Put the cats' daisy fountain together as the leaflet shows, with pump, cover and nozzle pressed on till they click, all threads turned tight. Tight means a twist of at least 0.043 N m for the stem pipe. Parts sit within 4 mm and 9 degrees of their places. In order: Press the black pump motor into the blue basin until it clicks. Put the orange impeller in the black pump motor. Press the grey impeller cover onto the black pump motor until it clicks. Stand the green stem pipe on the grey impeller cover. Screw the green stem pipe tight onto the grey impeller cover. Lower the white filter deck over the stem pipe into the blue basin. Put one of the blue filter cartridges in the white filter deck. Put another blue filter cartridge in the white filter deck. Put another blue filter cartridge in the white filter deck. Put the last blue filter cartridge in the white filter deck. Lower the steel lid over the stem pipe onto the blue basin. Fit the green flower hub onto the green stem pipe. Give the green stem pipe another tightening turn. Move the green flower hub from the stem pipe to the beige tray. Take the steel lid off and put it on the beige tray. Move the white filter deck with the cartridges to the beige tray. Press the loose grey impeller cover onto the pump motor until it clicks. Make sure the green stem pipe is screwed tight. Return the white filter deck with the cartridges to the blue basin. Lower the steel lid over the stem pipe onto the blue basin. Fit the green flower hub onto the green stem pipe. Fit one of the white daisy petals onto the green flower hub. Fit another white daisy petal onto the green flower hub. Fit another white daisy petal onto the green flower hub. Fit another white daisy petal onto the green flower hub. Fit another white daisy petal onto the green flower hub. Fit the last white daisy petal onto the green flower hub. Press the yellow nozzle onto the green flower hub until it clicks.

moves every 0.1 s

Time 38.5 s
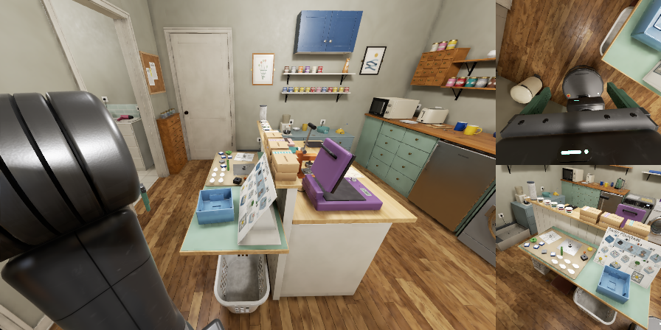C528 R411598348500600500581500559110e467516278

hold
B501501498
B503505493
R500500500 B505511486
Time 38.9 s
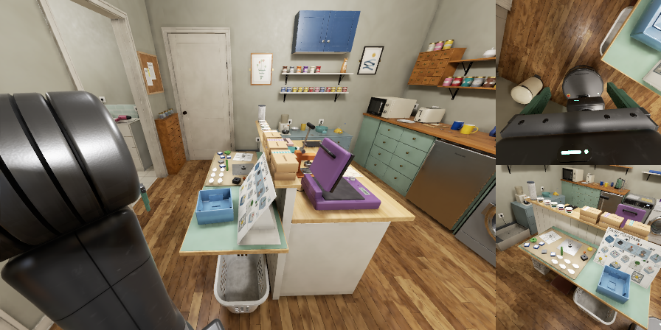C528 R411598348500600500581500559110e467516278

B508517479
B510522473
B513527466
B516532460
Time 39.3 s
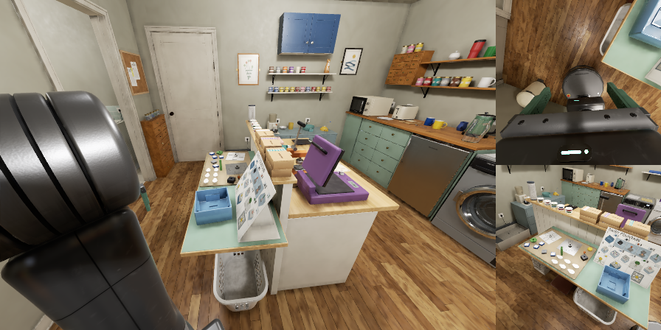C528 R411598348500600500581500559110e469516278

B519537454
B521541448
B523545442
B525548438
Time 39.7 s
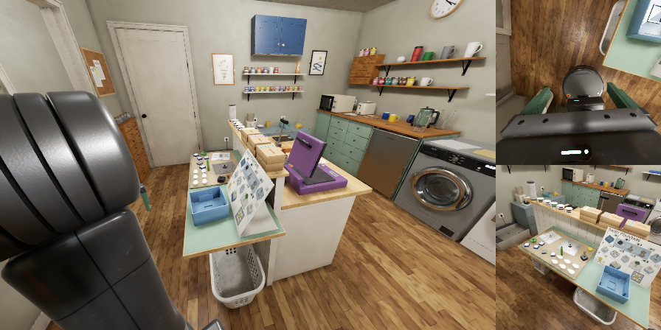C528 R411598348500600500581500559110e470516278

B528552434
B530555430
B531557426
B532559423
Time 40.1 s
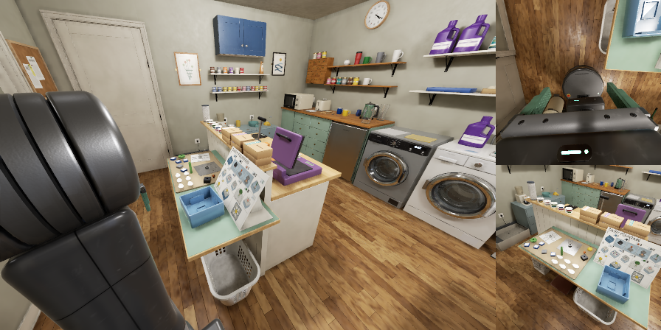C528 R411598348500600500581500559110e467516278

B533561421
B534562419
B535563418
B536564417
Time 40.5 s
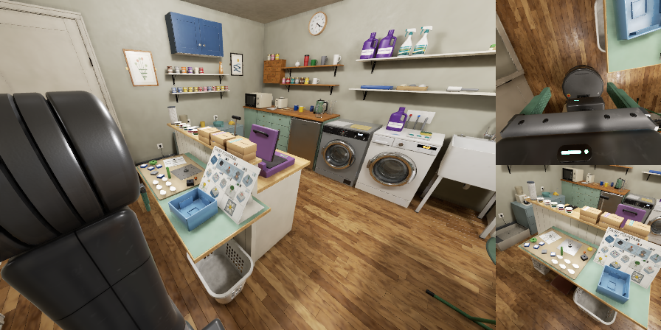C528 R411598348500600500581500559110e471516278

B536564417
B535564418
B534563419
B533561421
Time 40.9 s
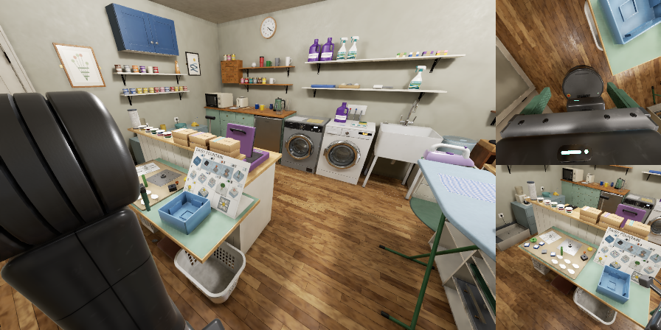C528 R411598348500600500581500559110e471516278

B532559423
B531557426
B530555429
B528552433
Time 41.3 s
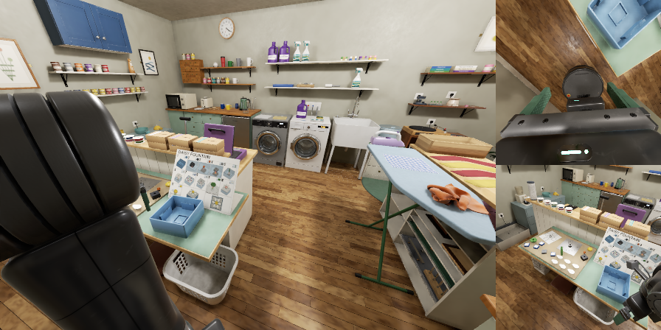C528 R411598348500600500581500559110e470516278

B526548437
B524545442
B521541448
B518537454
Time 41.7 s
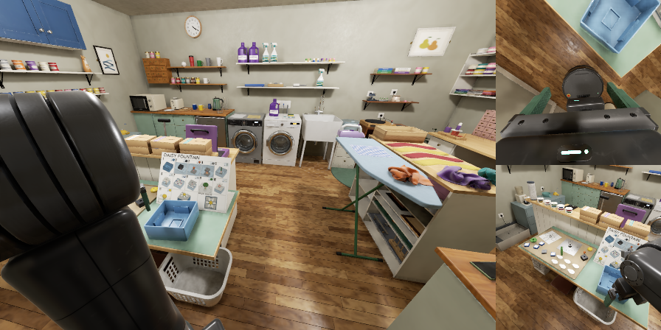C528 R411598348500600500581500559110e470516278

B516532459
B514527465
B511522472
B508517479
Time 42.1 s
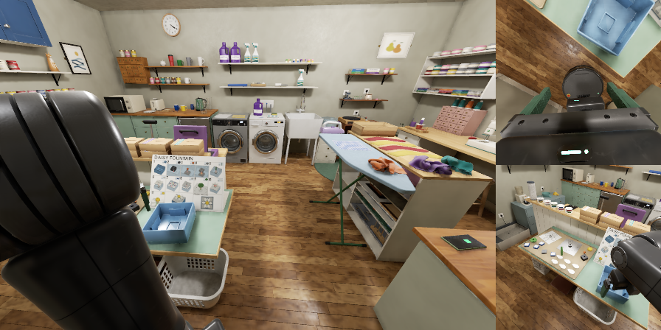C528 R411598348500600500581500559110e468516278

B505512485
B503506492
B501503497
B502505498
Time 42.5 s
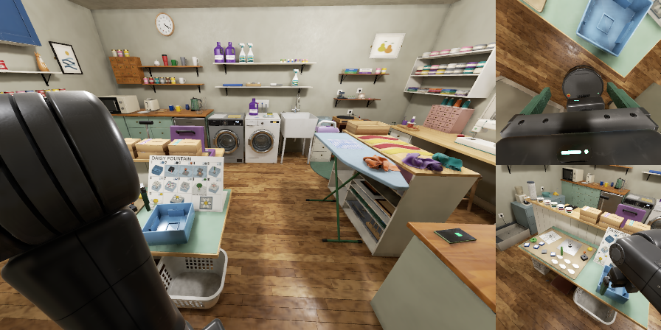C528 R411598348500600500581500559110e467516278

B504510495
B507516491
B510522488
B512527485
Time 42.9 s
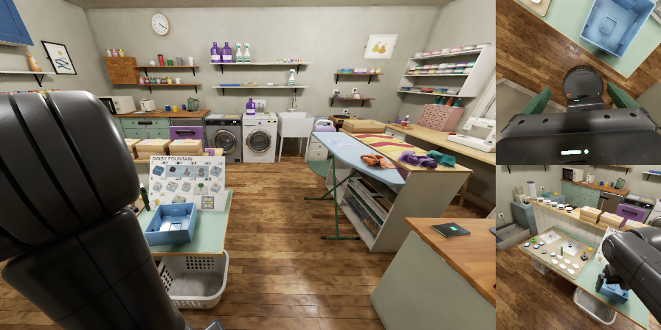C528 R411598348500600500581500559110e468516278

B514532482
B516537479
B519541477
B521545474
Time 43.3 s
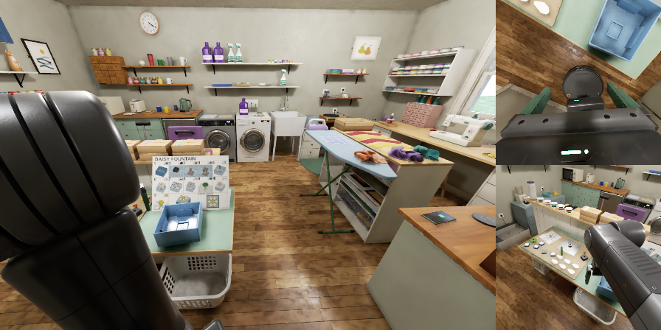C528 R411598348500600500581500559110e469516278

B523549472
B524553470
B525556469
B527559467
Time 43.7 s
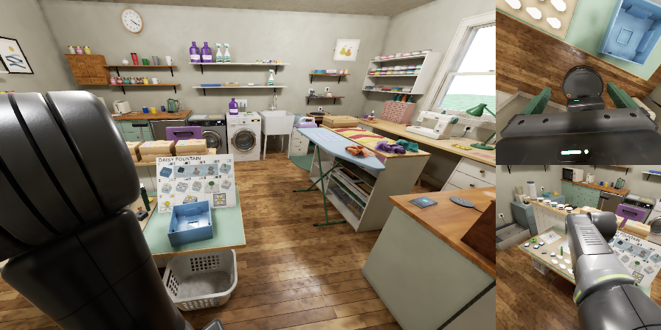C528 R411598348500600500581500559110e470516278

B528561465
B529563464
B530564464
B531565463
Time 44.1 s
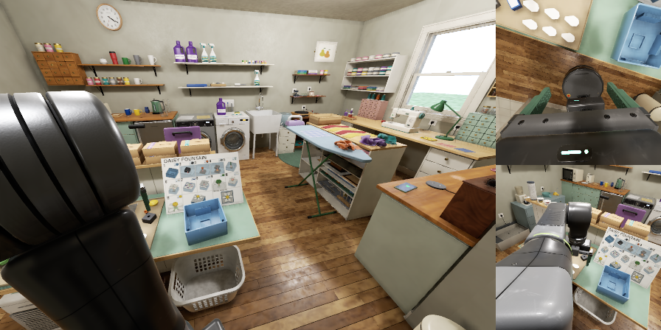C528 R411598348500600500581500559110e471516279

B531566462
B531566462
B530566463
B530565464
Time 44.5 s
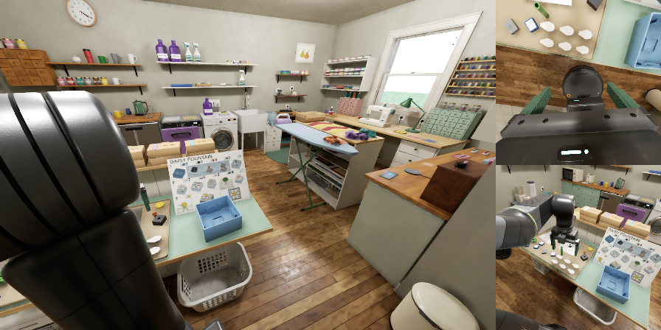C528 R411598348500600500581500559110e471516279

B530564464
B529562465
B527559466
B526557468
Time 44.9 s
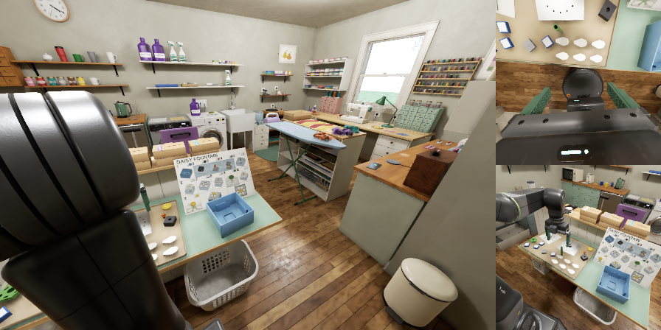C528 R411598348500600500581500559110e471516278

B525554470
B523551471
B521547473
B519543476
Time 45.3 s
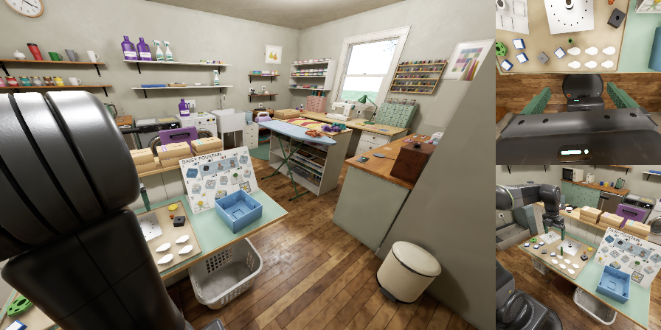C528 R411598348500600500581500559110e470516278

B518538479
B515533481
B513529484
B510524487
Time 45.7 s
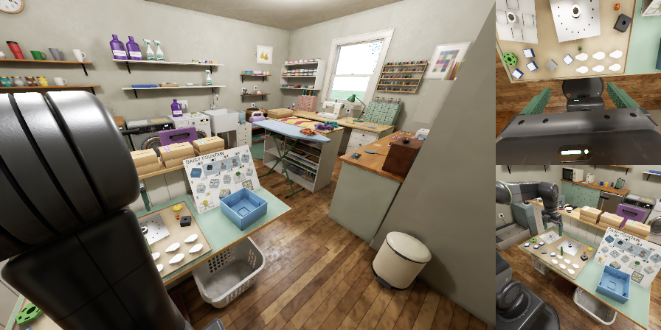C528 R411598348500600500581500559110e469516278

B508518489
B506512492
B503507496
hold
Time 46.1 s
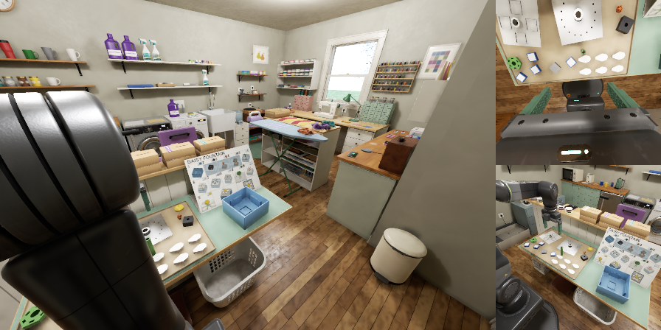C528 R411598348500600500581500559110e468516278

hold
hold
hold
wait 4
R501497502500500500460
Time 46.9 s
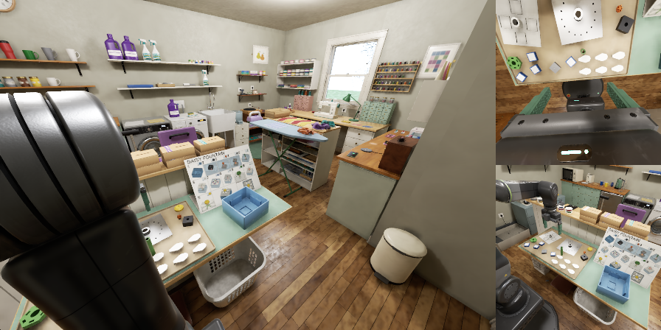C528 R411598348500600500581500559110e467516278

R502496505500500500460
R505503513500498500460
R508513522500495500500
R511523533500490500500
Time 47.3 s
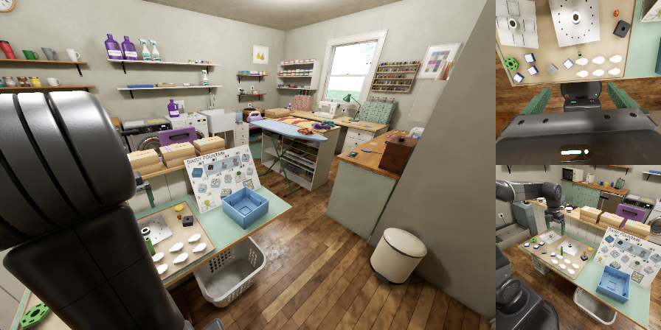C528 R413600353500600500579500562107e465517281

R514531539500483500460
R515537542501476500473
R515539543501471500500
R516540543501467500500
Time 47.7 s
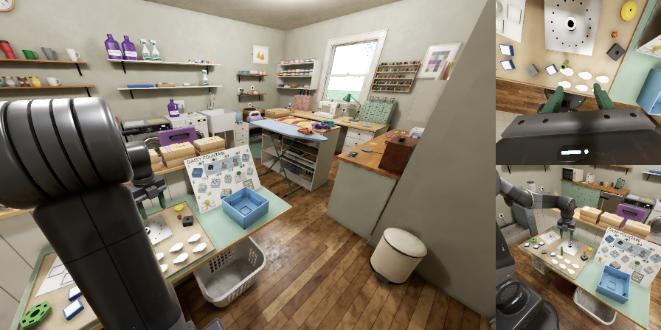C528 R419615371500600499554501584058e456519295

R516541543501466500500
R515541542501467500500
R514541541501468500500
R514541538501473500500
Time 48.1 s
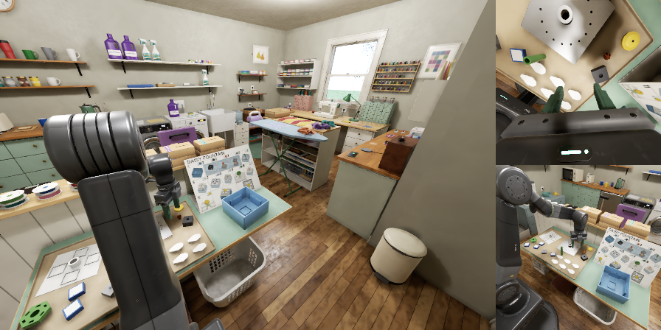C528 R426633390500600499506501600058e449527314

R513539534501479500500
R510534527501487500500
R507528520501493500500
R504520511501497500500
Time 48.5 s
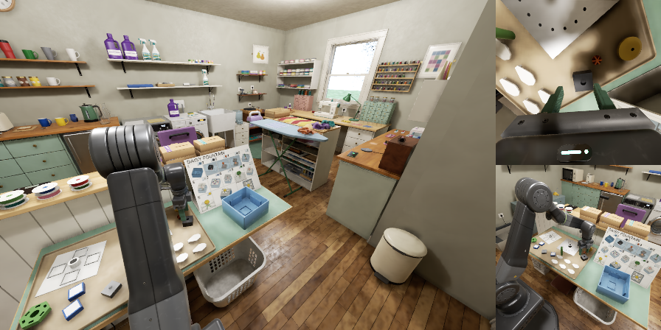C528 R430649402500600499484501599058e446535329

R501513504501499500500
R501506500
hold
R500499499
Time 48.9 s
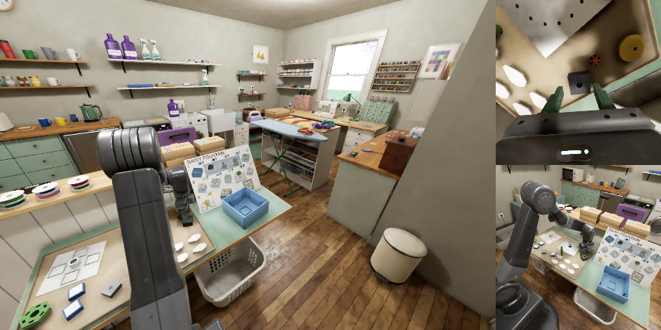C528 R431652403500600500483500599058e445537332

hold
hold
hold
hold
R500499498
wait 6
R500503501500498500500
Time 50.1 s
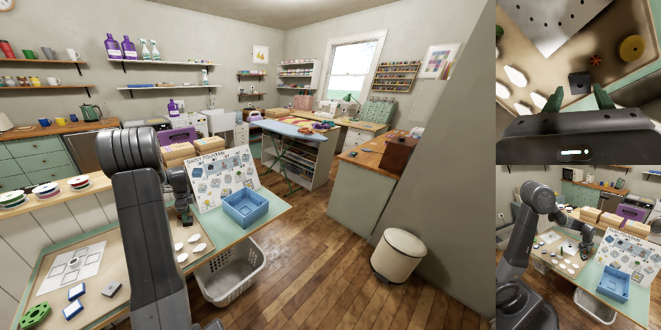C528 R431652403500600500483500599058e445537331

R500508502500497500500
R500513502500498500500
R500516500
R500514499
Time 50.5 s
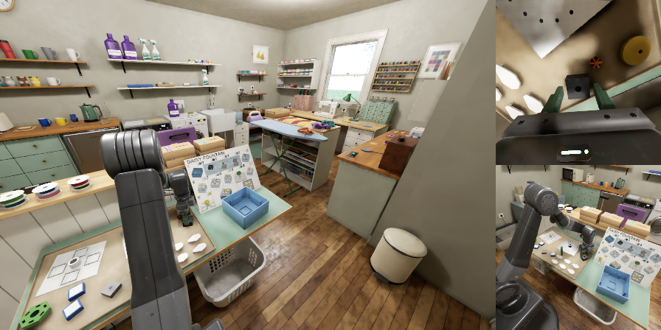C528 R431658404500600500480500598058e444539335

R500509499
hold
hold
R501499499500499500460
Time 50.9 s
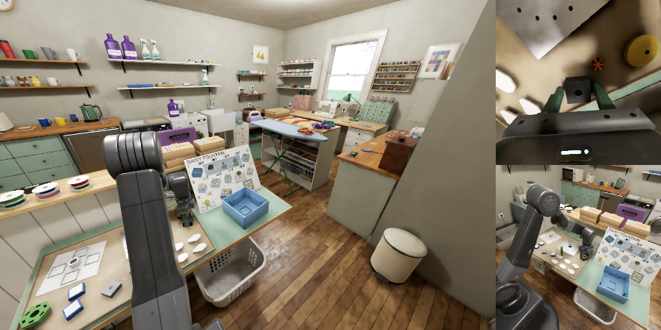C528 R431660404500600500481500598058e443540336

R500499499500499500460
R500499499500500500460
hold
R500500499501500500460
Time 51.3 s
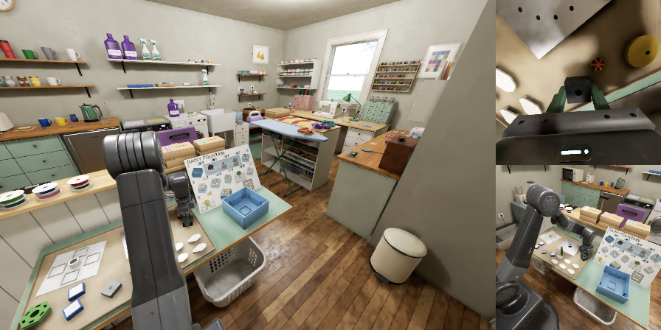C528 R431660404500600499480501598046e443540336

R500499499501500500490
R500500499500500500490
R500500499500500500490
hold
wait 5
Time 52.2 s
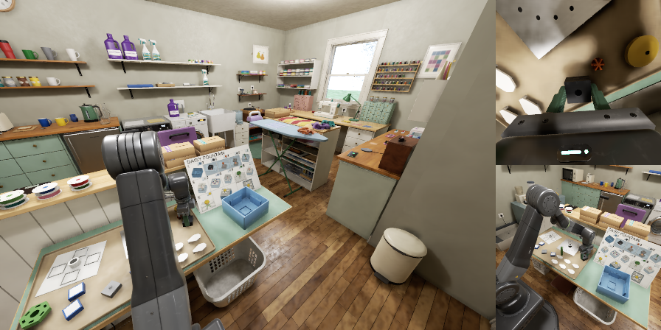C528 R431660404500600500480500598046e443540336

R500493499
R502485500
R507473502500502500500
R515465504500505500500
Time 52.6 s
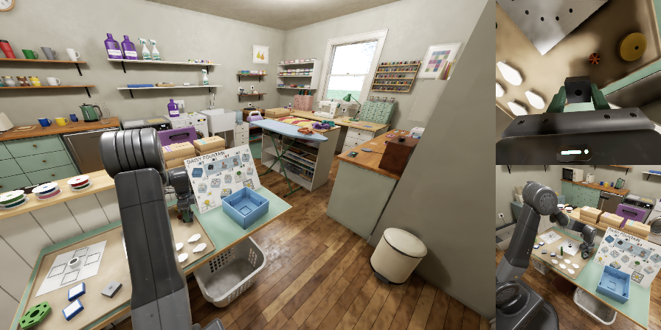C528 R433652405500600500482500598046e445538333

R528461507500510500500
R540461511500516500500
R548465514500522500500
R551470514500526500500
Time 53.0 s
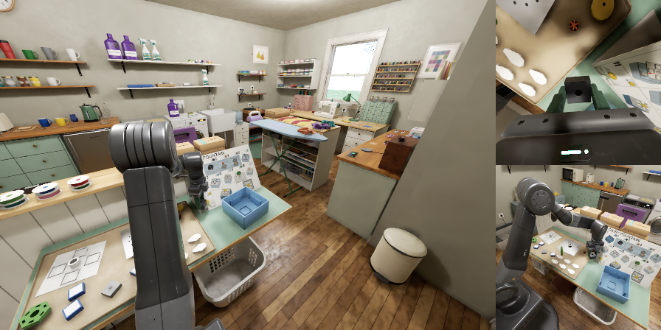C528 R451637410499600500509500600046e455533329

R554475515500529500500
R556480515500531499500
R557486516500530499500
R557491516500528499500
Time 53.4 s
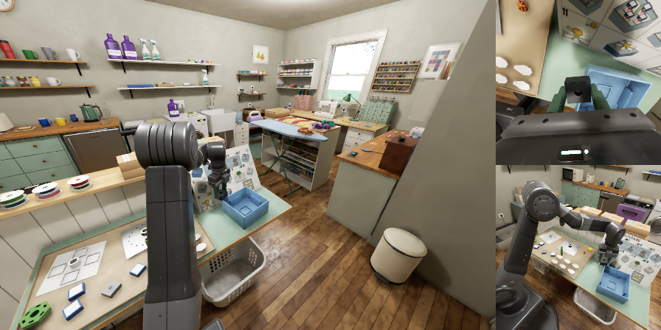C528 R475629417500600500552500585046e465533332

R556498515500523500500
R552505514500518500500
R540514511500512499500
R526522507501506499500
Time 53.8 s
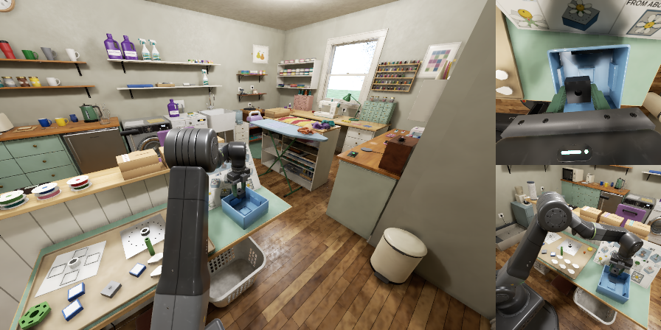C528 R495633423500600499571501570046e474539339

R513530503
R504537499
R500538499500500500500
R499533499
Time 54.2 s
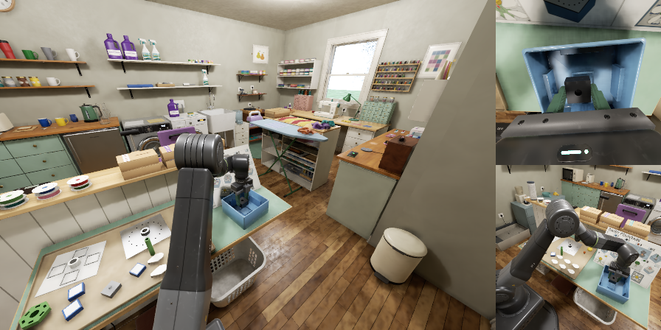C528 R498649424500600500572500569046e476544346

R500524498
R499514498
R499505499
R500500499
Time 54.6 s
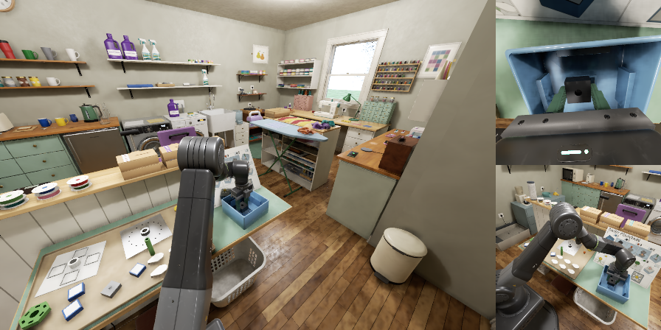C528 R497655424500600500572500569046e476546348

hold
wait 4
R500499499
R501499499
R503500500
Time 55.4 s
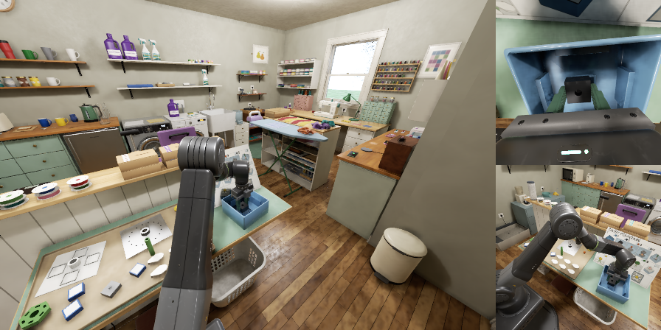C528 R498655424500600500572500570046e476546348

R504500500
R504500500
R505500499
R505501499
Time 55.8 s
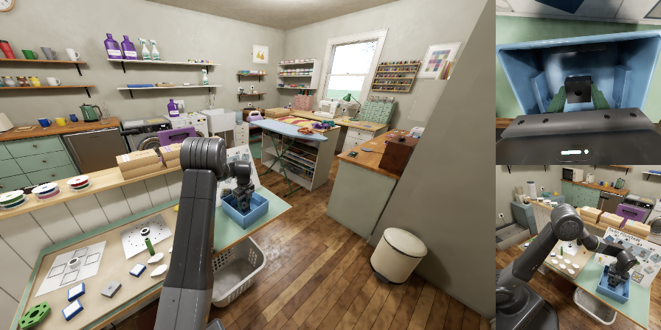C528 R500656424500600500572500570046e477547349

R504501500
R503501500
R502502499
R501503499
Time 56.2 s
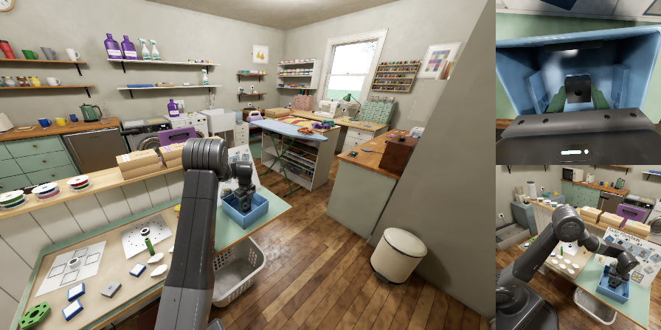C528 R501657425500600500572500570046e478548350

R500504498
R500506498
R500509499
R500507499
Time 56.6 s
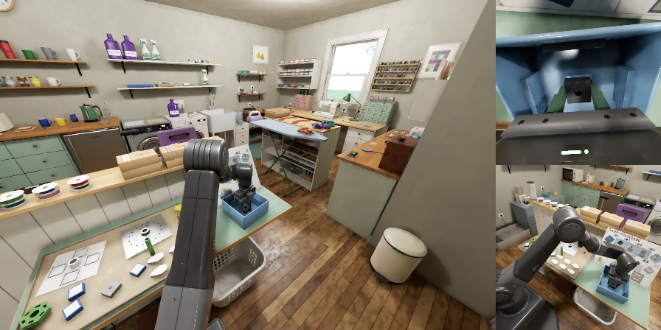C528 R501659425500600500572500570046e478549351

R500509499
R500510499
R500509499
R500505499
R500501499
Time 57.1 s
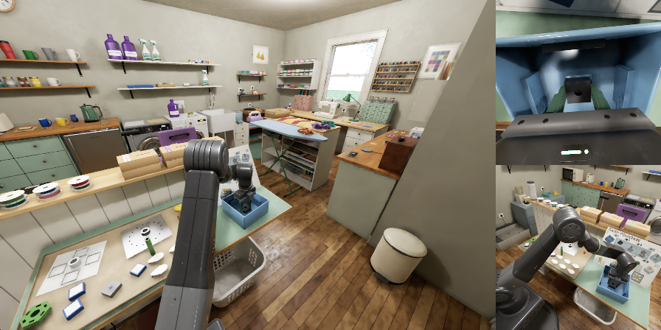C528 R501659425500600500572500570046e478549352

R500500499
hold
hold
R500499499
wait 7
R500499499500500500512
hold
hold
hold
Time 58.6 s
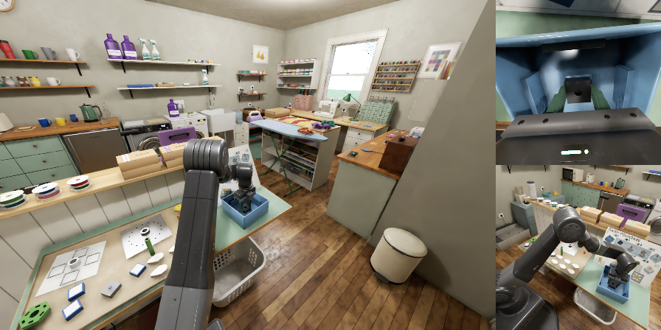C528 R501659425500600500572501570046e478549351

hold
hold
R499498499
R500492499
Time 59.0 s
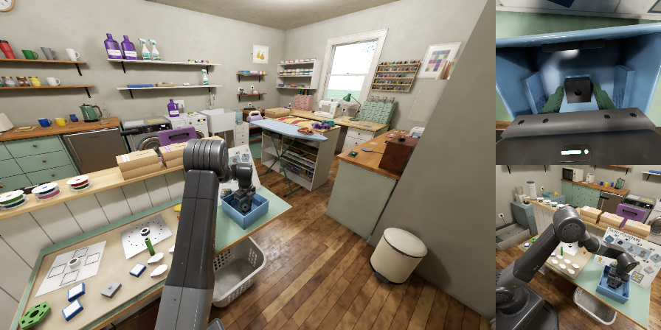C528 R501659425500600500572501570058e478549351

R500484499
R500471498
R499461498500500500474
R497460498
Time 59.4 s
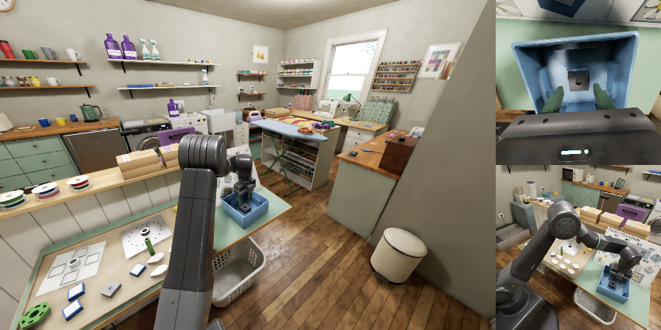C528 R501645424500600500572500570058e478544346

R491466498500501500500
R476472496500503500500
R460477493500505500500
R447485490500509500500
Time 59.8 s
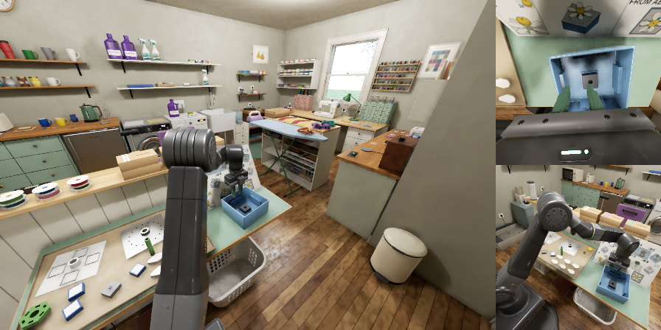C528 R488634423500600500576500565032e473539340

R440492489500513500500
R437498489500515500500
R437502489500517500500
R438507489500518500500
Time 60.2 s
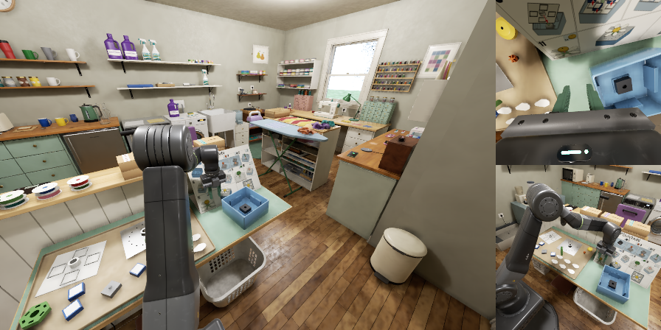C528 R461634418501600500589499545032e461536335

R438510490500518501500
R439514489500518501500
R440516489500517500500
R443520490500514500500
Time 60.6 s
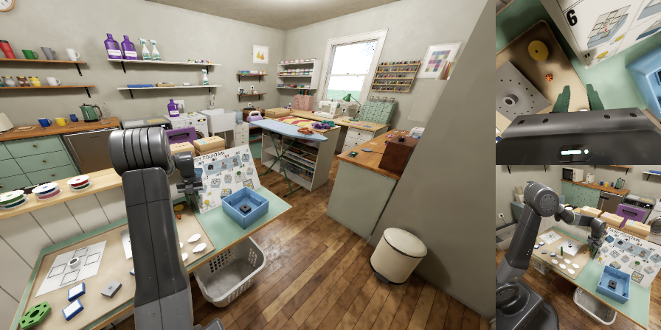C528 R434641414501600500598499520032e449537334

R448522491500510501500
R458522492500506501500
R469520494500504501500
R483516497
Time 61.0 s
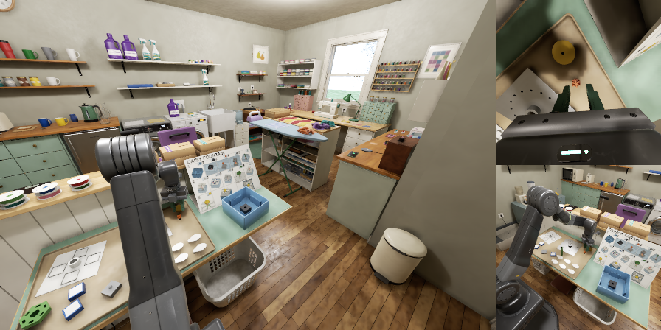C528 R418651411500600499599500511032e439542336

R493511499
R499505499
hold
hold
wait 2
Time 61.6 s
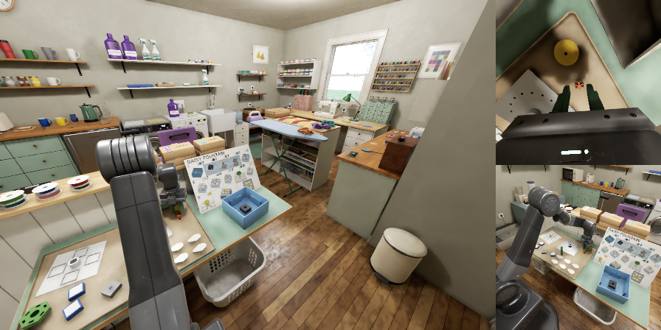C528 R417653412500600500599500511032e438543337

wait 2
R501503498501497500500
R502506497501494500500
R501510497500495500500
R501513498500497500500
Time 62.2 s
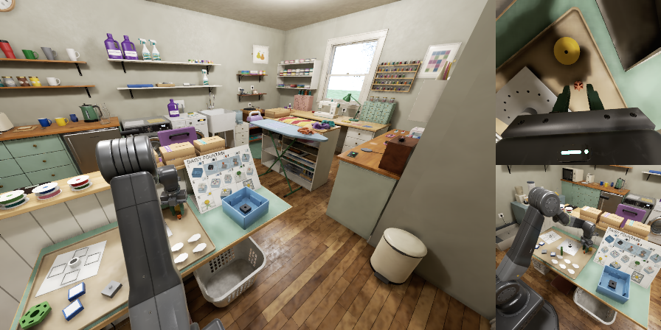C528 R417656411500600500599500517032e438544338

R501512499
R501507499
R500503499
hold
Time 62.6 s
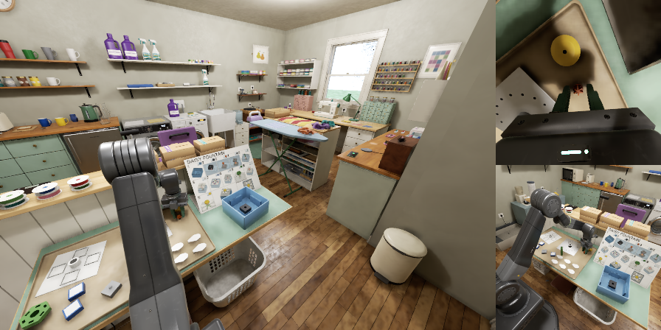C528 R417660411500600500598500518032e437545339

hold
R500499499500500500468
hold
hold
hold
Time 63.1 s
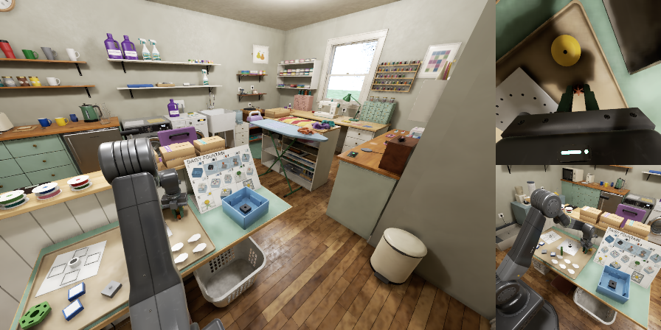C528 R417660411500600500598500518018e437545339

hold
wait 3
R501494499
R502486499
R507476500
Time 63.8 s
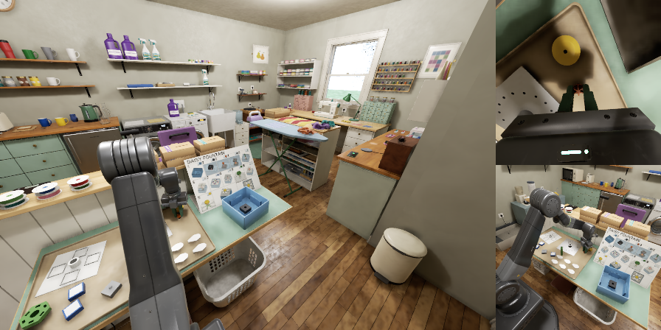C528 R418657411500600500598500518018e438544338

R514469502
R528465504
R540465506500499500500
R549468507
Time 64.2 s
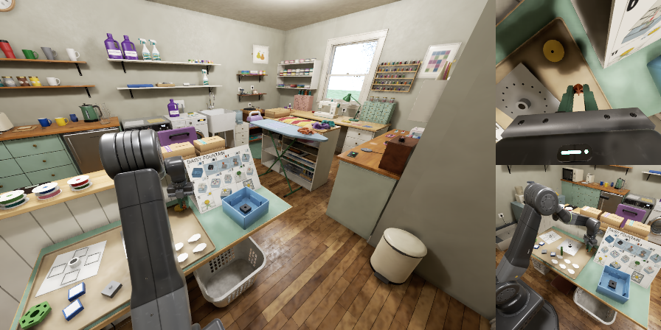C528 R429643413500600500598500519018e446538334

R552472508500499499500
R554476508500498499500
R556479508
R557483508500499500500
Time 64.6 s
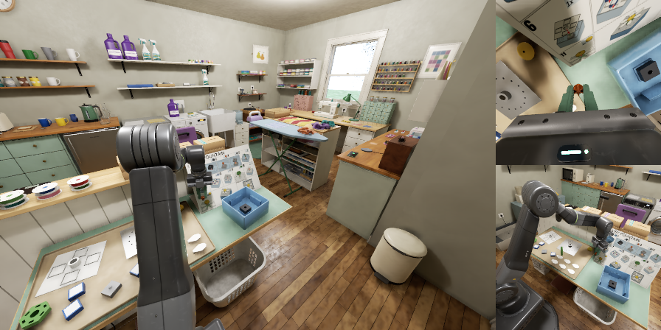C528 R453632417500600500598500521018e457535332

R557487508
R558490509500499499500
R559493509500498499500
R558499508
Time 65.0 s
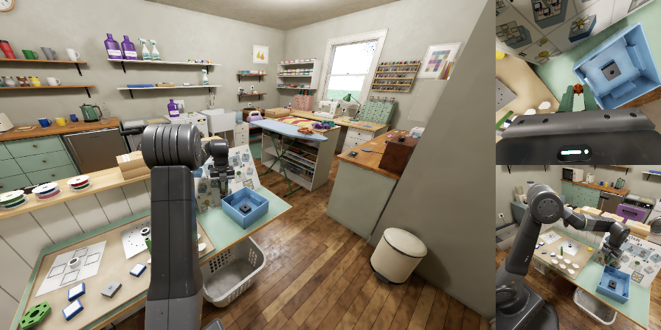C528 R478628421500600500597500523018e467535335

R556504507
R547511506
R536517505
R521523502
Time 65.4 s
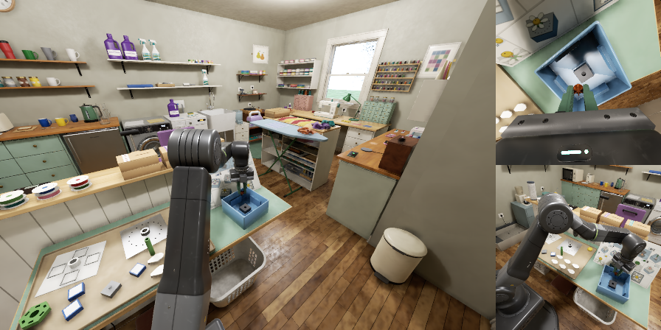C528 R499633424500600500597500523018e476540341

R509528500
R502531499
R500531499500499500500
R499523499
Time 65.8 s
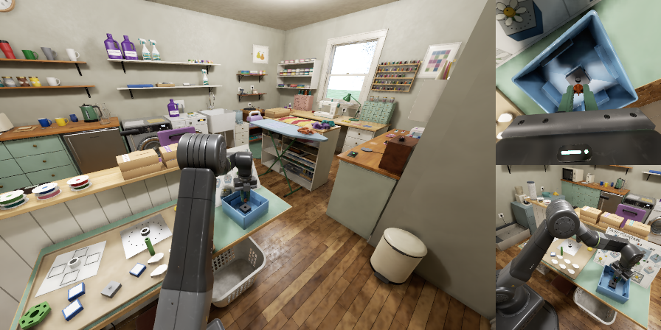C528 R501646425500600500597500524018e478544346

R499513499
R499505498
hold
R500499499
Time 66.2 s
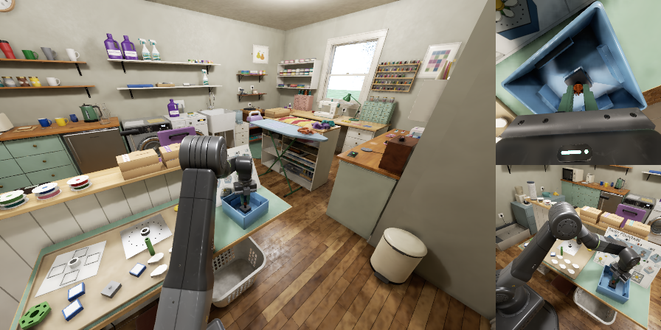C528 R501650424500600500597500524018e478545347

hold
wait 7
R500502499
R500506499
R500506499
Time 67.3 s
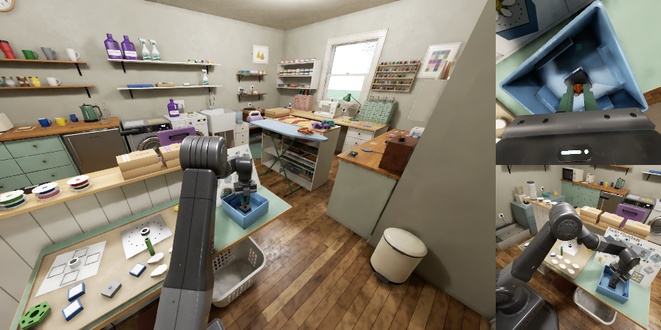C528 R501652425500600499597500524018e478546348

R500504499
R500504499
R500505499
R500505499
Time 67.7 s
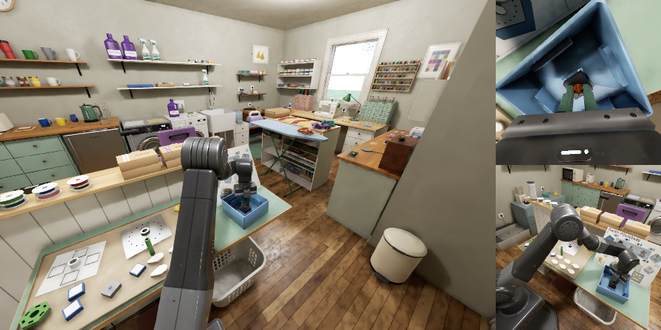C528 R501654425500600500597500524018e478547349

R500504498
hold
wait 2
R499500499500500500514
hold
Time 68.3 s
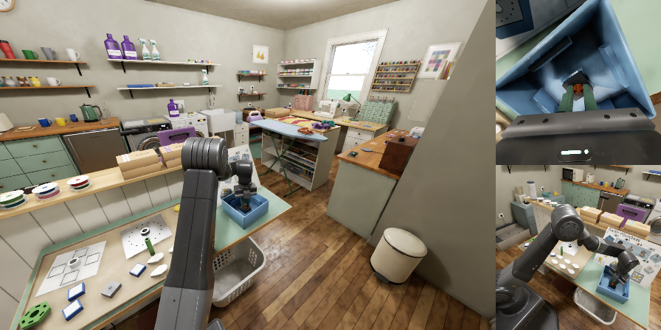C528 R501655424500600500597500524018e478547349

hold
hold
hold
hold
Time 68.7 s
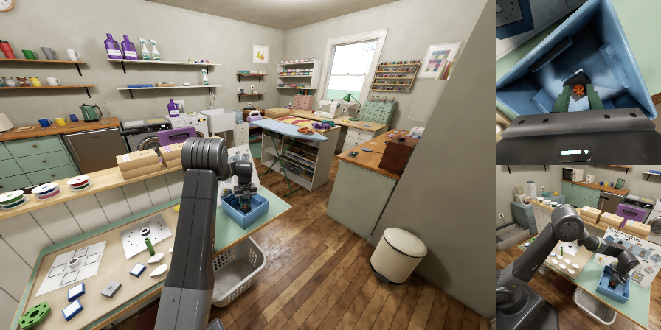C528 R501655424500600500597500524032e478547349

R500495499
R500488499
R500478499
R500469499
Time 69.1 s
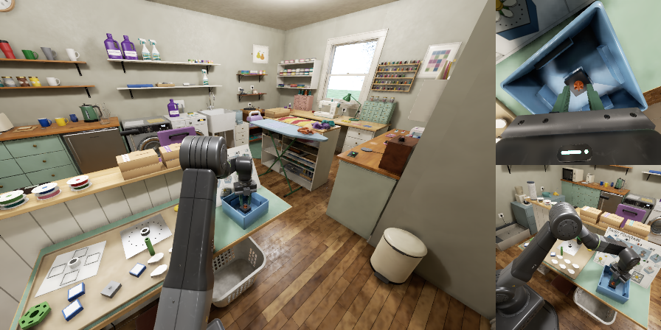C528 R501649425500600500597500524032e478546347

R498467496501500500520
R494472491
R486479480500501500500
R475484468
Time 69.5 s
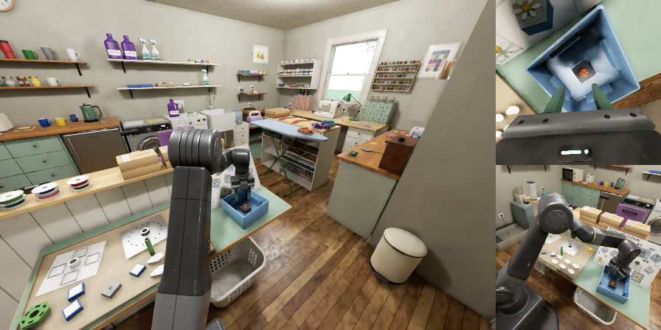C528 R497638419500600500597500523052e476539340

R466488458500502500500
R460492453500504500500
R457495451500506500500
R456497452499506500500
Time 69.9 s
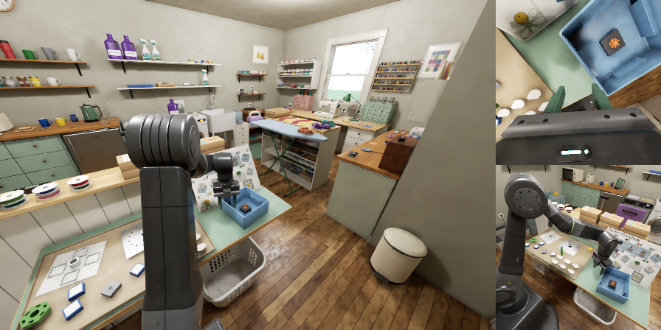C528 R482635401500600501598500518052e469528323

R455499453499507500500
R454500454500507500500
R453501455500508501500
R453502456500509501500
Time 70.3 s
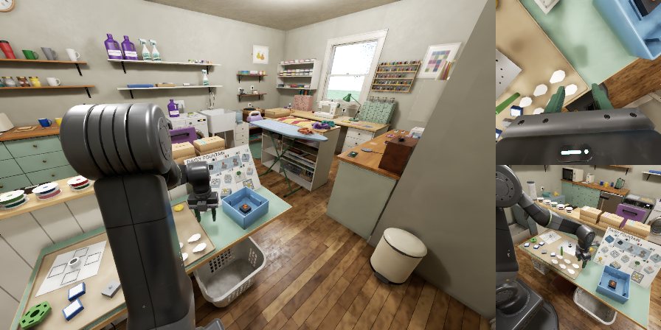C528 R459636379500600501600500505052e463522307

R452503457499509500500
R451503457499508500500
R451504459500508501500
R450505460500509501500
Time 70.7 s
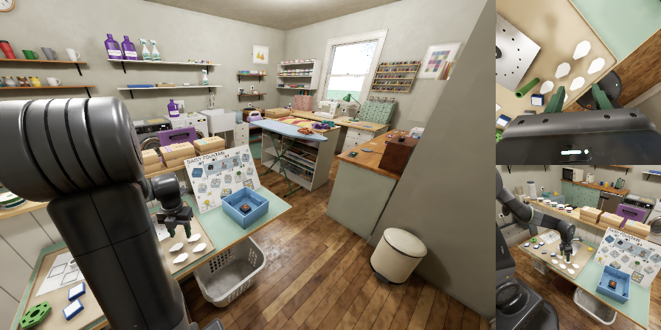C528 R438637361501600501600499492052e460519295

R449506461499508501500
R448507462499508501500
R447508463499507501500
R446509465500506501500
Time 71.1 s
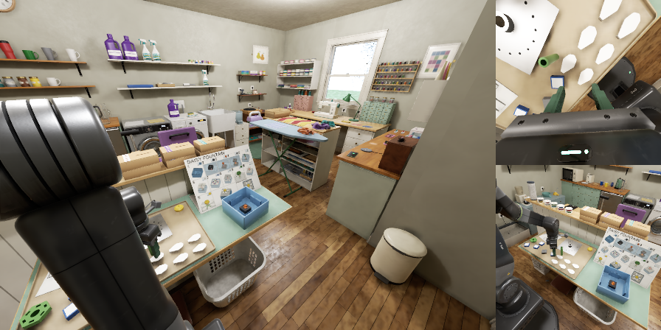C528 R415641344501600500598499481052e455519289

R447511467500505501500
R448513468499504501500
R453516473499503501500
R462518480
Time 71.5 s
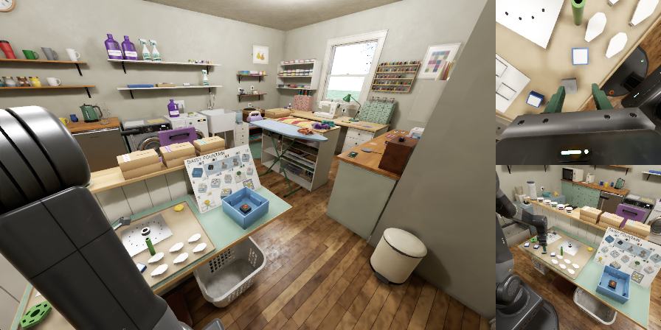C528 R395647332501600500597499476052e444521289

R474517488500501501500
R487515494
R496510498
R500504500
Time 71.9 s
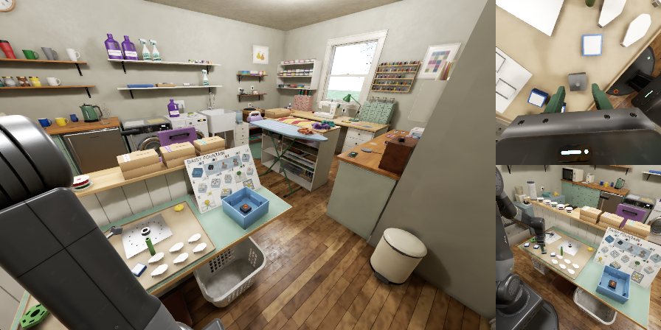C528 R390653329501600500597500475052e436524290

hold
hold
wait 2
R501500501
hold
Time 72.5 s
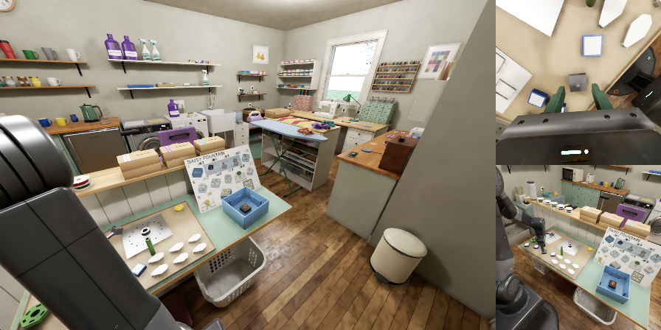C528 R390653329500600500597500475052e436524291

hold
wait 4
R500504500
R500509500500499500500
R500515500
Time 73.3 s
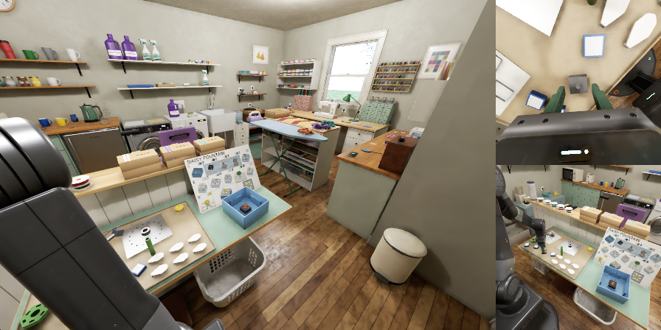C528 R389656329500600500597500476052e434524291

R500517500
R501514500
R501508500
R501504500
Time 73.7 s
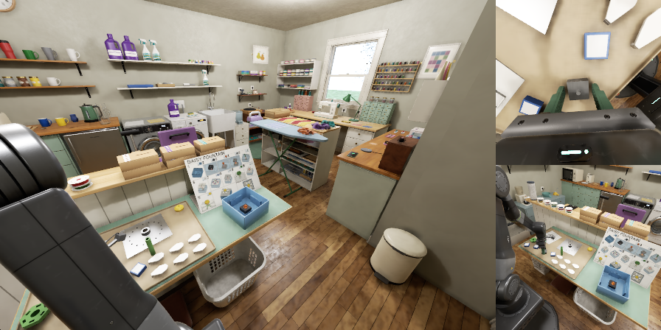C528 R389661330500600500597500476052e429527293

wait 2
R501499499500500500460
R501499499500500500460
R501499500500500500460
hold
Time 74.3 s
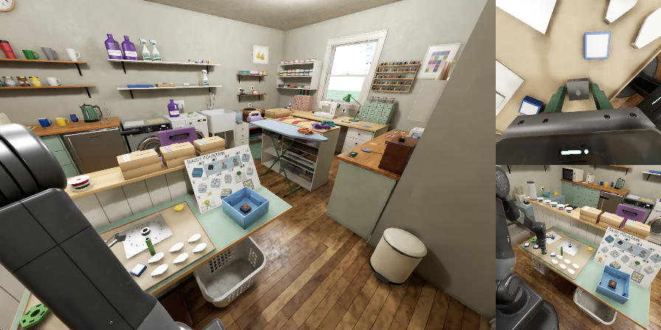C528 R390661330501600500597500476042e429527294

hold
R500500500500500500490
R500500500500500500490
R500500500500500501490
hold
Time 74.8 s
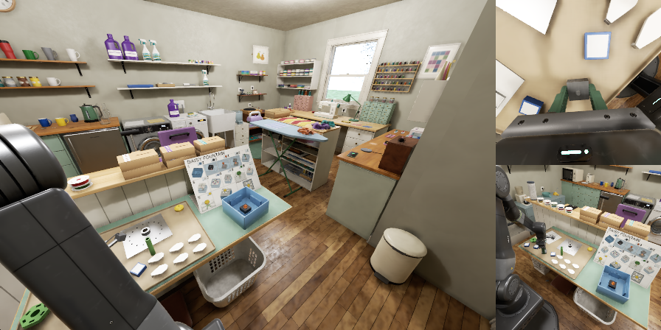C528 R389661330500600500597500476039e429527294

R501500500500500500500
hold
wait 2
R501493499
R502486500
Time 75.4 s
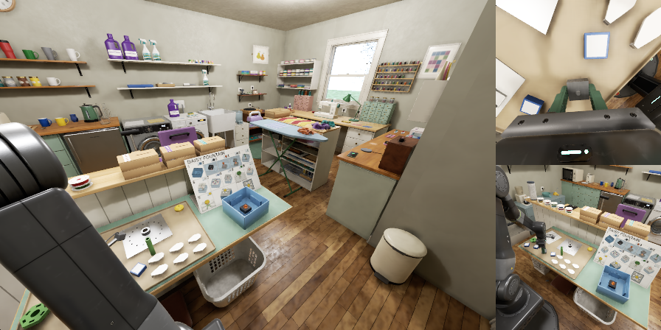C528 R390659329500600500597500476039e430526293

R507480503
R515478507
R528477515500501500500
R540478523500503500500
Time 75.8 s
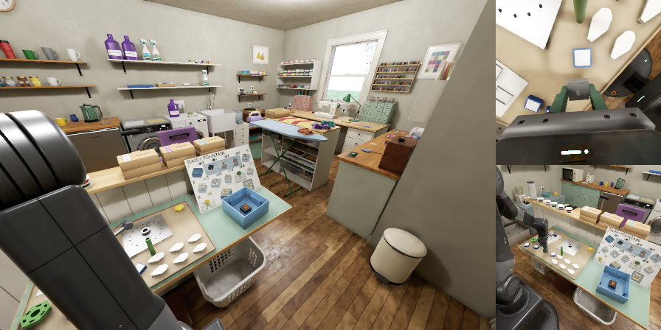C528 R398650335500600500597500475039e440522291

R548480528500504500500
R551483531500505499500
R551485533500506499500
R551487534501507499500
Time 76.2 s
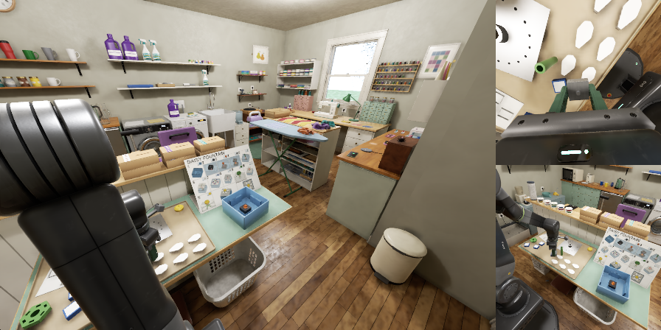C528 R420643348499600499594500467039e453519291

R551488535501508499500
R550489537501508499500
R549490538500509499500
R548491539500509499500
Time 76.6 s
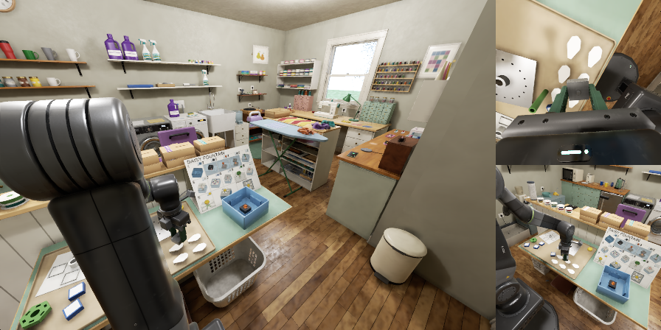C528 R441638364499600499589500455039e459519295

R548491540500509499500
R548492540501510499500
R547493541501510499500
R546493542500509499500
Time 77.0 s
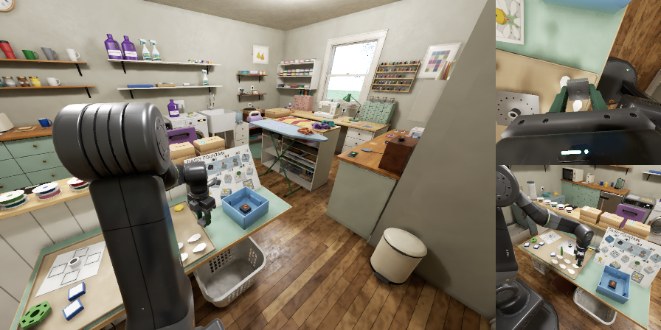C528 R462635382499600500582500442039e463521305

R545494543500509499500
R545495544501509499500
R544495544501508499500
R543497545500507500500
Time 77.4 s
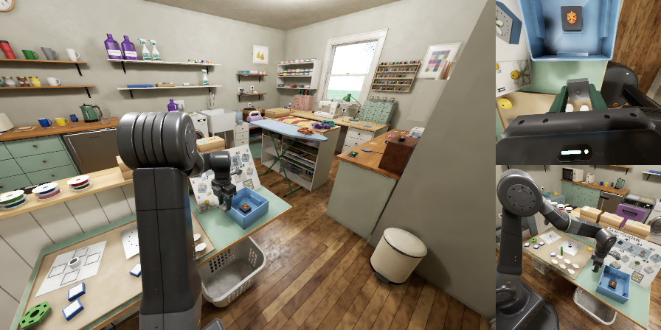C528 R481632401500600499574500433039e468526320

R541499546500505500500
R539501545501504499500
R534504540501503499500
R528508533501503500500
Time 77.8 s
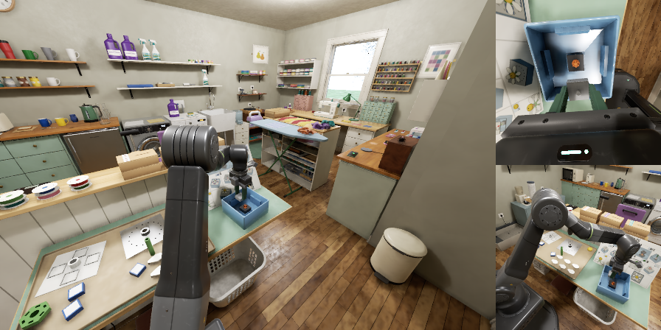C528 R497634420500600499570500428039e475536336

R519513522
R510518512
R503524505
R500528501
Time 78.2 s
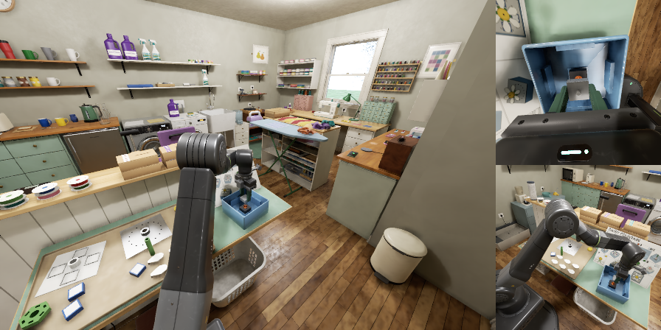C528 R502643425500600500569500428039e478543344

R500523499
R500514498
R500505498
R499501499
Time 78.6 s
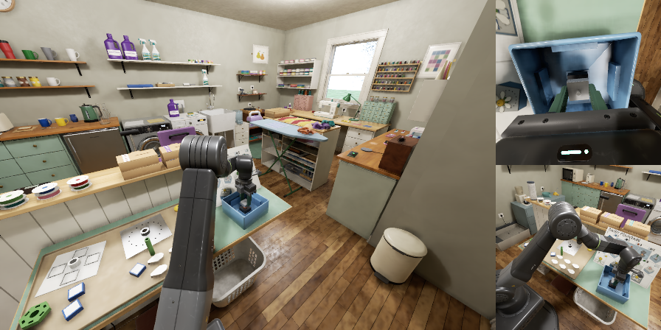C528 R502649425500600500569500428039e478545347

hold
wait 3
R500498498
R499498497
hold
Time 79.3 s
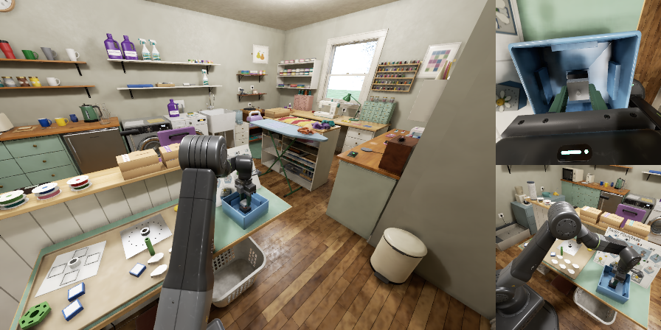C528 R501649424500600500569500428039e478545347

hold
hold
R500499499
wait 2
R500502499
R500506499
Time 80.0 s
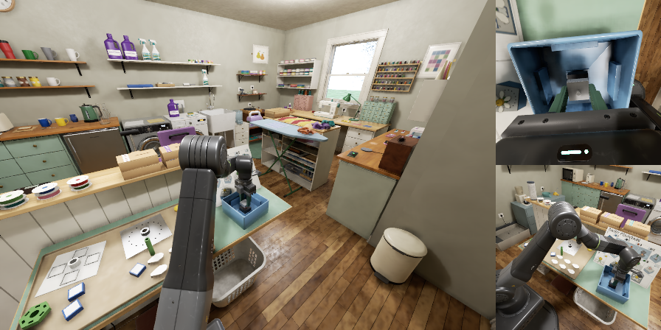C528 R501650425500600500569500428039e478545347

R500507499
R500505499
R500506499
R500509499
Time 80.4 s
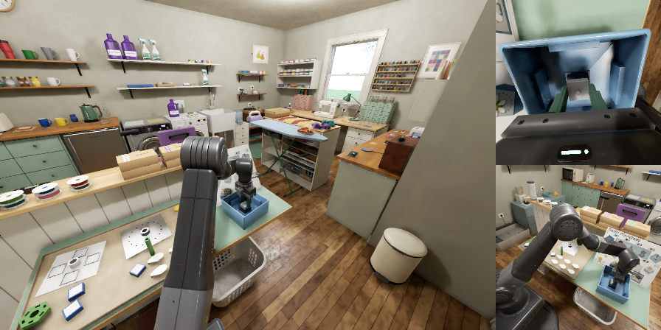C528 R501653425500600500569500428039e478546348

R499510499
R499509498
R499510499500500500500
R500509499
R500505499
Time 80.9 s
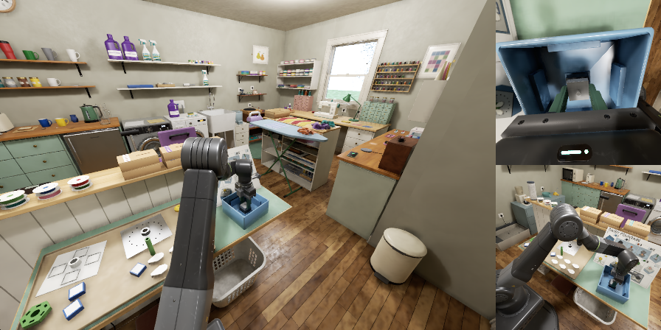C528 R502654425500600500569500428039e478547350

R500501499
R499500499
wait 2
R500500499500500500513
hold
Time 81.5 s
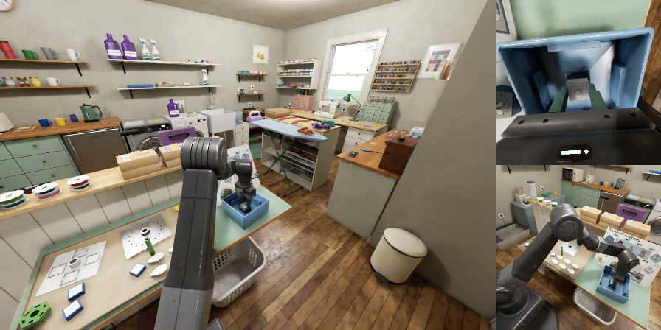C528 R501654425500600500569500428039e478547349

hold
hold
hold
hold
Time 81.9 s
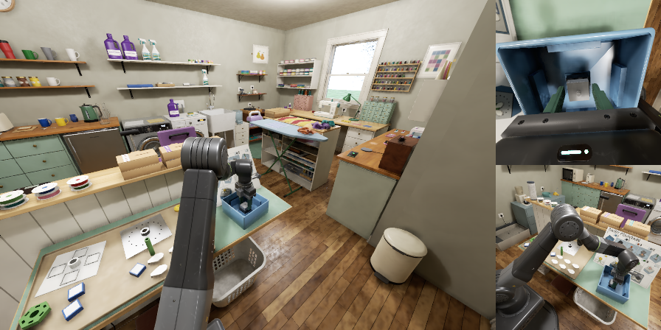C528 R501654425500600500569500428052e478547349

R499495498
R499489498
R500480499
R500471499
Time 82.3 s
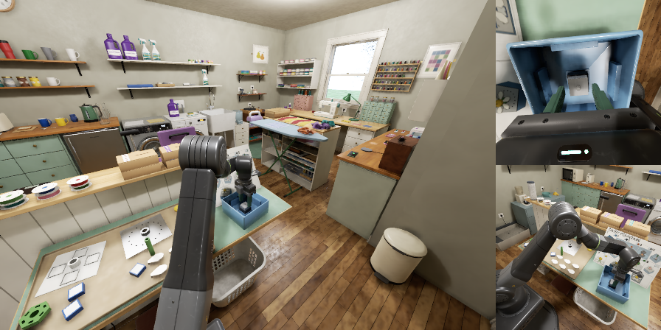C528 R501650425500600500569500428052e478545347

R497468497500500500478
R491471493
R480476486500499500500
R467479477
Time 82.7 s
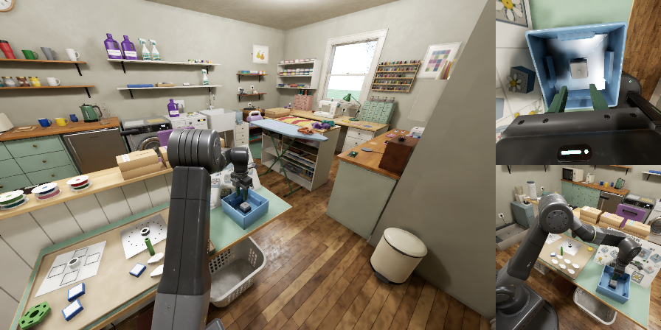C528 R495636420500600500570500428032e475539340

R457481470500499500500
R453484466500498500500
R451488465500498500500
R450490465500498501500
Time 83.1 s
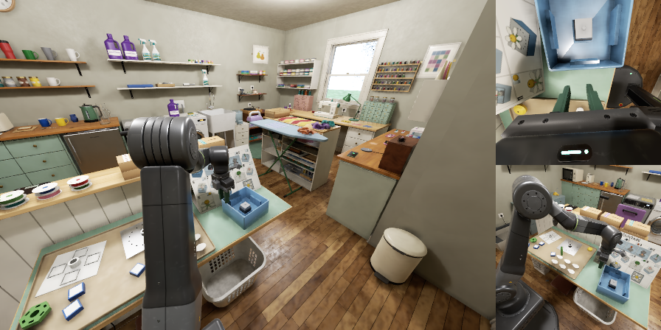C528 R474630406501600500571500430030e467530326

R450492465500497501500
R450493465500497500500
R449494465499497500500
R449496465499497501500
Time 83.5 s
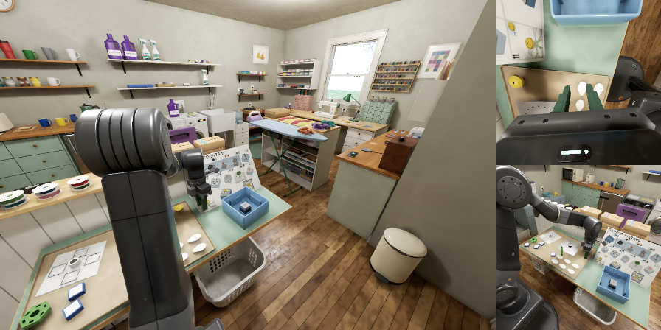C528 R452628391501600500575500433030e460524312

R450497465500497501500
R450498465500497500500
R449499465499497500500
R449501465499497501500
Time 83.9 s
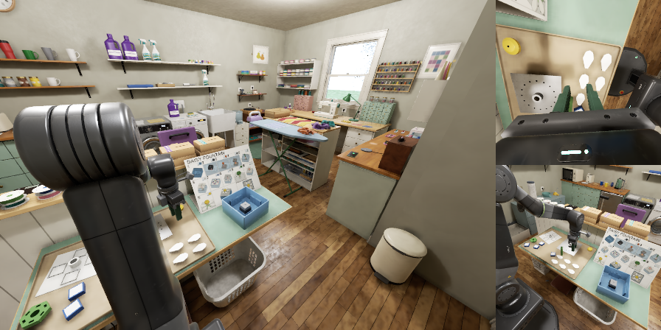C528 R430627376501600500578499437030e456521302

R451504466500498501500
R453506467500499501500
R458510472500499501500
R468515479
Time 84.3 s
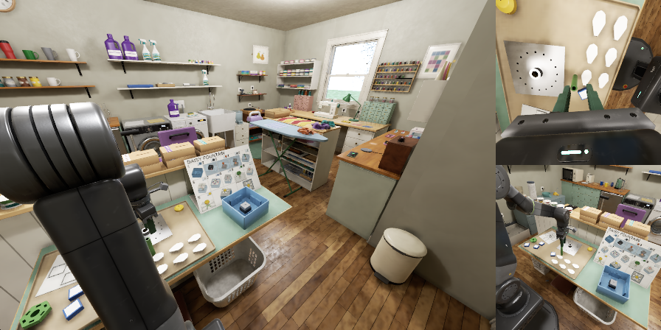C528 R411631363501600501579500438030e451521297

R480516487
R491513494
R498509498
hold
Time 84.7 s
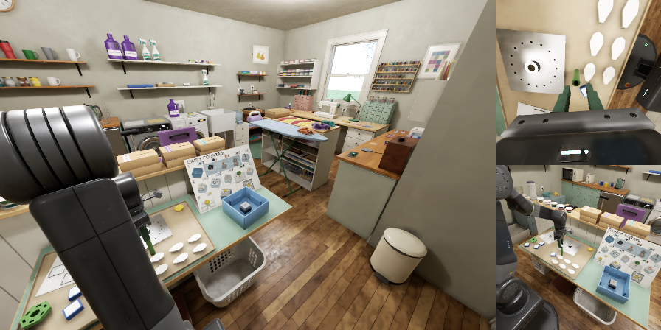C528 R407636361500600500579500438030e447522298

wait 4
R501500500
hold
R500500500
hold
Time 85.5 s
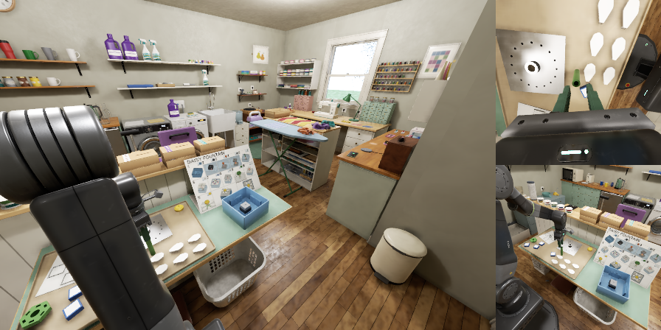C528 R407636361500600500579500438030e447522298

hold
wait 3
R501504502
R501510505
R501519504
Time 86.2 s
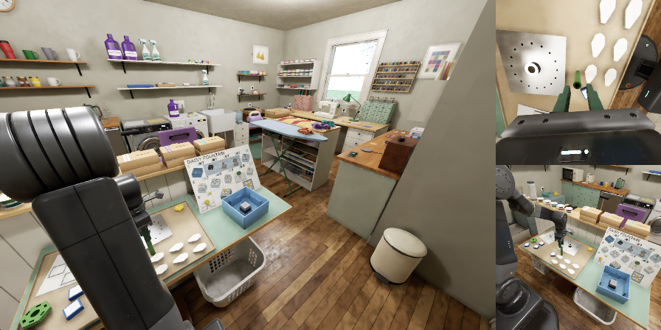C528 R407639362500600500579500438030e446523300

R501525501
R500527500
R501525499
R501518499
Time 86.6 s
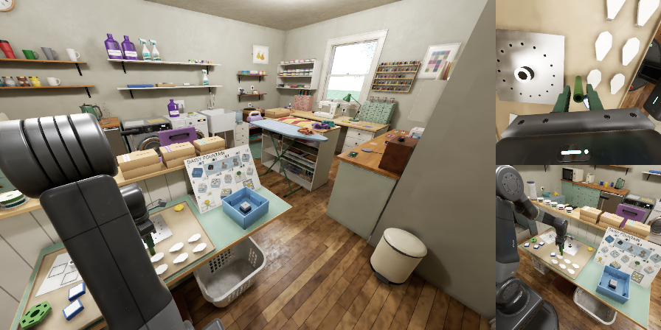C528 R407650363500600500579500438030e440526306

R501510499
R500504499
hold
hold
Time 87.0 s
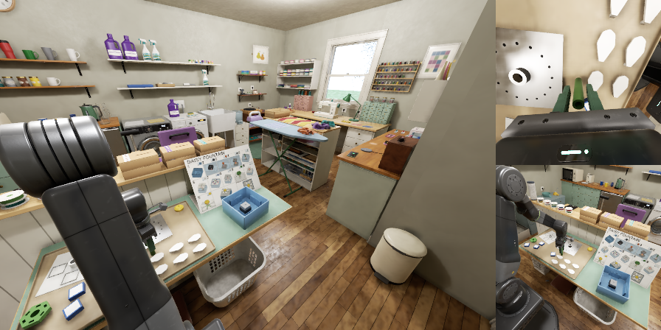C528 R407653363500600500579500438030e439527307

R501499500500500500470
hold
hold
hold
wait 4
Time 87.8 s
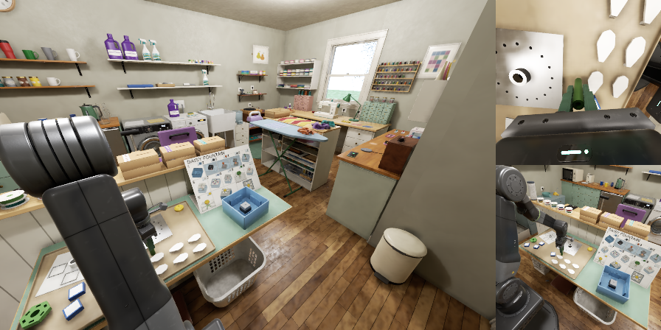C528 R407653363500600500579500438017e439527307

R501493499
R502485500500499500500
R508476504500498500500
R516470510500495500500
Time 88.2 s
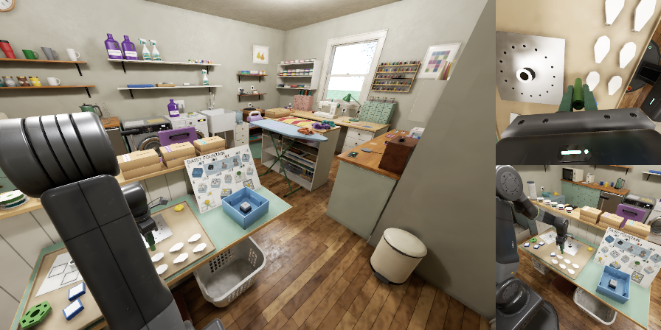C528 R410645364500600500580500440017e442525305

R529468519500487500500
R541468526500478500500
R548471530500469500500
R550475532500461499500
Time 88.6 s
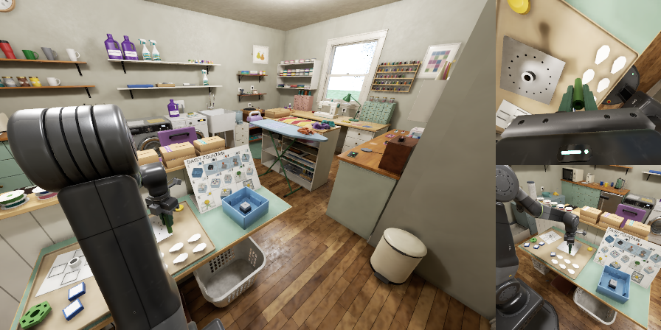C528 R427632376499600500597501475017e452522303

R549479532500455499500
R548483531501452499500
R547486530501451499500
R545487530501451499500
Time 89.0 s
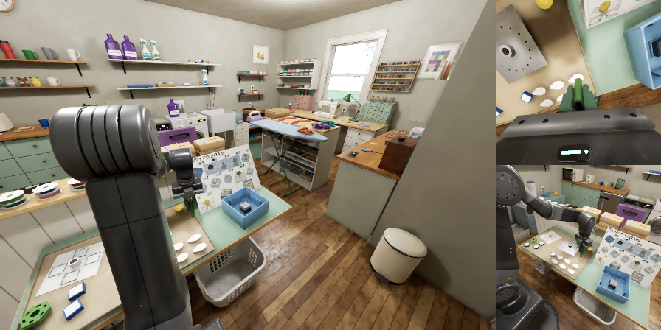C528 R448625389500600500589500545017e459522307

R544489529500451499500
R545491529500451499500
R547493530501451500500
R548495531501451500500
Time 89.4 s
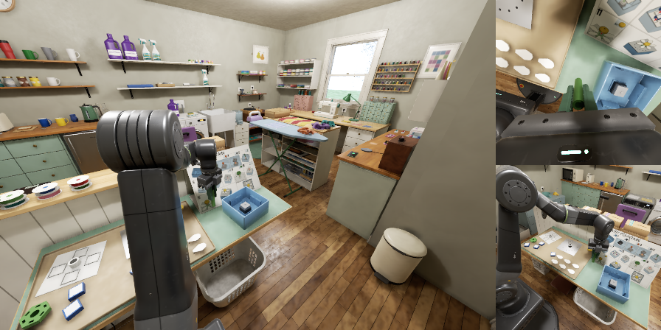C528 R468621403499600500535500594017e464525316

R550497532501453499500
R552499534501456499500
R552503534500463500500
R549508531500472500500
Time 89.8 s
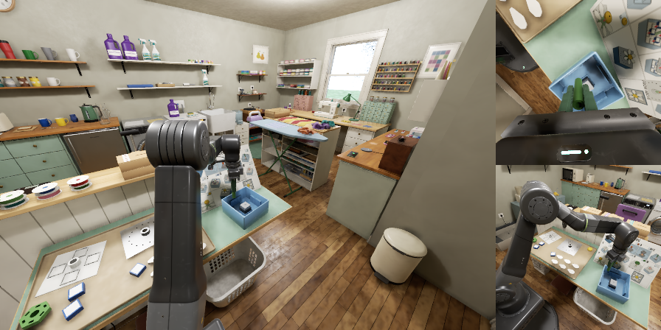C528 R490622418499600499476501597017e471532330

R540514525501482499500
R529518518501490499500
R515523509501495499500
R505527503
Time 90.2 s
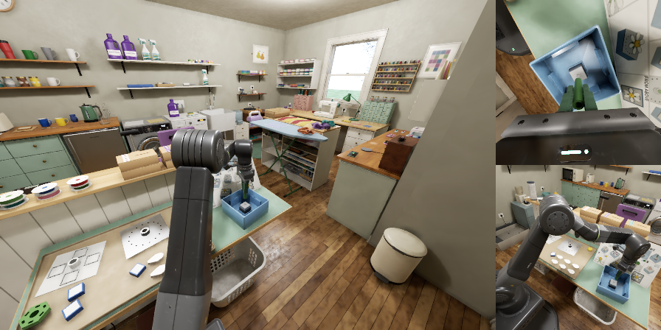C528 R501631425500600500462500593017e477540340

R500522499
R500514498
R500506498
hold
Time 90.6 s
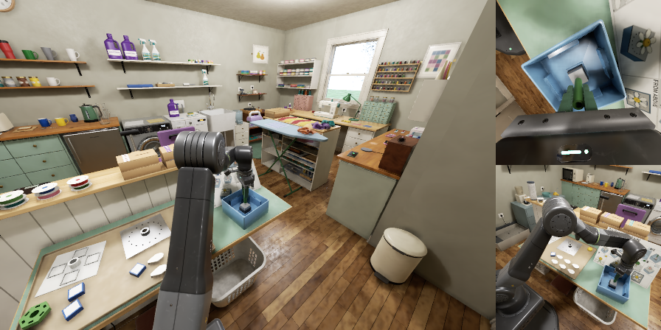C528 R501637425500600500462500593017e477541343

R499499499
hold
hold
hold
hold
R500499498
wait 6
R499502498
R499505498
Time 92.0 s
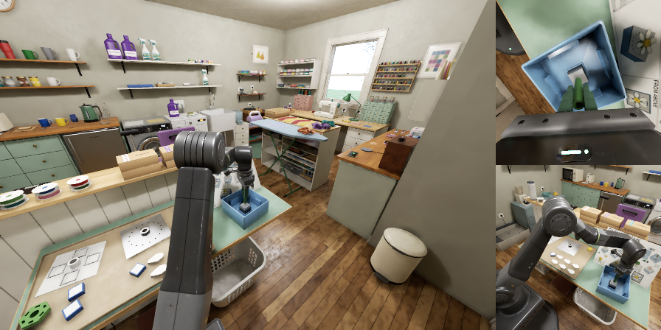C528 R501638424500600500462500593017e477541343

R500505499
R500503499
R500501499
hold
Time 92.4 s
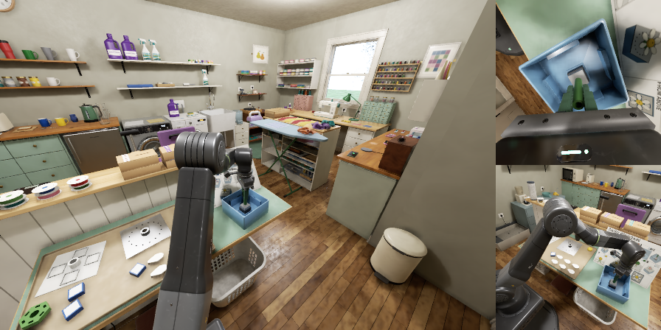C528 R501640424500600500462500593017e477542343

hold
R500499499500500500510
R500499499500500500509
hold
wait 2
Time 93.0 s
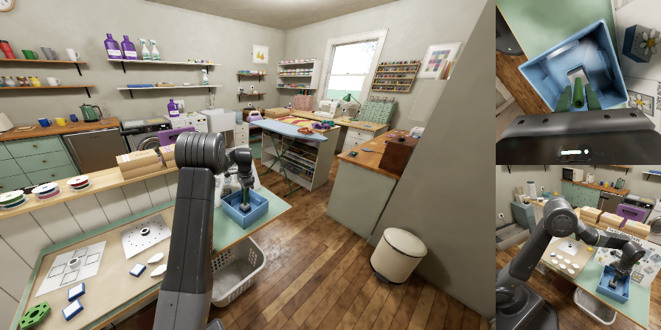C528 R501640425500600500462500593026e477542344

hold
R499499498500499500500
R499496498500493500500
R500493499500485500500
R500487499500474500500
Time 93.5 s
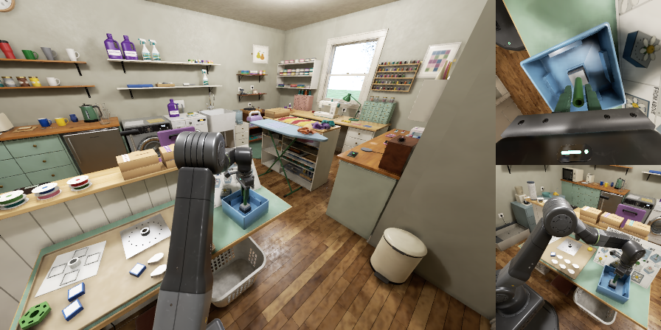C528 R501638424500600500452500588026e477542343

R500484499500464500500
R500483499501461501500
R500484499500464501500
R500488499500473500500
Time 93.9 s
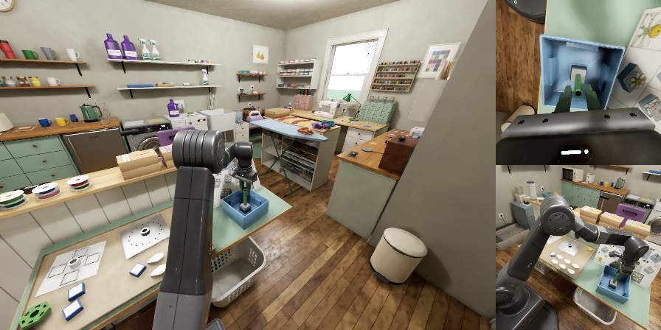C528 R501632425499600500413500550026e477540341

R500492498500483500500
hold
R500498499500498500500
hold
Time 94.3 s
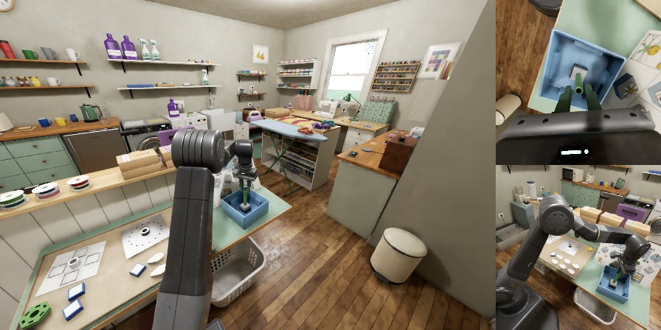C528 R501630424500600500407500536026e477540341

hold
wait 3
R500499499501500500497
R500499499501500500496
hold
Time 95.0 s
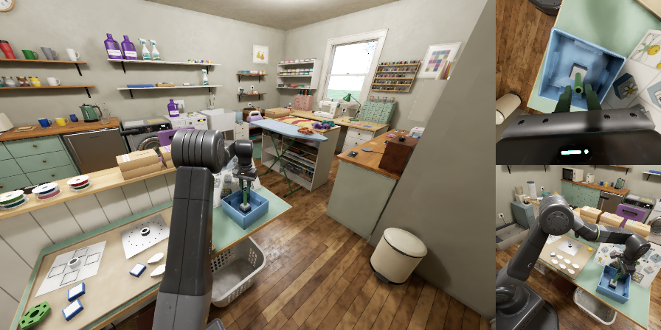C528 R501630425500600500407500536026e477540340

hold
hold
R499499498500500500497
hold
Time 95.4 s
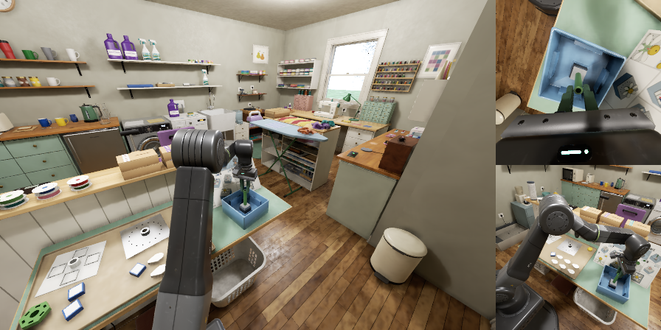C528 R501630425500600500407500536019e477539340

R500499499500500500497
hold
hold
R500499499500513500500
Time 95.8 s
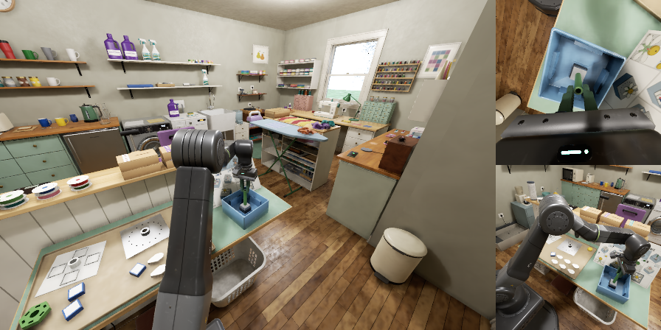C528 R501630425499600500407500536017e477540341

R500499499500535500500
R500499499500550500500
R500499499500554499500
R500499499500554499500
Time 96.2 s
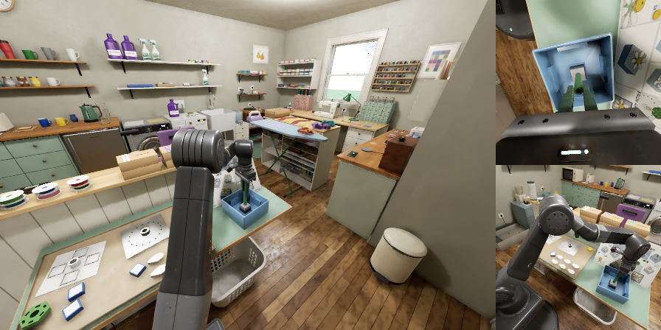C528 R501630425500600500448500585017e477540341

R500499499500555500500
R500499499500555500500
R500499498500555500500
R500499498500555500500
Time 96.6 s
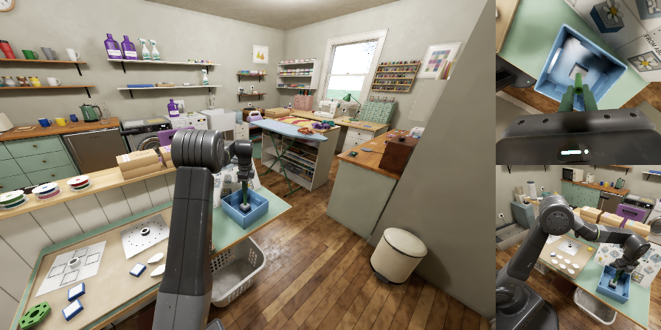C528 R501630424500600500528500596017e477540340

R500499499500555500500
R500499499500555500500
R500499498500554500500
R500499498500554500500
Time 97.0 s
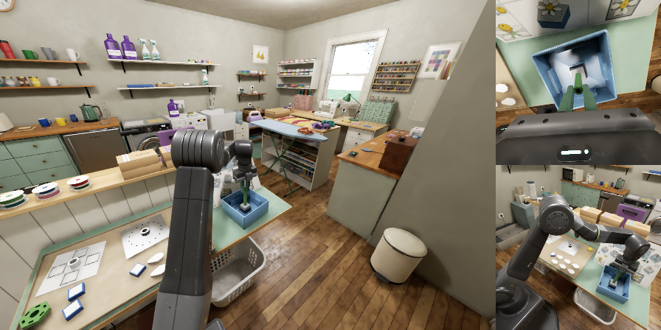C528 R501630424500600500590500544017e477539340

R500499498500555500500
R500499498500555500500
R500499499500555500500
R500499499500555500500
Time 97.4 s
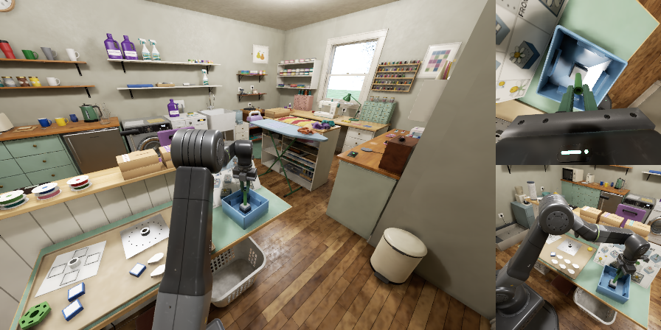C528 R501630424500600500593500463017e477539340

R500499498500555500500
R499499498500555500500
R499499499500555500500
R500499499500554500500
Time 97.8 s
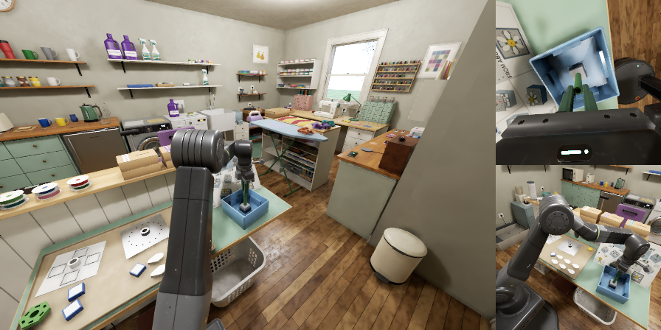C528 R501630424500600500535500406017e477540341

R500499499500554500500
R500499499500555500500
R500499499500555500500
R500499499501555500500
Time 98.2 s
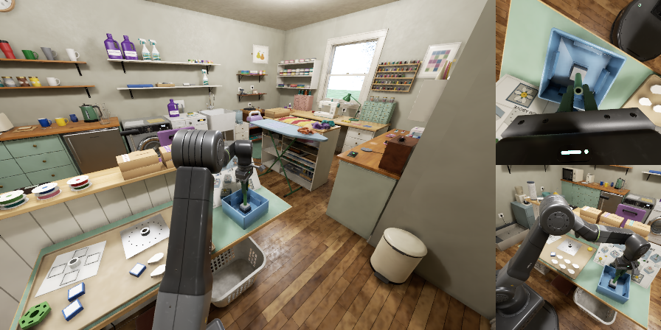C528 R501630425500600499454499411017e477540341

R500499499501555500500
R500499499500555500500
R500499499500555500500
R500499499500542500508
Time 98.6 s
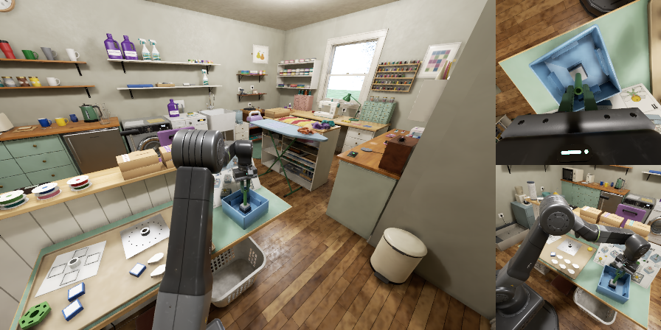C528 R501630425500600499403500474017e477540341

R500499499500520500500
hold
hold
hold
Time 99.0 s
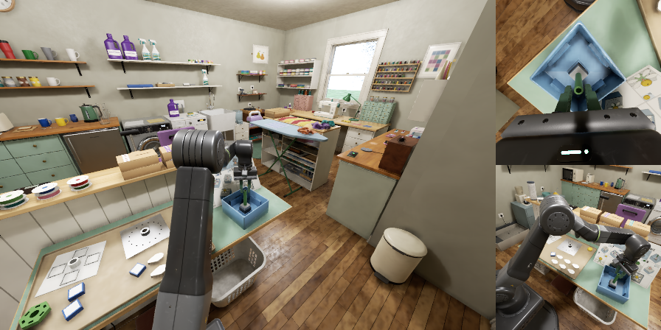C528 R501630425500600499400500492025e477540341

hold
R499499498
hold
hold
hold
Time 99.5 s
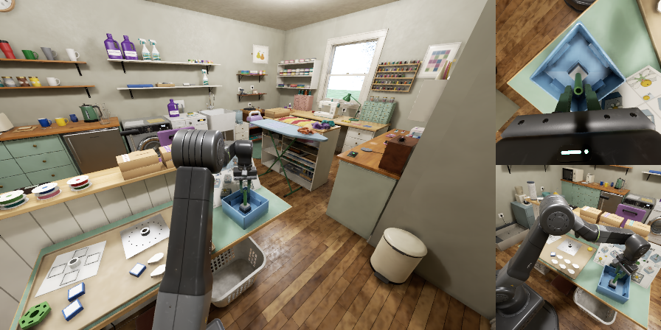C528 R501630424500600499400500491025e477540341

R500499499501477500500
R500499499501454500500
R500499498500446500500
R500499498500445500500
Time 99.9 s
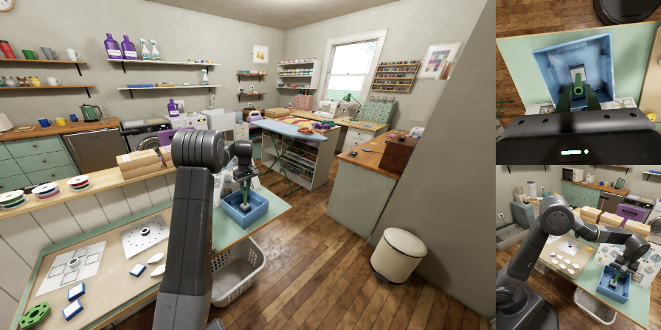C528 R501630424500600500426500433025e477540341

R500499499500445500500
R500499499500445500500
R499499499500445500500
R499499499501446500500
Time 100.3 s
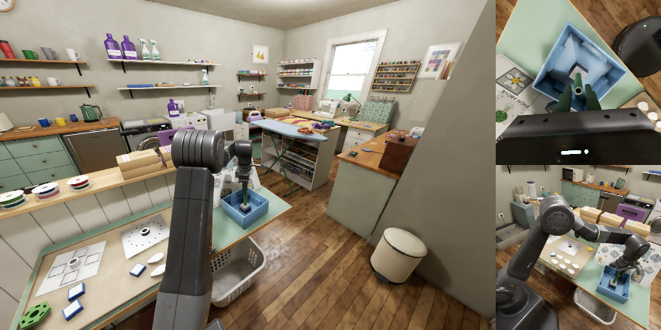C528 R501630425500600500500500400025e477540341

R500499499501446500500
R500499498500445500500
R500499498500445500500
R500499499500445500500
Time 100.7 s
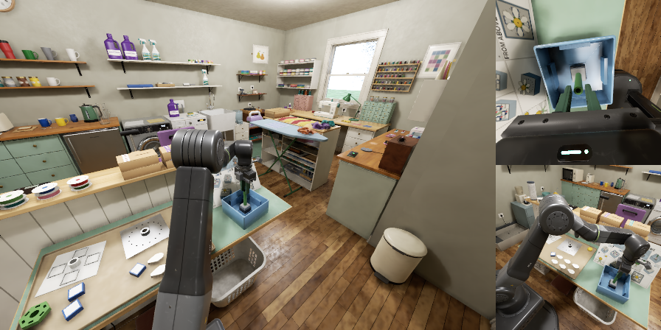C528 R501630424500600500574500433025e477540341

R500499499500445500500
R500499498500445500500
R500499498500446500500
R500499499500446500500
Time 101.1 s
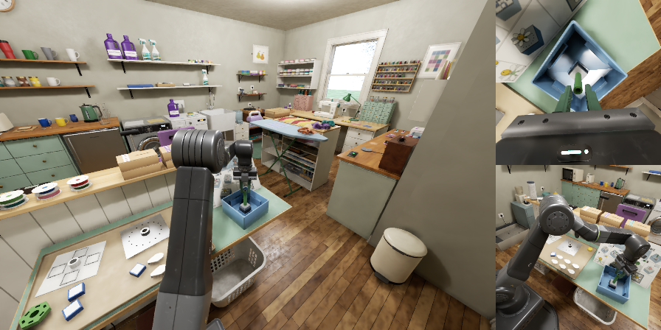C528 R501630424500600500600500509025e477540341

R499499499501445500500
R499499499501445500500
R500498498500445499500
R500499499500445499500
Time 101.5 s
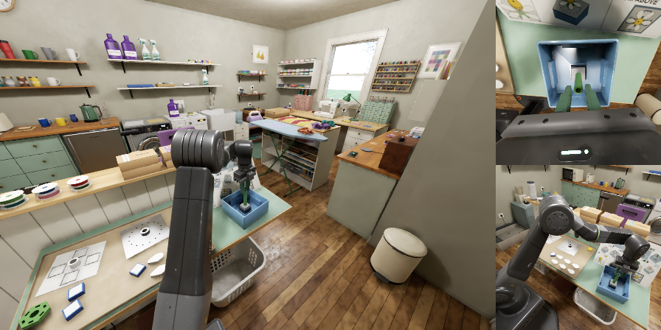C528 R501630424500600500560500580025e477540341

R500499499500445500500
R500499499500446500500
R500499499500446500500
R499499499501445500500
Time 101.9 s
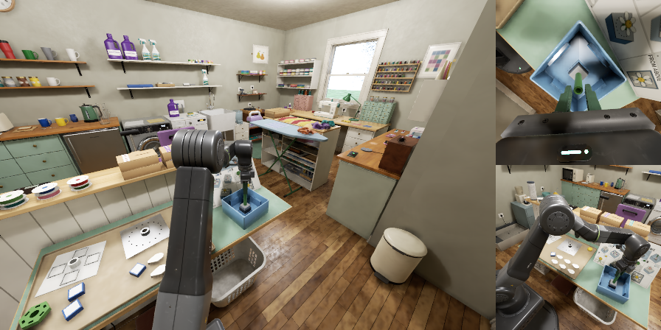C528 R501630425500600500481500598025e477540341

R500499498501445500500
R500499498500445500500
R500499499500445500500
R499499499500449500500
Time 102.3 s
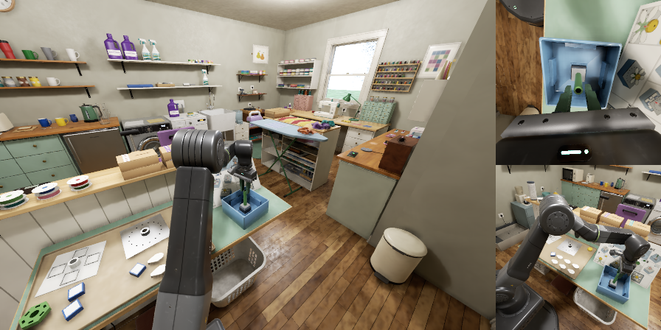C528 R501630425500600500415500553025e477540341

R500499498500469500500
R500499498500489500500
hold
hold
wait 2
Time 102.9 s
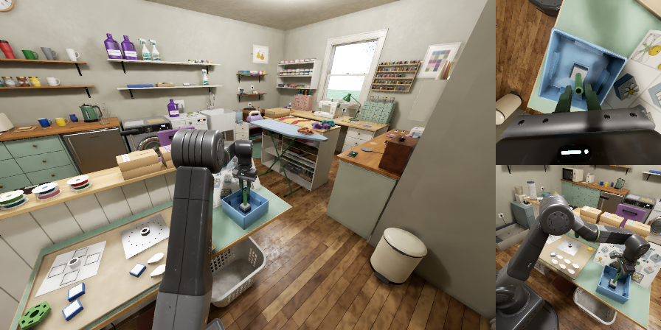C528 R501630424500600500407500536025e477540341

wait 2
R499499500
hold
R500499499
R500498498500500500497
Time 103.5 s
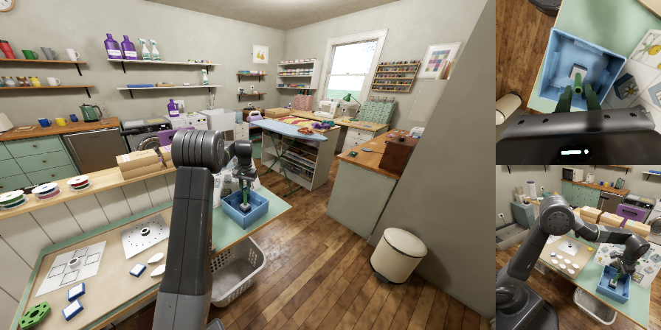C528 R501630425500600500407500536025e477540341

R500498498500500500496
R500499499
R500499499501500500497
hold
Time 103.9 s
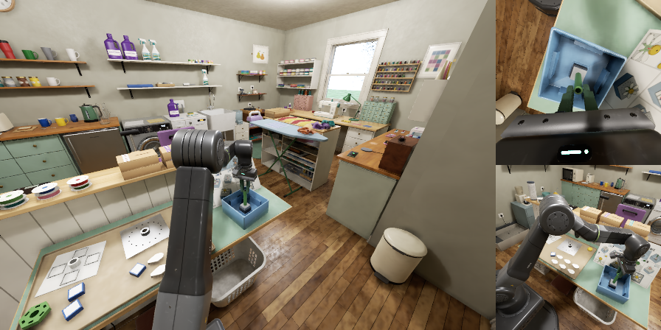C528 R501630425500600500407500536018e477540341

R500499499500500500497
hold
hold
R499500499500504500500
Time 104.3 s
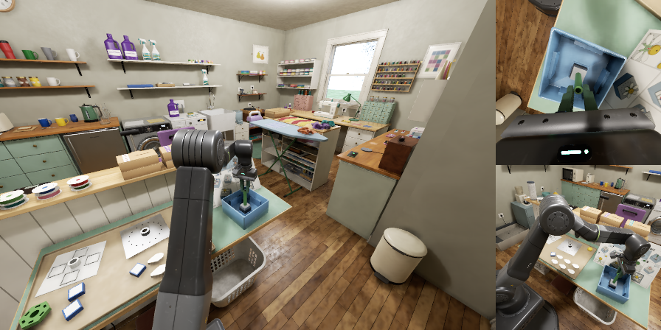C528 R501630425500600500407500537017e477540341

R500500498500523500500
R500500498500543500500
R500500499500553500500
R500500499500555500500
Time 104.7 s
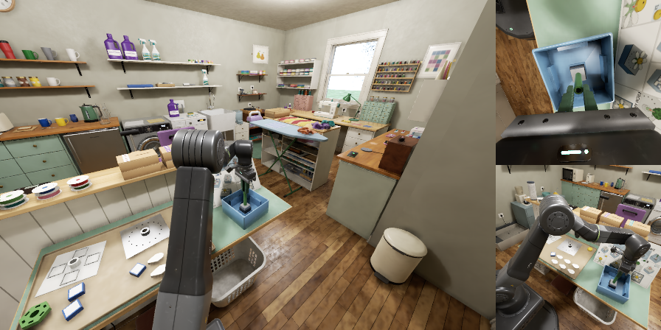C528 R501630425500600500448500585017e477540341

R500500498500555500500
R500500498500555500500
R500500499500555500500
R500500499500555500500
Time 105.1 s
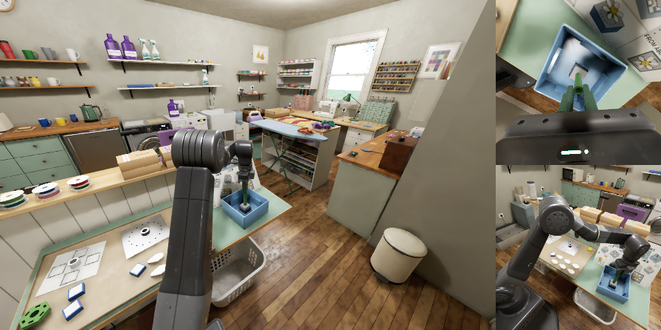C528 R501630425500600500528500596017e477540341

R499500499500555500500
R499500499500555500500
R500500498500554500500
R500500498500554500500
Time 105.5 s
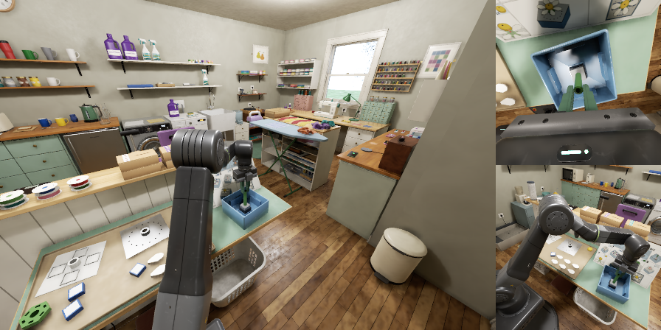C528 R501630424500600501590500544017e477539340

R500500499499555500500
R500500499499555500500
R499500499500555500500
R499500499501555500500
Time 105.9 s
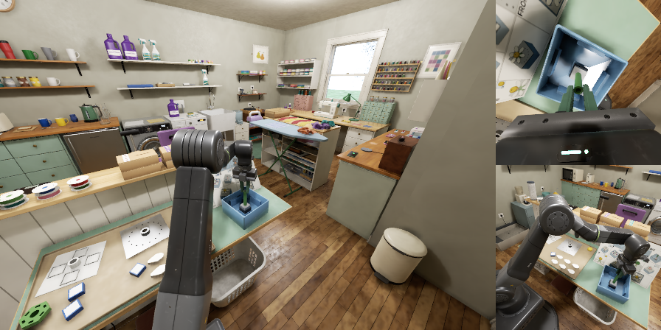C528 R501630425500600500593500463017e477540341

R500500499500555500500
R500500499500555500500
R500499499500555500500
R500499499500554500500
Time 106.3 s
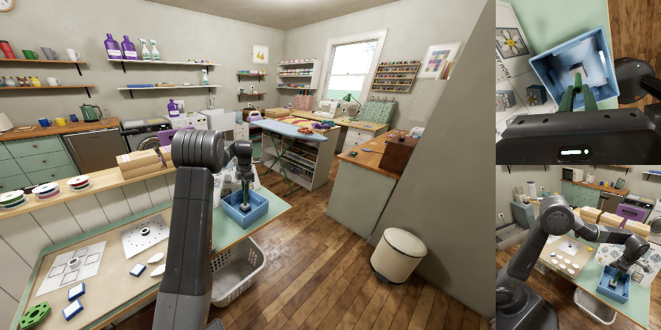C528 R501631425500600499535499406017e477540341

R500499499500554500500
R500499499500555500500
R500499499501555500500
R500499499501555500500
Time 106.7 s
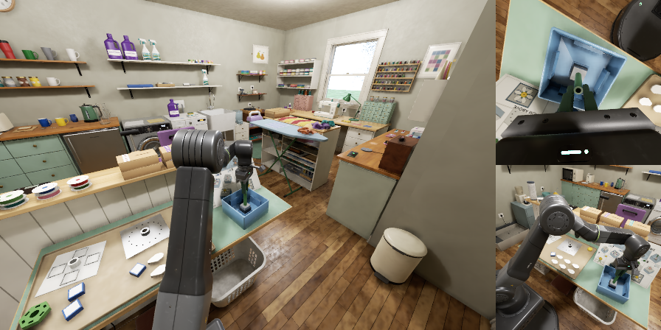C528 R501631425500600500454500411017e477540341

R500499499500555500500
R500499499500555500500
R500499498500554500500
R500500499500551500507
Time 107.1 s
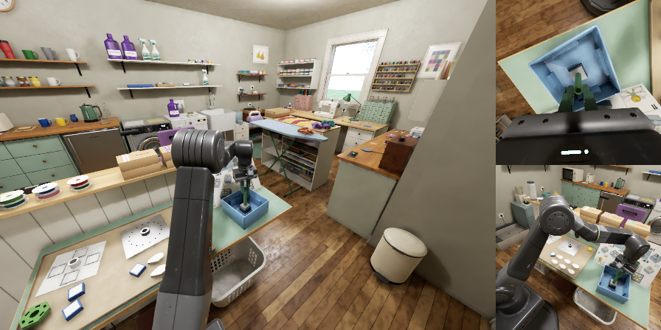C528 R501631425499600500404499473017e477540341

R500499499500532500500
hold
hold
R499499498500500499500
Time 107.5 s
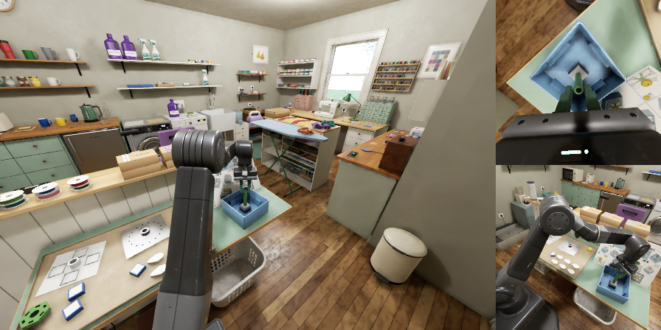C528 R501631425499600500400499491024e477540341

hold
R500499499500500500500
hold
hold
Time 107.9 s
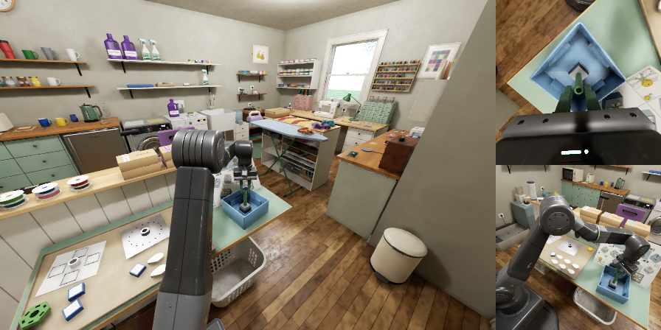C528 R501631425500600500400500492024e477540341

R499499499500479500500
R499499499500457500500
R500499498500450500500
R500499498501450500500
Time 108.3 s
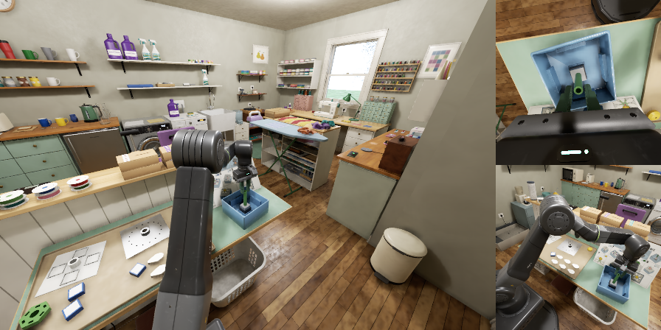C528 R501631424500600500423500437024e477540341

R500499499501449500500
R500499499500449500500
R500499498499450500500
R500499498500450500500
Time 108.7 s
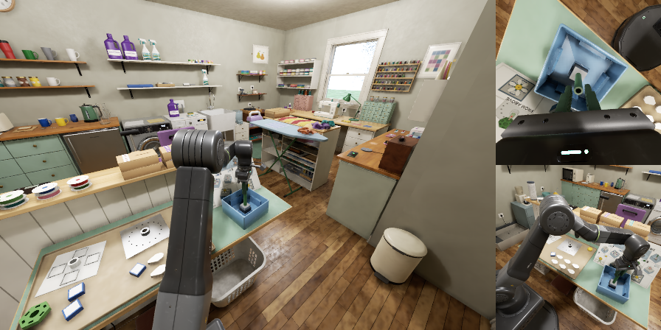C528 R501631424500600500488500401024e477540341

R499499499500449500500
R499499499500449500500
R500499499500450500500
R500499498500450500500
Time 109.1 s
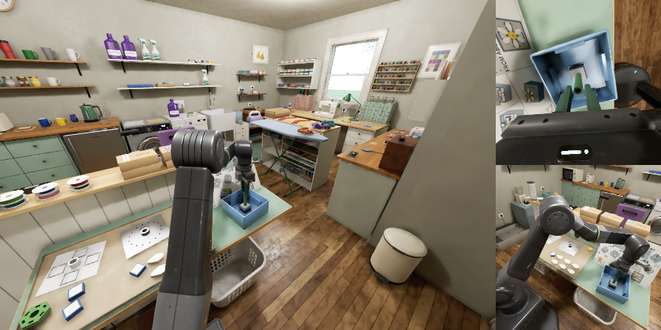C528 R501631425500600500561500421024e477540341

R500499498500450500500
R500499499500453500500
R500499499500471500500
R500499499500490500500
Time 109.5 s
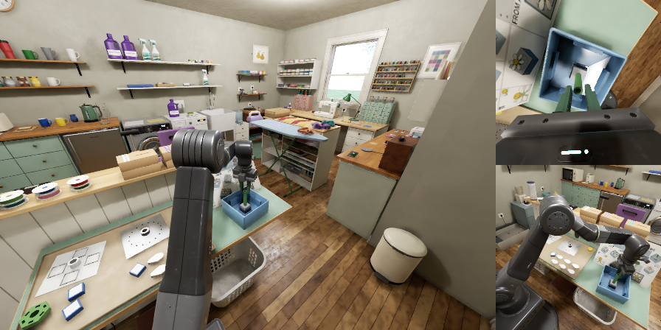C528 R501631425500600500593500464024e477540341

hold
hold
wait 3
R499499498
hold
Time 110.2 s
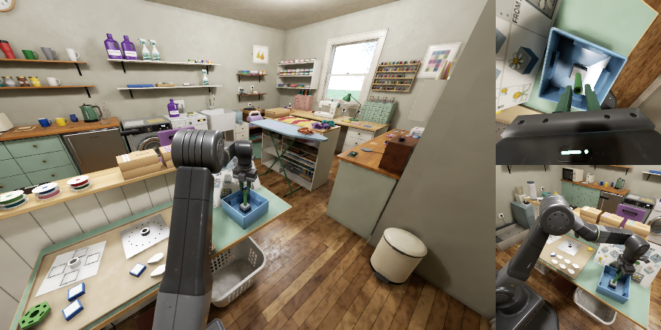C528 R501631424500600500593500464024e477540341

hold
R500499499500500500497
hold
hold
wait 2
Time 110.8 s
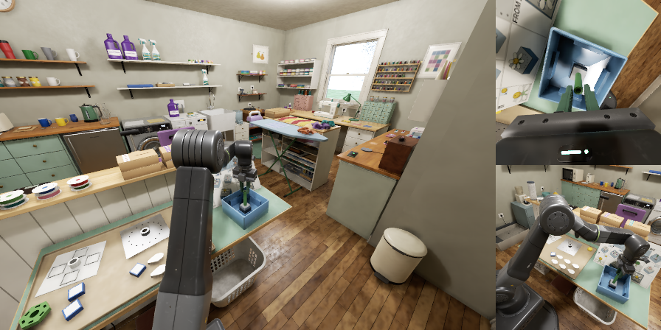C528 R501631425500600500593500464021e477540341

R500499498500500500497
hold
R500499499501500500497
hold
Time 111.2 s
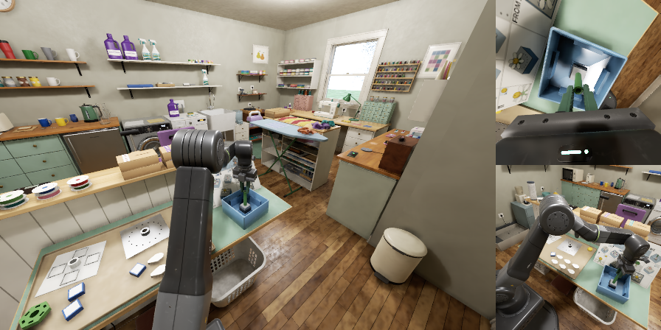C528 R501631424500600500593500464018e477540341

R499499499500500500500
hold
hold
hold
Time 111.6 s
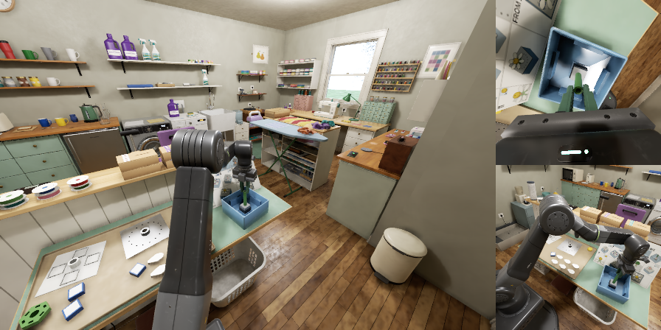C528 R501631425500600500593500464018e477540341

R500499499500521500495
R500499498500542500500
R500499498500550500500
R500499499500551500500
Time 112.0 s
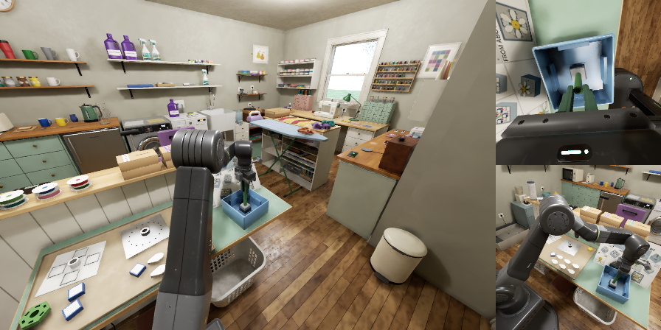C528 R501631424500600500556500417017e477540341

R500499499500550500500
R500499499500550500500
R500499499500551500500
R500499499500551500500
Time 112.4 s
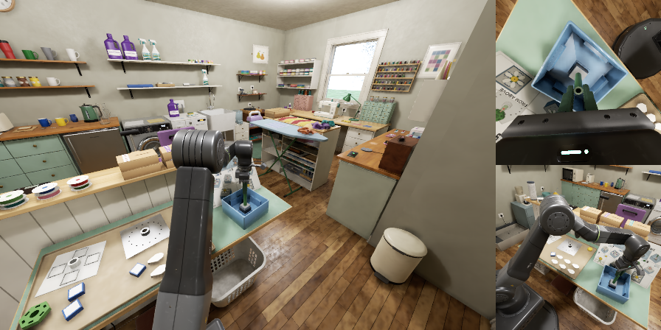C528 R501631425500600499483499401017e477540341

R500499498500551500500
R499499499500550500505
R499499499500551499500
R500499499500551499500
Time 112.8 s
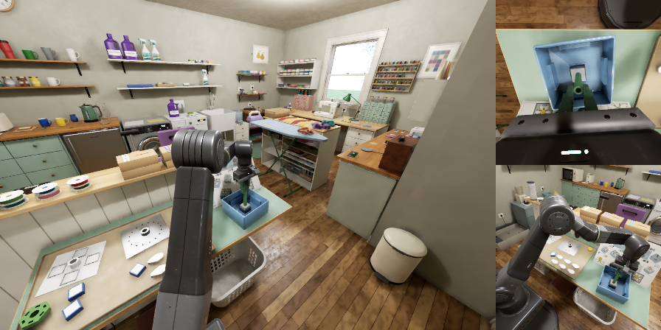C528 R501631425500600500419500441017e477540341

R500499498500550500500
R500499498500547500510
R500499499500530500507
hold
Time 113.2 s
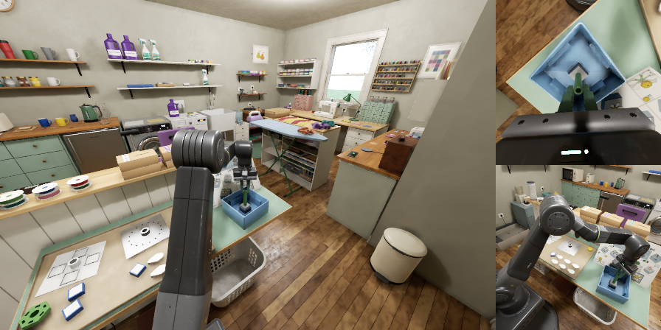C528 R501631425500600499400500491018e477540341

R500499499500502500500
hold
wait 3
R500493498
R499486497501500500519
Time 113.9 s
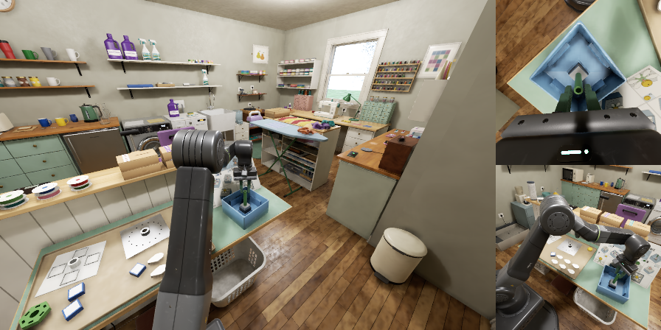C528 R501630424500600499400500492025e477540341

R495482489
R489482479500499500500
R479485466500497500500
R470489456500495500500
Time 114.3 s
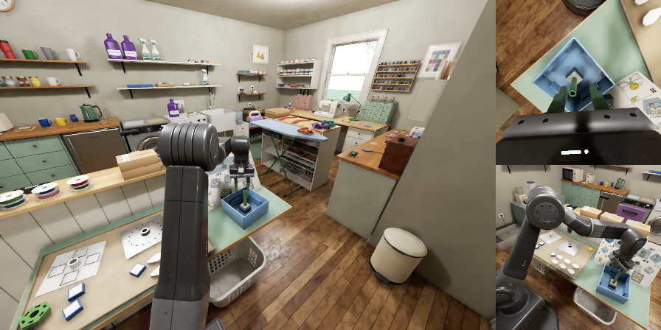C528 R496623416500600500401500490044e474533331

R463493451500493500500
R459497451500490500500
R456499453499488500500
R454501455499486500500
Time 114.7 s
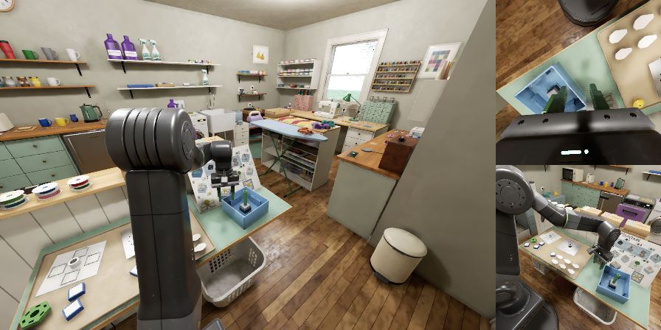C528 R479621396500600500403500475044e468523312

R451503459500484501500
R449504461500483501500
R448506463499482500500
R447507465499480500500
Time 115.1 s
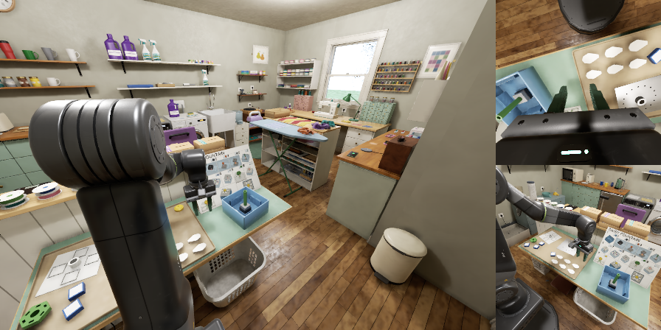C528 R457624379501600500412501452044e464519298

R445507468500479501500
R444508471500479501500
R442509473499478501500
R441510476499478501500
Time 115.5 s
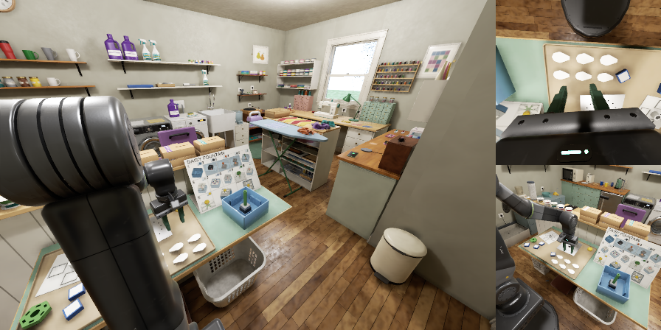C528 R433627366500600500432500426044e459518292

R441511478500478501500
R440511480500478501500
R439512482500479501500
R438512485499480500500
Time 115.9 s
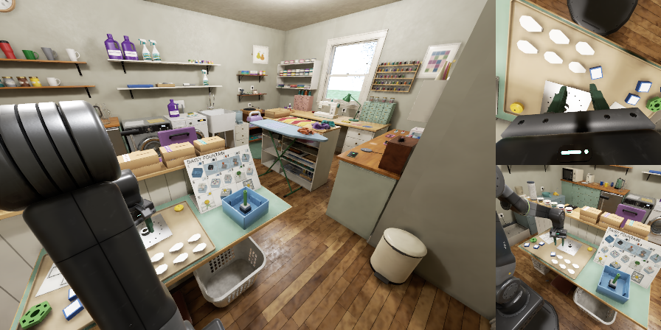C528 R407632356500600500460501408044e450520294

R438513487499481500500
R438514489500482501500
R438514491500483501500
R437514494500485501500
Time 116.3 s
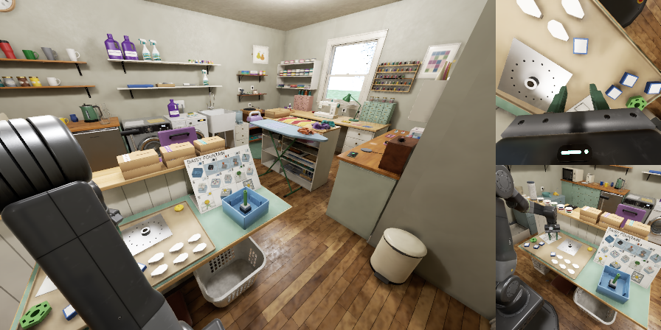C528 R380638351501600500486500401044e434526298

R437515496500487501500
R438516497500489501500
R441517499499491501500
R446517502499494501500
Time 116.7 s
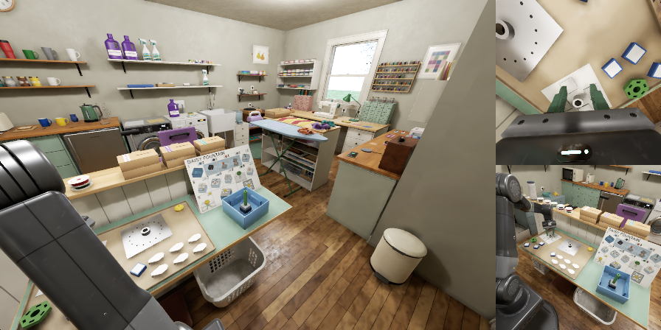C528 R354645350501600500503500400044e415536302

R456515503500497501500
R467513503
R481510503500499501500
R492509502
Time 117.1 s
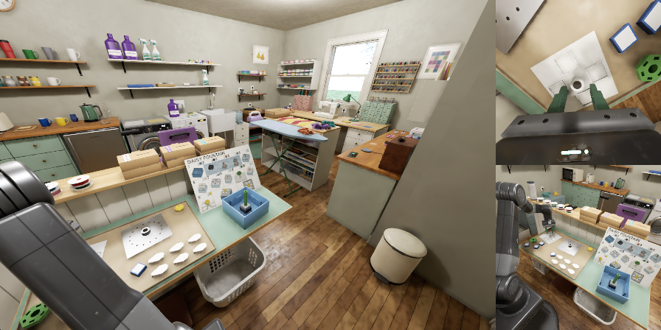C528 R339651351501600500507500400044e404546304

hold
hold
R501499500
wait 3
R502499500
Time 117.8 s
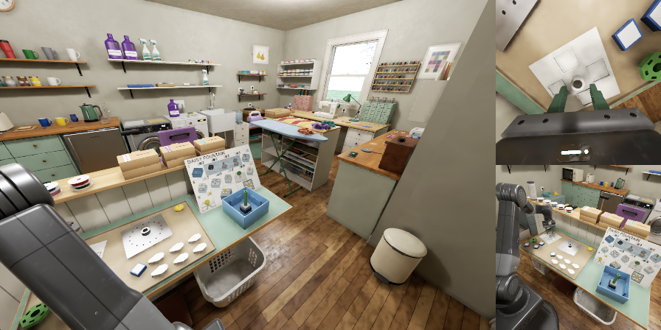C528 R338653351500600500507500400044e403546305

R503499501
hold
hold
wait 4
R501503500
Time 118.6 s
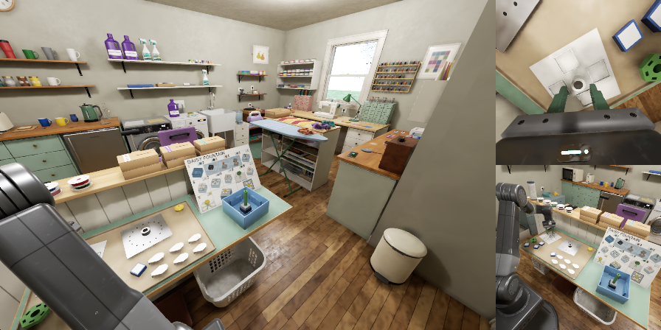C528 R339653351500600500507500400044e403546305

R501508500
R501514500
R502516499
R502513499
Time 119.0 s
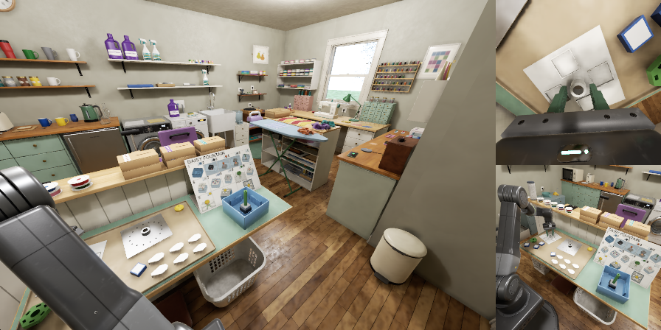C528 R339659351501600499507499400044e401549306

R501507500
hold
R501500500
R501499500500500500460
R501499500500500500460
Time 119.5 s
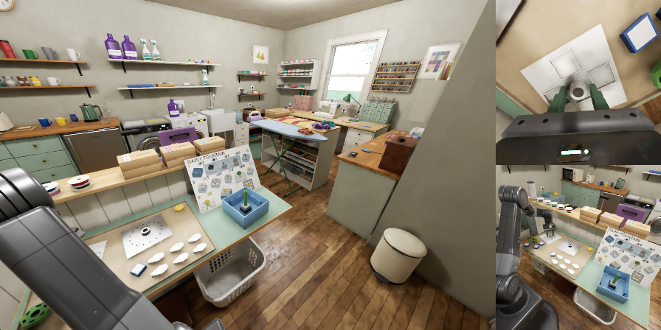C528 R339661351500600500507499400044e400549306

R501499500500500500460
R501499499500500501462
hold
hold
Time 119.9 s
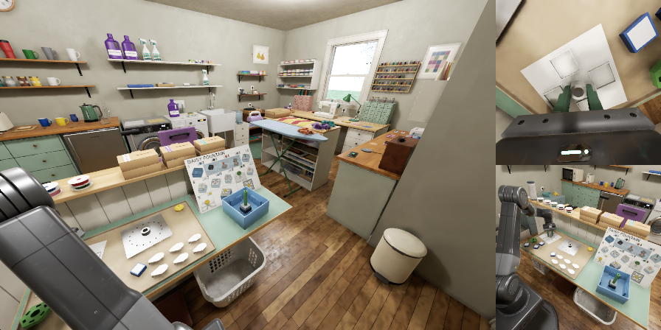C528 R339661351500600499507499400029e401549306

hold
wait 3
R501493500
R502486501
R508480503
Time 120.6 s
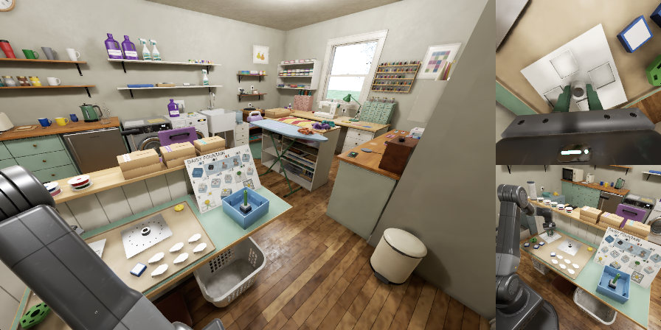C528 R339657351500600500507500400029e402548306

R516477506
R529475513
R542476518
R550478522500499500500
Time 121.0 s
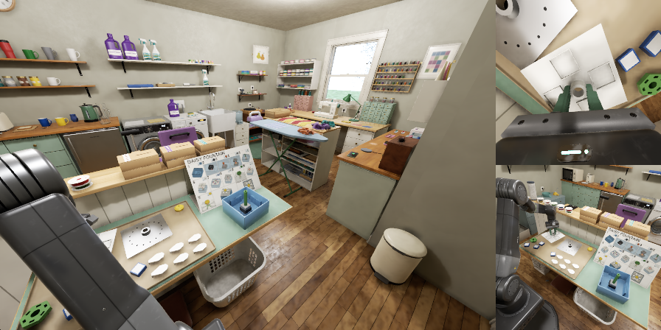C528 R353647358499600499507499400029e412540306

R553479524501498499500
R555481524501497499500
R556483524500497499500
R556484524500497500500
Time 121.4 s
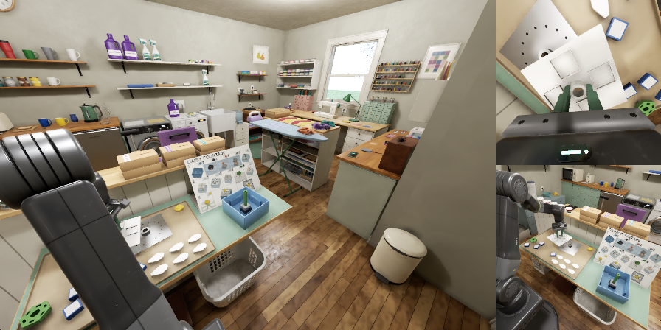C528 R377639368500600500511500401029e426532308

R555485524500497500500
R555486524500496499500
R556486525500496499500
R556486525500496500500
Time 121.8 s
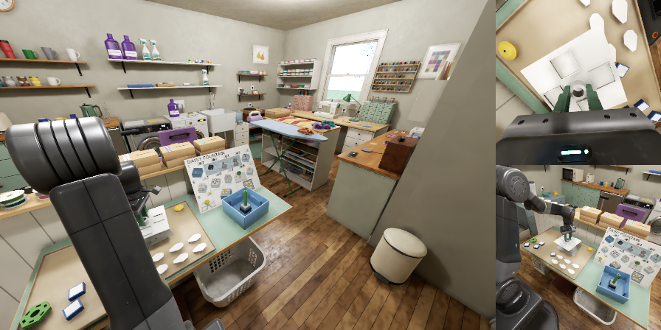C528 R401633379500600500517500401029e439528310

R556487524500496500500
R556488524501496499500
R556488525501496499500
R555488525500495499500
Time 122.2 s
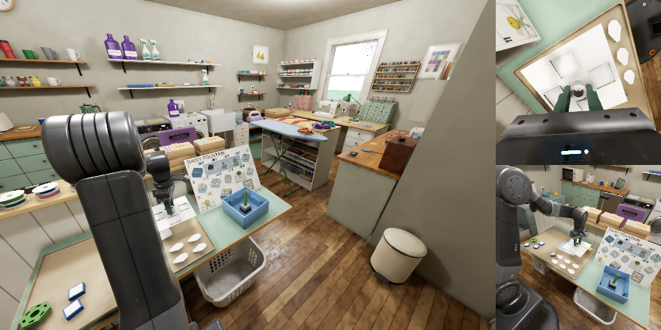C528 R425628390500600500523500403029e449526312

R555488525500495499500
R556489525500496500500
R556490524500497500500
R556490524500497499500
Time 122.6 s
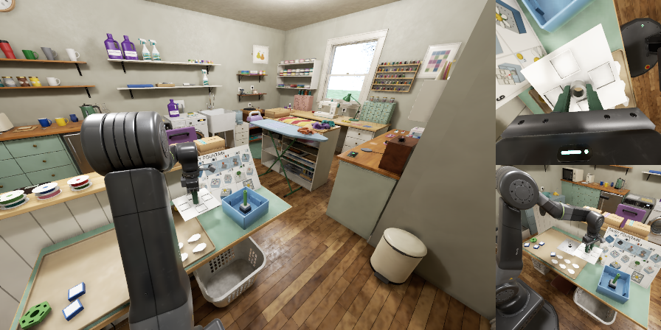C528 R450624401499600499529500404029e457526317

R556490525501496499500
R556491525501496499500
R556492524500497500500
R555494524500498500500
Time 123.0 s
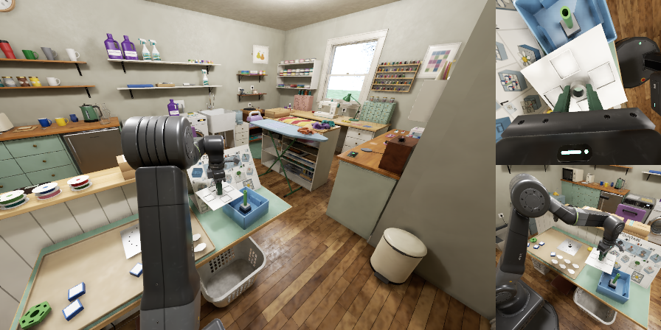C528 R474620412499600499534500406029e465529325

R555495524501498499500
R552497523
R548500520500499500500
R537505516
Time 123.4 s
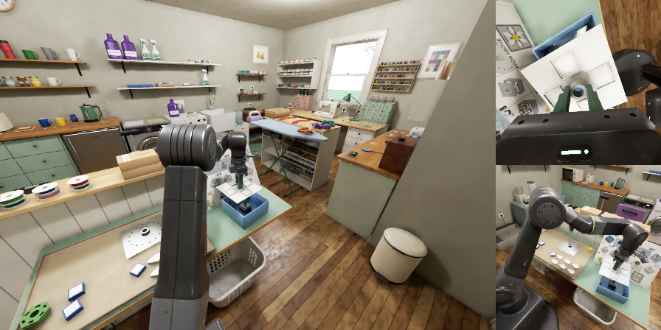C528 R496620422499600499536500407029e474535335

R526509511
R513510505
R505509501
R500506499
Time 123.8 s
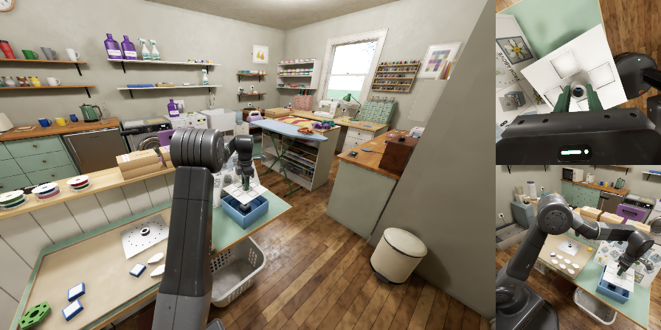C528 R502625425500600500536500407029e477539339

hold
hold
R500498498
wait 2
R499499498
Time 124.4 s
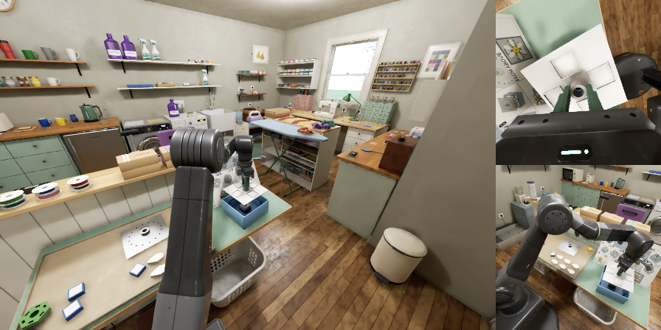C528 R502625425500600500536500407029e477539339

R498499498
R498498498
hold
hold
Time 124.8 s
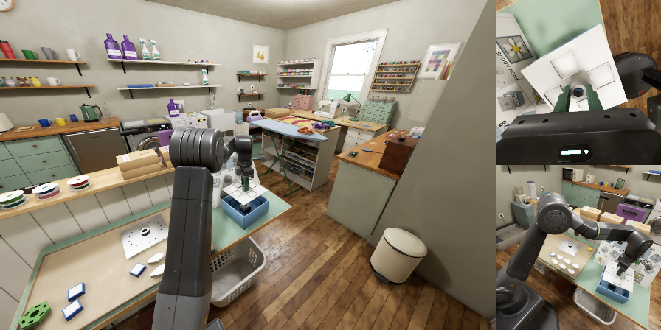C528 R501625424500600500536500407029e477539339

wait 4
R500503498
R500506498
R500507499
R500505499
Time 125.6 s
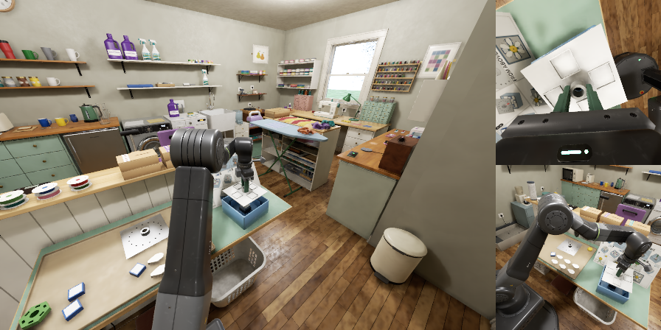C528 R501628424500600500536500407029e477539340

R500502499
hold
hold
R500505498
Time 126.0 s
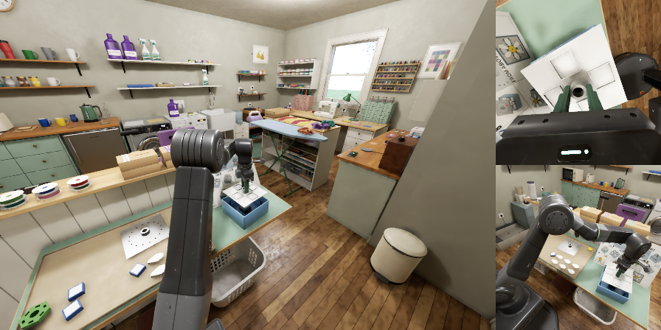C528 R501629424500600500536500407029e477539340

R500514498
R500524499
R500530499
R500532499
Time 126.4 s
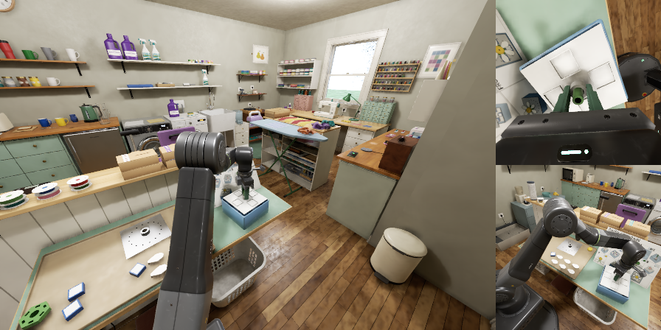C528 R501640424500600499536500407029e477542343

R500529499
R499520499
R499511498
R500504498
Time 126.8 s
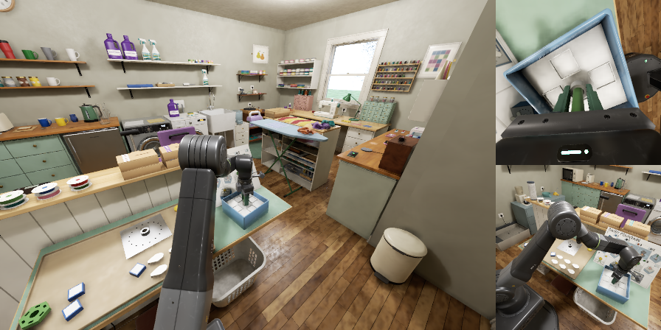C528 R501649424500600500536500407029e478545346

hold
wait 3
R499500499500500500517
hold
hold
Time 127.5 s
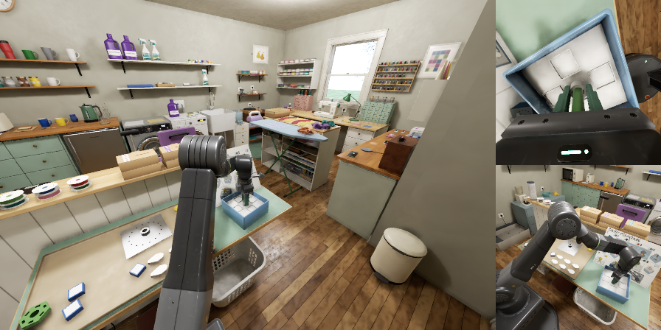C528 R501649424500600500536499407029e478545347

hold
hold
hold
R500495499
R500489499
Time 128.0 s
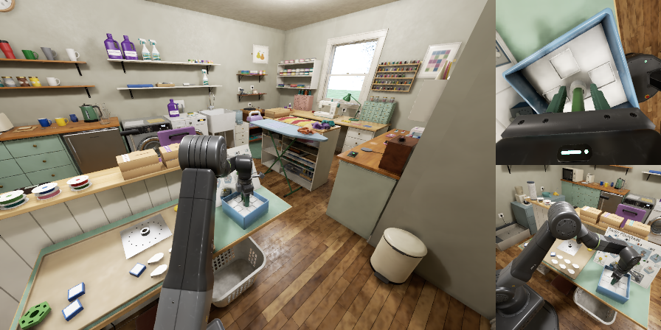C528 R501648424500600499536499407046e478545347

R500478499
R500466498
R500459498
R500461499
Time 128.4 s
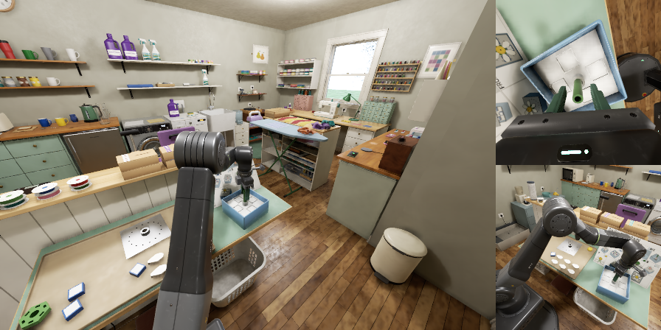C528 R501635424500600500536500407046e477541342

R496468496500499500504
R489476491
R479483482500498500500
R467491472500497500500
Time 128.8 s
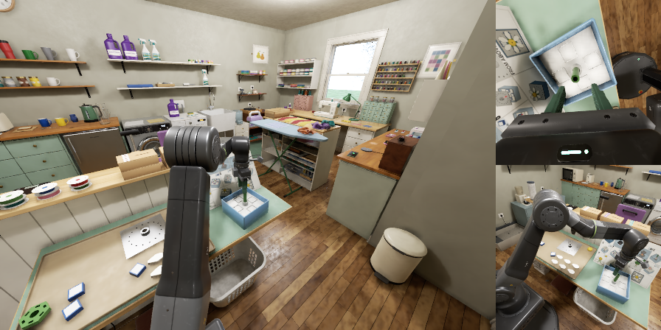C528 R497625420500600500538500407050e475536335

R458496465500494500500
R454501462500491500500
R452504461500489500500
R452506460500487500500
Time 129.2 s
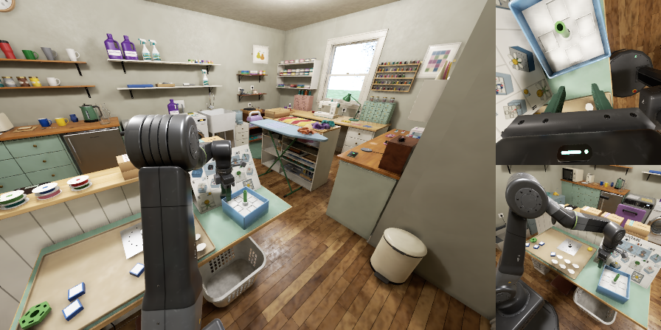C528 R477625405500600500549500413050e467527321

R453508460500485500500
R453509461500484501500
R452510461500484501500
R453511461499483500500
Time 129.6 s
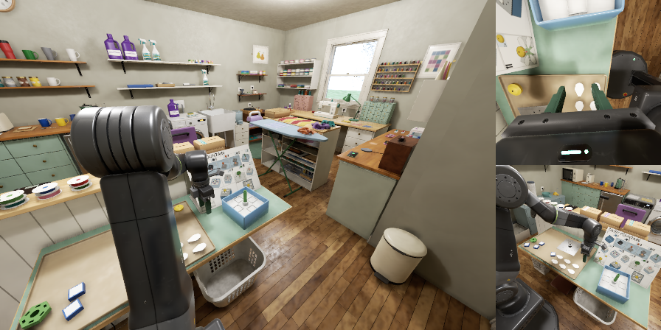C528 R456629388500600501568500427050e461522309

R453511461499482500500
R453512462500483501500
R453514462500484501500
R453514462500484501500
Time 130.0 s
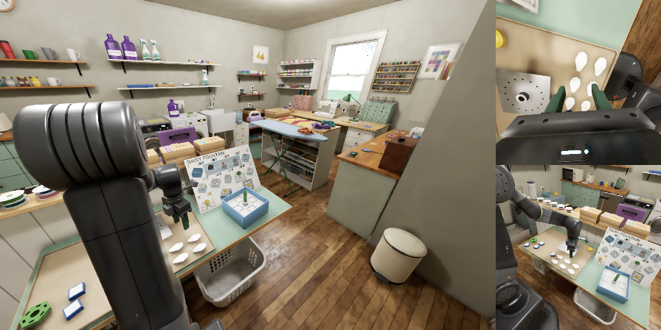C528 R436635372501600500585500447050e456521300

R453515462500485501500
R454517463499487500500
R455520464499489500500
R457522466500492501500
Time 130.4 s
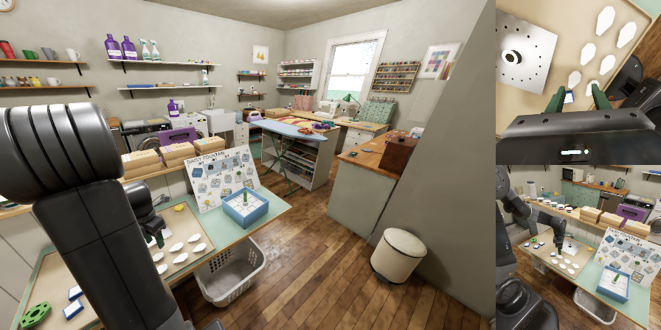C528 R416643355501600500594499465050e449521297

R464522471500495501500
R473522478499497501500
R482520487499498501500
R492516494
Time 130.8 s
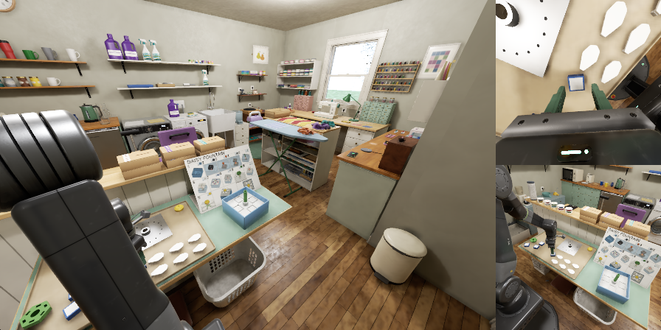C528 R403652346501600500596499471050e440523297

R498510498
hold
hold
hold
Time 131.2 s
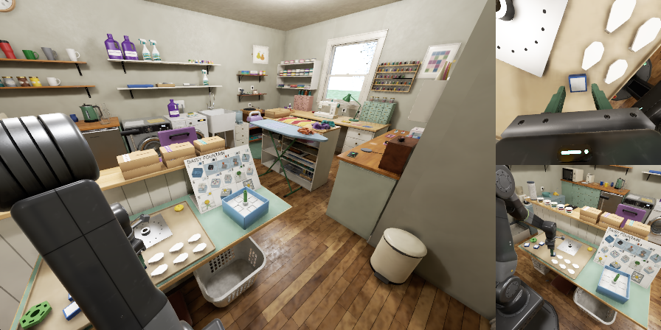C528 R403655345500600500596500471050e438524299

hold
hold
R501500501
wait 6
R500507500
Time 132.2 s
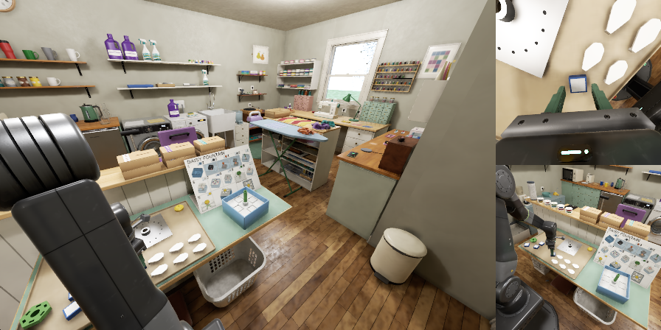C528 R403655345500600500596500471050e438524299

R500514500
R501515500500501500500
R501512499
R501507499
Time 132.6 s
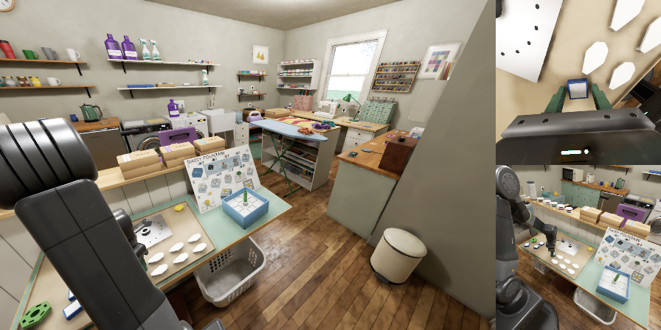C528 R403661345500600500595499470050e434527302

hold
hold
R500499500500500500460
R500499500500500500460
R500499500501500500460
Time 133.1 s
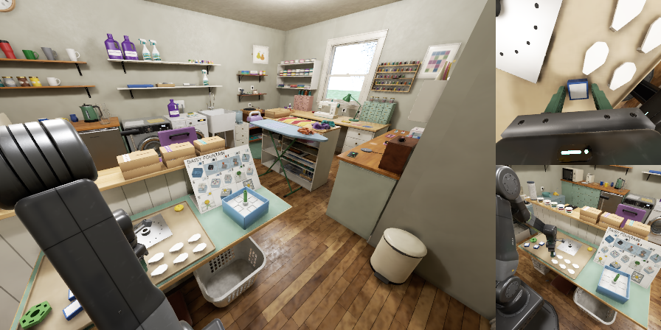C528 R403661345500600500595499470049e434527302

hold
R501500499500500500490
R501500499500500500490
R501500499500500500490
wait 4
R501493500
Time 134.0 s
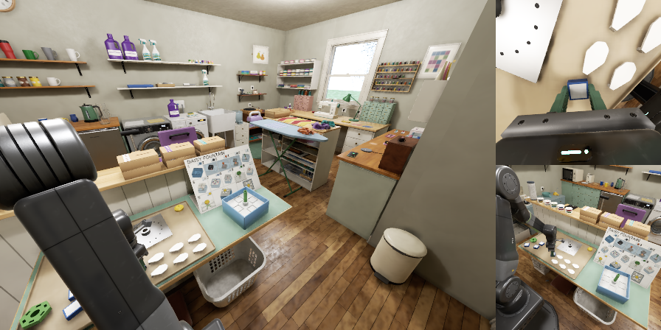C528 R403661345500600500595500470037e434527302

R502485501
R506475505
R513468510
R525462519500501500500
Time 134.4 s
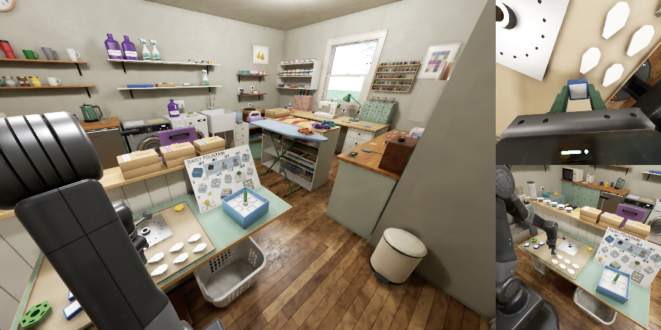C528 R405652348500600500595500470037e441523298

R534460526500503500500
R539461531500504500500
R542464533500504499500
R543467535500506499500
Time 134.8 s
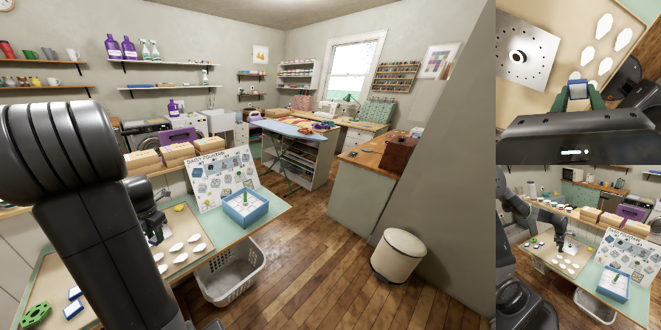C528 R421635361500600500594500465037e454520295

R544469536500507499500
R546472537500507499500
R547474538500507499500
R547477538501508500500
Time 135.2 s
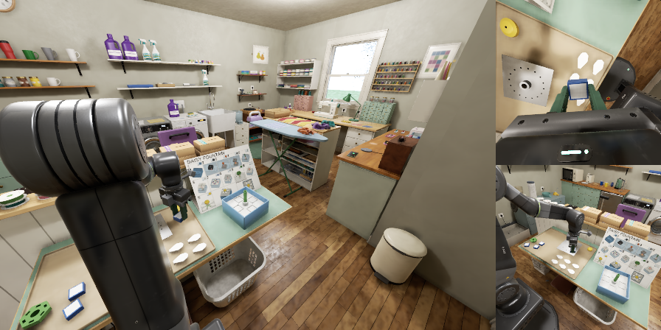C528 R441622377500600499590500456037e460519298

R548480539501508500500
R549482539500508499500
R549485540500509499500
R550489540500509499500
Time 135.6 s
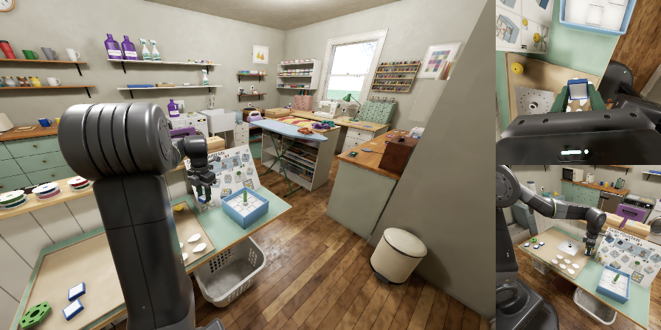C528 R462614394499600500583500445037e464522307

R550492540501508499500
R550496540501508499500
R550500540500507499500
R549507540500507500500
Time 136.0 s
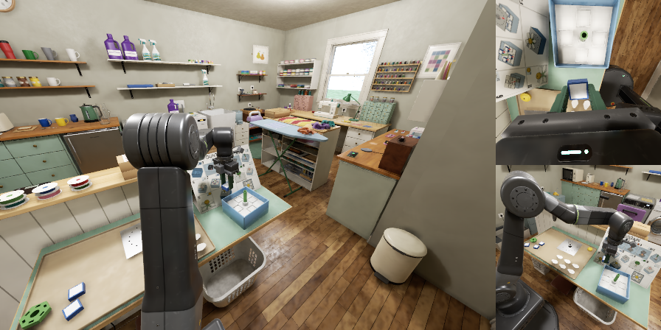C528 R484612412500600499576500435037e470528324

R548513539501506500500
R546521536501505499500
R542530533501504499500
R533541526501503500500
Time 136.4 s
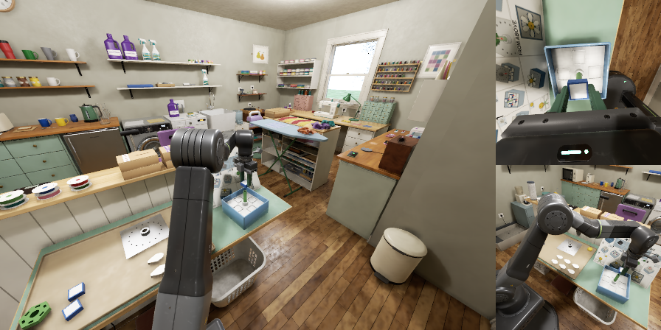C528 R504621428500600499571500429037e478541342

R523547518501502500500
R512545510
R504539503
R500527499
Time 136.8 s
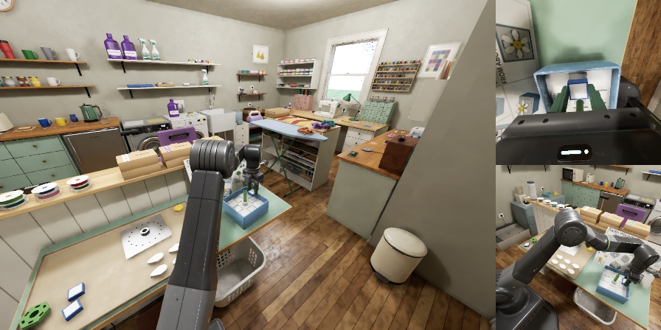C528 R511641433500600500569500428037e482550351

R499516498500501500500
hold
R499501499
hold
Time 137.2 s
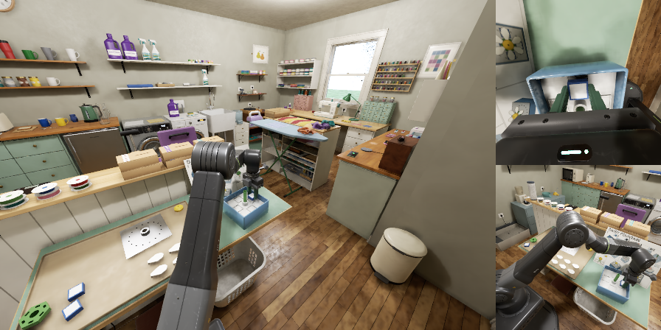C528 R511645433500600500569500427037e483551352

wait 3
R499499498
hold
hold
R500498498
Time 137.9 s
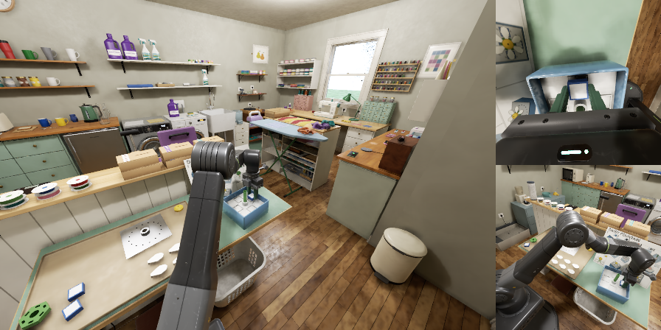C528 R511645433500600500569500427037e482551352

hold
hold
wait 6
R500503499
R500506499
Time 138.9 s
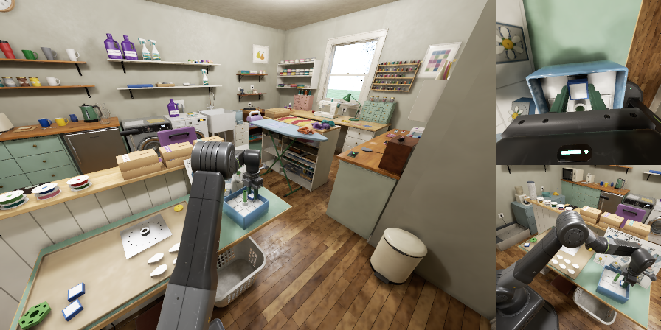C528 R511646433500600500569500427037e482551352

R500506499
R500504499
R499503499
R499502499
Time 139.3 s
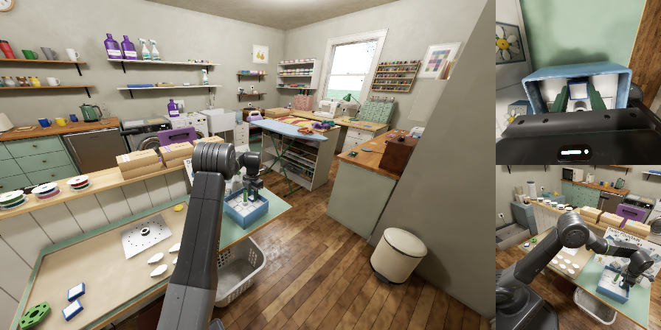C528 R511648433500600500569500427037e483552353

hold
hold
R500499499
hold
hold
R500499499500500500510
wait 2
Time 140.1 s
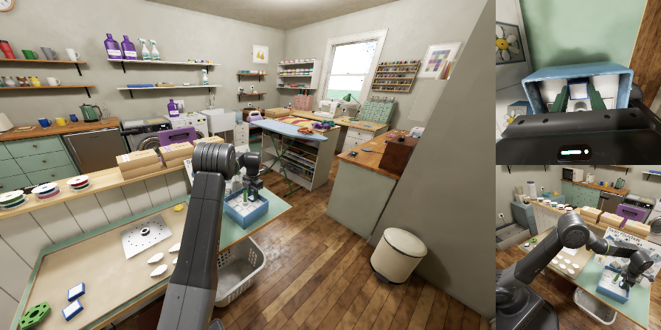C528 R511649433500600500569500427037e483552353

hold
hold
hold
R500495498
R500489498
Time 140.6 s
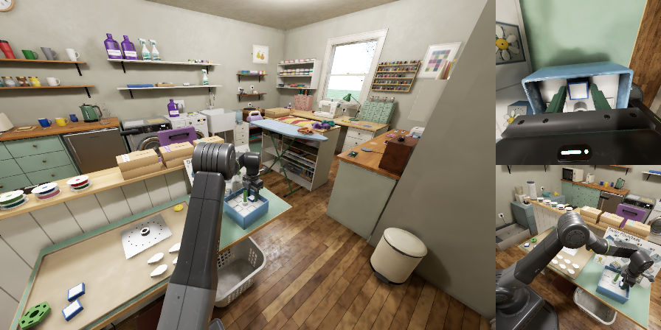C528 R511648433500600499569500427047e482552353

R499478498501500500503
R497466497
R491457490500498500500
R482455480500496500500
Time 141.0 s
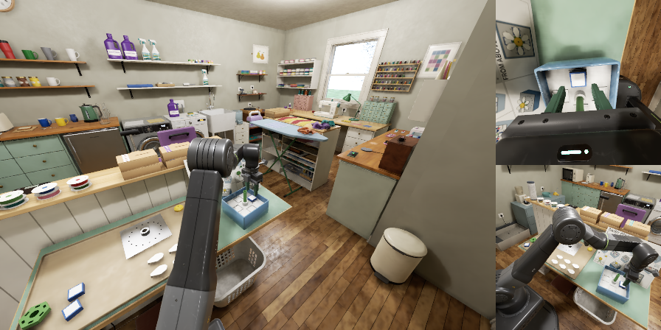C528 R509635431500600500570500428050e481546348

R472458471500495500500
R464465465500493500500
R459474461499491500500
R456481459499489500500
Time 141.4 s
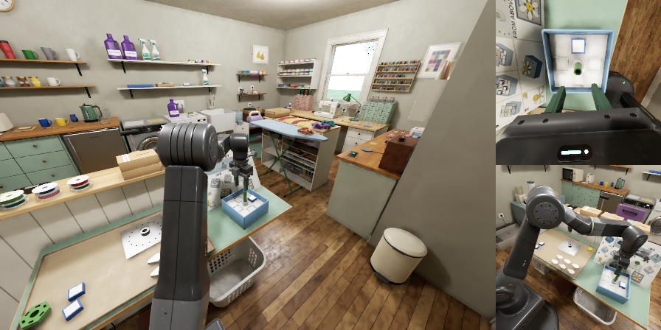C528 R494620418500600500577500436050e474533331

R455486459500487500500
R454490459500485500500
R453494459500484500500
R452497460499483500500
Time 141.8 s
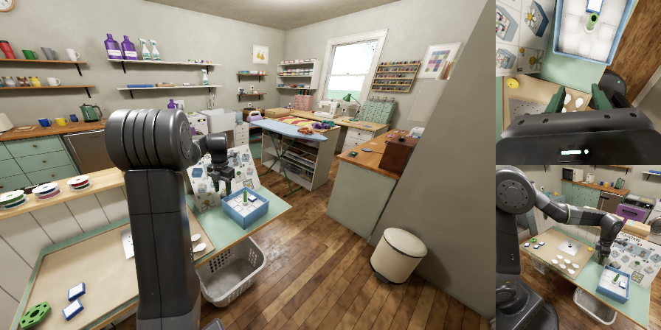C528 R474616400501600501589500454050e467524313

R451499460499482501500
R451502461500481501500
R450504461500481500500
R450506462499480500500
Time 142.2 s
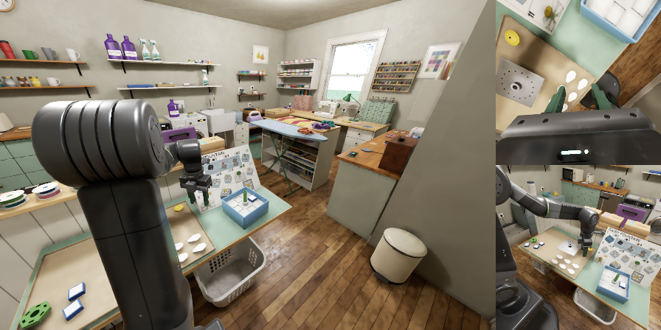C528 R453616383501600501598499481050e463520299

R450508464499480501500
R450510465500480501500
R450512465500480501500
R450513465500480501500
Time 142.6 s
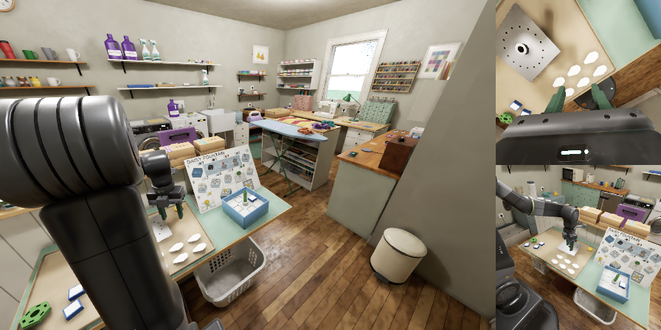C528 R431621368500600500599500512050e460518291

R449514466499481500500
R449516467499481500500
R449518469500482501500
R449518469500484501500
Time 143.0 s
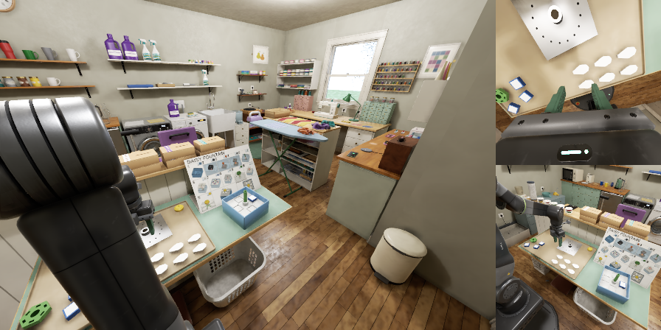C528 R409628353501600501592499539050e454519290

R449520470499485501500
R449521471499486501500
R449523472500487501500
R449525472500489501500
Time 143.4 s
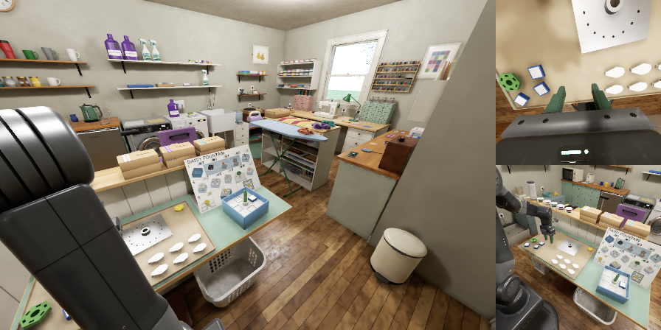C528 R387637340501600500581499558050e442522291

R451526474499491501500
R453526477499494501500
R460525481500496501500
R468523485
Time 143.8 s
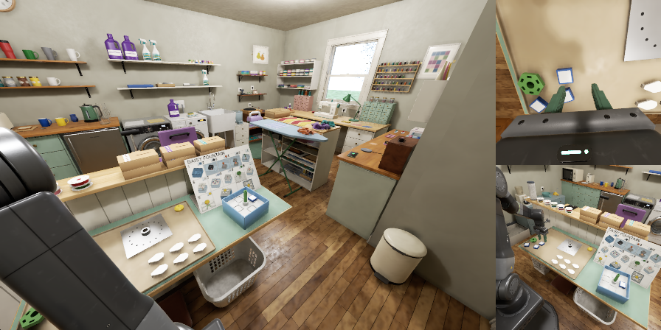C528 R368648330501600500575499567050e425528291

R479518490500499501500
R490513495
R496507499
R500503500
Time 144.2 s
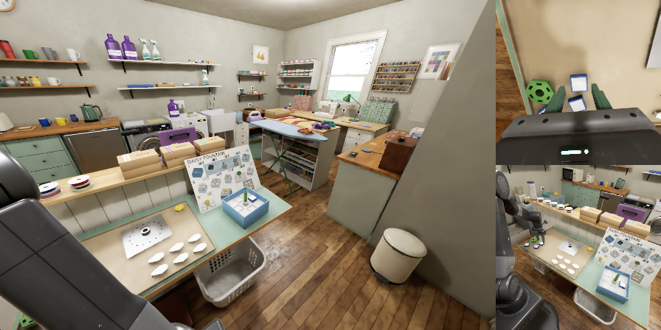C528 R361655327500600500574500567050e418532292

R501500500
hold
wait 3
R502500501
hold
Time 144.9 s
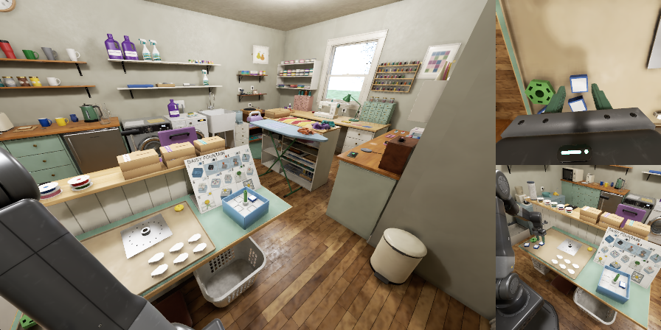C528 R361655327500600500574500567050e418532292

hold
R501499500
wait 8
R501507500
R502514500
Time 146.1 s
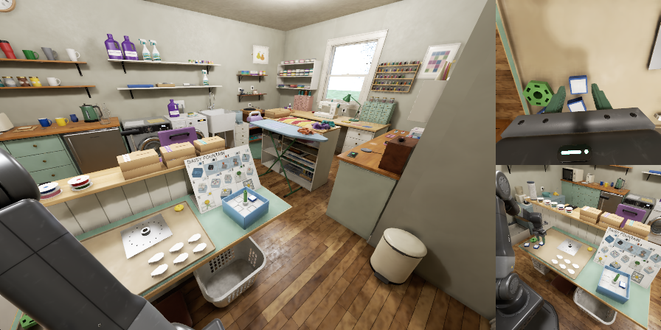C528 R361657328500600500574500567050e417532292

R502515500
R501512500
R501506500
hold
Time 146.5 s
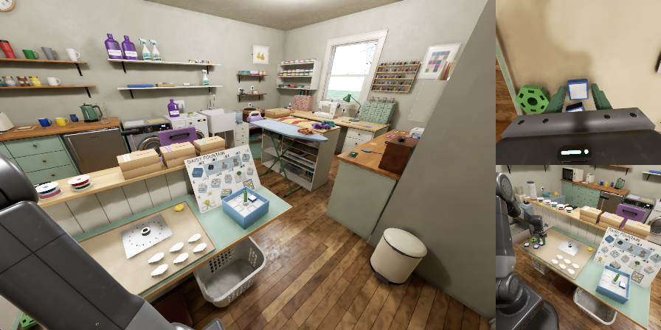C528 R362661328500600500574500567050e414535293

hold
R501499499500500500460
R501500499500500500460
R501500500500500500460
hold
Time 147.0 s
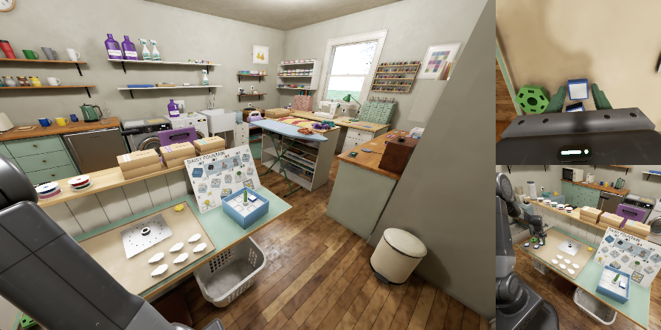C528 R362662328500600500574500567042e414535293

hold
R501499500500500500490
R501499500500500500490
R501499500500500500490
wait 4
R501493500
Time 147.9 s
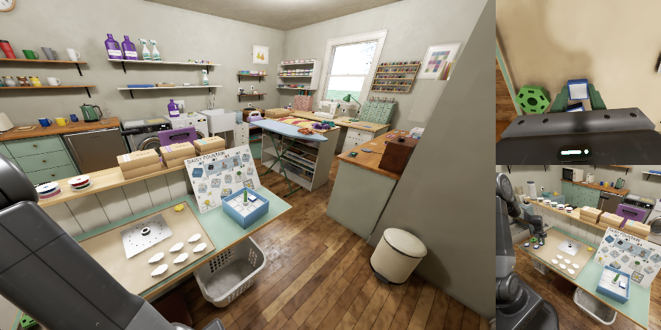C528 R362662328500600500574500567037e414535293

R502486500
R507480504
R514477510
R526478520
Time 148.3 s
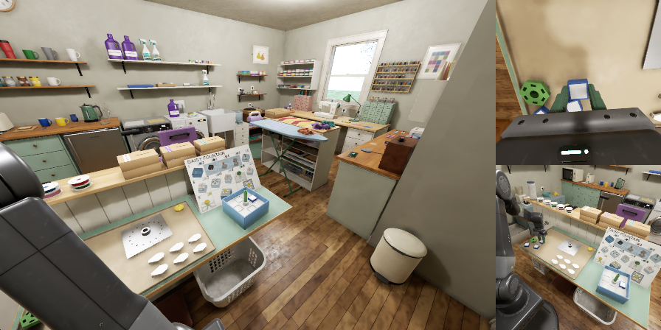C528 R364654330500600500574500567037e420531293

R537479529
R544481535
R547484537
R548486538
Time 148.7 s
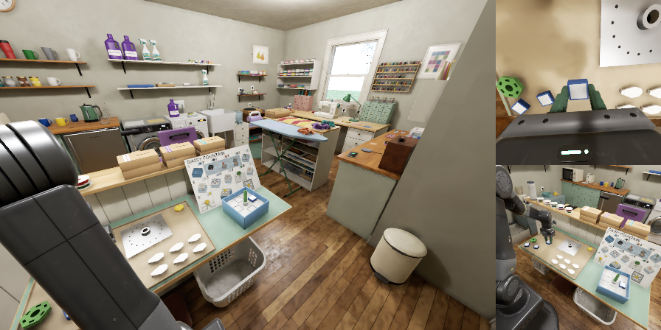C528 R379647342500600500574501567037e433526297

R548487539
R549488539
R549490539
R549490538
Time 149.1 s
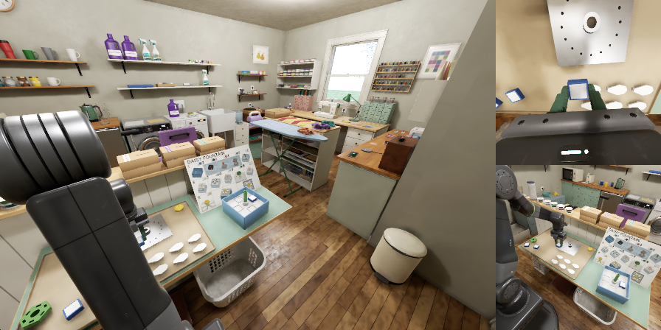C528 R403641361499600499574501567037e443524301

R548491539501499499500
R548491539
R549492539
R549493539
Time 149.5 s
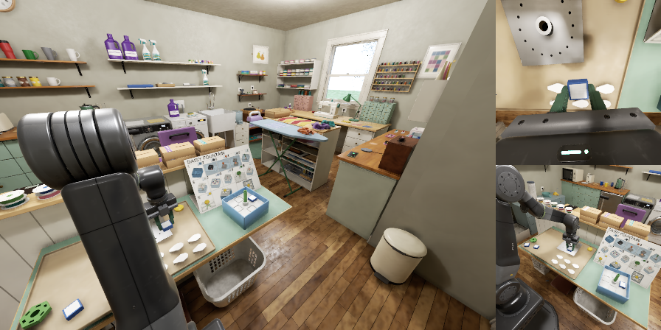C528 R424637378500600500573500568037e450524308

R548493539
R548493540
R549494540500499500500
R549495539
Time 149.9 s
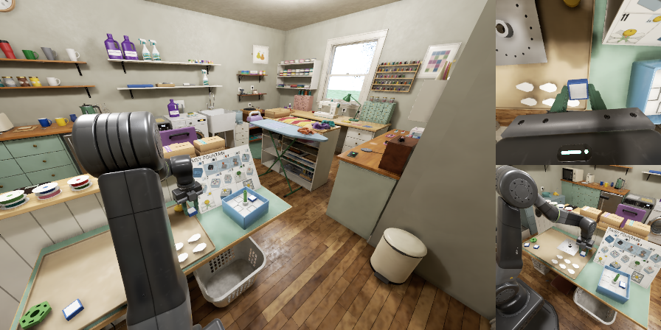C528 R445634395499600499573501568037e456527318

R549495539
R548495539501500499500
R548496539
R548498538
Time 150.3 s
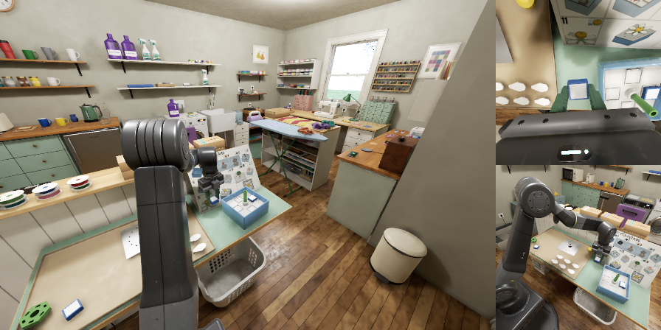C528 R466633413500600499573501569037e463532330

R548499538
R545501536
R542504533
R533509526
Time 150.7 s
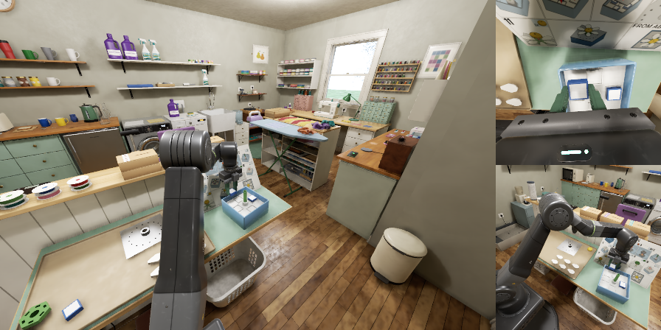C528 R486634429500600499573501569037e470542344

R523513518
R512518509
R504522502501499500500
R500519499
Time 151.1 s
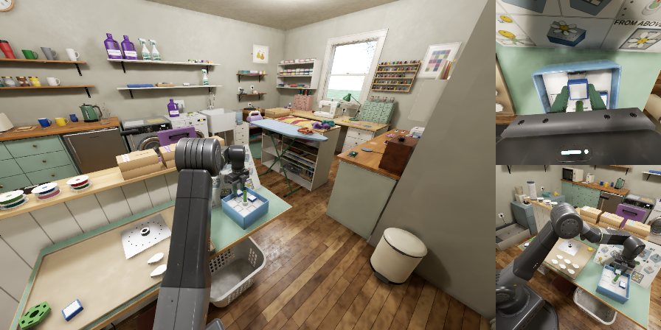C528 R493642434500600500572500569037e474548350

R499513498
R499506499
hold
hold
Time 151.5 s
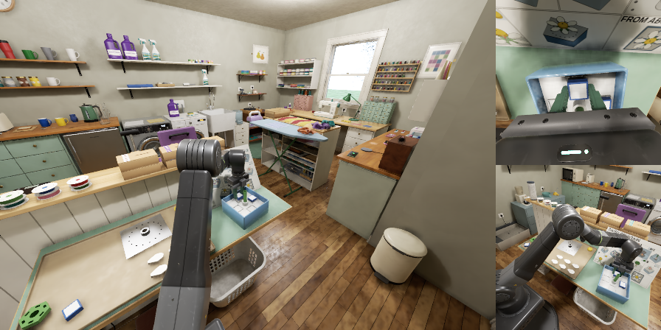C528 R493645434500600500572500569037e474549351

R500498498
hold
hold
R499499498
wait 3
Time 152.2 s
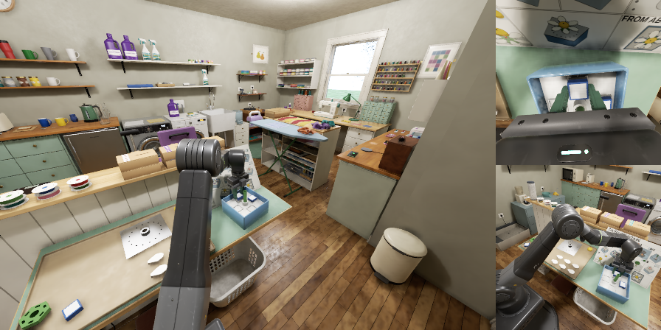C528 R492645434500600500572500569037e473549351

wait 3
R500502498
R500506498
R500506498
R500504499
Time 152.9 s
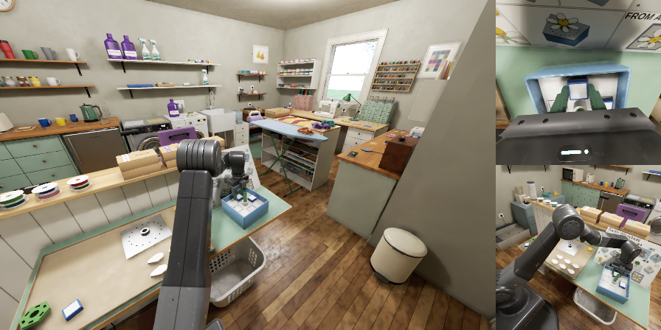C528 R492648434500600500572500569037e474549351

R500503499
R500503499
hold
hold
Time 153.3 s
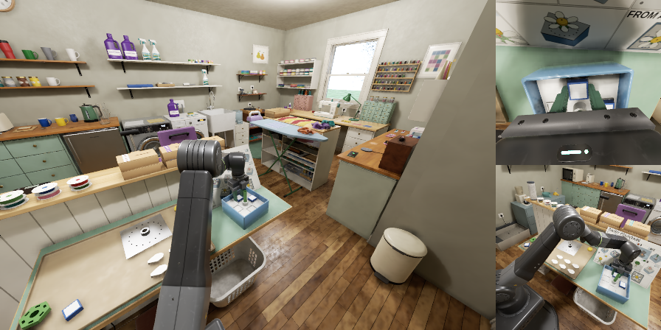C528 R493649434500600500572500569037e474550352

hold
R499499499500500500510
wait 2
R500499498
hold
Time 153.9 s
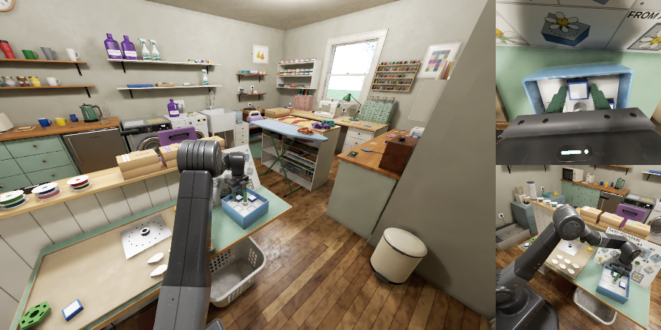C528 R492649434500600500572500569047e474550352

hold
R500495499
R500489499
R499482498500500500503
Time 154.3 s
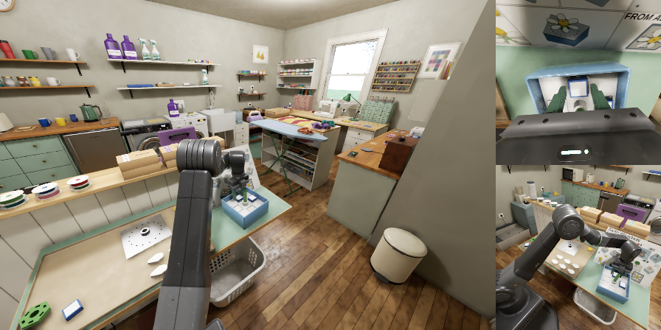C528 R492646434500600500572500569047e474549351

R497477497
R490476490
R480481479
R469486468
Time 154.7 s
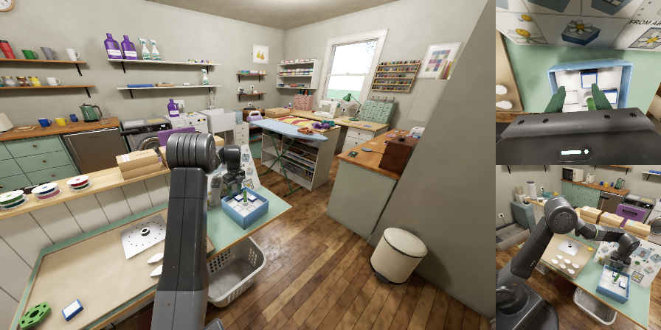C528 R486637427500600500572500569050e471543345

R460490460500499500500
R455493455500498500500
R454496454500498500500
R454498455500498500500
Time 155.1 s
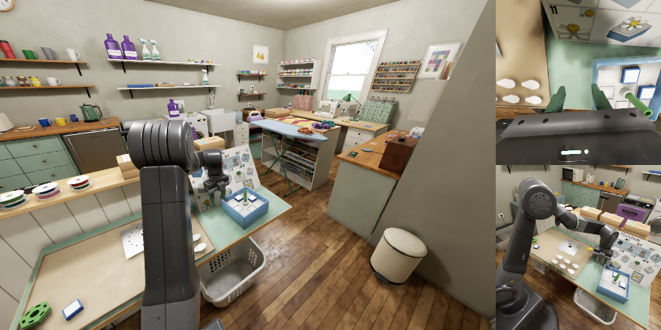C528 R467635409500600501571500571050e464532330

R454499455499497500500
R454500454499497500500
R454501454500497500500
R454502454500497501500
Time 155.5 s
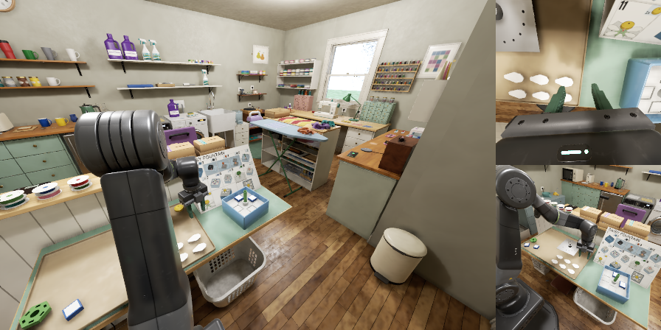C528 R446636389501600501567499574050e457525315

R454502455500496501500
R454503455499496501500
R454503455499496500500
R454504455500497500500
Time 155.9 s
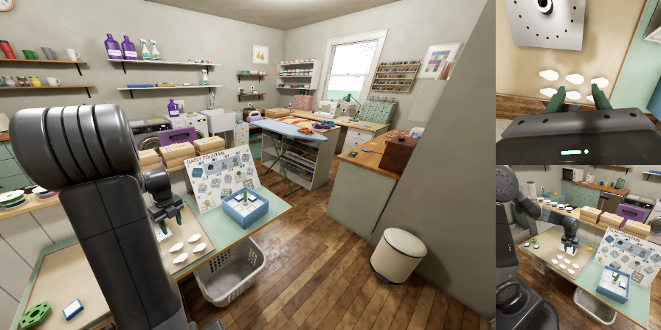C528 R426637370501600500563499578050e453522303

R454505455500497501500
R454505455499496501500
R454506456499496501500
R454507456500497501500
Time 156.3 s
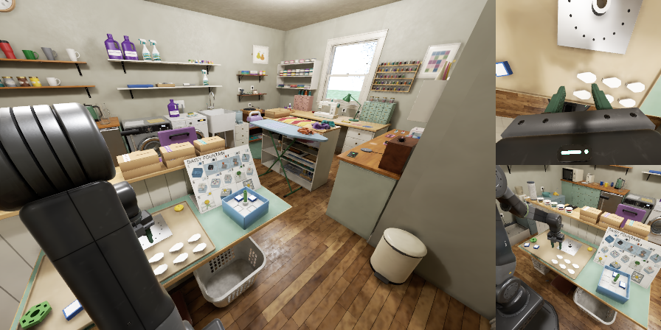C528 R406640350501600500559499581050e449521295

R454507456500497501500
R454508455
R454510456499498500500
R454512457499498501500
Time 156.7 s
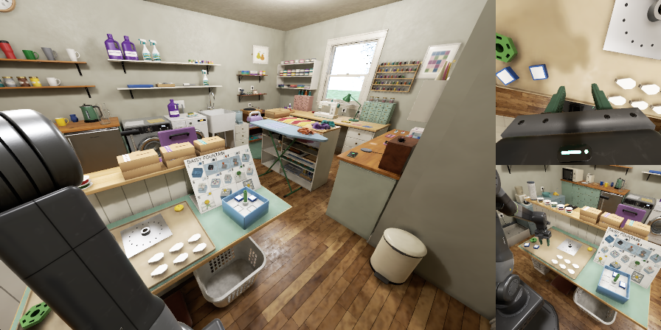C528 R386644331501600501556499583050e441522289

R456514458499498501500
R462515463
R469517471
R479517481
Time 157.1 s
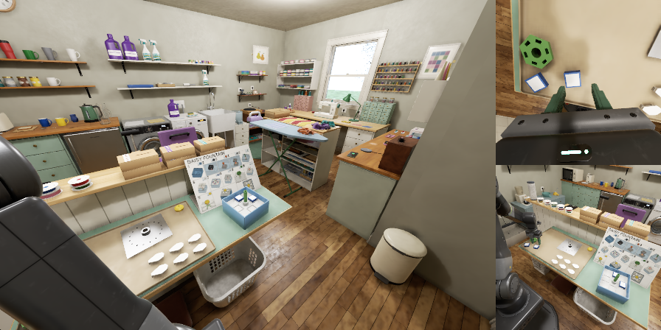C528 R372651316501600500555499584050e429525285

R490514491
R497509498
hold
hold
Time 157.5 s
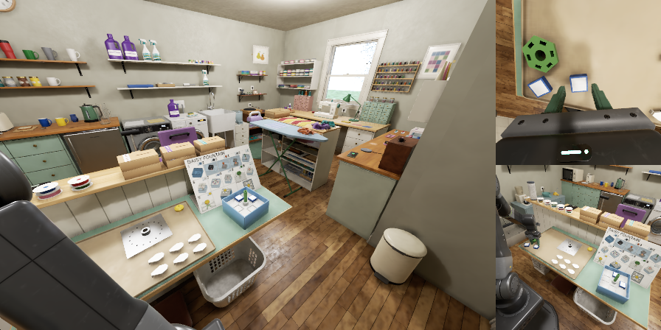C528 R370655315500600500555500584050e425527285

hold
hold
R501500500
R501500501
R501500502
R501500501
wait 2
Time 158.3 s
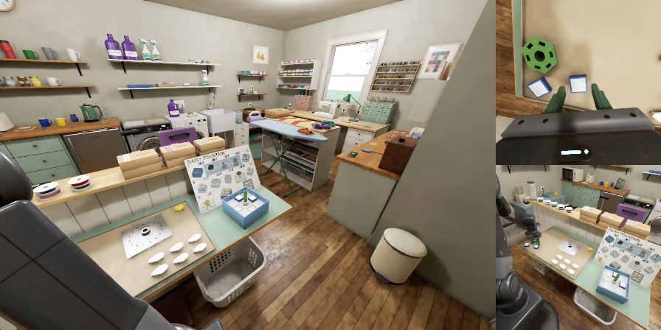C528 R370655315500600500555500584050e425528286

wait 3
R501507500500499500500
R501514500
R501515500
R501511500
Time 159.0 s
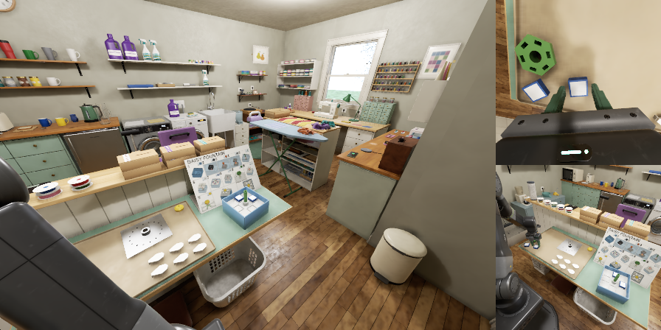C528 R370660315500600500554500584050e421529286

R501506500
R501502500
hold
R501499500500500500460
R501499500500500500460
R501499500500500500460
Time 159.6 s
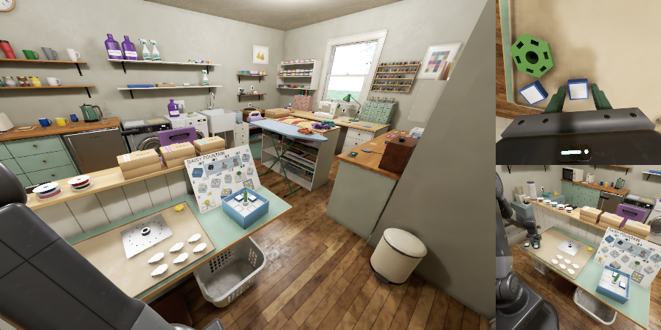C528 R370662315500600500554500584050e420530287

hold
hold
R501500500500500501490
R501500500500500501490
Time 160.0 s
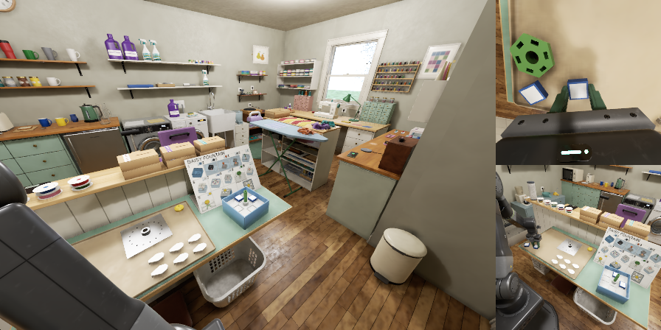C528 R370661315500600500554500584037e420530287

R501500500500500500490
hold
hold
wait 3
R501493500
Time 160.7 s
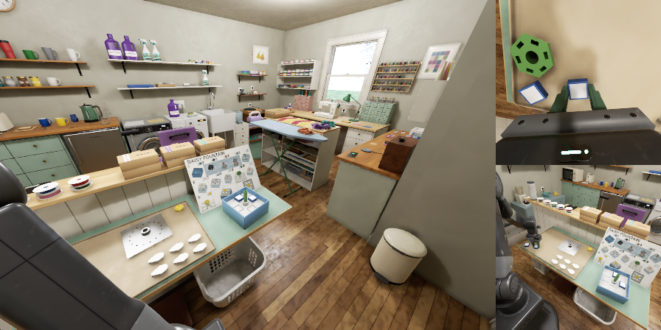C528 R370661315500600500554500584037e420530287

R502486501
R506480505
R514477511500499500500
R526477521500497500500
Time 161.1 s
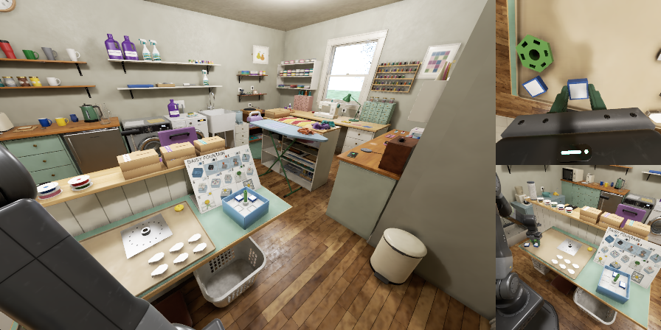C528 R373654318500600500554500584037e427527286

R538478530500495500500
R545481536500492500500
R547483538501489500500
R549486539501486499500
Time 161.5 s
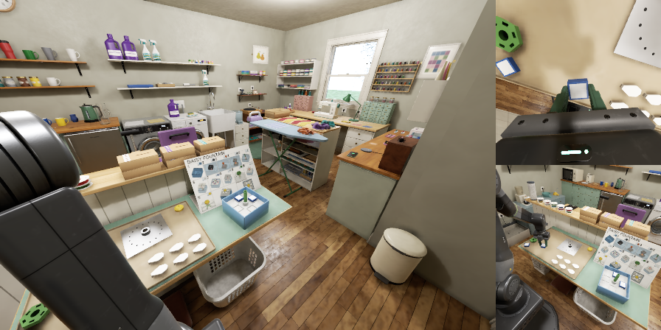C528 R390645332499600499543501590037e441522289

R549487540501484499500
R549489540501483499500
R549489540501481499500
R549490540501480499500
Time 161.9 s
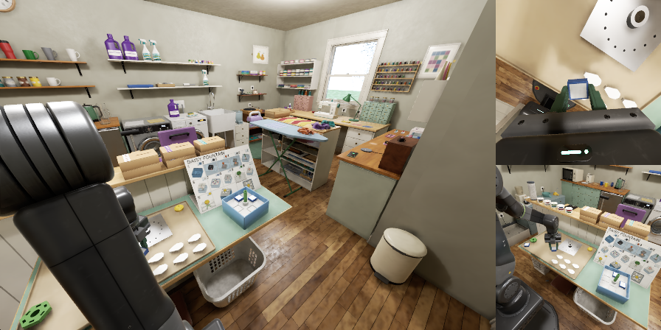C528 R412640350499600500519500598037e451520293

R549490540500479499500
R549491540500478499500
R549492540501478500500
R549493540501478500500
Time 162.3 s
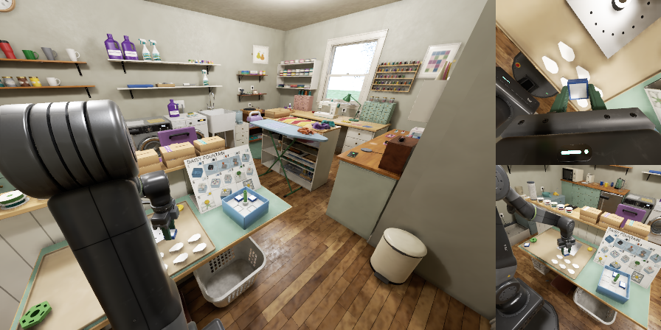C528 R430637365499600499491501600037e456520298

R549493540501478499500
R549494541501479499500
R550494541501480499500
R550495540501481499500
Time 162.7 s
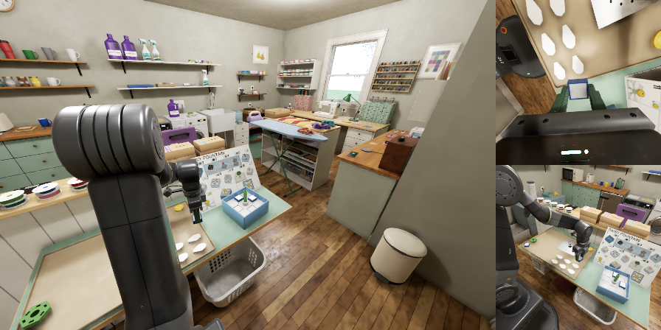C528 R454634384499600500456500590037e461522308

R549496540501483499500
R549497541500485499500
R549499540500487499500
R547502538501490500500
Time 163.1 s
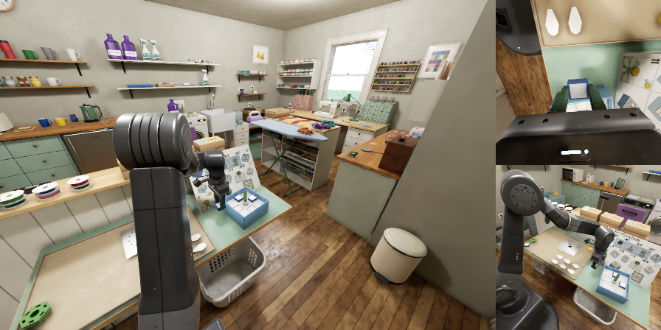C528 R476632402500600499437500578037e467528322

R543504535501493500500
R535508528501496499500
R525513520500498499500
R513519510
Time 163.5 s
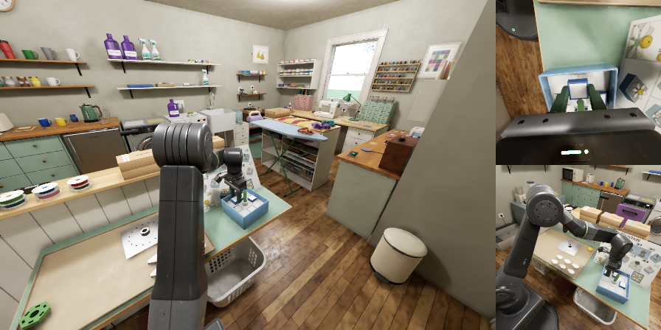C528 R491636415500600499431500573037e473535334

R504523503
R500520499
R499514499
hold
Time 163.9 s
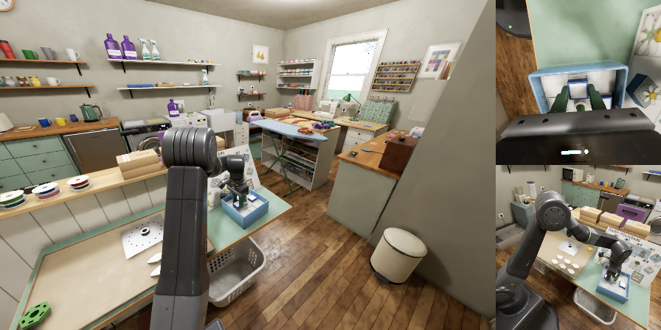C528 R492645416500600499431500573037e473538339

hold
R500499498
hold
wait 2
R499499498
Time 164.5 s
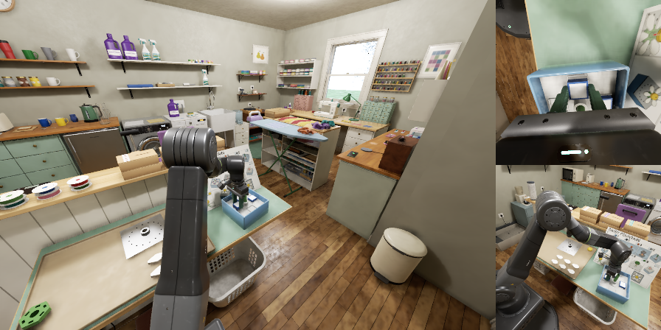C528 R492645416500600499431500573037e473538339

hold
R499499498
hold
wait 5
R500502499501499500500
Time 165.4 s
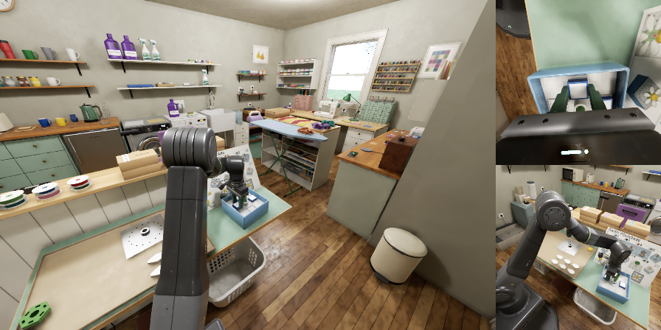C528 R492645415500600499431500573037e473538339

R500506499
R500506499500500500500
R500505499
R500503499
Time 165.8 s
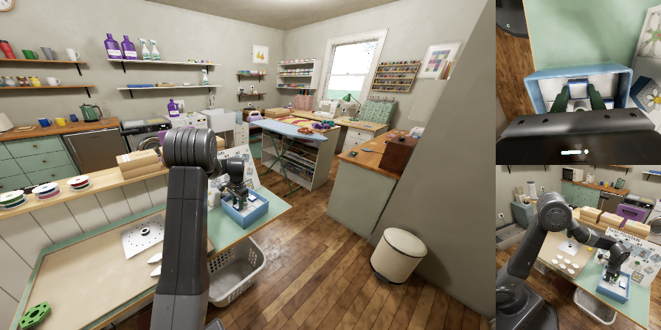C528 R492648415500600500431500572037e473539340

R500502499
hold
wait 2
R499499498500500500510
hold
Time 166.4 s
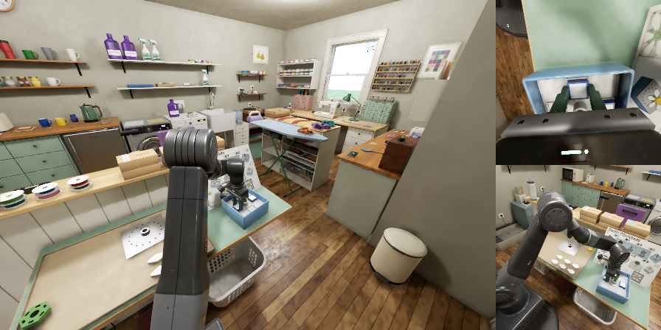C528 R492649415500600500431500572037e473539340

hold
hold
hold
hold
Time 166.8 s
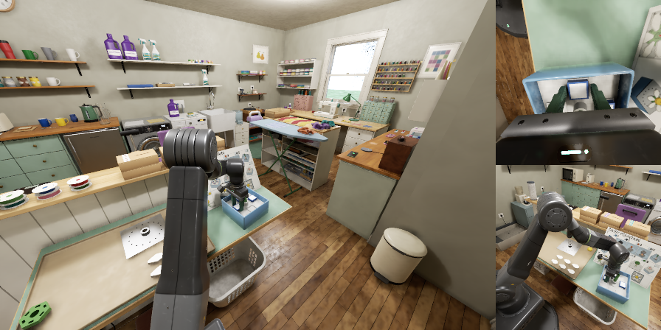C528 R492649415500600500431500572047e473539340

R500496499
R500490499
R499483498
R498477497
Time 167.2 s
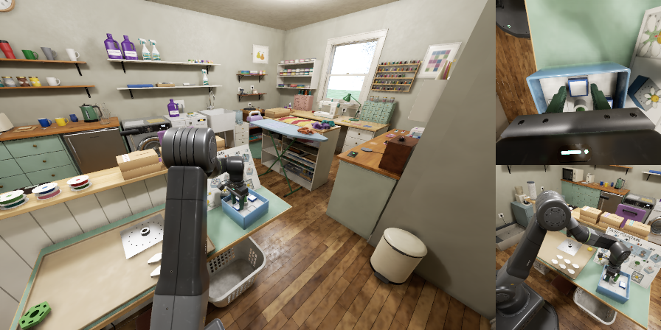C528 R492645415500600500431500572047e473538338

R491477491500500500503
R480481481500501500500
R469486471500502500500
R460490463500504500500
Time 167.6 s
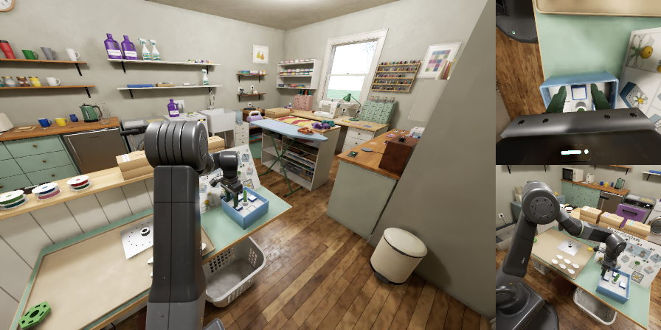C528 R484637408500600500432500573048e469531329

R455493459500505500500
R453496458500507500500
R453498458500509500500
R453499457500510501500
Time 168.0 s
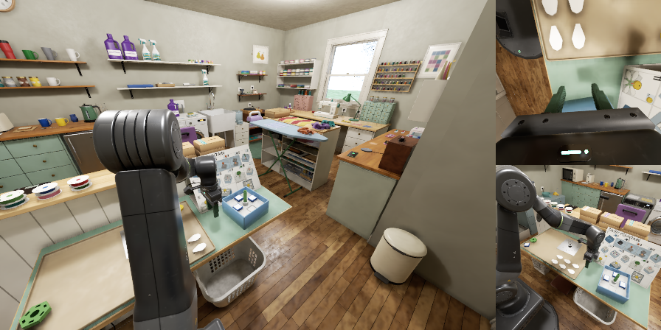C528 R464635390501600500440500580050e463524314

R454500457500510501500
R454501458499511500500
R453501458499513500500
R453502458500514501500
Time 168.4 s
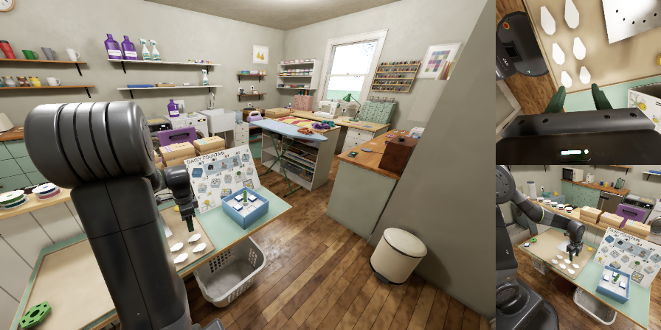C528 R443636372501600500455500589050e459520300

R453503457500514501500
R453503458499514501500
R453503458499514501500
R453504458499514501500
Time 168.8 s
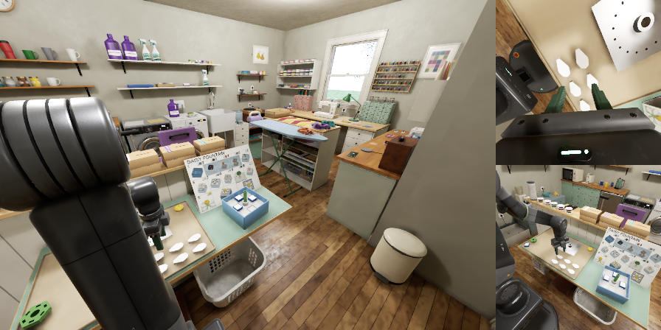C528 R423637354500600500475500597050e456519291

R453505458500514501500
R453505459500514501500
R453505459499513501500
R452506459499512500500
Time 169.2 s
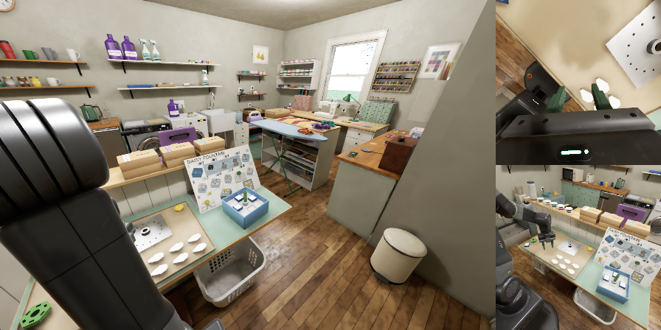C528 R405639338500600501493499600050e451519286

R452507459499512500500
R452508458499511501500
R453509458499510501500
R453509459500509501500
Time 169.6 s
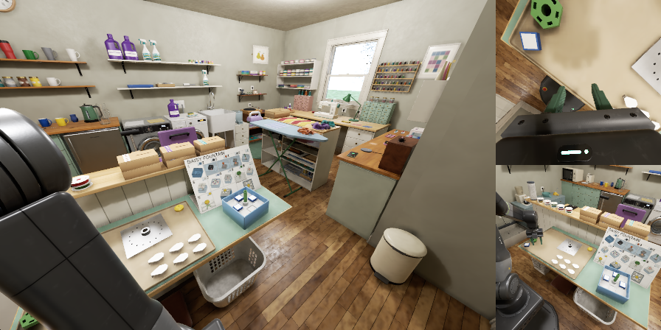C528 R382643317501600500512499599050e441521283

R454511460500507501500
R455513462499505501500
R461515467499503501500
R469517473499502501500
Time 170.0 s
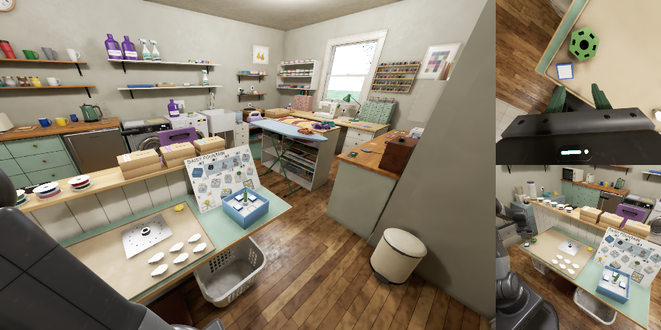C528 R364648301501600501520499598050e427526279

R480516482
R490514492
R498509498
R500504500
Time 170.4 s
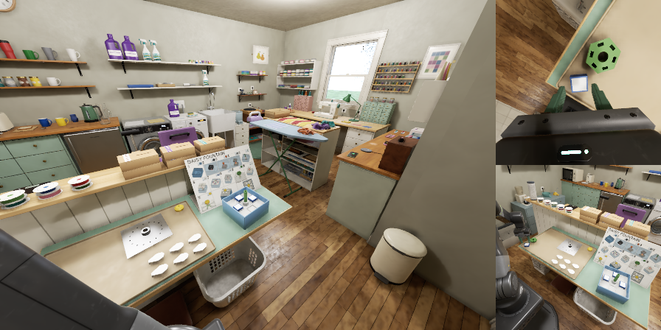C528 R358655296500600500521500598050e420529277

hold
hold
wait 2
R501499501
R502499502
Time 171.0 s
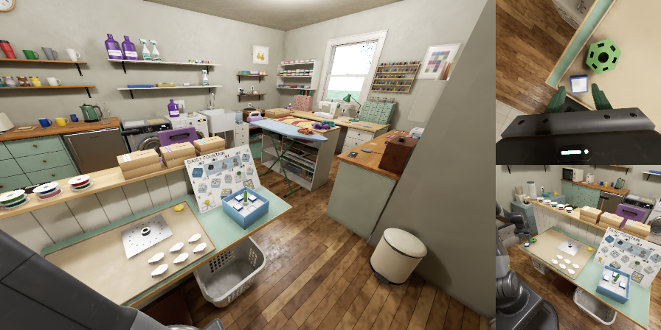C528 R358655296500600500521500598050e420530277

hold
hold
hold
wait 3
R501507500
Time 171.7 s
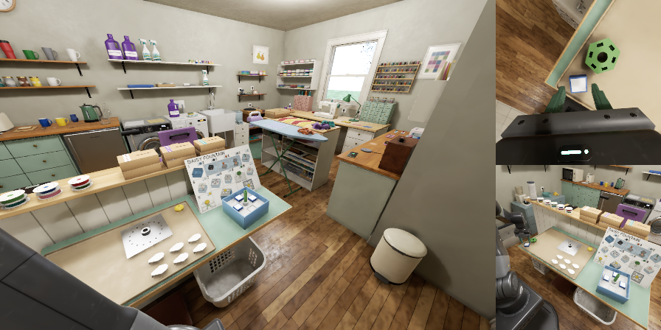C528 R358655296500600500521500598050e420530277

R501514500
R501515500
R501512501
R501507501
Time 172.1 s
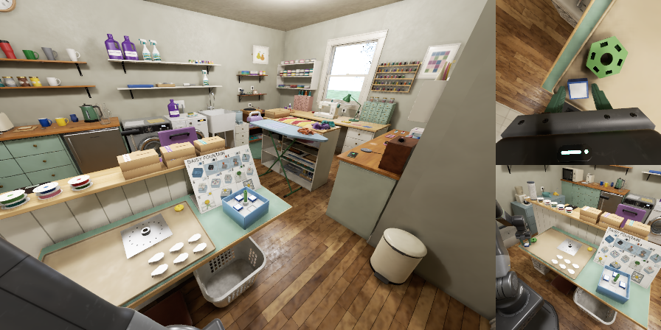C528 R358662297500600500521500598050e416532277

R501501500
hold
R501499500500500500460
R500499500500500500460
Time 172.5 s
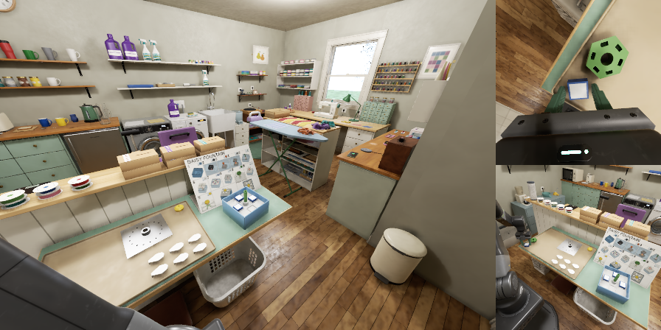C528 R358662296500600500521500598050e415532277

R500499500500500500460
hold
R501500500500500500490
R501500500500500500490
R501499500500500500490
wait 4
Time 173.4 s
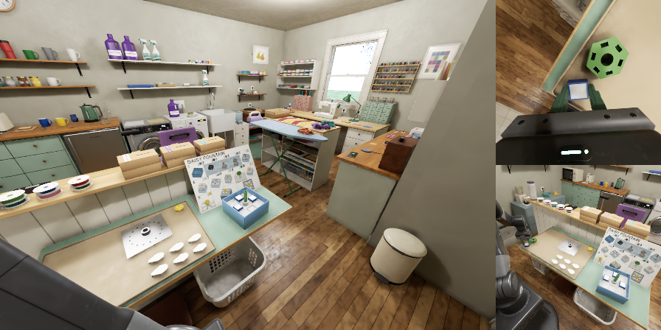C528 R358661296500600500521500598037e415532277

R501493500
R502486501
R507481505
R514478510500501500500
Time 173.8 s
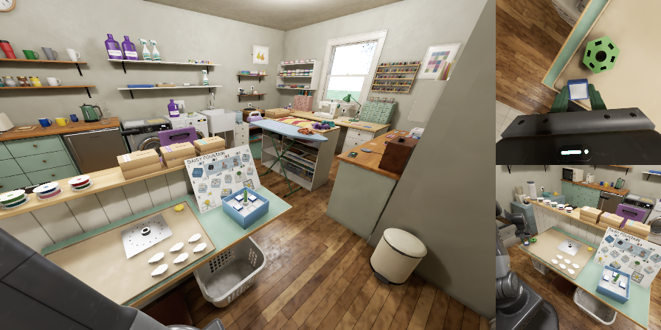C528 R360655298500600500521500598037e419530278

R526476519500505500500
R537476528500510500500
R544478534500515500500
R547481536500520500500
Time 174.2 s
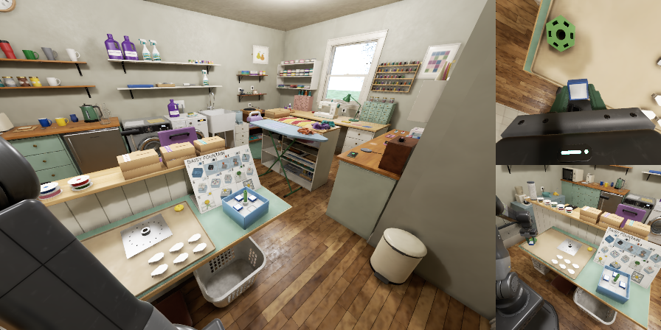C528 R376645310499600500538501592037e434523281

R548483537500526499500
R549485537501530499500
R549486537501534499500
R549487538500538499500
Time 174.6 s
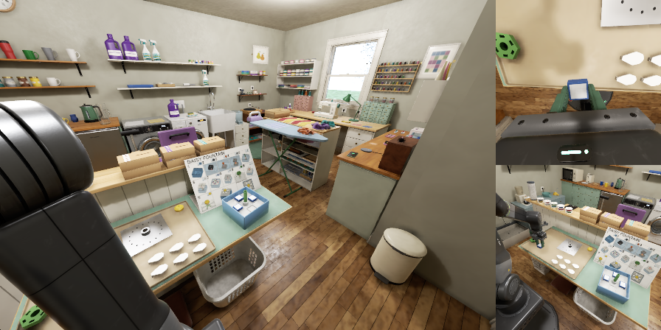C528 R396639327499600500576501564037e449519284

R549488538500541499500
R549490538501544499500
R549491538501546499500
R549491538501547499500
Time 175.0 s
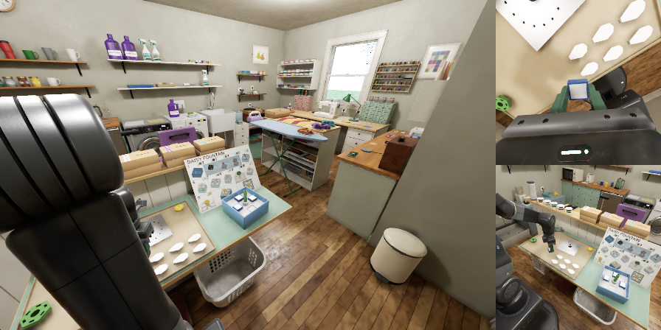C528 R418634343499600499600501503037e459517284

R548492537500547499500
R547493537500547499500
R547493537501547499500
R547494537501548499500
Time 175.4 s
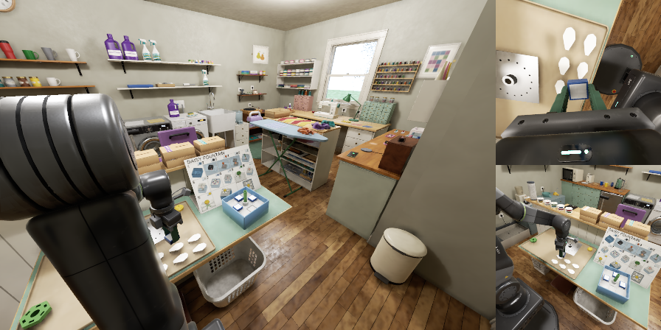C528 R438631359499600500578500437037e462518288

R547495537500548499500
R548496538500547499500
R549496539501546499500
R549497539500546499500
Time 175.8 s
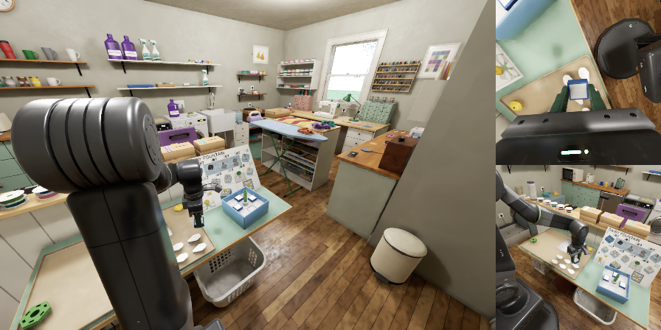C528 R459629375499600500518500402037e464519297

R550498539500544499500
R550499539500540499500
R550500538501537499500
R550502539501534499500
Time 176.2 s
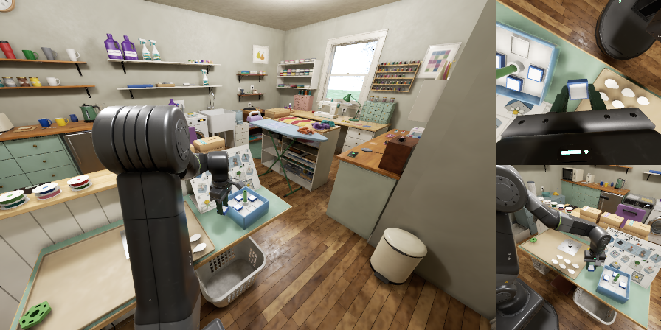C528 R481629392499600500460500408037e468523311

R549503539500529499500
R549505538500525499500
R547508536500519499500
R543510533501514499500
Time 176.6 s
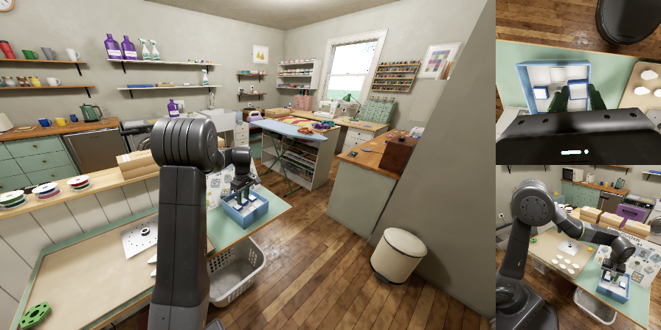C528 R502632408500600499432499427037e476530327

R534513527501508499500
R524516519501504500500
R513520510
R505523503
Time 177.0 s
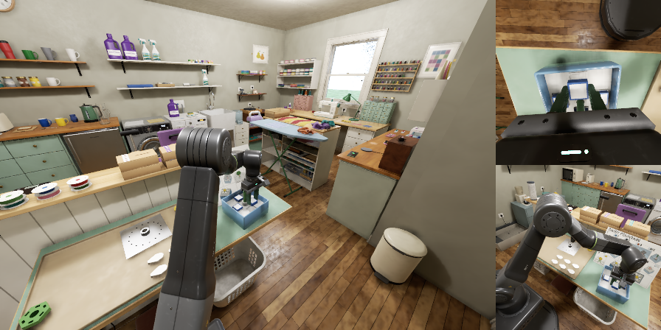C528 R510640415499600500428500431037e481538338

R500519500500500499500
R499513499
R499506498
hold
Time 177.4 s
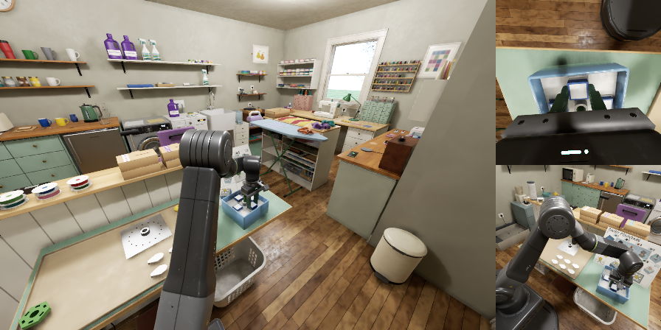C528 R510645415500600499428500431037e482540340

R500499499
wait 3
R499499498
hold
hold
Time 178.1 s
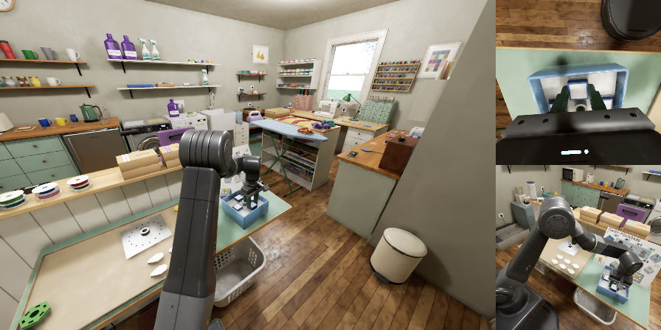C528 R510645415500600500428500431037e482540340

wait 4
R499502498
R499506498
R500506499
R500505499
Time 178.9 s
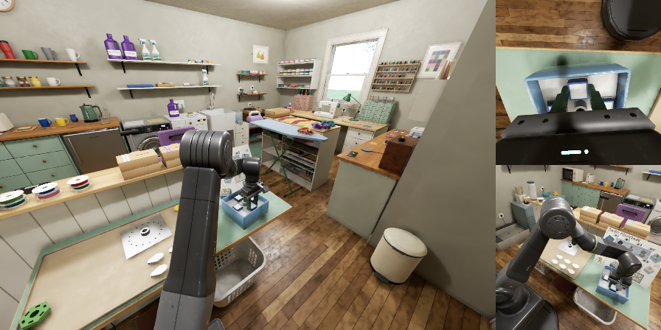C528 R510647415500600500428500431037e482540341

R500503499
R500502499
hold
hold
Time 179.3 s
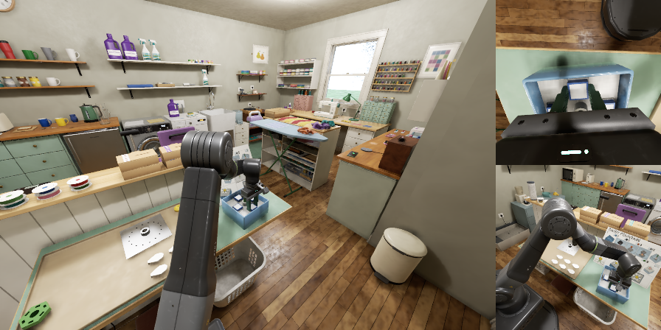C528 R510649415500600500428500431037e482541342

hold
R500499498500500500510
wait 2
R499499499
R499496499
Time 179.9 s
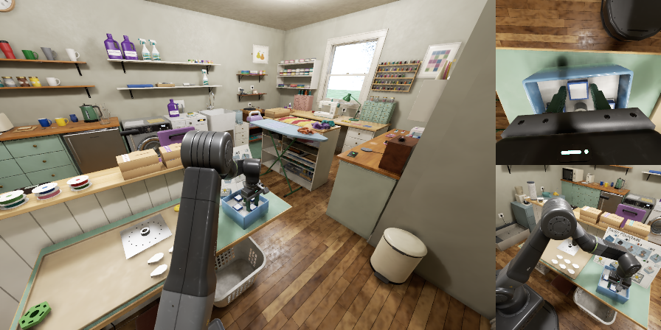C528 R510649415500600499428500431047e482541341

R500489499
R499481498
R497476497
R487475493
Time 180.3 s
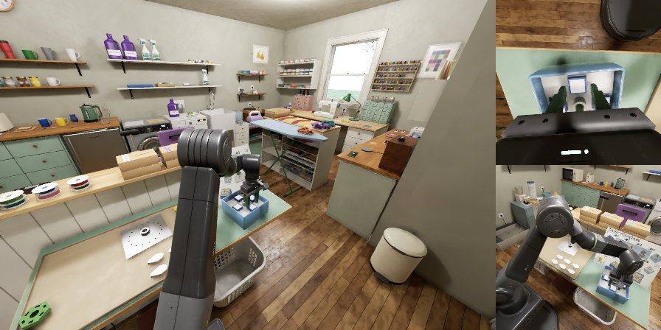C528 R510642414500600500428500431047e481538338

R473479487500499500500
R459484481500498500500
R449490477500497500500
R443495476500496500500
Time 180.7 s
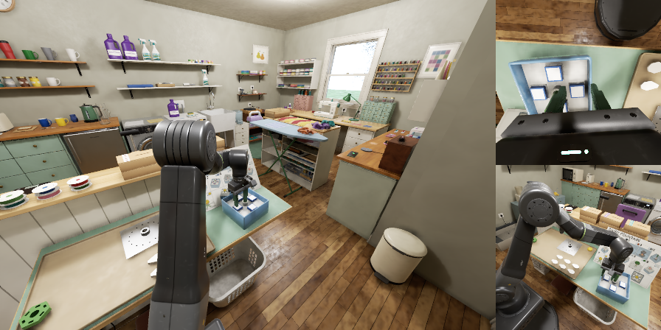C528 R493635407500600500430500429047e473531329

R440498478500495501500
R439499480500495501500
R439501481500494500500
R439502482500493500500
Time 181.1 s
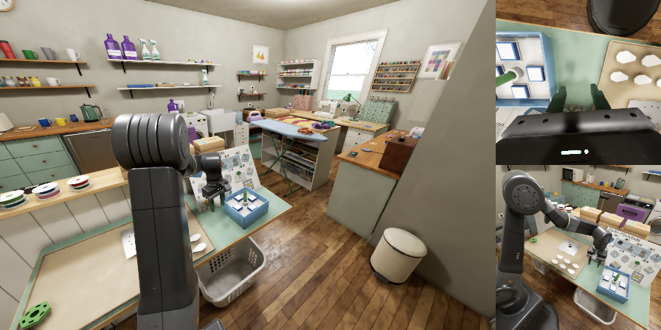C528 R467635399501600500436500424047e463527320

R439503484500493501500
R438504485500493501500
R438505487500493501500
R438507488500493501500
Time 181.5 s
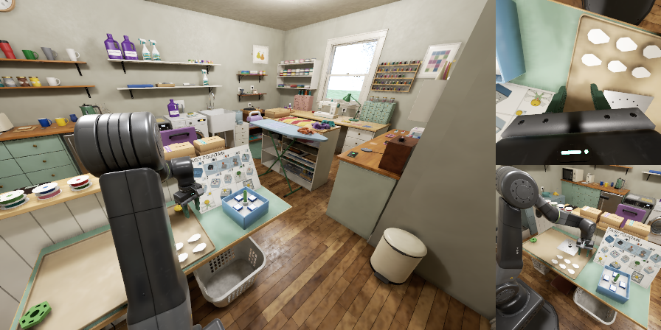C528 R440637392500600500444500417047e454527316

R438508490500493501500
R437508491500494500500
R438509492500495500500
R439512494500495501500
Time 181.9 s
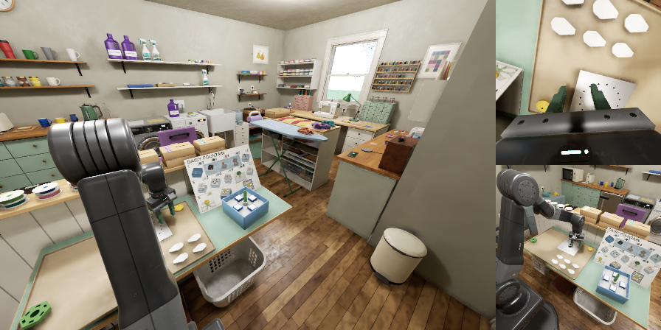C528 R413641388501600500452501412047e441530317

R441514496500496501500
R449516497500497501500
R460518498
R474517499
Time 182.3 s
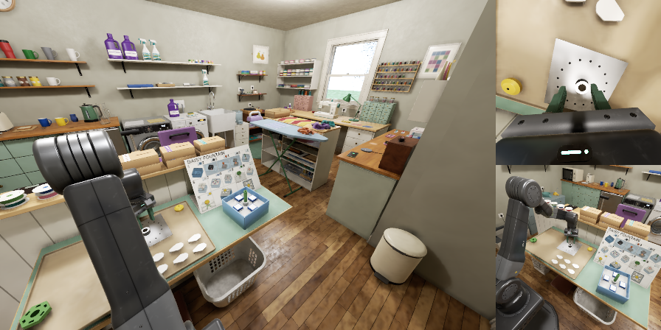C528 R390648387501600500456500410047e429537321

R488514500
R497509500
hold
hold
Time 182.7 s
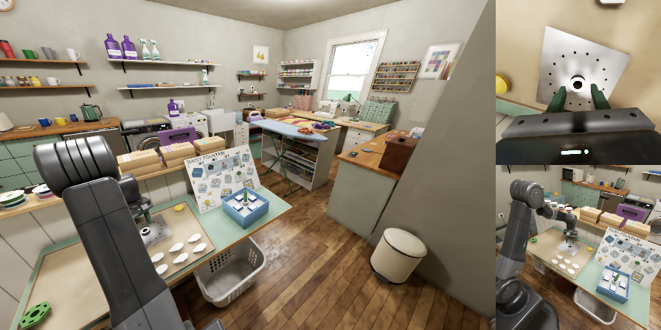C528 R387652387500600500456500410047e426539322

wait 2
R501500500
hold
R502500500
hold
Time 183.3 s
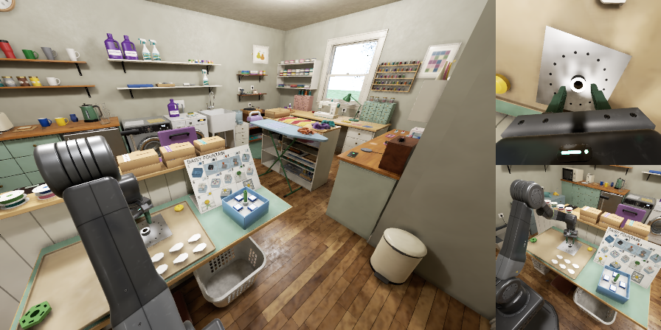C528 R387653387500600500456500410047e426539323

hold
R500499499
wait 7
R501504500
R500509500
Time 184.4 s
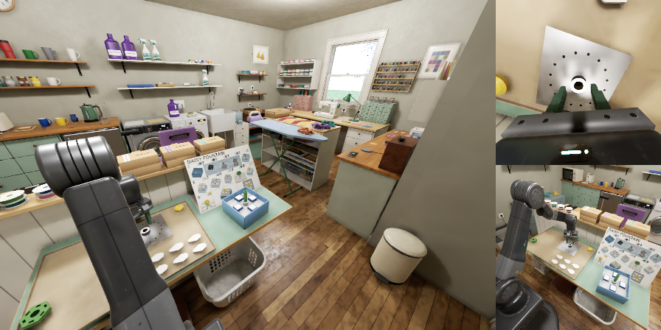C528 R387654387500600500456500410047e425540323

R500513499
R500515499
R501513499
R501508500
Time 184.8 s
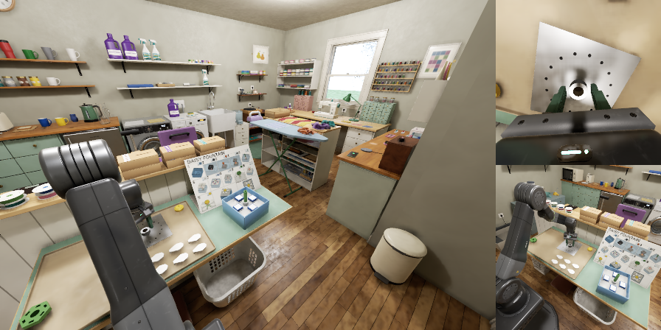C528 R387660387500600500456500410047e423542325

hold
hold
R500500499500500500460
R500500499500500500460
R501499499500500500460
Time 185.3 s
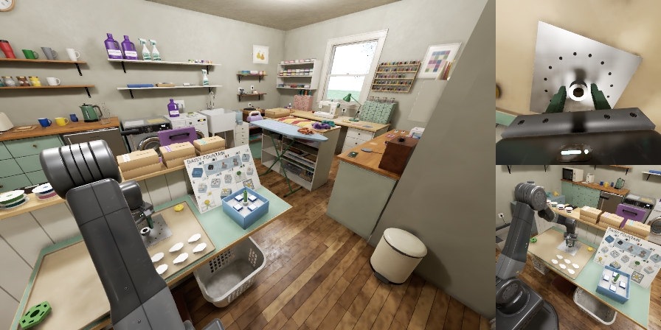C528 R387661387500600500456500410046e423543325

hold
R501499500500500500490
R500499500500500500490
R500499500500500500490
hold
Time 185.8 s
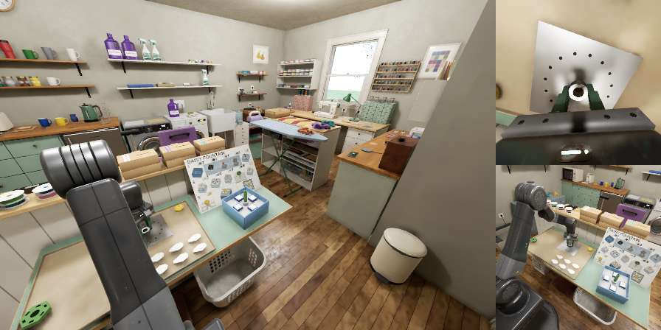C528 R387661387500600500456500410033e423543326

hold
R501493499
R502485499
R508477500
R517471501
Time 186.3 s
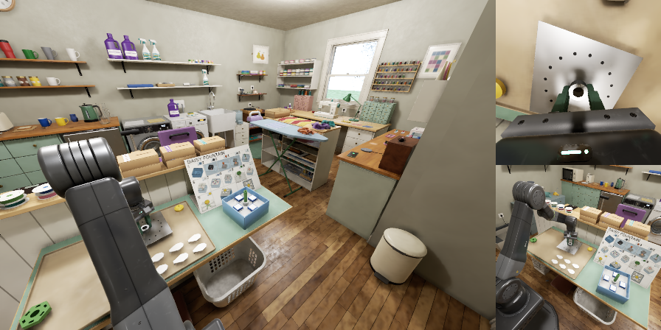C528 R389655387500600500456500410033e426540324

R531467503
R544466505
R552468506500499500500
R555471508
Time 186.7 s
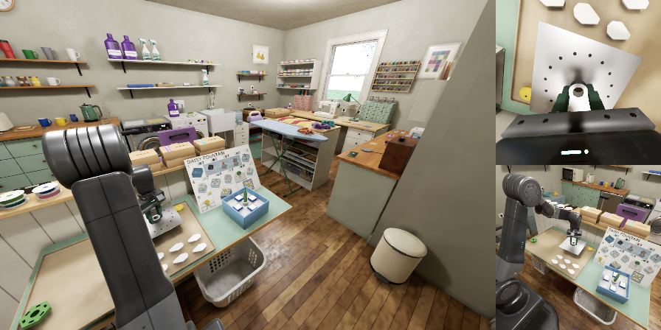C528 R406641390500600500457500410033e438532319

R556473510
R557475512
R557477513500499499500
R557478514
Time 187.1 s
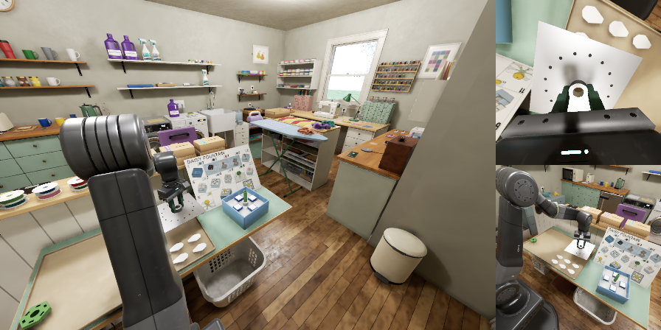C528 R430630395500600500457500409033e451527316

R558480515
R558482517500499500500
R557483519
R557484520
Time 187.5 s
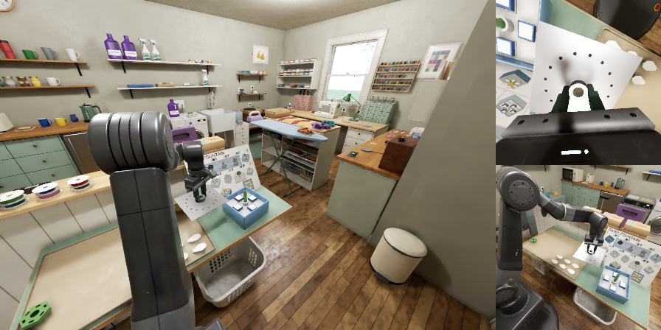C528 R455623402499600499459499409033e460526318

R558487521501499499500
R557489523
R556491525
R555495526
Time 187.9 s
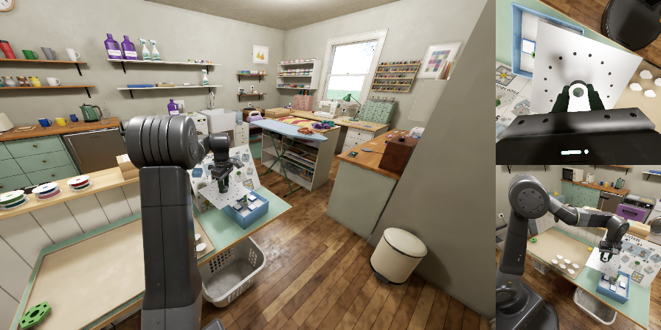C528 R480618413500600500459500409033e468530326

R551500525
R544505523
R531512518
R519516511
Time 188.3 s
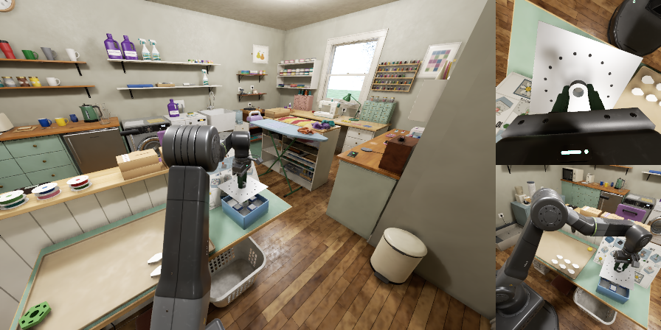C528 R499621423500600500459500409033e476537337

R508515505
R502510501
R499505498500499500500
R499501498
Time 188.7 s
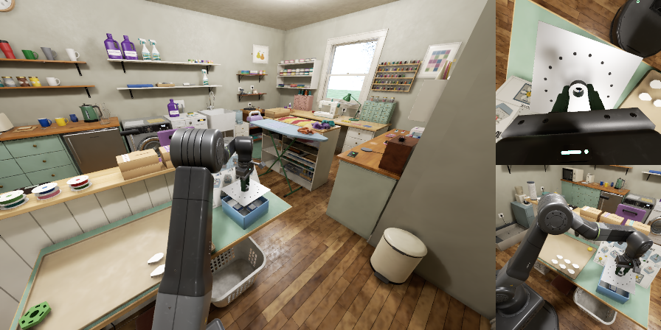C528 R502626425500600500460500408033e477539339

hold
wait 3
R499498498
hold
hold
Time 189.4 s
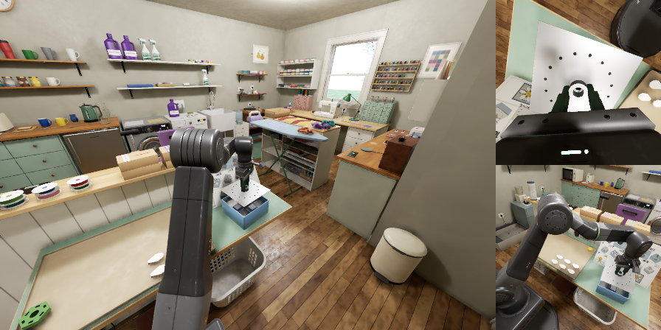C528 R501626424500600500460500408033e477539339

hold
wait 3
R499502498
R499505498
R500506499
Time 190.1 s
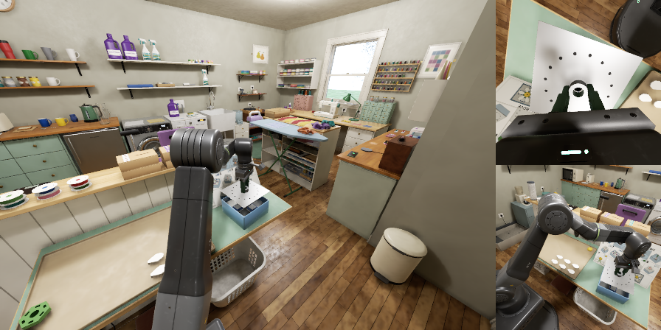C528 R501628424500600500460500408033e477539340

R500505499
hold
hold
hold
R500505499
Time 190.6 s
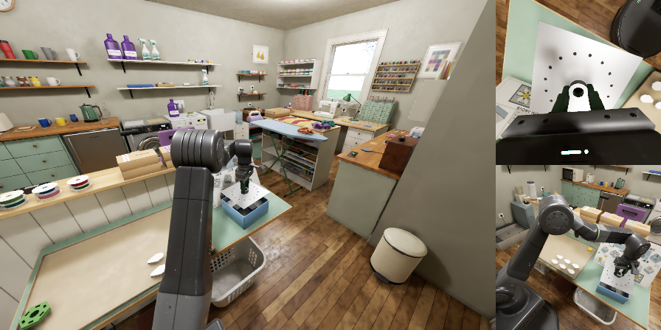C528 R501629424500600500460500408033e477539340

R500512499
R500519499
R500522498
R500518498
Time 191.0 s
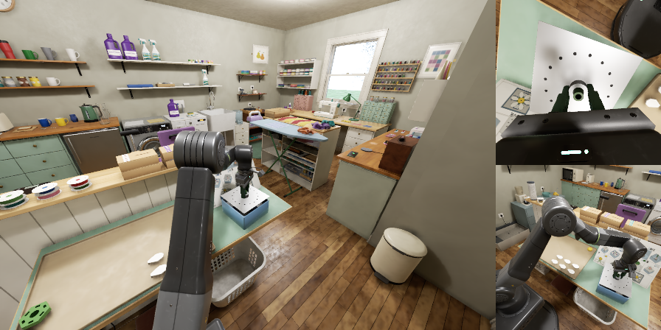C528 R501638424500600500460500408033e477541343

R500510499
R499505499
R499503499
R500501498
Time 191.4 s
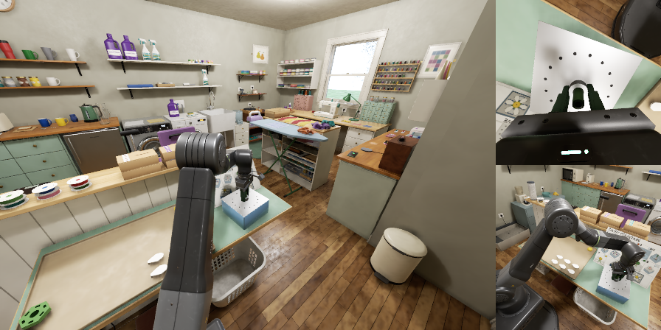C528 R501642424500600500460500408033e477543344

hold
R500499499
hold
hold
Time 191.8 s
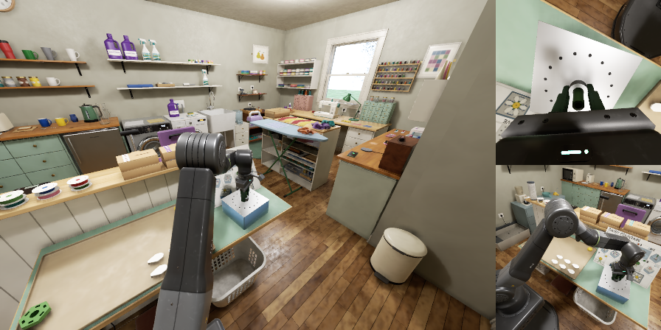C528 R501642424500600500460500408033e477543344

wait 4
R500499498500500500517
hold
hold
hold
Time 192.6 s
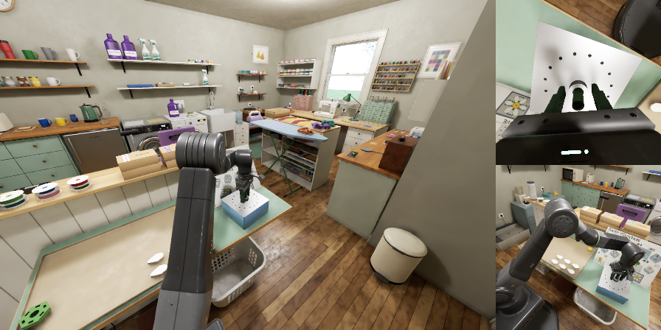C528 R501642424500600500460500408050e477543344

R499496499
R499490499
R500480499
R500469499
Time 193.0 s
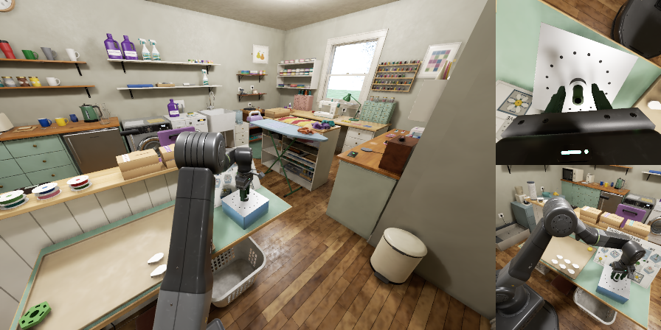C528 R501638424500600500460500408050e477541343

R498467497500500500518
R496472496
R488480490
R476486481500499500500
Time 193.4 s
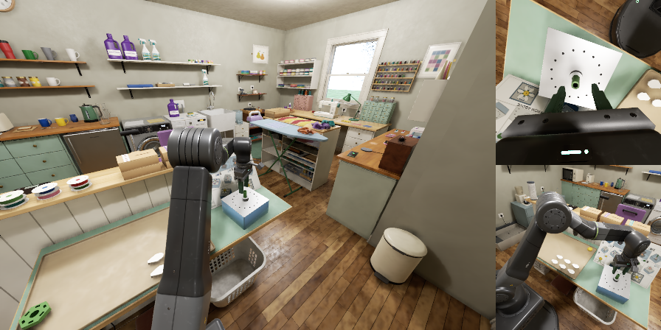C528 R499626423500600500460500408050e476537338

R463490472500498500500
R455494466500497500500
R451497463500495500500
R450500462500494500500
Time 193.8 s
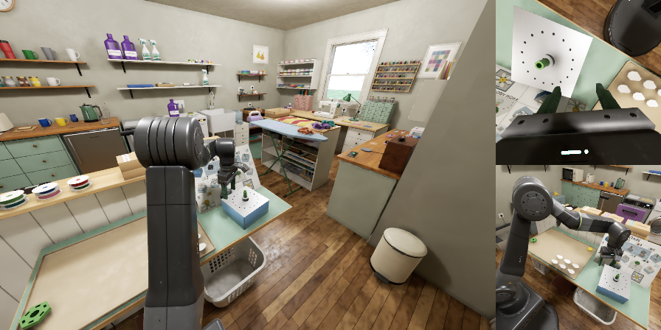C528 R480623409500600500465500406068e468529324

R450501462500493500500
R451502462500492501500
R451503462500491501500
R450504462500490500500
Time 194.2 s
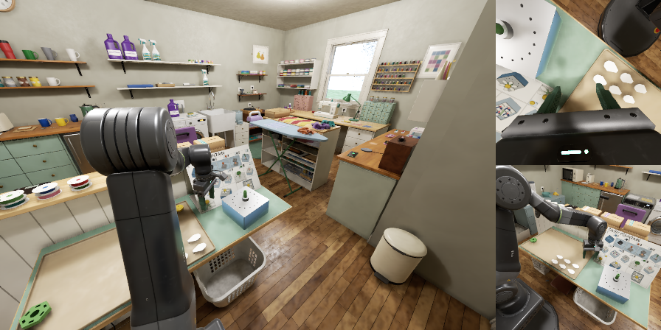C528 R459625393500600501476501403068e462523311

R450505462499489500500
R451506463499488501500
R451506463500488501500
R450506463500488501500
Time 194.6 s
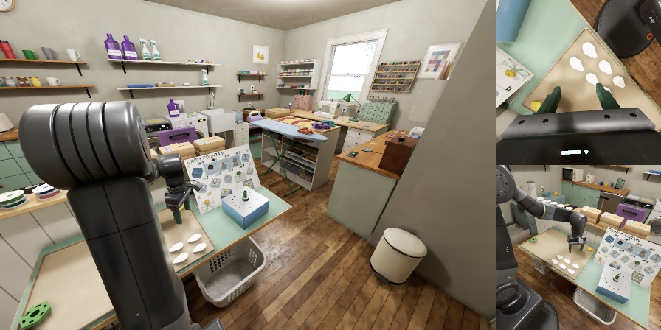C528 R437627377500600500494500400068e458520300

R450506463499488500500
R450507464499488500500
R451507463500487501500
R451507463500487501500
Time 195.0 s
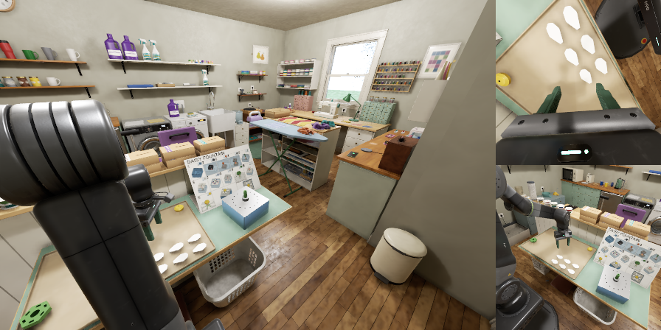C528 R415630361501600500513500401068e453520294

R451508463500488501500
R450509464499488501500
R450509464499489501500
R450510464499489501500
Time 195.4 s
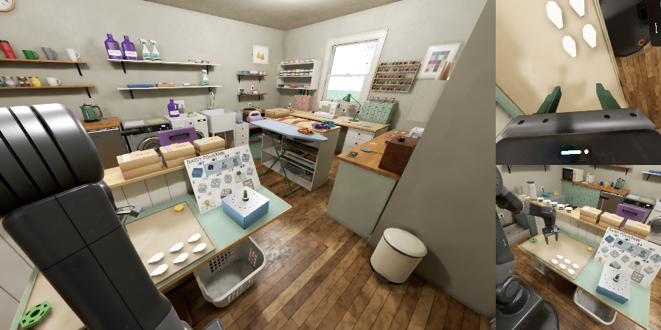C528 R394634345501600500530500405068e445521291

R451510464500490501500
R451511464500491501500
R450512465499492501500
R450513465499493500500
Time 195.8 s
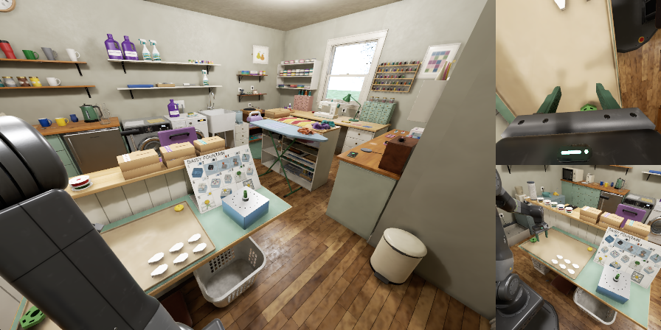C528 R372639329500600500543500410068e433524289

R452514465500494500500
R454516466500495501500
R460517471
R469518478499499501500
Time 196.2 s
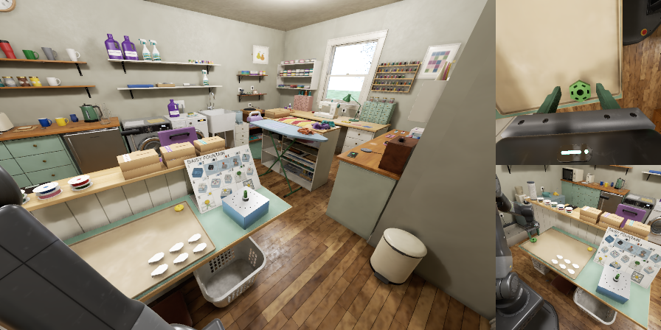C528 R353646315501600501550500413068e419530285

R480517486
R490514494
R497509498
R500503500
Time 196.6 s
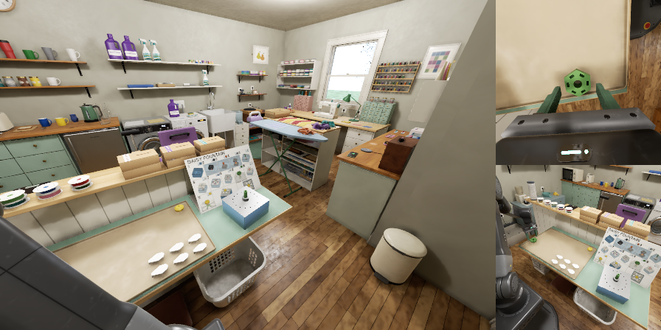C528 R347653311500600500550500413068e413534284

hold
hold
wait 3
R502499501
hold
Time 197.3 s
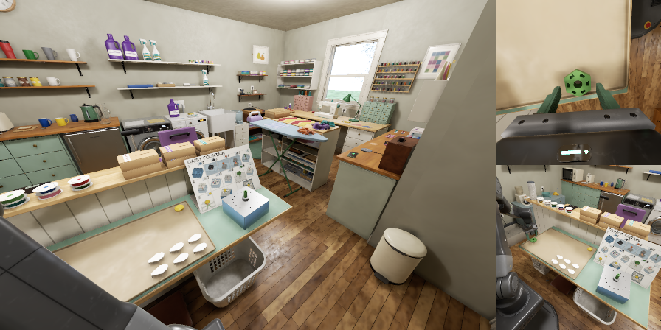C528 R347653311500600500550500413068e413534284

hold
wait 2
R502500500
hold
R501499500
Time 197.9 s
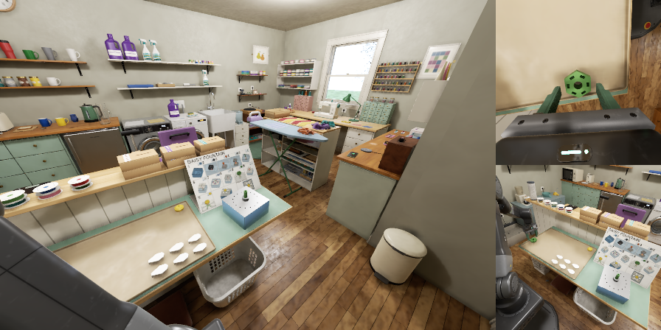C528 R347653311500600500550500413068e413534284

hold
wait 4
R501504500
R501508500
R501513500
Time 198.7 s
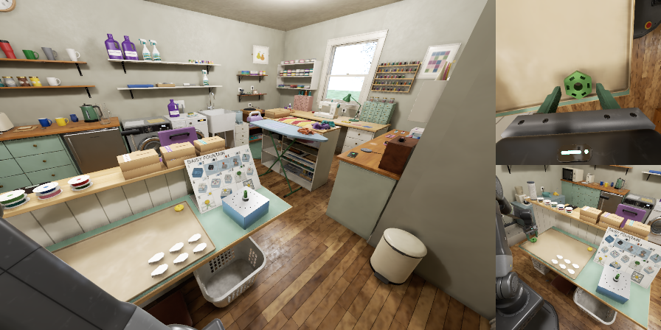C528 R347655311500600500550500413068e412535284

R501515500
R501512500
R501507500
R502503500
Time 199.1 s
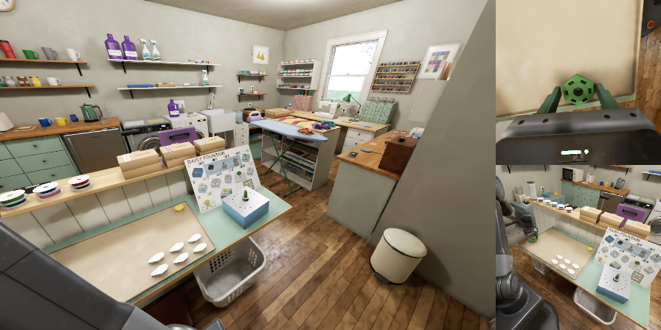C528 R347661311500600500550500413068e409537285

hold
R501499500
R500499500500500500460
R501499500500500500460
R501499500500500500460
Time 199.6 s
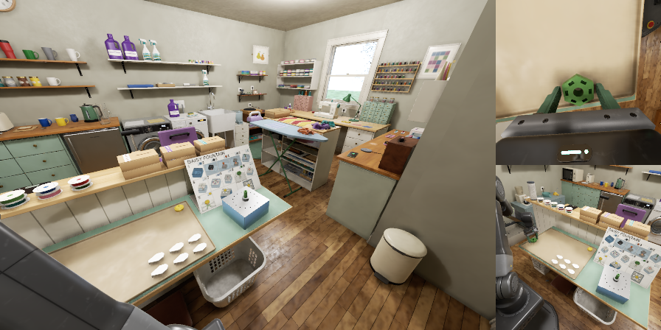C528 R347661311500600500550500413060e408537285

R501499500500500500460
R501500500500500500490
R501499500500500501490
R501499500500500501490
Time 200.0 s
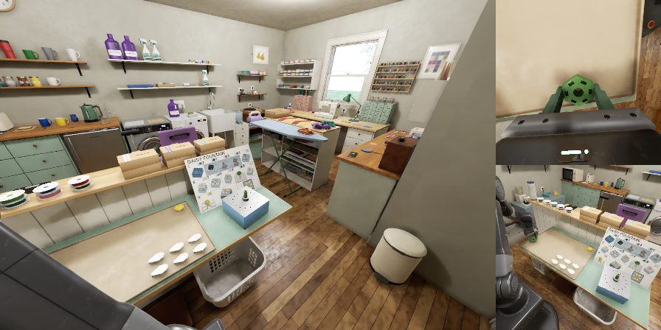C528 R347661311500600500550500413055e408537285

hold
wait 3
R501493500
R502486500
R507481503
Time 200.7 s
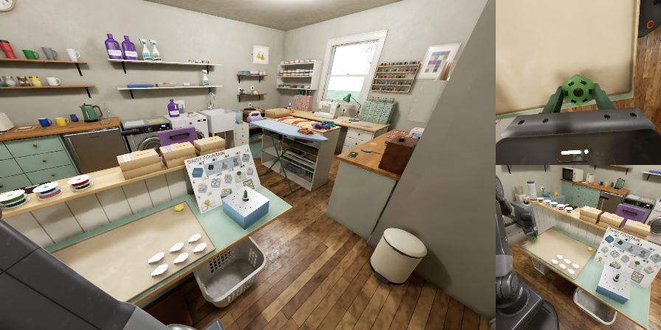C528 R348657311500600500550500413055e410536285

R513478509
R525477518
R537478526500500499500
R544479531500499499500
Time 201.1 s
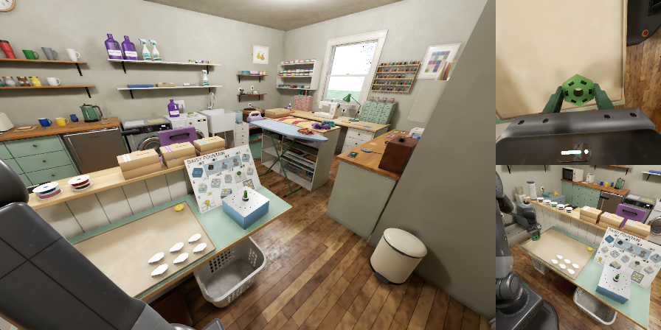C528 R360647320500600500550500414055e421530287

R547480534
R548482535501499500500
R549484535
R549485535500499499500
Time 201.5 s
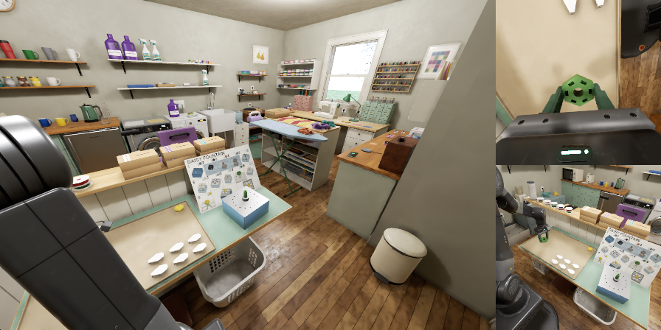C528 R380640335499600500552500414055e436524290

R549486535500499499500
R549487536501498500500
R550487536
R549487535500498499500
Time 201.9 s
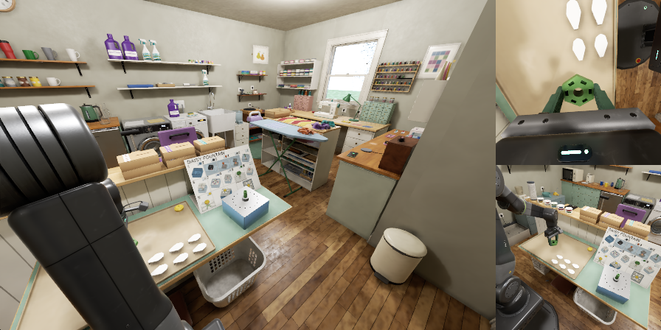C528 R401634351499600500554500416055e447521293

R549488536
R549489536501498499500
R549488536
R549488536500498499500
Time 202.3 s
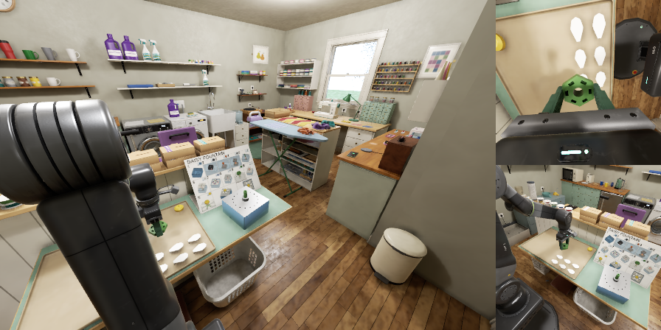C528 R423629366499600500556500417055e454520295

R549489536500498499500
R549490536
R549490537501498499500
R549491537
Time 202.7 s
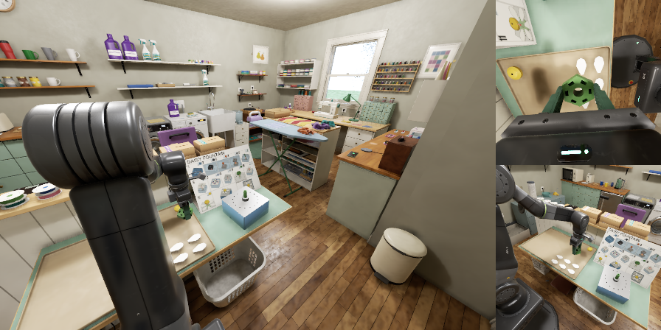C528 R444625382500600500558500419055e459521302

R549491536500498499500
R550491536
R550492536501499500500
R549493536501499500500
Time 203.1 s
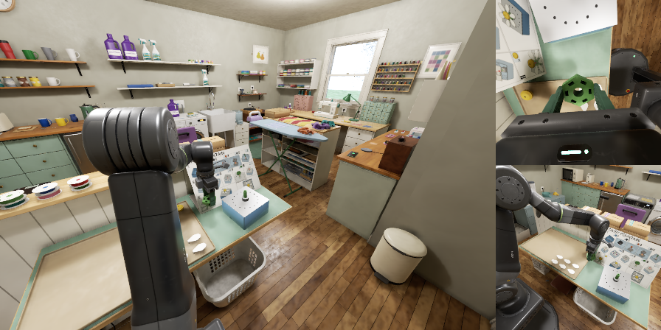C528 R466621398499600500560500420055e463524312

R549494537
R549495536500499499500
R549496535
R547497534501499499500
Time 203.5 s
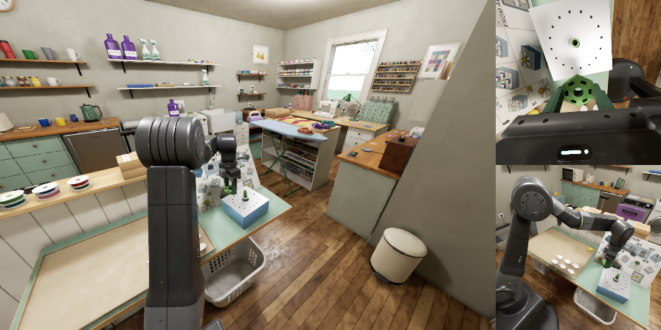C528 R487620414500600500561500421055e470530326

R543500531
R535505525
R526508518500500500500
R514509510
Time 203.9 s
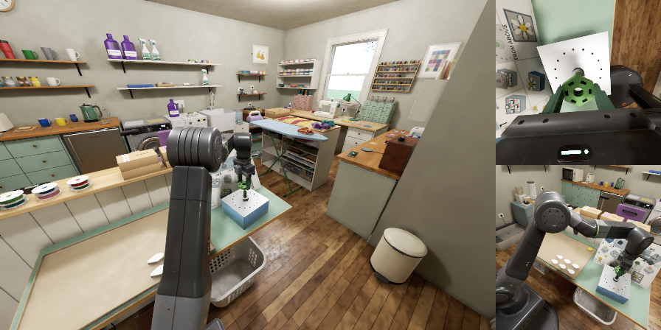C528 R501622424500600499561500421055e476537338

R505509503
R500505499
hold
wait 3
R499499498
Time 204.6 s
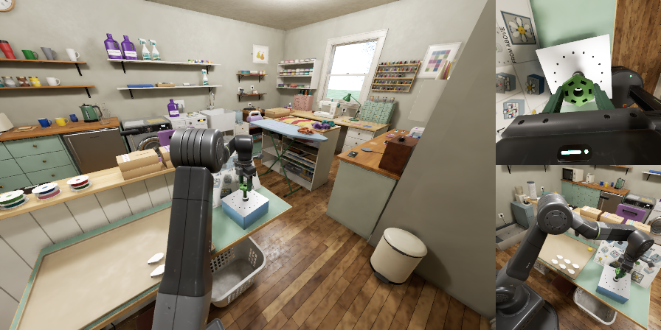C528 R502624425500600500561500421055e477539339

hold
R499498498
hold
hold
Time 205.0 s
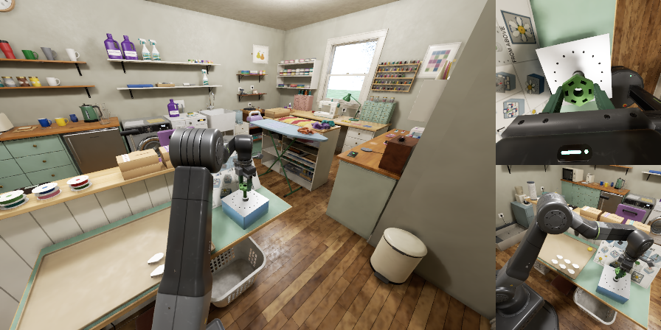C528 R501624425500600500561500421055e477538339

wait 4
R499503498
R499506498500501500500
R500505499500507500500
R500502499500515500500
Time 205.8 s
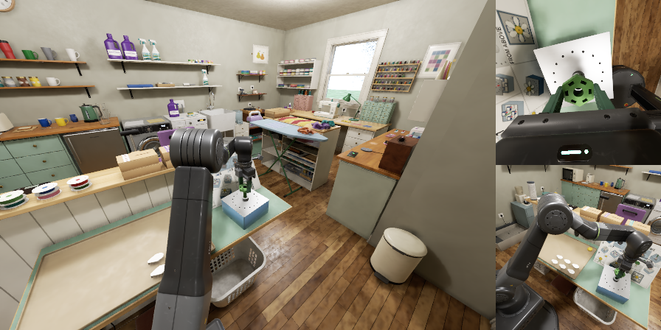C528 R501626424500600500558500418055e477539340

R500501499501518500500
R500500499501518500500
R500499498500518500500
R500499498500517500500
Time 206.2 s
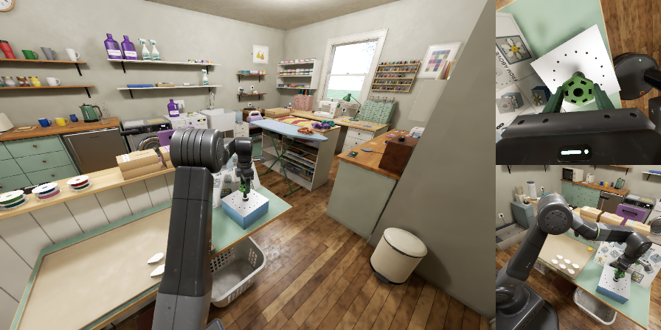C528 R501627424500600500533500406055e477539340

R500500499500510500500
R500500499
hold
hold
hold
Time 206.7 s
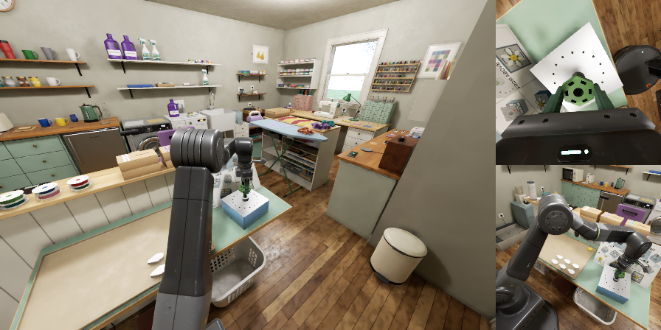C528 R501627424500600500524500403055e477539340

R499504498
R499509498500501500500
R500514499
R500516499
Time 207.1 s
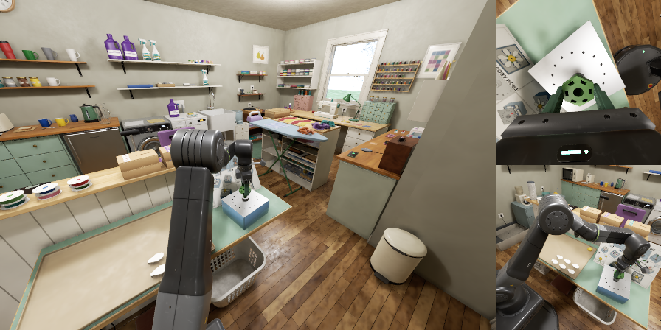C528 R501630425500600501524501403055e477539341

R500520499
R500522499
hold
hold
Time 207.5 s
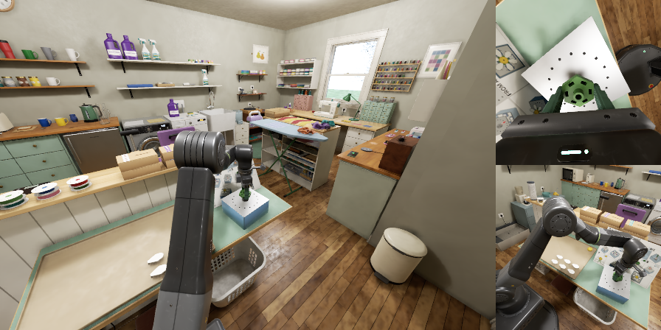C528 R501636424500600499524500403055e477541342

hold
hold
R499499499500500500513
hold
hold
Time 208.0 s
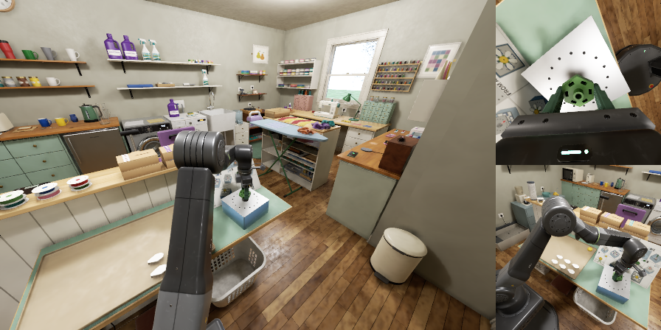C528 R501636424500600500524500403055e477541342

hold
hold
hold
R500498498
R500494498
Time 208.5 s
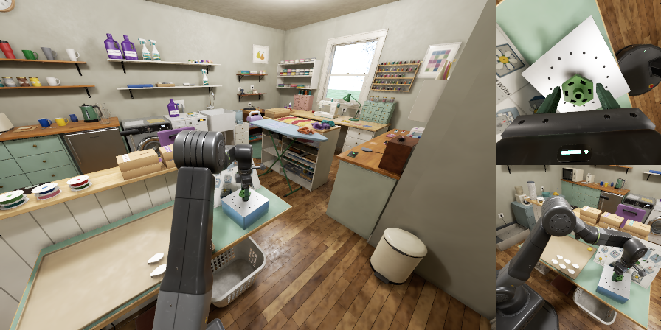C528 R501636424500600500524500403068e477541342

R500490499
R500485499
R500481499
R500483498
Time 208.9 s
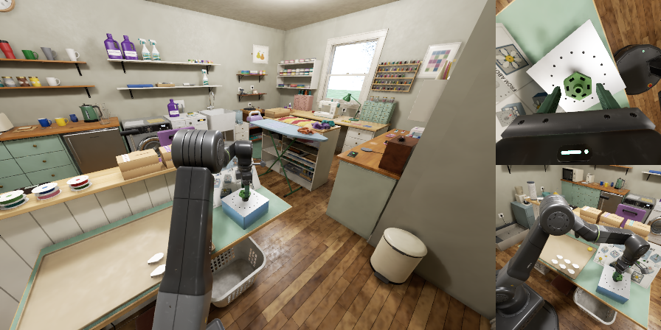C528 R501630424500600500524500403068e477540340

R500489499
R500495499
hold
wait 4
R499499499501500500460
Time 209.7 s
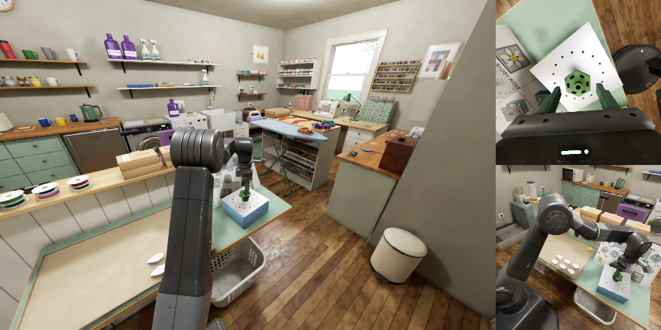C528 R501627424500600500524500403068e477539340

R499499499501500500460
R500498498500500500460
hold
R500499499500500500460
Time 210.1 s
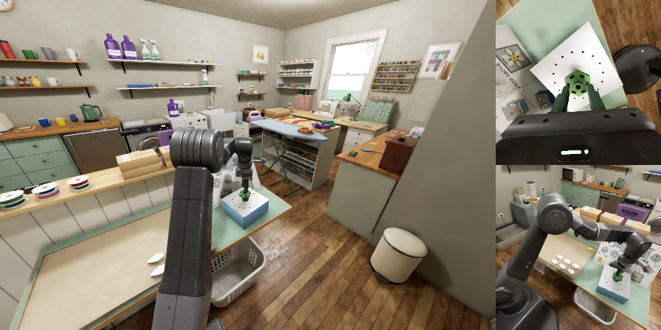C528 R501627424500600500524500403028e477539340

R500500499500500500472
hold
hold
hold
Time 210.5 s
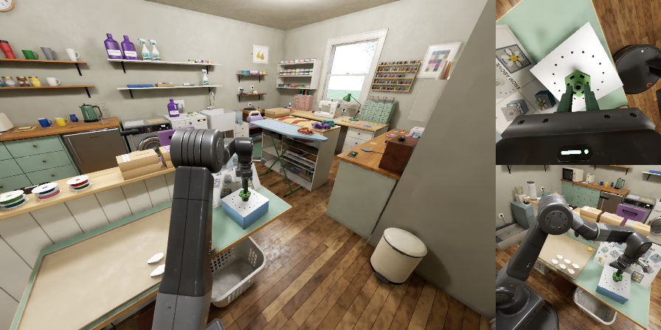C528 R501627424500600500524500403010e477539340

hold
hold
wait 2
R499500499
R499502499
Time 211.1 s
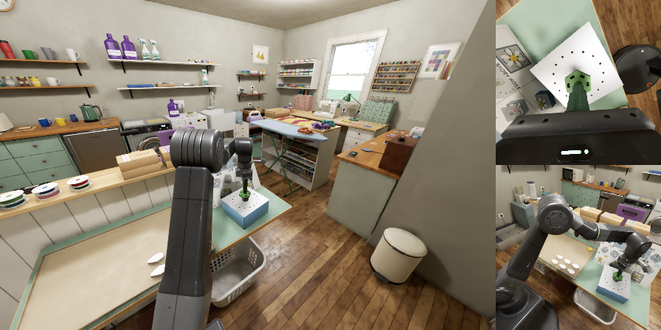C528 R501627425500600500524500403000e477539340

R500505498
R500505498
R500505499
R499505499
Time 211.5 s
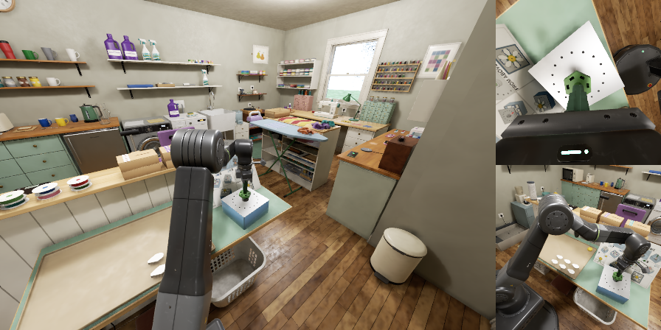C528 R501629425500600500524500403000e477539341

R500506499
R500507499
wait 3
R499509499
R499511499
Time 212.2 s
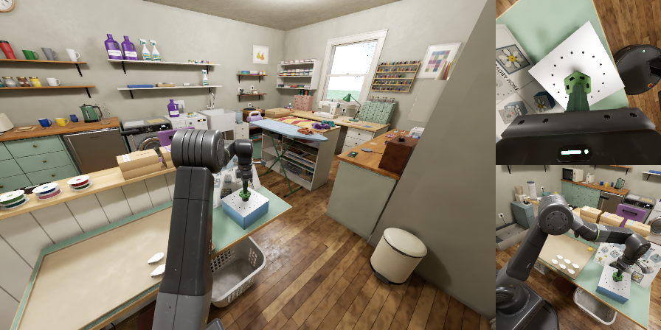C528 R501629425500600500524500403000e477539341

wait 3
R499513499
R499515499
hold
hold
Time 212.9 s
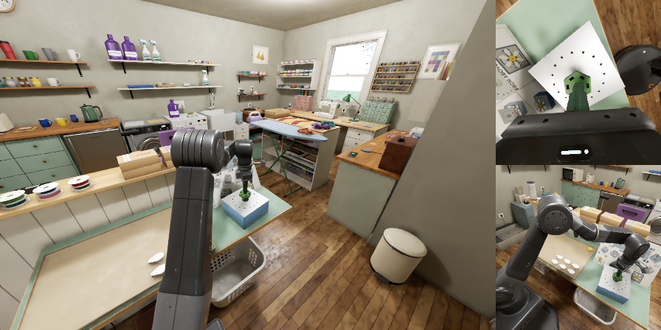C528 R501629425500600501524501403000e477539341

hold
R500512499
R500508499
R499504499
R499499499
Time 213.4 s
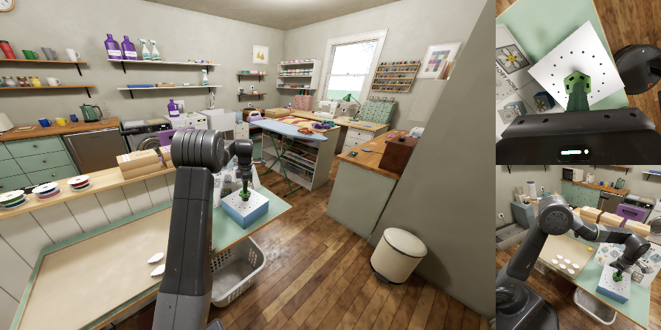C528 R501629424500600500524500403000e477539341

R500496499
R500493499500500500530
R499493499
hold
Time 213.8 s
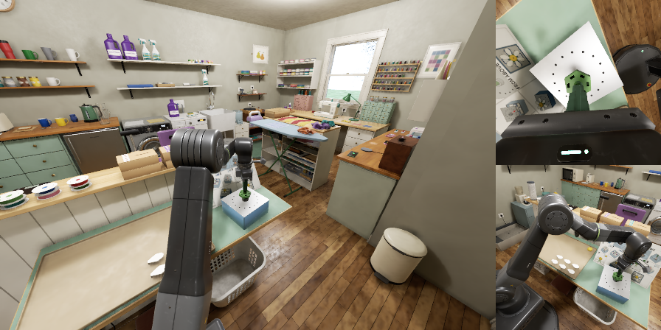C528 R501627425500600500524500403000e477539340

hold
hold
hold
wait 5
R500503498
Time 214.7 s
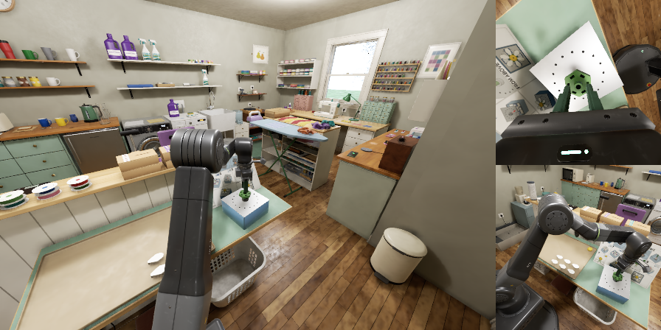C528 R501628424500600500524500403030e477539340

R500506498
R500507499
R500506499
R500503499
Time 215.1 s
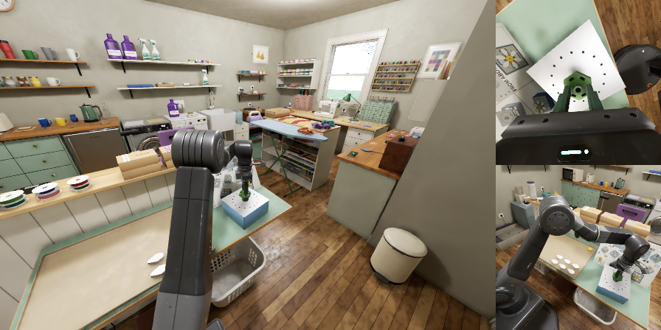C528 R501631424500600500524500403030e477540341

hold
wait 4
R500499499501500500497
R500499499501500500496
hold
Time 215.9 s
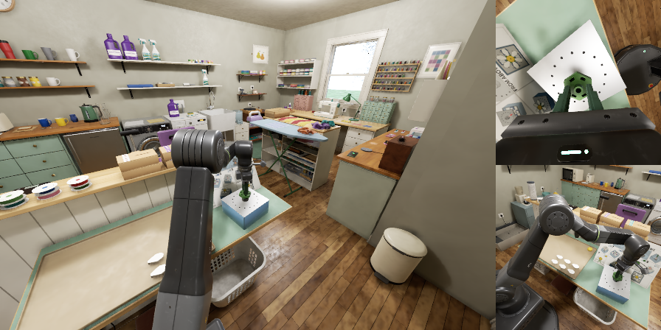C528 R501631425500600500524500403030e477540341

hold
R499499498500500500497
hold
R500499499500500500497
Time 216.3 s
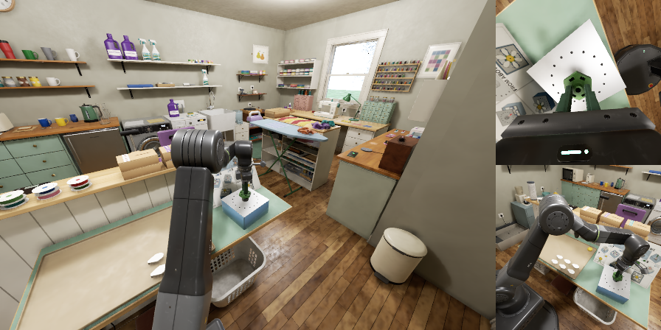C528 R501631424500600500524500403020e477540340

hold
R500499498500500500497
hold
R500499499500500500497
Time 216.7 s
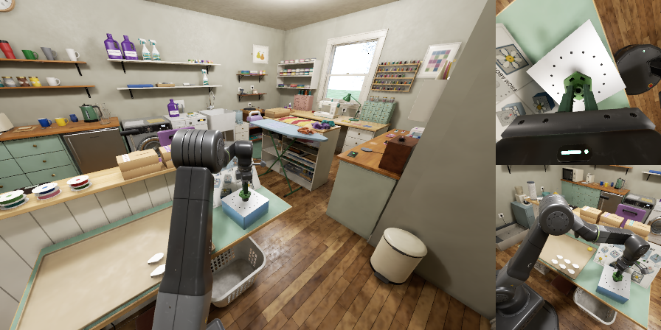C528 R501631424500600500524500403018e477540341

hold
hold
R499498498500500500496
R499497498500500500508
R500497499
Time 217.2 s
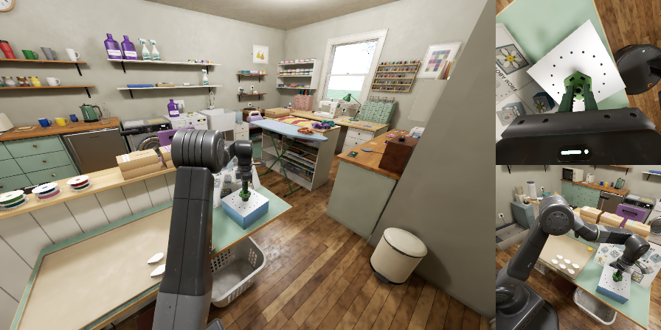C528 R501630424500600500524500403018e477540341

R500497499
hold
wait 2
R500498499
hold
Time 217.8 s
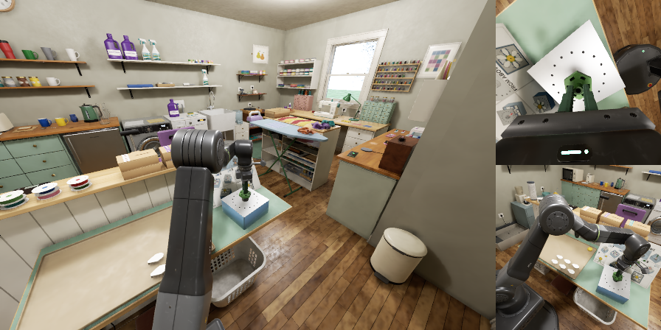C528 R501630424500600500524500403018e477540340

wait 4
R500499499500500500490
R500501499
R500502498
R499501498
hold
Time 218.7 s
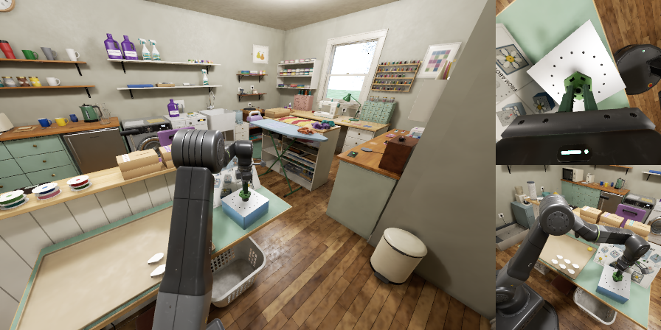C528 R501631424500600500524500403017e477540341

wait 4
R500502499
R500504499
R500507498
R500509498
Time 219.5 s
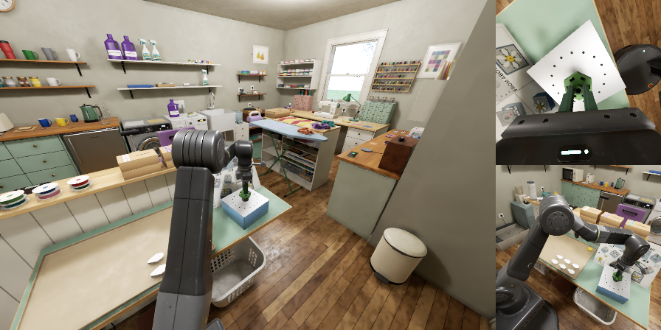C528 R501631425500600500524500403017e477540341

R499511499
R499512499
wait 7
R499507498
R499505498
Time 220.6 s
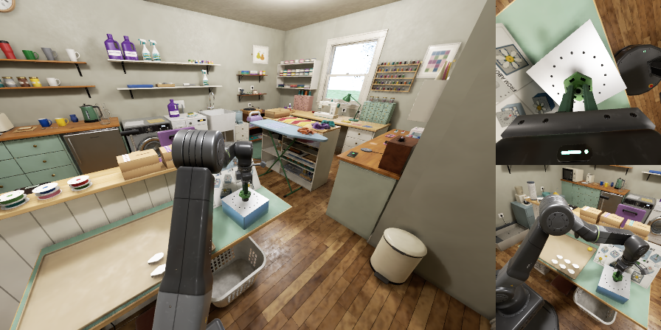C528 R501631425500600500524500403017e477540341

R499502498
R499500498
R499500498500500500500
hold
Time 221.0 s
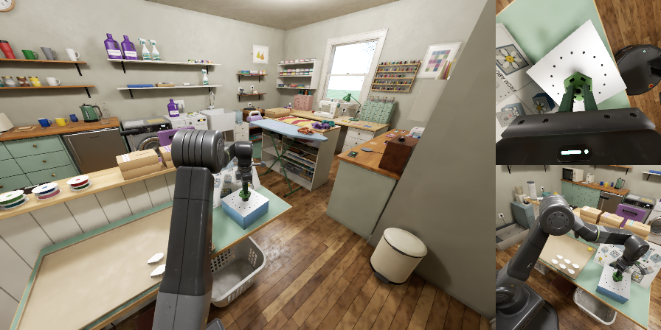C528 R501631424500600500524500403017e477540341

hold
R500500499
hold
hold
R500500499500508500508
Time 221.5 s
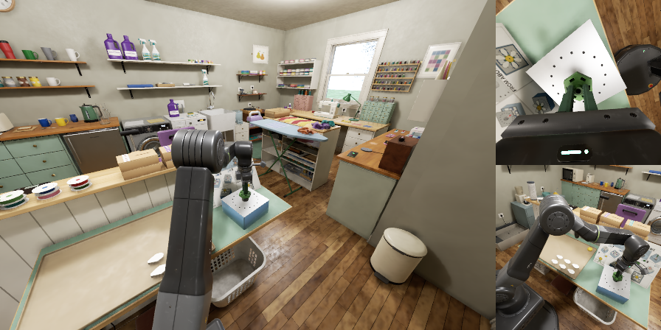C528 R501631425500600500524500403017e477540341

R500500499500516500500
R500500498500518500500
R500500498500518500500
R499500499500519500500
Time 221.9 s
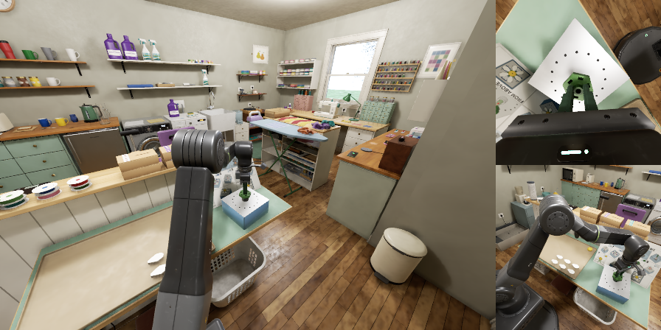C528 R501631424500600500499500400017e477540341

R499500499500519500500
R500500499500519500500
R500499498500519500500
R500499498500519500500
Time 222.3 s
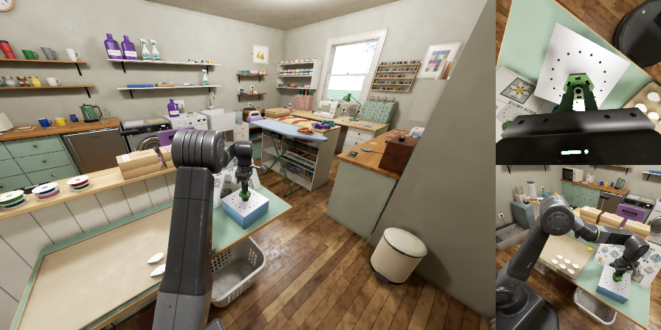C528 R501631424500600500470500405018e477540341

R500499499500518500500
R500499499500518500500
R500499499500519500500
R500499498500519500500
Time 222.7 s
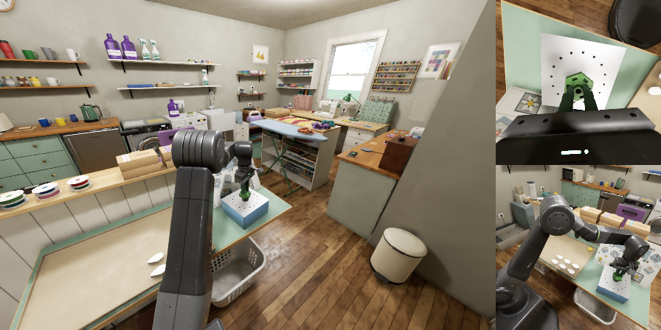C528 R501631424500600500444500417018e477540341

R499499499500518500500
R499499499500518500500
R500499499500519500500
R500499498500519500500
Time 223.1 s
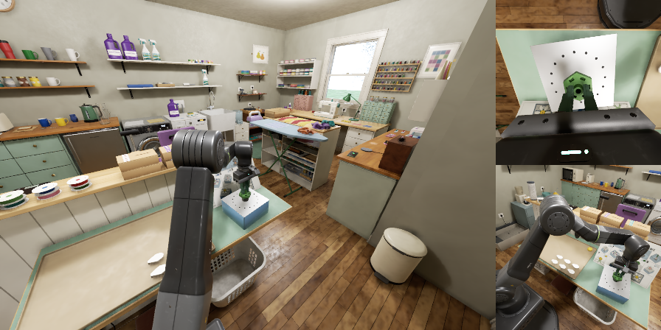C528 R501631424500600500423500436018e477540341

R500499498500518500500
R500499499500518499500
R500499499500518499500
R499499499501518500500
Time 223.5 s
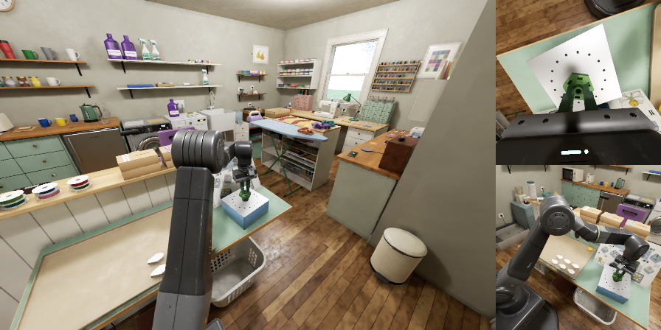C528 R501631424500600499408500460018e477540341

R500499499501517500500
R500499498500511500500
hold
hold
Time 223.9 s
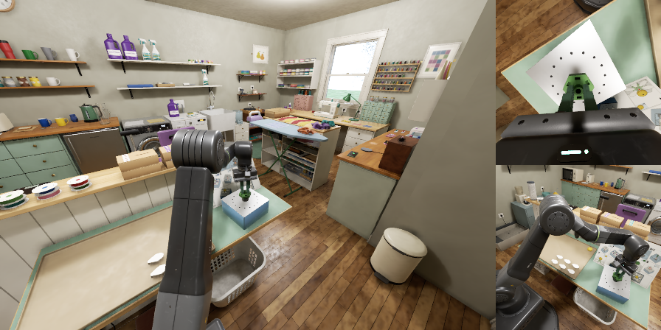C528 R501631424500600500403500476018e477540341

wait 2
R500498499500500500506
R500497499
R500496499
R500494499
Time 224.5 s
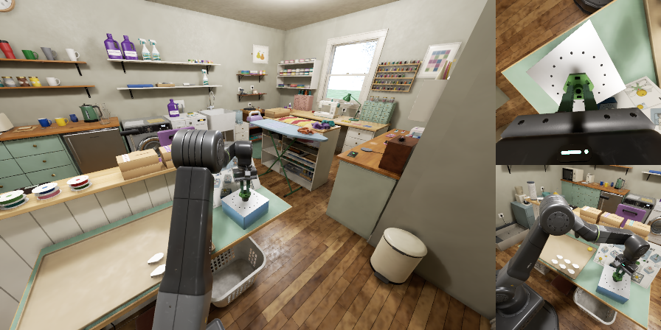C528 R501631424500600500403500476018e477540341

R500494499
R500495499
hold
hold
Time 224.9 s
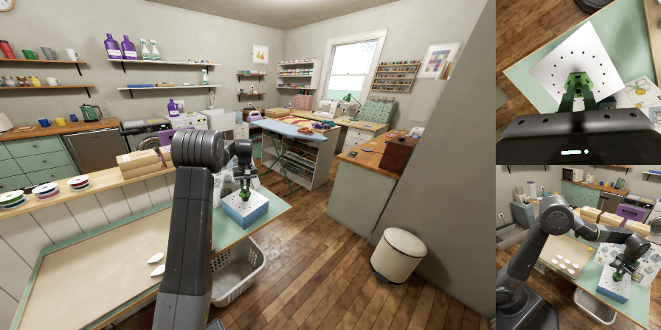C528 R501629424500600500403500476017e477539340

R499498498
hold
hold
hold
R500500499500500500490
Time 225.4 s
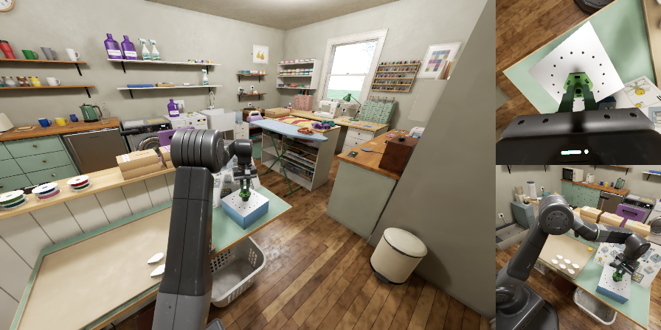C528 R501629424500600500403500476017e477539340

R500503499
R500505499
R500505499
R500505498
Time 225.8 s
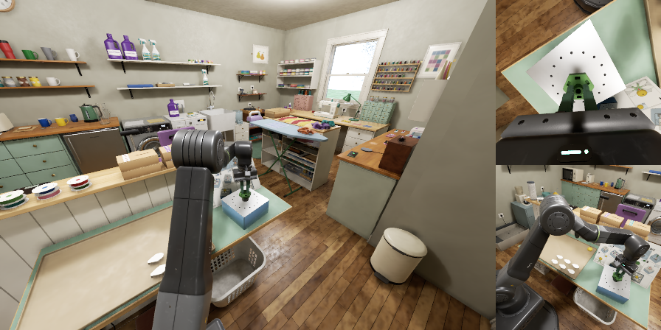C528 R501631425500600500403500476017e477540341

R500507498
R500509498
R500511499
R499511499
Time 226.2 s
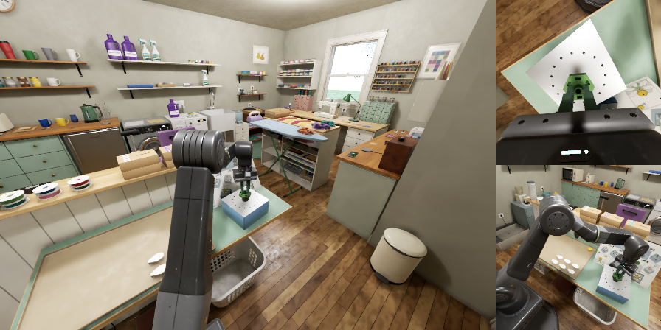C528 R501632425500600500403500476018e477540342

hold
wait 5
R500506498
R500503498
R499500498
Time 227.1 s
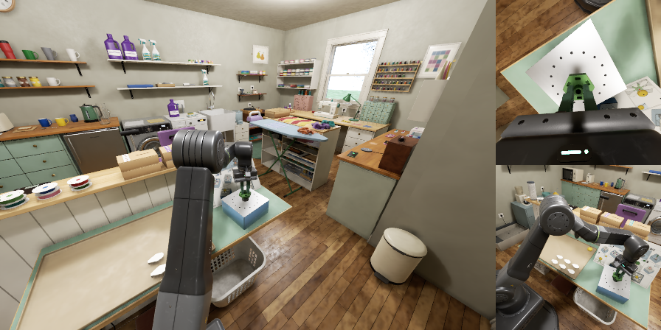C528 R501632425500600500403500476017e477540341

R499499498500500500540
R499498498500500500540
R500498498500500500540
R500499499500500500540
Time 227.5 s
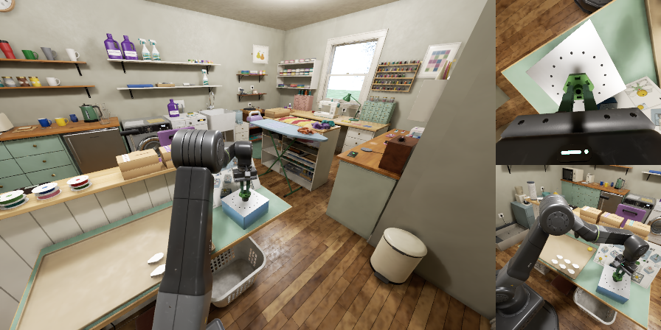C528 R501632424500600500403500476025e477540341

R500500499500500500540
R499499499500500500534
hold
hold
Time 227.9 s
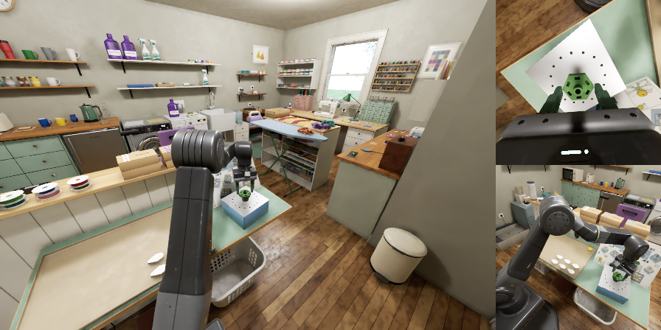C528 R501632424500600500403500476070e477540341

hold
hold
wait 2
R500498499500493500500
R500498499500484500500
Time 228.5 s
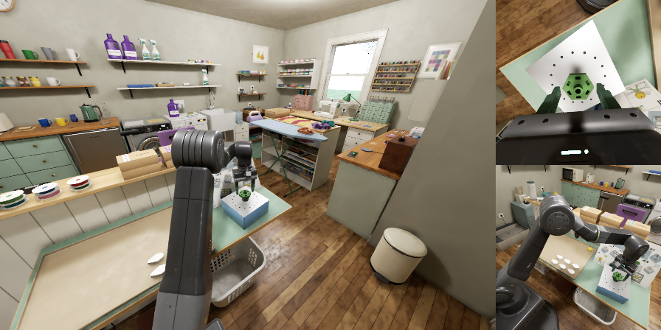C528 R501631425500600500405500469069e477540341

R500498498500474500500
R500498498500468500500
R500498499500473500500
R500499499500483500500
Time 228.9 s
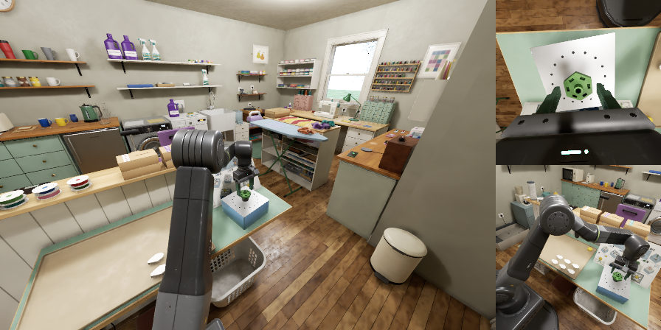C528 R501631425500600500425500434069e477540341

R499503499500492500500
R499508498
R500510498
R500508499501500500460
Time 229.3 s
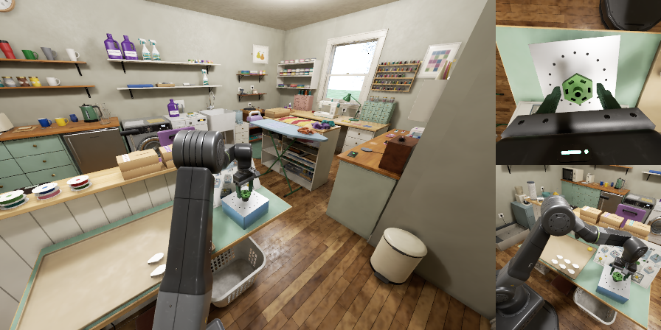C528 R501635424500600500428500431069e477541342

R500504499501500500460
R500501499500500500460
R500500499500500500460
R500500499500500500490
R500499499500500500490
R500499499500500500490
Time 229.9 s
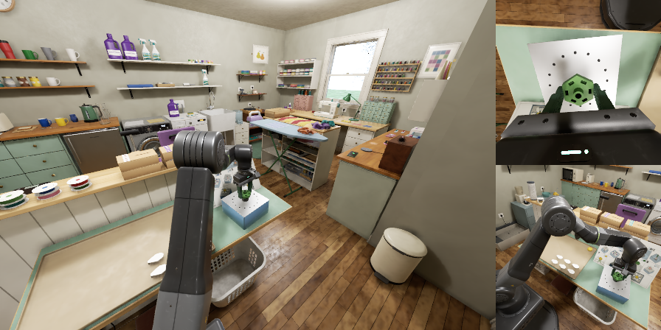C528 R501635425500600500428500431055e477541342

hold
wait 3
R499494498
R499488498
R500483499
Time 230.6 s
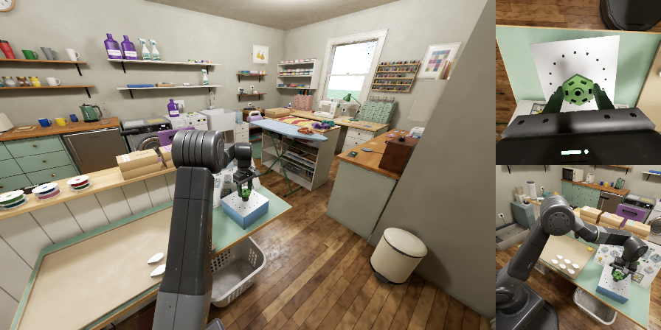C528 R501632424500600500428500431055e477540341

R500481499
R500481499
R499481499
R495481497
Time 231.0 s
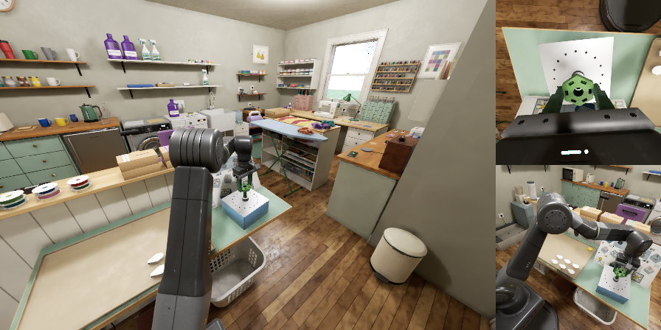C528 R501624424500600500428500431055e477539339

R488482495
R474488490500499500500
R460497486500498500500
R448506483500497500500
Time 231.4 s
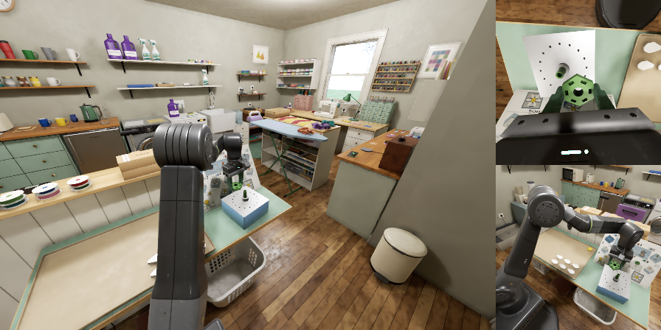C528 R487621420500600500429500429055e472535334

R443512481500496500500
R442516481500494501500
R442519481500493501500
R443521481500493500500
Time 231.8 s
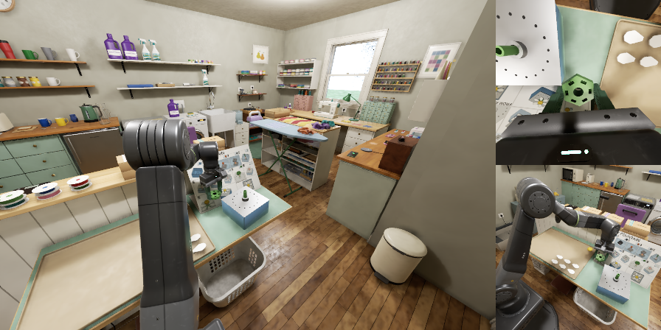C528 R462629412500600500436500423055e462532329

R443522481500493500500
R444524481500493501500
R445526482500493501500
R447528483500494501500
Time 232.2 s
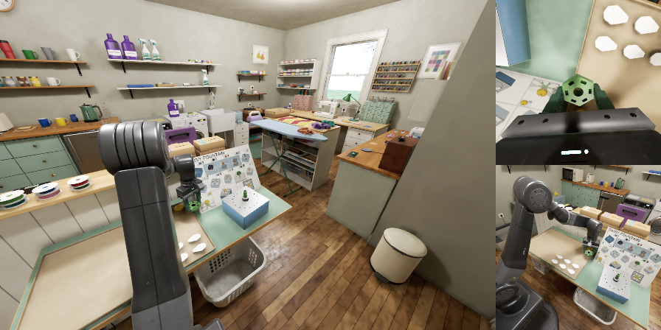C528 R437641405500600500445500417055e452532327

R450530483500496501500
R459532485500497500500
R469530489
R482526494500499501500
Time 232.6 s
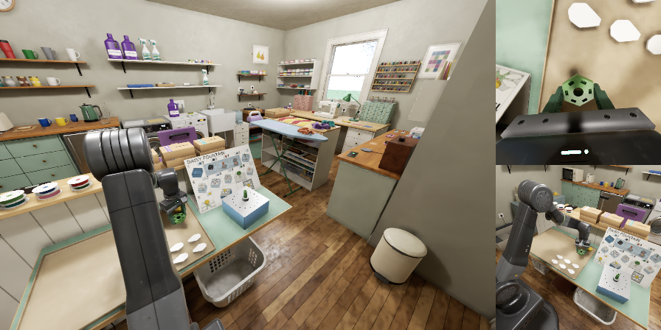C528 R421654400501600500448500415055e441537330

R492520497
R498514499
R500509499
R501504499
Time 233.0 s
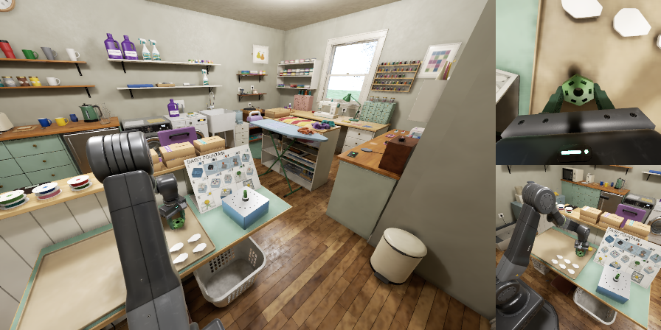C528 R420660399500600500448500414055e439540333

hold
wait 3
R501499500
hold
hold
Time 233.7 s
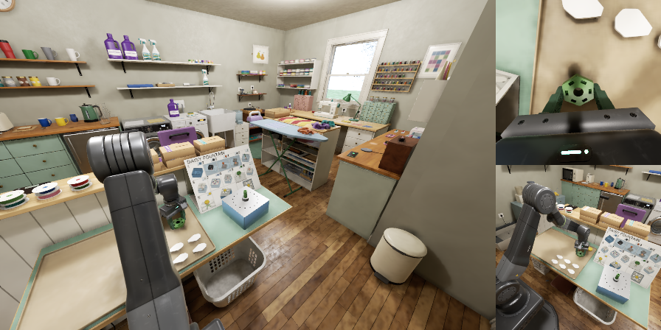C528 R420660400500600500448500414055e439540333

hold
R500500499500500500513
hold
hold
hold
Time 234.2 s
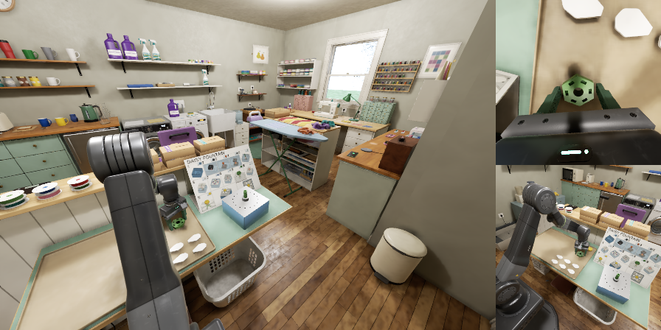C528 R420661399500600500448500414068e439540333

R500495499
R501489499
R503480500501500500478
R508471502
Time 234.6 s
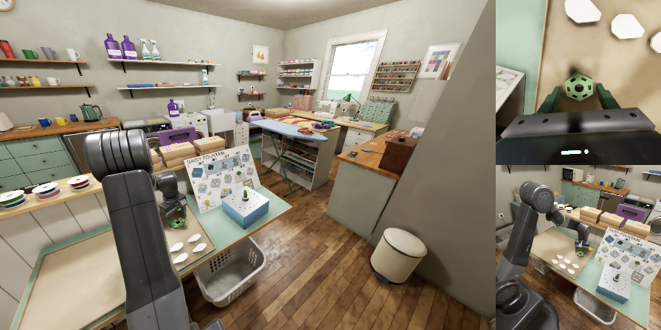C528 R421654400500600500448500414068e440538331

R519465505
R534462510500499500500
R545463513500498500500
R550467514500497500500
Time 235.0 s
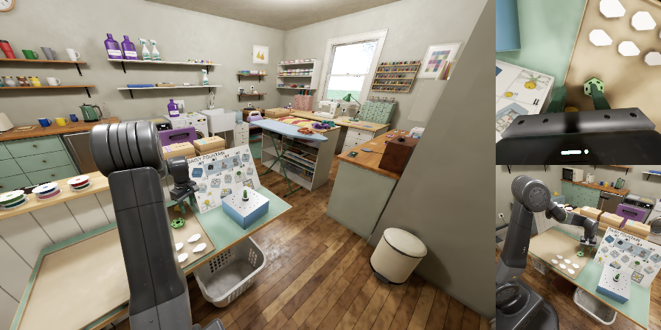C528 R437639405499600500450500413046e449532326

R553471516500497499500
R555475516499497499500
R556478516499496500500
R557481517500496500500
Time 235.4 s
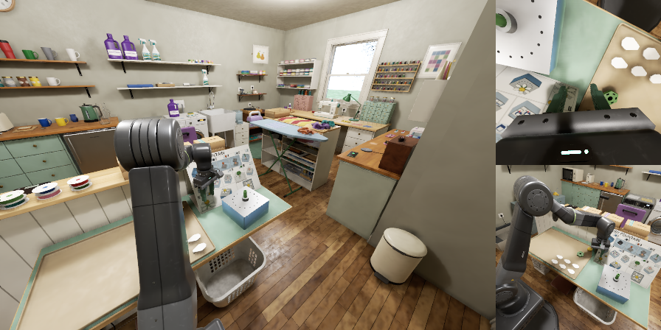C528 R461628412499600500455499411046e460531327

R558484517501496499500
R559487517501497499500
R558491516500497499500
R556495516
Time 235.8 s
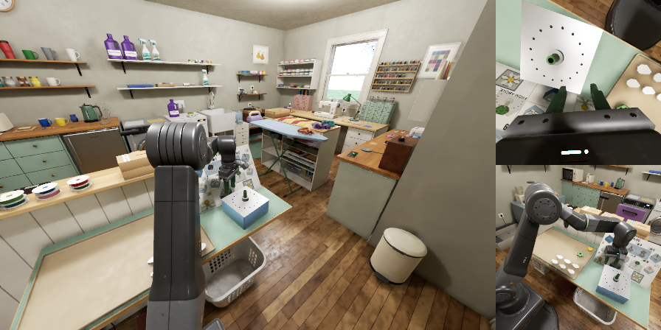C528 R486623420500600500459500409046e469534333

R548500514500499500500
R538504510
R525507506
R512508503
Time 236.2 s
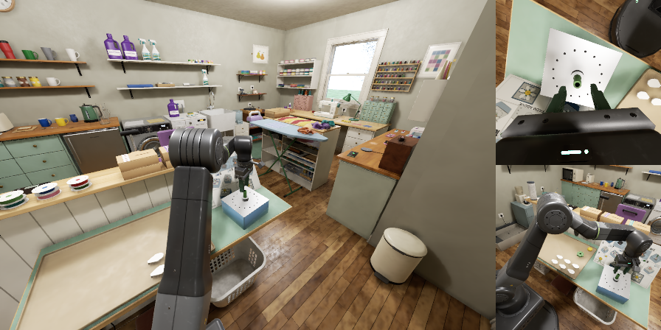C528 R501626424499600500460499408046e477538339

R503507500
R500503499
hold
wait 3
R499499498
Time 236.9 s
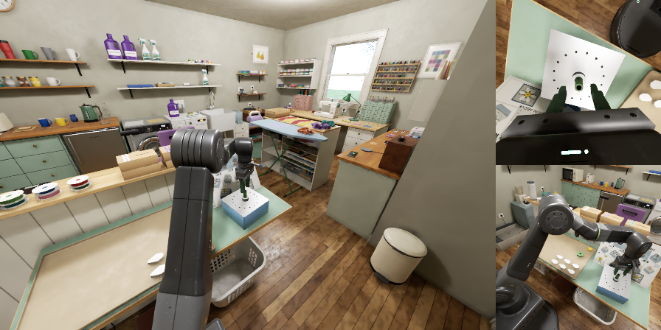C528 R501627425500600500460500408046e477539340

hold
hold
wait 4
R500504498
R500510498
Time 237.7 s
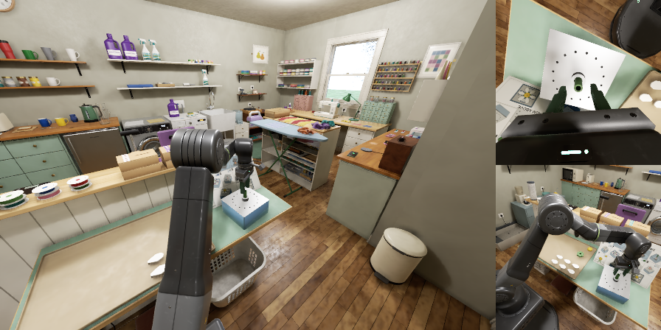C528 R501628424500600500460500408046e477539340

R499517499
R499522499
R500523498
R500519499
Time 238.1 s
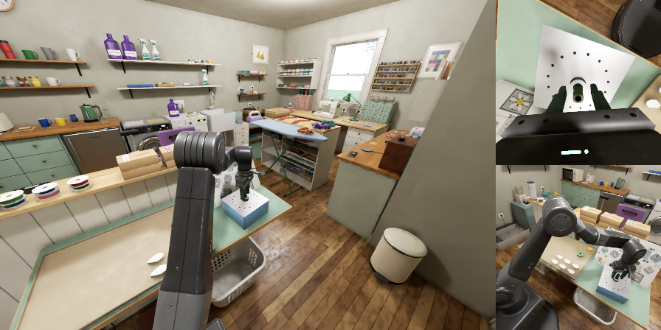C528 R501638424500600500460500408046e477541343

R500513499
R500508499
R500503499
hold
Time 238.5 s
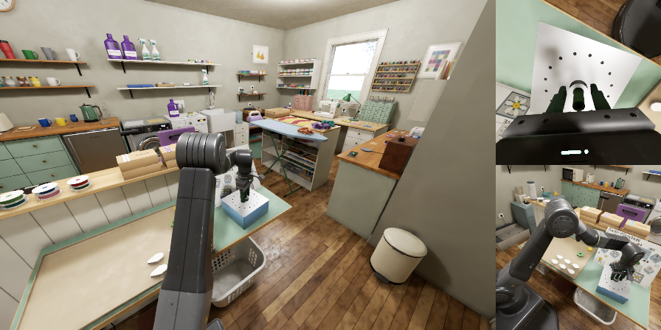C528 R501642424500600500460500408046e477543344

R499499498500500500460
R500499498500500500460
R500499499500499500460
hold
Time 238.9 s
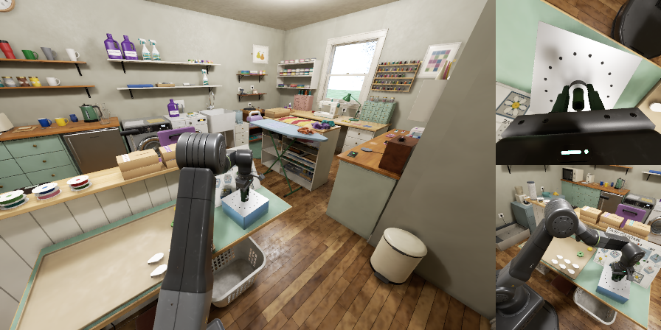C528 R501642424500600500461499408033e477543344

R499499499501500500467
hold
hold
R500499499
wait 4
R500492499
R500485499
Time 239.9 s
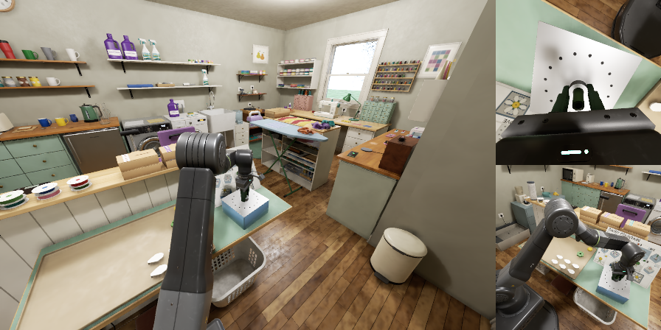C528 R501641424500600500460500408033e477542344

R500477498
R500472499
R499470499
R499471498
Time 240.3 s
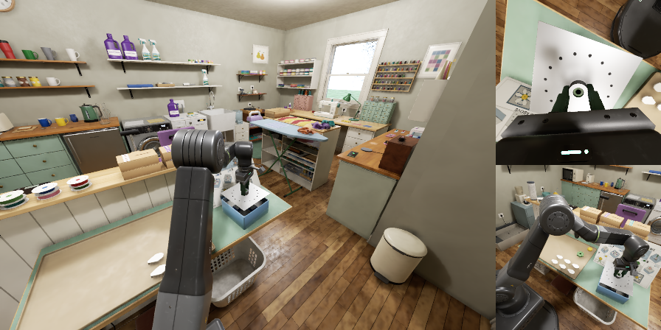C528 R501630424500600500460500408033e477539340

R497474497
R492478495
R478484490500499500500
R463489483500497500500
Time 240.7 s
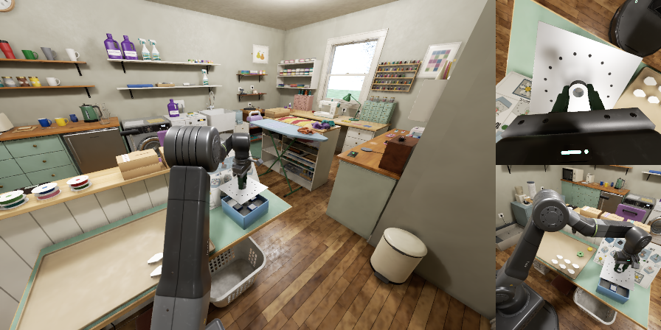C528 R496621422500600500461500408033e475536336

R451495477500495500500
R445499474500492500500
R442503473500489500500
R442505473500487500500
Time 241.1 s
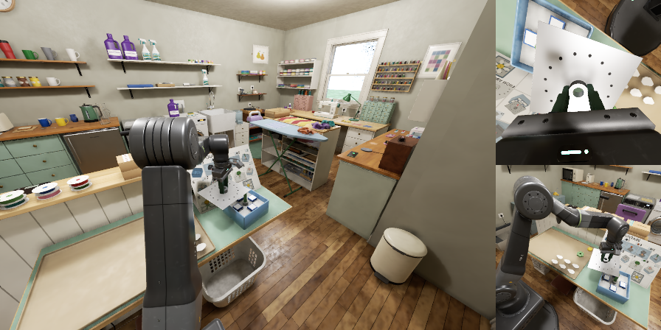C528 R473621412500600501472501404033e466529325

R442506473499485500500
R442506473499483500500
R442508474500482501500
R442508473500481501500
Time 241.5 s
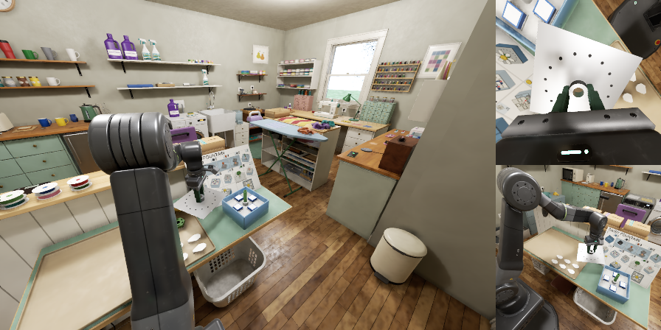C528 R448625401501600500497500400033e457526318

R443509473500480501500
R443510474500479501500
R443510474500478500500
R442511474500478500500
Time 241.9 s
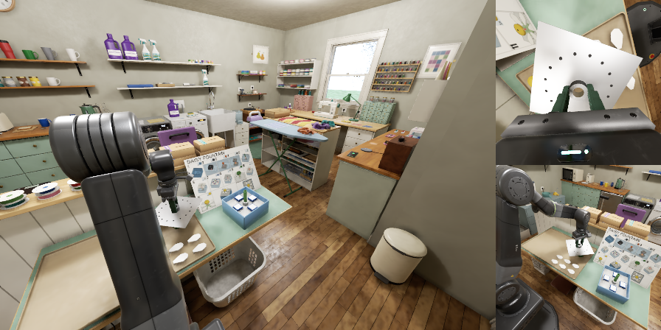C528 R423629390501600500529500404033e448526313

R442511474500479501500
R443512474500479501500
R444513474500479501500
R444513475500480501500
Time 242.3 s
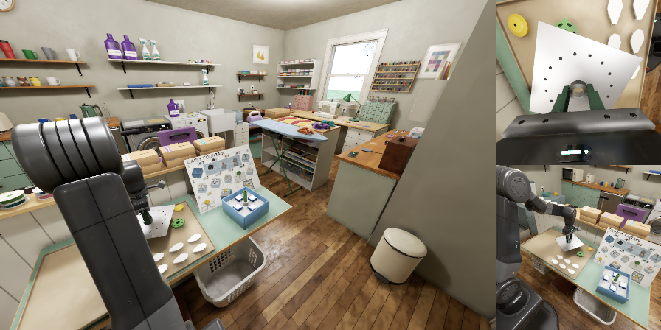C528 R398635379500600500558500418033e438528310

R443513475500481500500
R443514475500483500500
R444516475499485501500
R444517476499486501500
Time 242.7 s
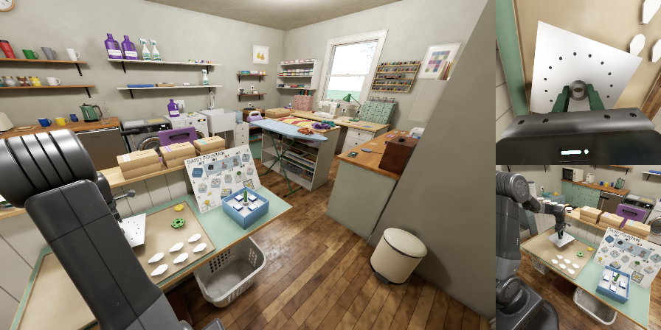C528 R373642368501600500577500436033e424533309

R445518476500489501500
R447520477500491501500
R455521480500494501500
R465521485500497500500
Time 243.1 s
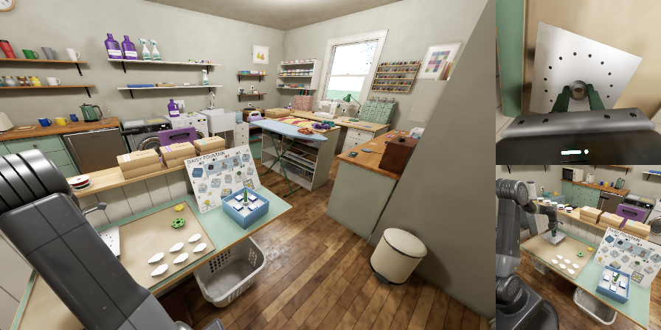C528 R350651358500600500585500448033e410542307

R479519491
R491517496
R498513499500500501500
R500508500
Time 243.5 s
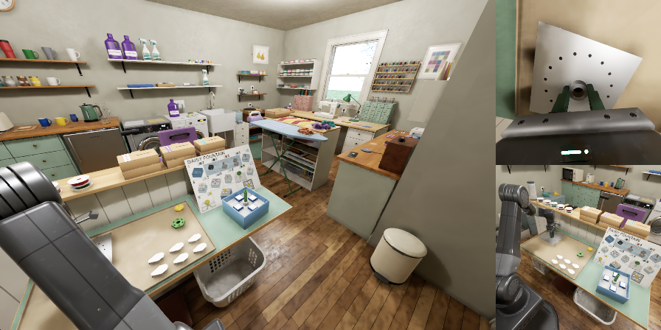C528 R344659355500600500586500449033e404547307

R501504500
hold
hold
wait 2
R502499501
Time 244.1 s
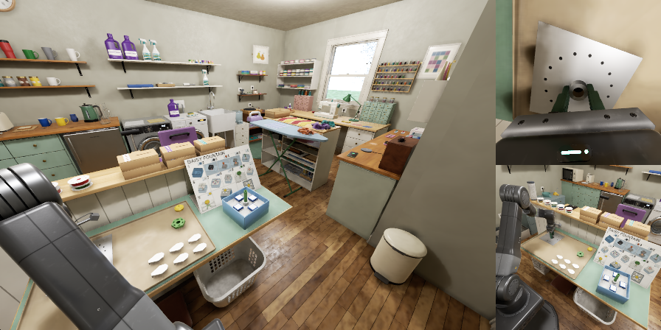C528 R344661355500600500586500449033e403548308

R503499502
hold
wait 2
R501499500500500500517
hold
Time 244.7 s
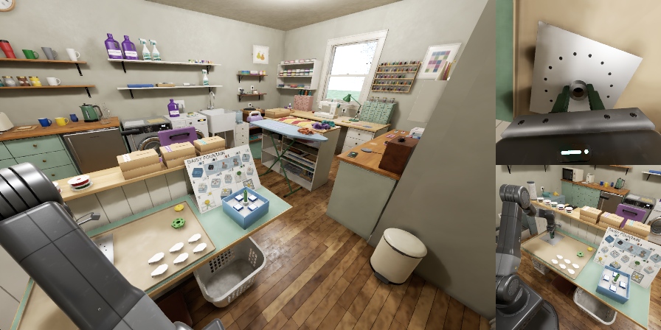C528 R344661355500600500586500449033e403548308

hold
hold
hold
hold
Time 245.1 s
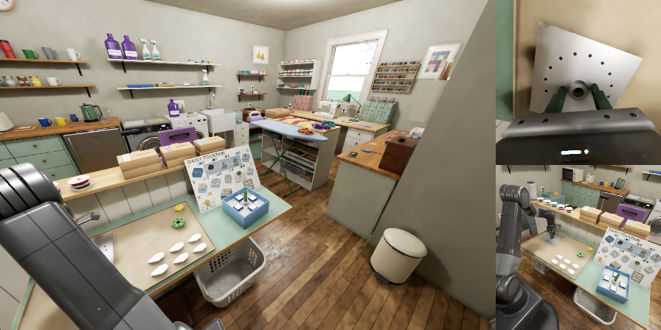C528 R344661355500600500586500449050e403548308

R501497500
R501491500
R504484500500500500487
R508478502
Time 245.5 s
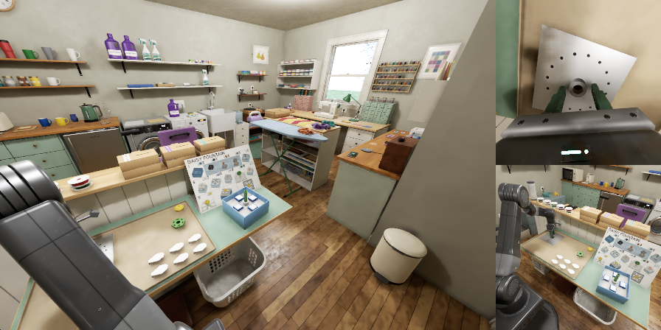C528 R345656356500600500586500449050e405546308

R517475507
R532475514
R545476519
R553478522500499500500
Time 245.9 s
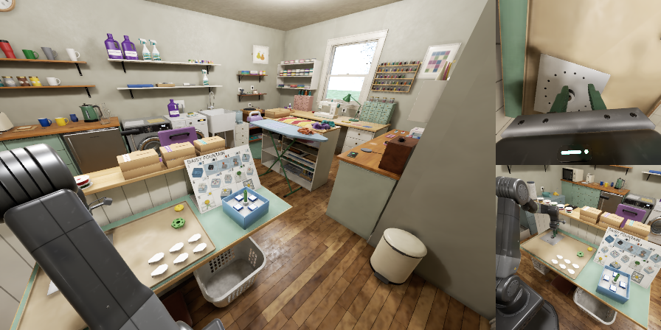C528 R360646362500600500586500449037e415539308

R556481524
R557483524500499500500
R557484524
R558484525500499499500
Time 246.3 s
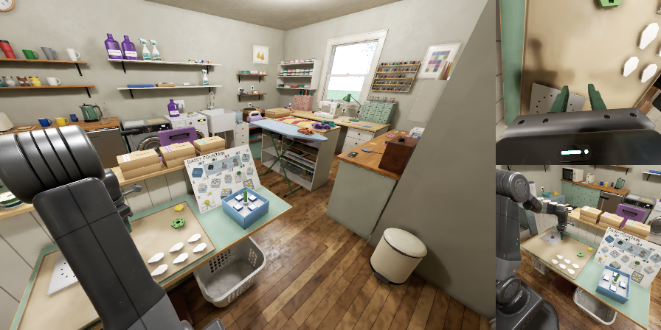C528 R384638373499600500587500450037e430531310

R558485525500498499500
R558487525501498500500
R558488524501498500500
R558487525500498499500
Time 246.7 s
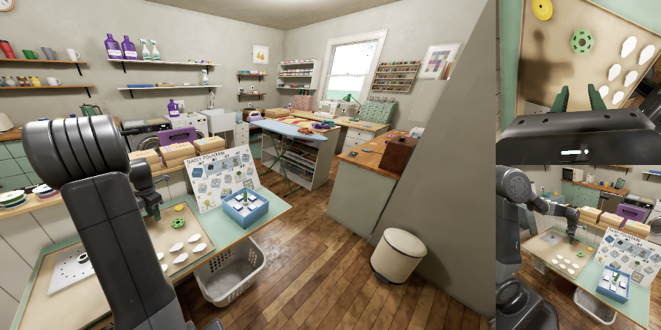C528 R410633384499600500588501453037e442527311

R558488525
R557489525500498499500
R557489525
R558489525501498500500
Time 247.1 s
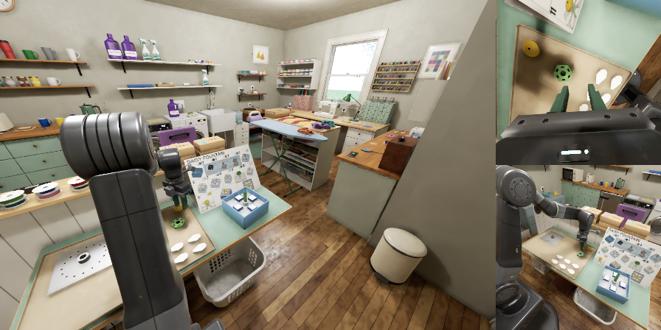C528 R435628395499600500589500455037e452526315

R559490524
R558490525500499499500
R558492525500498499500
R558493525
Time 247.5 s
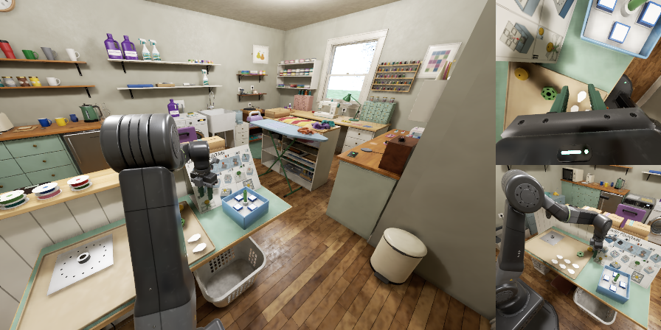C528 R460624406499600500591501458037e460528321

R558493524501499499500
R558494524500499499500
R557495524500499499500
R555498524
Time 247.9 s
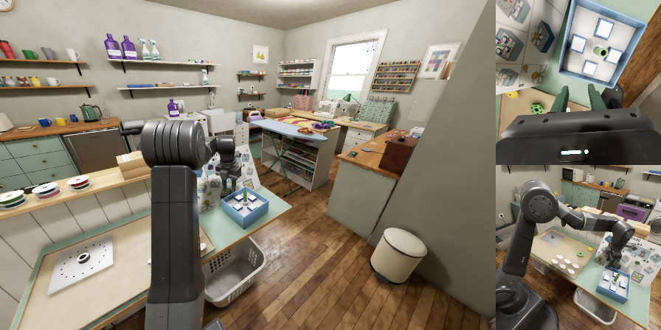C528 R486622418500600500591500459037e469532330

R550501521
R540506516
R527509511
R514510505
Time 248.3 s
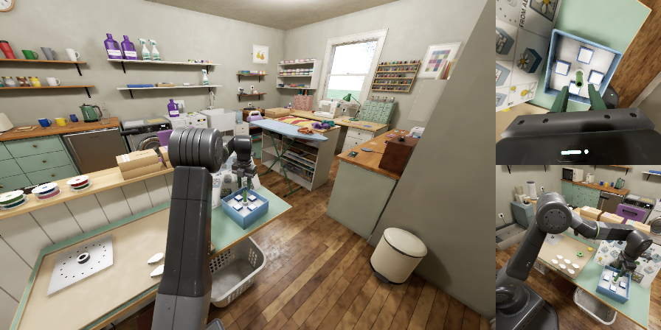C528 R500625424500600500591500459037e476538339

R505509501
hold
hold
hold
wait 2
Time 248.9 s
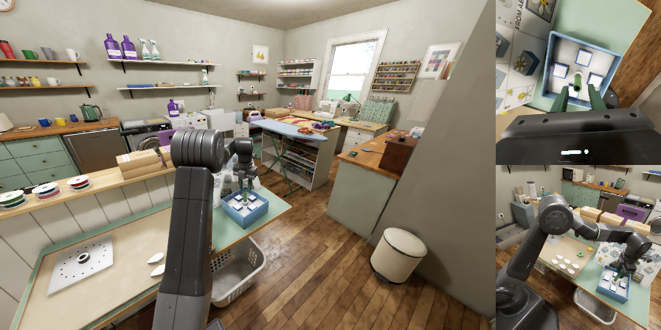C528 R502627425500600500591500459037e477539340

R498499497
hold
hold
hold
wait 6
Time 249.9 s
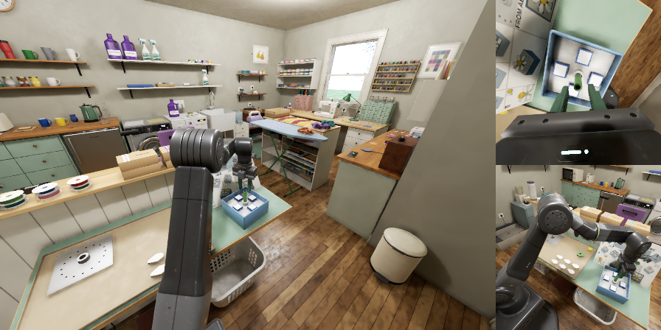C528 R501627424500600500591500459037e477539340

R500504499500499500500
R500511499
R500519499
R500524499
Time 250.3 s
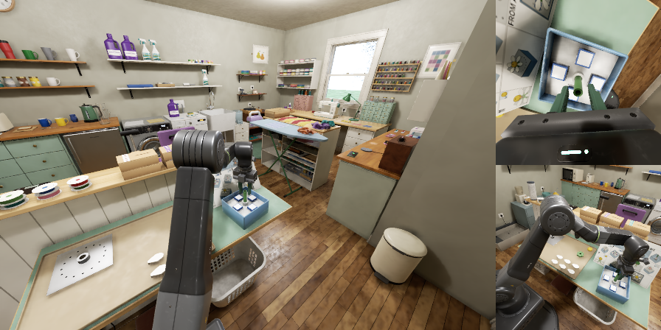C528 R501634424500600500592500460037e477540341

R500527499
R500526499
R500523499
R499520499
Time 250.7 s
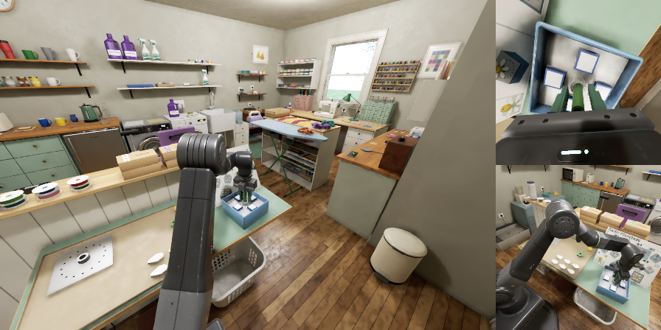C528 R501645425500600500592500460037e478543345

R499515499
R500508498
R500503498
R500500499
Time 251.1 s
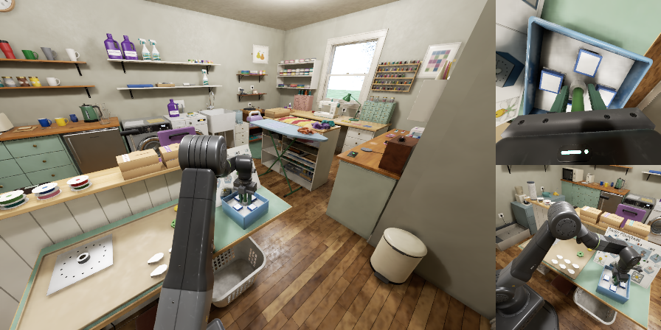C528 R501649424500600500592500460037e478545347

hold
R500499499500500500463
hold
hold
hold
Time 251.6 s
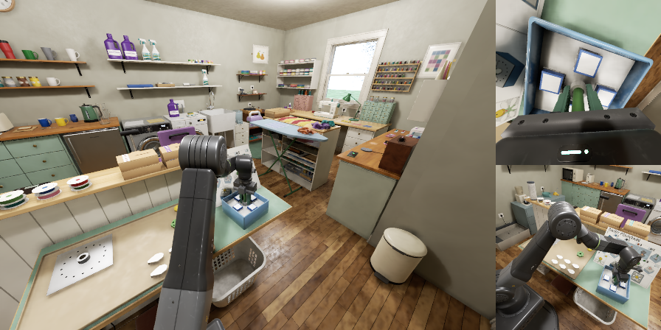C528 R501649424500600500592500460029e478545347

hold
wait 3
R500492499
R500486499
R500480499
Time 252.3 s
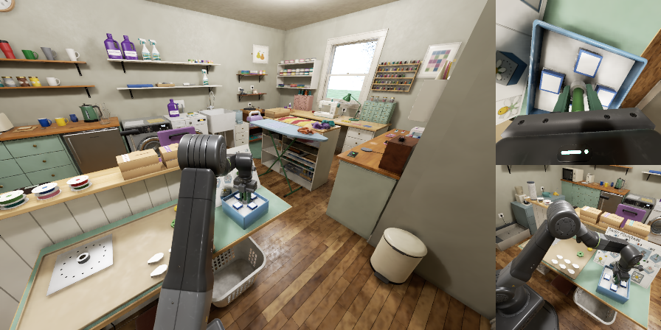C528 R501645424500600500592500460029e478544346

R499477498
R499475499
R500476499
R500476499
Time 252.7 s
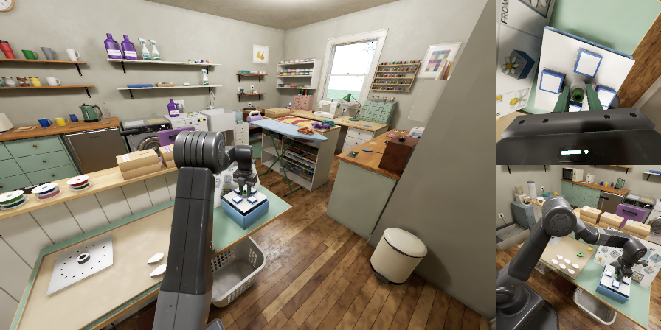C528 R501635424500600500592500460029e477541342

R500476499
R500476499
R499476498
R496477496
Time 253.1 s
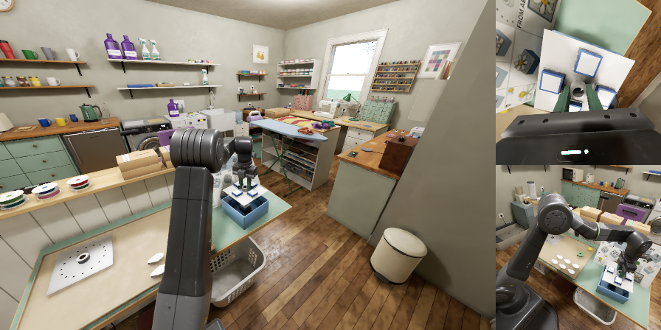C528 R501625424500600500592500460029e477539339

R491480493
R479486485
R467492478
R457498474500501500500
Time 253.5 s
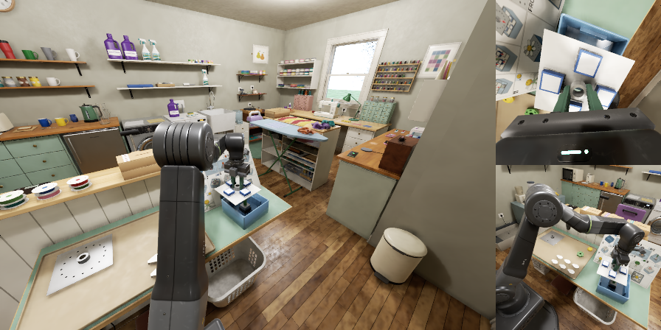C528 R490620418500600500591500460029e473534332

R453503474
R452507475500501501500
R452509476500502501500
R452510477
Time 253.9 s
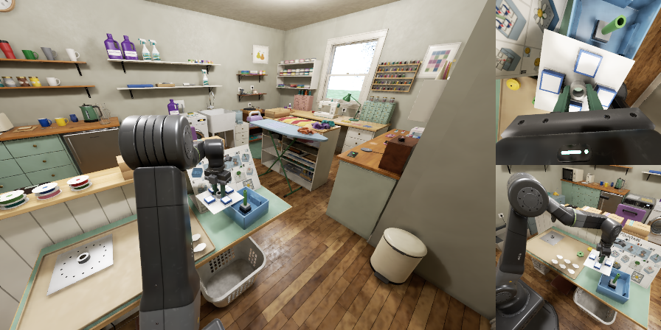C528 R469624407500600500590500457029e465528323

R451510479500502500500
R450511480500502500500
R450512481500502500500
R451512482500502501500
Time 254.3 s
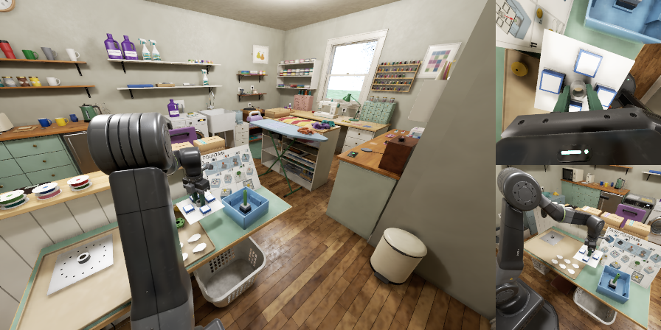C528 R447630399501600500589499454029e457527319

R451513483500502501500
R450514484500502500500
R450514485500502500500
R450514486500502501500
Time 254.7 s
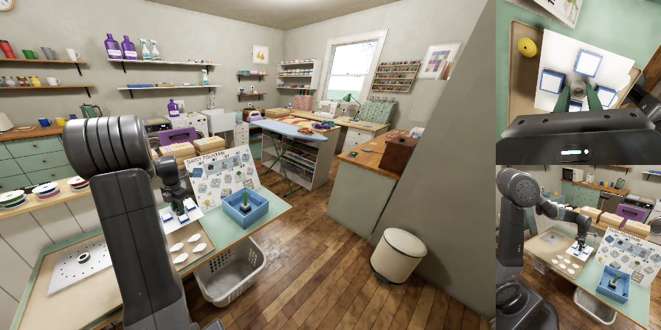C528 R425637393501600500588499452029e449528318

R451516487
R451517488500501501500
R450517489500502500500
R450518491
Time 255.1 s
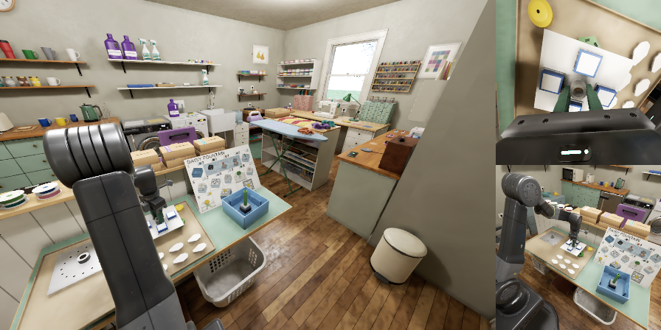C528 R403644388501600500586499450029e438532319

R453521492500501501500
R458523493
R465523495
R479521497
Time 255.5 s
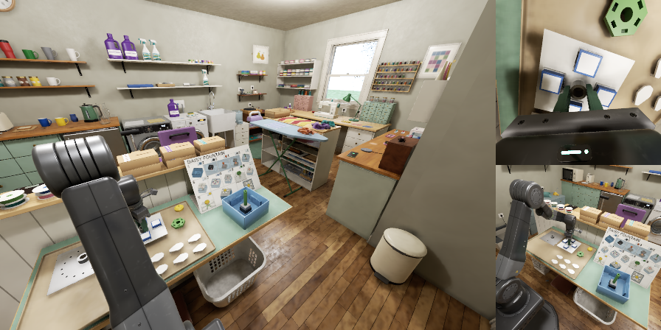C528 R386655385500600500586500449029e426539322

R491518499
R498513500
R500509500
R501504500
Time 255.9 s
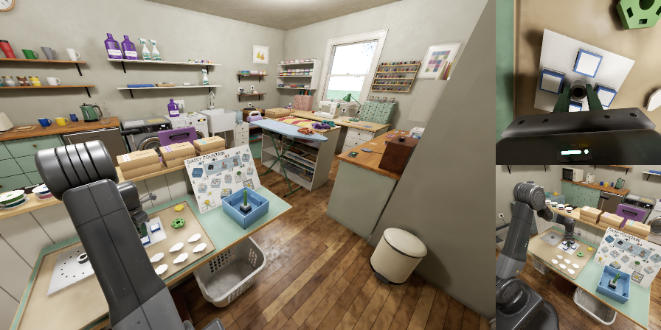C528 R385661386500600500586500449029e422543324

hold
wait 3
R501499500
R502499500
hold
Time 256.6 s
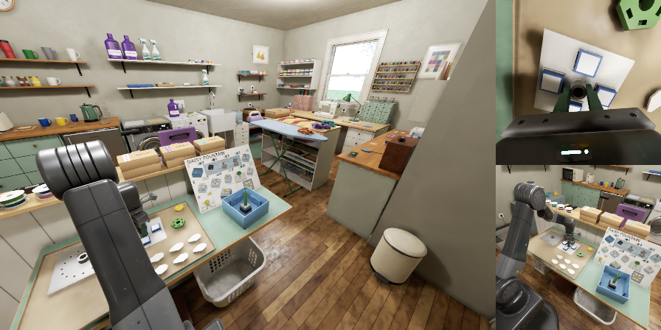C528 R385661386500600500586500449029e422543325

hold
hold
R501500500500500500510
R501500500500500500508
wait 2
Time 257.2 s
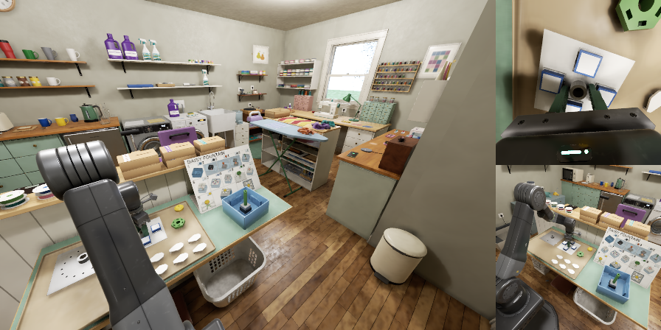C528 R385661386500600500586500449037e422543325

R500499499
R500499499
R500495499
R501489499
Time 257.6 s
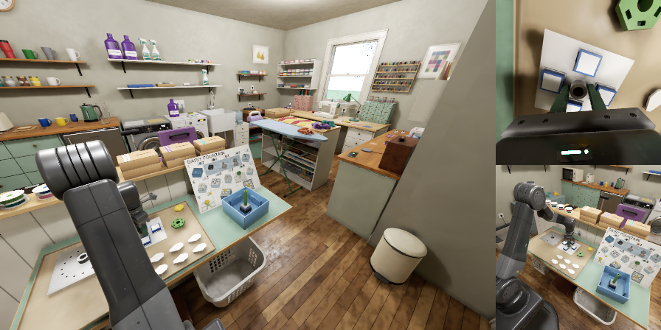C528 R385660386500600500586500449037e422543325

R504481500
R509475503
R521472507500501500500
R537471512
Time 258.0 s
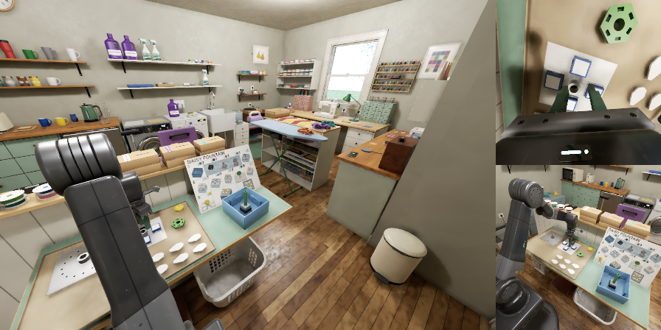C528 R392649388500600500586500448037e428538322

R549472515500502500490
R555475517500503500500
R557478518500504500500
R558480518500504499500
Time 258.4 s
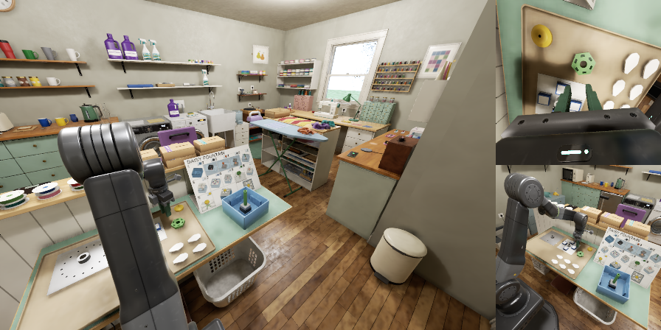C528 R416639396499600500583500444027e441532321

R559481519501505499500
R559482519501505500500
R559483519500505500500
R559484519500506499500
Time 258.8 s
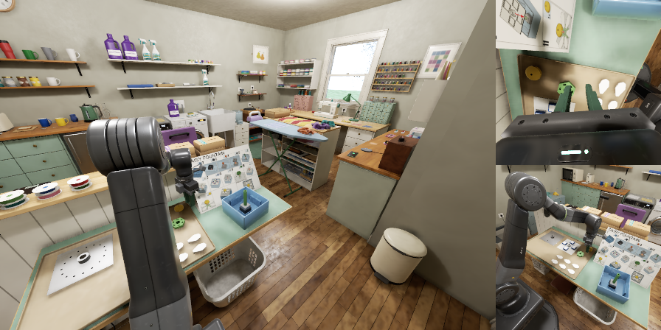C528 R441631405499600500578501438027e452530323

R559485519500506499500
R560486519500505499500
R560488519500505499500
R560489519500505500500
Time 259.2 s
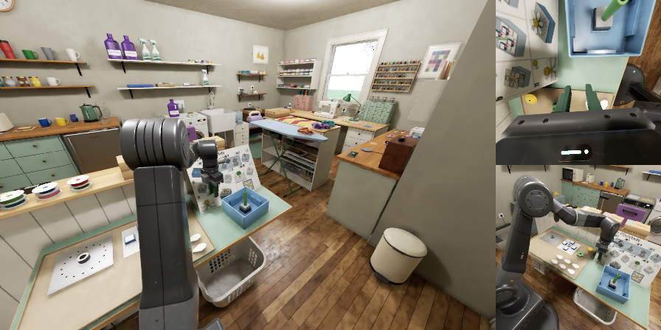C528 R468625413500600500573500432027e462531327

R559490519500504500500
R560492519501503499500
R556496517501503499500
R549500515
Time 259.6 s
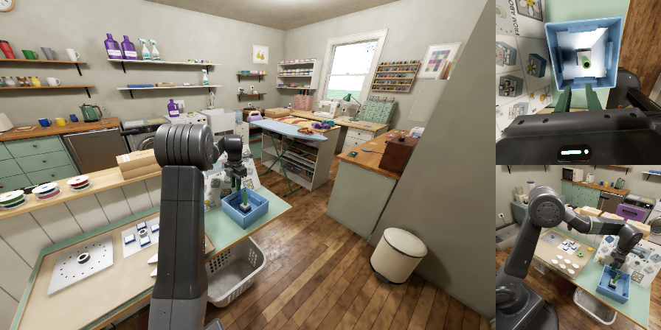C528 R493623422499600500570501428027e472535335

R536507511500501499500
R522514506
R510516502
R503514500
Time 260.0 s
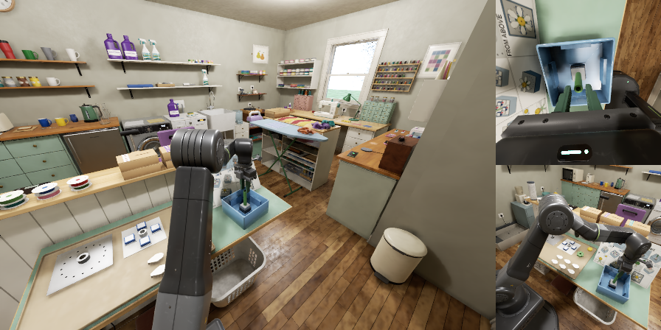C528 R502629425500600500569500428027e477539340

R500509499
hold
R500500498
hold
hold
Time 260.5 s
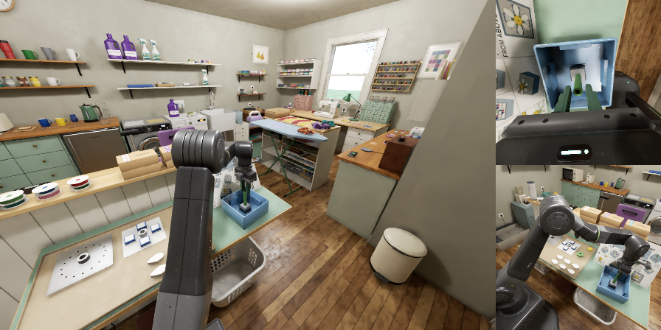C528 R502631425500600500569500428027e477540341

R499499499
hold
R498499499
R498498498
hold
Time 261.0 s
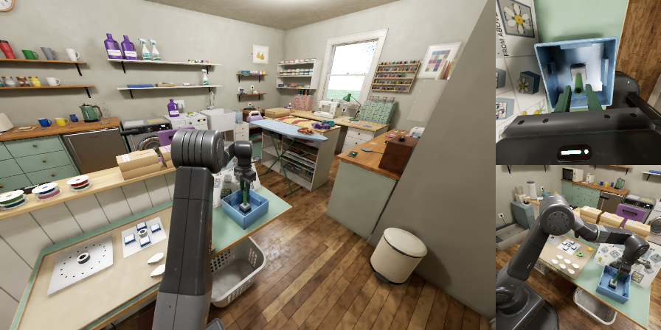C528 R501631425500600500569500428027e477540341

hold
hold
hold
hold
hold
R500499499
hold
R501499499
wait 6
R499505498499500502500
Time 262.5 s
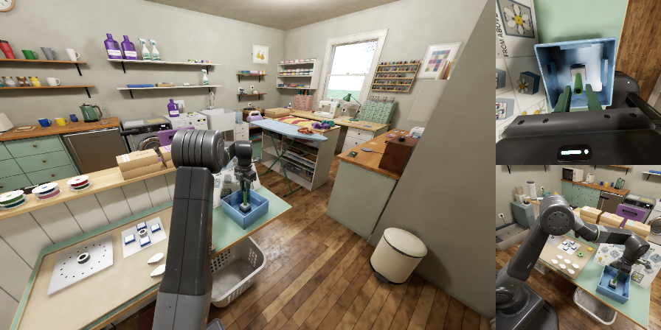C528 R501631425500600500569500428027e477540341

R499511498496500504500
R499516497491500509500
R498518497486500515500
R498519497483500518500
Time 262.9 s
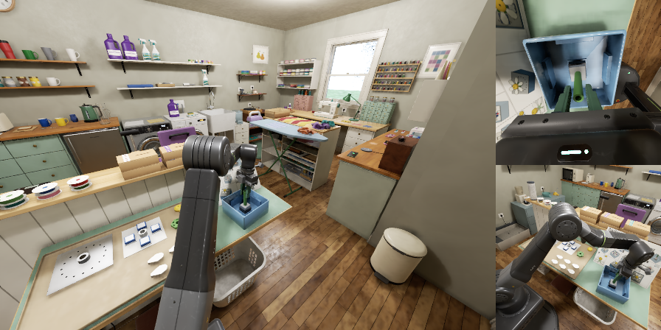C528 R501637424487598487569500428027e481547349

R497519496483500519500
R498519496486500516500
R499518497490500511500
R499515498494500505500
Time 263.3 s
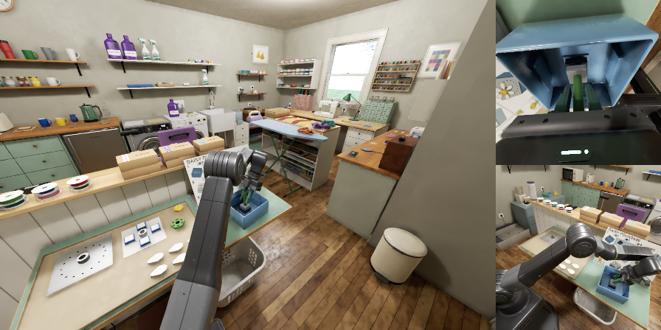C528 R500646423465588467569500428027e488562360

R499511499
R499506499
hold
hold
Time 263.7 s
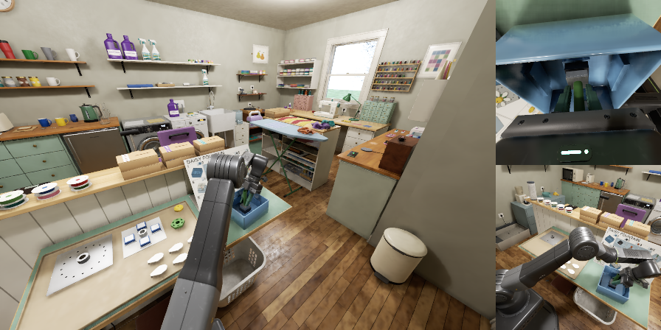C528 R500650423464587465569500428027e488565362

hold
R500501498
R500503498
R499505499
R499506499
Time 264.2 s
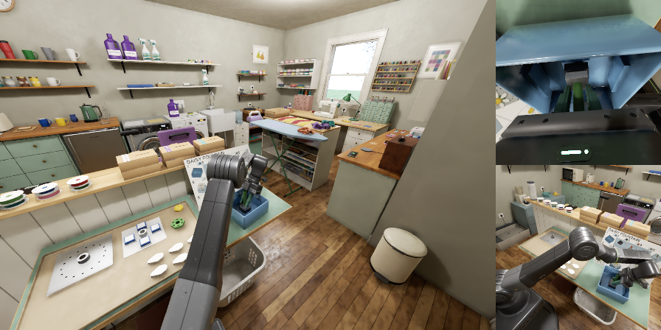C528 R500650423464587465569500428027e489565363

R499508499
R499510498
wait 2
R499509498500500500500
hold
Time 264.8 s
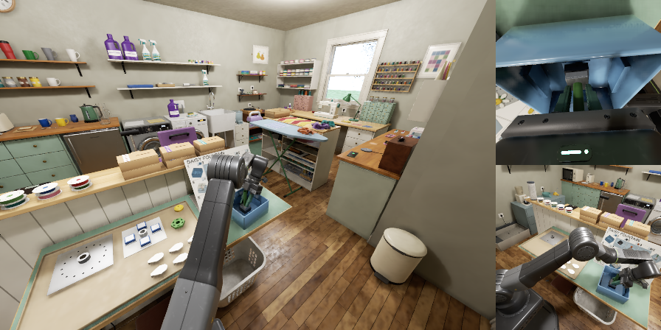C528 R500651423464587466569500428027e489565363

hold
R499506498
R499502499
R499498499
R500495499
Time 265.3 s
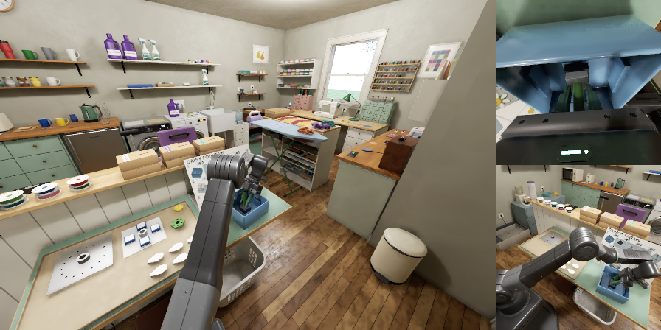C528 R500650423464586465569500428027e489565362

R500495499
hold
hold
hold
R500493498
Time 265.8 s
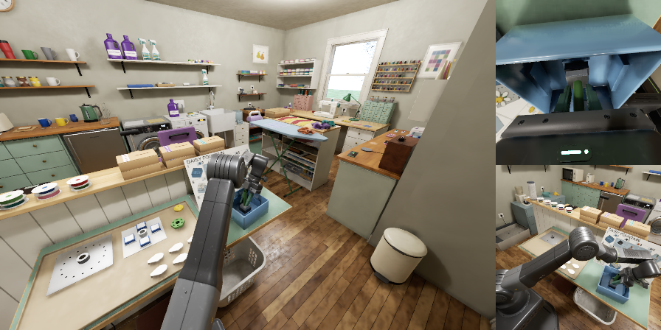C528 R500649423464587465569500428027e489565362

R500487499501500499500
R500481499506500494500
R501478500511499489500
R501477500516495485500
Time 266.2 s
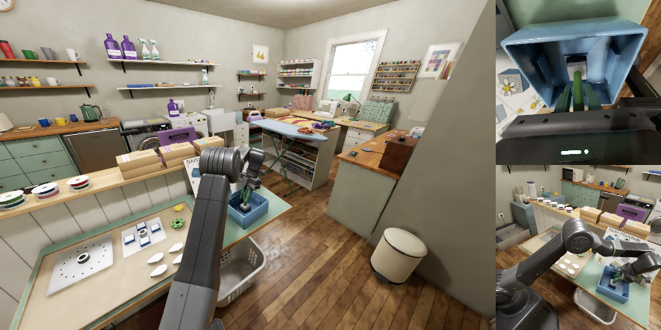C528 R500641423475594475570500429027e486557357

R503479501519489482500
R502480501519482484500
R502481501516478488500
R502484501510483493500
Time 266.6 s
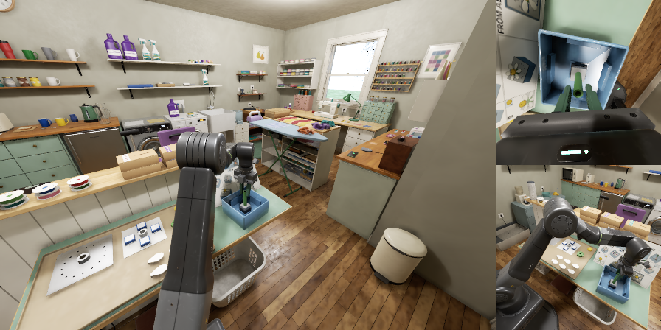C528 R501633424498600497587500450027e478542344

R501488500505491497500
R500494500
R499498499501499500500
hold
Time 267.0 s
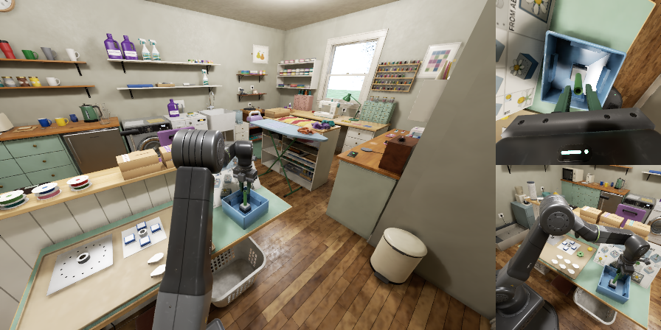C528 R501631425500600500589500455027e477540341

hold
hold
hold
hold
R500499498500500500497
R500499499500500500496
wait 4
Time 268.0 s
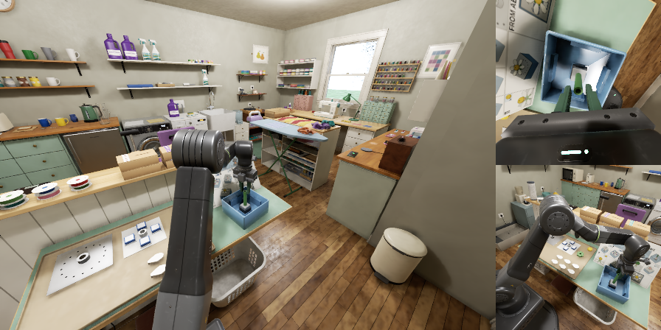C528 R501631425500600500589500455027e477540341

hold
hold
R500499498500500500497
hold
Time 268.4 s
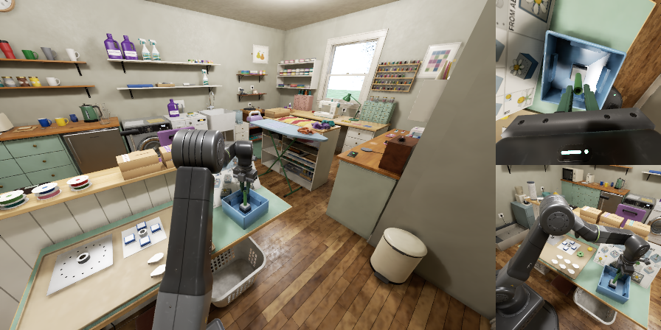C528 R501631424500600500589500455020e477540341

R500499499500500500497
hold
R500499499500500500497
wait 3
R500499499500523500495
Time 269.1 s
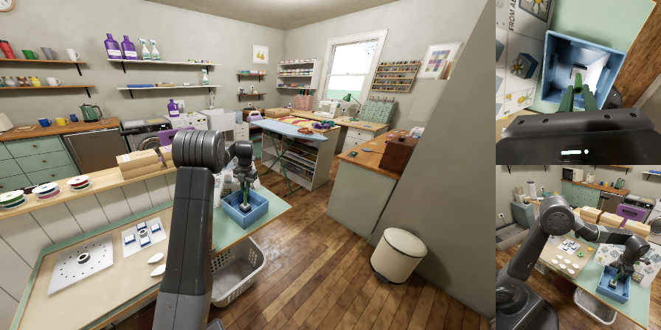C528 R501631425500600500589500455017e477540341

R500499499500545499500
R500499498500553499500
R500499498501554500500
R500499498501554500505
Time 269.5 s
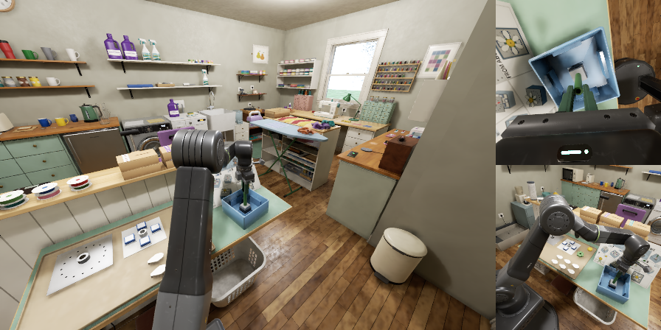C528 R502631425500600500535500406017e477540341

R500499498500550500510
R500499499500531500507
R500499499500511500500
hold
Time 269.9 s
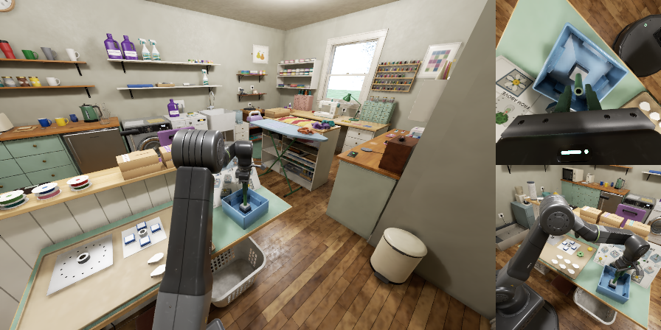C528 R502631425500600500488500401027e477540341

hold
hold
hold
hold
R500493498
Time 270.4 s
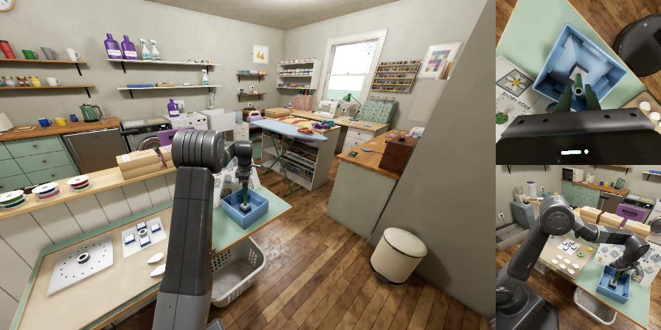C528 R502631424500600500488500401025e477540341

R498486498500500500513
R492483496
R483485494
R469489489500499500500
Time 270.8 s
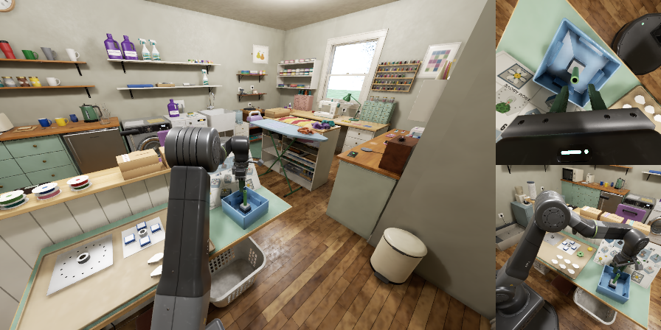C528 R496625423500600500488500401038e475537338

R457494484500498500500
R448500481500497500500
R445505480500496500500
R444507480500495500500
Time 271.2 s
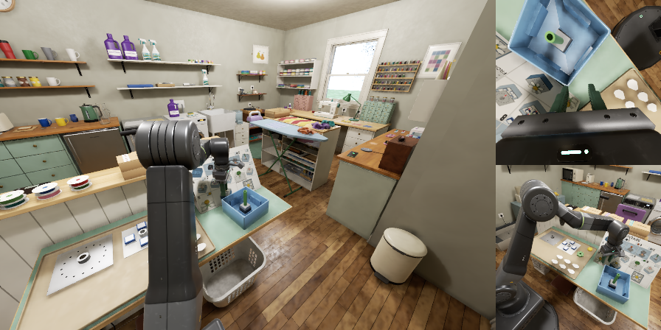C528 R474626415501600500493500400038e467532330

R444509480500494501500
R444510480500493501500
R444511480500493501500
R444511480500493500500
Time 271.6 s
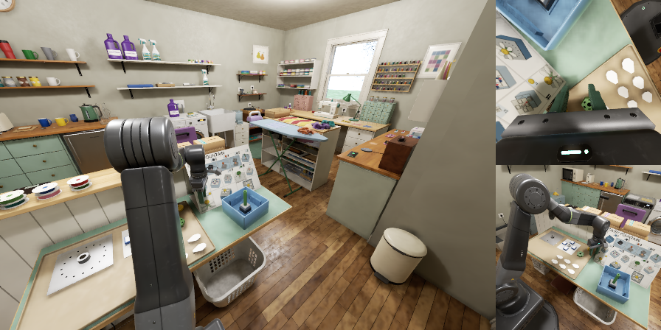C528 R449630407500600500504500400038e457530325

R444512480500493500500
R444513481500493501500
R445513481500493501500
R446514480500493501500
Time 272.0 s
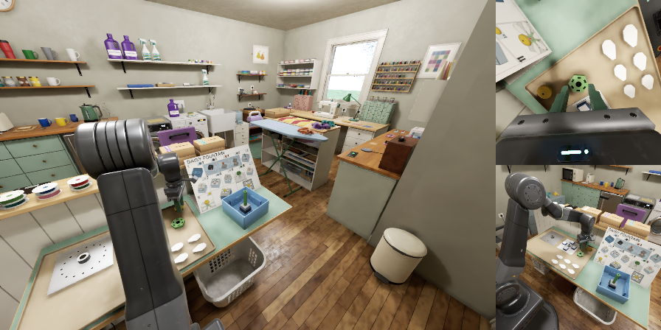C528 R424636399501600500515500401038e447531322

R446515480500493501500
R446516481500494500500
R446516481500495500500
R449516482500497501500
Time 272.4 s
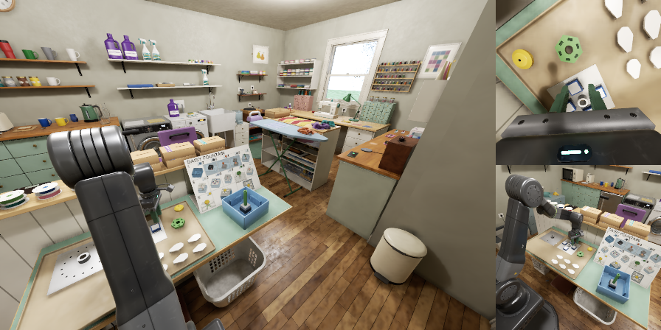C528 R401644391501600500523500403038e436534321

R454517484500498501500
R463516487500498501500
R473514490
R485511494
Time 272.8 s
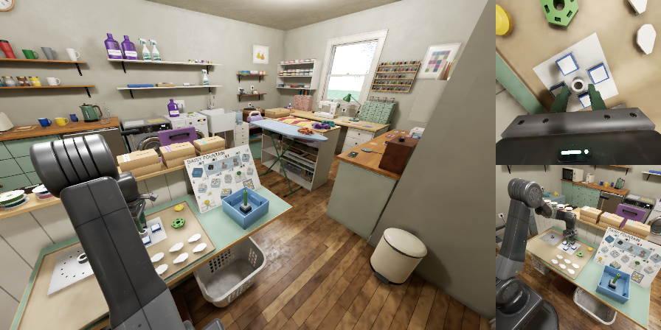C528 R386651386500600500525500403038e426538321

R494509498
R499505499
R501501499
hold
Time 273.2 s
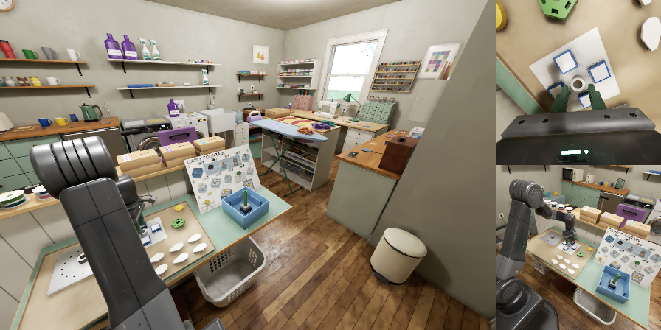C528 R385653386500600500525500403038e425539322

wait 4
R501499500
hold
R501500500
hold
hold
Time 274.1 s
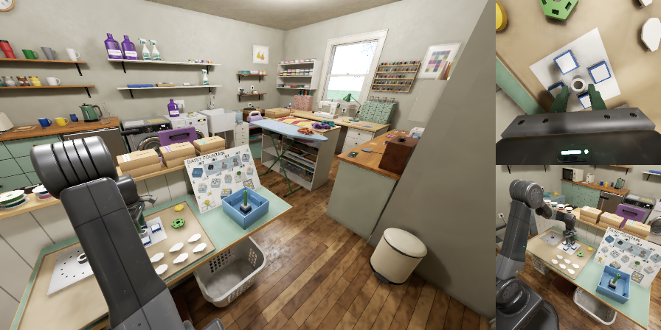C528 R385653386500600500525500403038e425539322

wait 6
R501503499
R501508500
R501513500
R500516500
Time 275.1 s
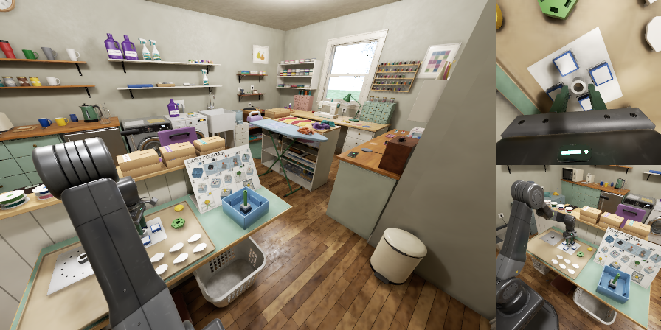C528 R385656386500600500525500403038e424541323

R500513499
R501508499
R501503499
hold
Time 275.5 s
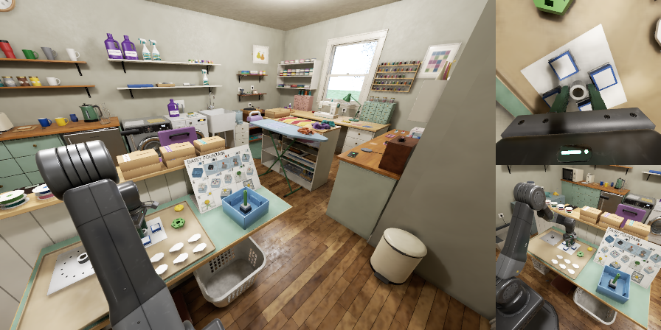C528 R385661386500600500525500403038e422543325

hold
R501499500500500500462
hold
hold
hold
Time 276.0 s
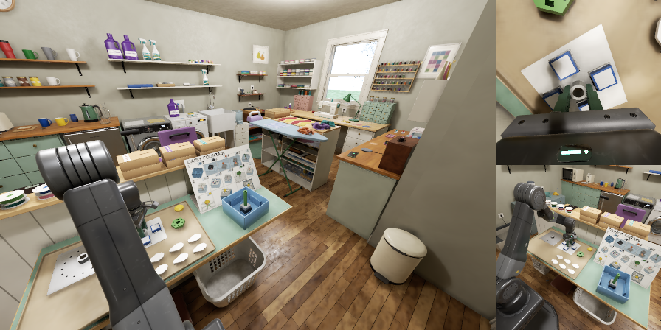C528 R385661386500600500525500403029e422543325

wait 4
R500493499
R501486499
R507478500
R517474501
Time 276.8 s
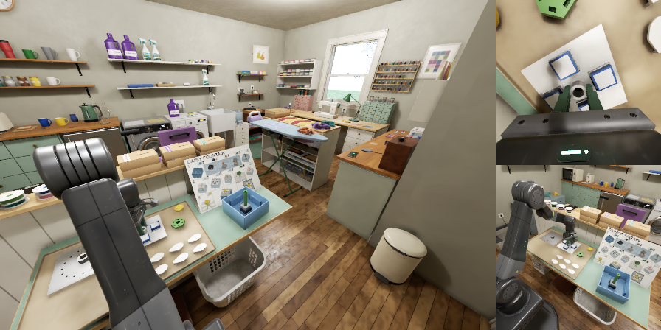C528 R387656386500600500525500403029e425540323

R532472503
R545472505
R554473508500499500500
R556476509
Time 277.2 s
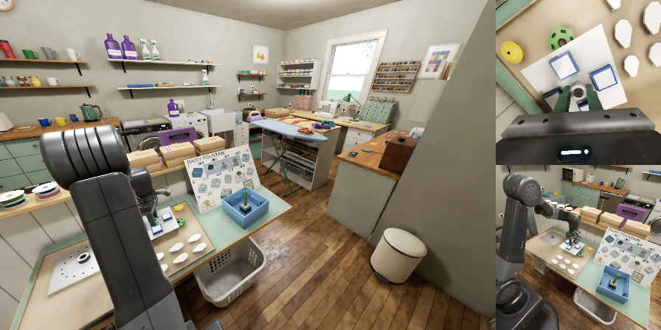C528 R404644388499600500526500403029e437532319

R557478511500498499500
R558479512
R558480514500498499500
R558481514500497499500
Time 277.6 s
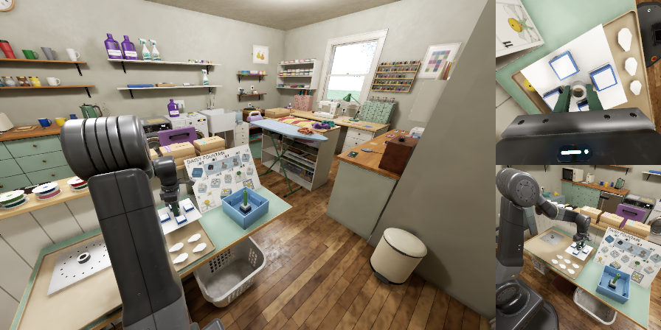C528 R429635394500600500528500404029e449528317

R558482516500497500500
R557482518500498500500
R557483519501498499500
R557484520501497499500
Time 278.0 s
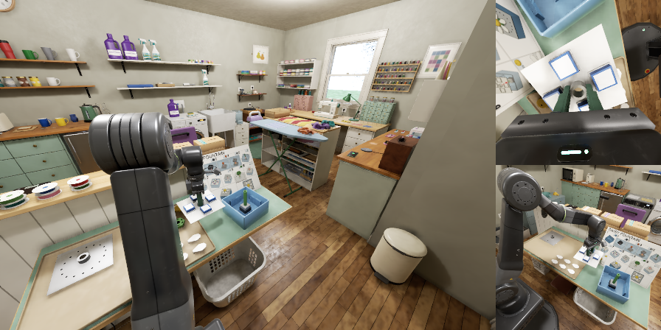C528 R454627402500600500532500405029e459527319

R557485521
R556486522500498500500
R555487524500498499500
R554489526500498499500
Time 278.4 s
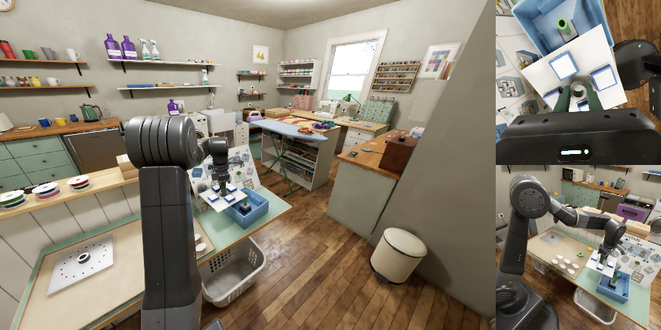C528 R479622412500600500535500406029e468530326

R551493526
R546497524
R535503519
R523508514
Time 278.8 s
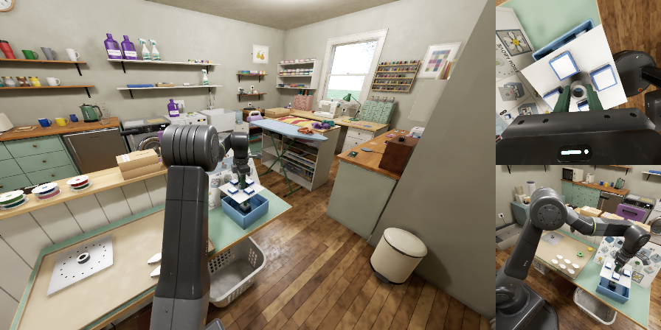C528 R498621422500600499536499407029e476536336

R511510507
R504510502
R500505499
hold
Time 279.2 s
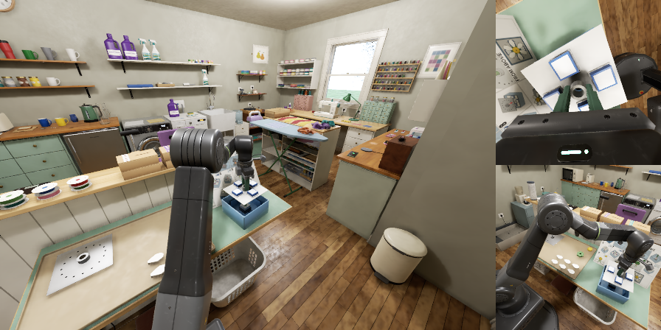C528 R502625425500600500536500407029e477539339

hold
hold
hold
R499499498
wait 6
R499502499500499500500
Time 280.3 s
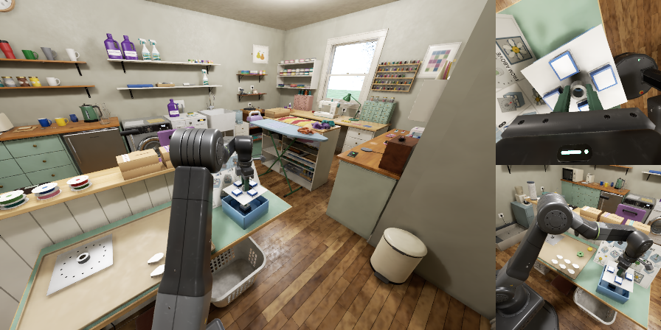C528 R501625424500600500536500407029e477539339

R500505499
R500506498
R500505498
hold
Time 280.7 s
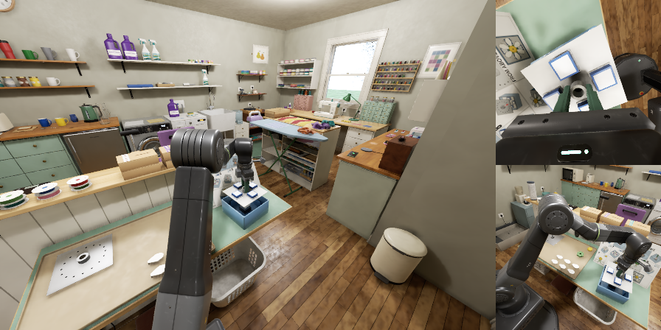C528 R501628424500600500537500407029e477539340

hold
hold
R500504499
R500509499
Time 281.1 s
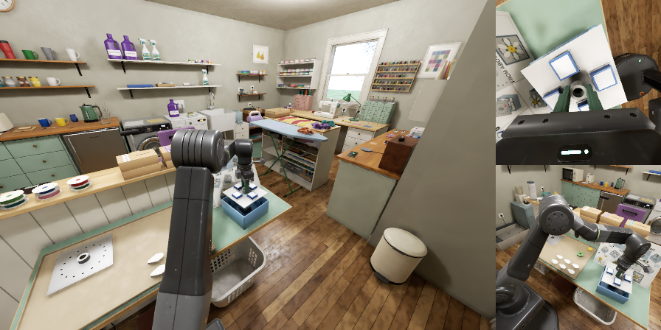C528 R501630425500600499537499407029e477540340

R500514499
R500516499
R499517498
R499517498
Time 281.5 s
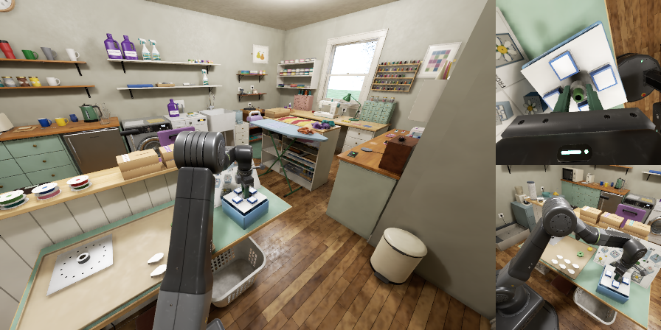C528 R501638424500600500537499407029e477541343

R500517499
R500517499
R500516499
R500515498
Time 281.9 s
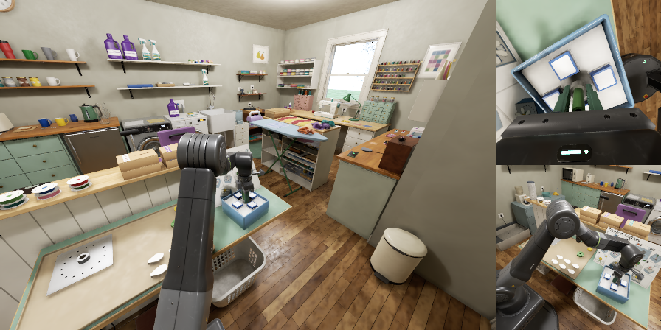C528 R501646425500600500537500407029e478544345

R500512498
R500507498
R500502499
hold
hold
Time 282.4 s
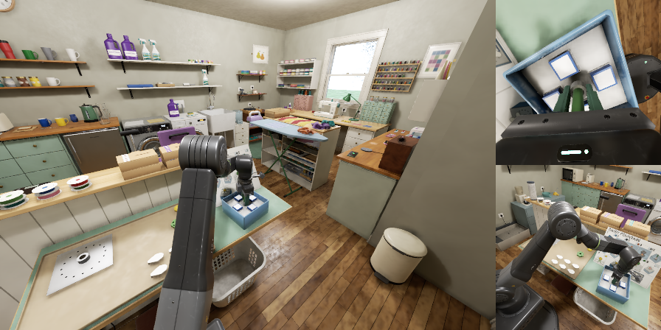C528 R502649424500600500537500407029e478545347

R499500499501500500510
R499500499501500500508
R499500499500500500500
hold
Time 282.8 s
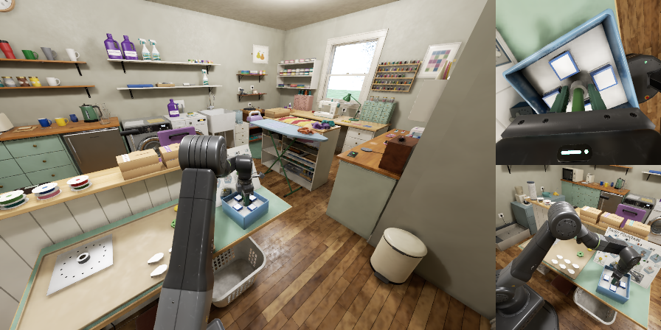C528 R501649424500600500537500407037e478545347

R500499499
hold
R500495499
R500489499
R500478499
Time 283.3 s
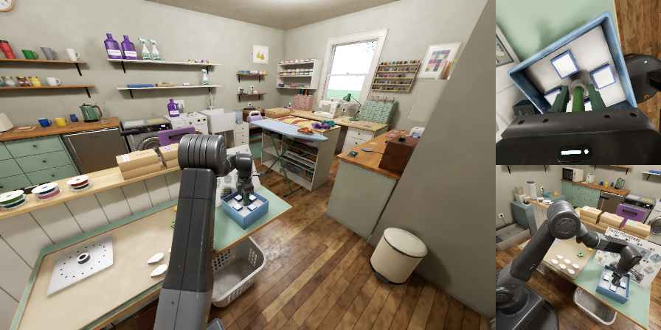C528 R501646424500600500537500407037e478544346

R500465498
R500459498
R500461499
R495469497500500500511
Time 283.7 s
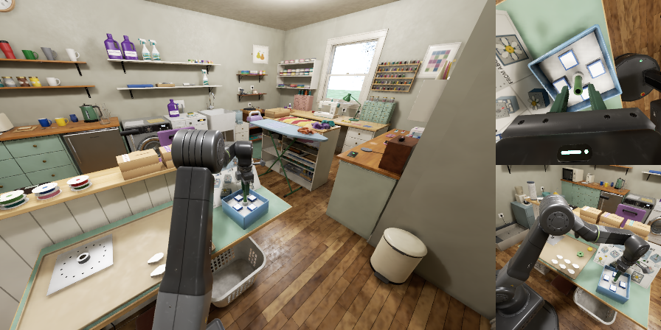C528 R501630424500600500537500407037e477540341

R487477493
R474484488500499500500
R460490481500498500500
R449494477500497500500
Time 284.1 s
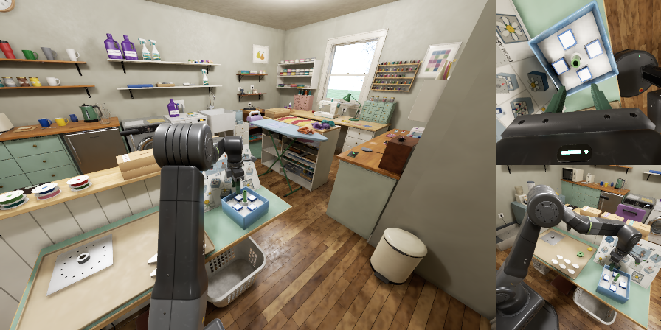C528 R488624418500600500539500408048e472534334

R445497475500496500500
R444500474500495500500
R443502473500494500500
R443503473500493501500
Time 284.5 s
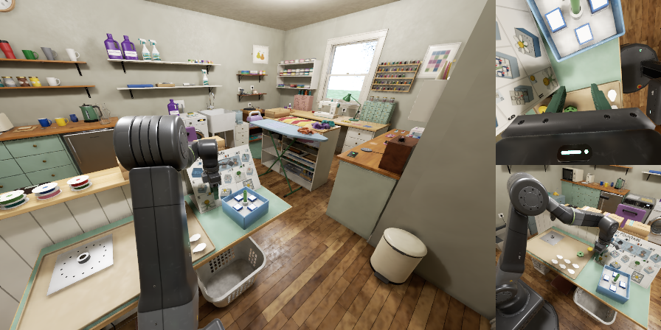C528 R463624408501600500546500411048e463529324

R443504474500492501500
R443505474500492500500
R443506474500491500500
R443506473499491501500
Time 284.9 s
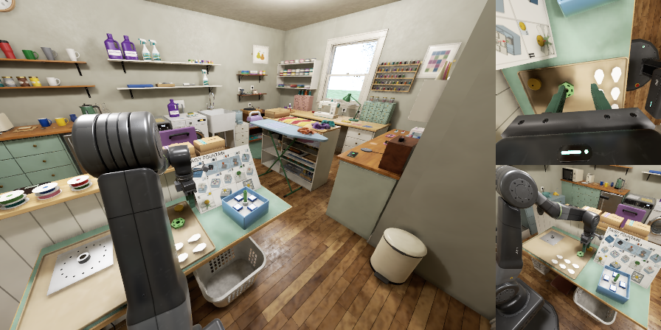C528 R438627397501600501557500418048e455526316

R443507474499491501500
R443507474500490501500
R444508474500490501500
R444508474500490501500
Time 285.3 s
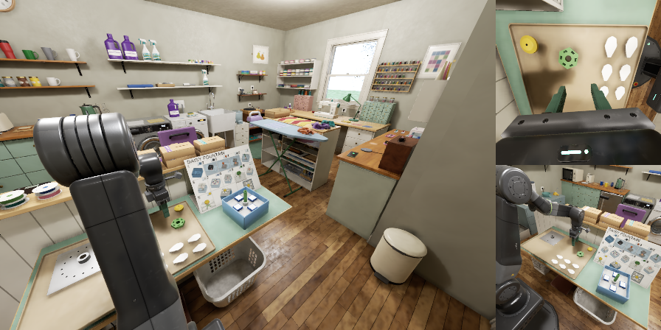C528 R416630387500600500567500426048e446526312

R444509475500490500500
R444509475500491500500
R444509475500491501500
R444510474500492501500
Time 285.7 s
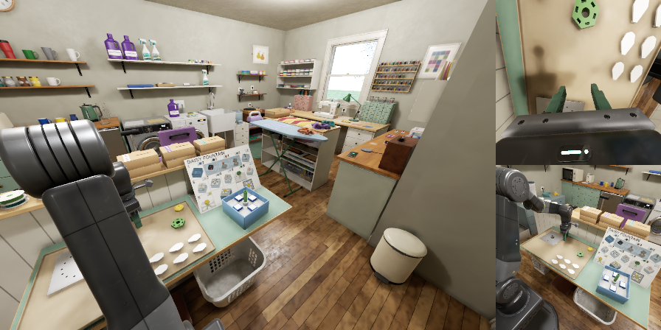C528 R388635375501600500578500438048e435529309

R444511475500493501500
R445513475500493501500
R445513475500494501500
R446514476500495501500
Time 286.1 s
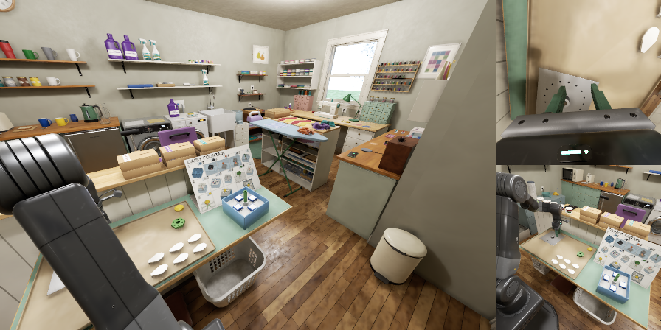C528 R363641364500600501584500446048e422534307

R448517477499496501500
R455519480499497500500
R465519484
R478517490
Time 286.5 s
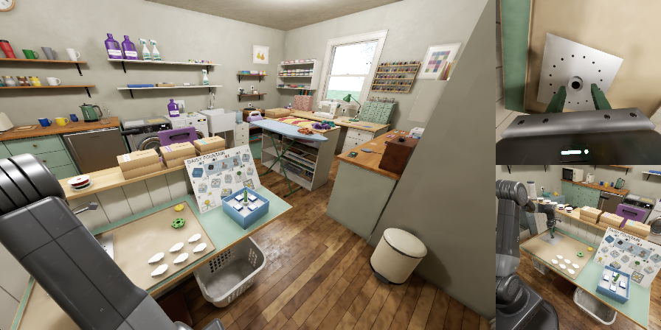C528 R345649356501600500586499449048e409543306

R491513496
R499508499
R501503500500500501500
hold
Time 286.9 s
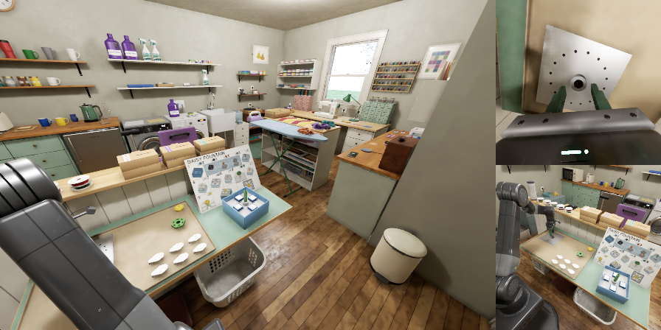C528 R344653355500600500586500449048e406545306

hold
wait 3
R503499501
hold
hold
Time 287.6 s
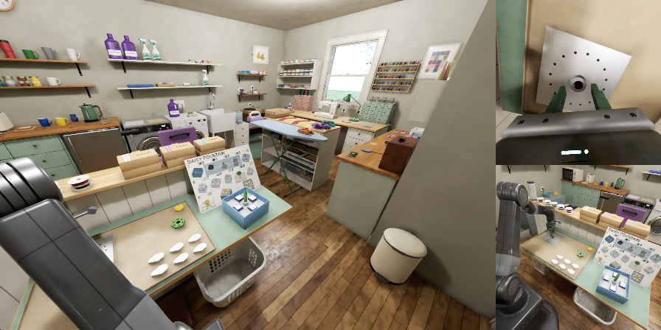C528 R344653355500600500586500449048e406545307

hold
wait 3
R501503500
R501508500
R501514500
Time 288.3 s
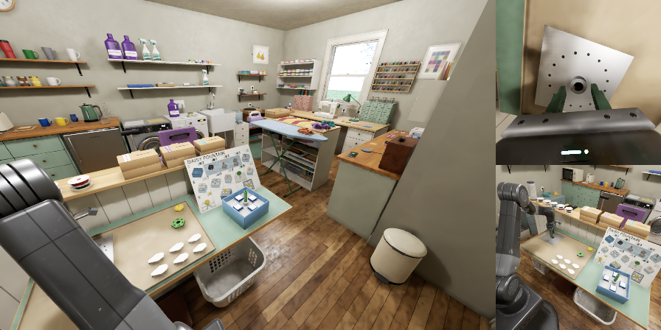C528 R344655356500600500586500449048e405545307

R501516500
R501512500
R501507499
R502503499
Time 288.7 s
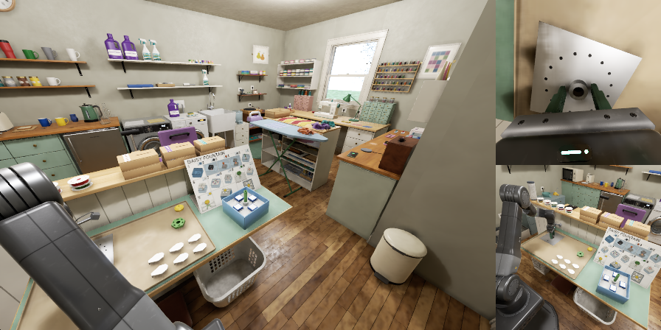C528 R344660355500600500586500449048e403548308

hold
R501499500
R501499500500500500460
R501499500500500500460
R501499500500500500460
hold
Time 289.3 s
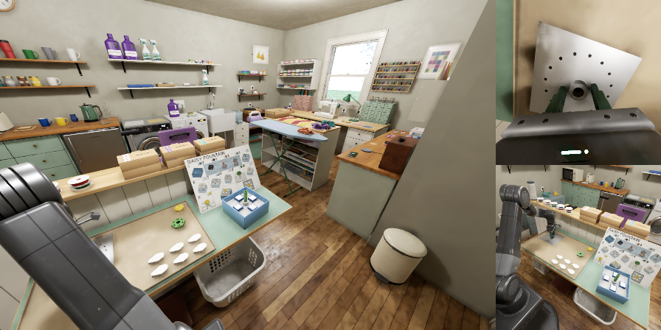C528 R344660355500600500586500449041e403548308

hold
R501499500500500501467
hold
hold
hold
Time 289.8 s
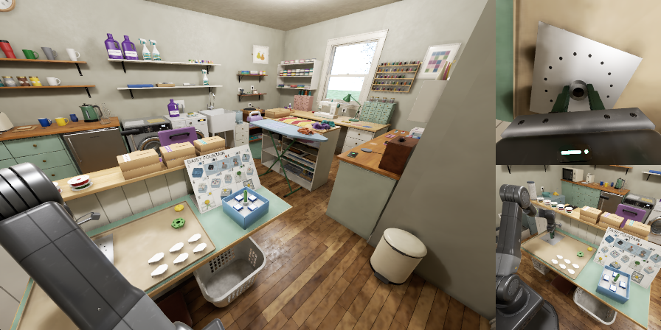C528 R344660355500600500586500449033e403548308

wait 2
R501493499
R502486500
R507480502
R515476506
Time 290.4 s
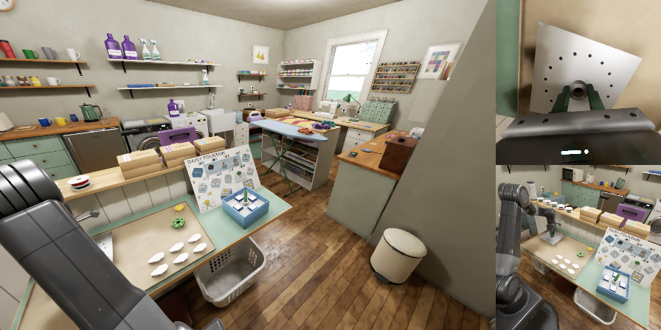C528 R345656356500600500586500449033e406545307

R529474512
R541475517
R549477521500499499500
R552479523
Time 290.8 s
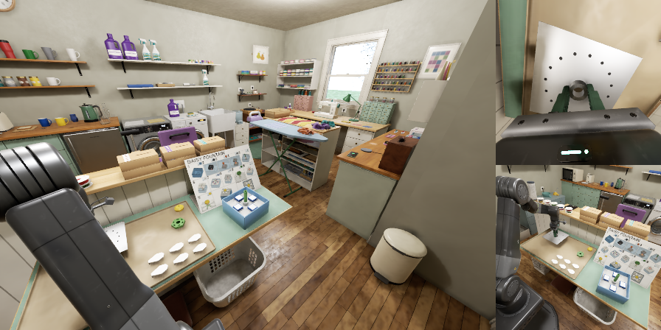C528 R361646363500600500586500449033e418537308

R554481523500499500500
R555482523
R555483524501499500500
R555484524501498499500
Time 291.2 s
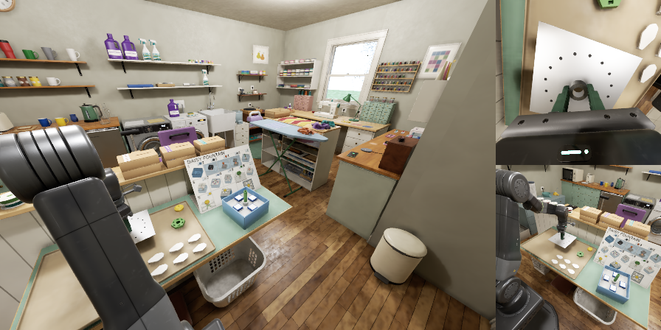C528 R385638373499600500587501451033e432530310

R555485524500498499500
R555486524
R555486524500499500500
R555486523500498500500
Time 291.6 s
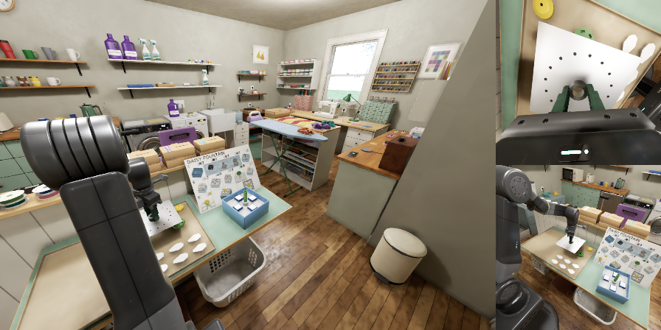C528 R408632384499600500588500453033e443527311

R555487524501498499500
R556488524501498499500
R555488524500498499500
R555487524
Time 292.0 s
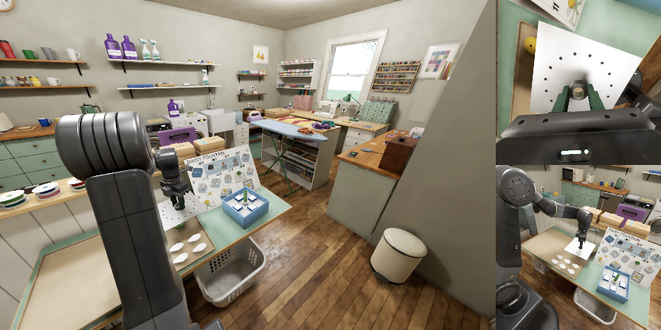C528 R432627394500600500590500456033e452526314

R555488524500499500500
R556489524501498500500
R556490524501498499500
R555491523
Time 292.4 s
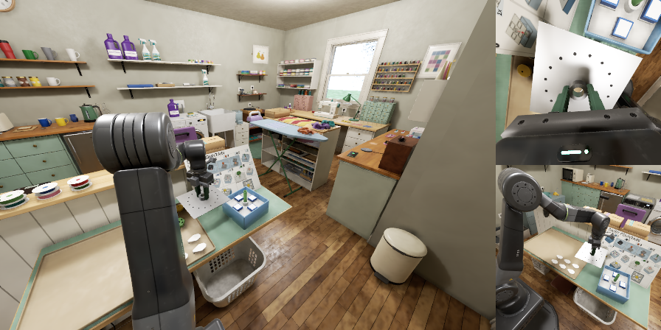C528 R457623405499600500591501458033e460527320

R555491523500499500500
R555492524500499500500
R555494524500499499500
R554496523
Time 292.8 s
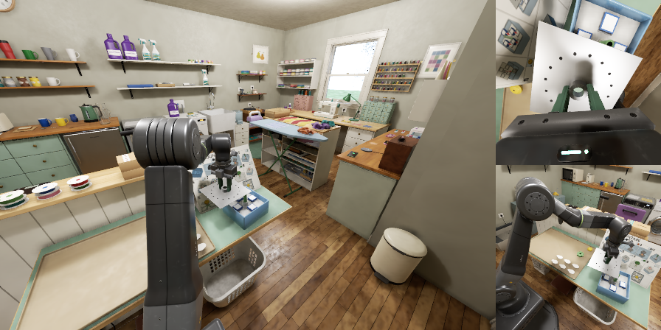C528 R481620416500600500591500459033e469531329

R549498520
R542502517501500500500
R530507512
R519511507
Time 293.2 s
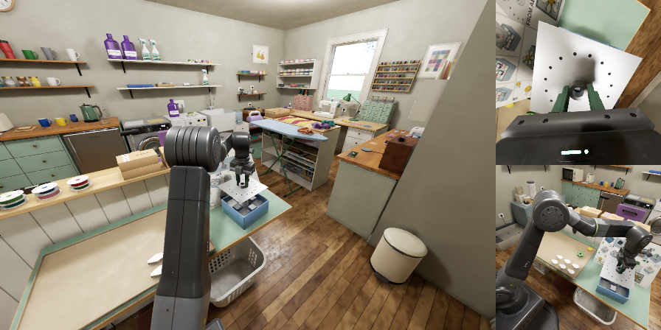C528 R499621424499600500591501460033e476537337

R508512502
R502510500
R499505499
hold
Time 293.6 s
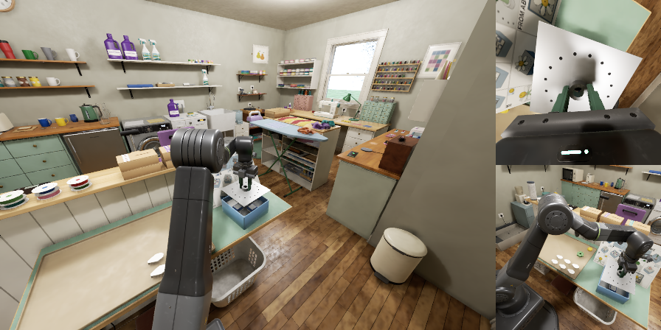C528 R502626425500600500591500460033e477539340

hold
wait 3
R499498497
hold
R499499498
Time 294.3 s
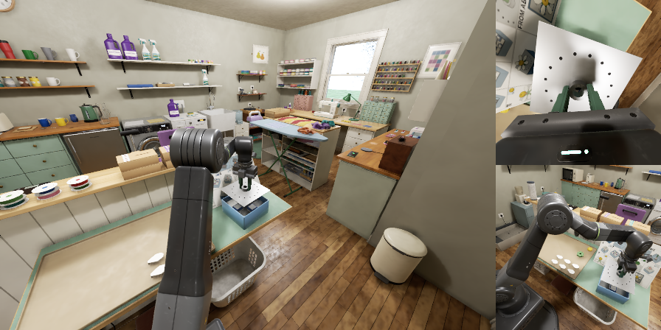C528 R501626424500600500591500460033e477539339

R499499499
hold
hold
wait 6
R500502498
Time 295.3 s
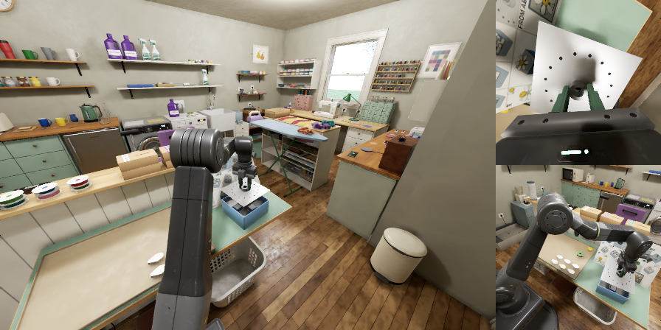C528 R501626425500600500591500460033e477539339

R500505498
R500506498500499500500
R499504499
R499502499
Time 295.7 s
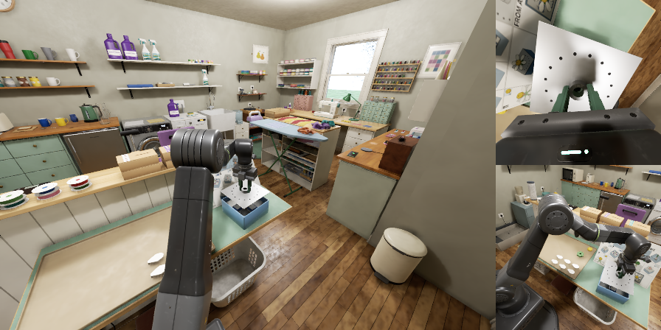C528 R501629424500600500592500460033e477539340

hold
hold
hold
R500503499
R500508499
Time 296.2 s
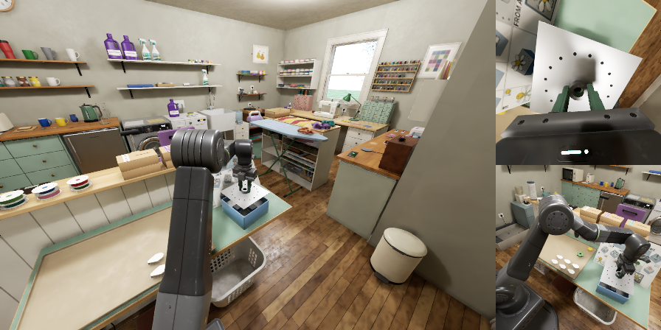C528 R501630425500600500592500460033e477539340

R500512498
R500514498
R500515499
R500514499
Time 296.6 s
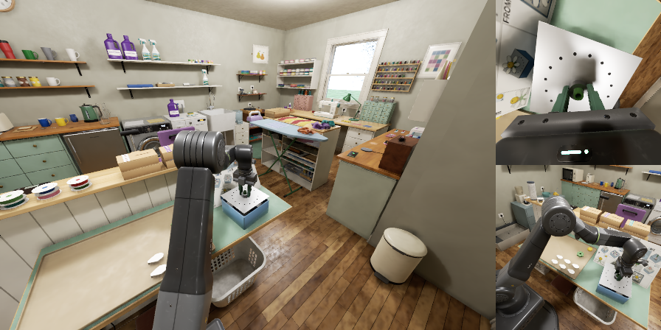C528 R501637424500600500592500460033e477541342

R500510498
R500507498
R500504499
R499503499
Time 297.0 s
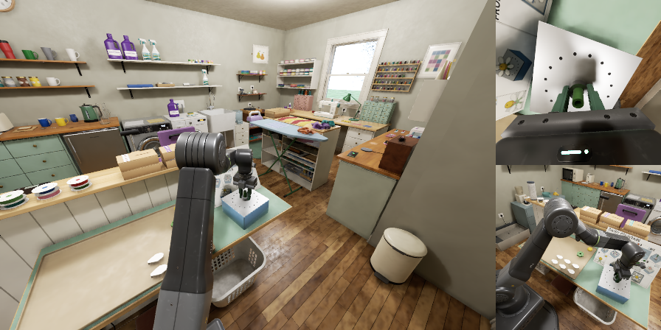C528 R501641424500600500592500460033e477542344

R499501499
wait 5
R500499498500500500517
hold
R500499499
hold
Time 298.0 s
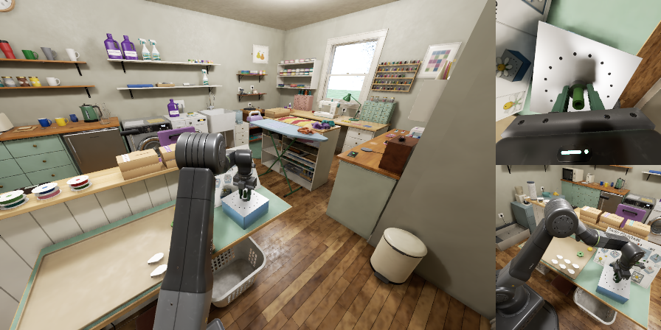C528 R501642424500600500592500460033e477543344

hold
hold
hold
hold
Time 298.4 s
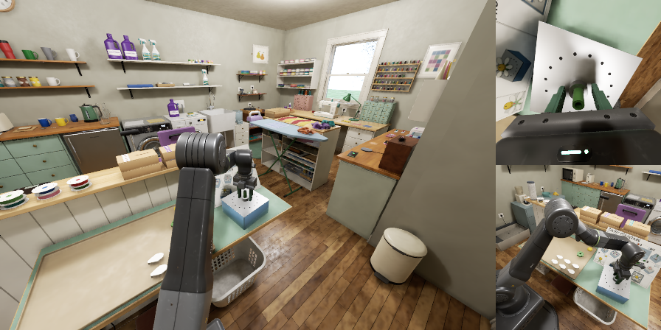C528 R501642424500600500592500460050e477543344

R500496499
R500489499
R499479498
R499468498
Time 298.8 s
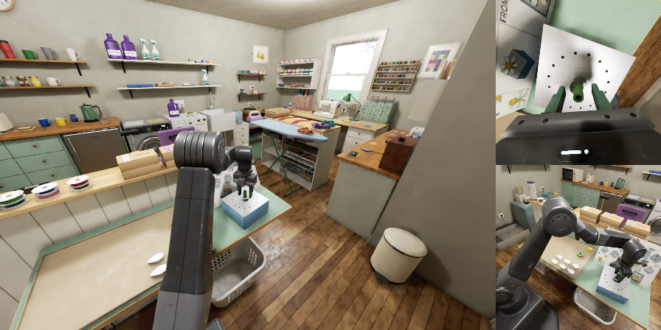C528 R501635424500600500592500460050e477541342

R497465498500500500518
R493471497
R482481493500499500500
R467490488500498500500
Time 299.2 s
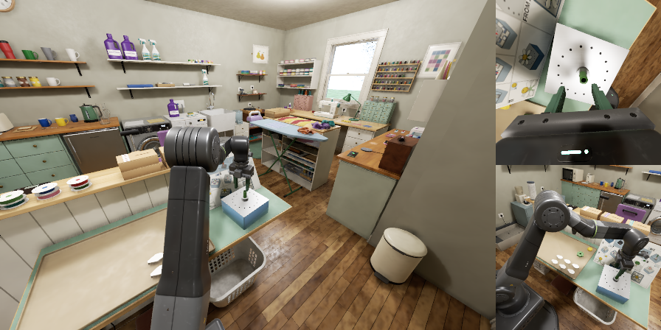C528 R495625423500600500592500461053e475537338

R453499485500496500500
R445507482500494500500
R442512481500492500500
R442515481500490500500
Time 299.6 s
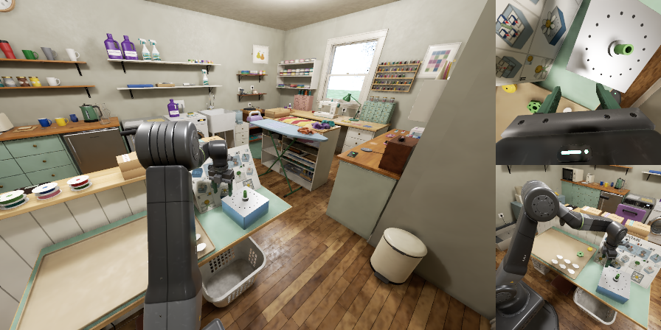C528 R471628415501600500596499471068e466533331

R442517481500489501500
R443518481500489501500
R443519481500489500500
R443520481500489500500
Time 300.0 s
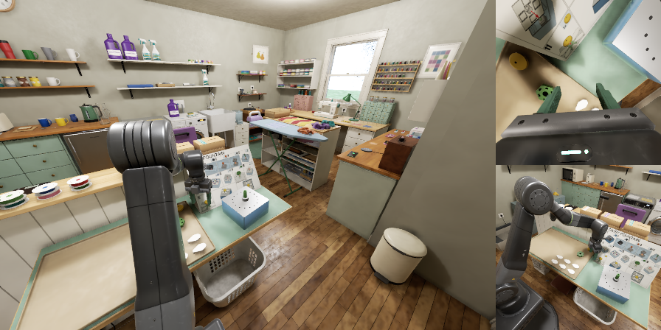C528 R446637408501600500599499488068e455532328

R445522482500491501500
R448523483500493501500
R455523484500495501500
R464521487500497501500
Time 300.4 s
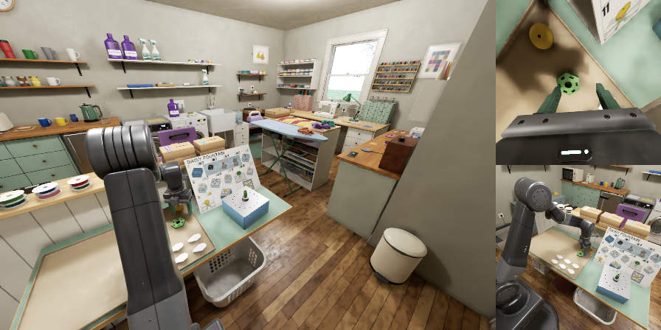C528 R425647401500600500600500497068e445534328

R476517491
R488513496
R496508498
hold
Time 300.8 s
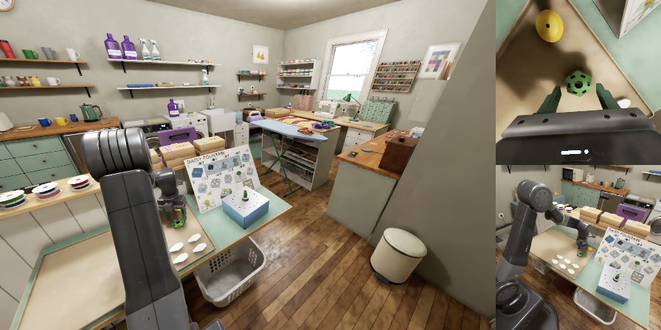C528 R420653399500600500600500498068e441537329

hold
hold
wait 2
R501500500
hold
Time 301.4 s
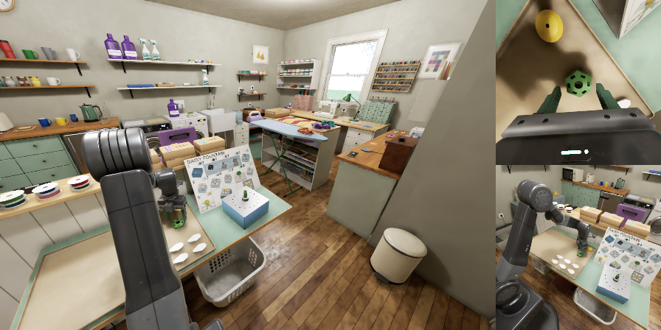C528 R420653399500600500600500498068e441537329

hold
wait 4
R501503499
R501508499
R500513499
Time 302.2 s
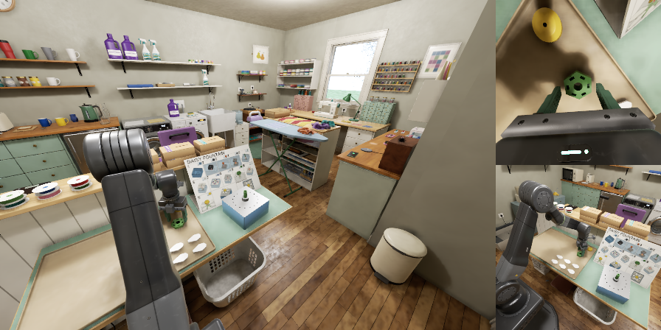C528 R420656399500600500600500498068e440537330

R500515499
R500513499
R500508499
R500503499
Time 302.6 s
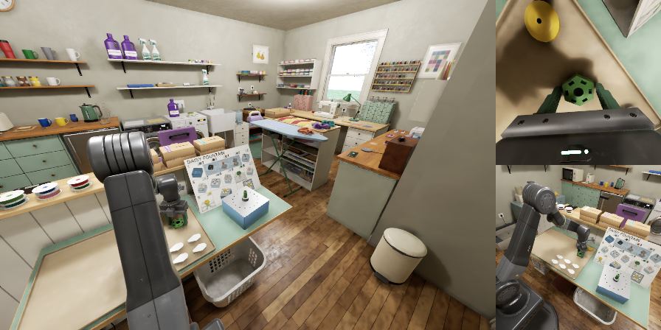C528 R420661399500600500600500498068e439540333

hold
R501499499501500500460
R501499499501500500460
R500499499500500500460
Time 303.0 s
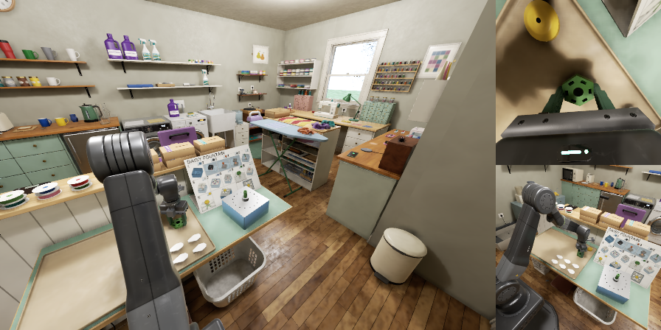C528 R420661399500600500600500498056e439540333

R500499499500500500460
R500499500500500500490
R500499500500500500490
R500500499500500500490
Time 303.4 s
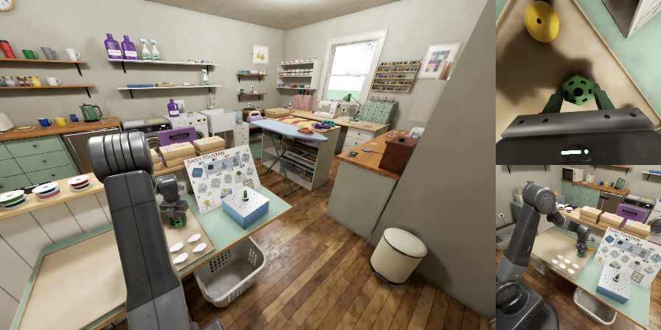C528 R420661399500600500600500498055e439540333

hold
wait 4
R500493499
R502485499
R508474501
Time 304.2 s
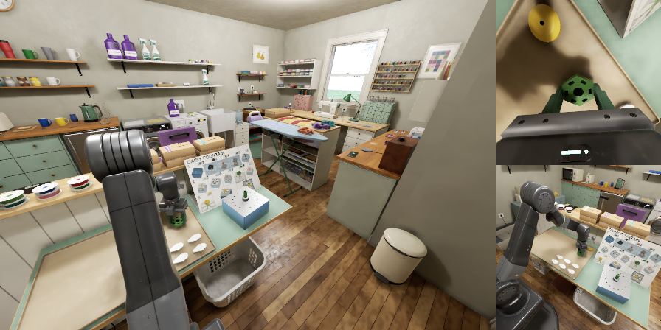C528 R421656399500600500600500498055e440538331

R516466504
R529461509500499500500
R541461512500498500500
R548465514500497500500
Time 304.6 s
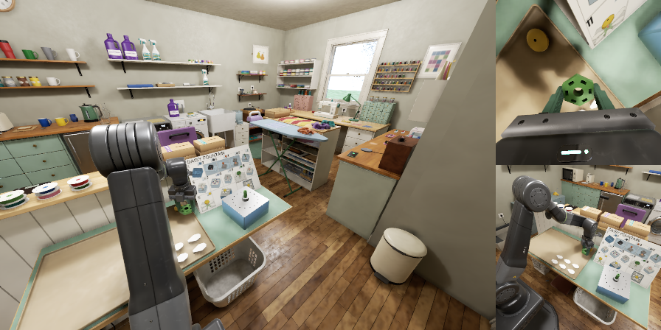C528 R435640404499600500600501500055e448533327

R551468515500496499500
R553471516500496499500
R555474516500496499500
R556478516500496500500
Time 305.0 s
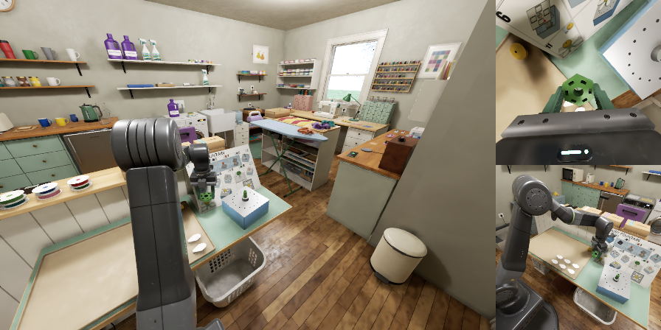C528 R459628411500600500600500506055e459531326

R556480517500496500500
R557483517500496499500
R558486516500496499500
R556490516
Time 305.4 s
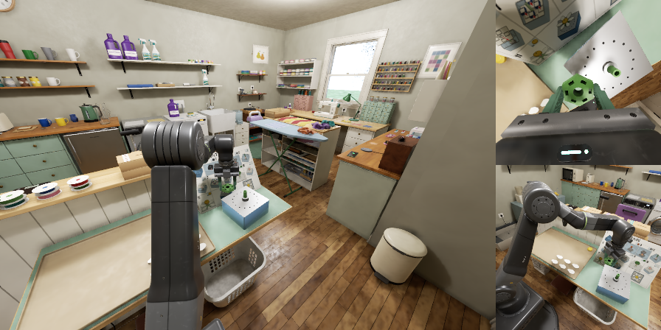C528 R484621419499600500599501512055e468533331

R552495515501498500500
R542500512
R531504508500499499500
R518507504
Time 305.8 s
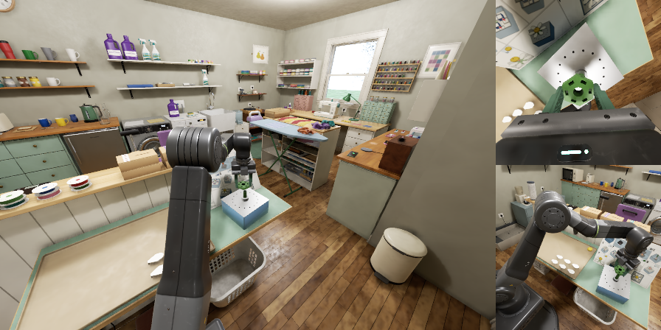C528 R500622424500600499599500514055e476537338

R507508501
R501504499
R500501499
hold
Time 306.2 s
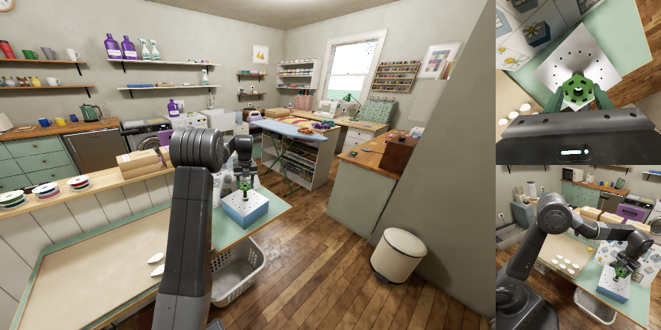C528 R501624425500600500599500514055e477539339

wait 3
R499499498
hold
R499498498
hold
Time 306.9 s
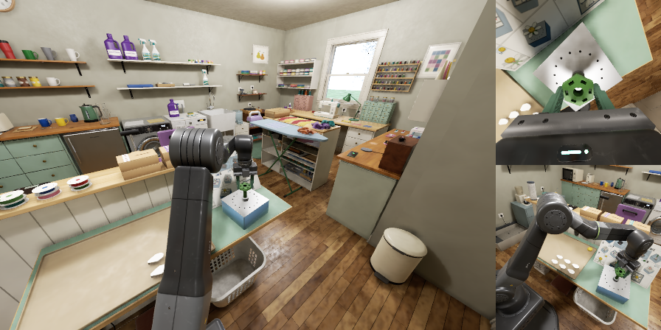C528 R501624424500600500599500514055e477538339

hold
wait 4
R500503499
R500506498500501500500
R500505498500508500500
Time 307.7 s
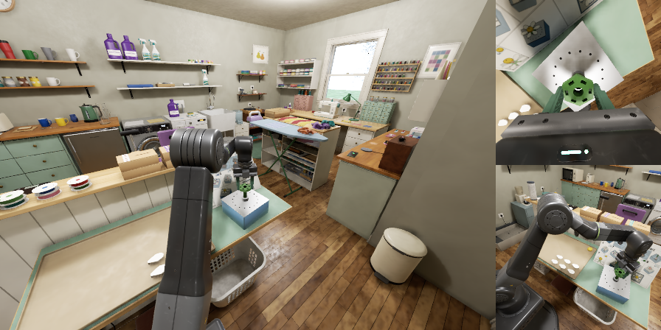C528 R501626424500600499599500512055e477539339

R500502499501515500500
R499501499501518500500
R499500498500518500500
R500499498500518500500
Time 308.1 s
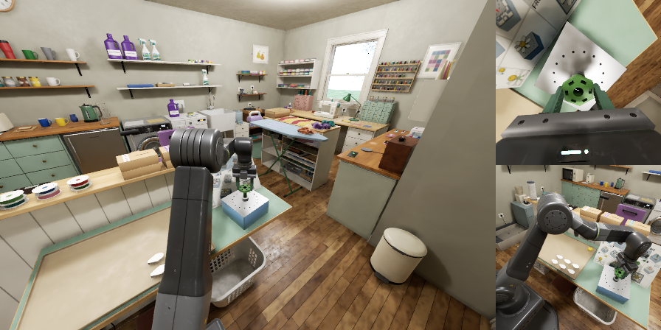C528 R501627424500600500599500485055e477539339

R500499499500517500500
R500500499500510500500
hold
hold
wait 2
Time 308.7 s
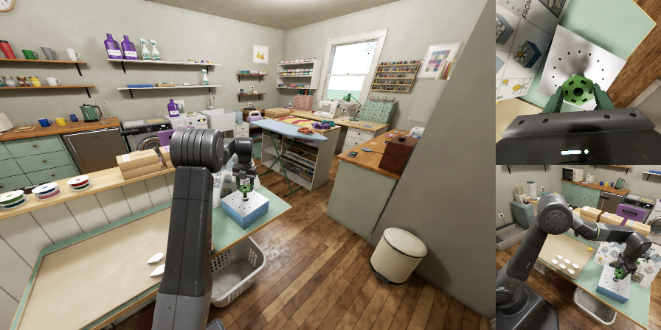C528 R501627424500600500596500473055e477539340

R500503499500500500507
R500506499
R499507498
R499506498
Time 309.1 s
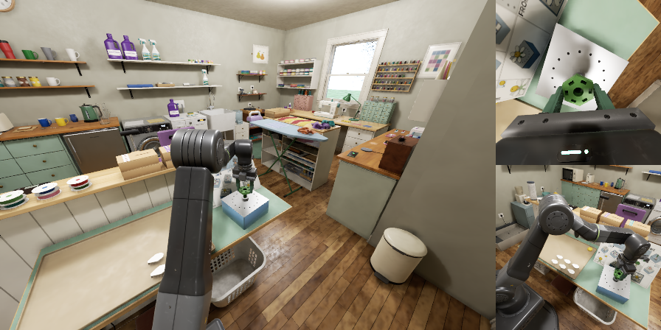C528 R501630424500600500596500473056e477539340

R500507499
R500508499
R500511499
R500510499500500500507
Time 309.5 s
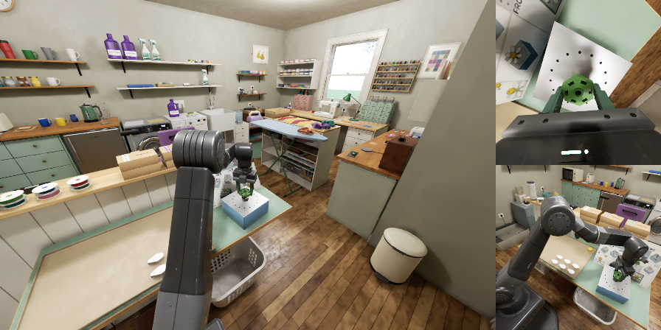C528 R501634424500600500596500473056e477540341

R499505498
R499504498
R500502499
hold
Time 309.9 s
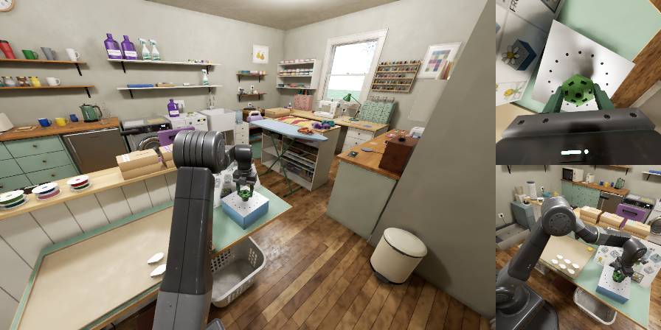C528 R501636424500600500596500473056e477541342

hold
R500499499500500500512
hold
hold
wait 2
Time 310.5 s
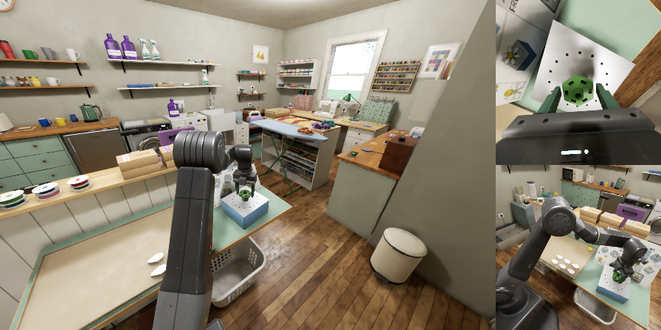C528 R501636424500600500596500473068e477541342

hold
R500498498
R500493498
R499486498500500500479
R499478498
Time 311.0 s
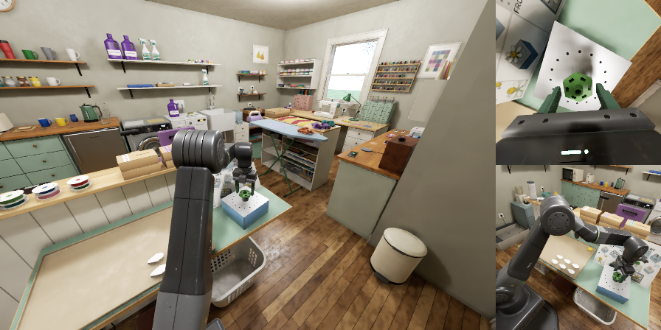C528 R501632424500600500596500473068e477540341

R497474497501501500500
R490479491501502500500
R480488483500503500500
R469498474500506500500
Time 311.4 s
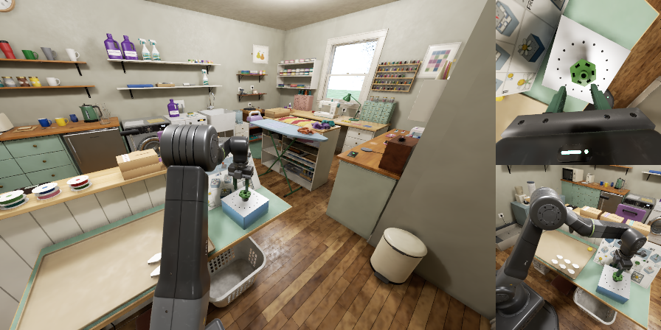C528 R495625419500600500595500469047e475536335

R461507468500510500500
R458514464500514500500
R457518464500517500500
R456521464500519501500
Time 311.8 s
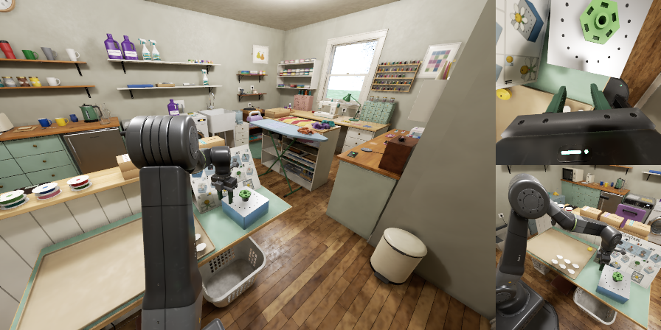C528 R476632404500600501586500448047e468529324

R457523464499520501500
R458524464499519500500
R458525465500518500500
R460525467500516501500
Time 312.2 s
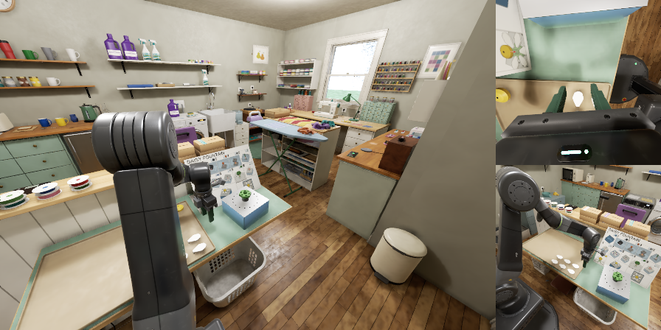C528 R458643389501600500568500426047e461526318

R464525470500512501500
R471524476500507500500
R478521482500504500500
R488516489
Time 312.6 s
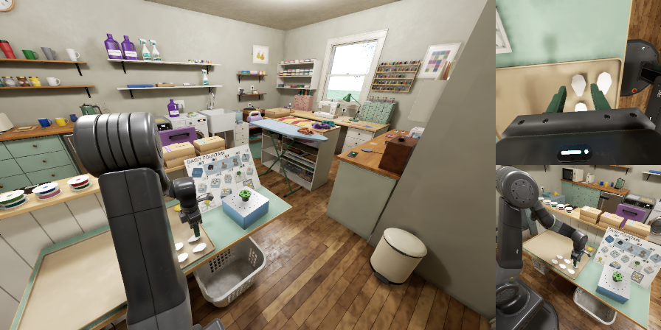C528 R446653380501600500560500420047e454527317

R496512495
hold
R500501499
R500499499
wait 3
R501500500
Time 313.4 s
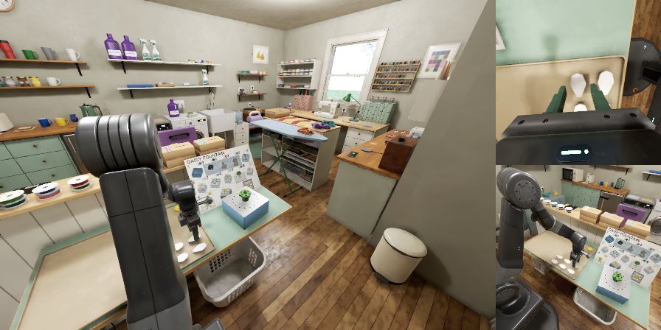C528 R446655380500600500560500420047e453527318

hold
hold
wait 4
R500507499
R500514499
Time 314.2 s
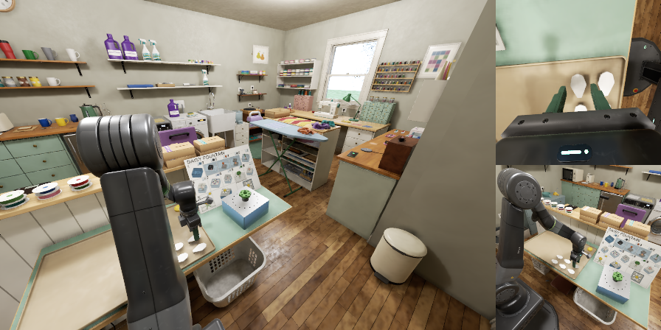C528 R446657380500600500560500420047e453528319

R500516499
R500512499
R500506499
hold
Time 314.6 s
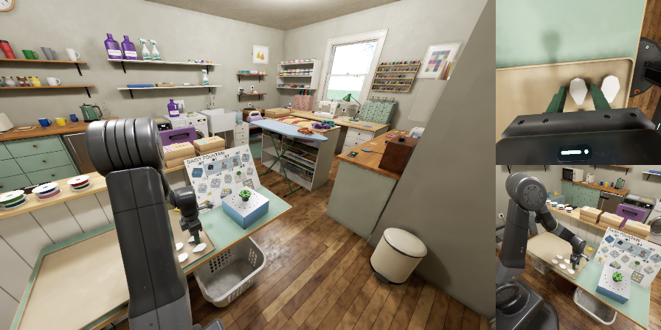C528 R446662380500600500560500420047e451530323

hold
R500500499500500500460
R500500499500500500460
R500499499500501500460
hold
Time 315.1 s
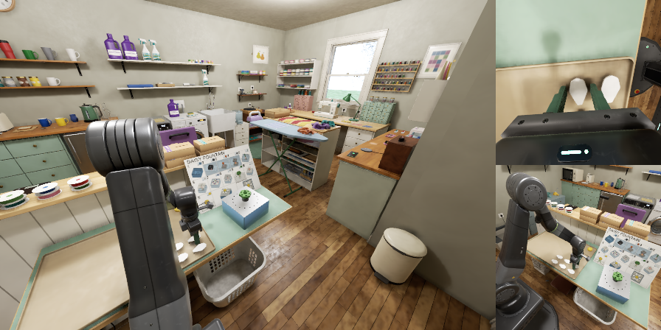C528 R446662380500600500559500420035e451530323

R500499499500500500465
hold
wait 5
R501493499
R502484500
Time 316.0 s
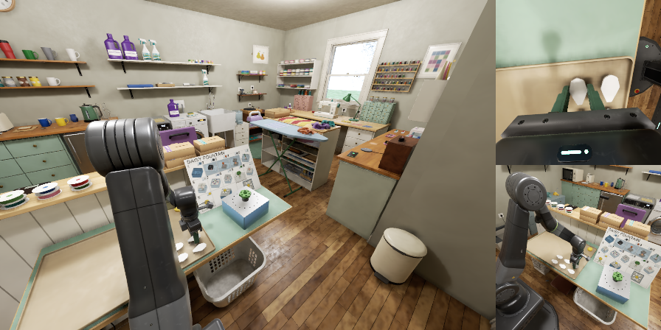C528 R446661380500600500559500420034e452530322

R506473504
R512465509
R522460518500499500500
R532459526500498500500
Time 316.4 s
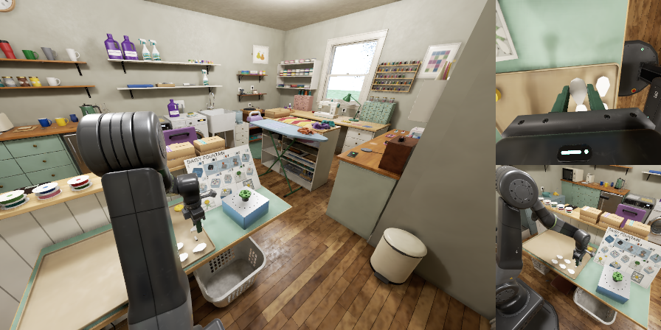C528 R451647384500600500560500420034e457526316

R539462532500497500500
R542465534500497500500
R543469535500497499500
R544472536501496499500
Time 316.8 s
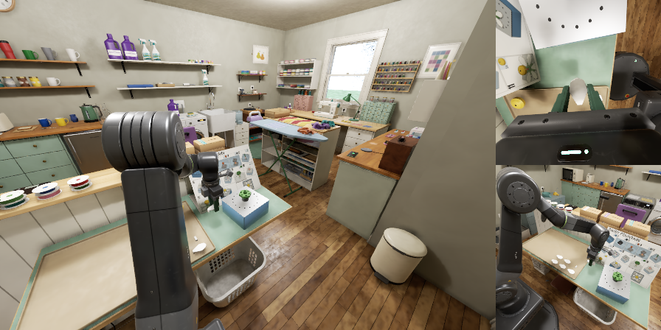C528 R469631399500600500563500423034e464526319

R546476537501496500500
R547479538500497500500
R547484539500497499500
R547488539501497499500
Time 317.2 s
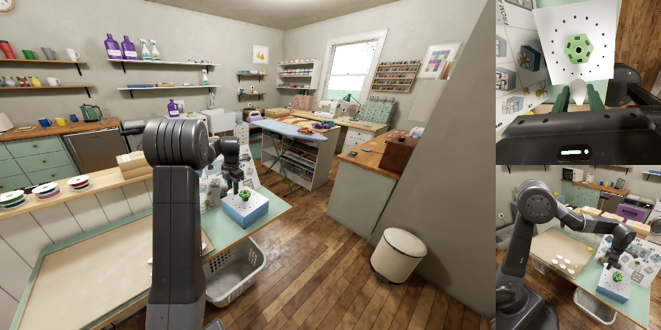C528 R490622416500600500568500426034e472532331

R546494537501498500500
R542501534500498500500
R532511525
R521517516
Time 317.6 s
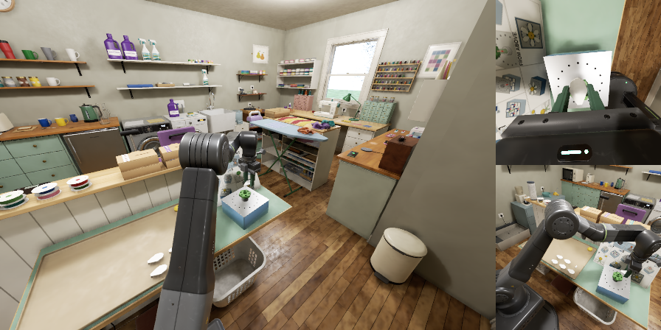C528 R508623431499600499570500428034e480544345

R510516507
R503512502
R500506499
hold
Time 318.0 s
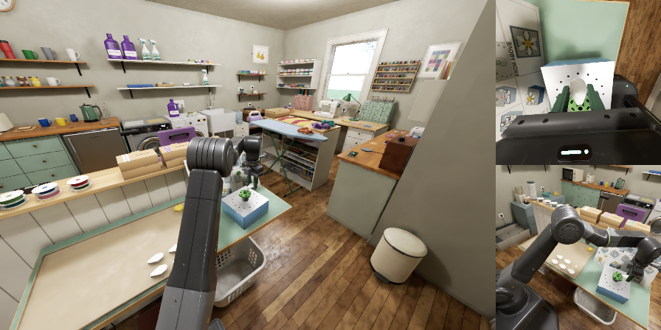C528 R510629433500600500570500428034e482547348

hold
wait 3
R499499498
hold
R499498498
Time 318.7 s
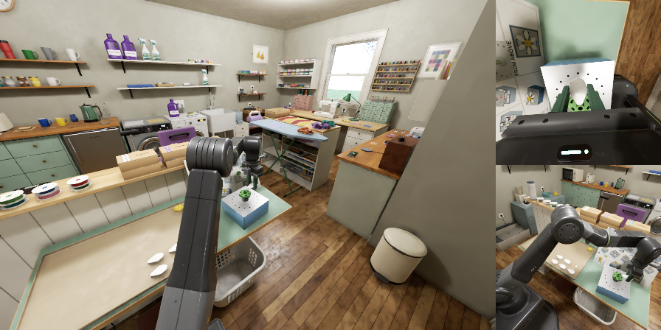C528 R510629433500600500570500428034e482547348

hold
hold
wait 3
R500503499
R500506499501499500500
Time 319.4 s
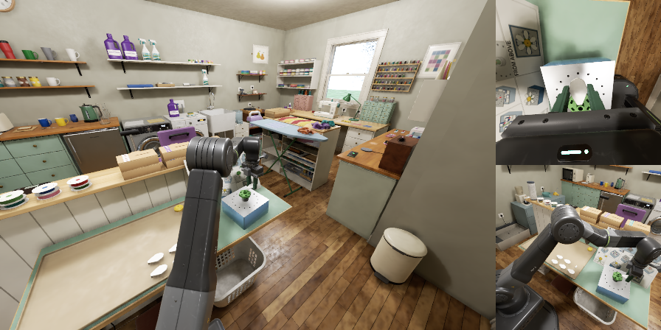C528 R510630433500600500570500428034e481547348

R500506499
R500505498
R500505499
R500505499
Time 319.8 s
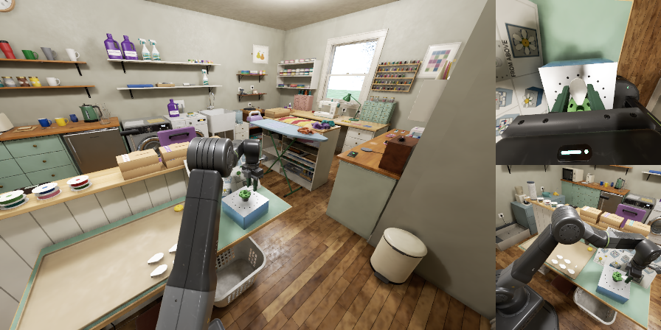C528 R510633433500600500570501429034e482547348

R500503499
hold
hold
R499499498500500500510
hold
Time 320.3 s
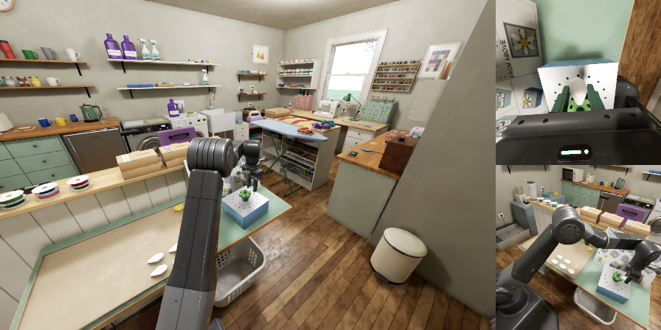C528 R510633433500600500570500429034e482547349

R500499499
hold
hold
hold
R500498498
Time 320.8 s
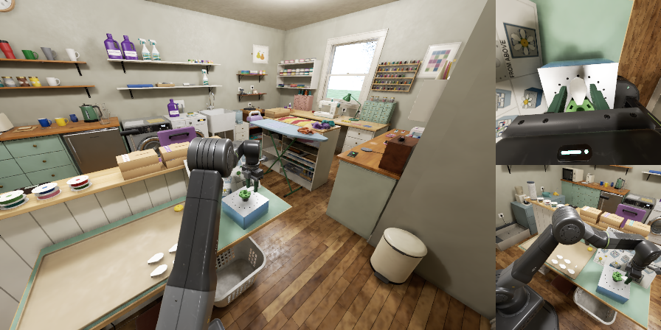C528 R510633433500600500570500429044e482547349

R500492498
R498485498500500500503
R493480494
R485479487
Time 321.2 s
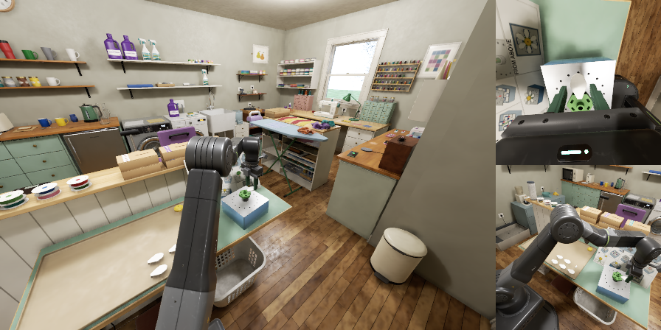C528 R509628432500600500570500429044e481545347

R472483476500501500500
R460489467
R453496461500502500500
R451503459500503500500
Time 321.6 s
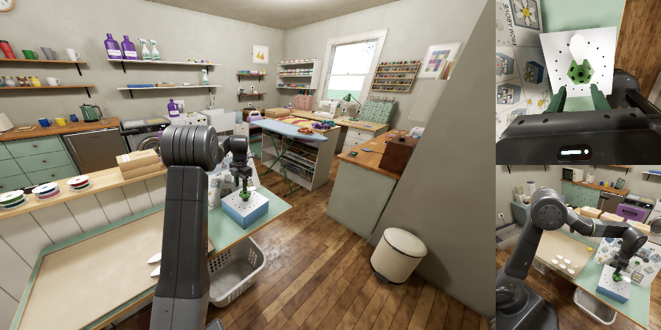C528 R493624420500600501569500428047e473534334

R451508459500503500500
R452511459500503500500
R452513459499503500500
R452515459499503501500
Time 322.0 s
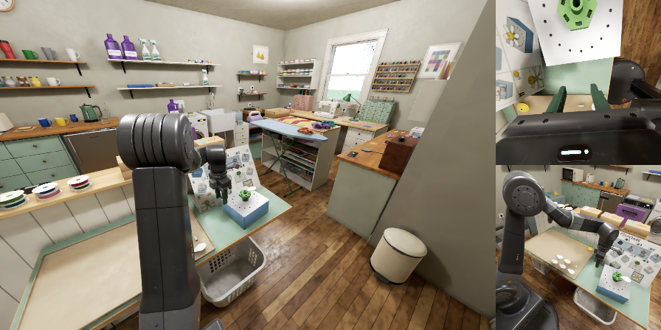C528 R472629402501600500565500424047e465527320

R452518460500503501500
R453520461500503500500
R454522462500503500500
R455524462500502501500
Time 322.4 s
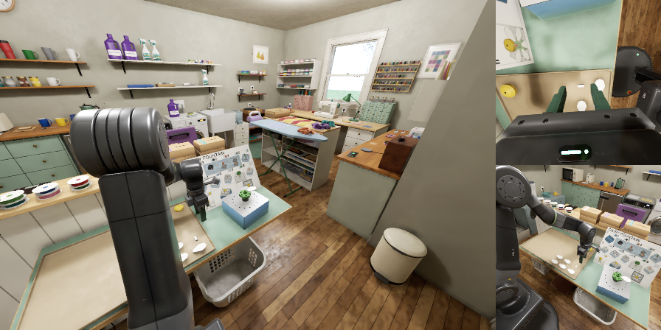C528 R454636387501600500562500422047e459524311

R457526463500502501500
R460527466
R467525473
R475522480499501501500
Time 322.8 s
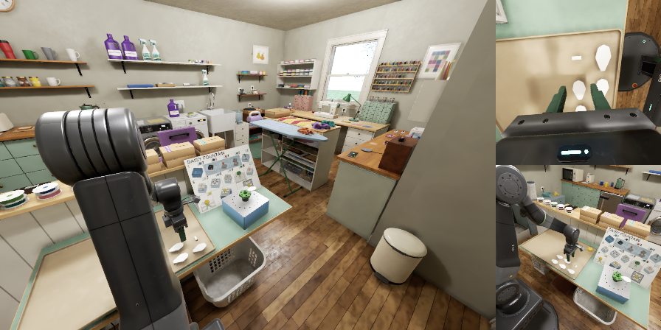C528 R436648372501600501560500420047e451524309

R486518488
R494513495500500500500
R498506498
R500501499
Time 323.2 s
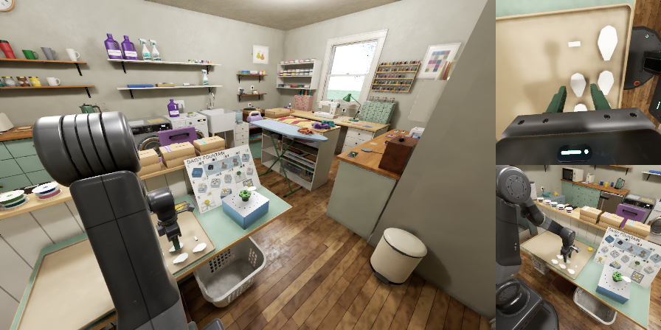C528 R430655368501600500560500420047e447526311

hold
hold
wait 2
R501500500
hold
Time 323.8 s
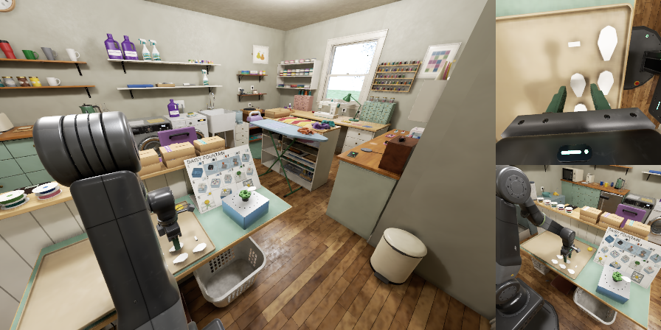C528 R430655368500600500560500420047e447526311

hold
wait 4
R500507500
R500515500
R500516499
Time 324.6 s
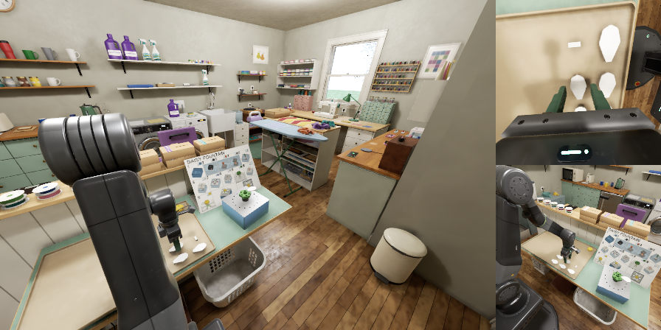C528 R430659368500600500560500420047e446527313

R501512499
R501506499
hold
hold
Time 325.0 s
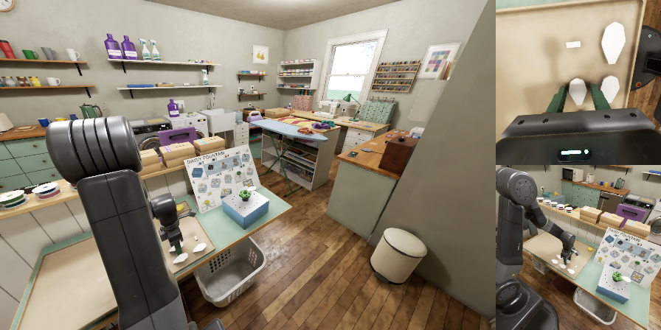C528 R430662368500600500560500420047e445528316

R500499500500500500460
R500500500500500500460
R500500499500500500460
R500499499500500500460
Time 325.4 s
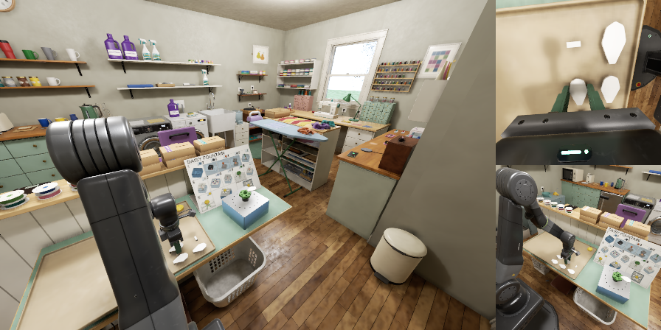C528 R430662368501600500560500420034e444528316

hold
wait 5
R500493499
R501485500
R506475504
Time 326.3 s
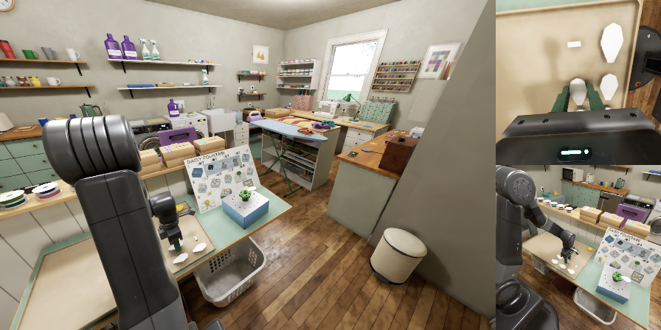C528 R430659368500600500560500420034e446527314

R511468510500498501500
R521463520500493500500
R530462530500488500500
R536464536500484500500
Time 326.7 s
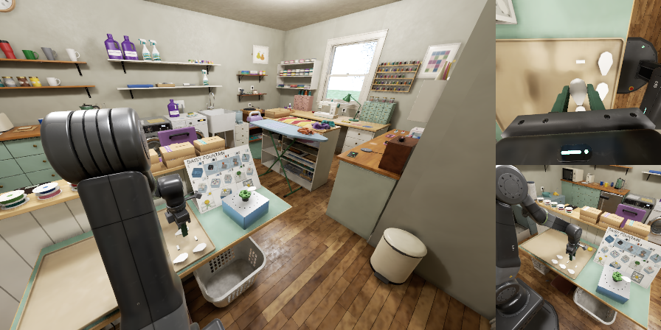C528 R439644377499600500568500426034e454524309

R539468538500480499500
R540471539501476499500
R540474540501474500500
R541477541500472500500
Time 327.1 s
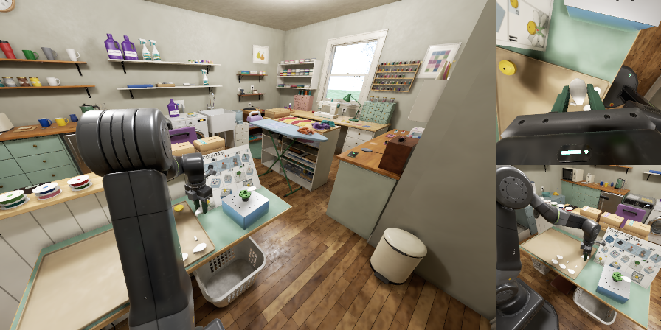C528 R456631394499600500589501454034e461525314

R542479542500471499500
R543482543501472499500
R543484543501473499500
R544488543500475500500
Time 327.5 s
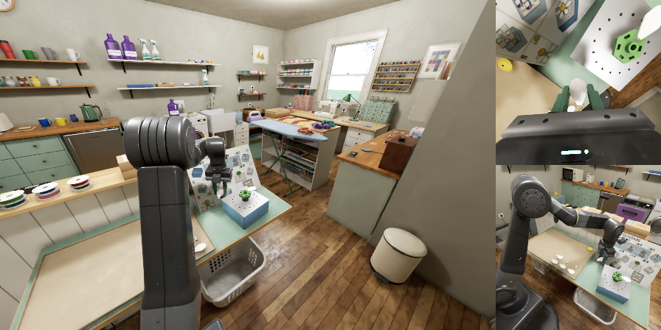C528 R475623413500600500600500495034e466530327

R543492543500478500500
R541498541501483499500
R538503537501488499500
R529510528501493500500
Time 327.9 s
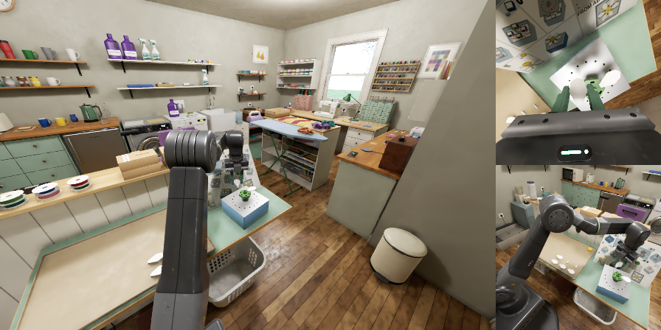C528 R493622432500600499598500521034e474542344

R519516518501496500500
R509516508
R502512501
R499506499
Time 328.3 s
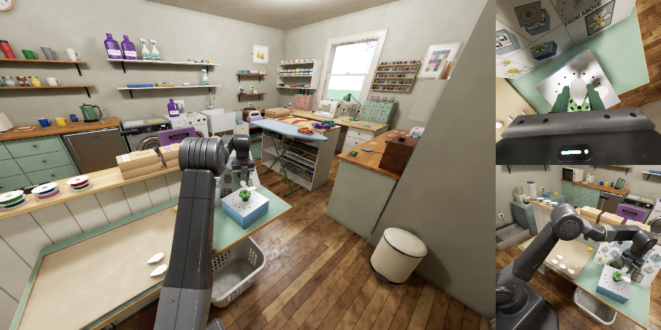C528 R498628437500600500597500525034e476547349

hold
hold
hold
R500499498
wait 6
R499499498
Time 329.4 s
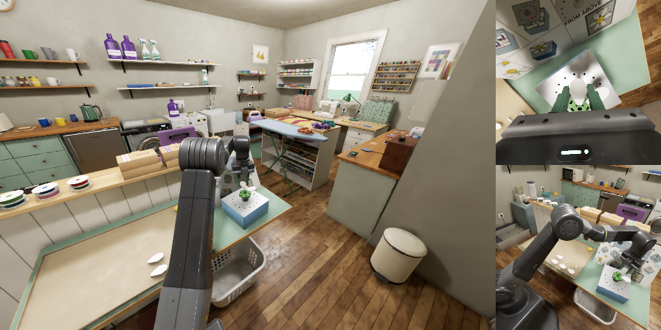C528 R498629437500600500597500525034e476547349

hold
hold
hold
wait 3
R499502498500499500500
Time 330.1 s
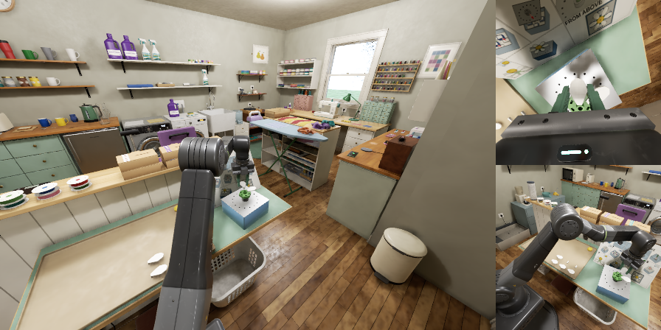C528 R498629437500600500597500525034e476547349

R499506498
R499506498
R500505499
R500505499
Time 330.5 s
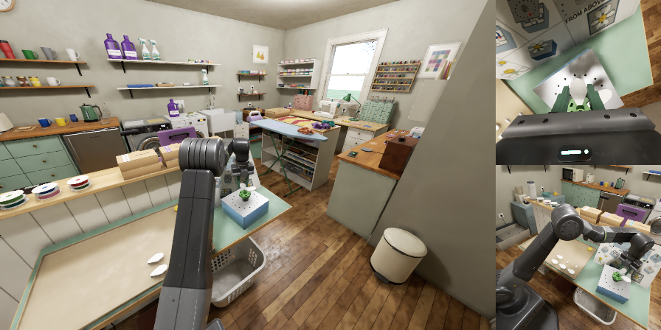C528 R498632437500600500597500526034e476548350

R500506499
hold
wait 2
R500499498500500500510
hold
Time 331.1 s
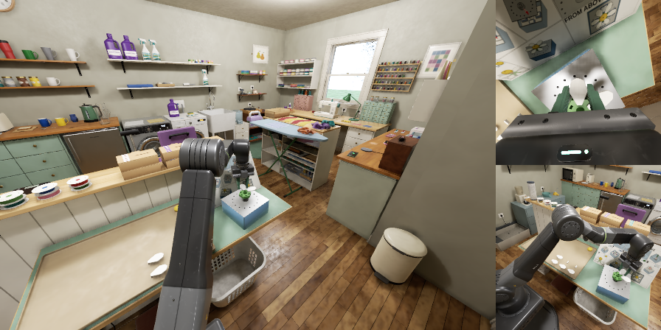C528 R498633437500600500597500526034e476548350

hold
hold
hold
hold
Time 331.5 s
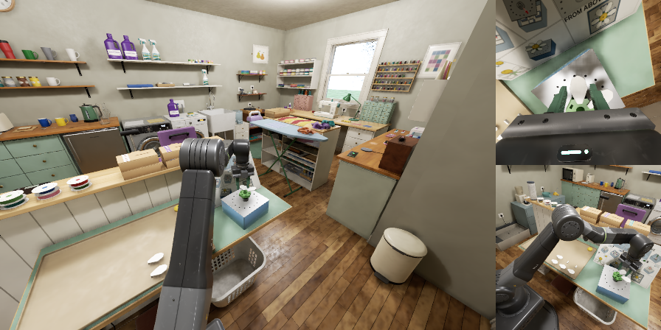C528 R498633436500600500597500526044e476548350

R499495499
R499489499
R497484496500500500503
R492481491
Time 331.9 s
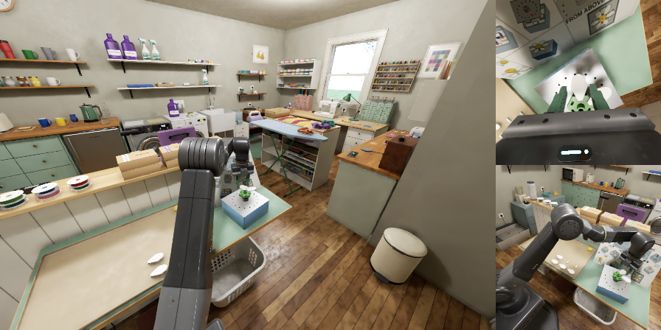C528 R497630436500600500597500526044e476547349

R482483482501502500500
R470489470501505500500
R462495461500509500500
R457500457499513500500
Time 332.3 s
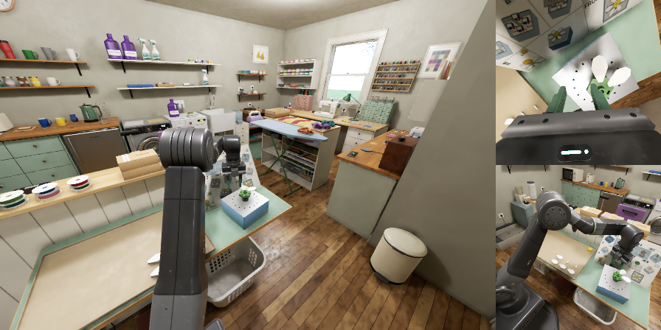C528 R486625425500600501598500518047e470537338

R455505456499517500500
R454508456500520500500
R455509455500523500500
R455510455500525501500
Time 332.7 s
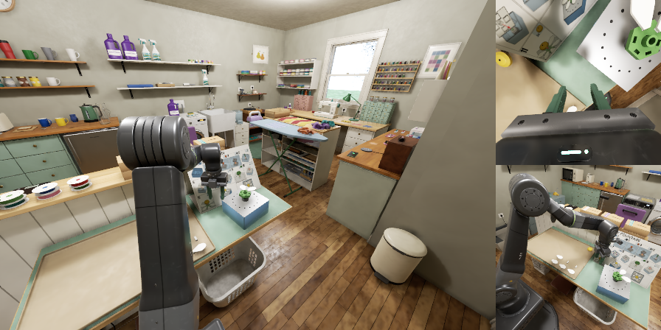C528 R466628406500600500599500488047e463528323

R455511456500525501500
R455512456500526500500
R455514456500526500500
R456515456499525501500
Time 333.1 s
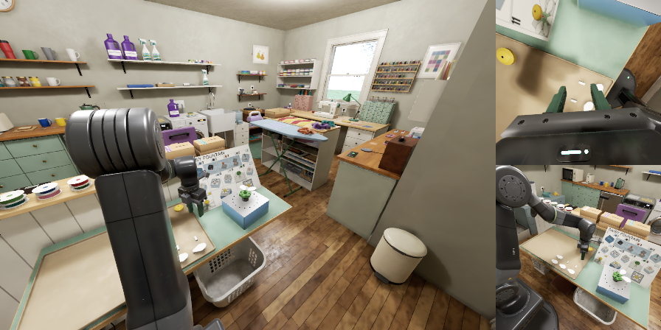C528 R446634387501600501587500451047e457524311

R457516457499523501500
R457517458500521501500
R457520459500517501500
R459522460500514501500
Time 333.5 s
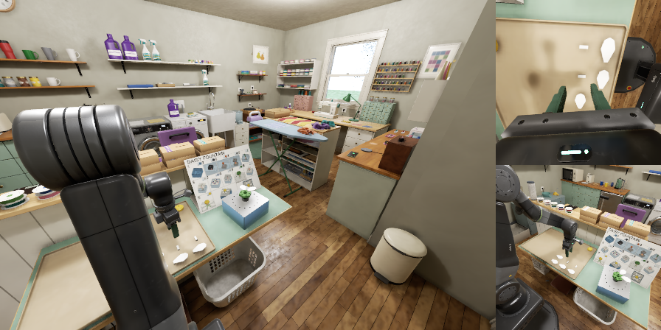C528 R427642369500600501568500427047e451522303

R465523466500510500500
R474524474499506500500
R483522484499503501500
R492516493
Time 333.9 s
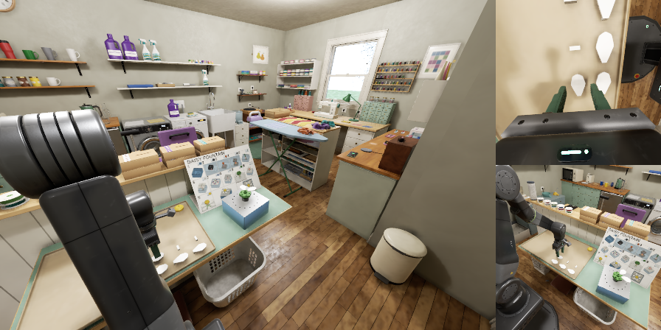C528 R415653357501600500560500420047e444524303

R498510498
hold
hold
hold
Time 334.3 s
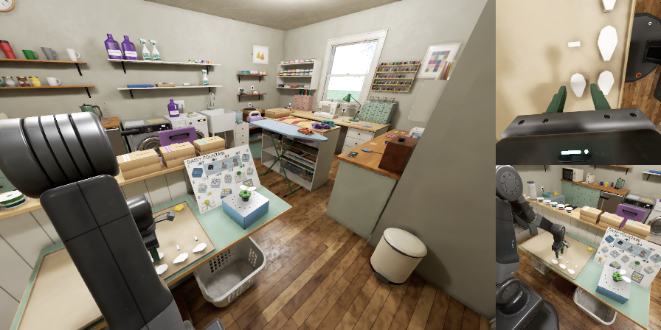C528 R415655357500600500560500420047e442525305

hold
hold
R501500500
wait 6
R500507500
R500515500
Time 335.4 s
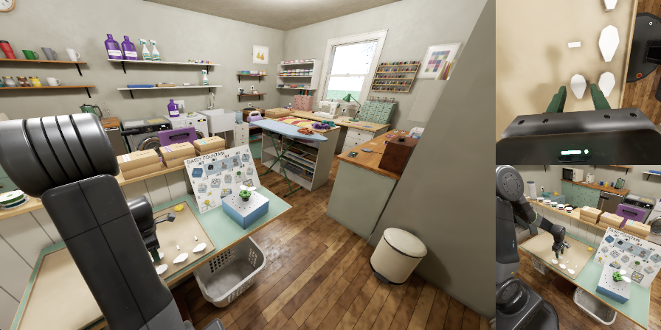C528 R415658357500600500560500420047e441525306

R501516500
R501512499
R501506499
hold
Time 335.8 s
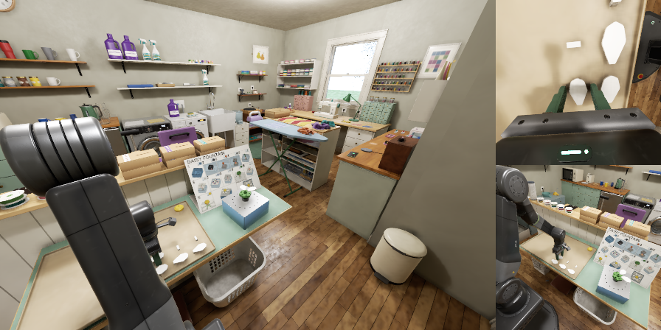C528 R415662357500600500560500420047e438528309

hold
R500500499500500500460
R500500499500500500460
R500499500500500500460
hold
R501499499501500500461
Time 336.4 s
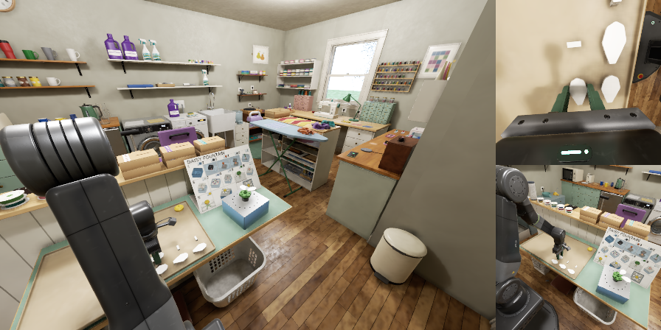C528 R415662357500600500560500420034e438528309

R501500499
hold
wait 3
R500493500
R501486500
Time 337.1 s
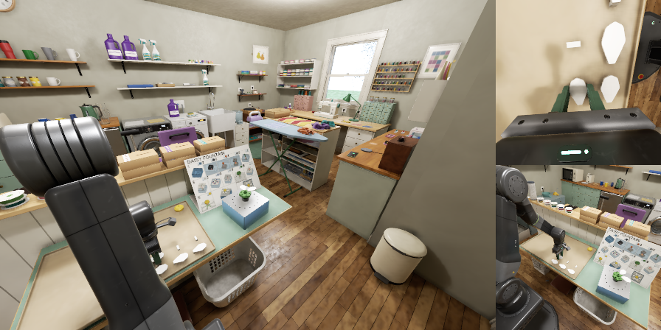C528 R415661357500600501560500420034e439527308

R505479502
R512475507499501500500
R524472515499503500500
R535472522500505500500
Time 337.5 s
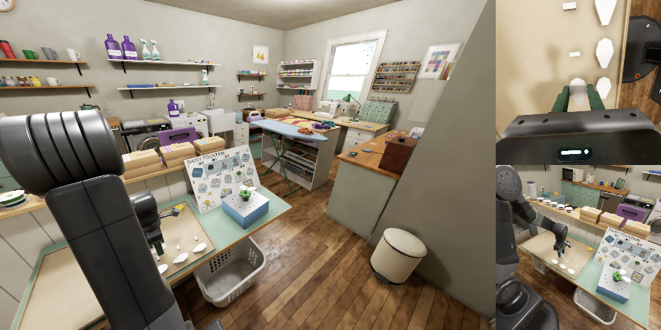C528 R420651360500600500558500419034e447523304

R542473527500508500500
R546476529500511499500
R548479531501513499500
R549480531501514499500
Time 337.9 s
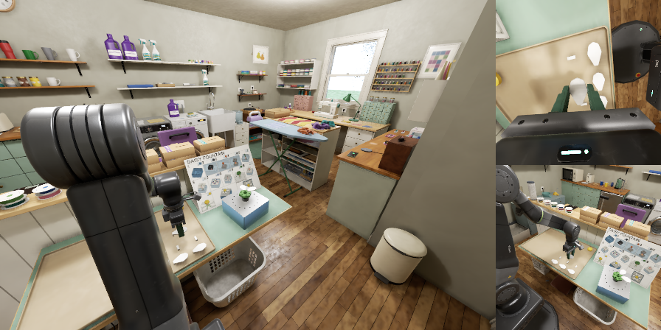C528 R439640373499600500545500411034e456522304

R549481531500516499500
R549482532500518499500
R549484532500519499500
R550484532500518499500
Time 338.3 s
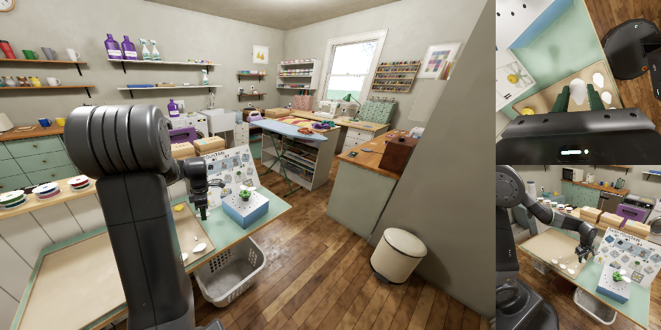C528 R461632387500600500520500402034e463523309

R550485532501518499500
R550486532501518500500
R549488532500517500500
R549489532500515499500
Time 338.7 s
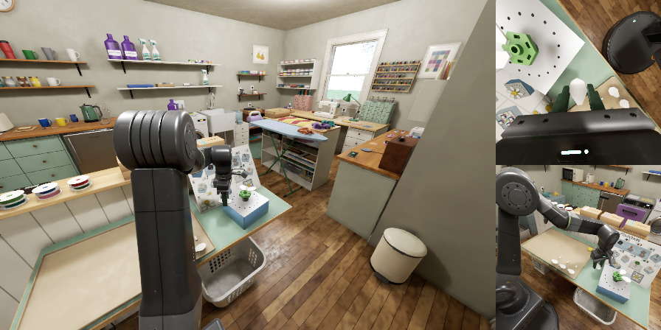C528 R483626401499600500494500400034e469526319

R550490532500513499500
R550491532501511499500
R546496529501509499500
R539500525501506500500
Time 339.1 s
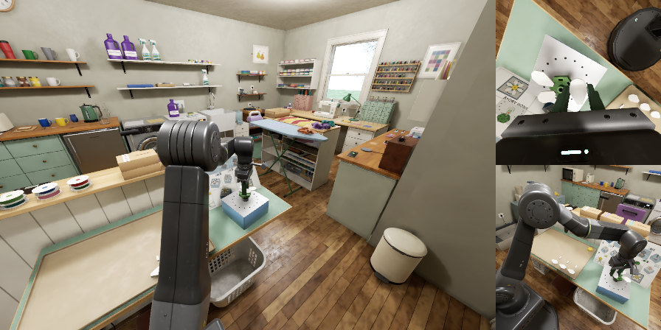C528 R504623415500600500477500403034e478533332

R529506518500503500500
R519512511
R509513505
R503510501
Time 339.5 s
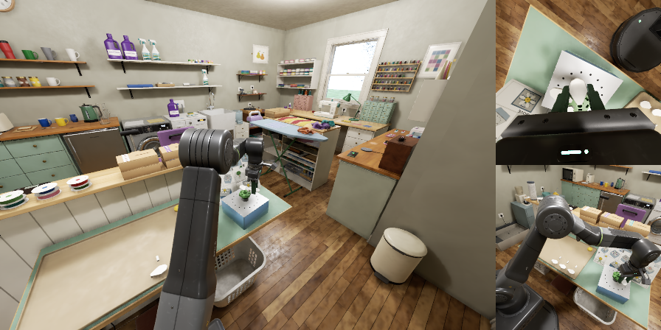C528 R513627421500600499474499403034e482539339

R500505499
hold
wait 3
R499499498
hold
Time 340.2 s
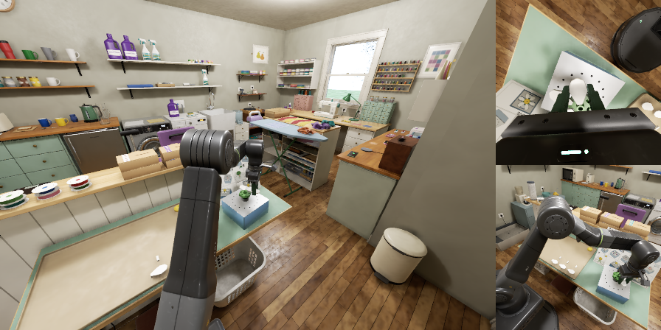C528 R513629421500600500474500403034e482539339

R499499498
hold
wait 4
R500502499
R500506499
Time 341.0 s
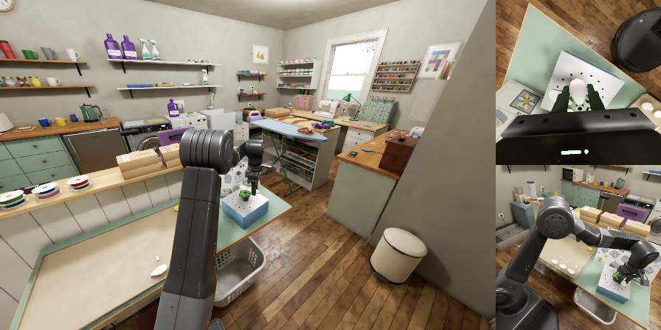C528 R513629421500600500474500403034e482539339

R500507499
R500505499
R500504499
R500505499
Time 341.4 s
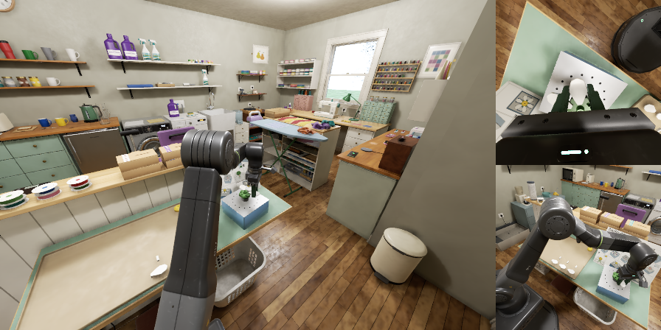C528 R513632421500600500474500403034e482540340

hold
hold
hold
R500500499501500500510
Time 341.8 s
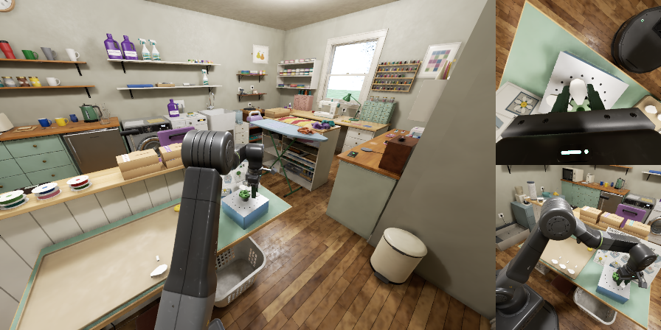C528 R513633421500600500474500403034e483540341

hold
hold
hold
hold
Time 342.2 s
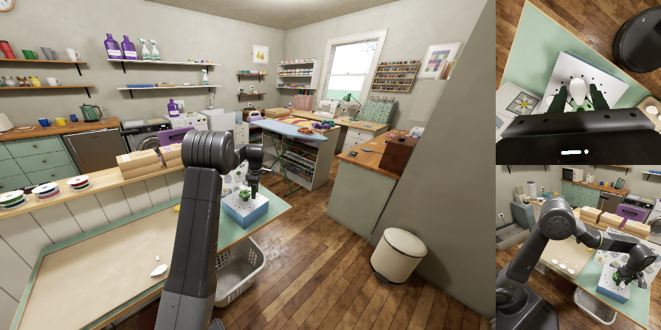C528 R514634421500600500474500403044e483540340

hold
R499495498
R499489498
R498483496500500500497
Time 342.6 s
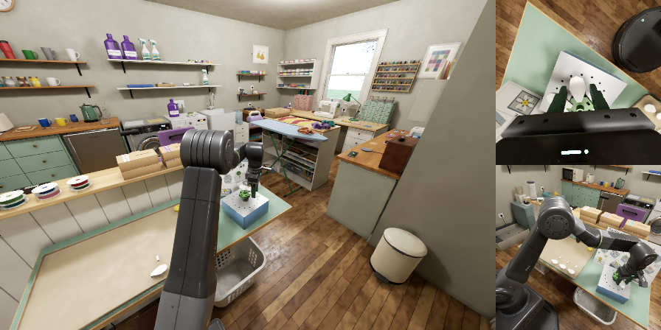C528 R513631421500600500474500403044e482539340

R496479490500499500500
R489480478500497500500
R480485465500493500500
R471493456500489500500
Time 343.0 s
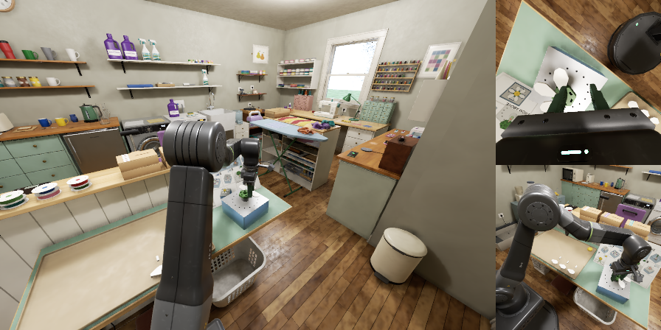C528 R507624410500600500482501402044e479532330

R466502452500484500500
R463509453499480500500
R460513455499478500500
R458517458500476500500
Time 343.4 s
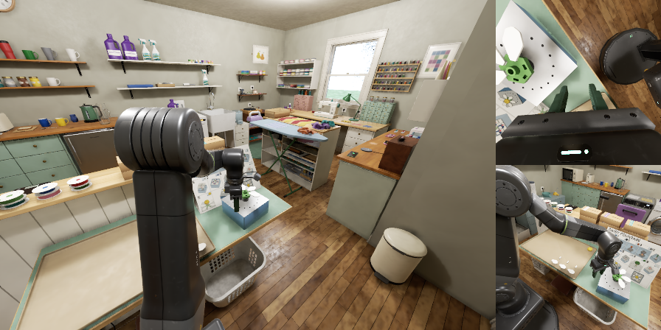C528 R490628390501600500512500401041e473524314

R457520461500475500500
R456524464499476500500
R455526468500478501500
R456528471500481501500
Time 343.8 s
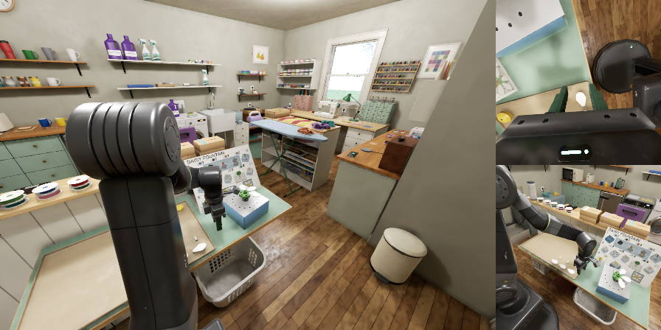C528 R471639376500600501546500411041e467521305

R457530475500484501500
R463529481500489500500
R471526487500494500500
R480521492499497501500
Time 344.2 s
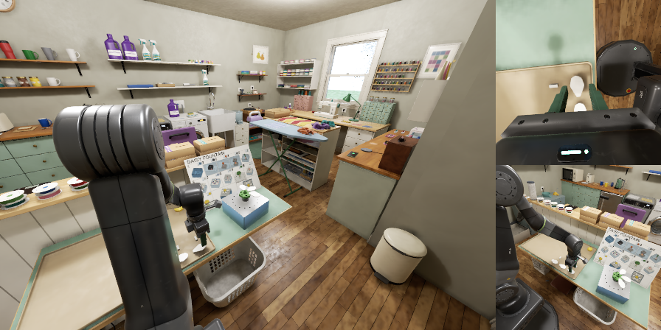C528 R456652368501600500559500419041e460522307

R490516496
R497509498
R499503499
hold
hold
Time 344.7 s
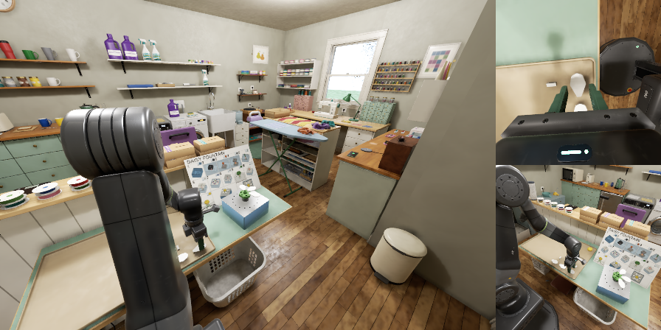C528 R455655367500600500559500419041e458523311

hold
hold
R500500500
R501500501
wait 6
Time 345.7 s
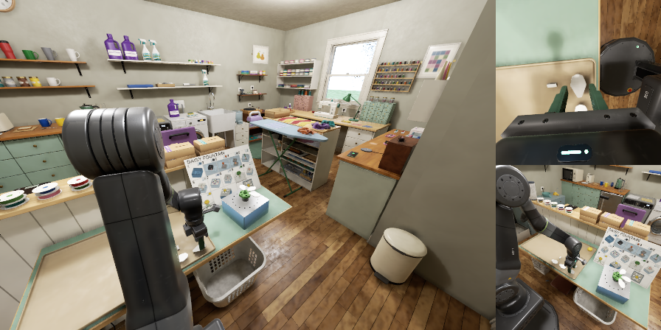C528 R455655368500600500559500419041e458524311

R499507499500499500503
R499515499
R500516499
R500512499
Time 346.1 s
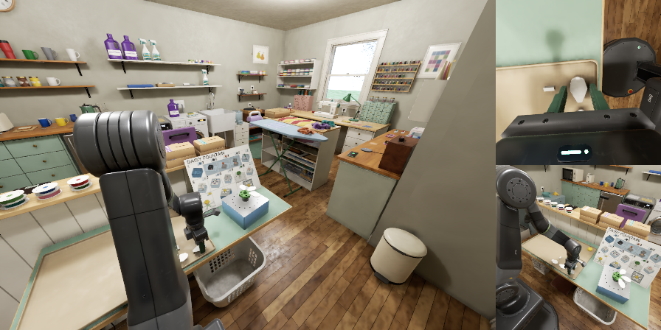C528 R455661368500600500560500420044e456525315

R500506499
R500502499
hold
R500499499501500500460
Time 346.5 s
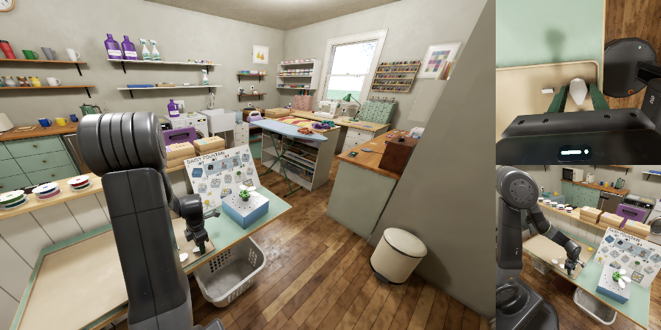C528 R455662368500600500560500420044e456526317

R500499499501500500460
R500499499500500500460
hold
R500500500500500500462
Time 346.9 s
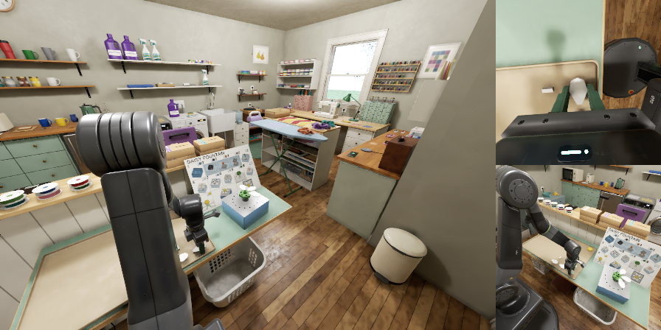C528 R455662368500600500560500420034e456526316

hold
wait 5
R500494499
R501486500
R505474502500498500500
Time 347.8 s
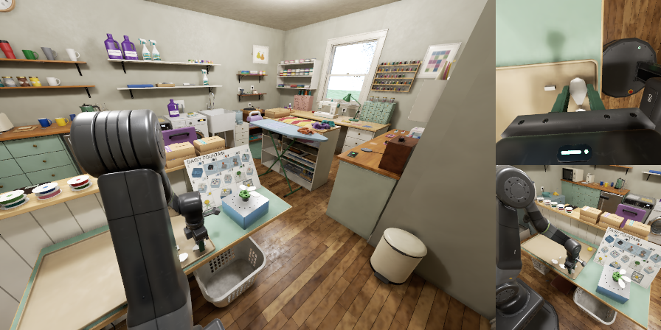C528 R455658368500600500560500420034e457525314

R510465505500493500500
R518460513500482500500
R525458520500472500500
R527461526500463499500
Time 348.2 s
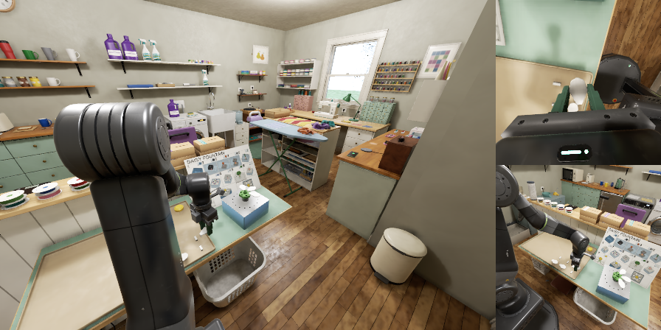C528 R464640375499600500582501443034e463521305

R527467528500457499500
R524473530500455499500
R522476530500455500500
R520479531500454500500
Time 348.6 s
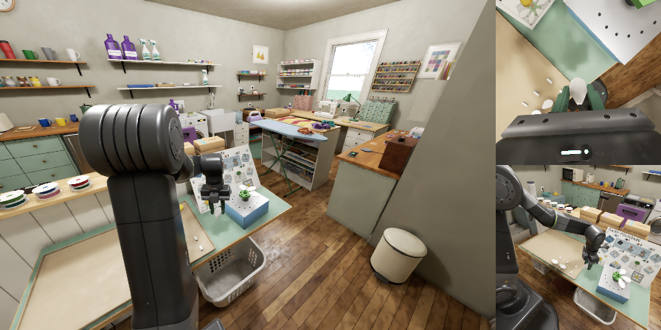C528 R474629388499600500600501508034e467522308

R520482532501454500500
R519484534501454499500
R518486537501455499500
R517489542500455500500
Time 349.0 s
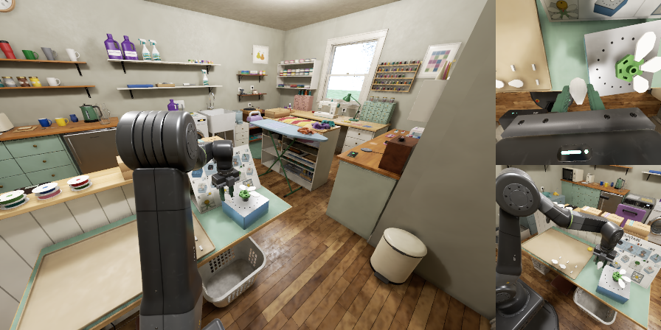C528 R482622404500600500572501570034e469526318

R517492546500457500500
R515498547501465500500
R512504543501474500500
R507512532501483500500
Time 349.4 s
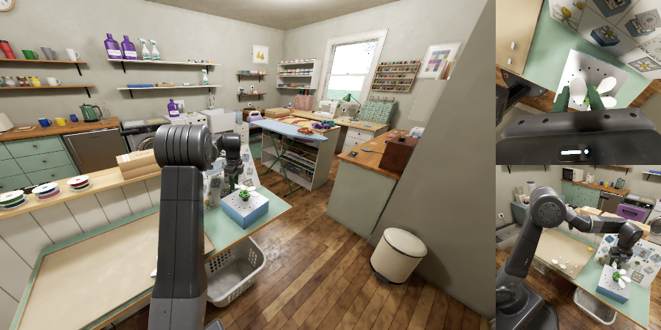C528 R488622422499600499534501594034e471536335

R504517520501491499500
R502515509
R500511502
R499505499
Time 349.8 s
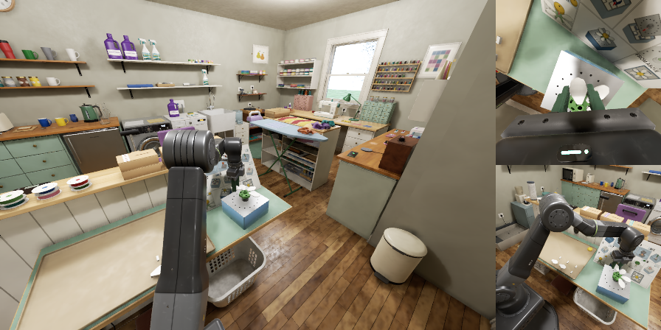C528 R489629428500600500526500597034e472540342

hold
hold
hold
hold
R500499498
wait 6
R500502498500498500500
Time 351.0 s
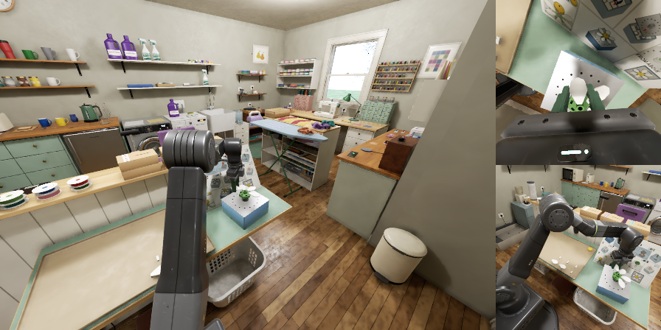C528 R489629428500600500526500597034e472540342

R500506497500496500500
R500507498500497500500
R500505498
R500505499
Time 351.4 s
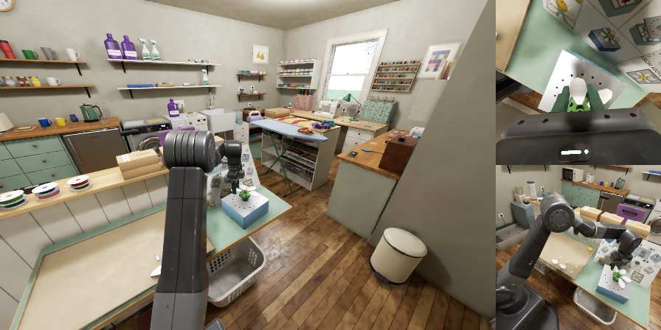C528 R489632427500600500522500597034e472541342

R500505499
hold
R499500498
hold
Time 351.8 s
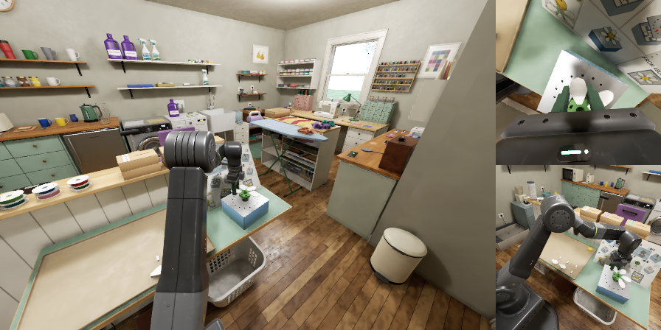C528 R489633427500600500523500597034e472541343

hold
R500499499
hold
R500499499500500500510
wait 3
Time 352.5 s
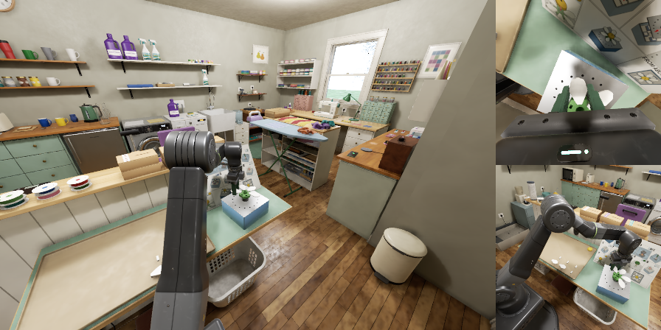C528 R489633427500600499523501597034e472541343

hold
hold
R500498499
R500492499
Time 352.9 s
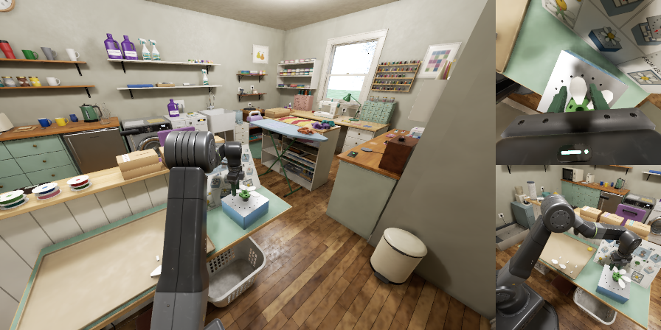C528 R489633428500600499523501597044e472541343

R499486497
R496480492501501500500
R490478486501504500500
R481482473500512500500
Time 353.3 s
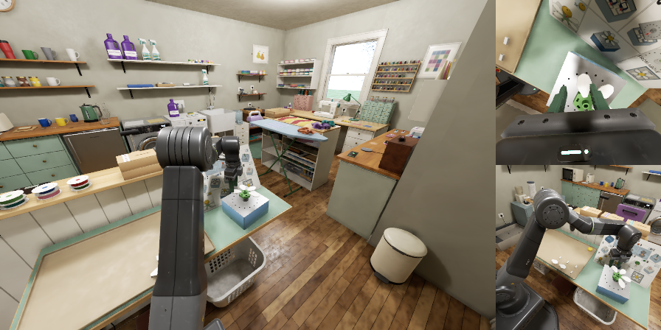C528 R486625423500600500528500596044e471537338

R473490460499521500500
R468498453500531500500
R467504451500540500500
R468509454500545501500
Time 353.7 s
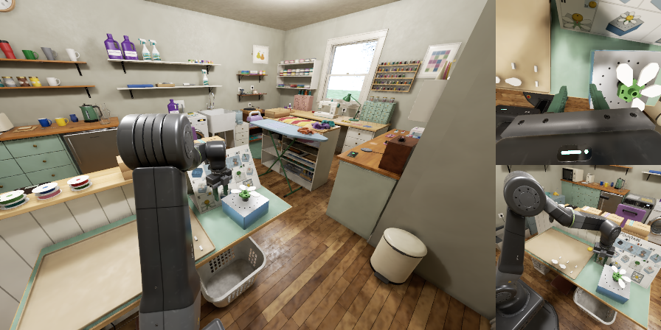C528 R472625404500600500571500570044e466528322

R471511458500547501500
R473512460499548500500
R473514461499548500500
R473516462500548501500
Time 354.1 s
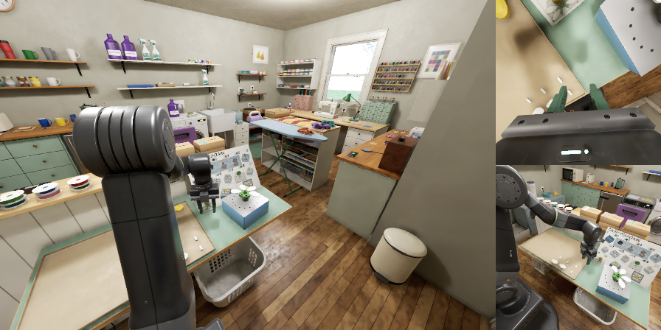C528 R460631387500600500600500505044e463523310

R474517462500548501500
R473521460500547500500
R471524458500546500500
R472526458500540501500
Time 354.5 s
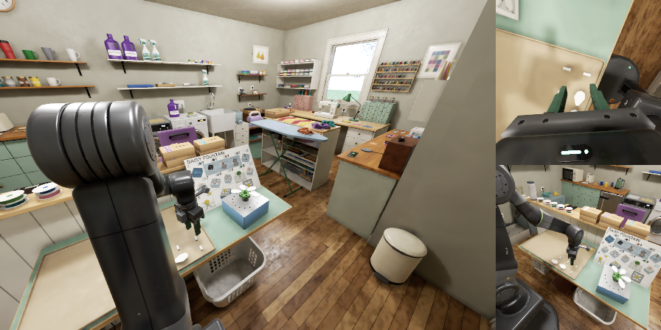C528 R448641369501600501580500440044e460521302

R474528461500532501500
R478527468500521501500
R483524476500512500500
R491519486
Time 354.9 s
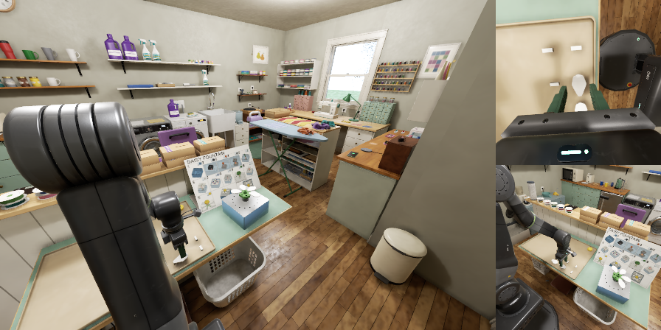C528 R440653357501600501560500420044e455521301

R497513494499501501500
R499506498
hold
hold
hold
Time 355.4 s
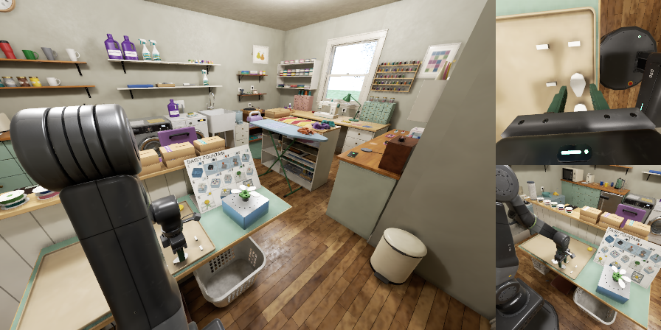C528 R439655356500600500560500420044e453522303

hold
R501500500
R501500501
hold
hold
R500500499
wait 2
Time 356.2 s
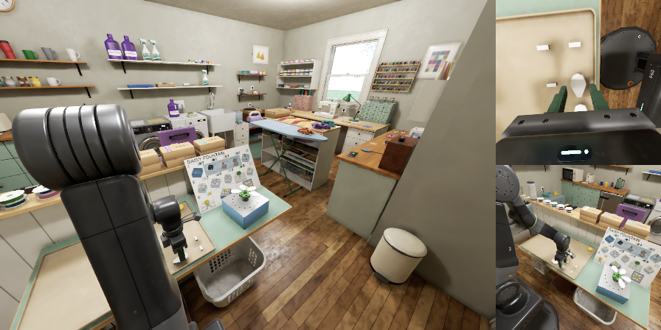C528 R439655356500600500560500420044e453522303

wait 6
R500507500
R500514500
R500516500
R500513499
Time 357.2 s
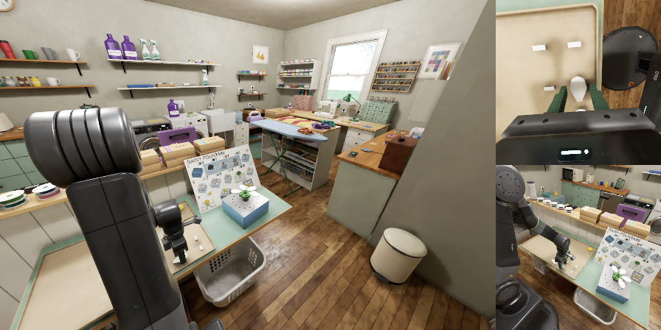C528 R439660356500600500560500420044e450524307

R501507499
hold
hold
R500499499501500500460
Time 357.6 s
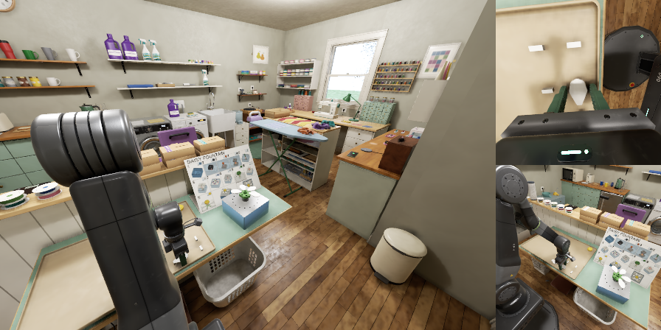C528 R439662356500600500560500420044e449524309

R500499499500500500460
R500500499500500500460
R500500500
R500500500500500500490
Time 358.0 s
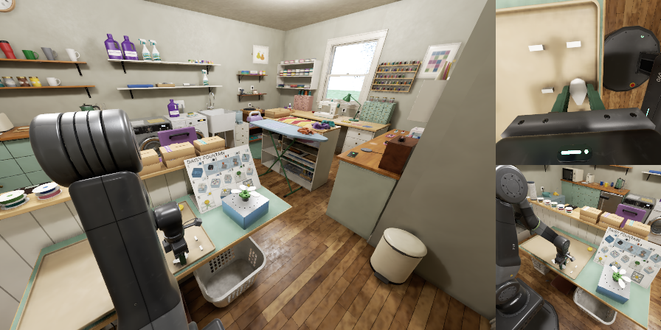C528 R439662356500600500560500420034e450524309

R500500500500500500490
R500500499500500500490
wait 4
R500494500
R501486500
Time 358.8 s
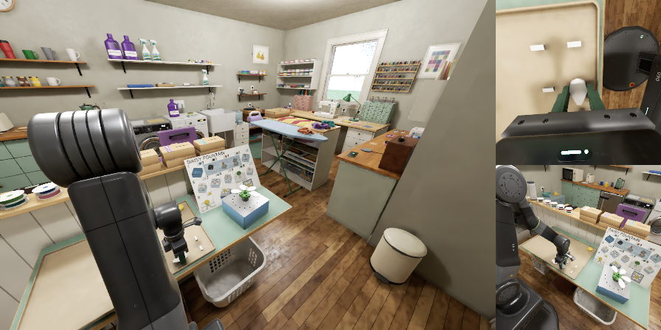C528 R439660356500600500560500420034e450524308

R505476503500501500500
R510469507500504500500
R519464516500511500500
R528462524500519500500
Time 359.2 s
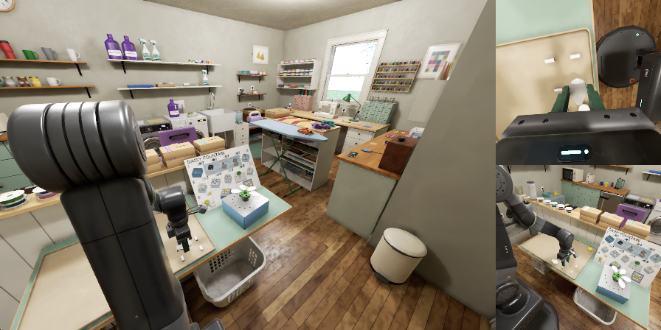C528 R445646362499600500550500413034e457520300

R535464529500528499500
R538466532500535499500
R539470534500541499500
R540474534500544499500
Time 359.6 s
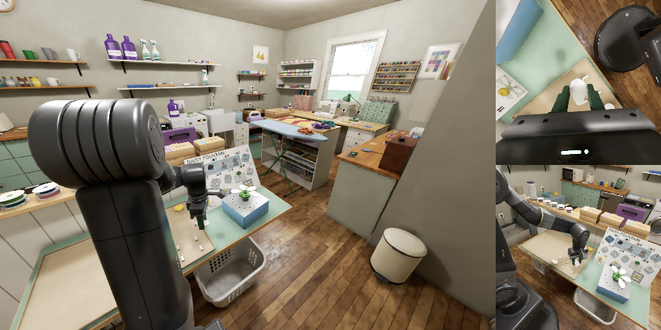C528 R462632376500600500497500400034e464520299

R540478534500545499500
R540479534500545500500
R541482535500545500500
R542484536500545499500
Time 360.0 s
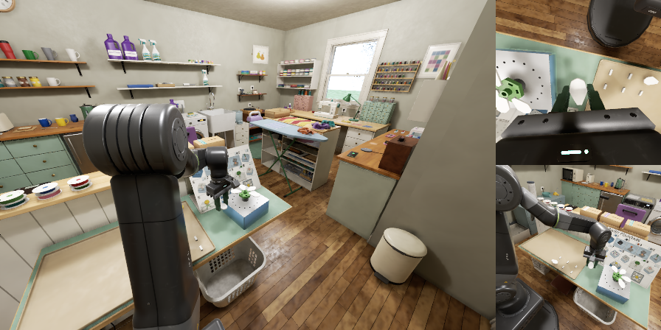C528 R480623391499600499434499425034e468522308

R543488537500541499500
R544492537501536499500
R542498535501527499500
R536504531500519499500
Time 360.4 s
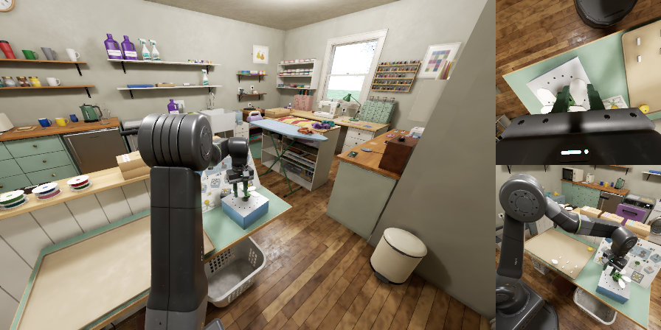C528 R498621407500600500406500465034e474528322

R526512522500511499500
R517517513501505500500
R508515506501502500500
R502511501
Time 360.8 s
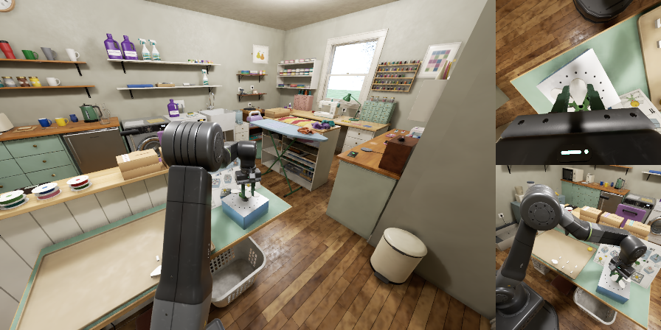C528 R505628413500600500404500473034e478533331

R499506499
hold
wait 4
R499499498
hold
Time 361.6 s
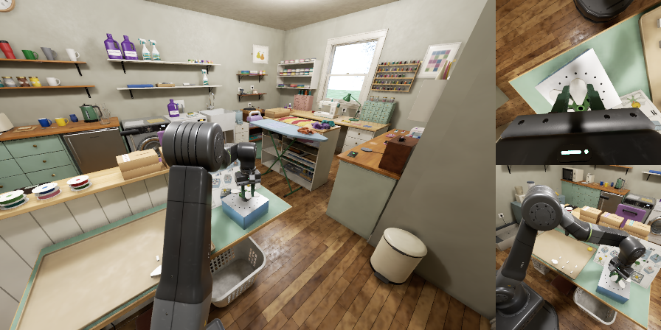C528 R505629412500600500404500473034e478533332

hold
hold
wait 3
R500502498500499500500
R500506498500497500500
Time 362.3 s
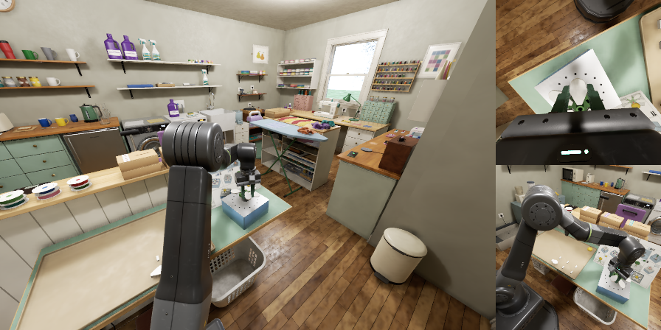C528 R505630412500600500404500471034e478533332

R500507499
R500505499
R500504499
R500505499
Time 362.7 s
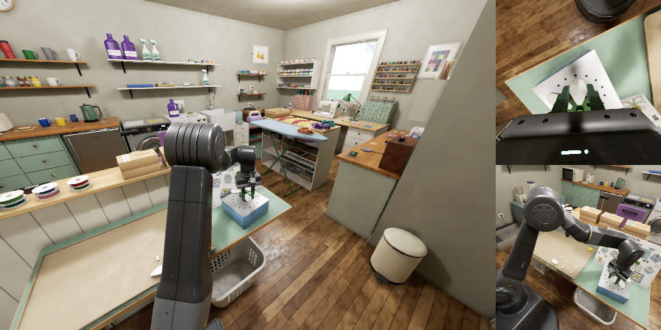C528 R505633412500600500405500470034e478534333

hold
hold
R499499498
hold
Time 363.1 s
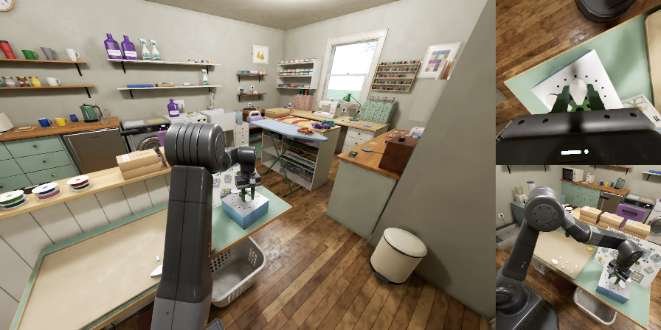C528 R505633412500600500405500470034e478534333

hold
hold
R500499499500500500510
hold
hold
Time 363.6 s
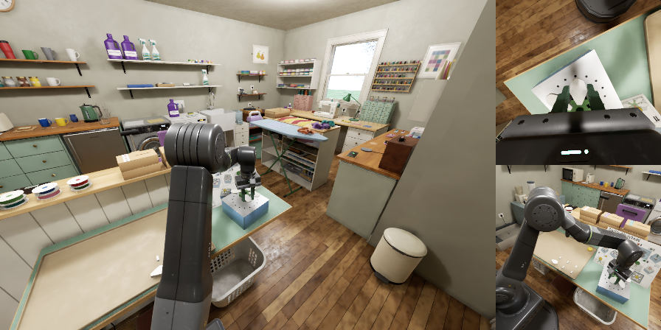C528 R505633412500600500405500470034e478534333

hold
hold
hold
R500496499
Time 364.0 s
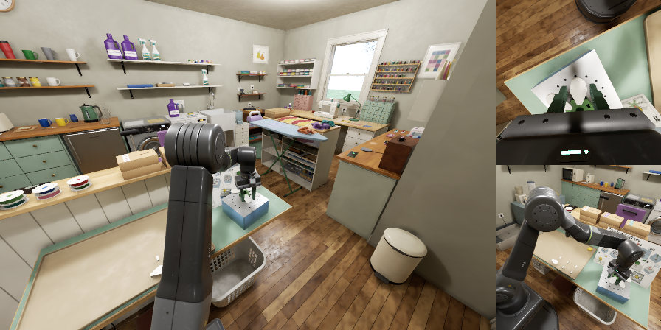C528 R505633412500600500405500470044e478534333

R500489499
R496483496
R490481491501499500500
R479486481500495500500
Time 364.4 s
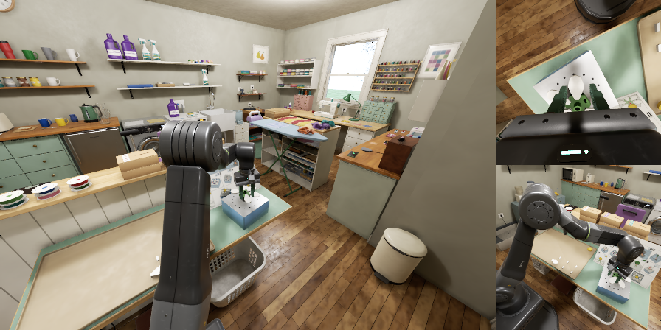C528 R503627411500600500405500469044e477532329

R467493471500489500500
R457501464500481500500
R452506459500473500500
R451510458500466500500
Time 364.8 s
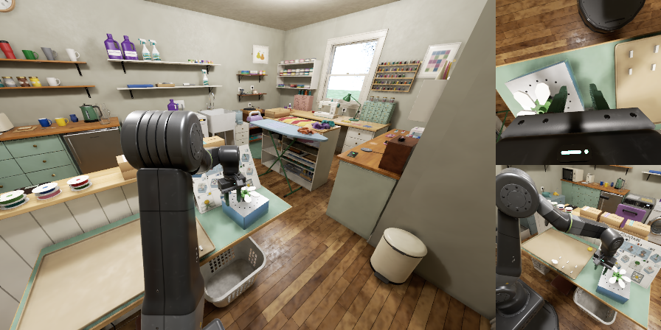C528 R486627396500600500417500444044e470525316

R451513458500461500500
R451515459500457500500
R451515459499455501500
R452516459499454501500
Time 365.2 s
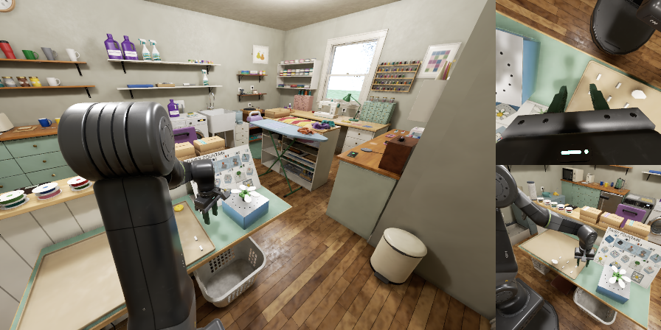C528 R464634379501600500466500406044e464521303

R452517459500454501500
R452519459500457500500
R452520460500460500500
R453520461499466501500
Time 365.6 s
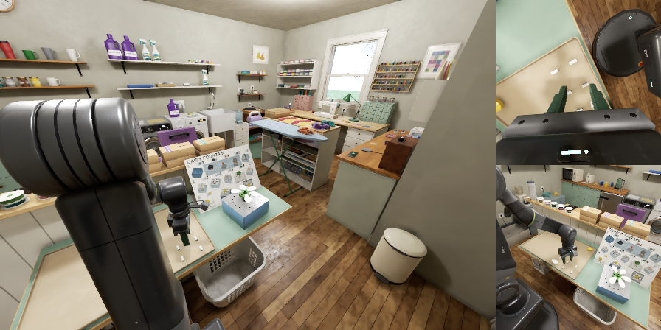C528 R443642361501600501531500405044e459519296

R455521463499473501500
R461521467500481501500
R469519474500489501500
R479516483499495501500
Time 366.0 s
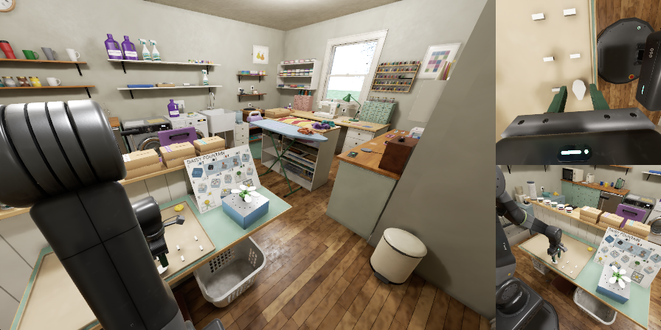C528 R427651347501600501559500419044e452520295

R489514492
R496509497
R499504499
hold
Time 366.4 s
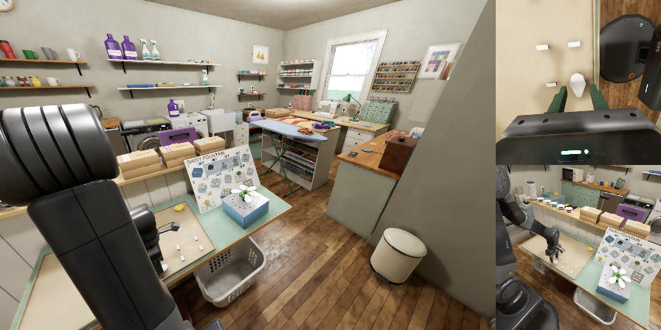C528 R424655344500600500560500420044e448521297

hold
R500499500
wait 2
R500500501
hold
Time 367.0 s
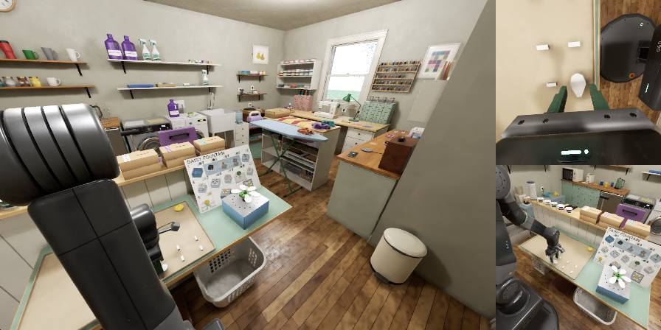C528 R423655345500600500560500420044e448521297

R501500500
hold
hold
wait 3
R500507500
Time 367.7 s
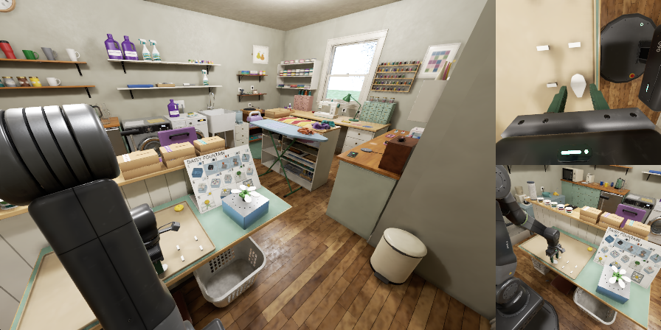C528 R424656345500600500560500420044e448521297

R500515499
R500516499
R500512500
R500507500
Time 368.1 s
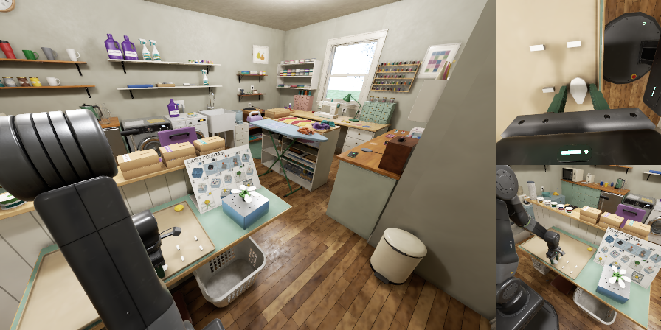C528 R424662345500600500560500420044e444523301

hold
hold
R501499499500500500460
R501499499500500500460
R500500500500500500460
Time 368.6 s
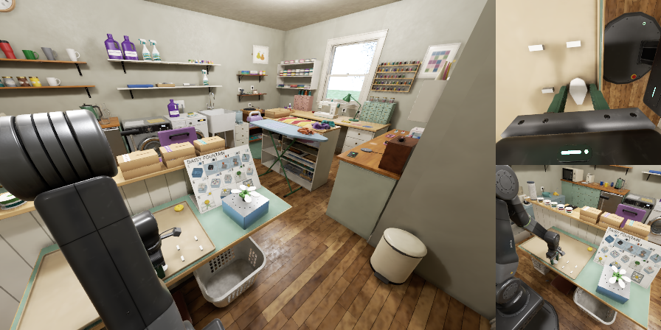C528 R424662345500600500560500420044e444524302

R500500500
R500500500500500500464
hold
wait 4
R501493499
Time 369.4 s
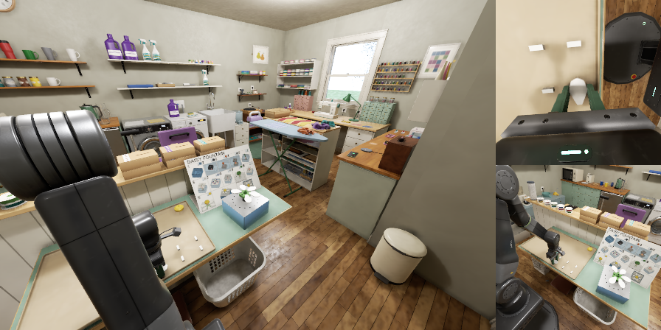C528 R424662345500600500560500420034e443524302

R501485500
R505476504501498500500
R510470509500494500500
R519466519500484500500
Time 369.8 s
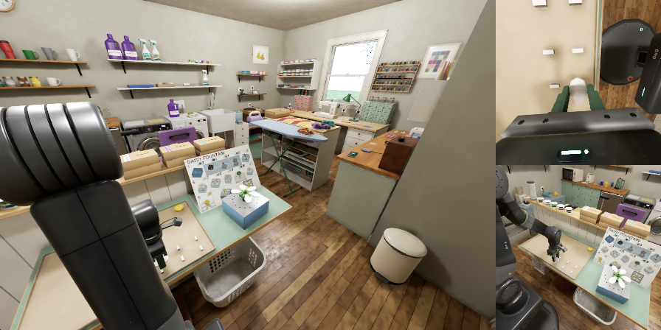C528 R427651348500600500565500424034e451520296

R527465528500474500500
R531467531500465499500
R531472532500457499500
R530477530500454499500
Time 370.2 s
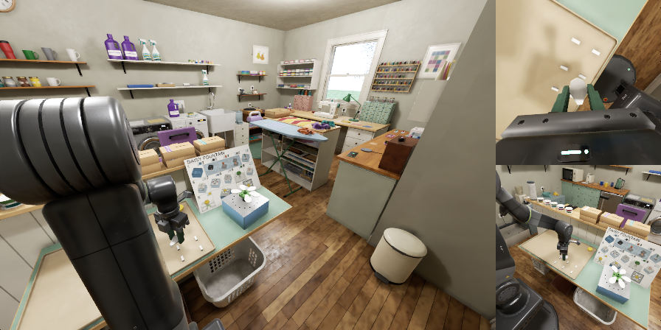C528 R439637361499600500596501471034e459519293

R528481528501454499500
R526483527501453500500
R525485526500453500500
R525486525500453499500
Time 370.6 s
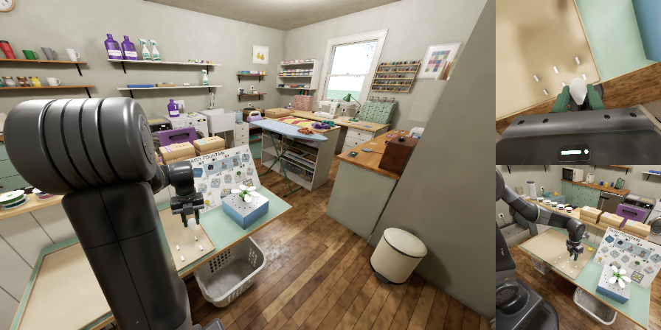C528 R451630373499600500591501540034e462519297

R525487525501453499500
R525488525501454500500
R525489525500454500500
R525490525500453499500
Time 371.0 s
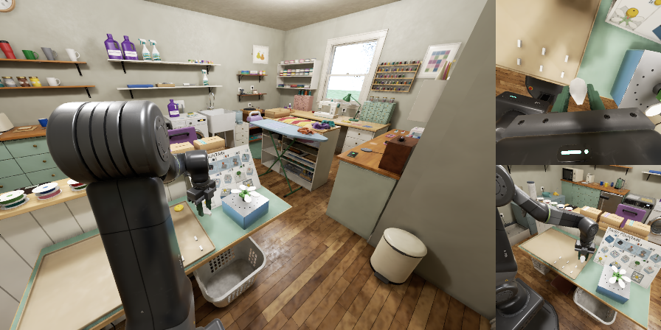C528 R462625384499600499543501590034e464520303

R526490526501453499500
R527491528501453500500
R529492529501454500500
R533493533501454500500
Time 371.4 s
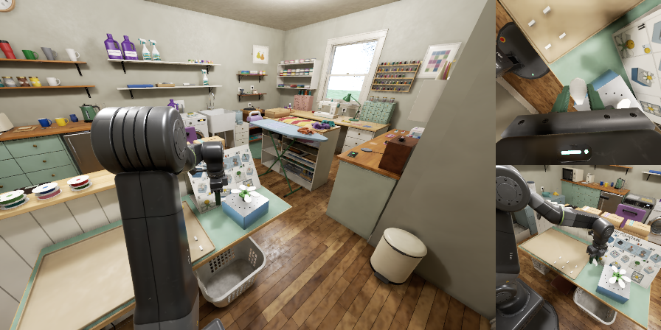C528 R474621397499600500474500597034e466523312

R536495536501456500500
R536500536500463499500
R533505533500472499500
R525512525501483500500
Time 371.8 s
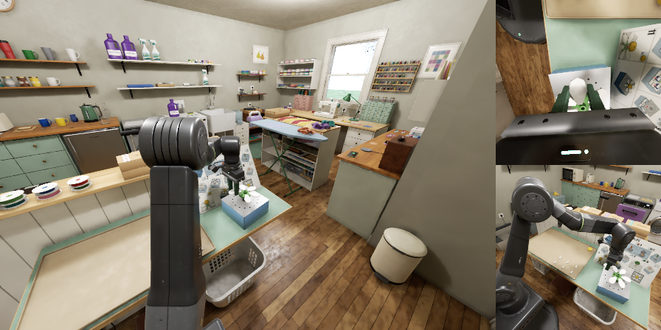C528 R490622412500600499431501572034e471530326

R516517516501492500500
R508515507
R502511501
R499506498
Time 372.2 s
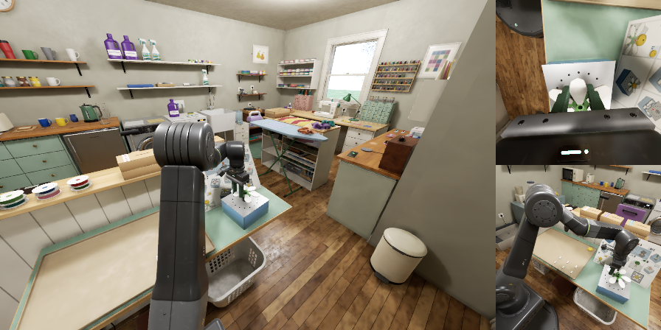C528 R493629416500600499428500570034e473534332

R499501498
hold
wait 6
R499499498
hold
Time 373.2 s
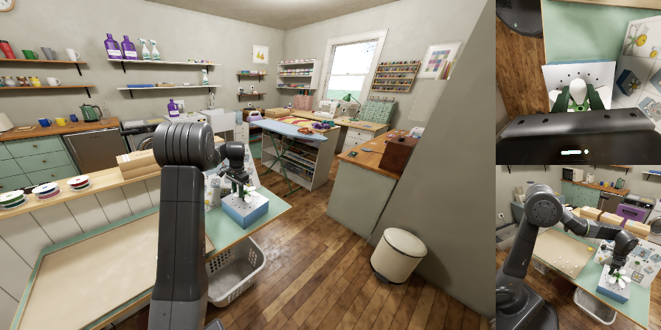C528 R492629415500600500428500570034e473534332

hold
hold
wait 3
R500502499
R500506499500501500500
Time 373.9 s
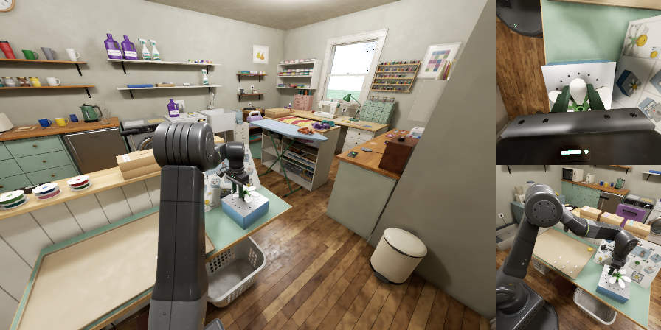C528 R492630416500600500428500570034e473534333

R500507499
R500505499
R500505498
R499506498
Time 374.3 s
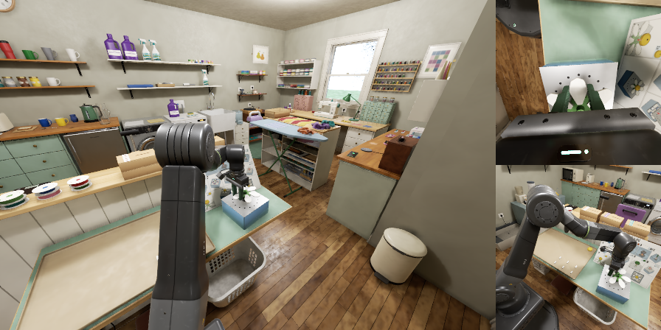C528 R493633415500600500429500570034e473534334

R499504499
hold
R500499499
hold
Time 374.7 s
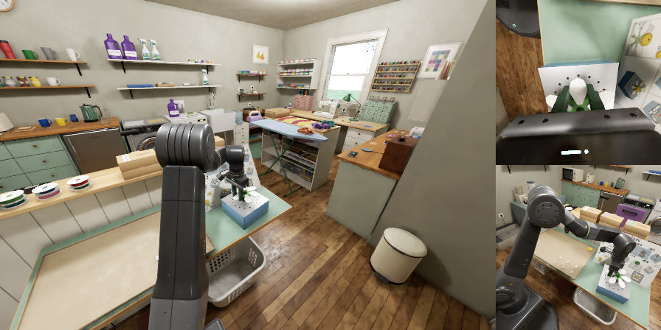C528 R492633416500600499429500570034e473535334

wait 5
R500499498500500500510
hold
hold
hold
hold
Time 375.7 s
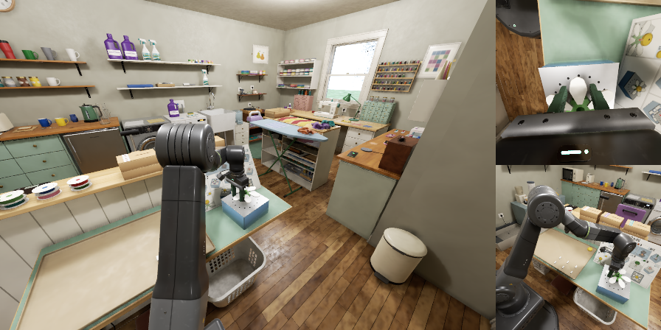C528 R492633415500600499429500570044e473535334

hold
R500496499
R500489499
R496482498501501500516
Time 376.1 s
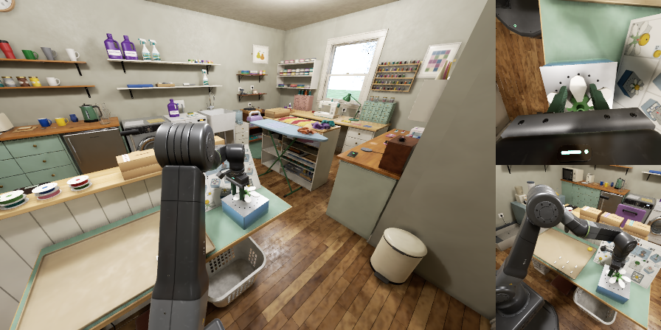C528 R492630415500600500429500570044e473534333

R489476495500503500500
R476474492500508500500
R460479490499516501500
R447485490499527502500
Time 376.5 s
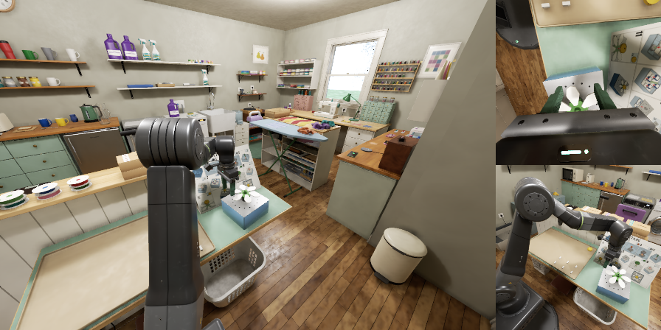C528 R479621413499600499443500582060e469530327

R441492493498536503500
R440497496499542503500
R442501500499546504500
R445504503500548504500
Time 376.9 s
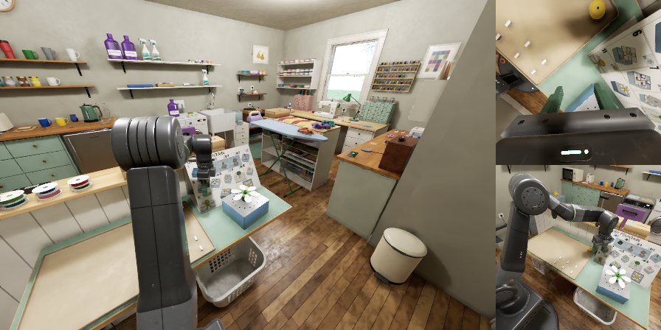C528 R454620412494600500505500600060e461529325

R449507505501548504500
R450510507502547504500
R451512509502547504500
R451518512502547504500
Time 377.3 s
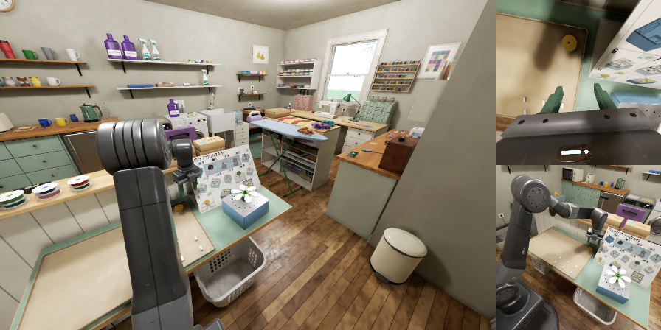C528 R431626416492599508570500572060e452531326

R452524515503546503500
R456531516504542502500
R463538516503534502500
R474540514502524501500
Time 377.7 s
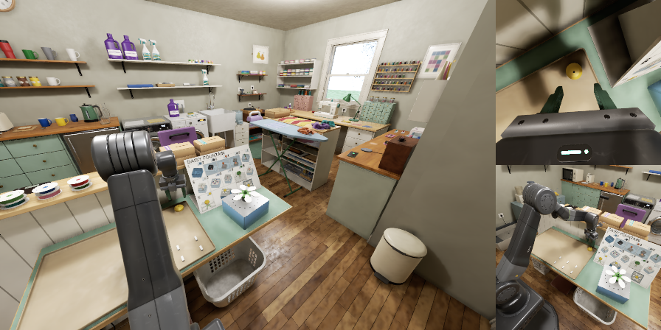C528 R414641423496599515597500523060e441539333

R485537511502515501500
R493529507501508501500
R498519503
R500510501
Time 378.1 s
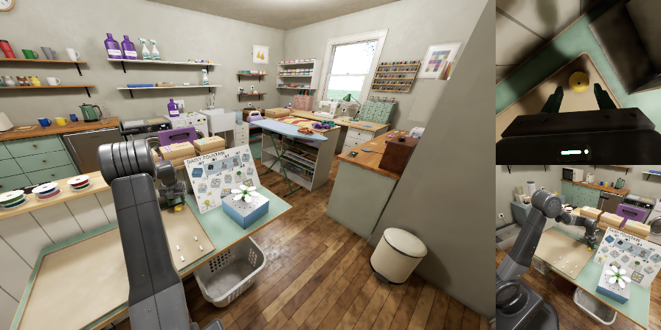C528 R411652426498599517599500512060e435547340

hold
hold
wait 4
R500504500
R500509501
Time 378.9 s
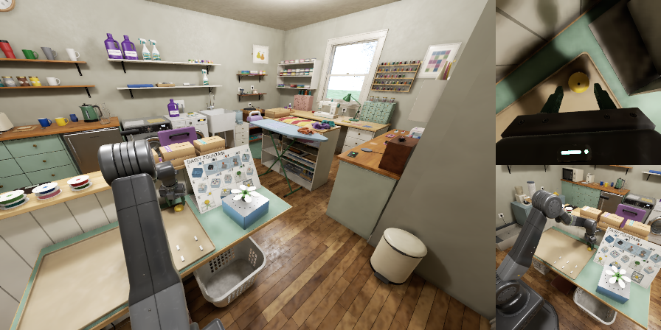C528 R410653426497599517599500512060e435547340

R500515502
R501517502
R501514501
R500509501
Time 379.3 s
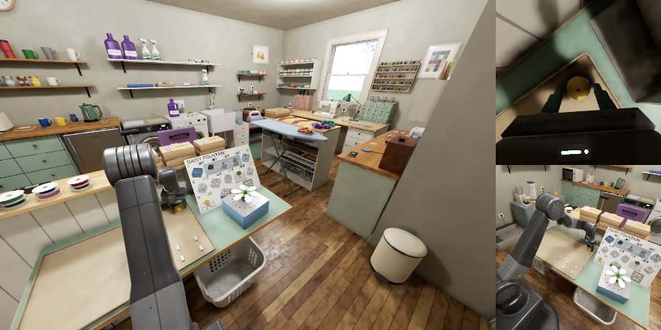C528 R411660427497599517599500512060e434551343

hold
R500500499
R500499499501500500460
R500499499501500500460
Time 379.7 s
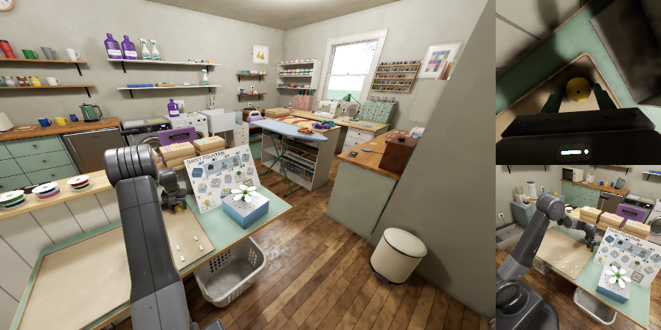C528 R411661427498598517599500512060e433551344

R500499499500500500460
hold
hold
hold
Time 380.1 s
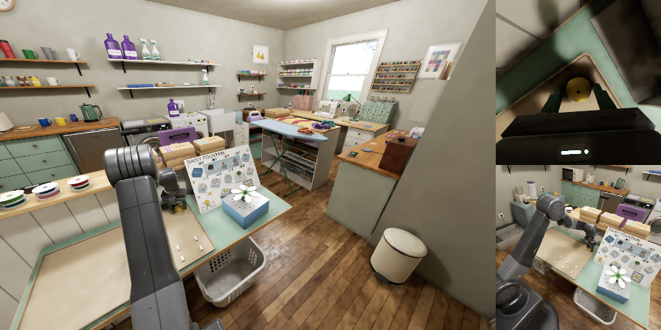C528 R410661427498598517599500512060e433551344

hold
R500499499500500500460
R500499499500500500490
R500499499500500500490
R500499499500500500490
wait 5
R501493498
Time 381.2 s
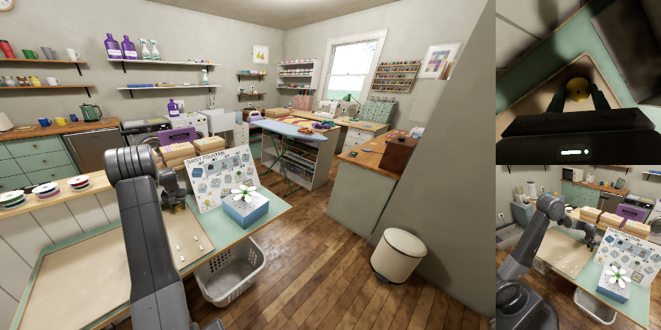C528 R410661427498599517599500512047e433551344

R502484497
R504471494
R509461491
R520453488500499500500
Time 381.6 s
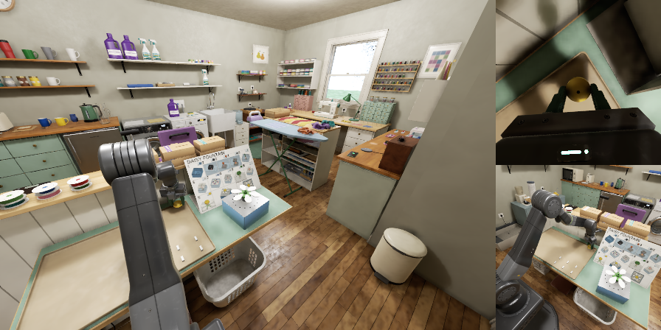C528 R412650425498598517599500513047e437545338

R531452486500498500500
R541457486500498500500
R547464487500497499500
R553470489500497499500
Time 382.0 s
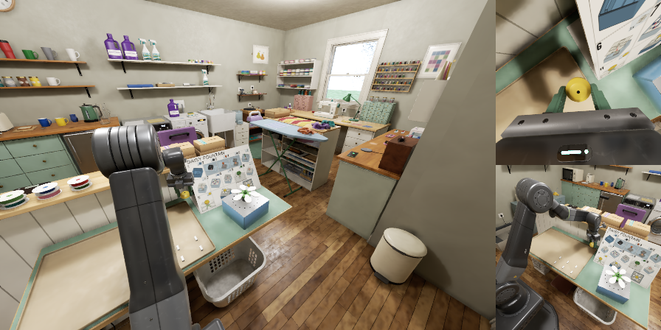C528 R429631420497598518599500516047e448533328

R556474491500497500500
R558478494500497500500
R559481496500496499500
R559485498500496499500
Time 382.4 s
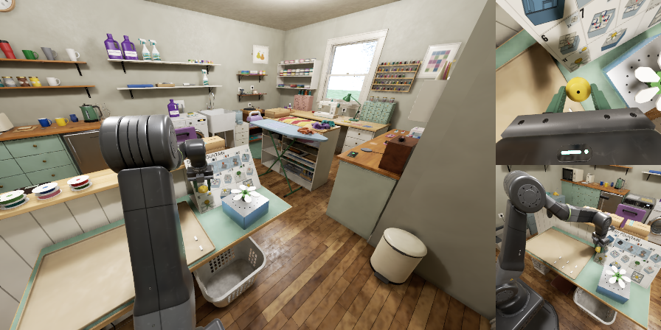C528 R454622417496598517598500521047e460528321

R560487500500497500500
R561490504500497500500
R560493506500497499500
R558498509500498499500
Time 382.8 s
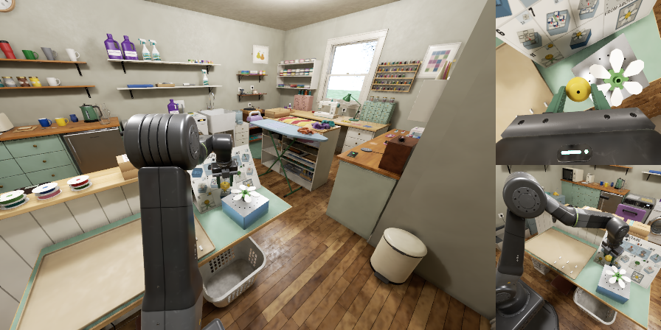C528 R481617419495598517596501526047e470528323

R553503511
R541510511500499500500
R528515509
R515515505
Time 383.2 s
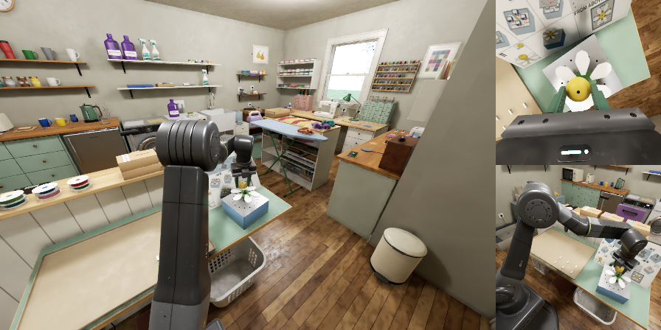C528 R499622424494598516596501528047e477532330

R505511501
R500506499
hold
R500499498
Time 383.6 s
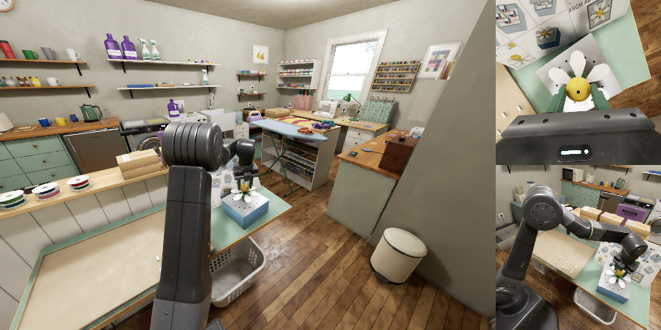C528 R501625425495598517596501528047e478533332

hold
hold
hold
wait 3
R501503499
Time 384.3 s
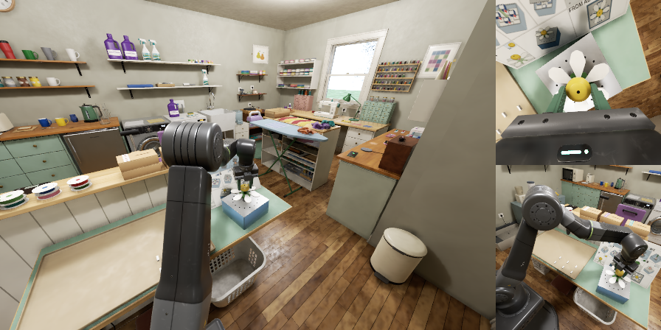C528 R501625424495598517596501528047e478533332

R501506499500501500500
R501505499500508500500
R500502499500515499500
R500500499500518499500
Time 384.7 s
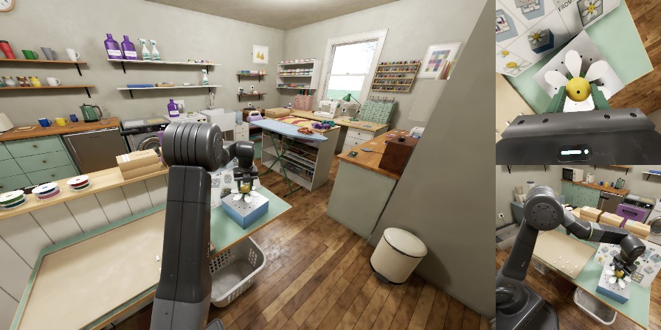C528 R501627425498599517599500513047e477534332

R500500499501518500500
R500500499501518500500
R499499499500517500500
R499501499500510500500
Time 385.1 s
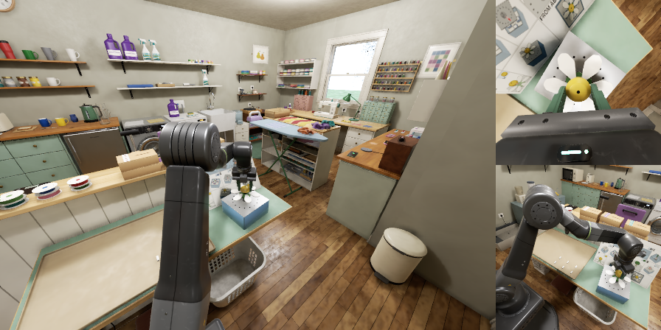C528 R501628425502598517599500487047e476534332

R499502499500503500500
R500502499
hold
hold
R500503499
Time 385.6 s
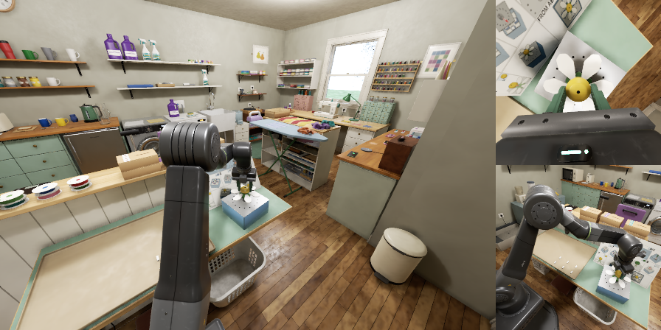C528 R501628425502598517599500486047e476534333

R500506499
R500508499
R499508499
R499508499
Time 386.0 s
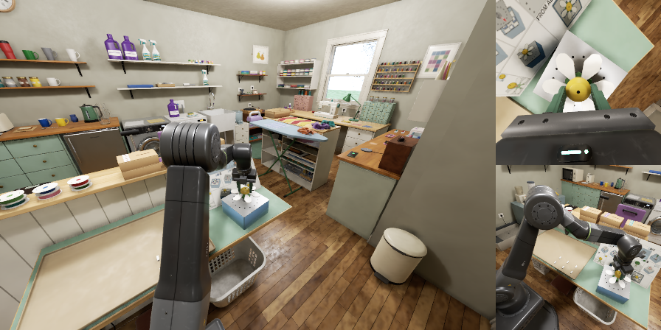C528 R501630425502598518599500486047e476534333

R500505499
R500502499
R499500499
hold
hold
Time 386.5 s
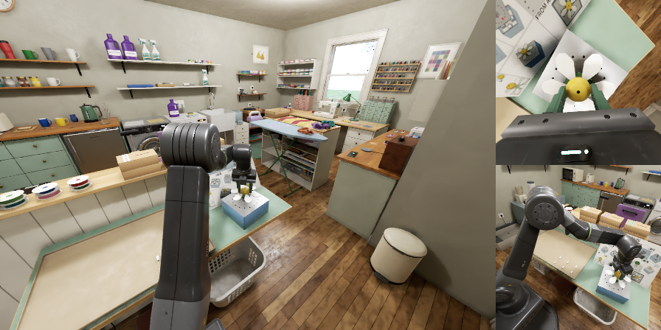C528 R501630425503598517599500486047e476534333

hold
R500500499500500500511
hold
hold
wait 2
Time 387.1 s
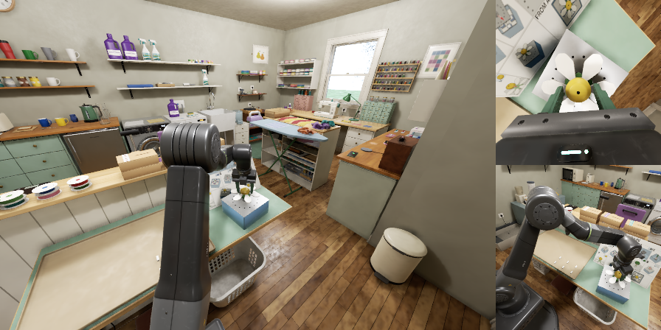C528 R501631425503599517599500486058e476534333

hold
R500496498
R500490498
R500481499
R499472499
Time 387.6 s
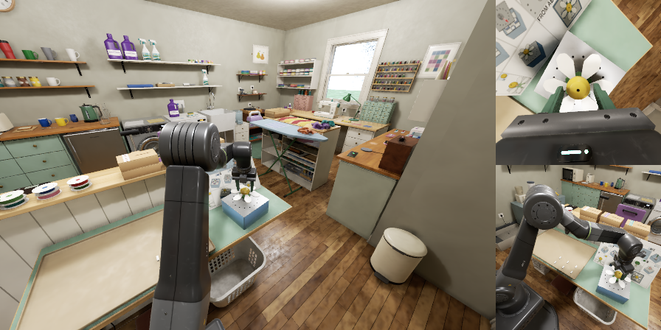C528 R501626424503599517599500486058e476533332

R500464498
R502461496
R505460492
R507462489
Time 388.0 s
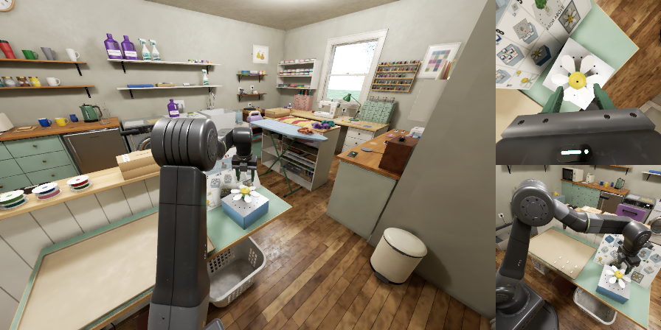C528 R502610423503598517599500486058e476530326

R510467485
R513477481
R513486482
R509494487
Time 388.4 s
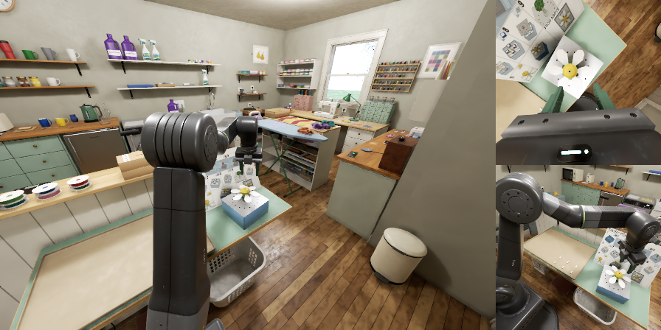C528 R508600416502598517599500486058e477526319

R504498492
hold
hold
R500499499
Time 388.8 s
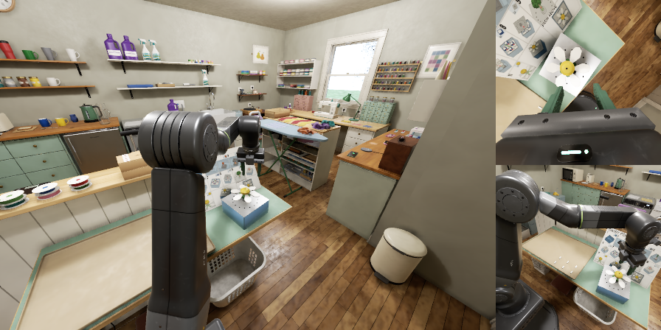C528 R509599415502598517599500486058e477526318

hold
hold
hold
hold
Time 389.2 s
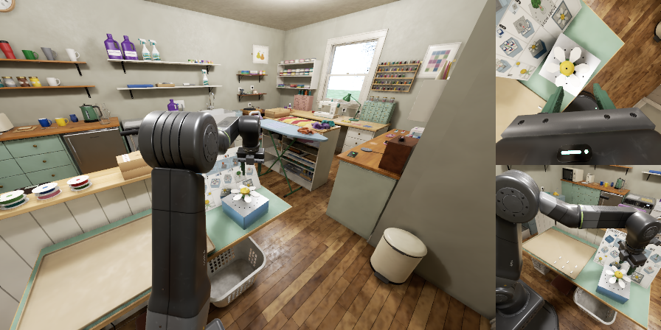C528 R509599415503599517599500486058e478526318

hold
hold
hold
hold
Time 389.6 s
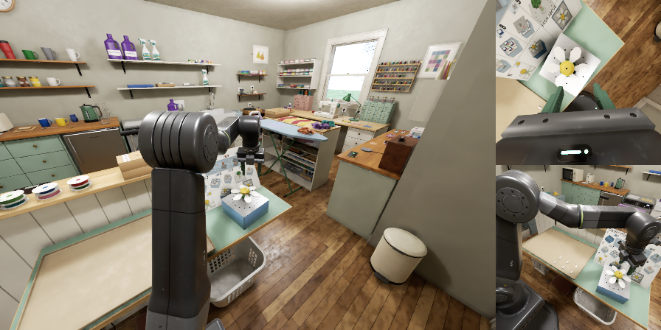C528 R509599415503599517599500486058e478526318

done
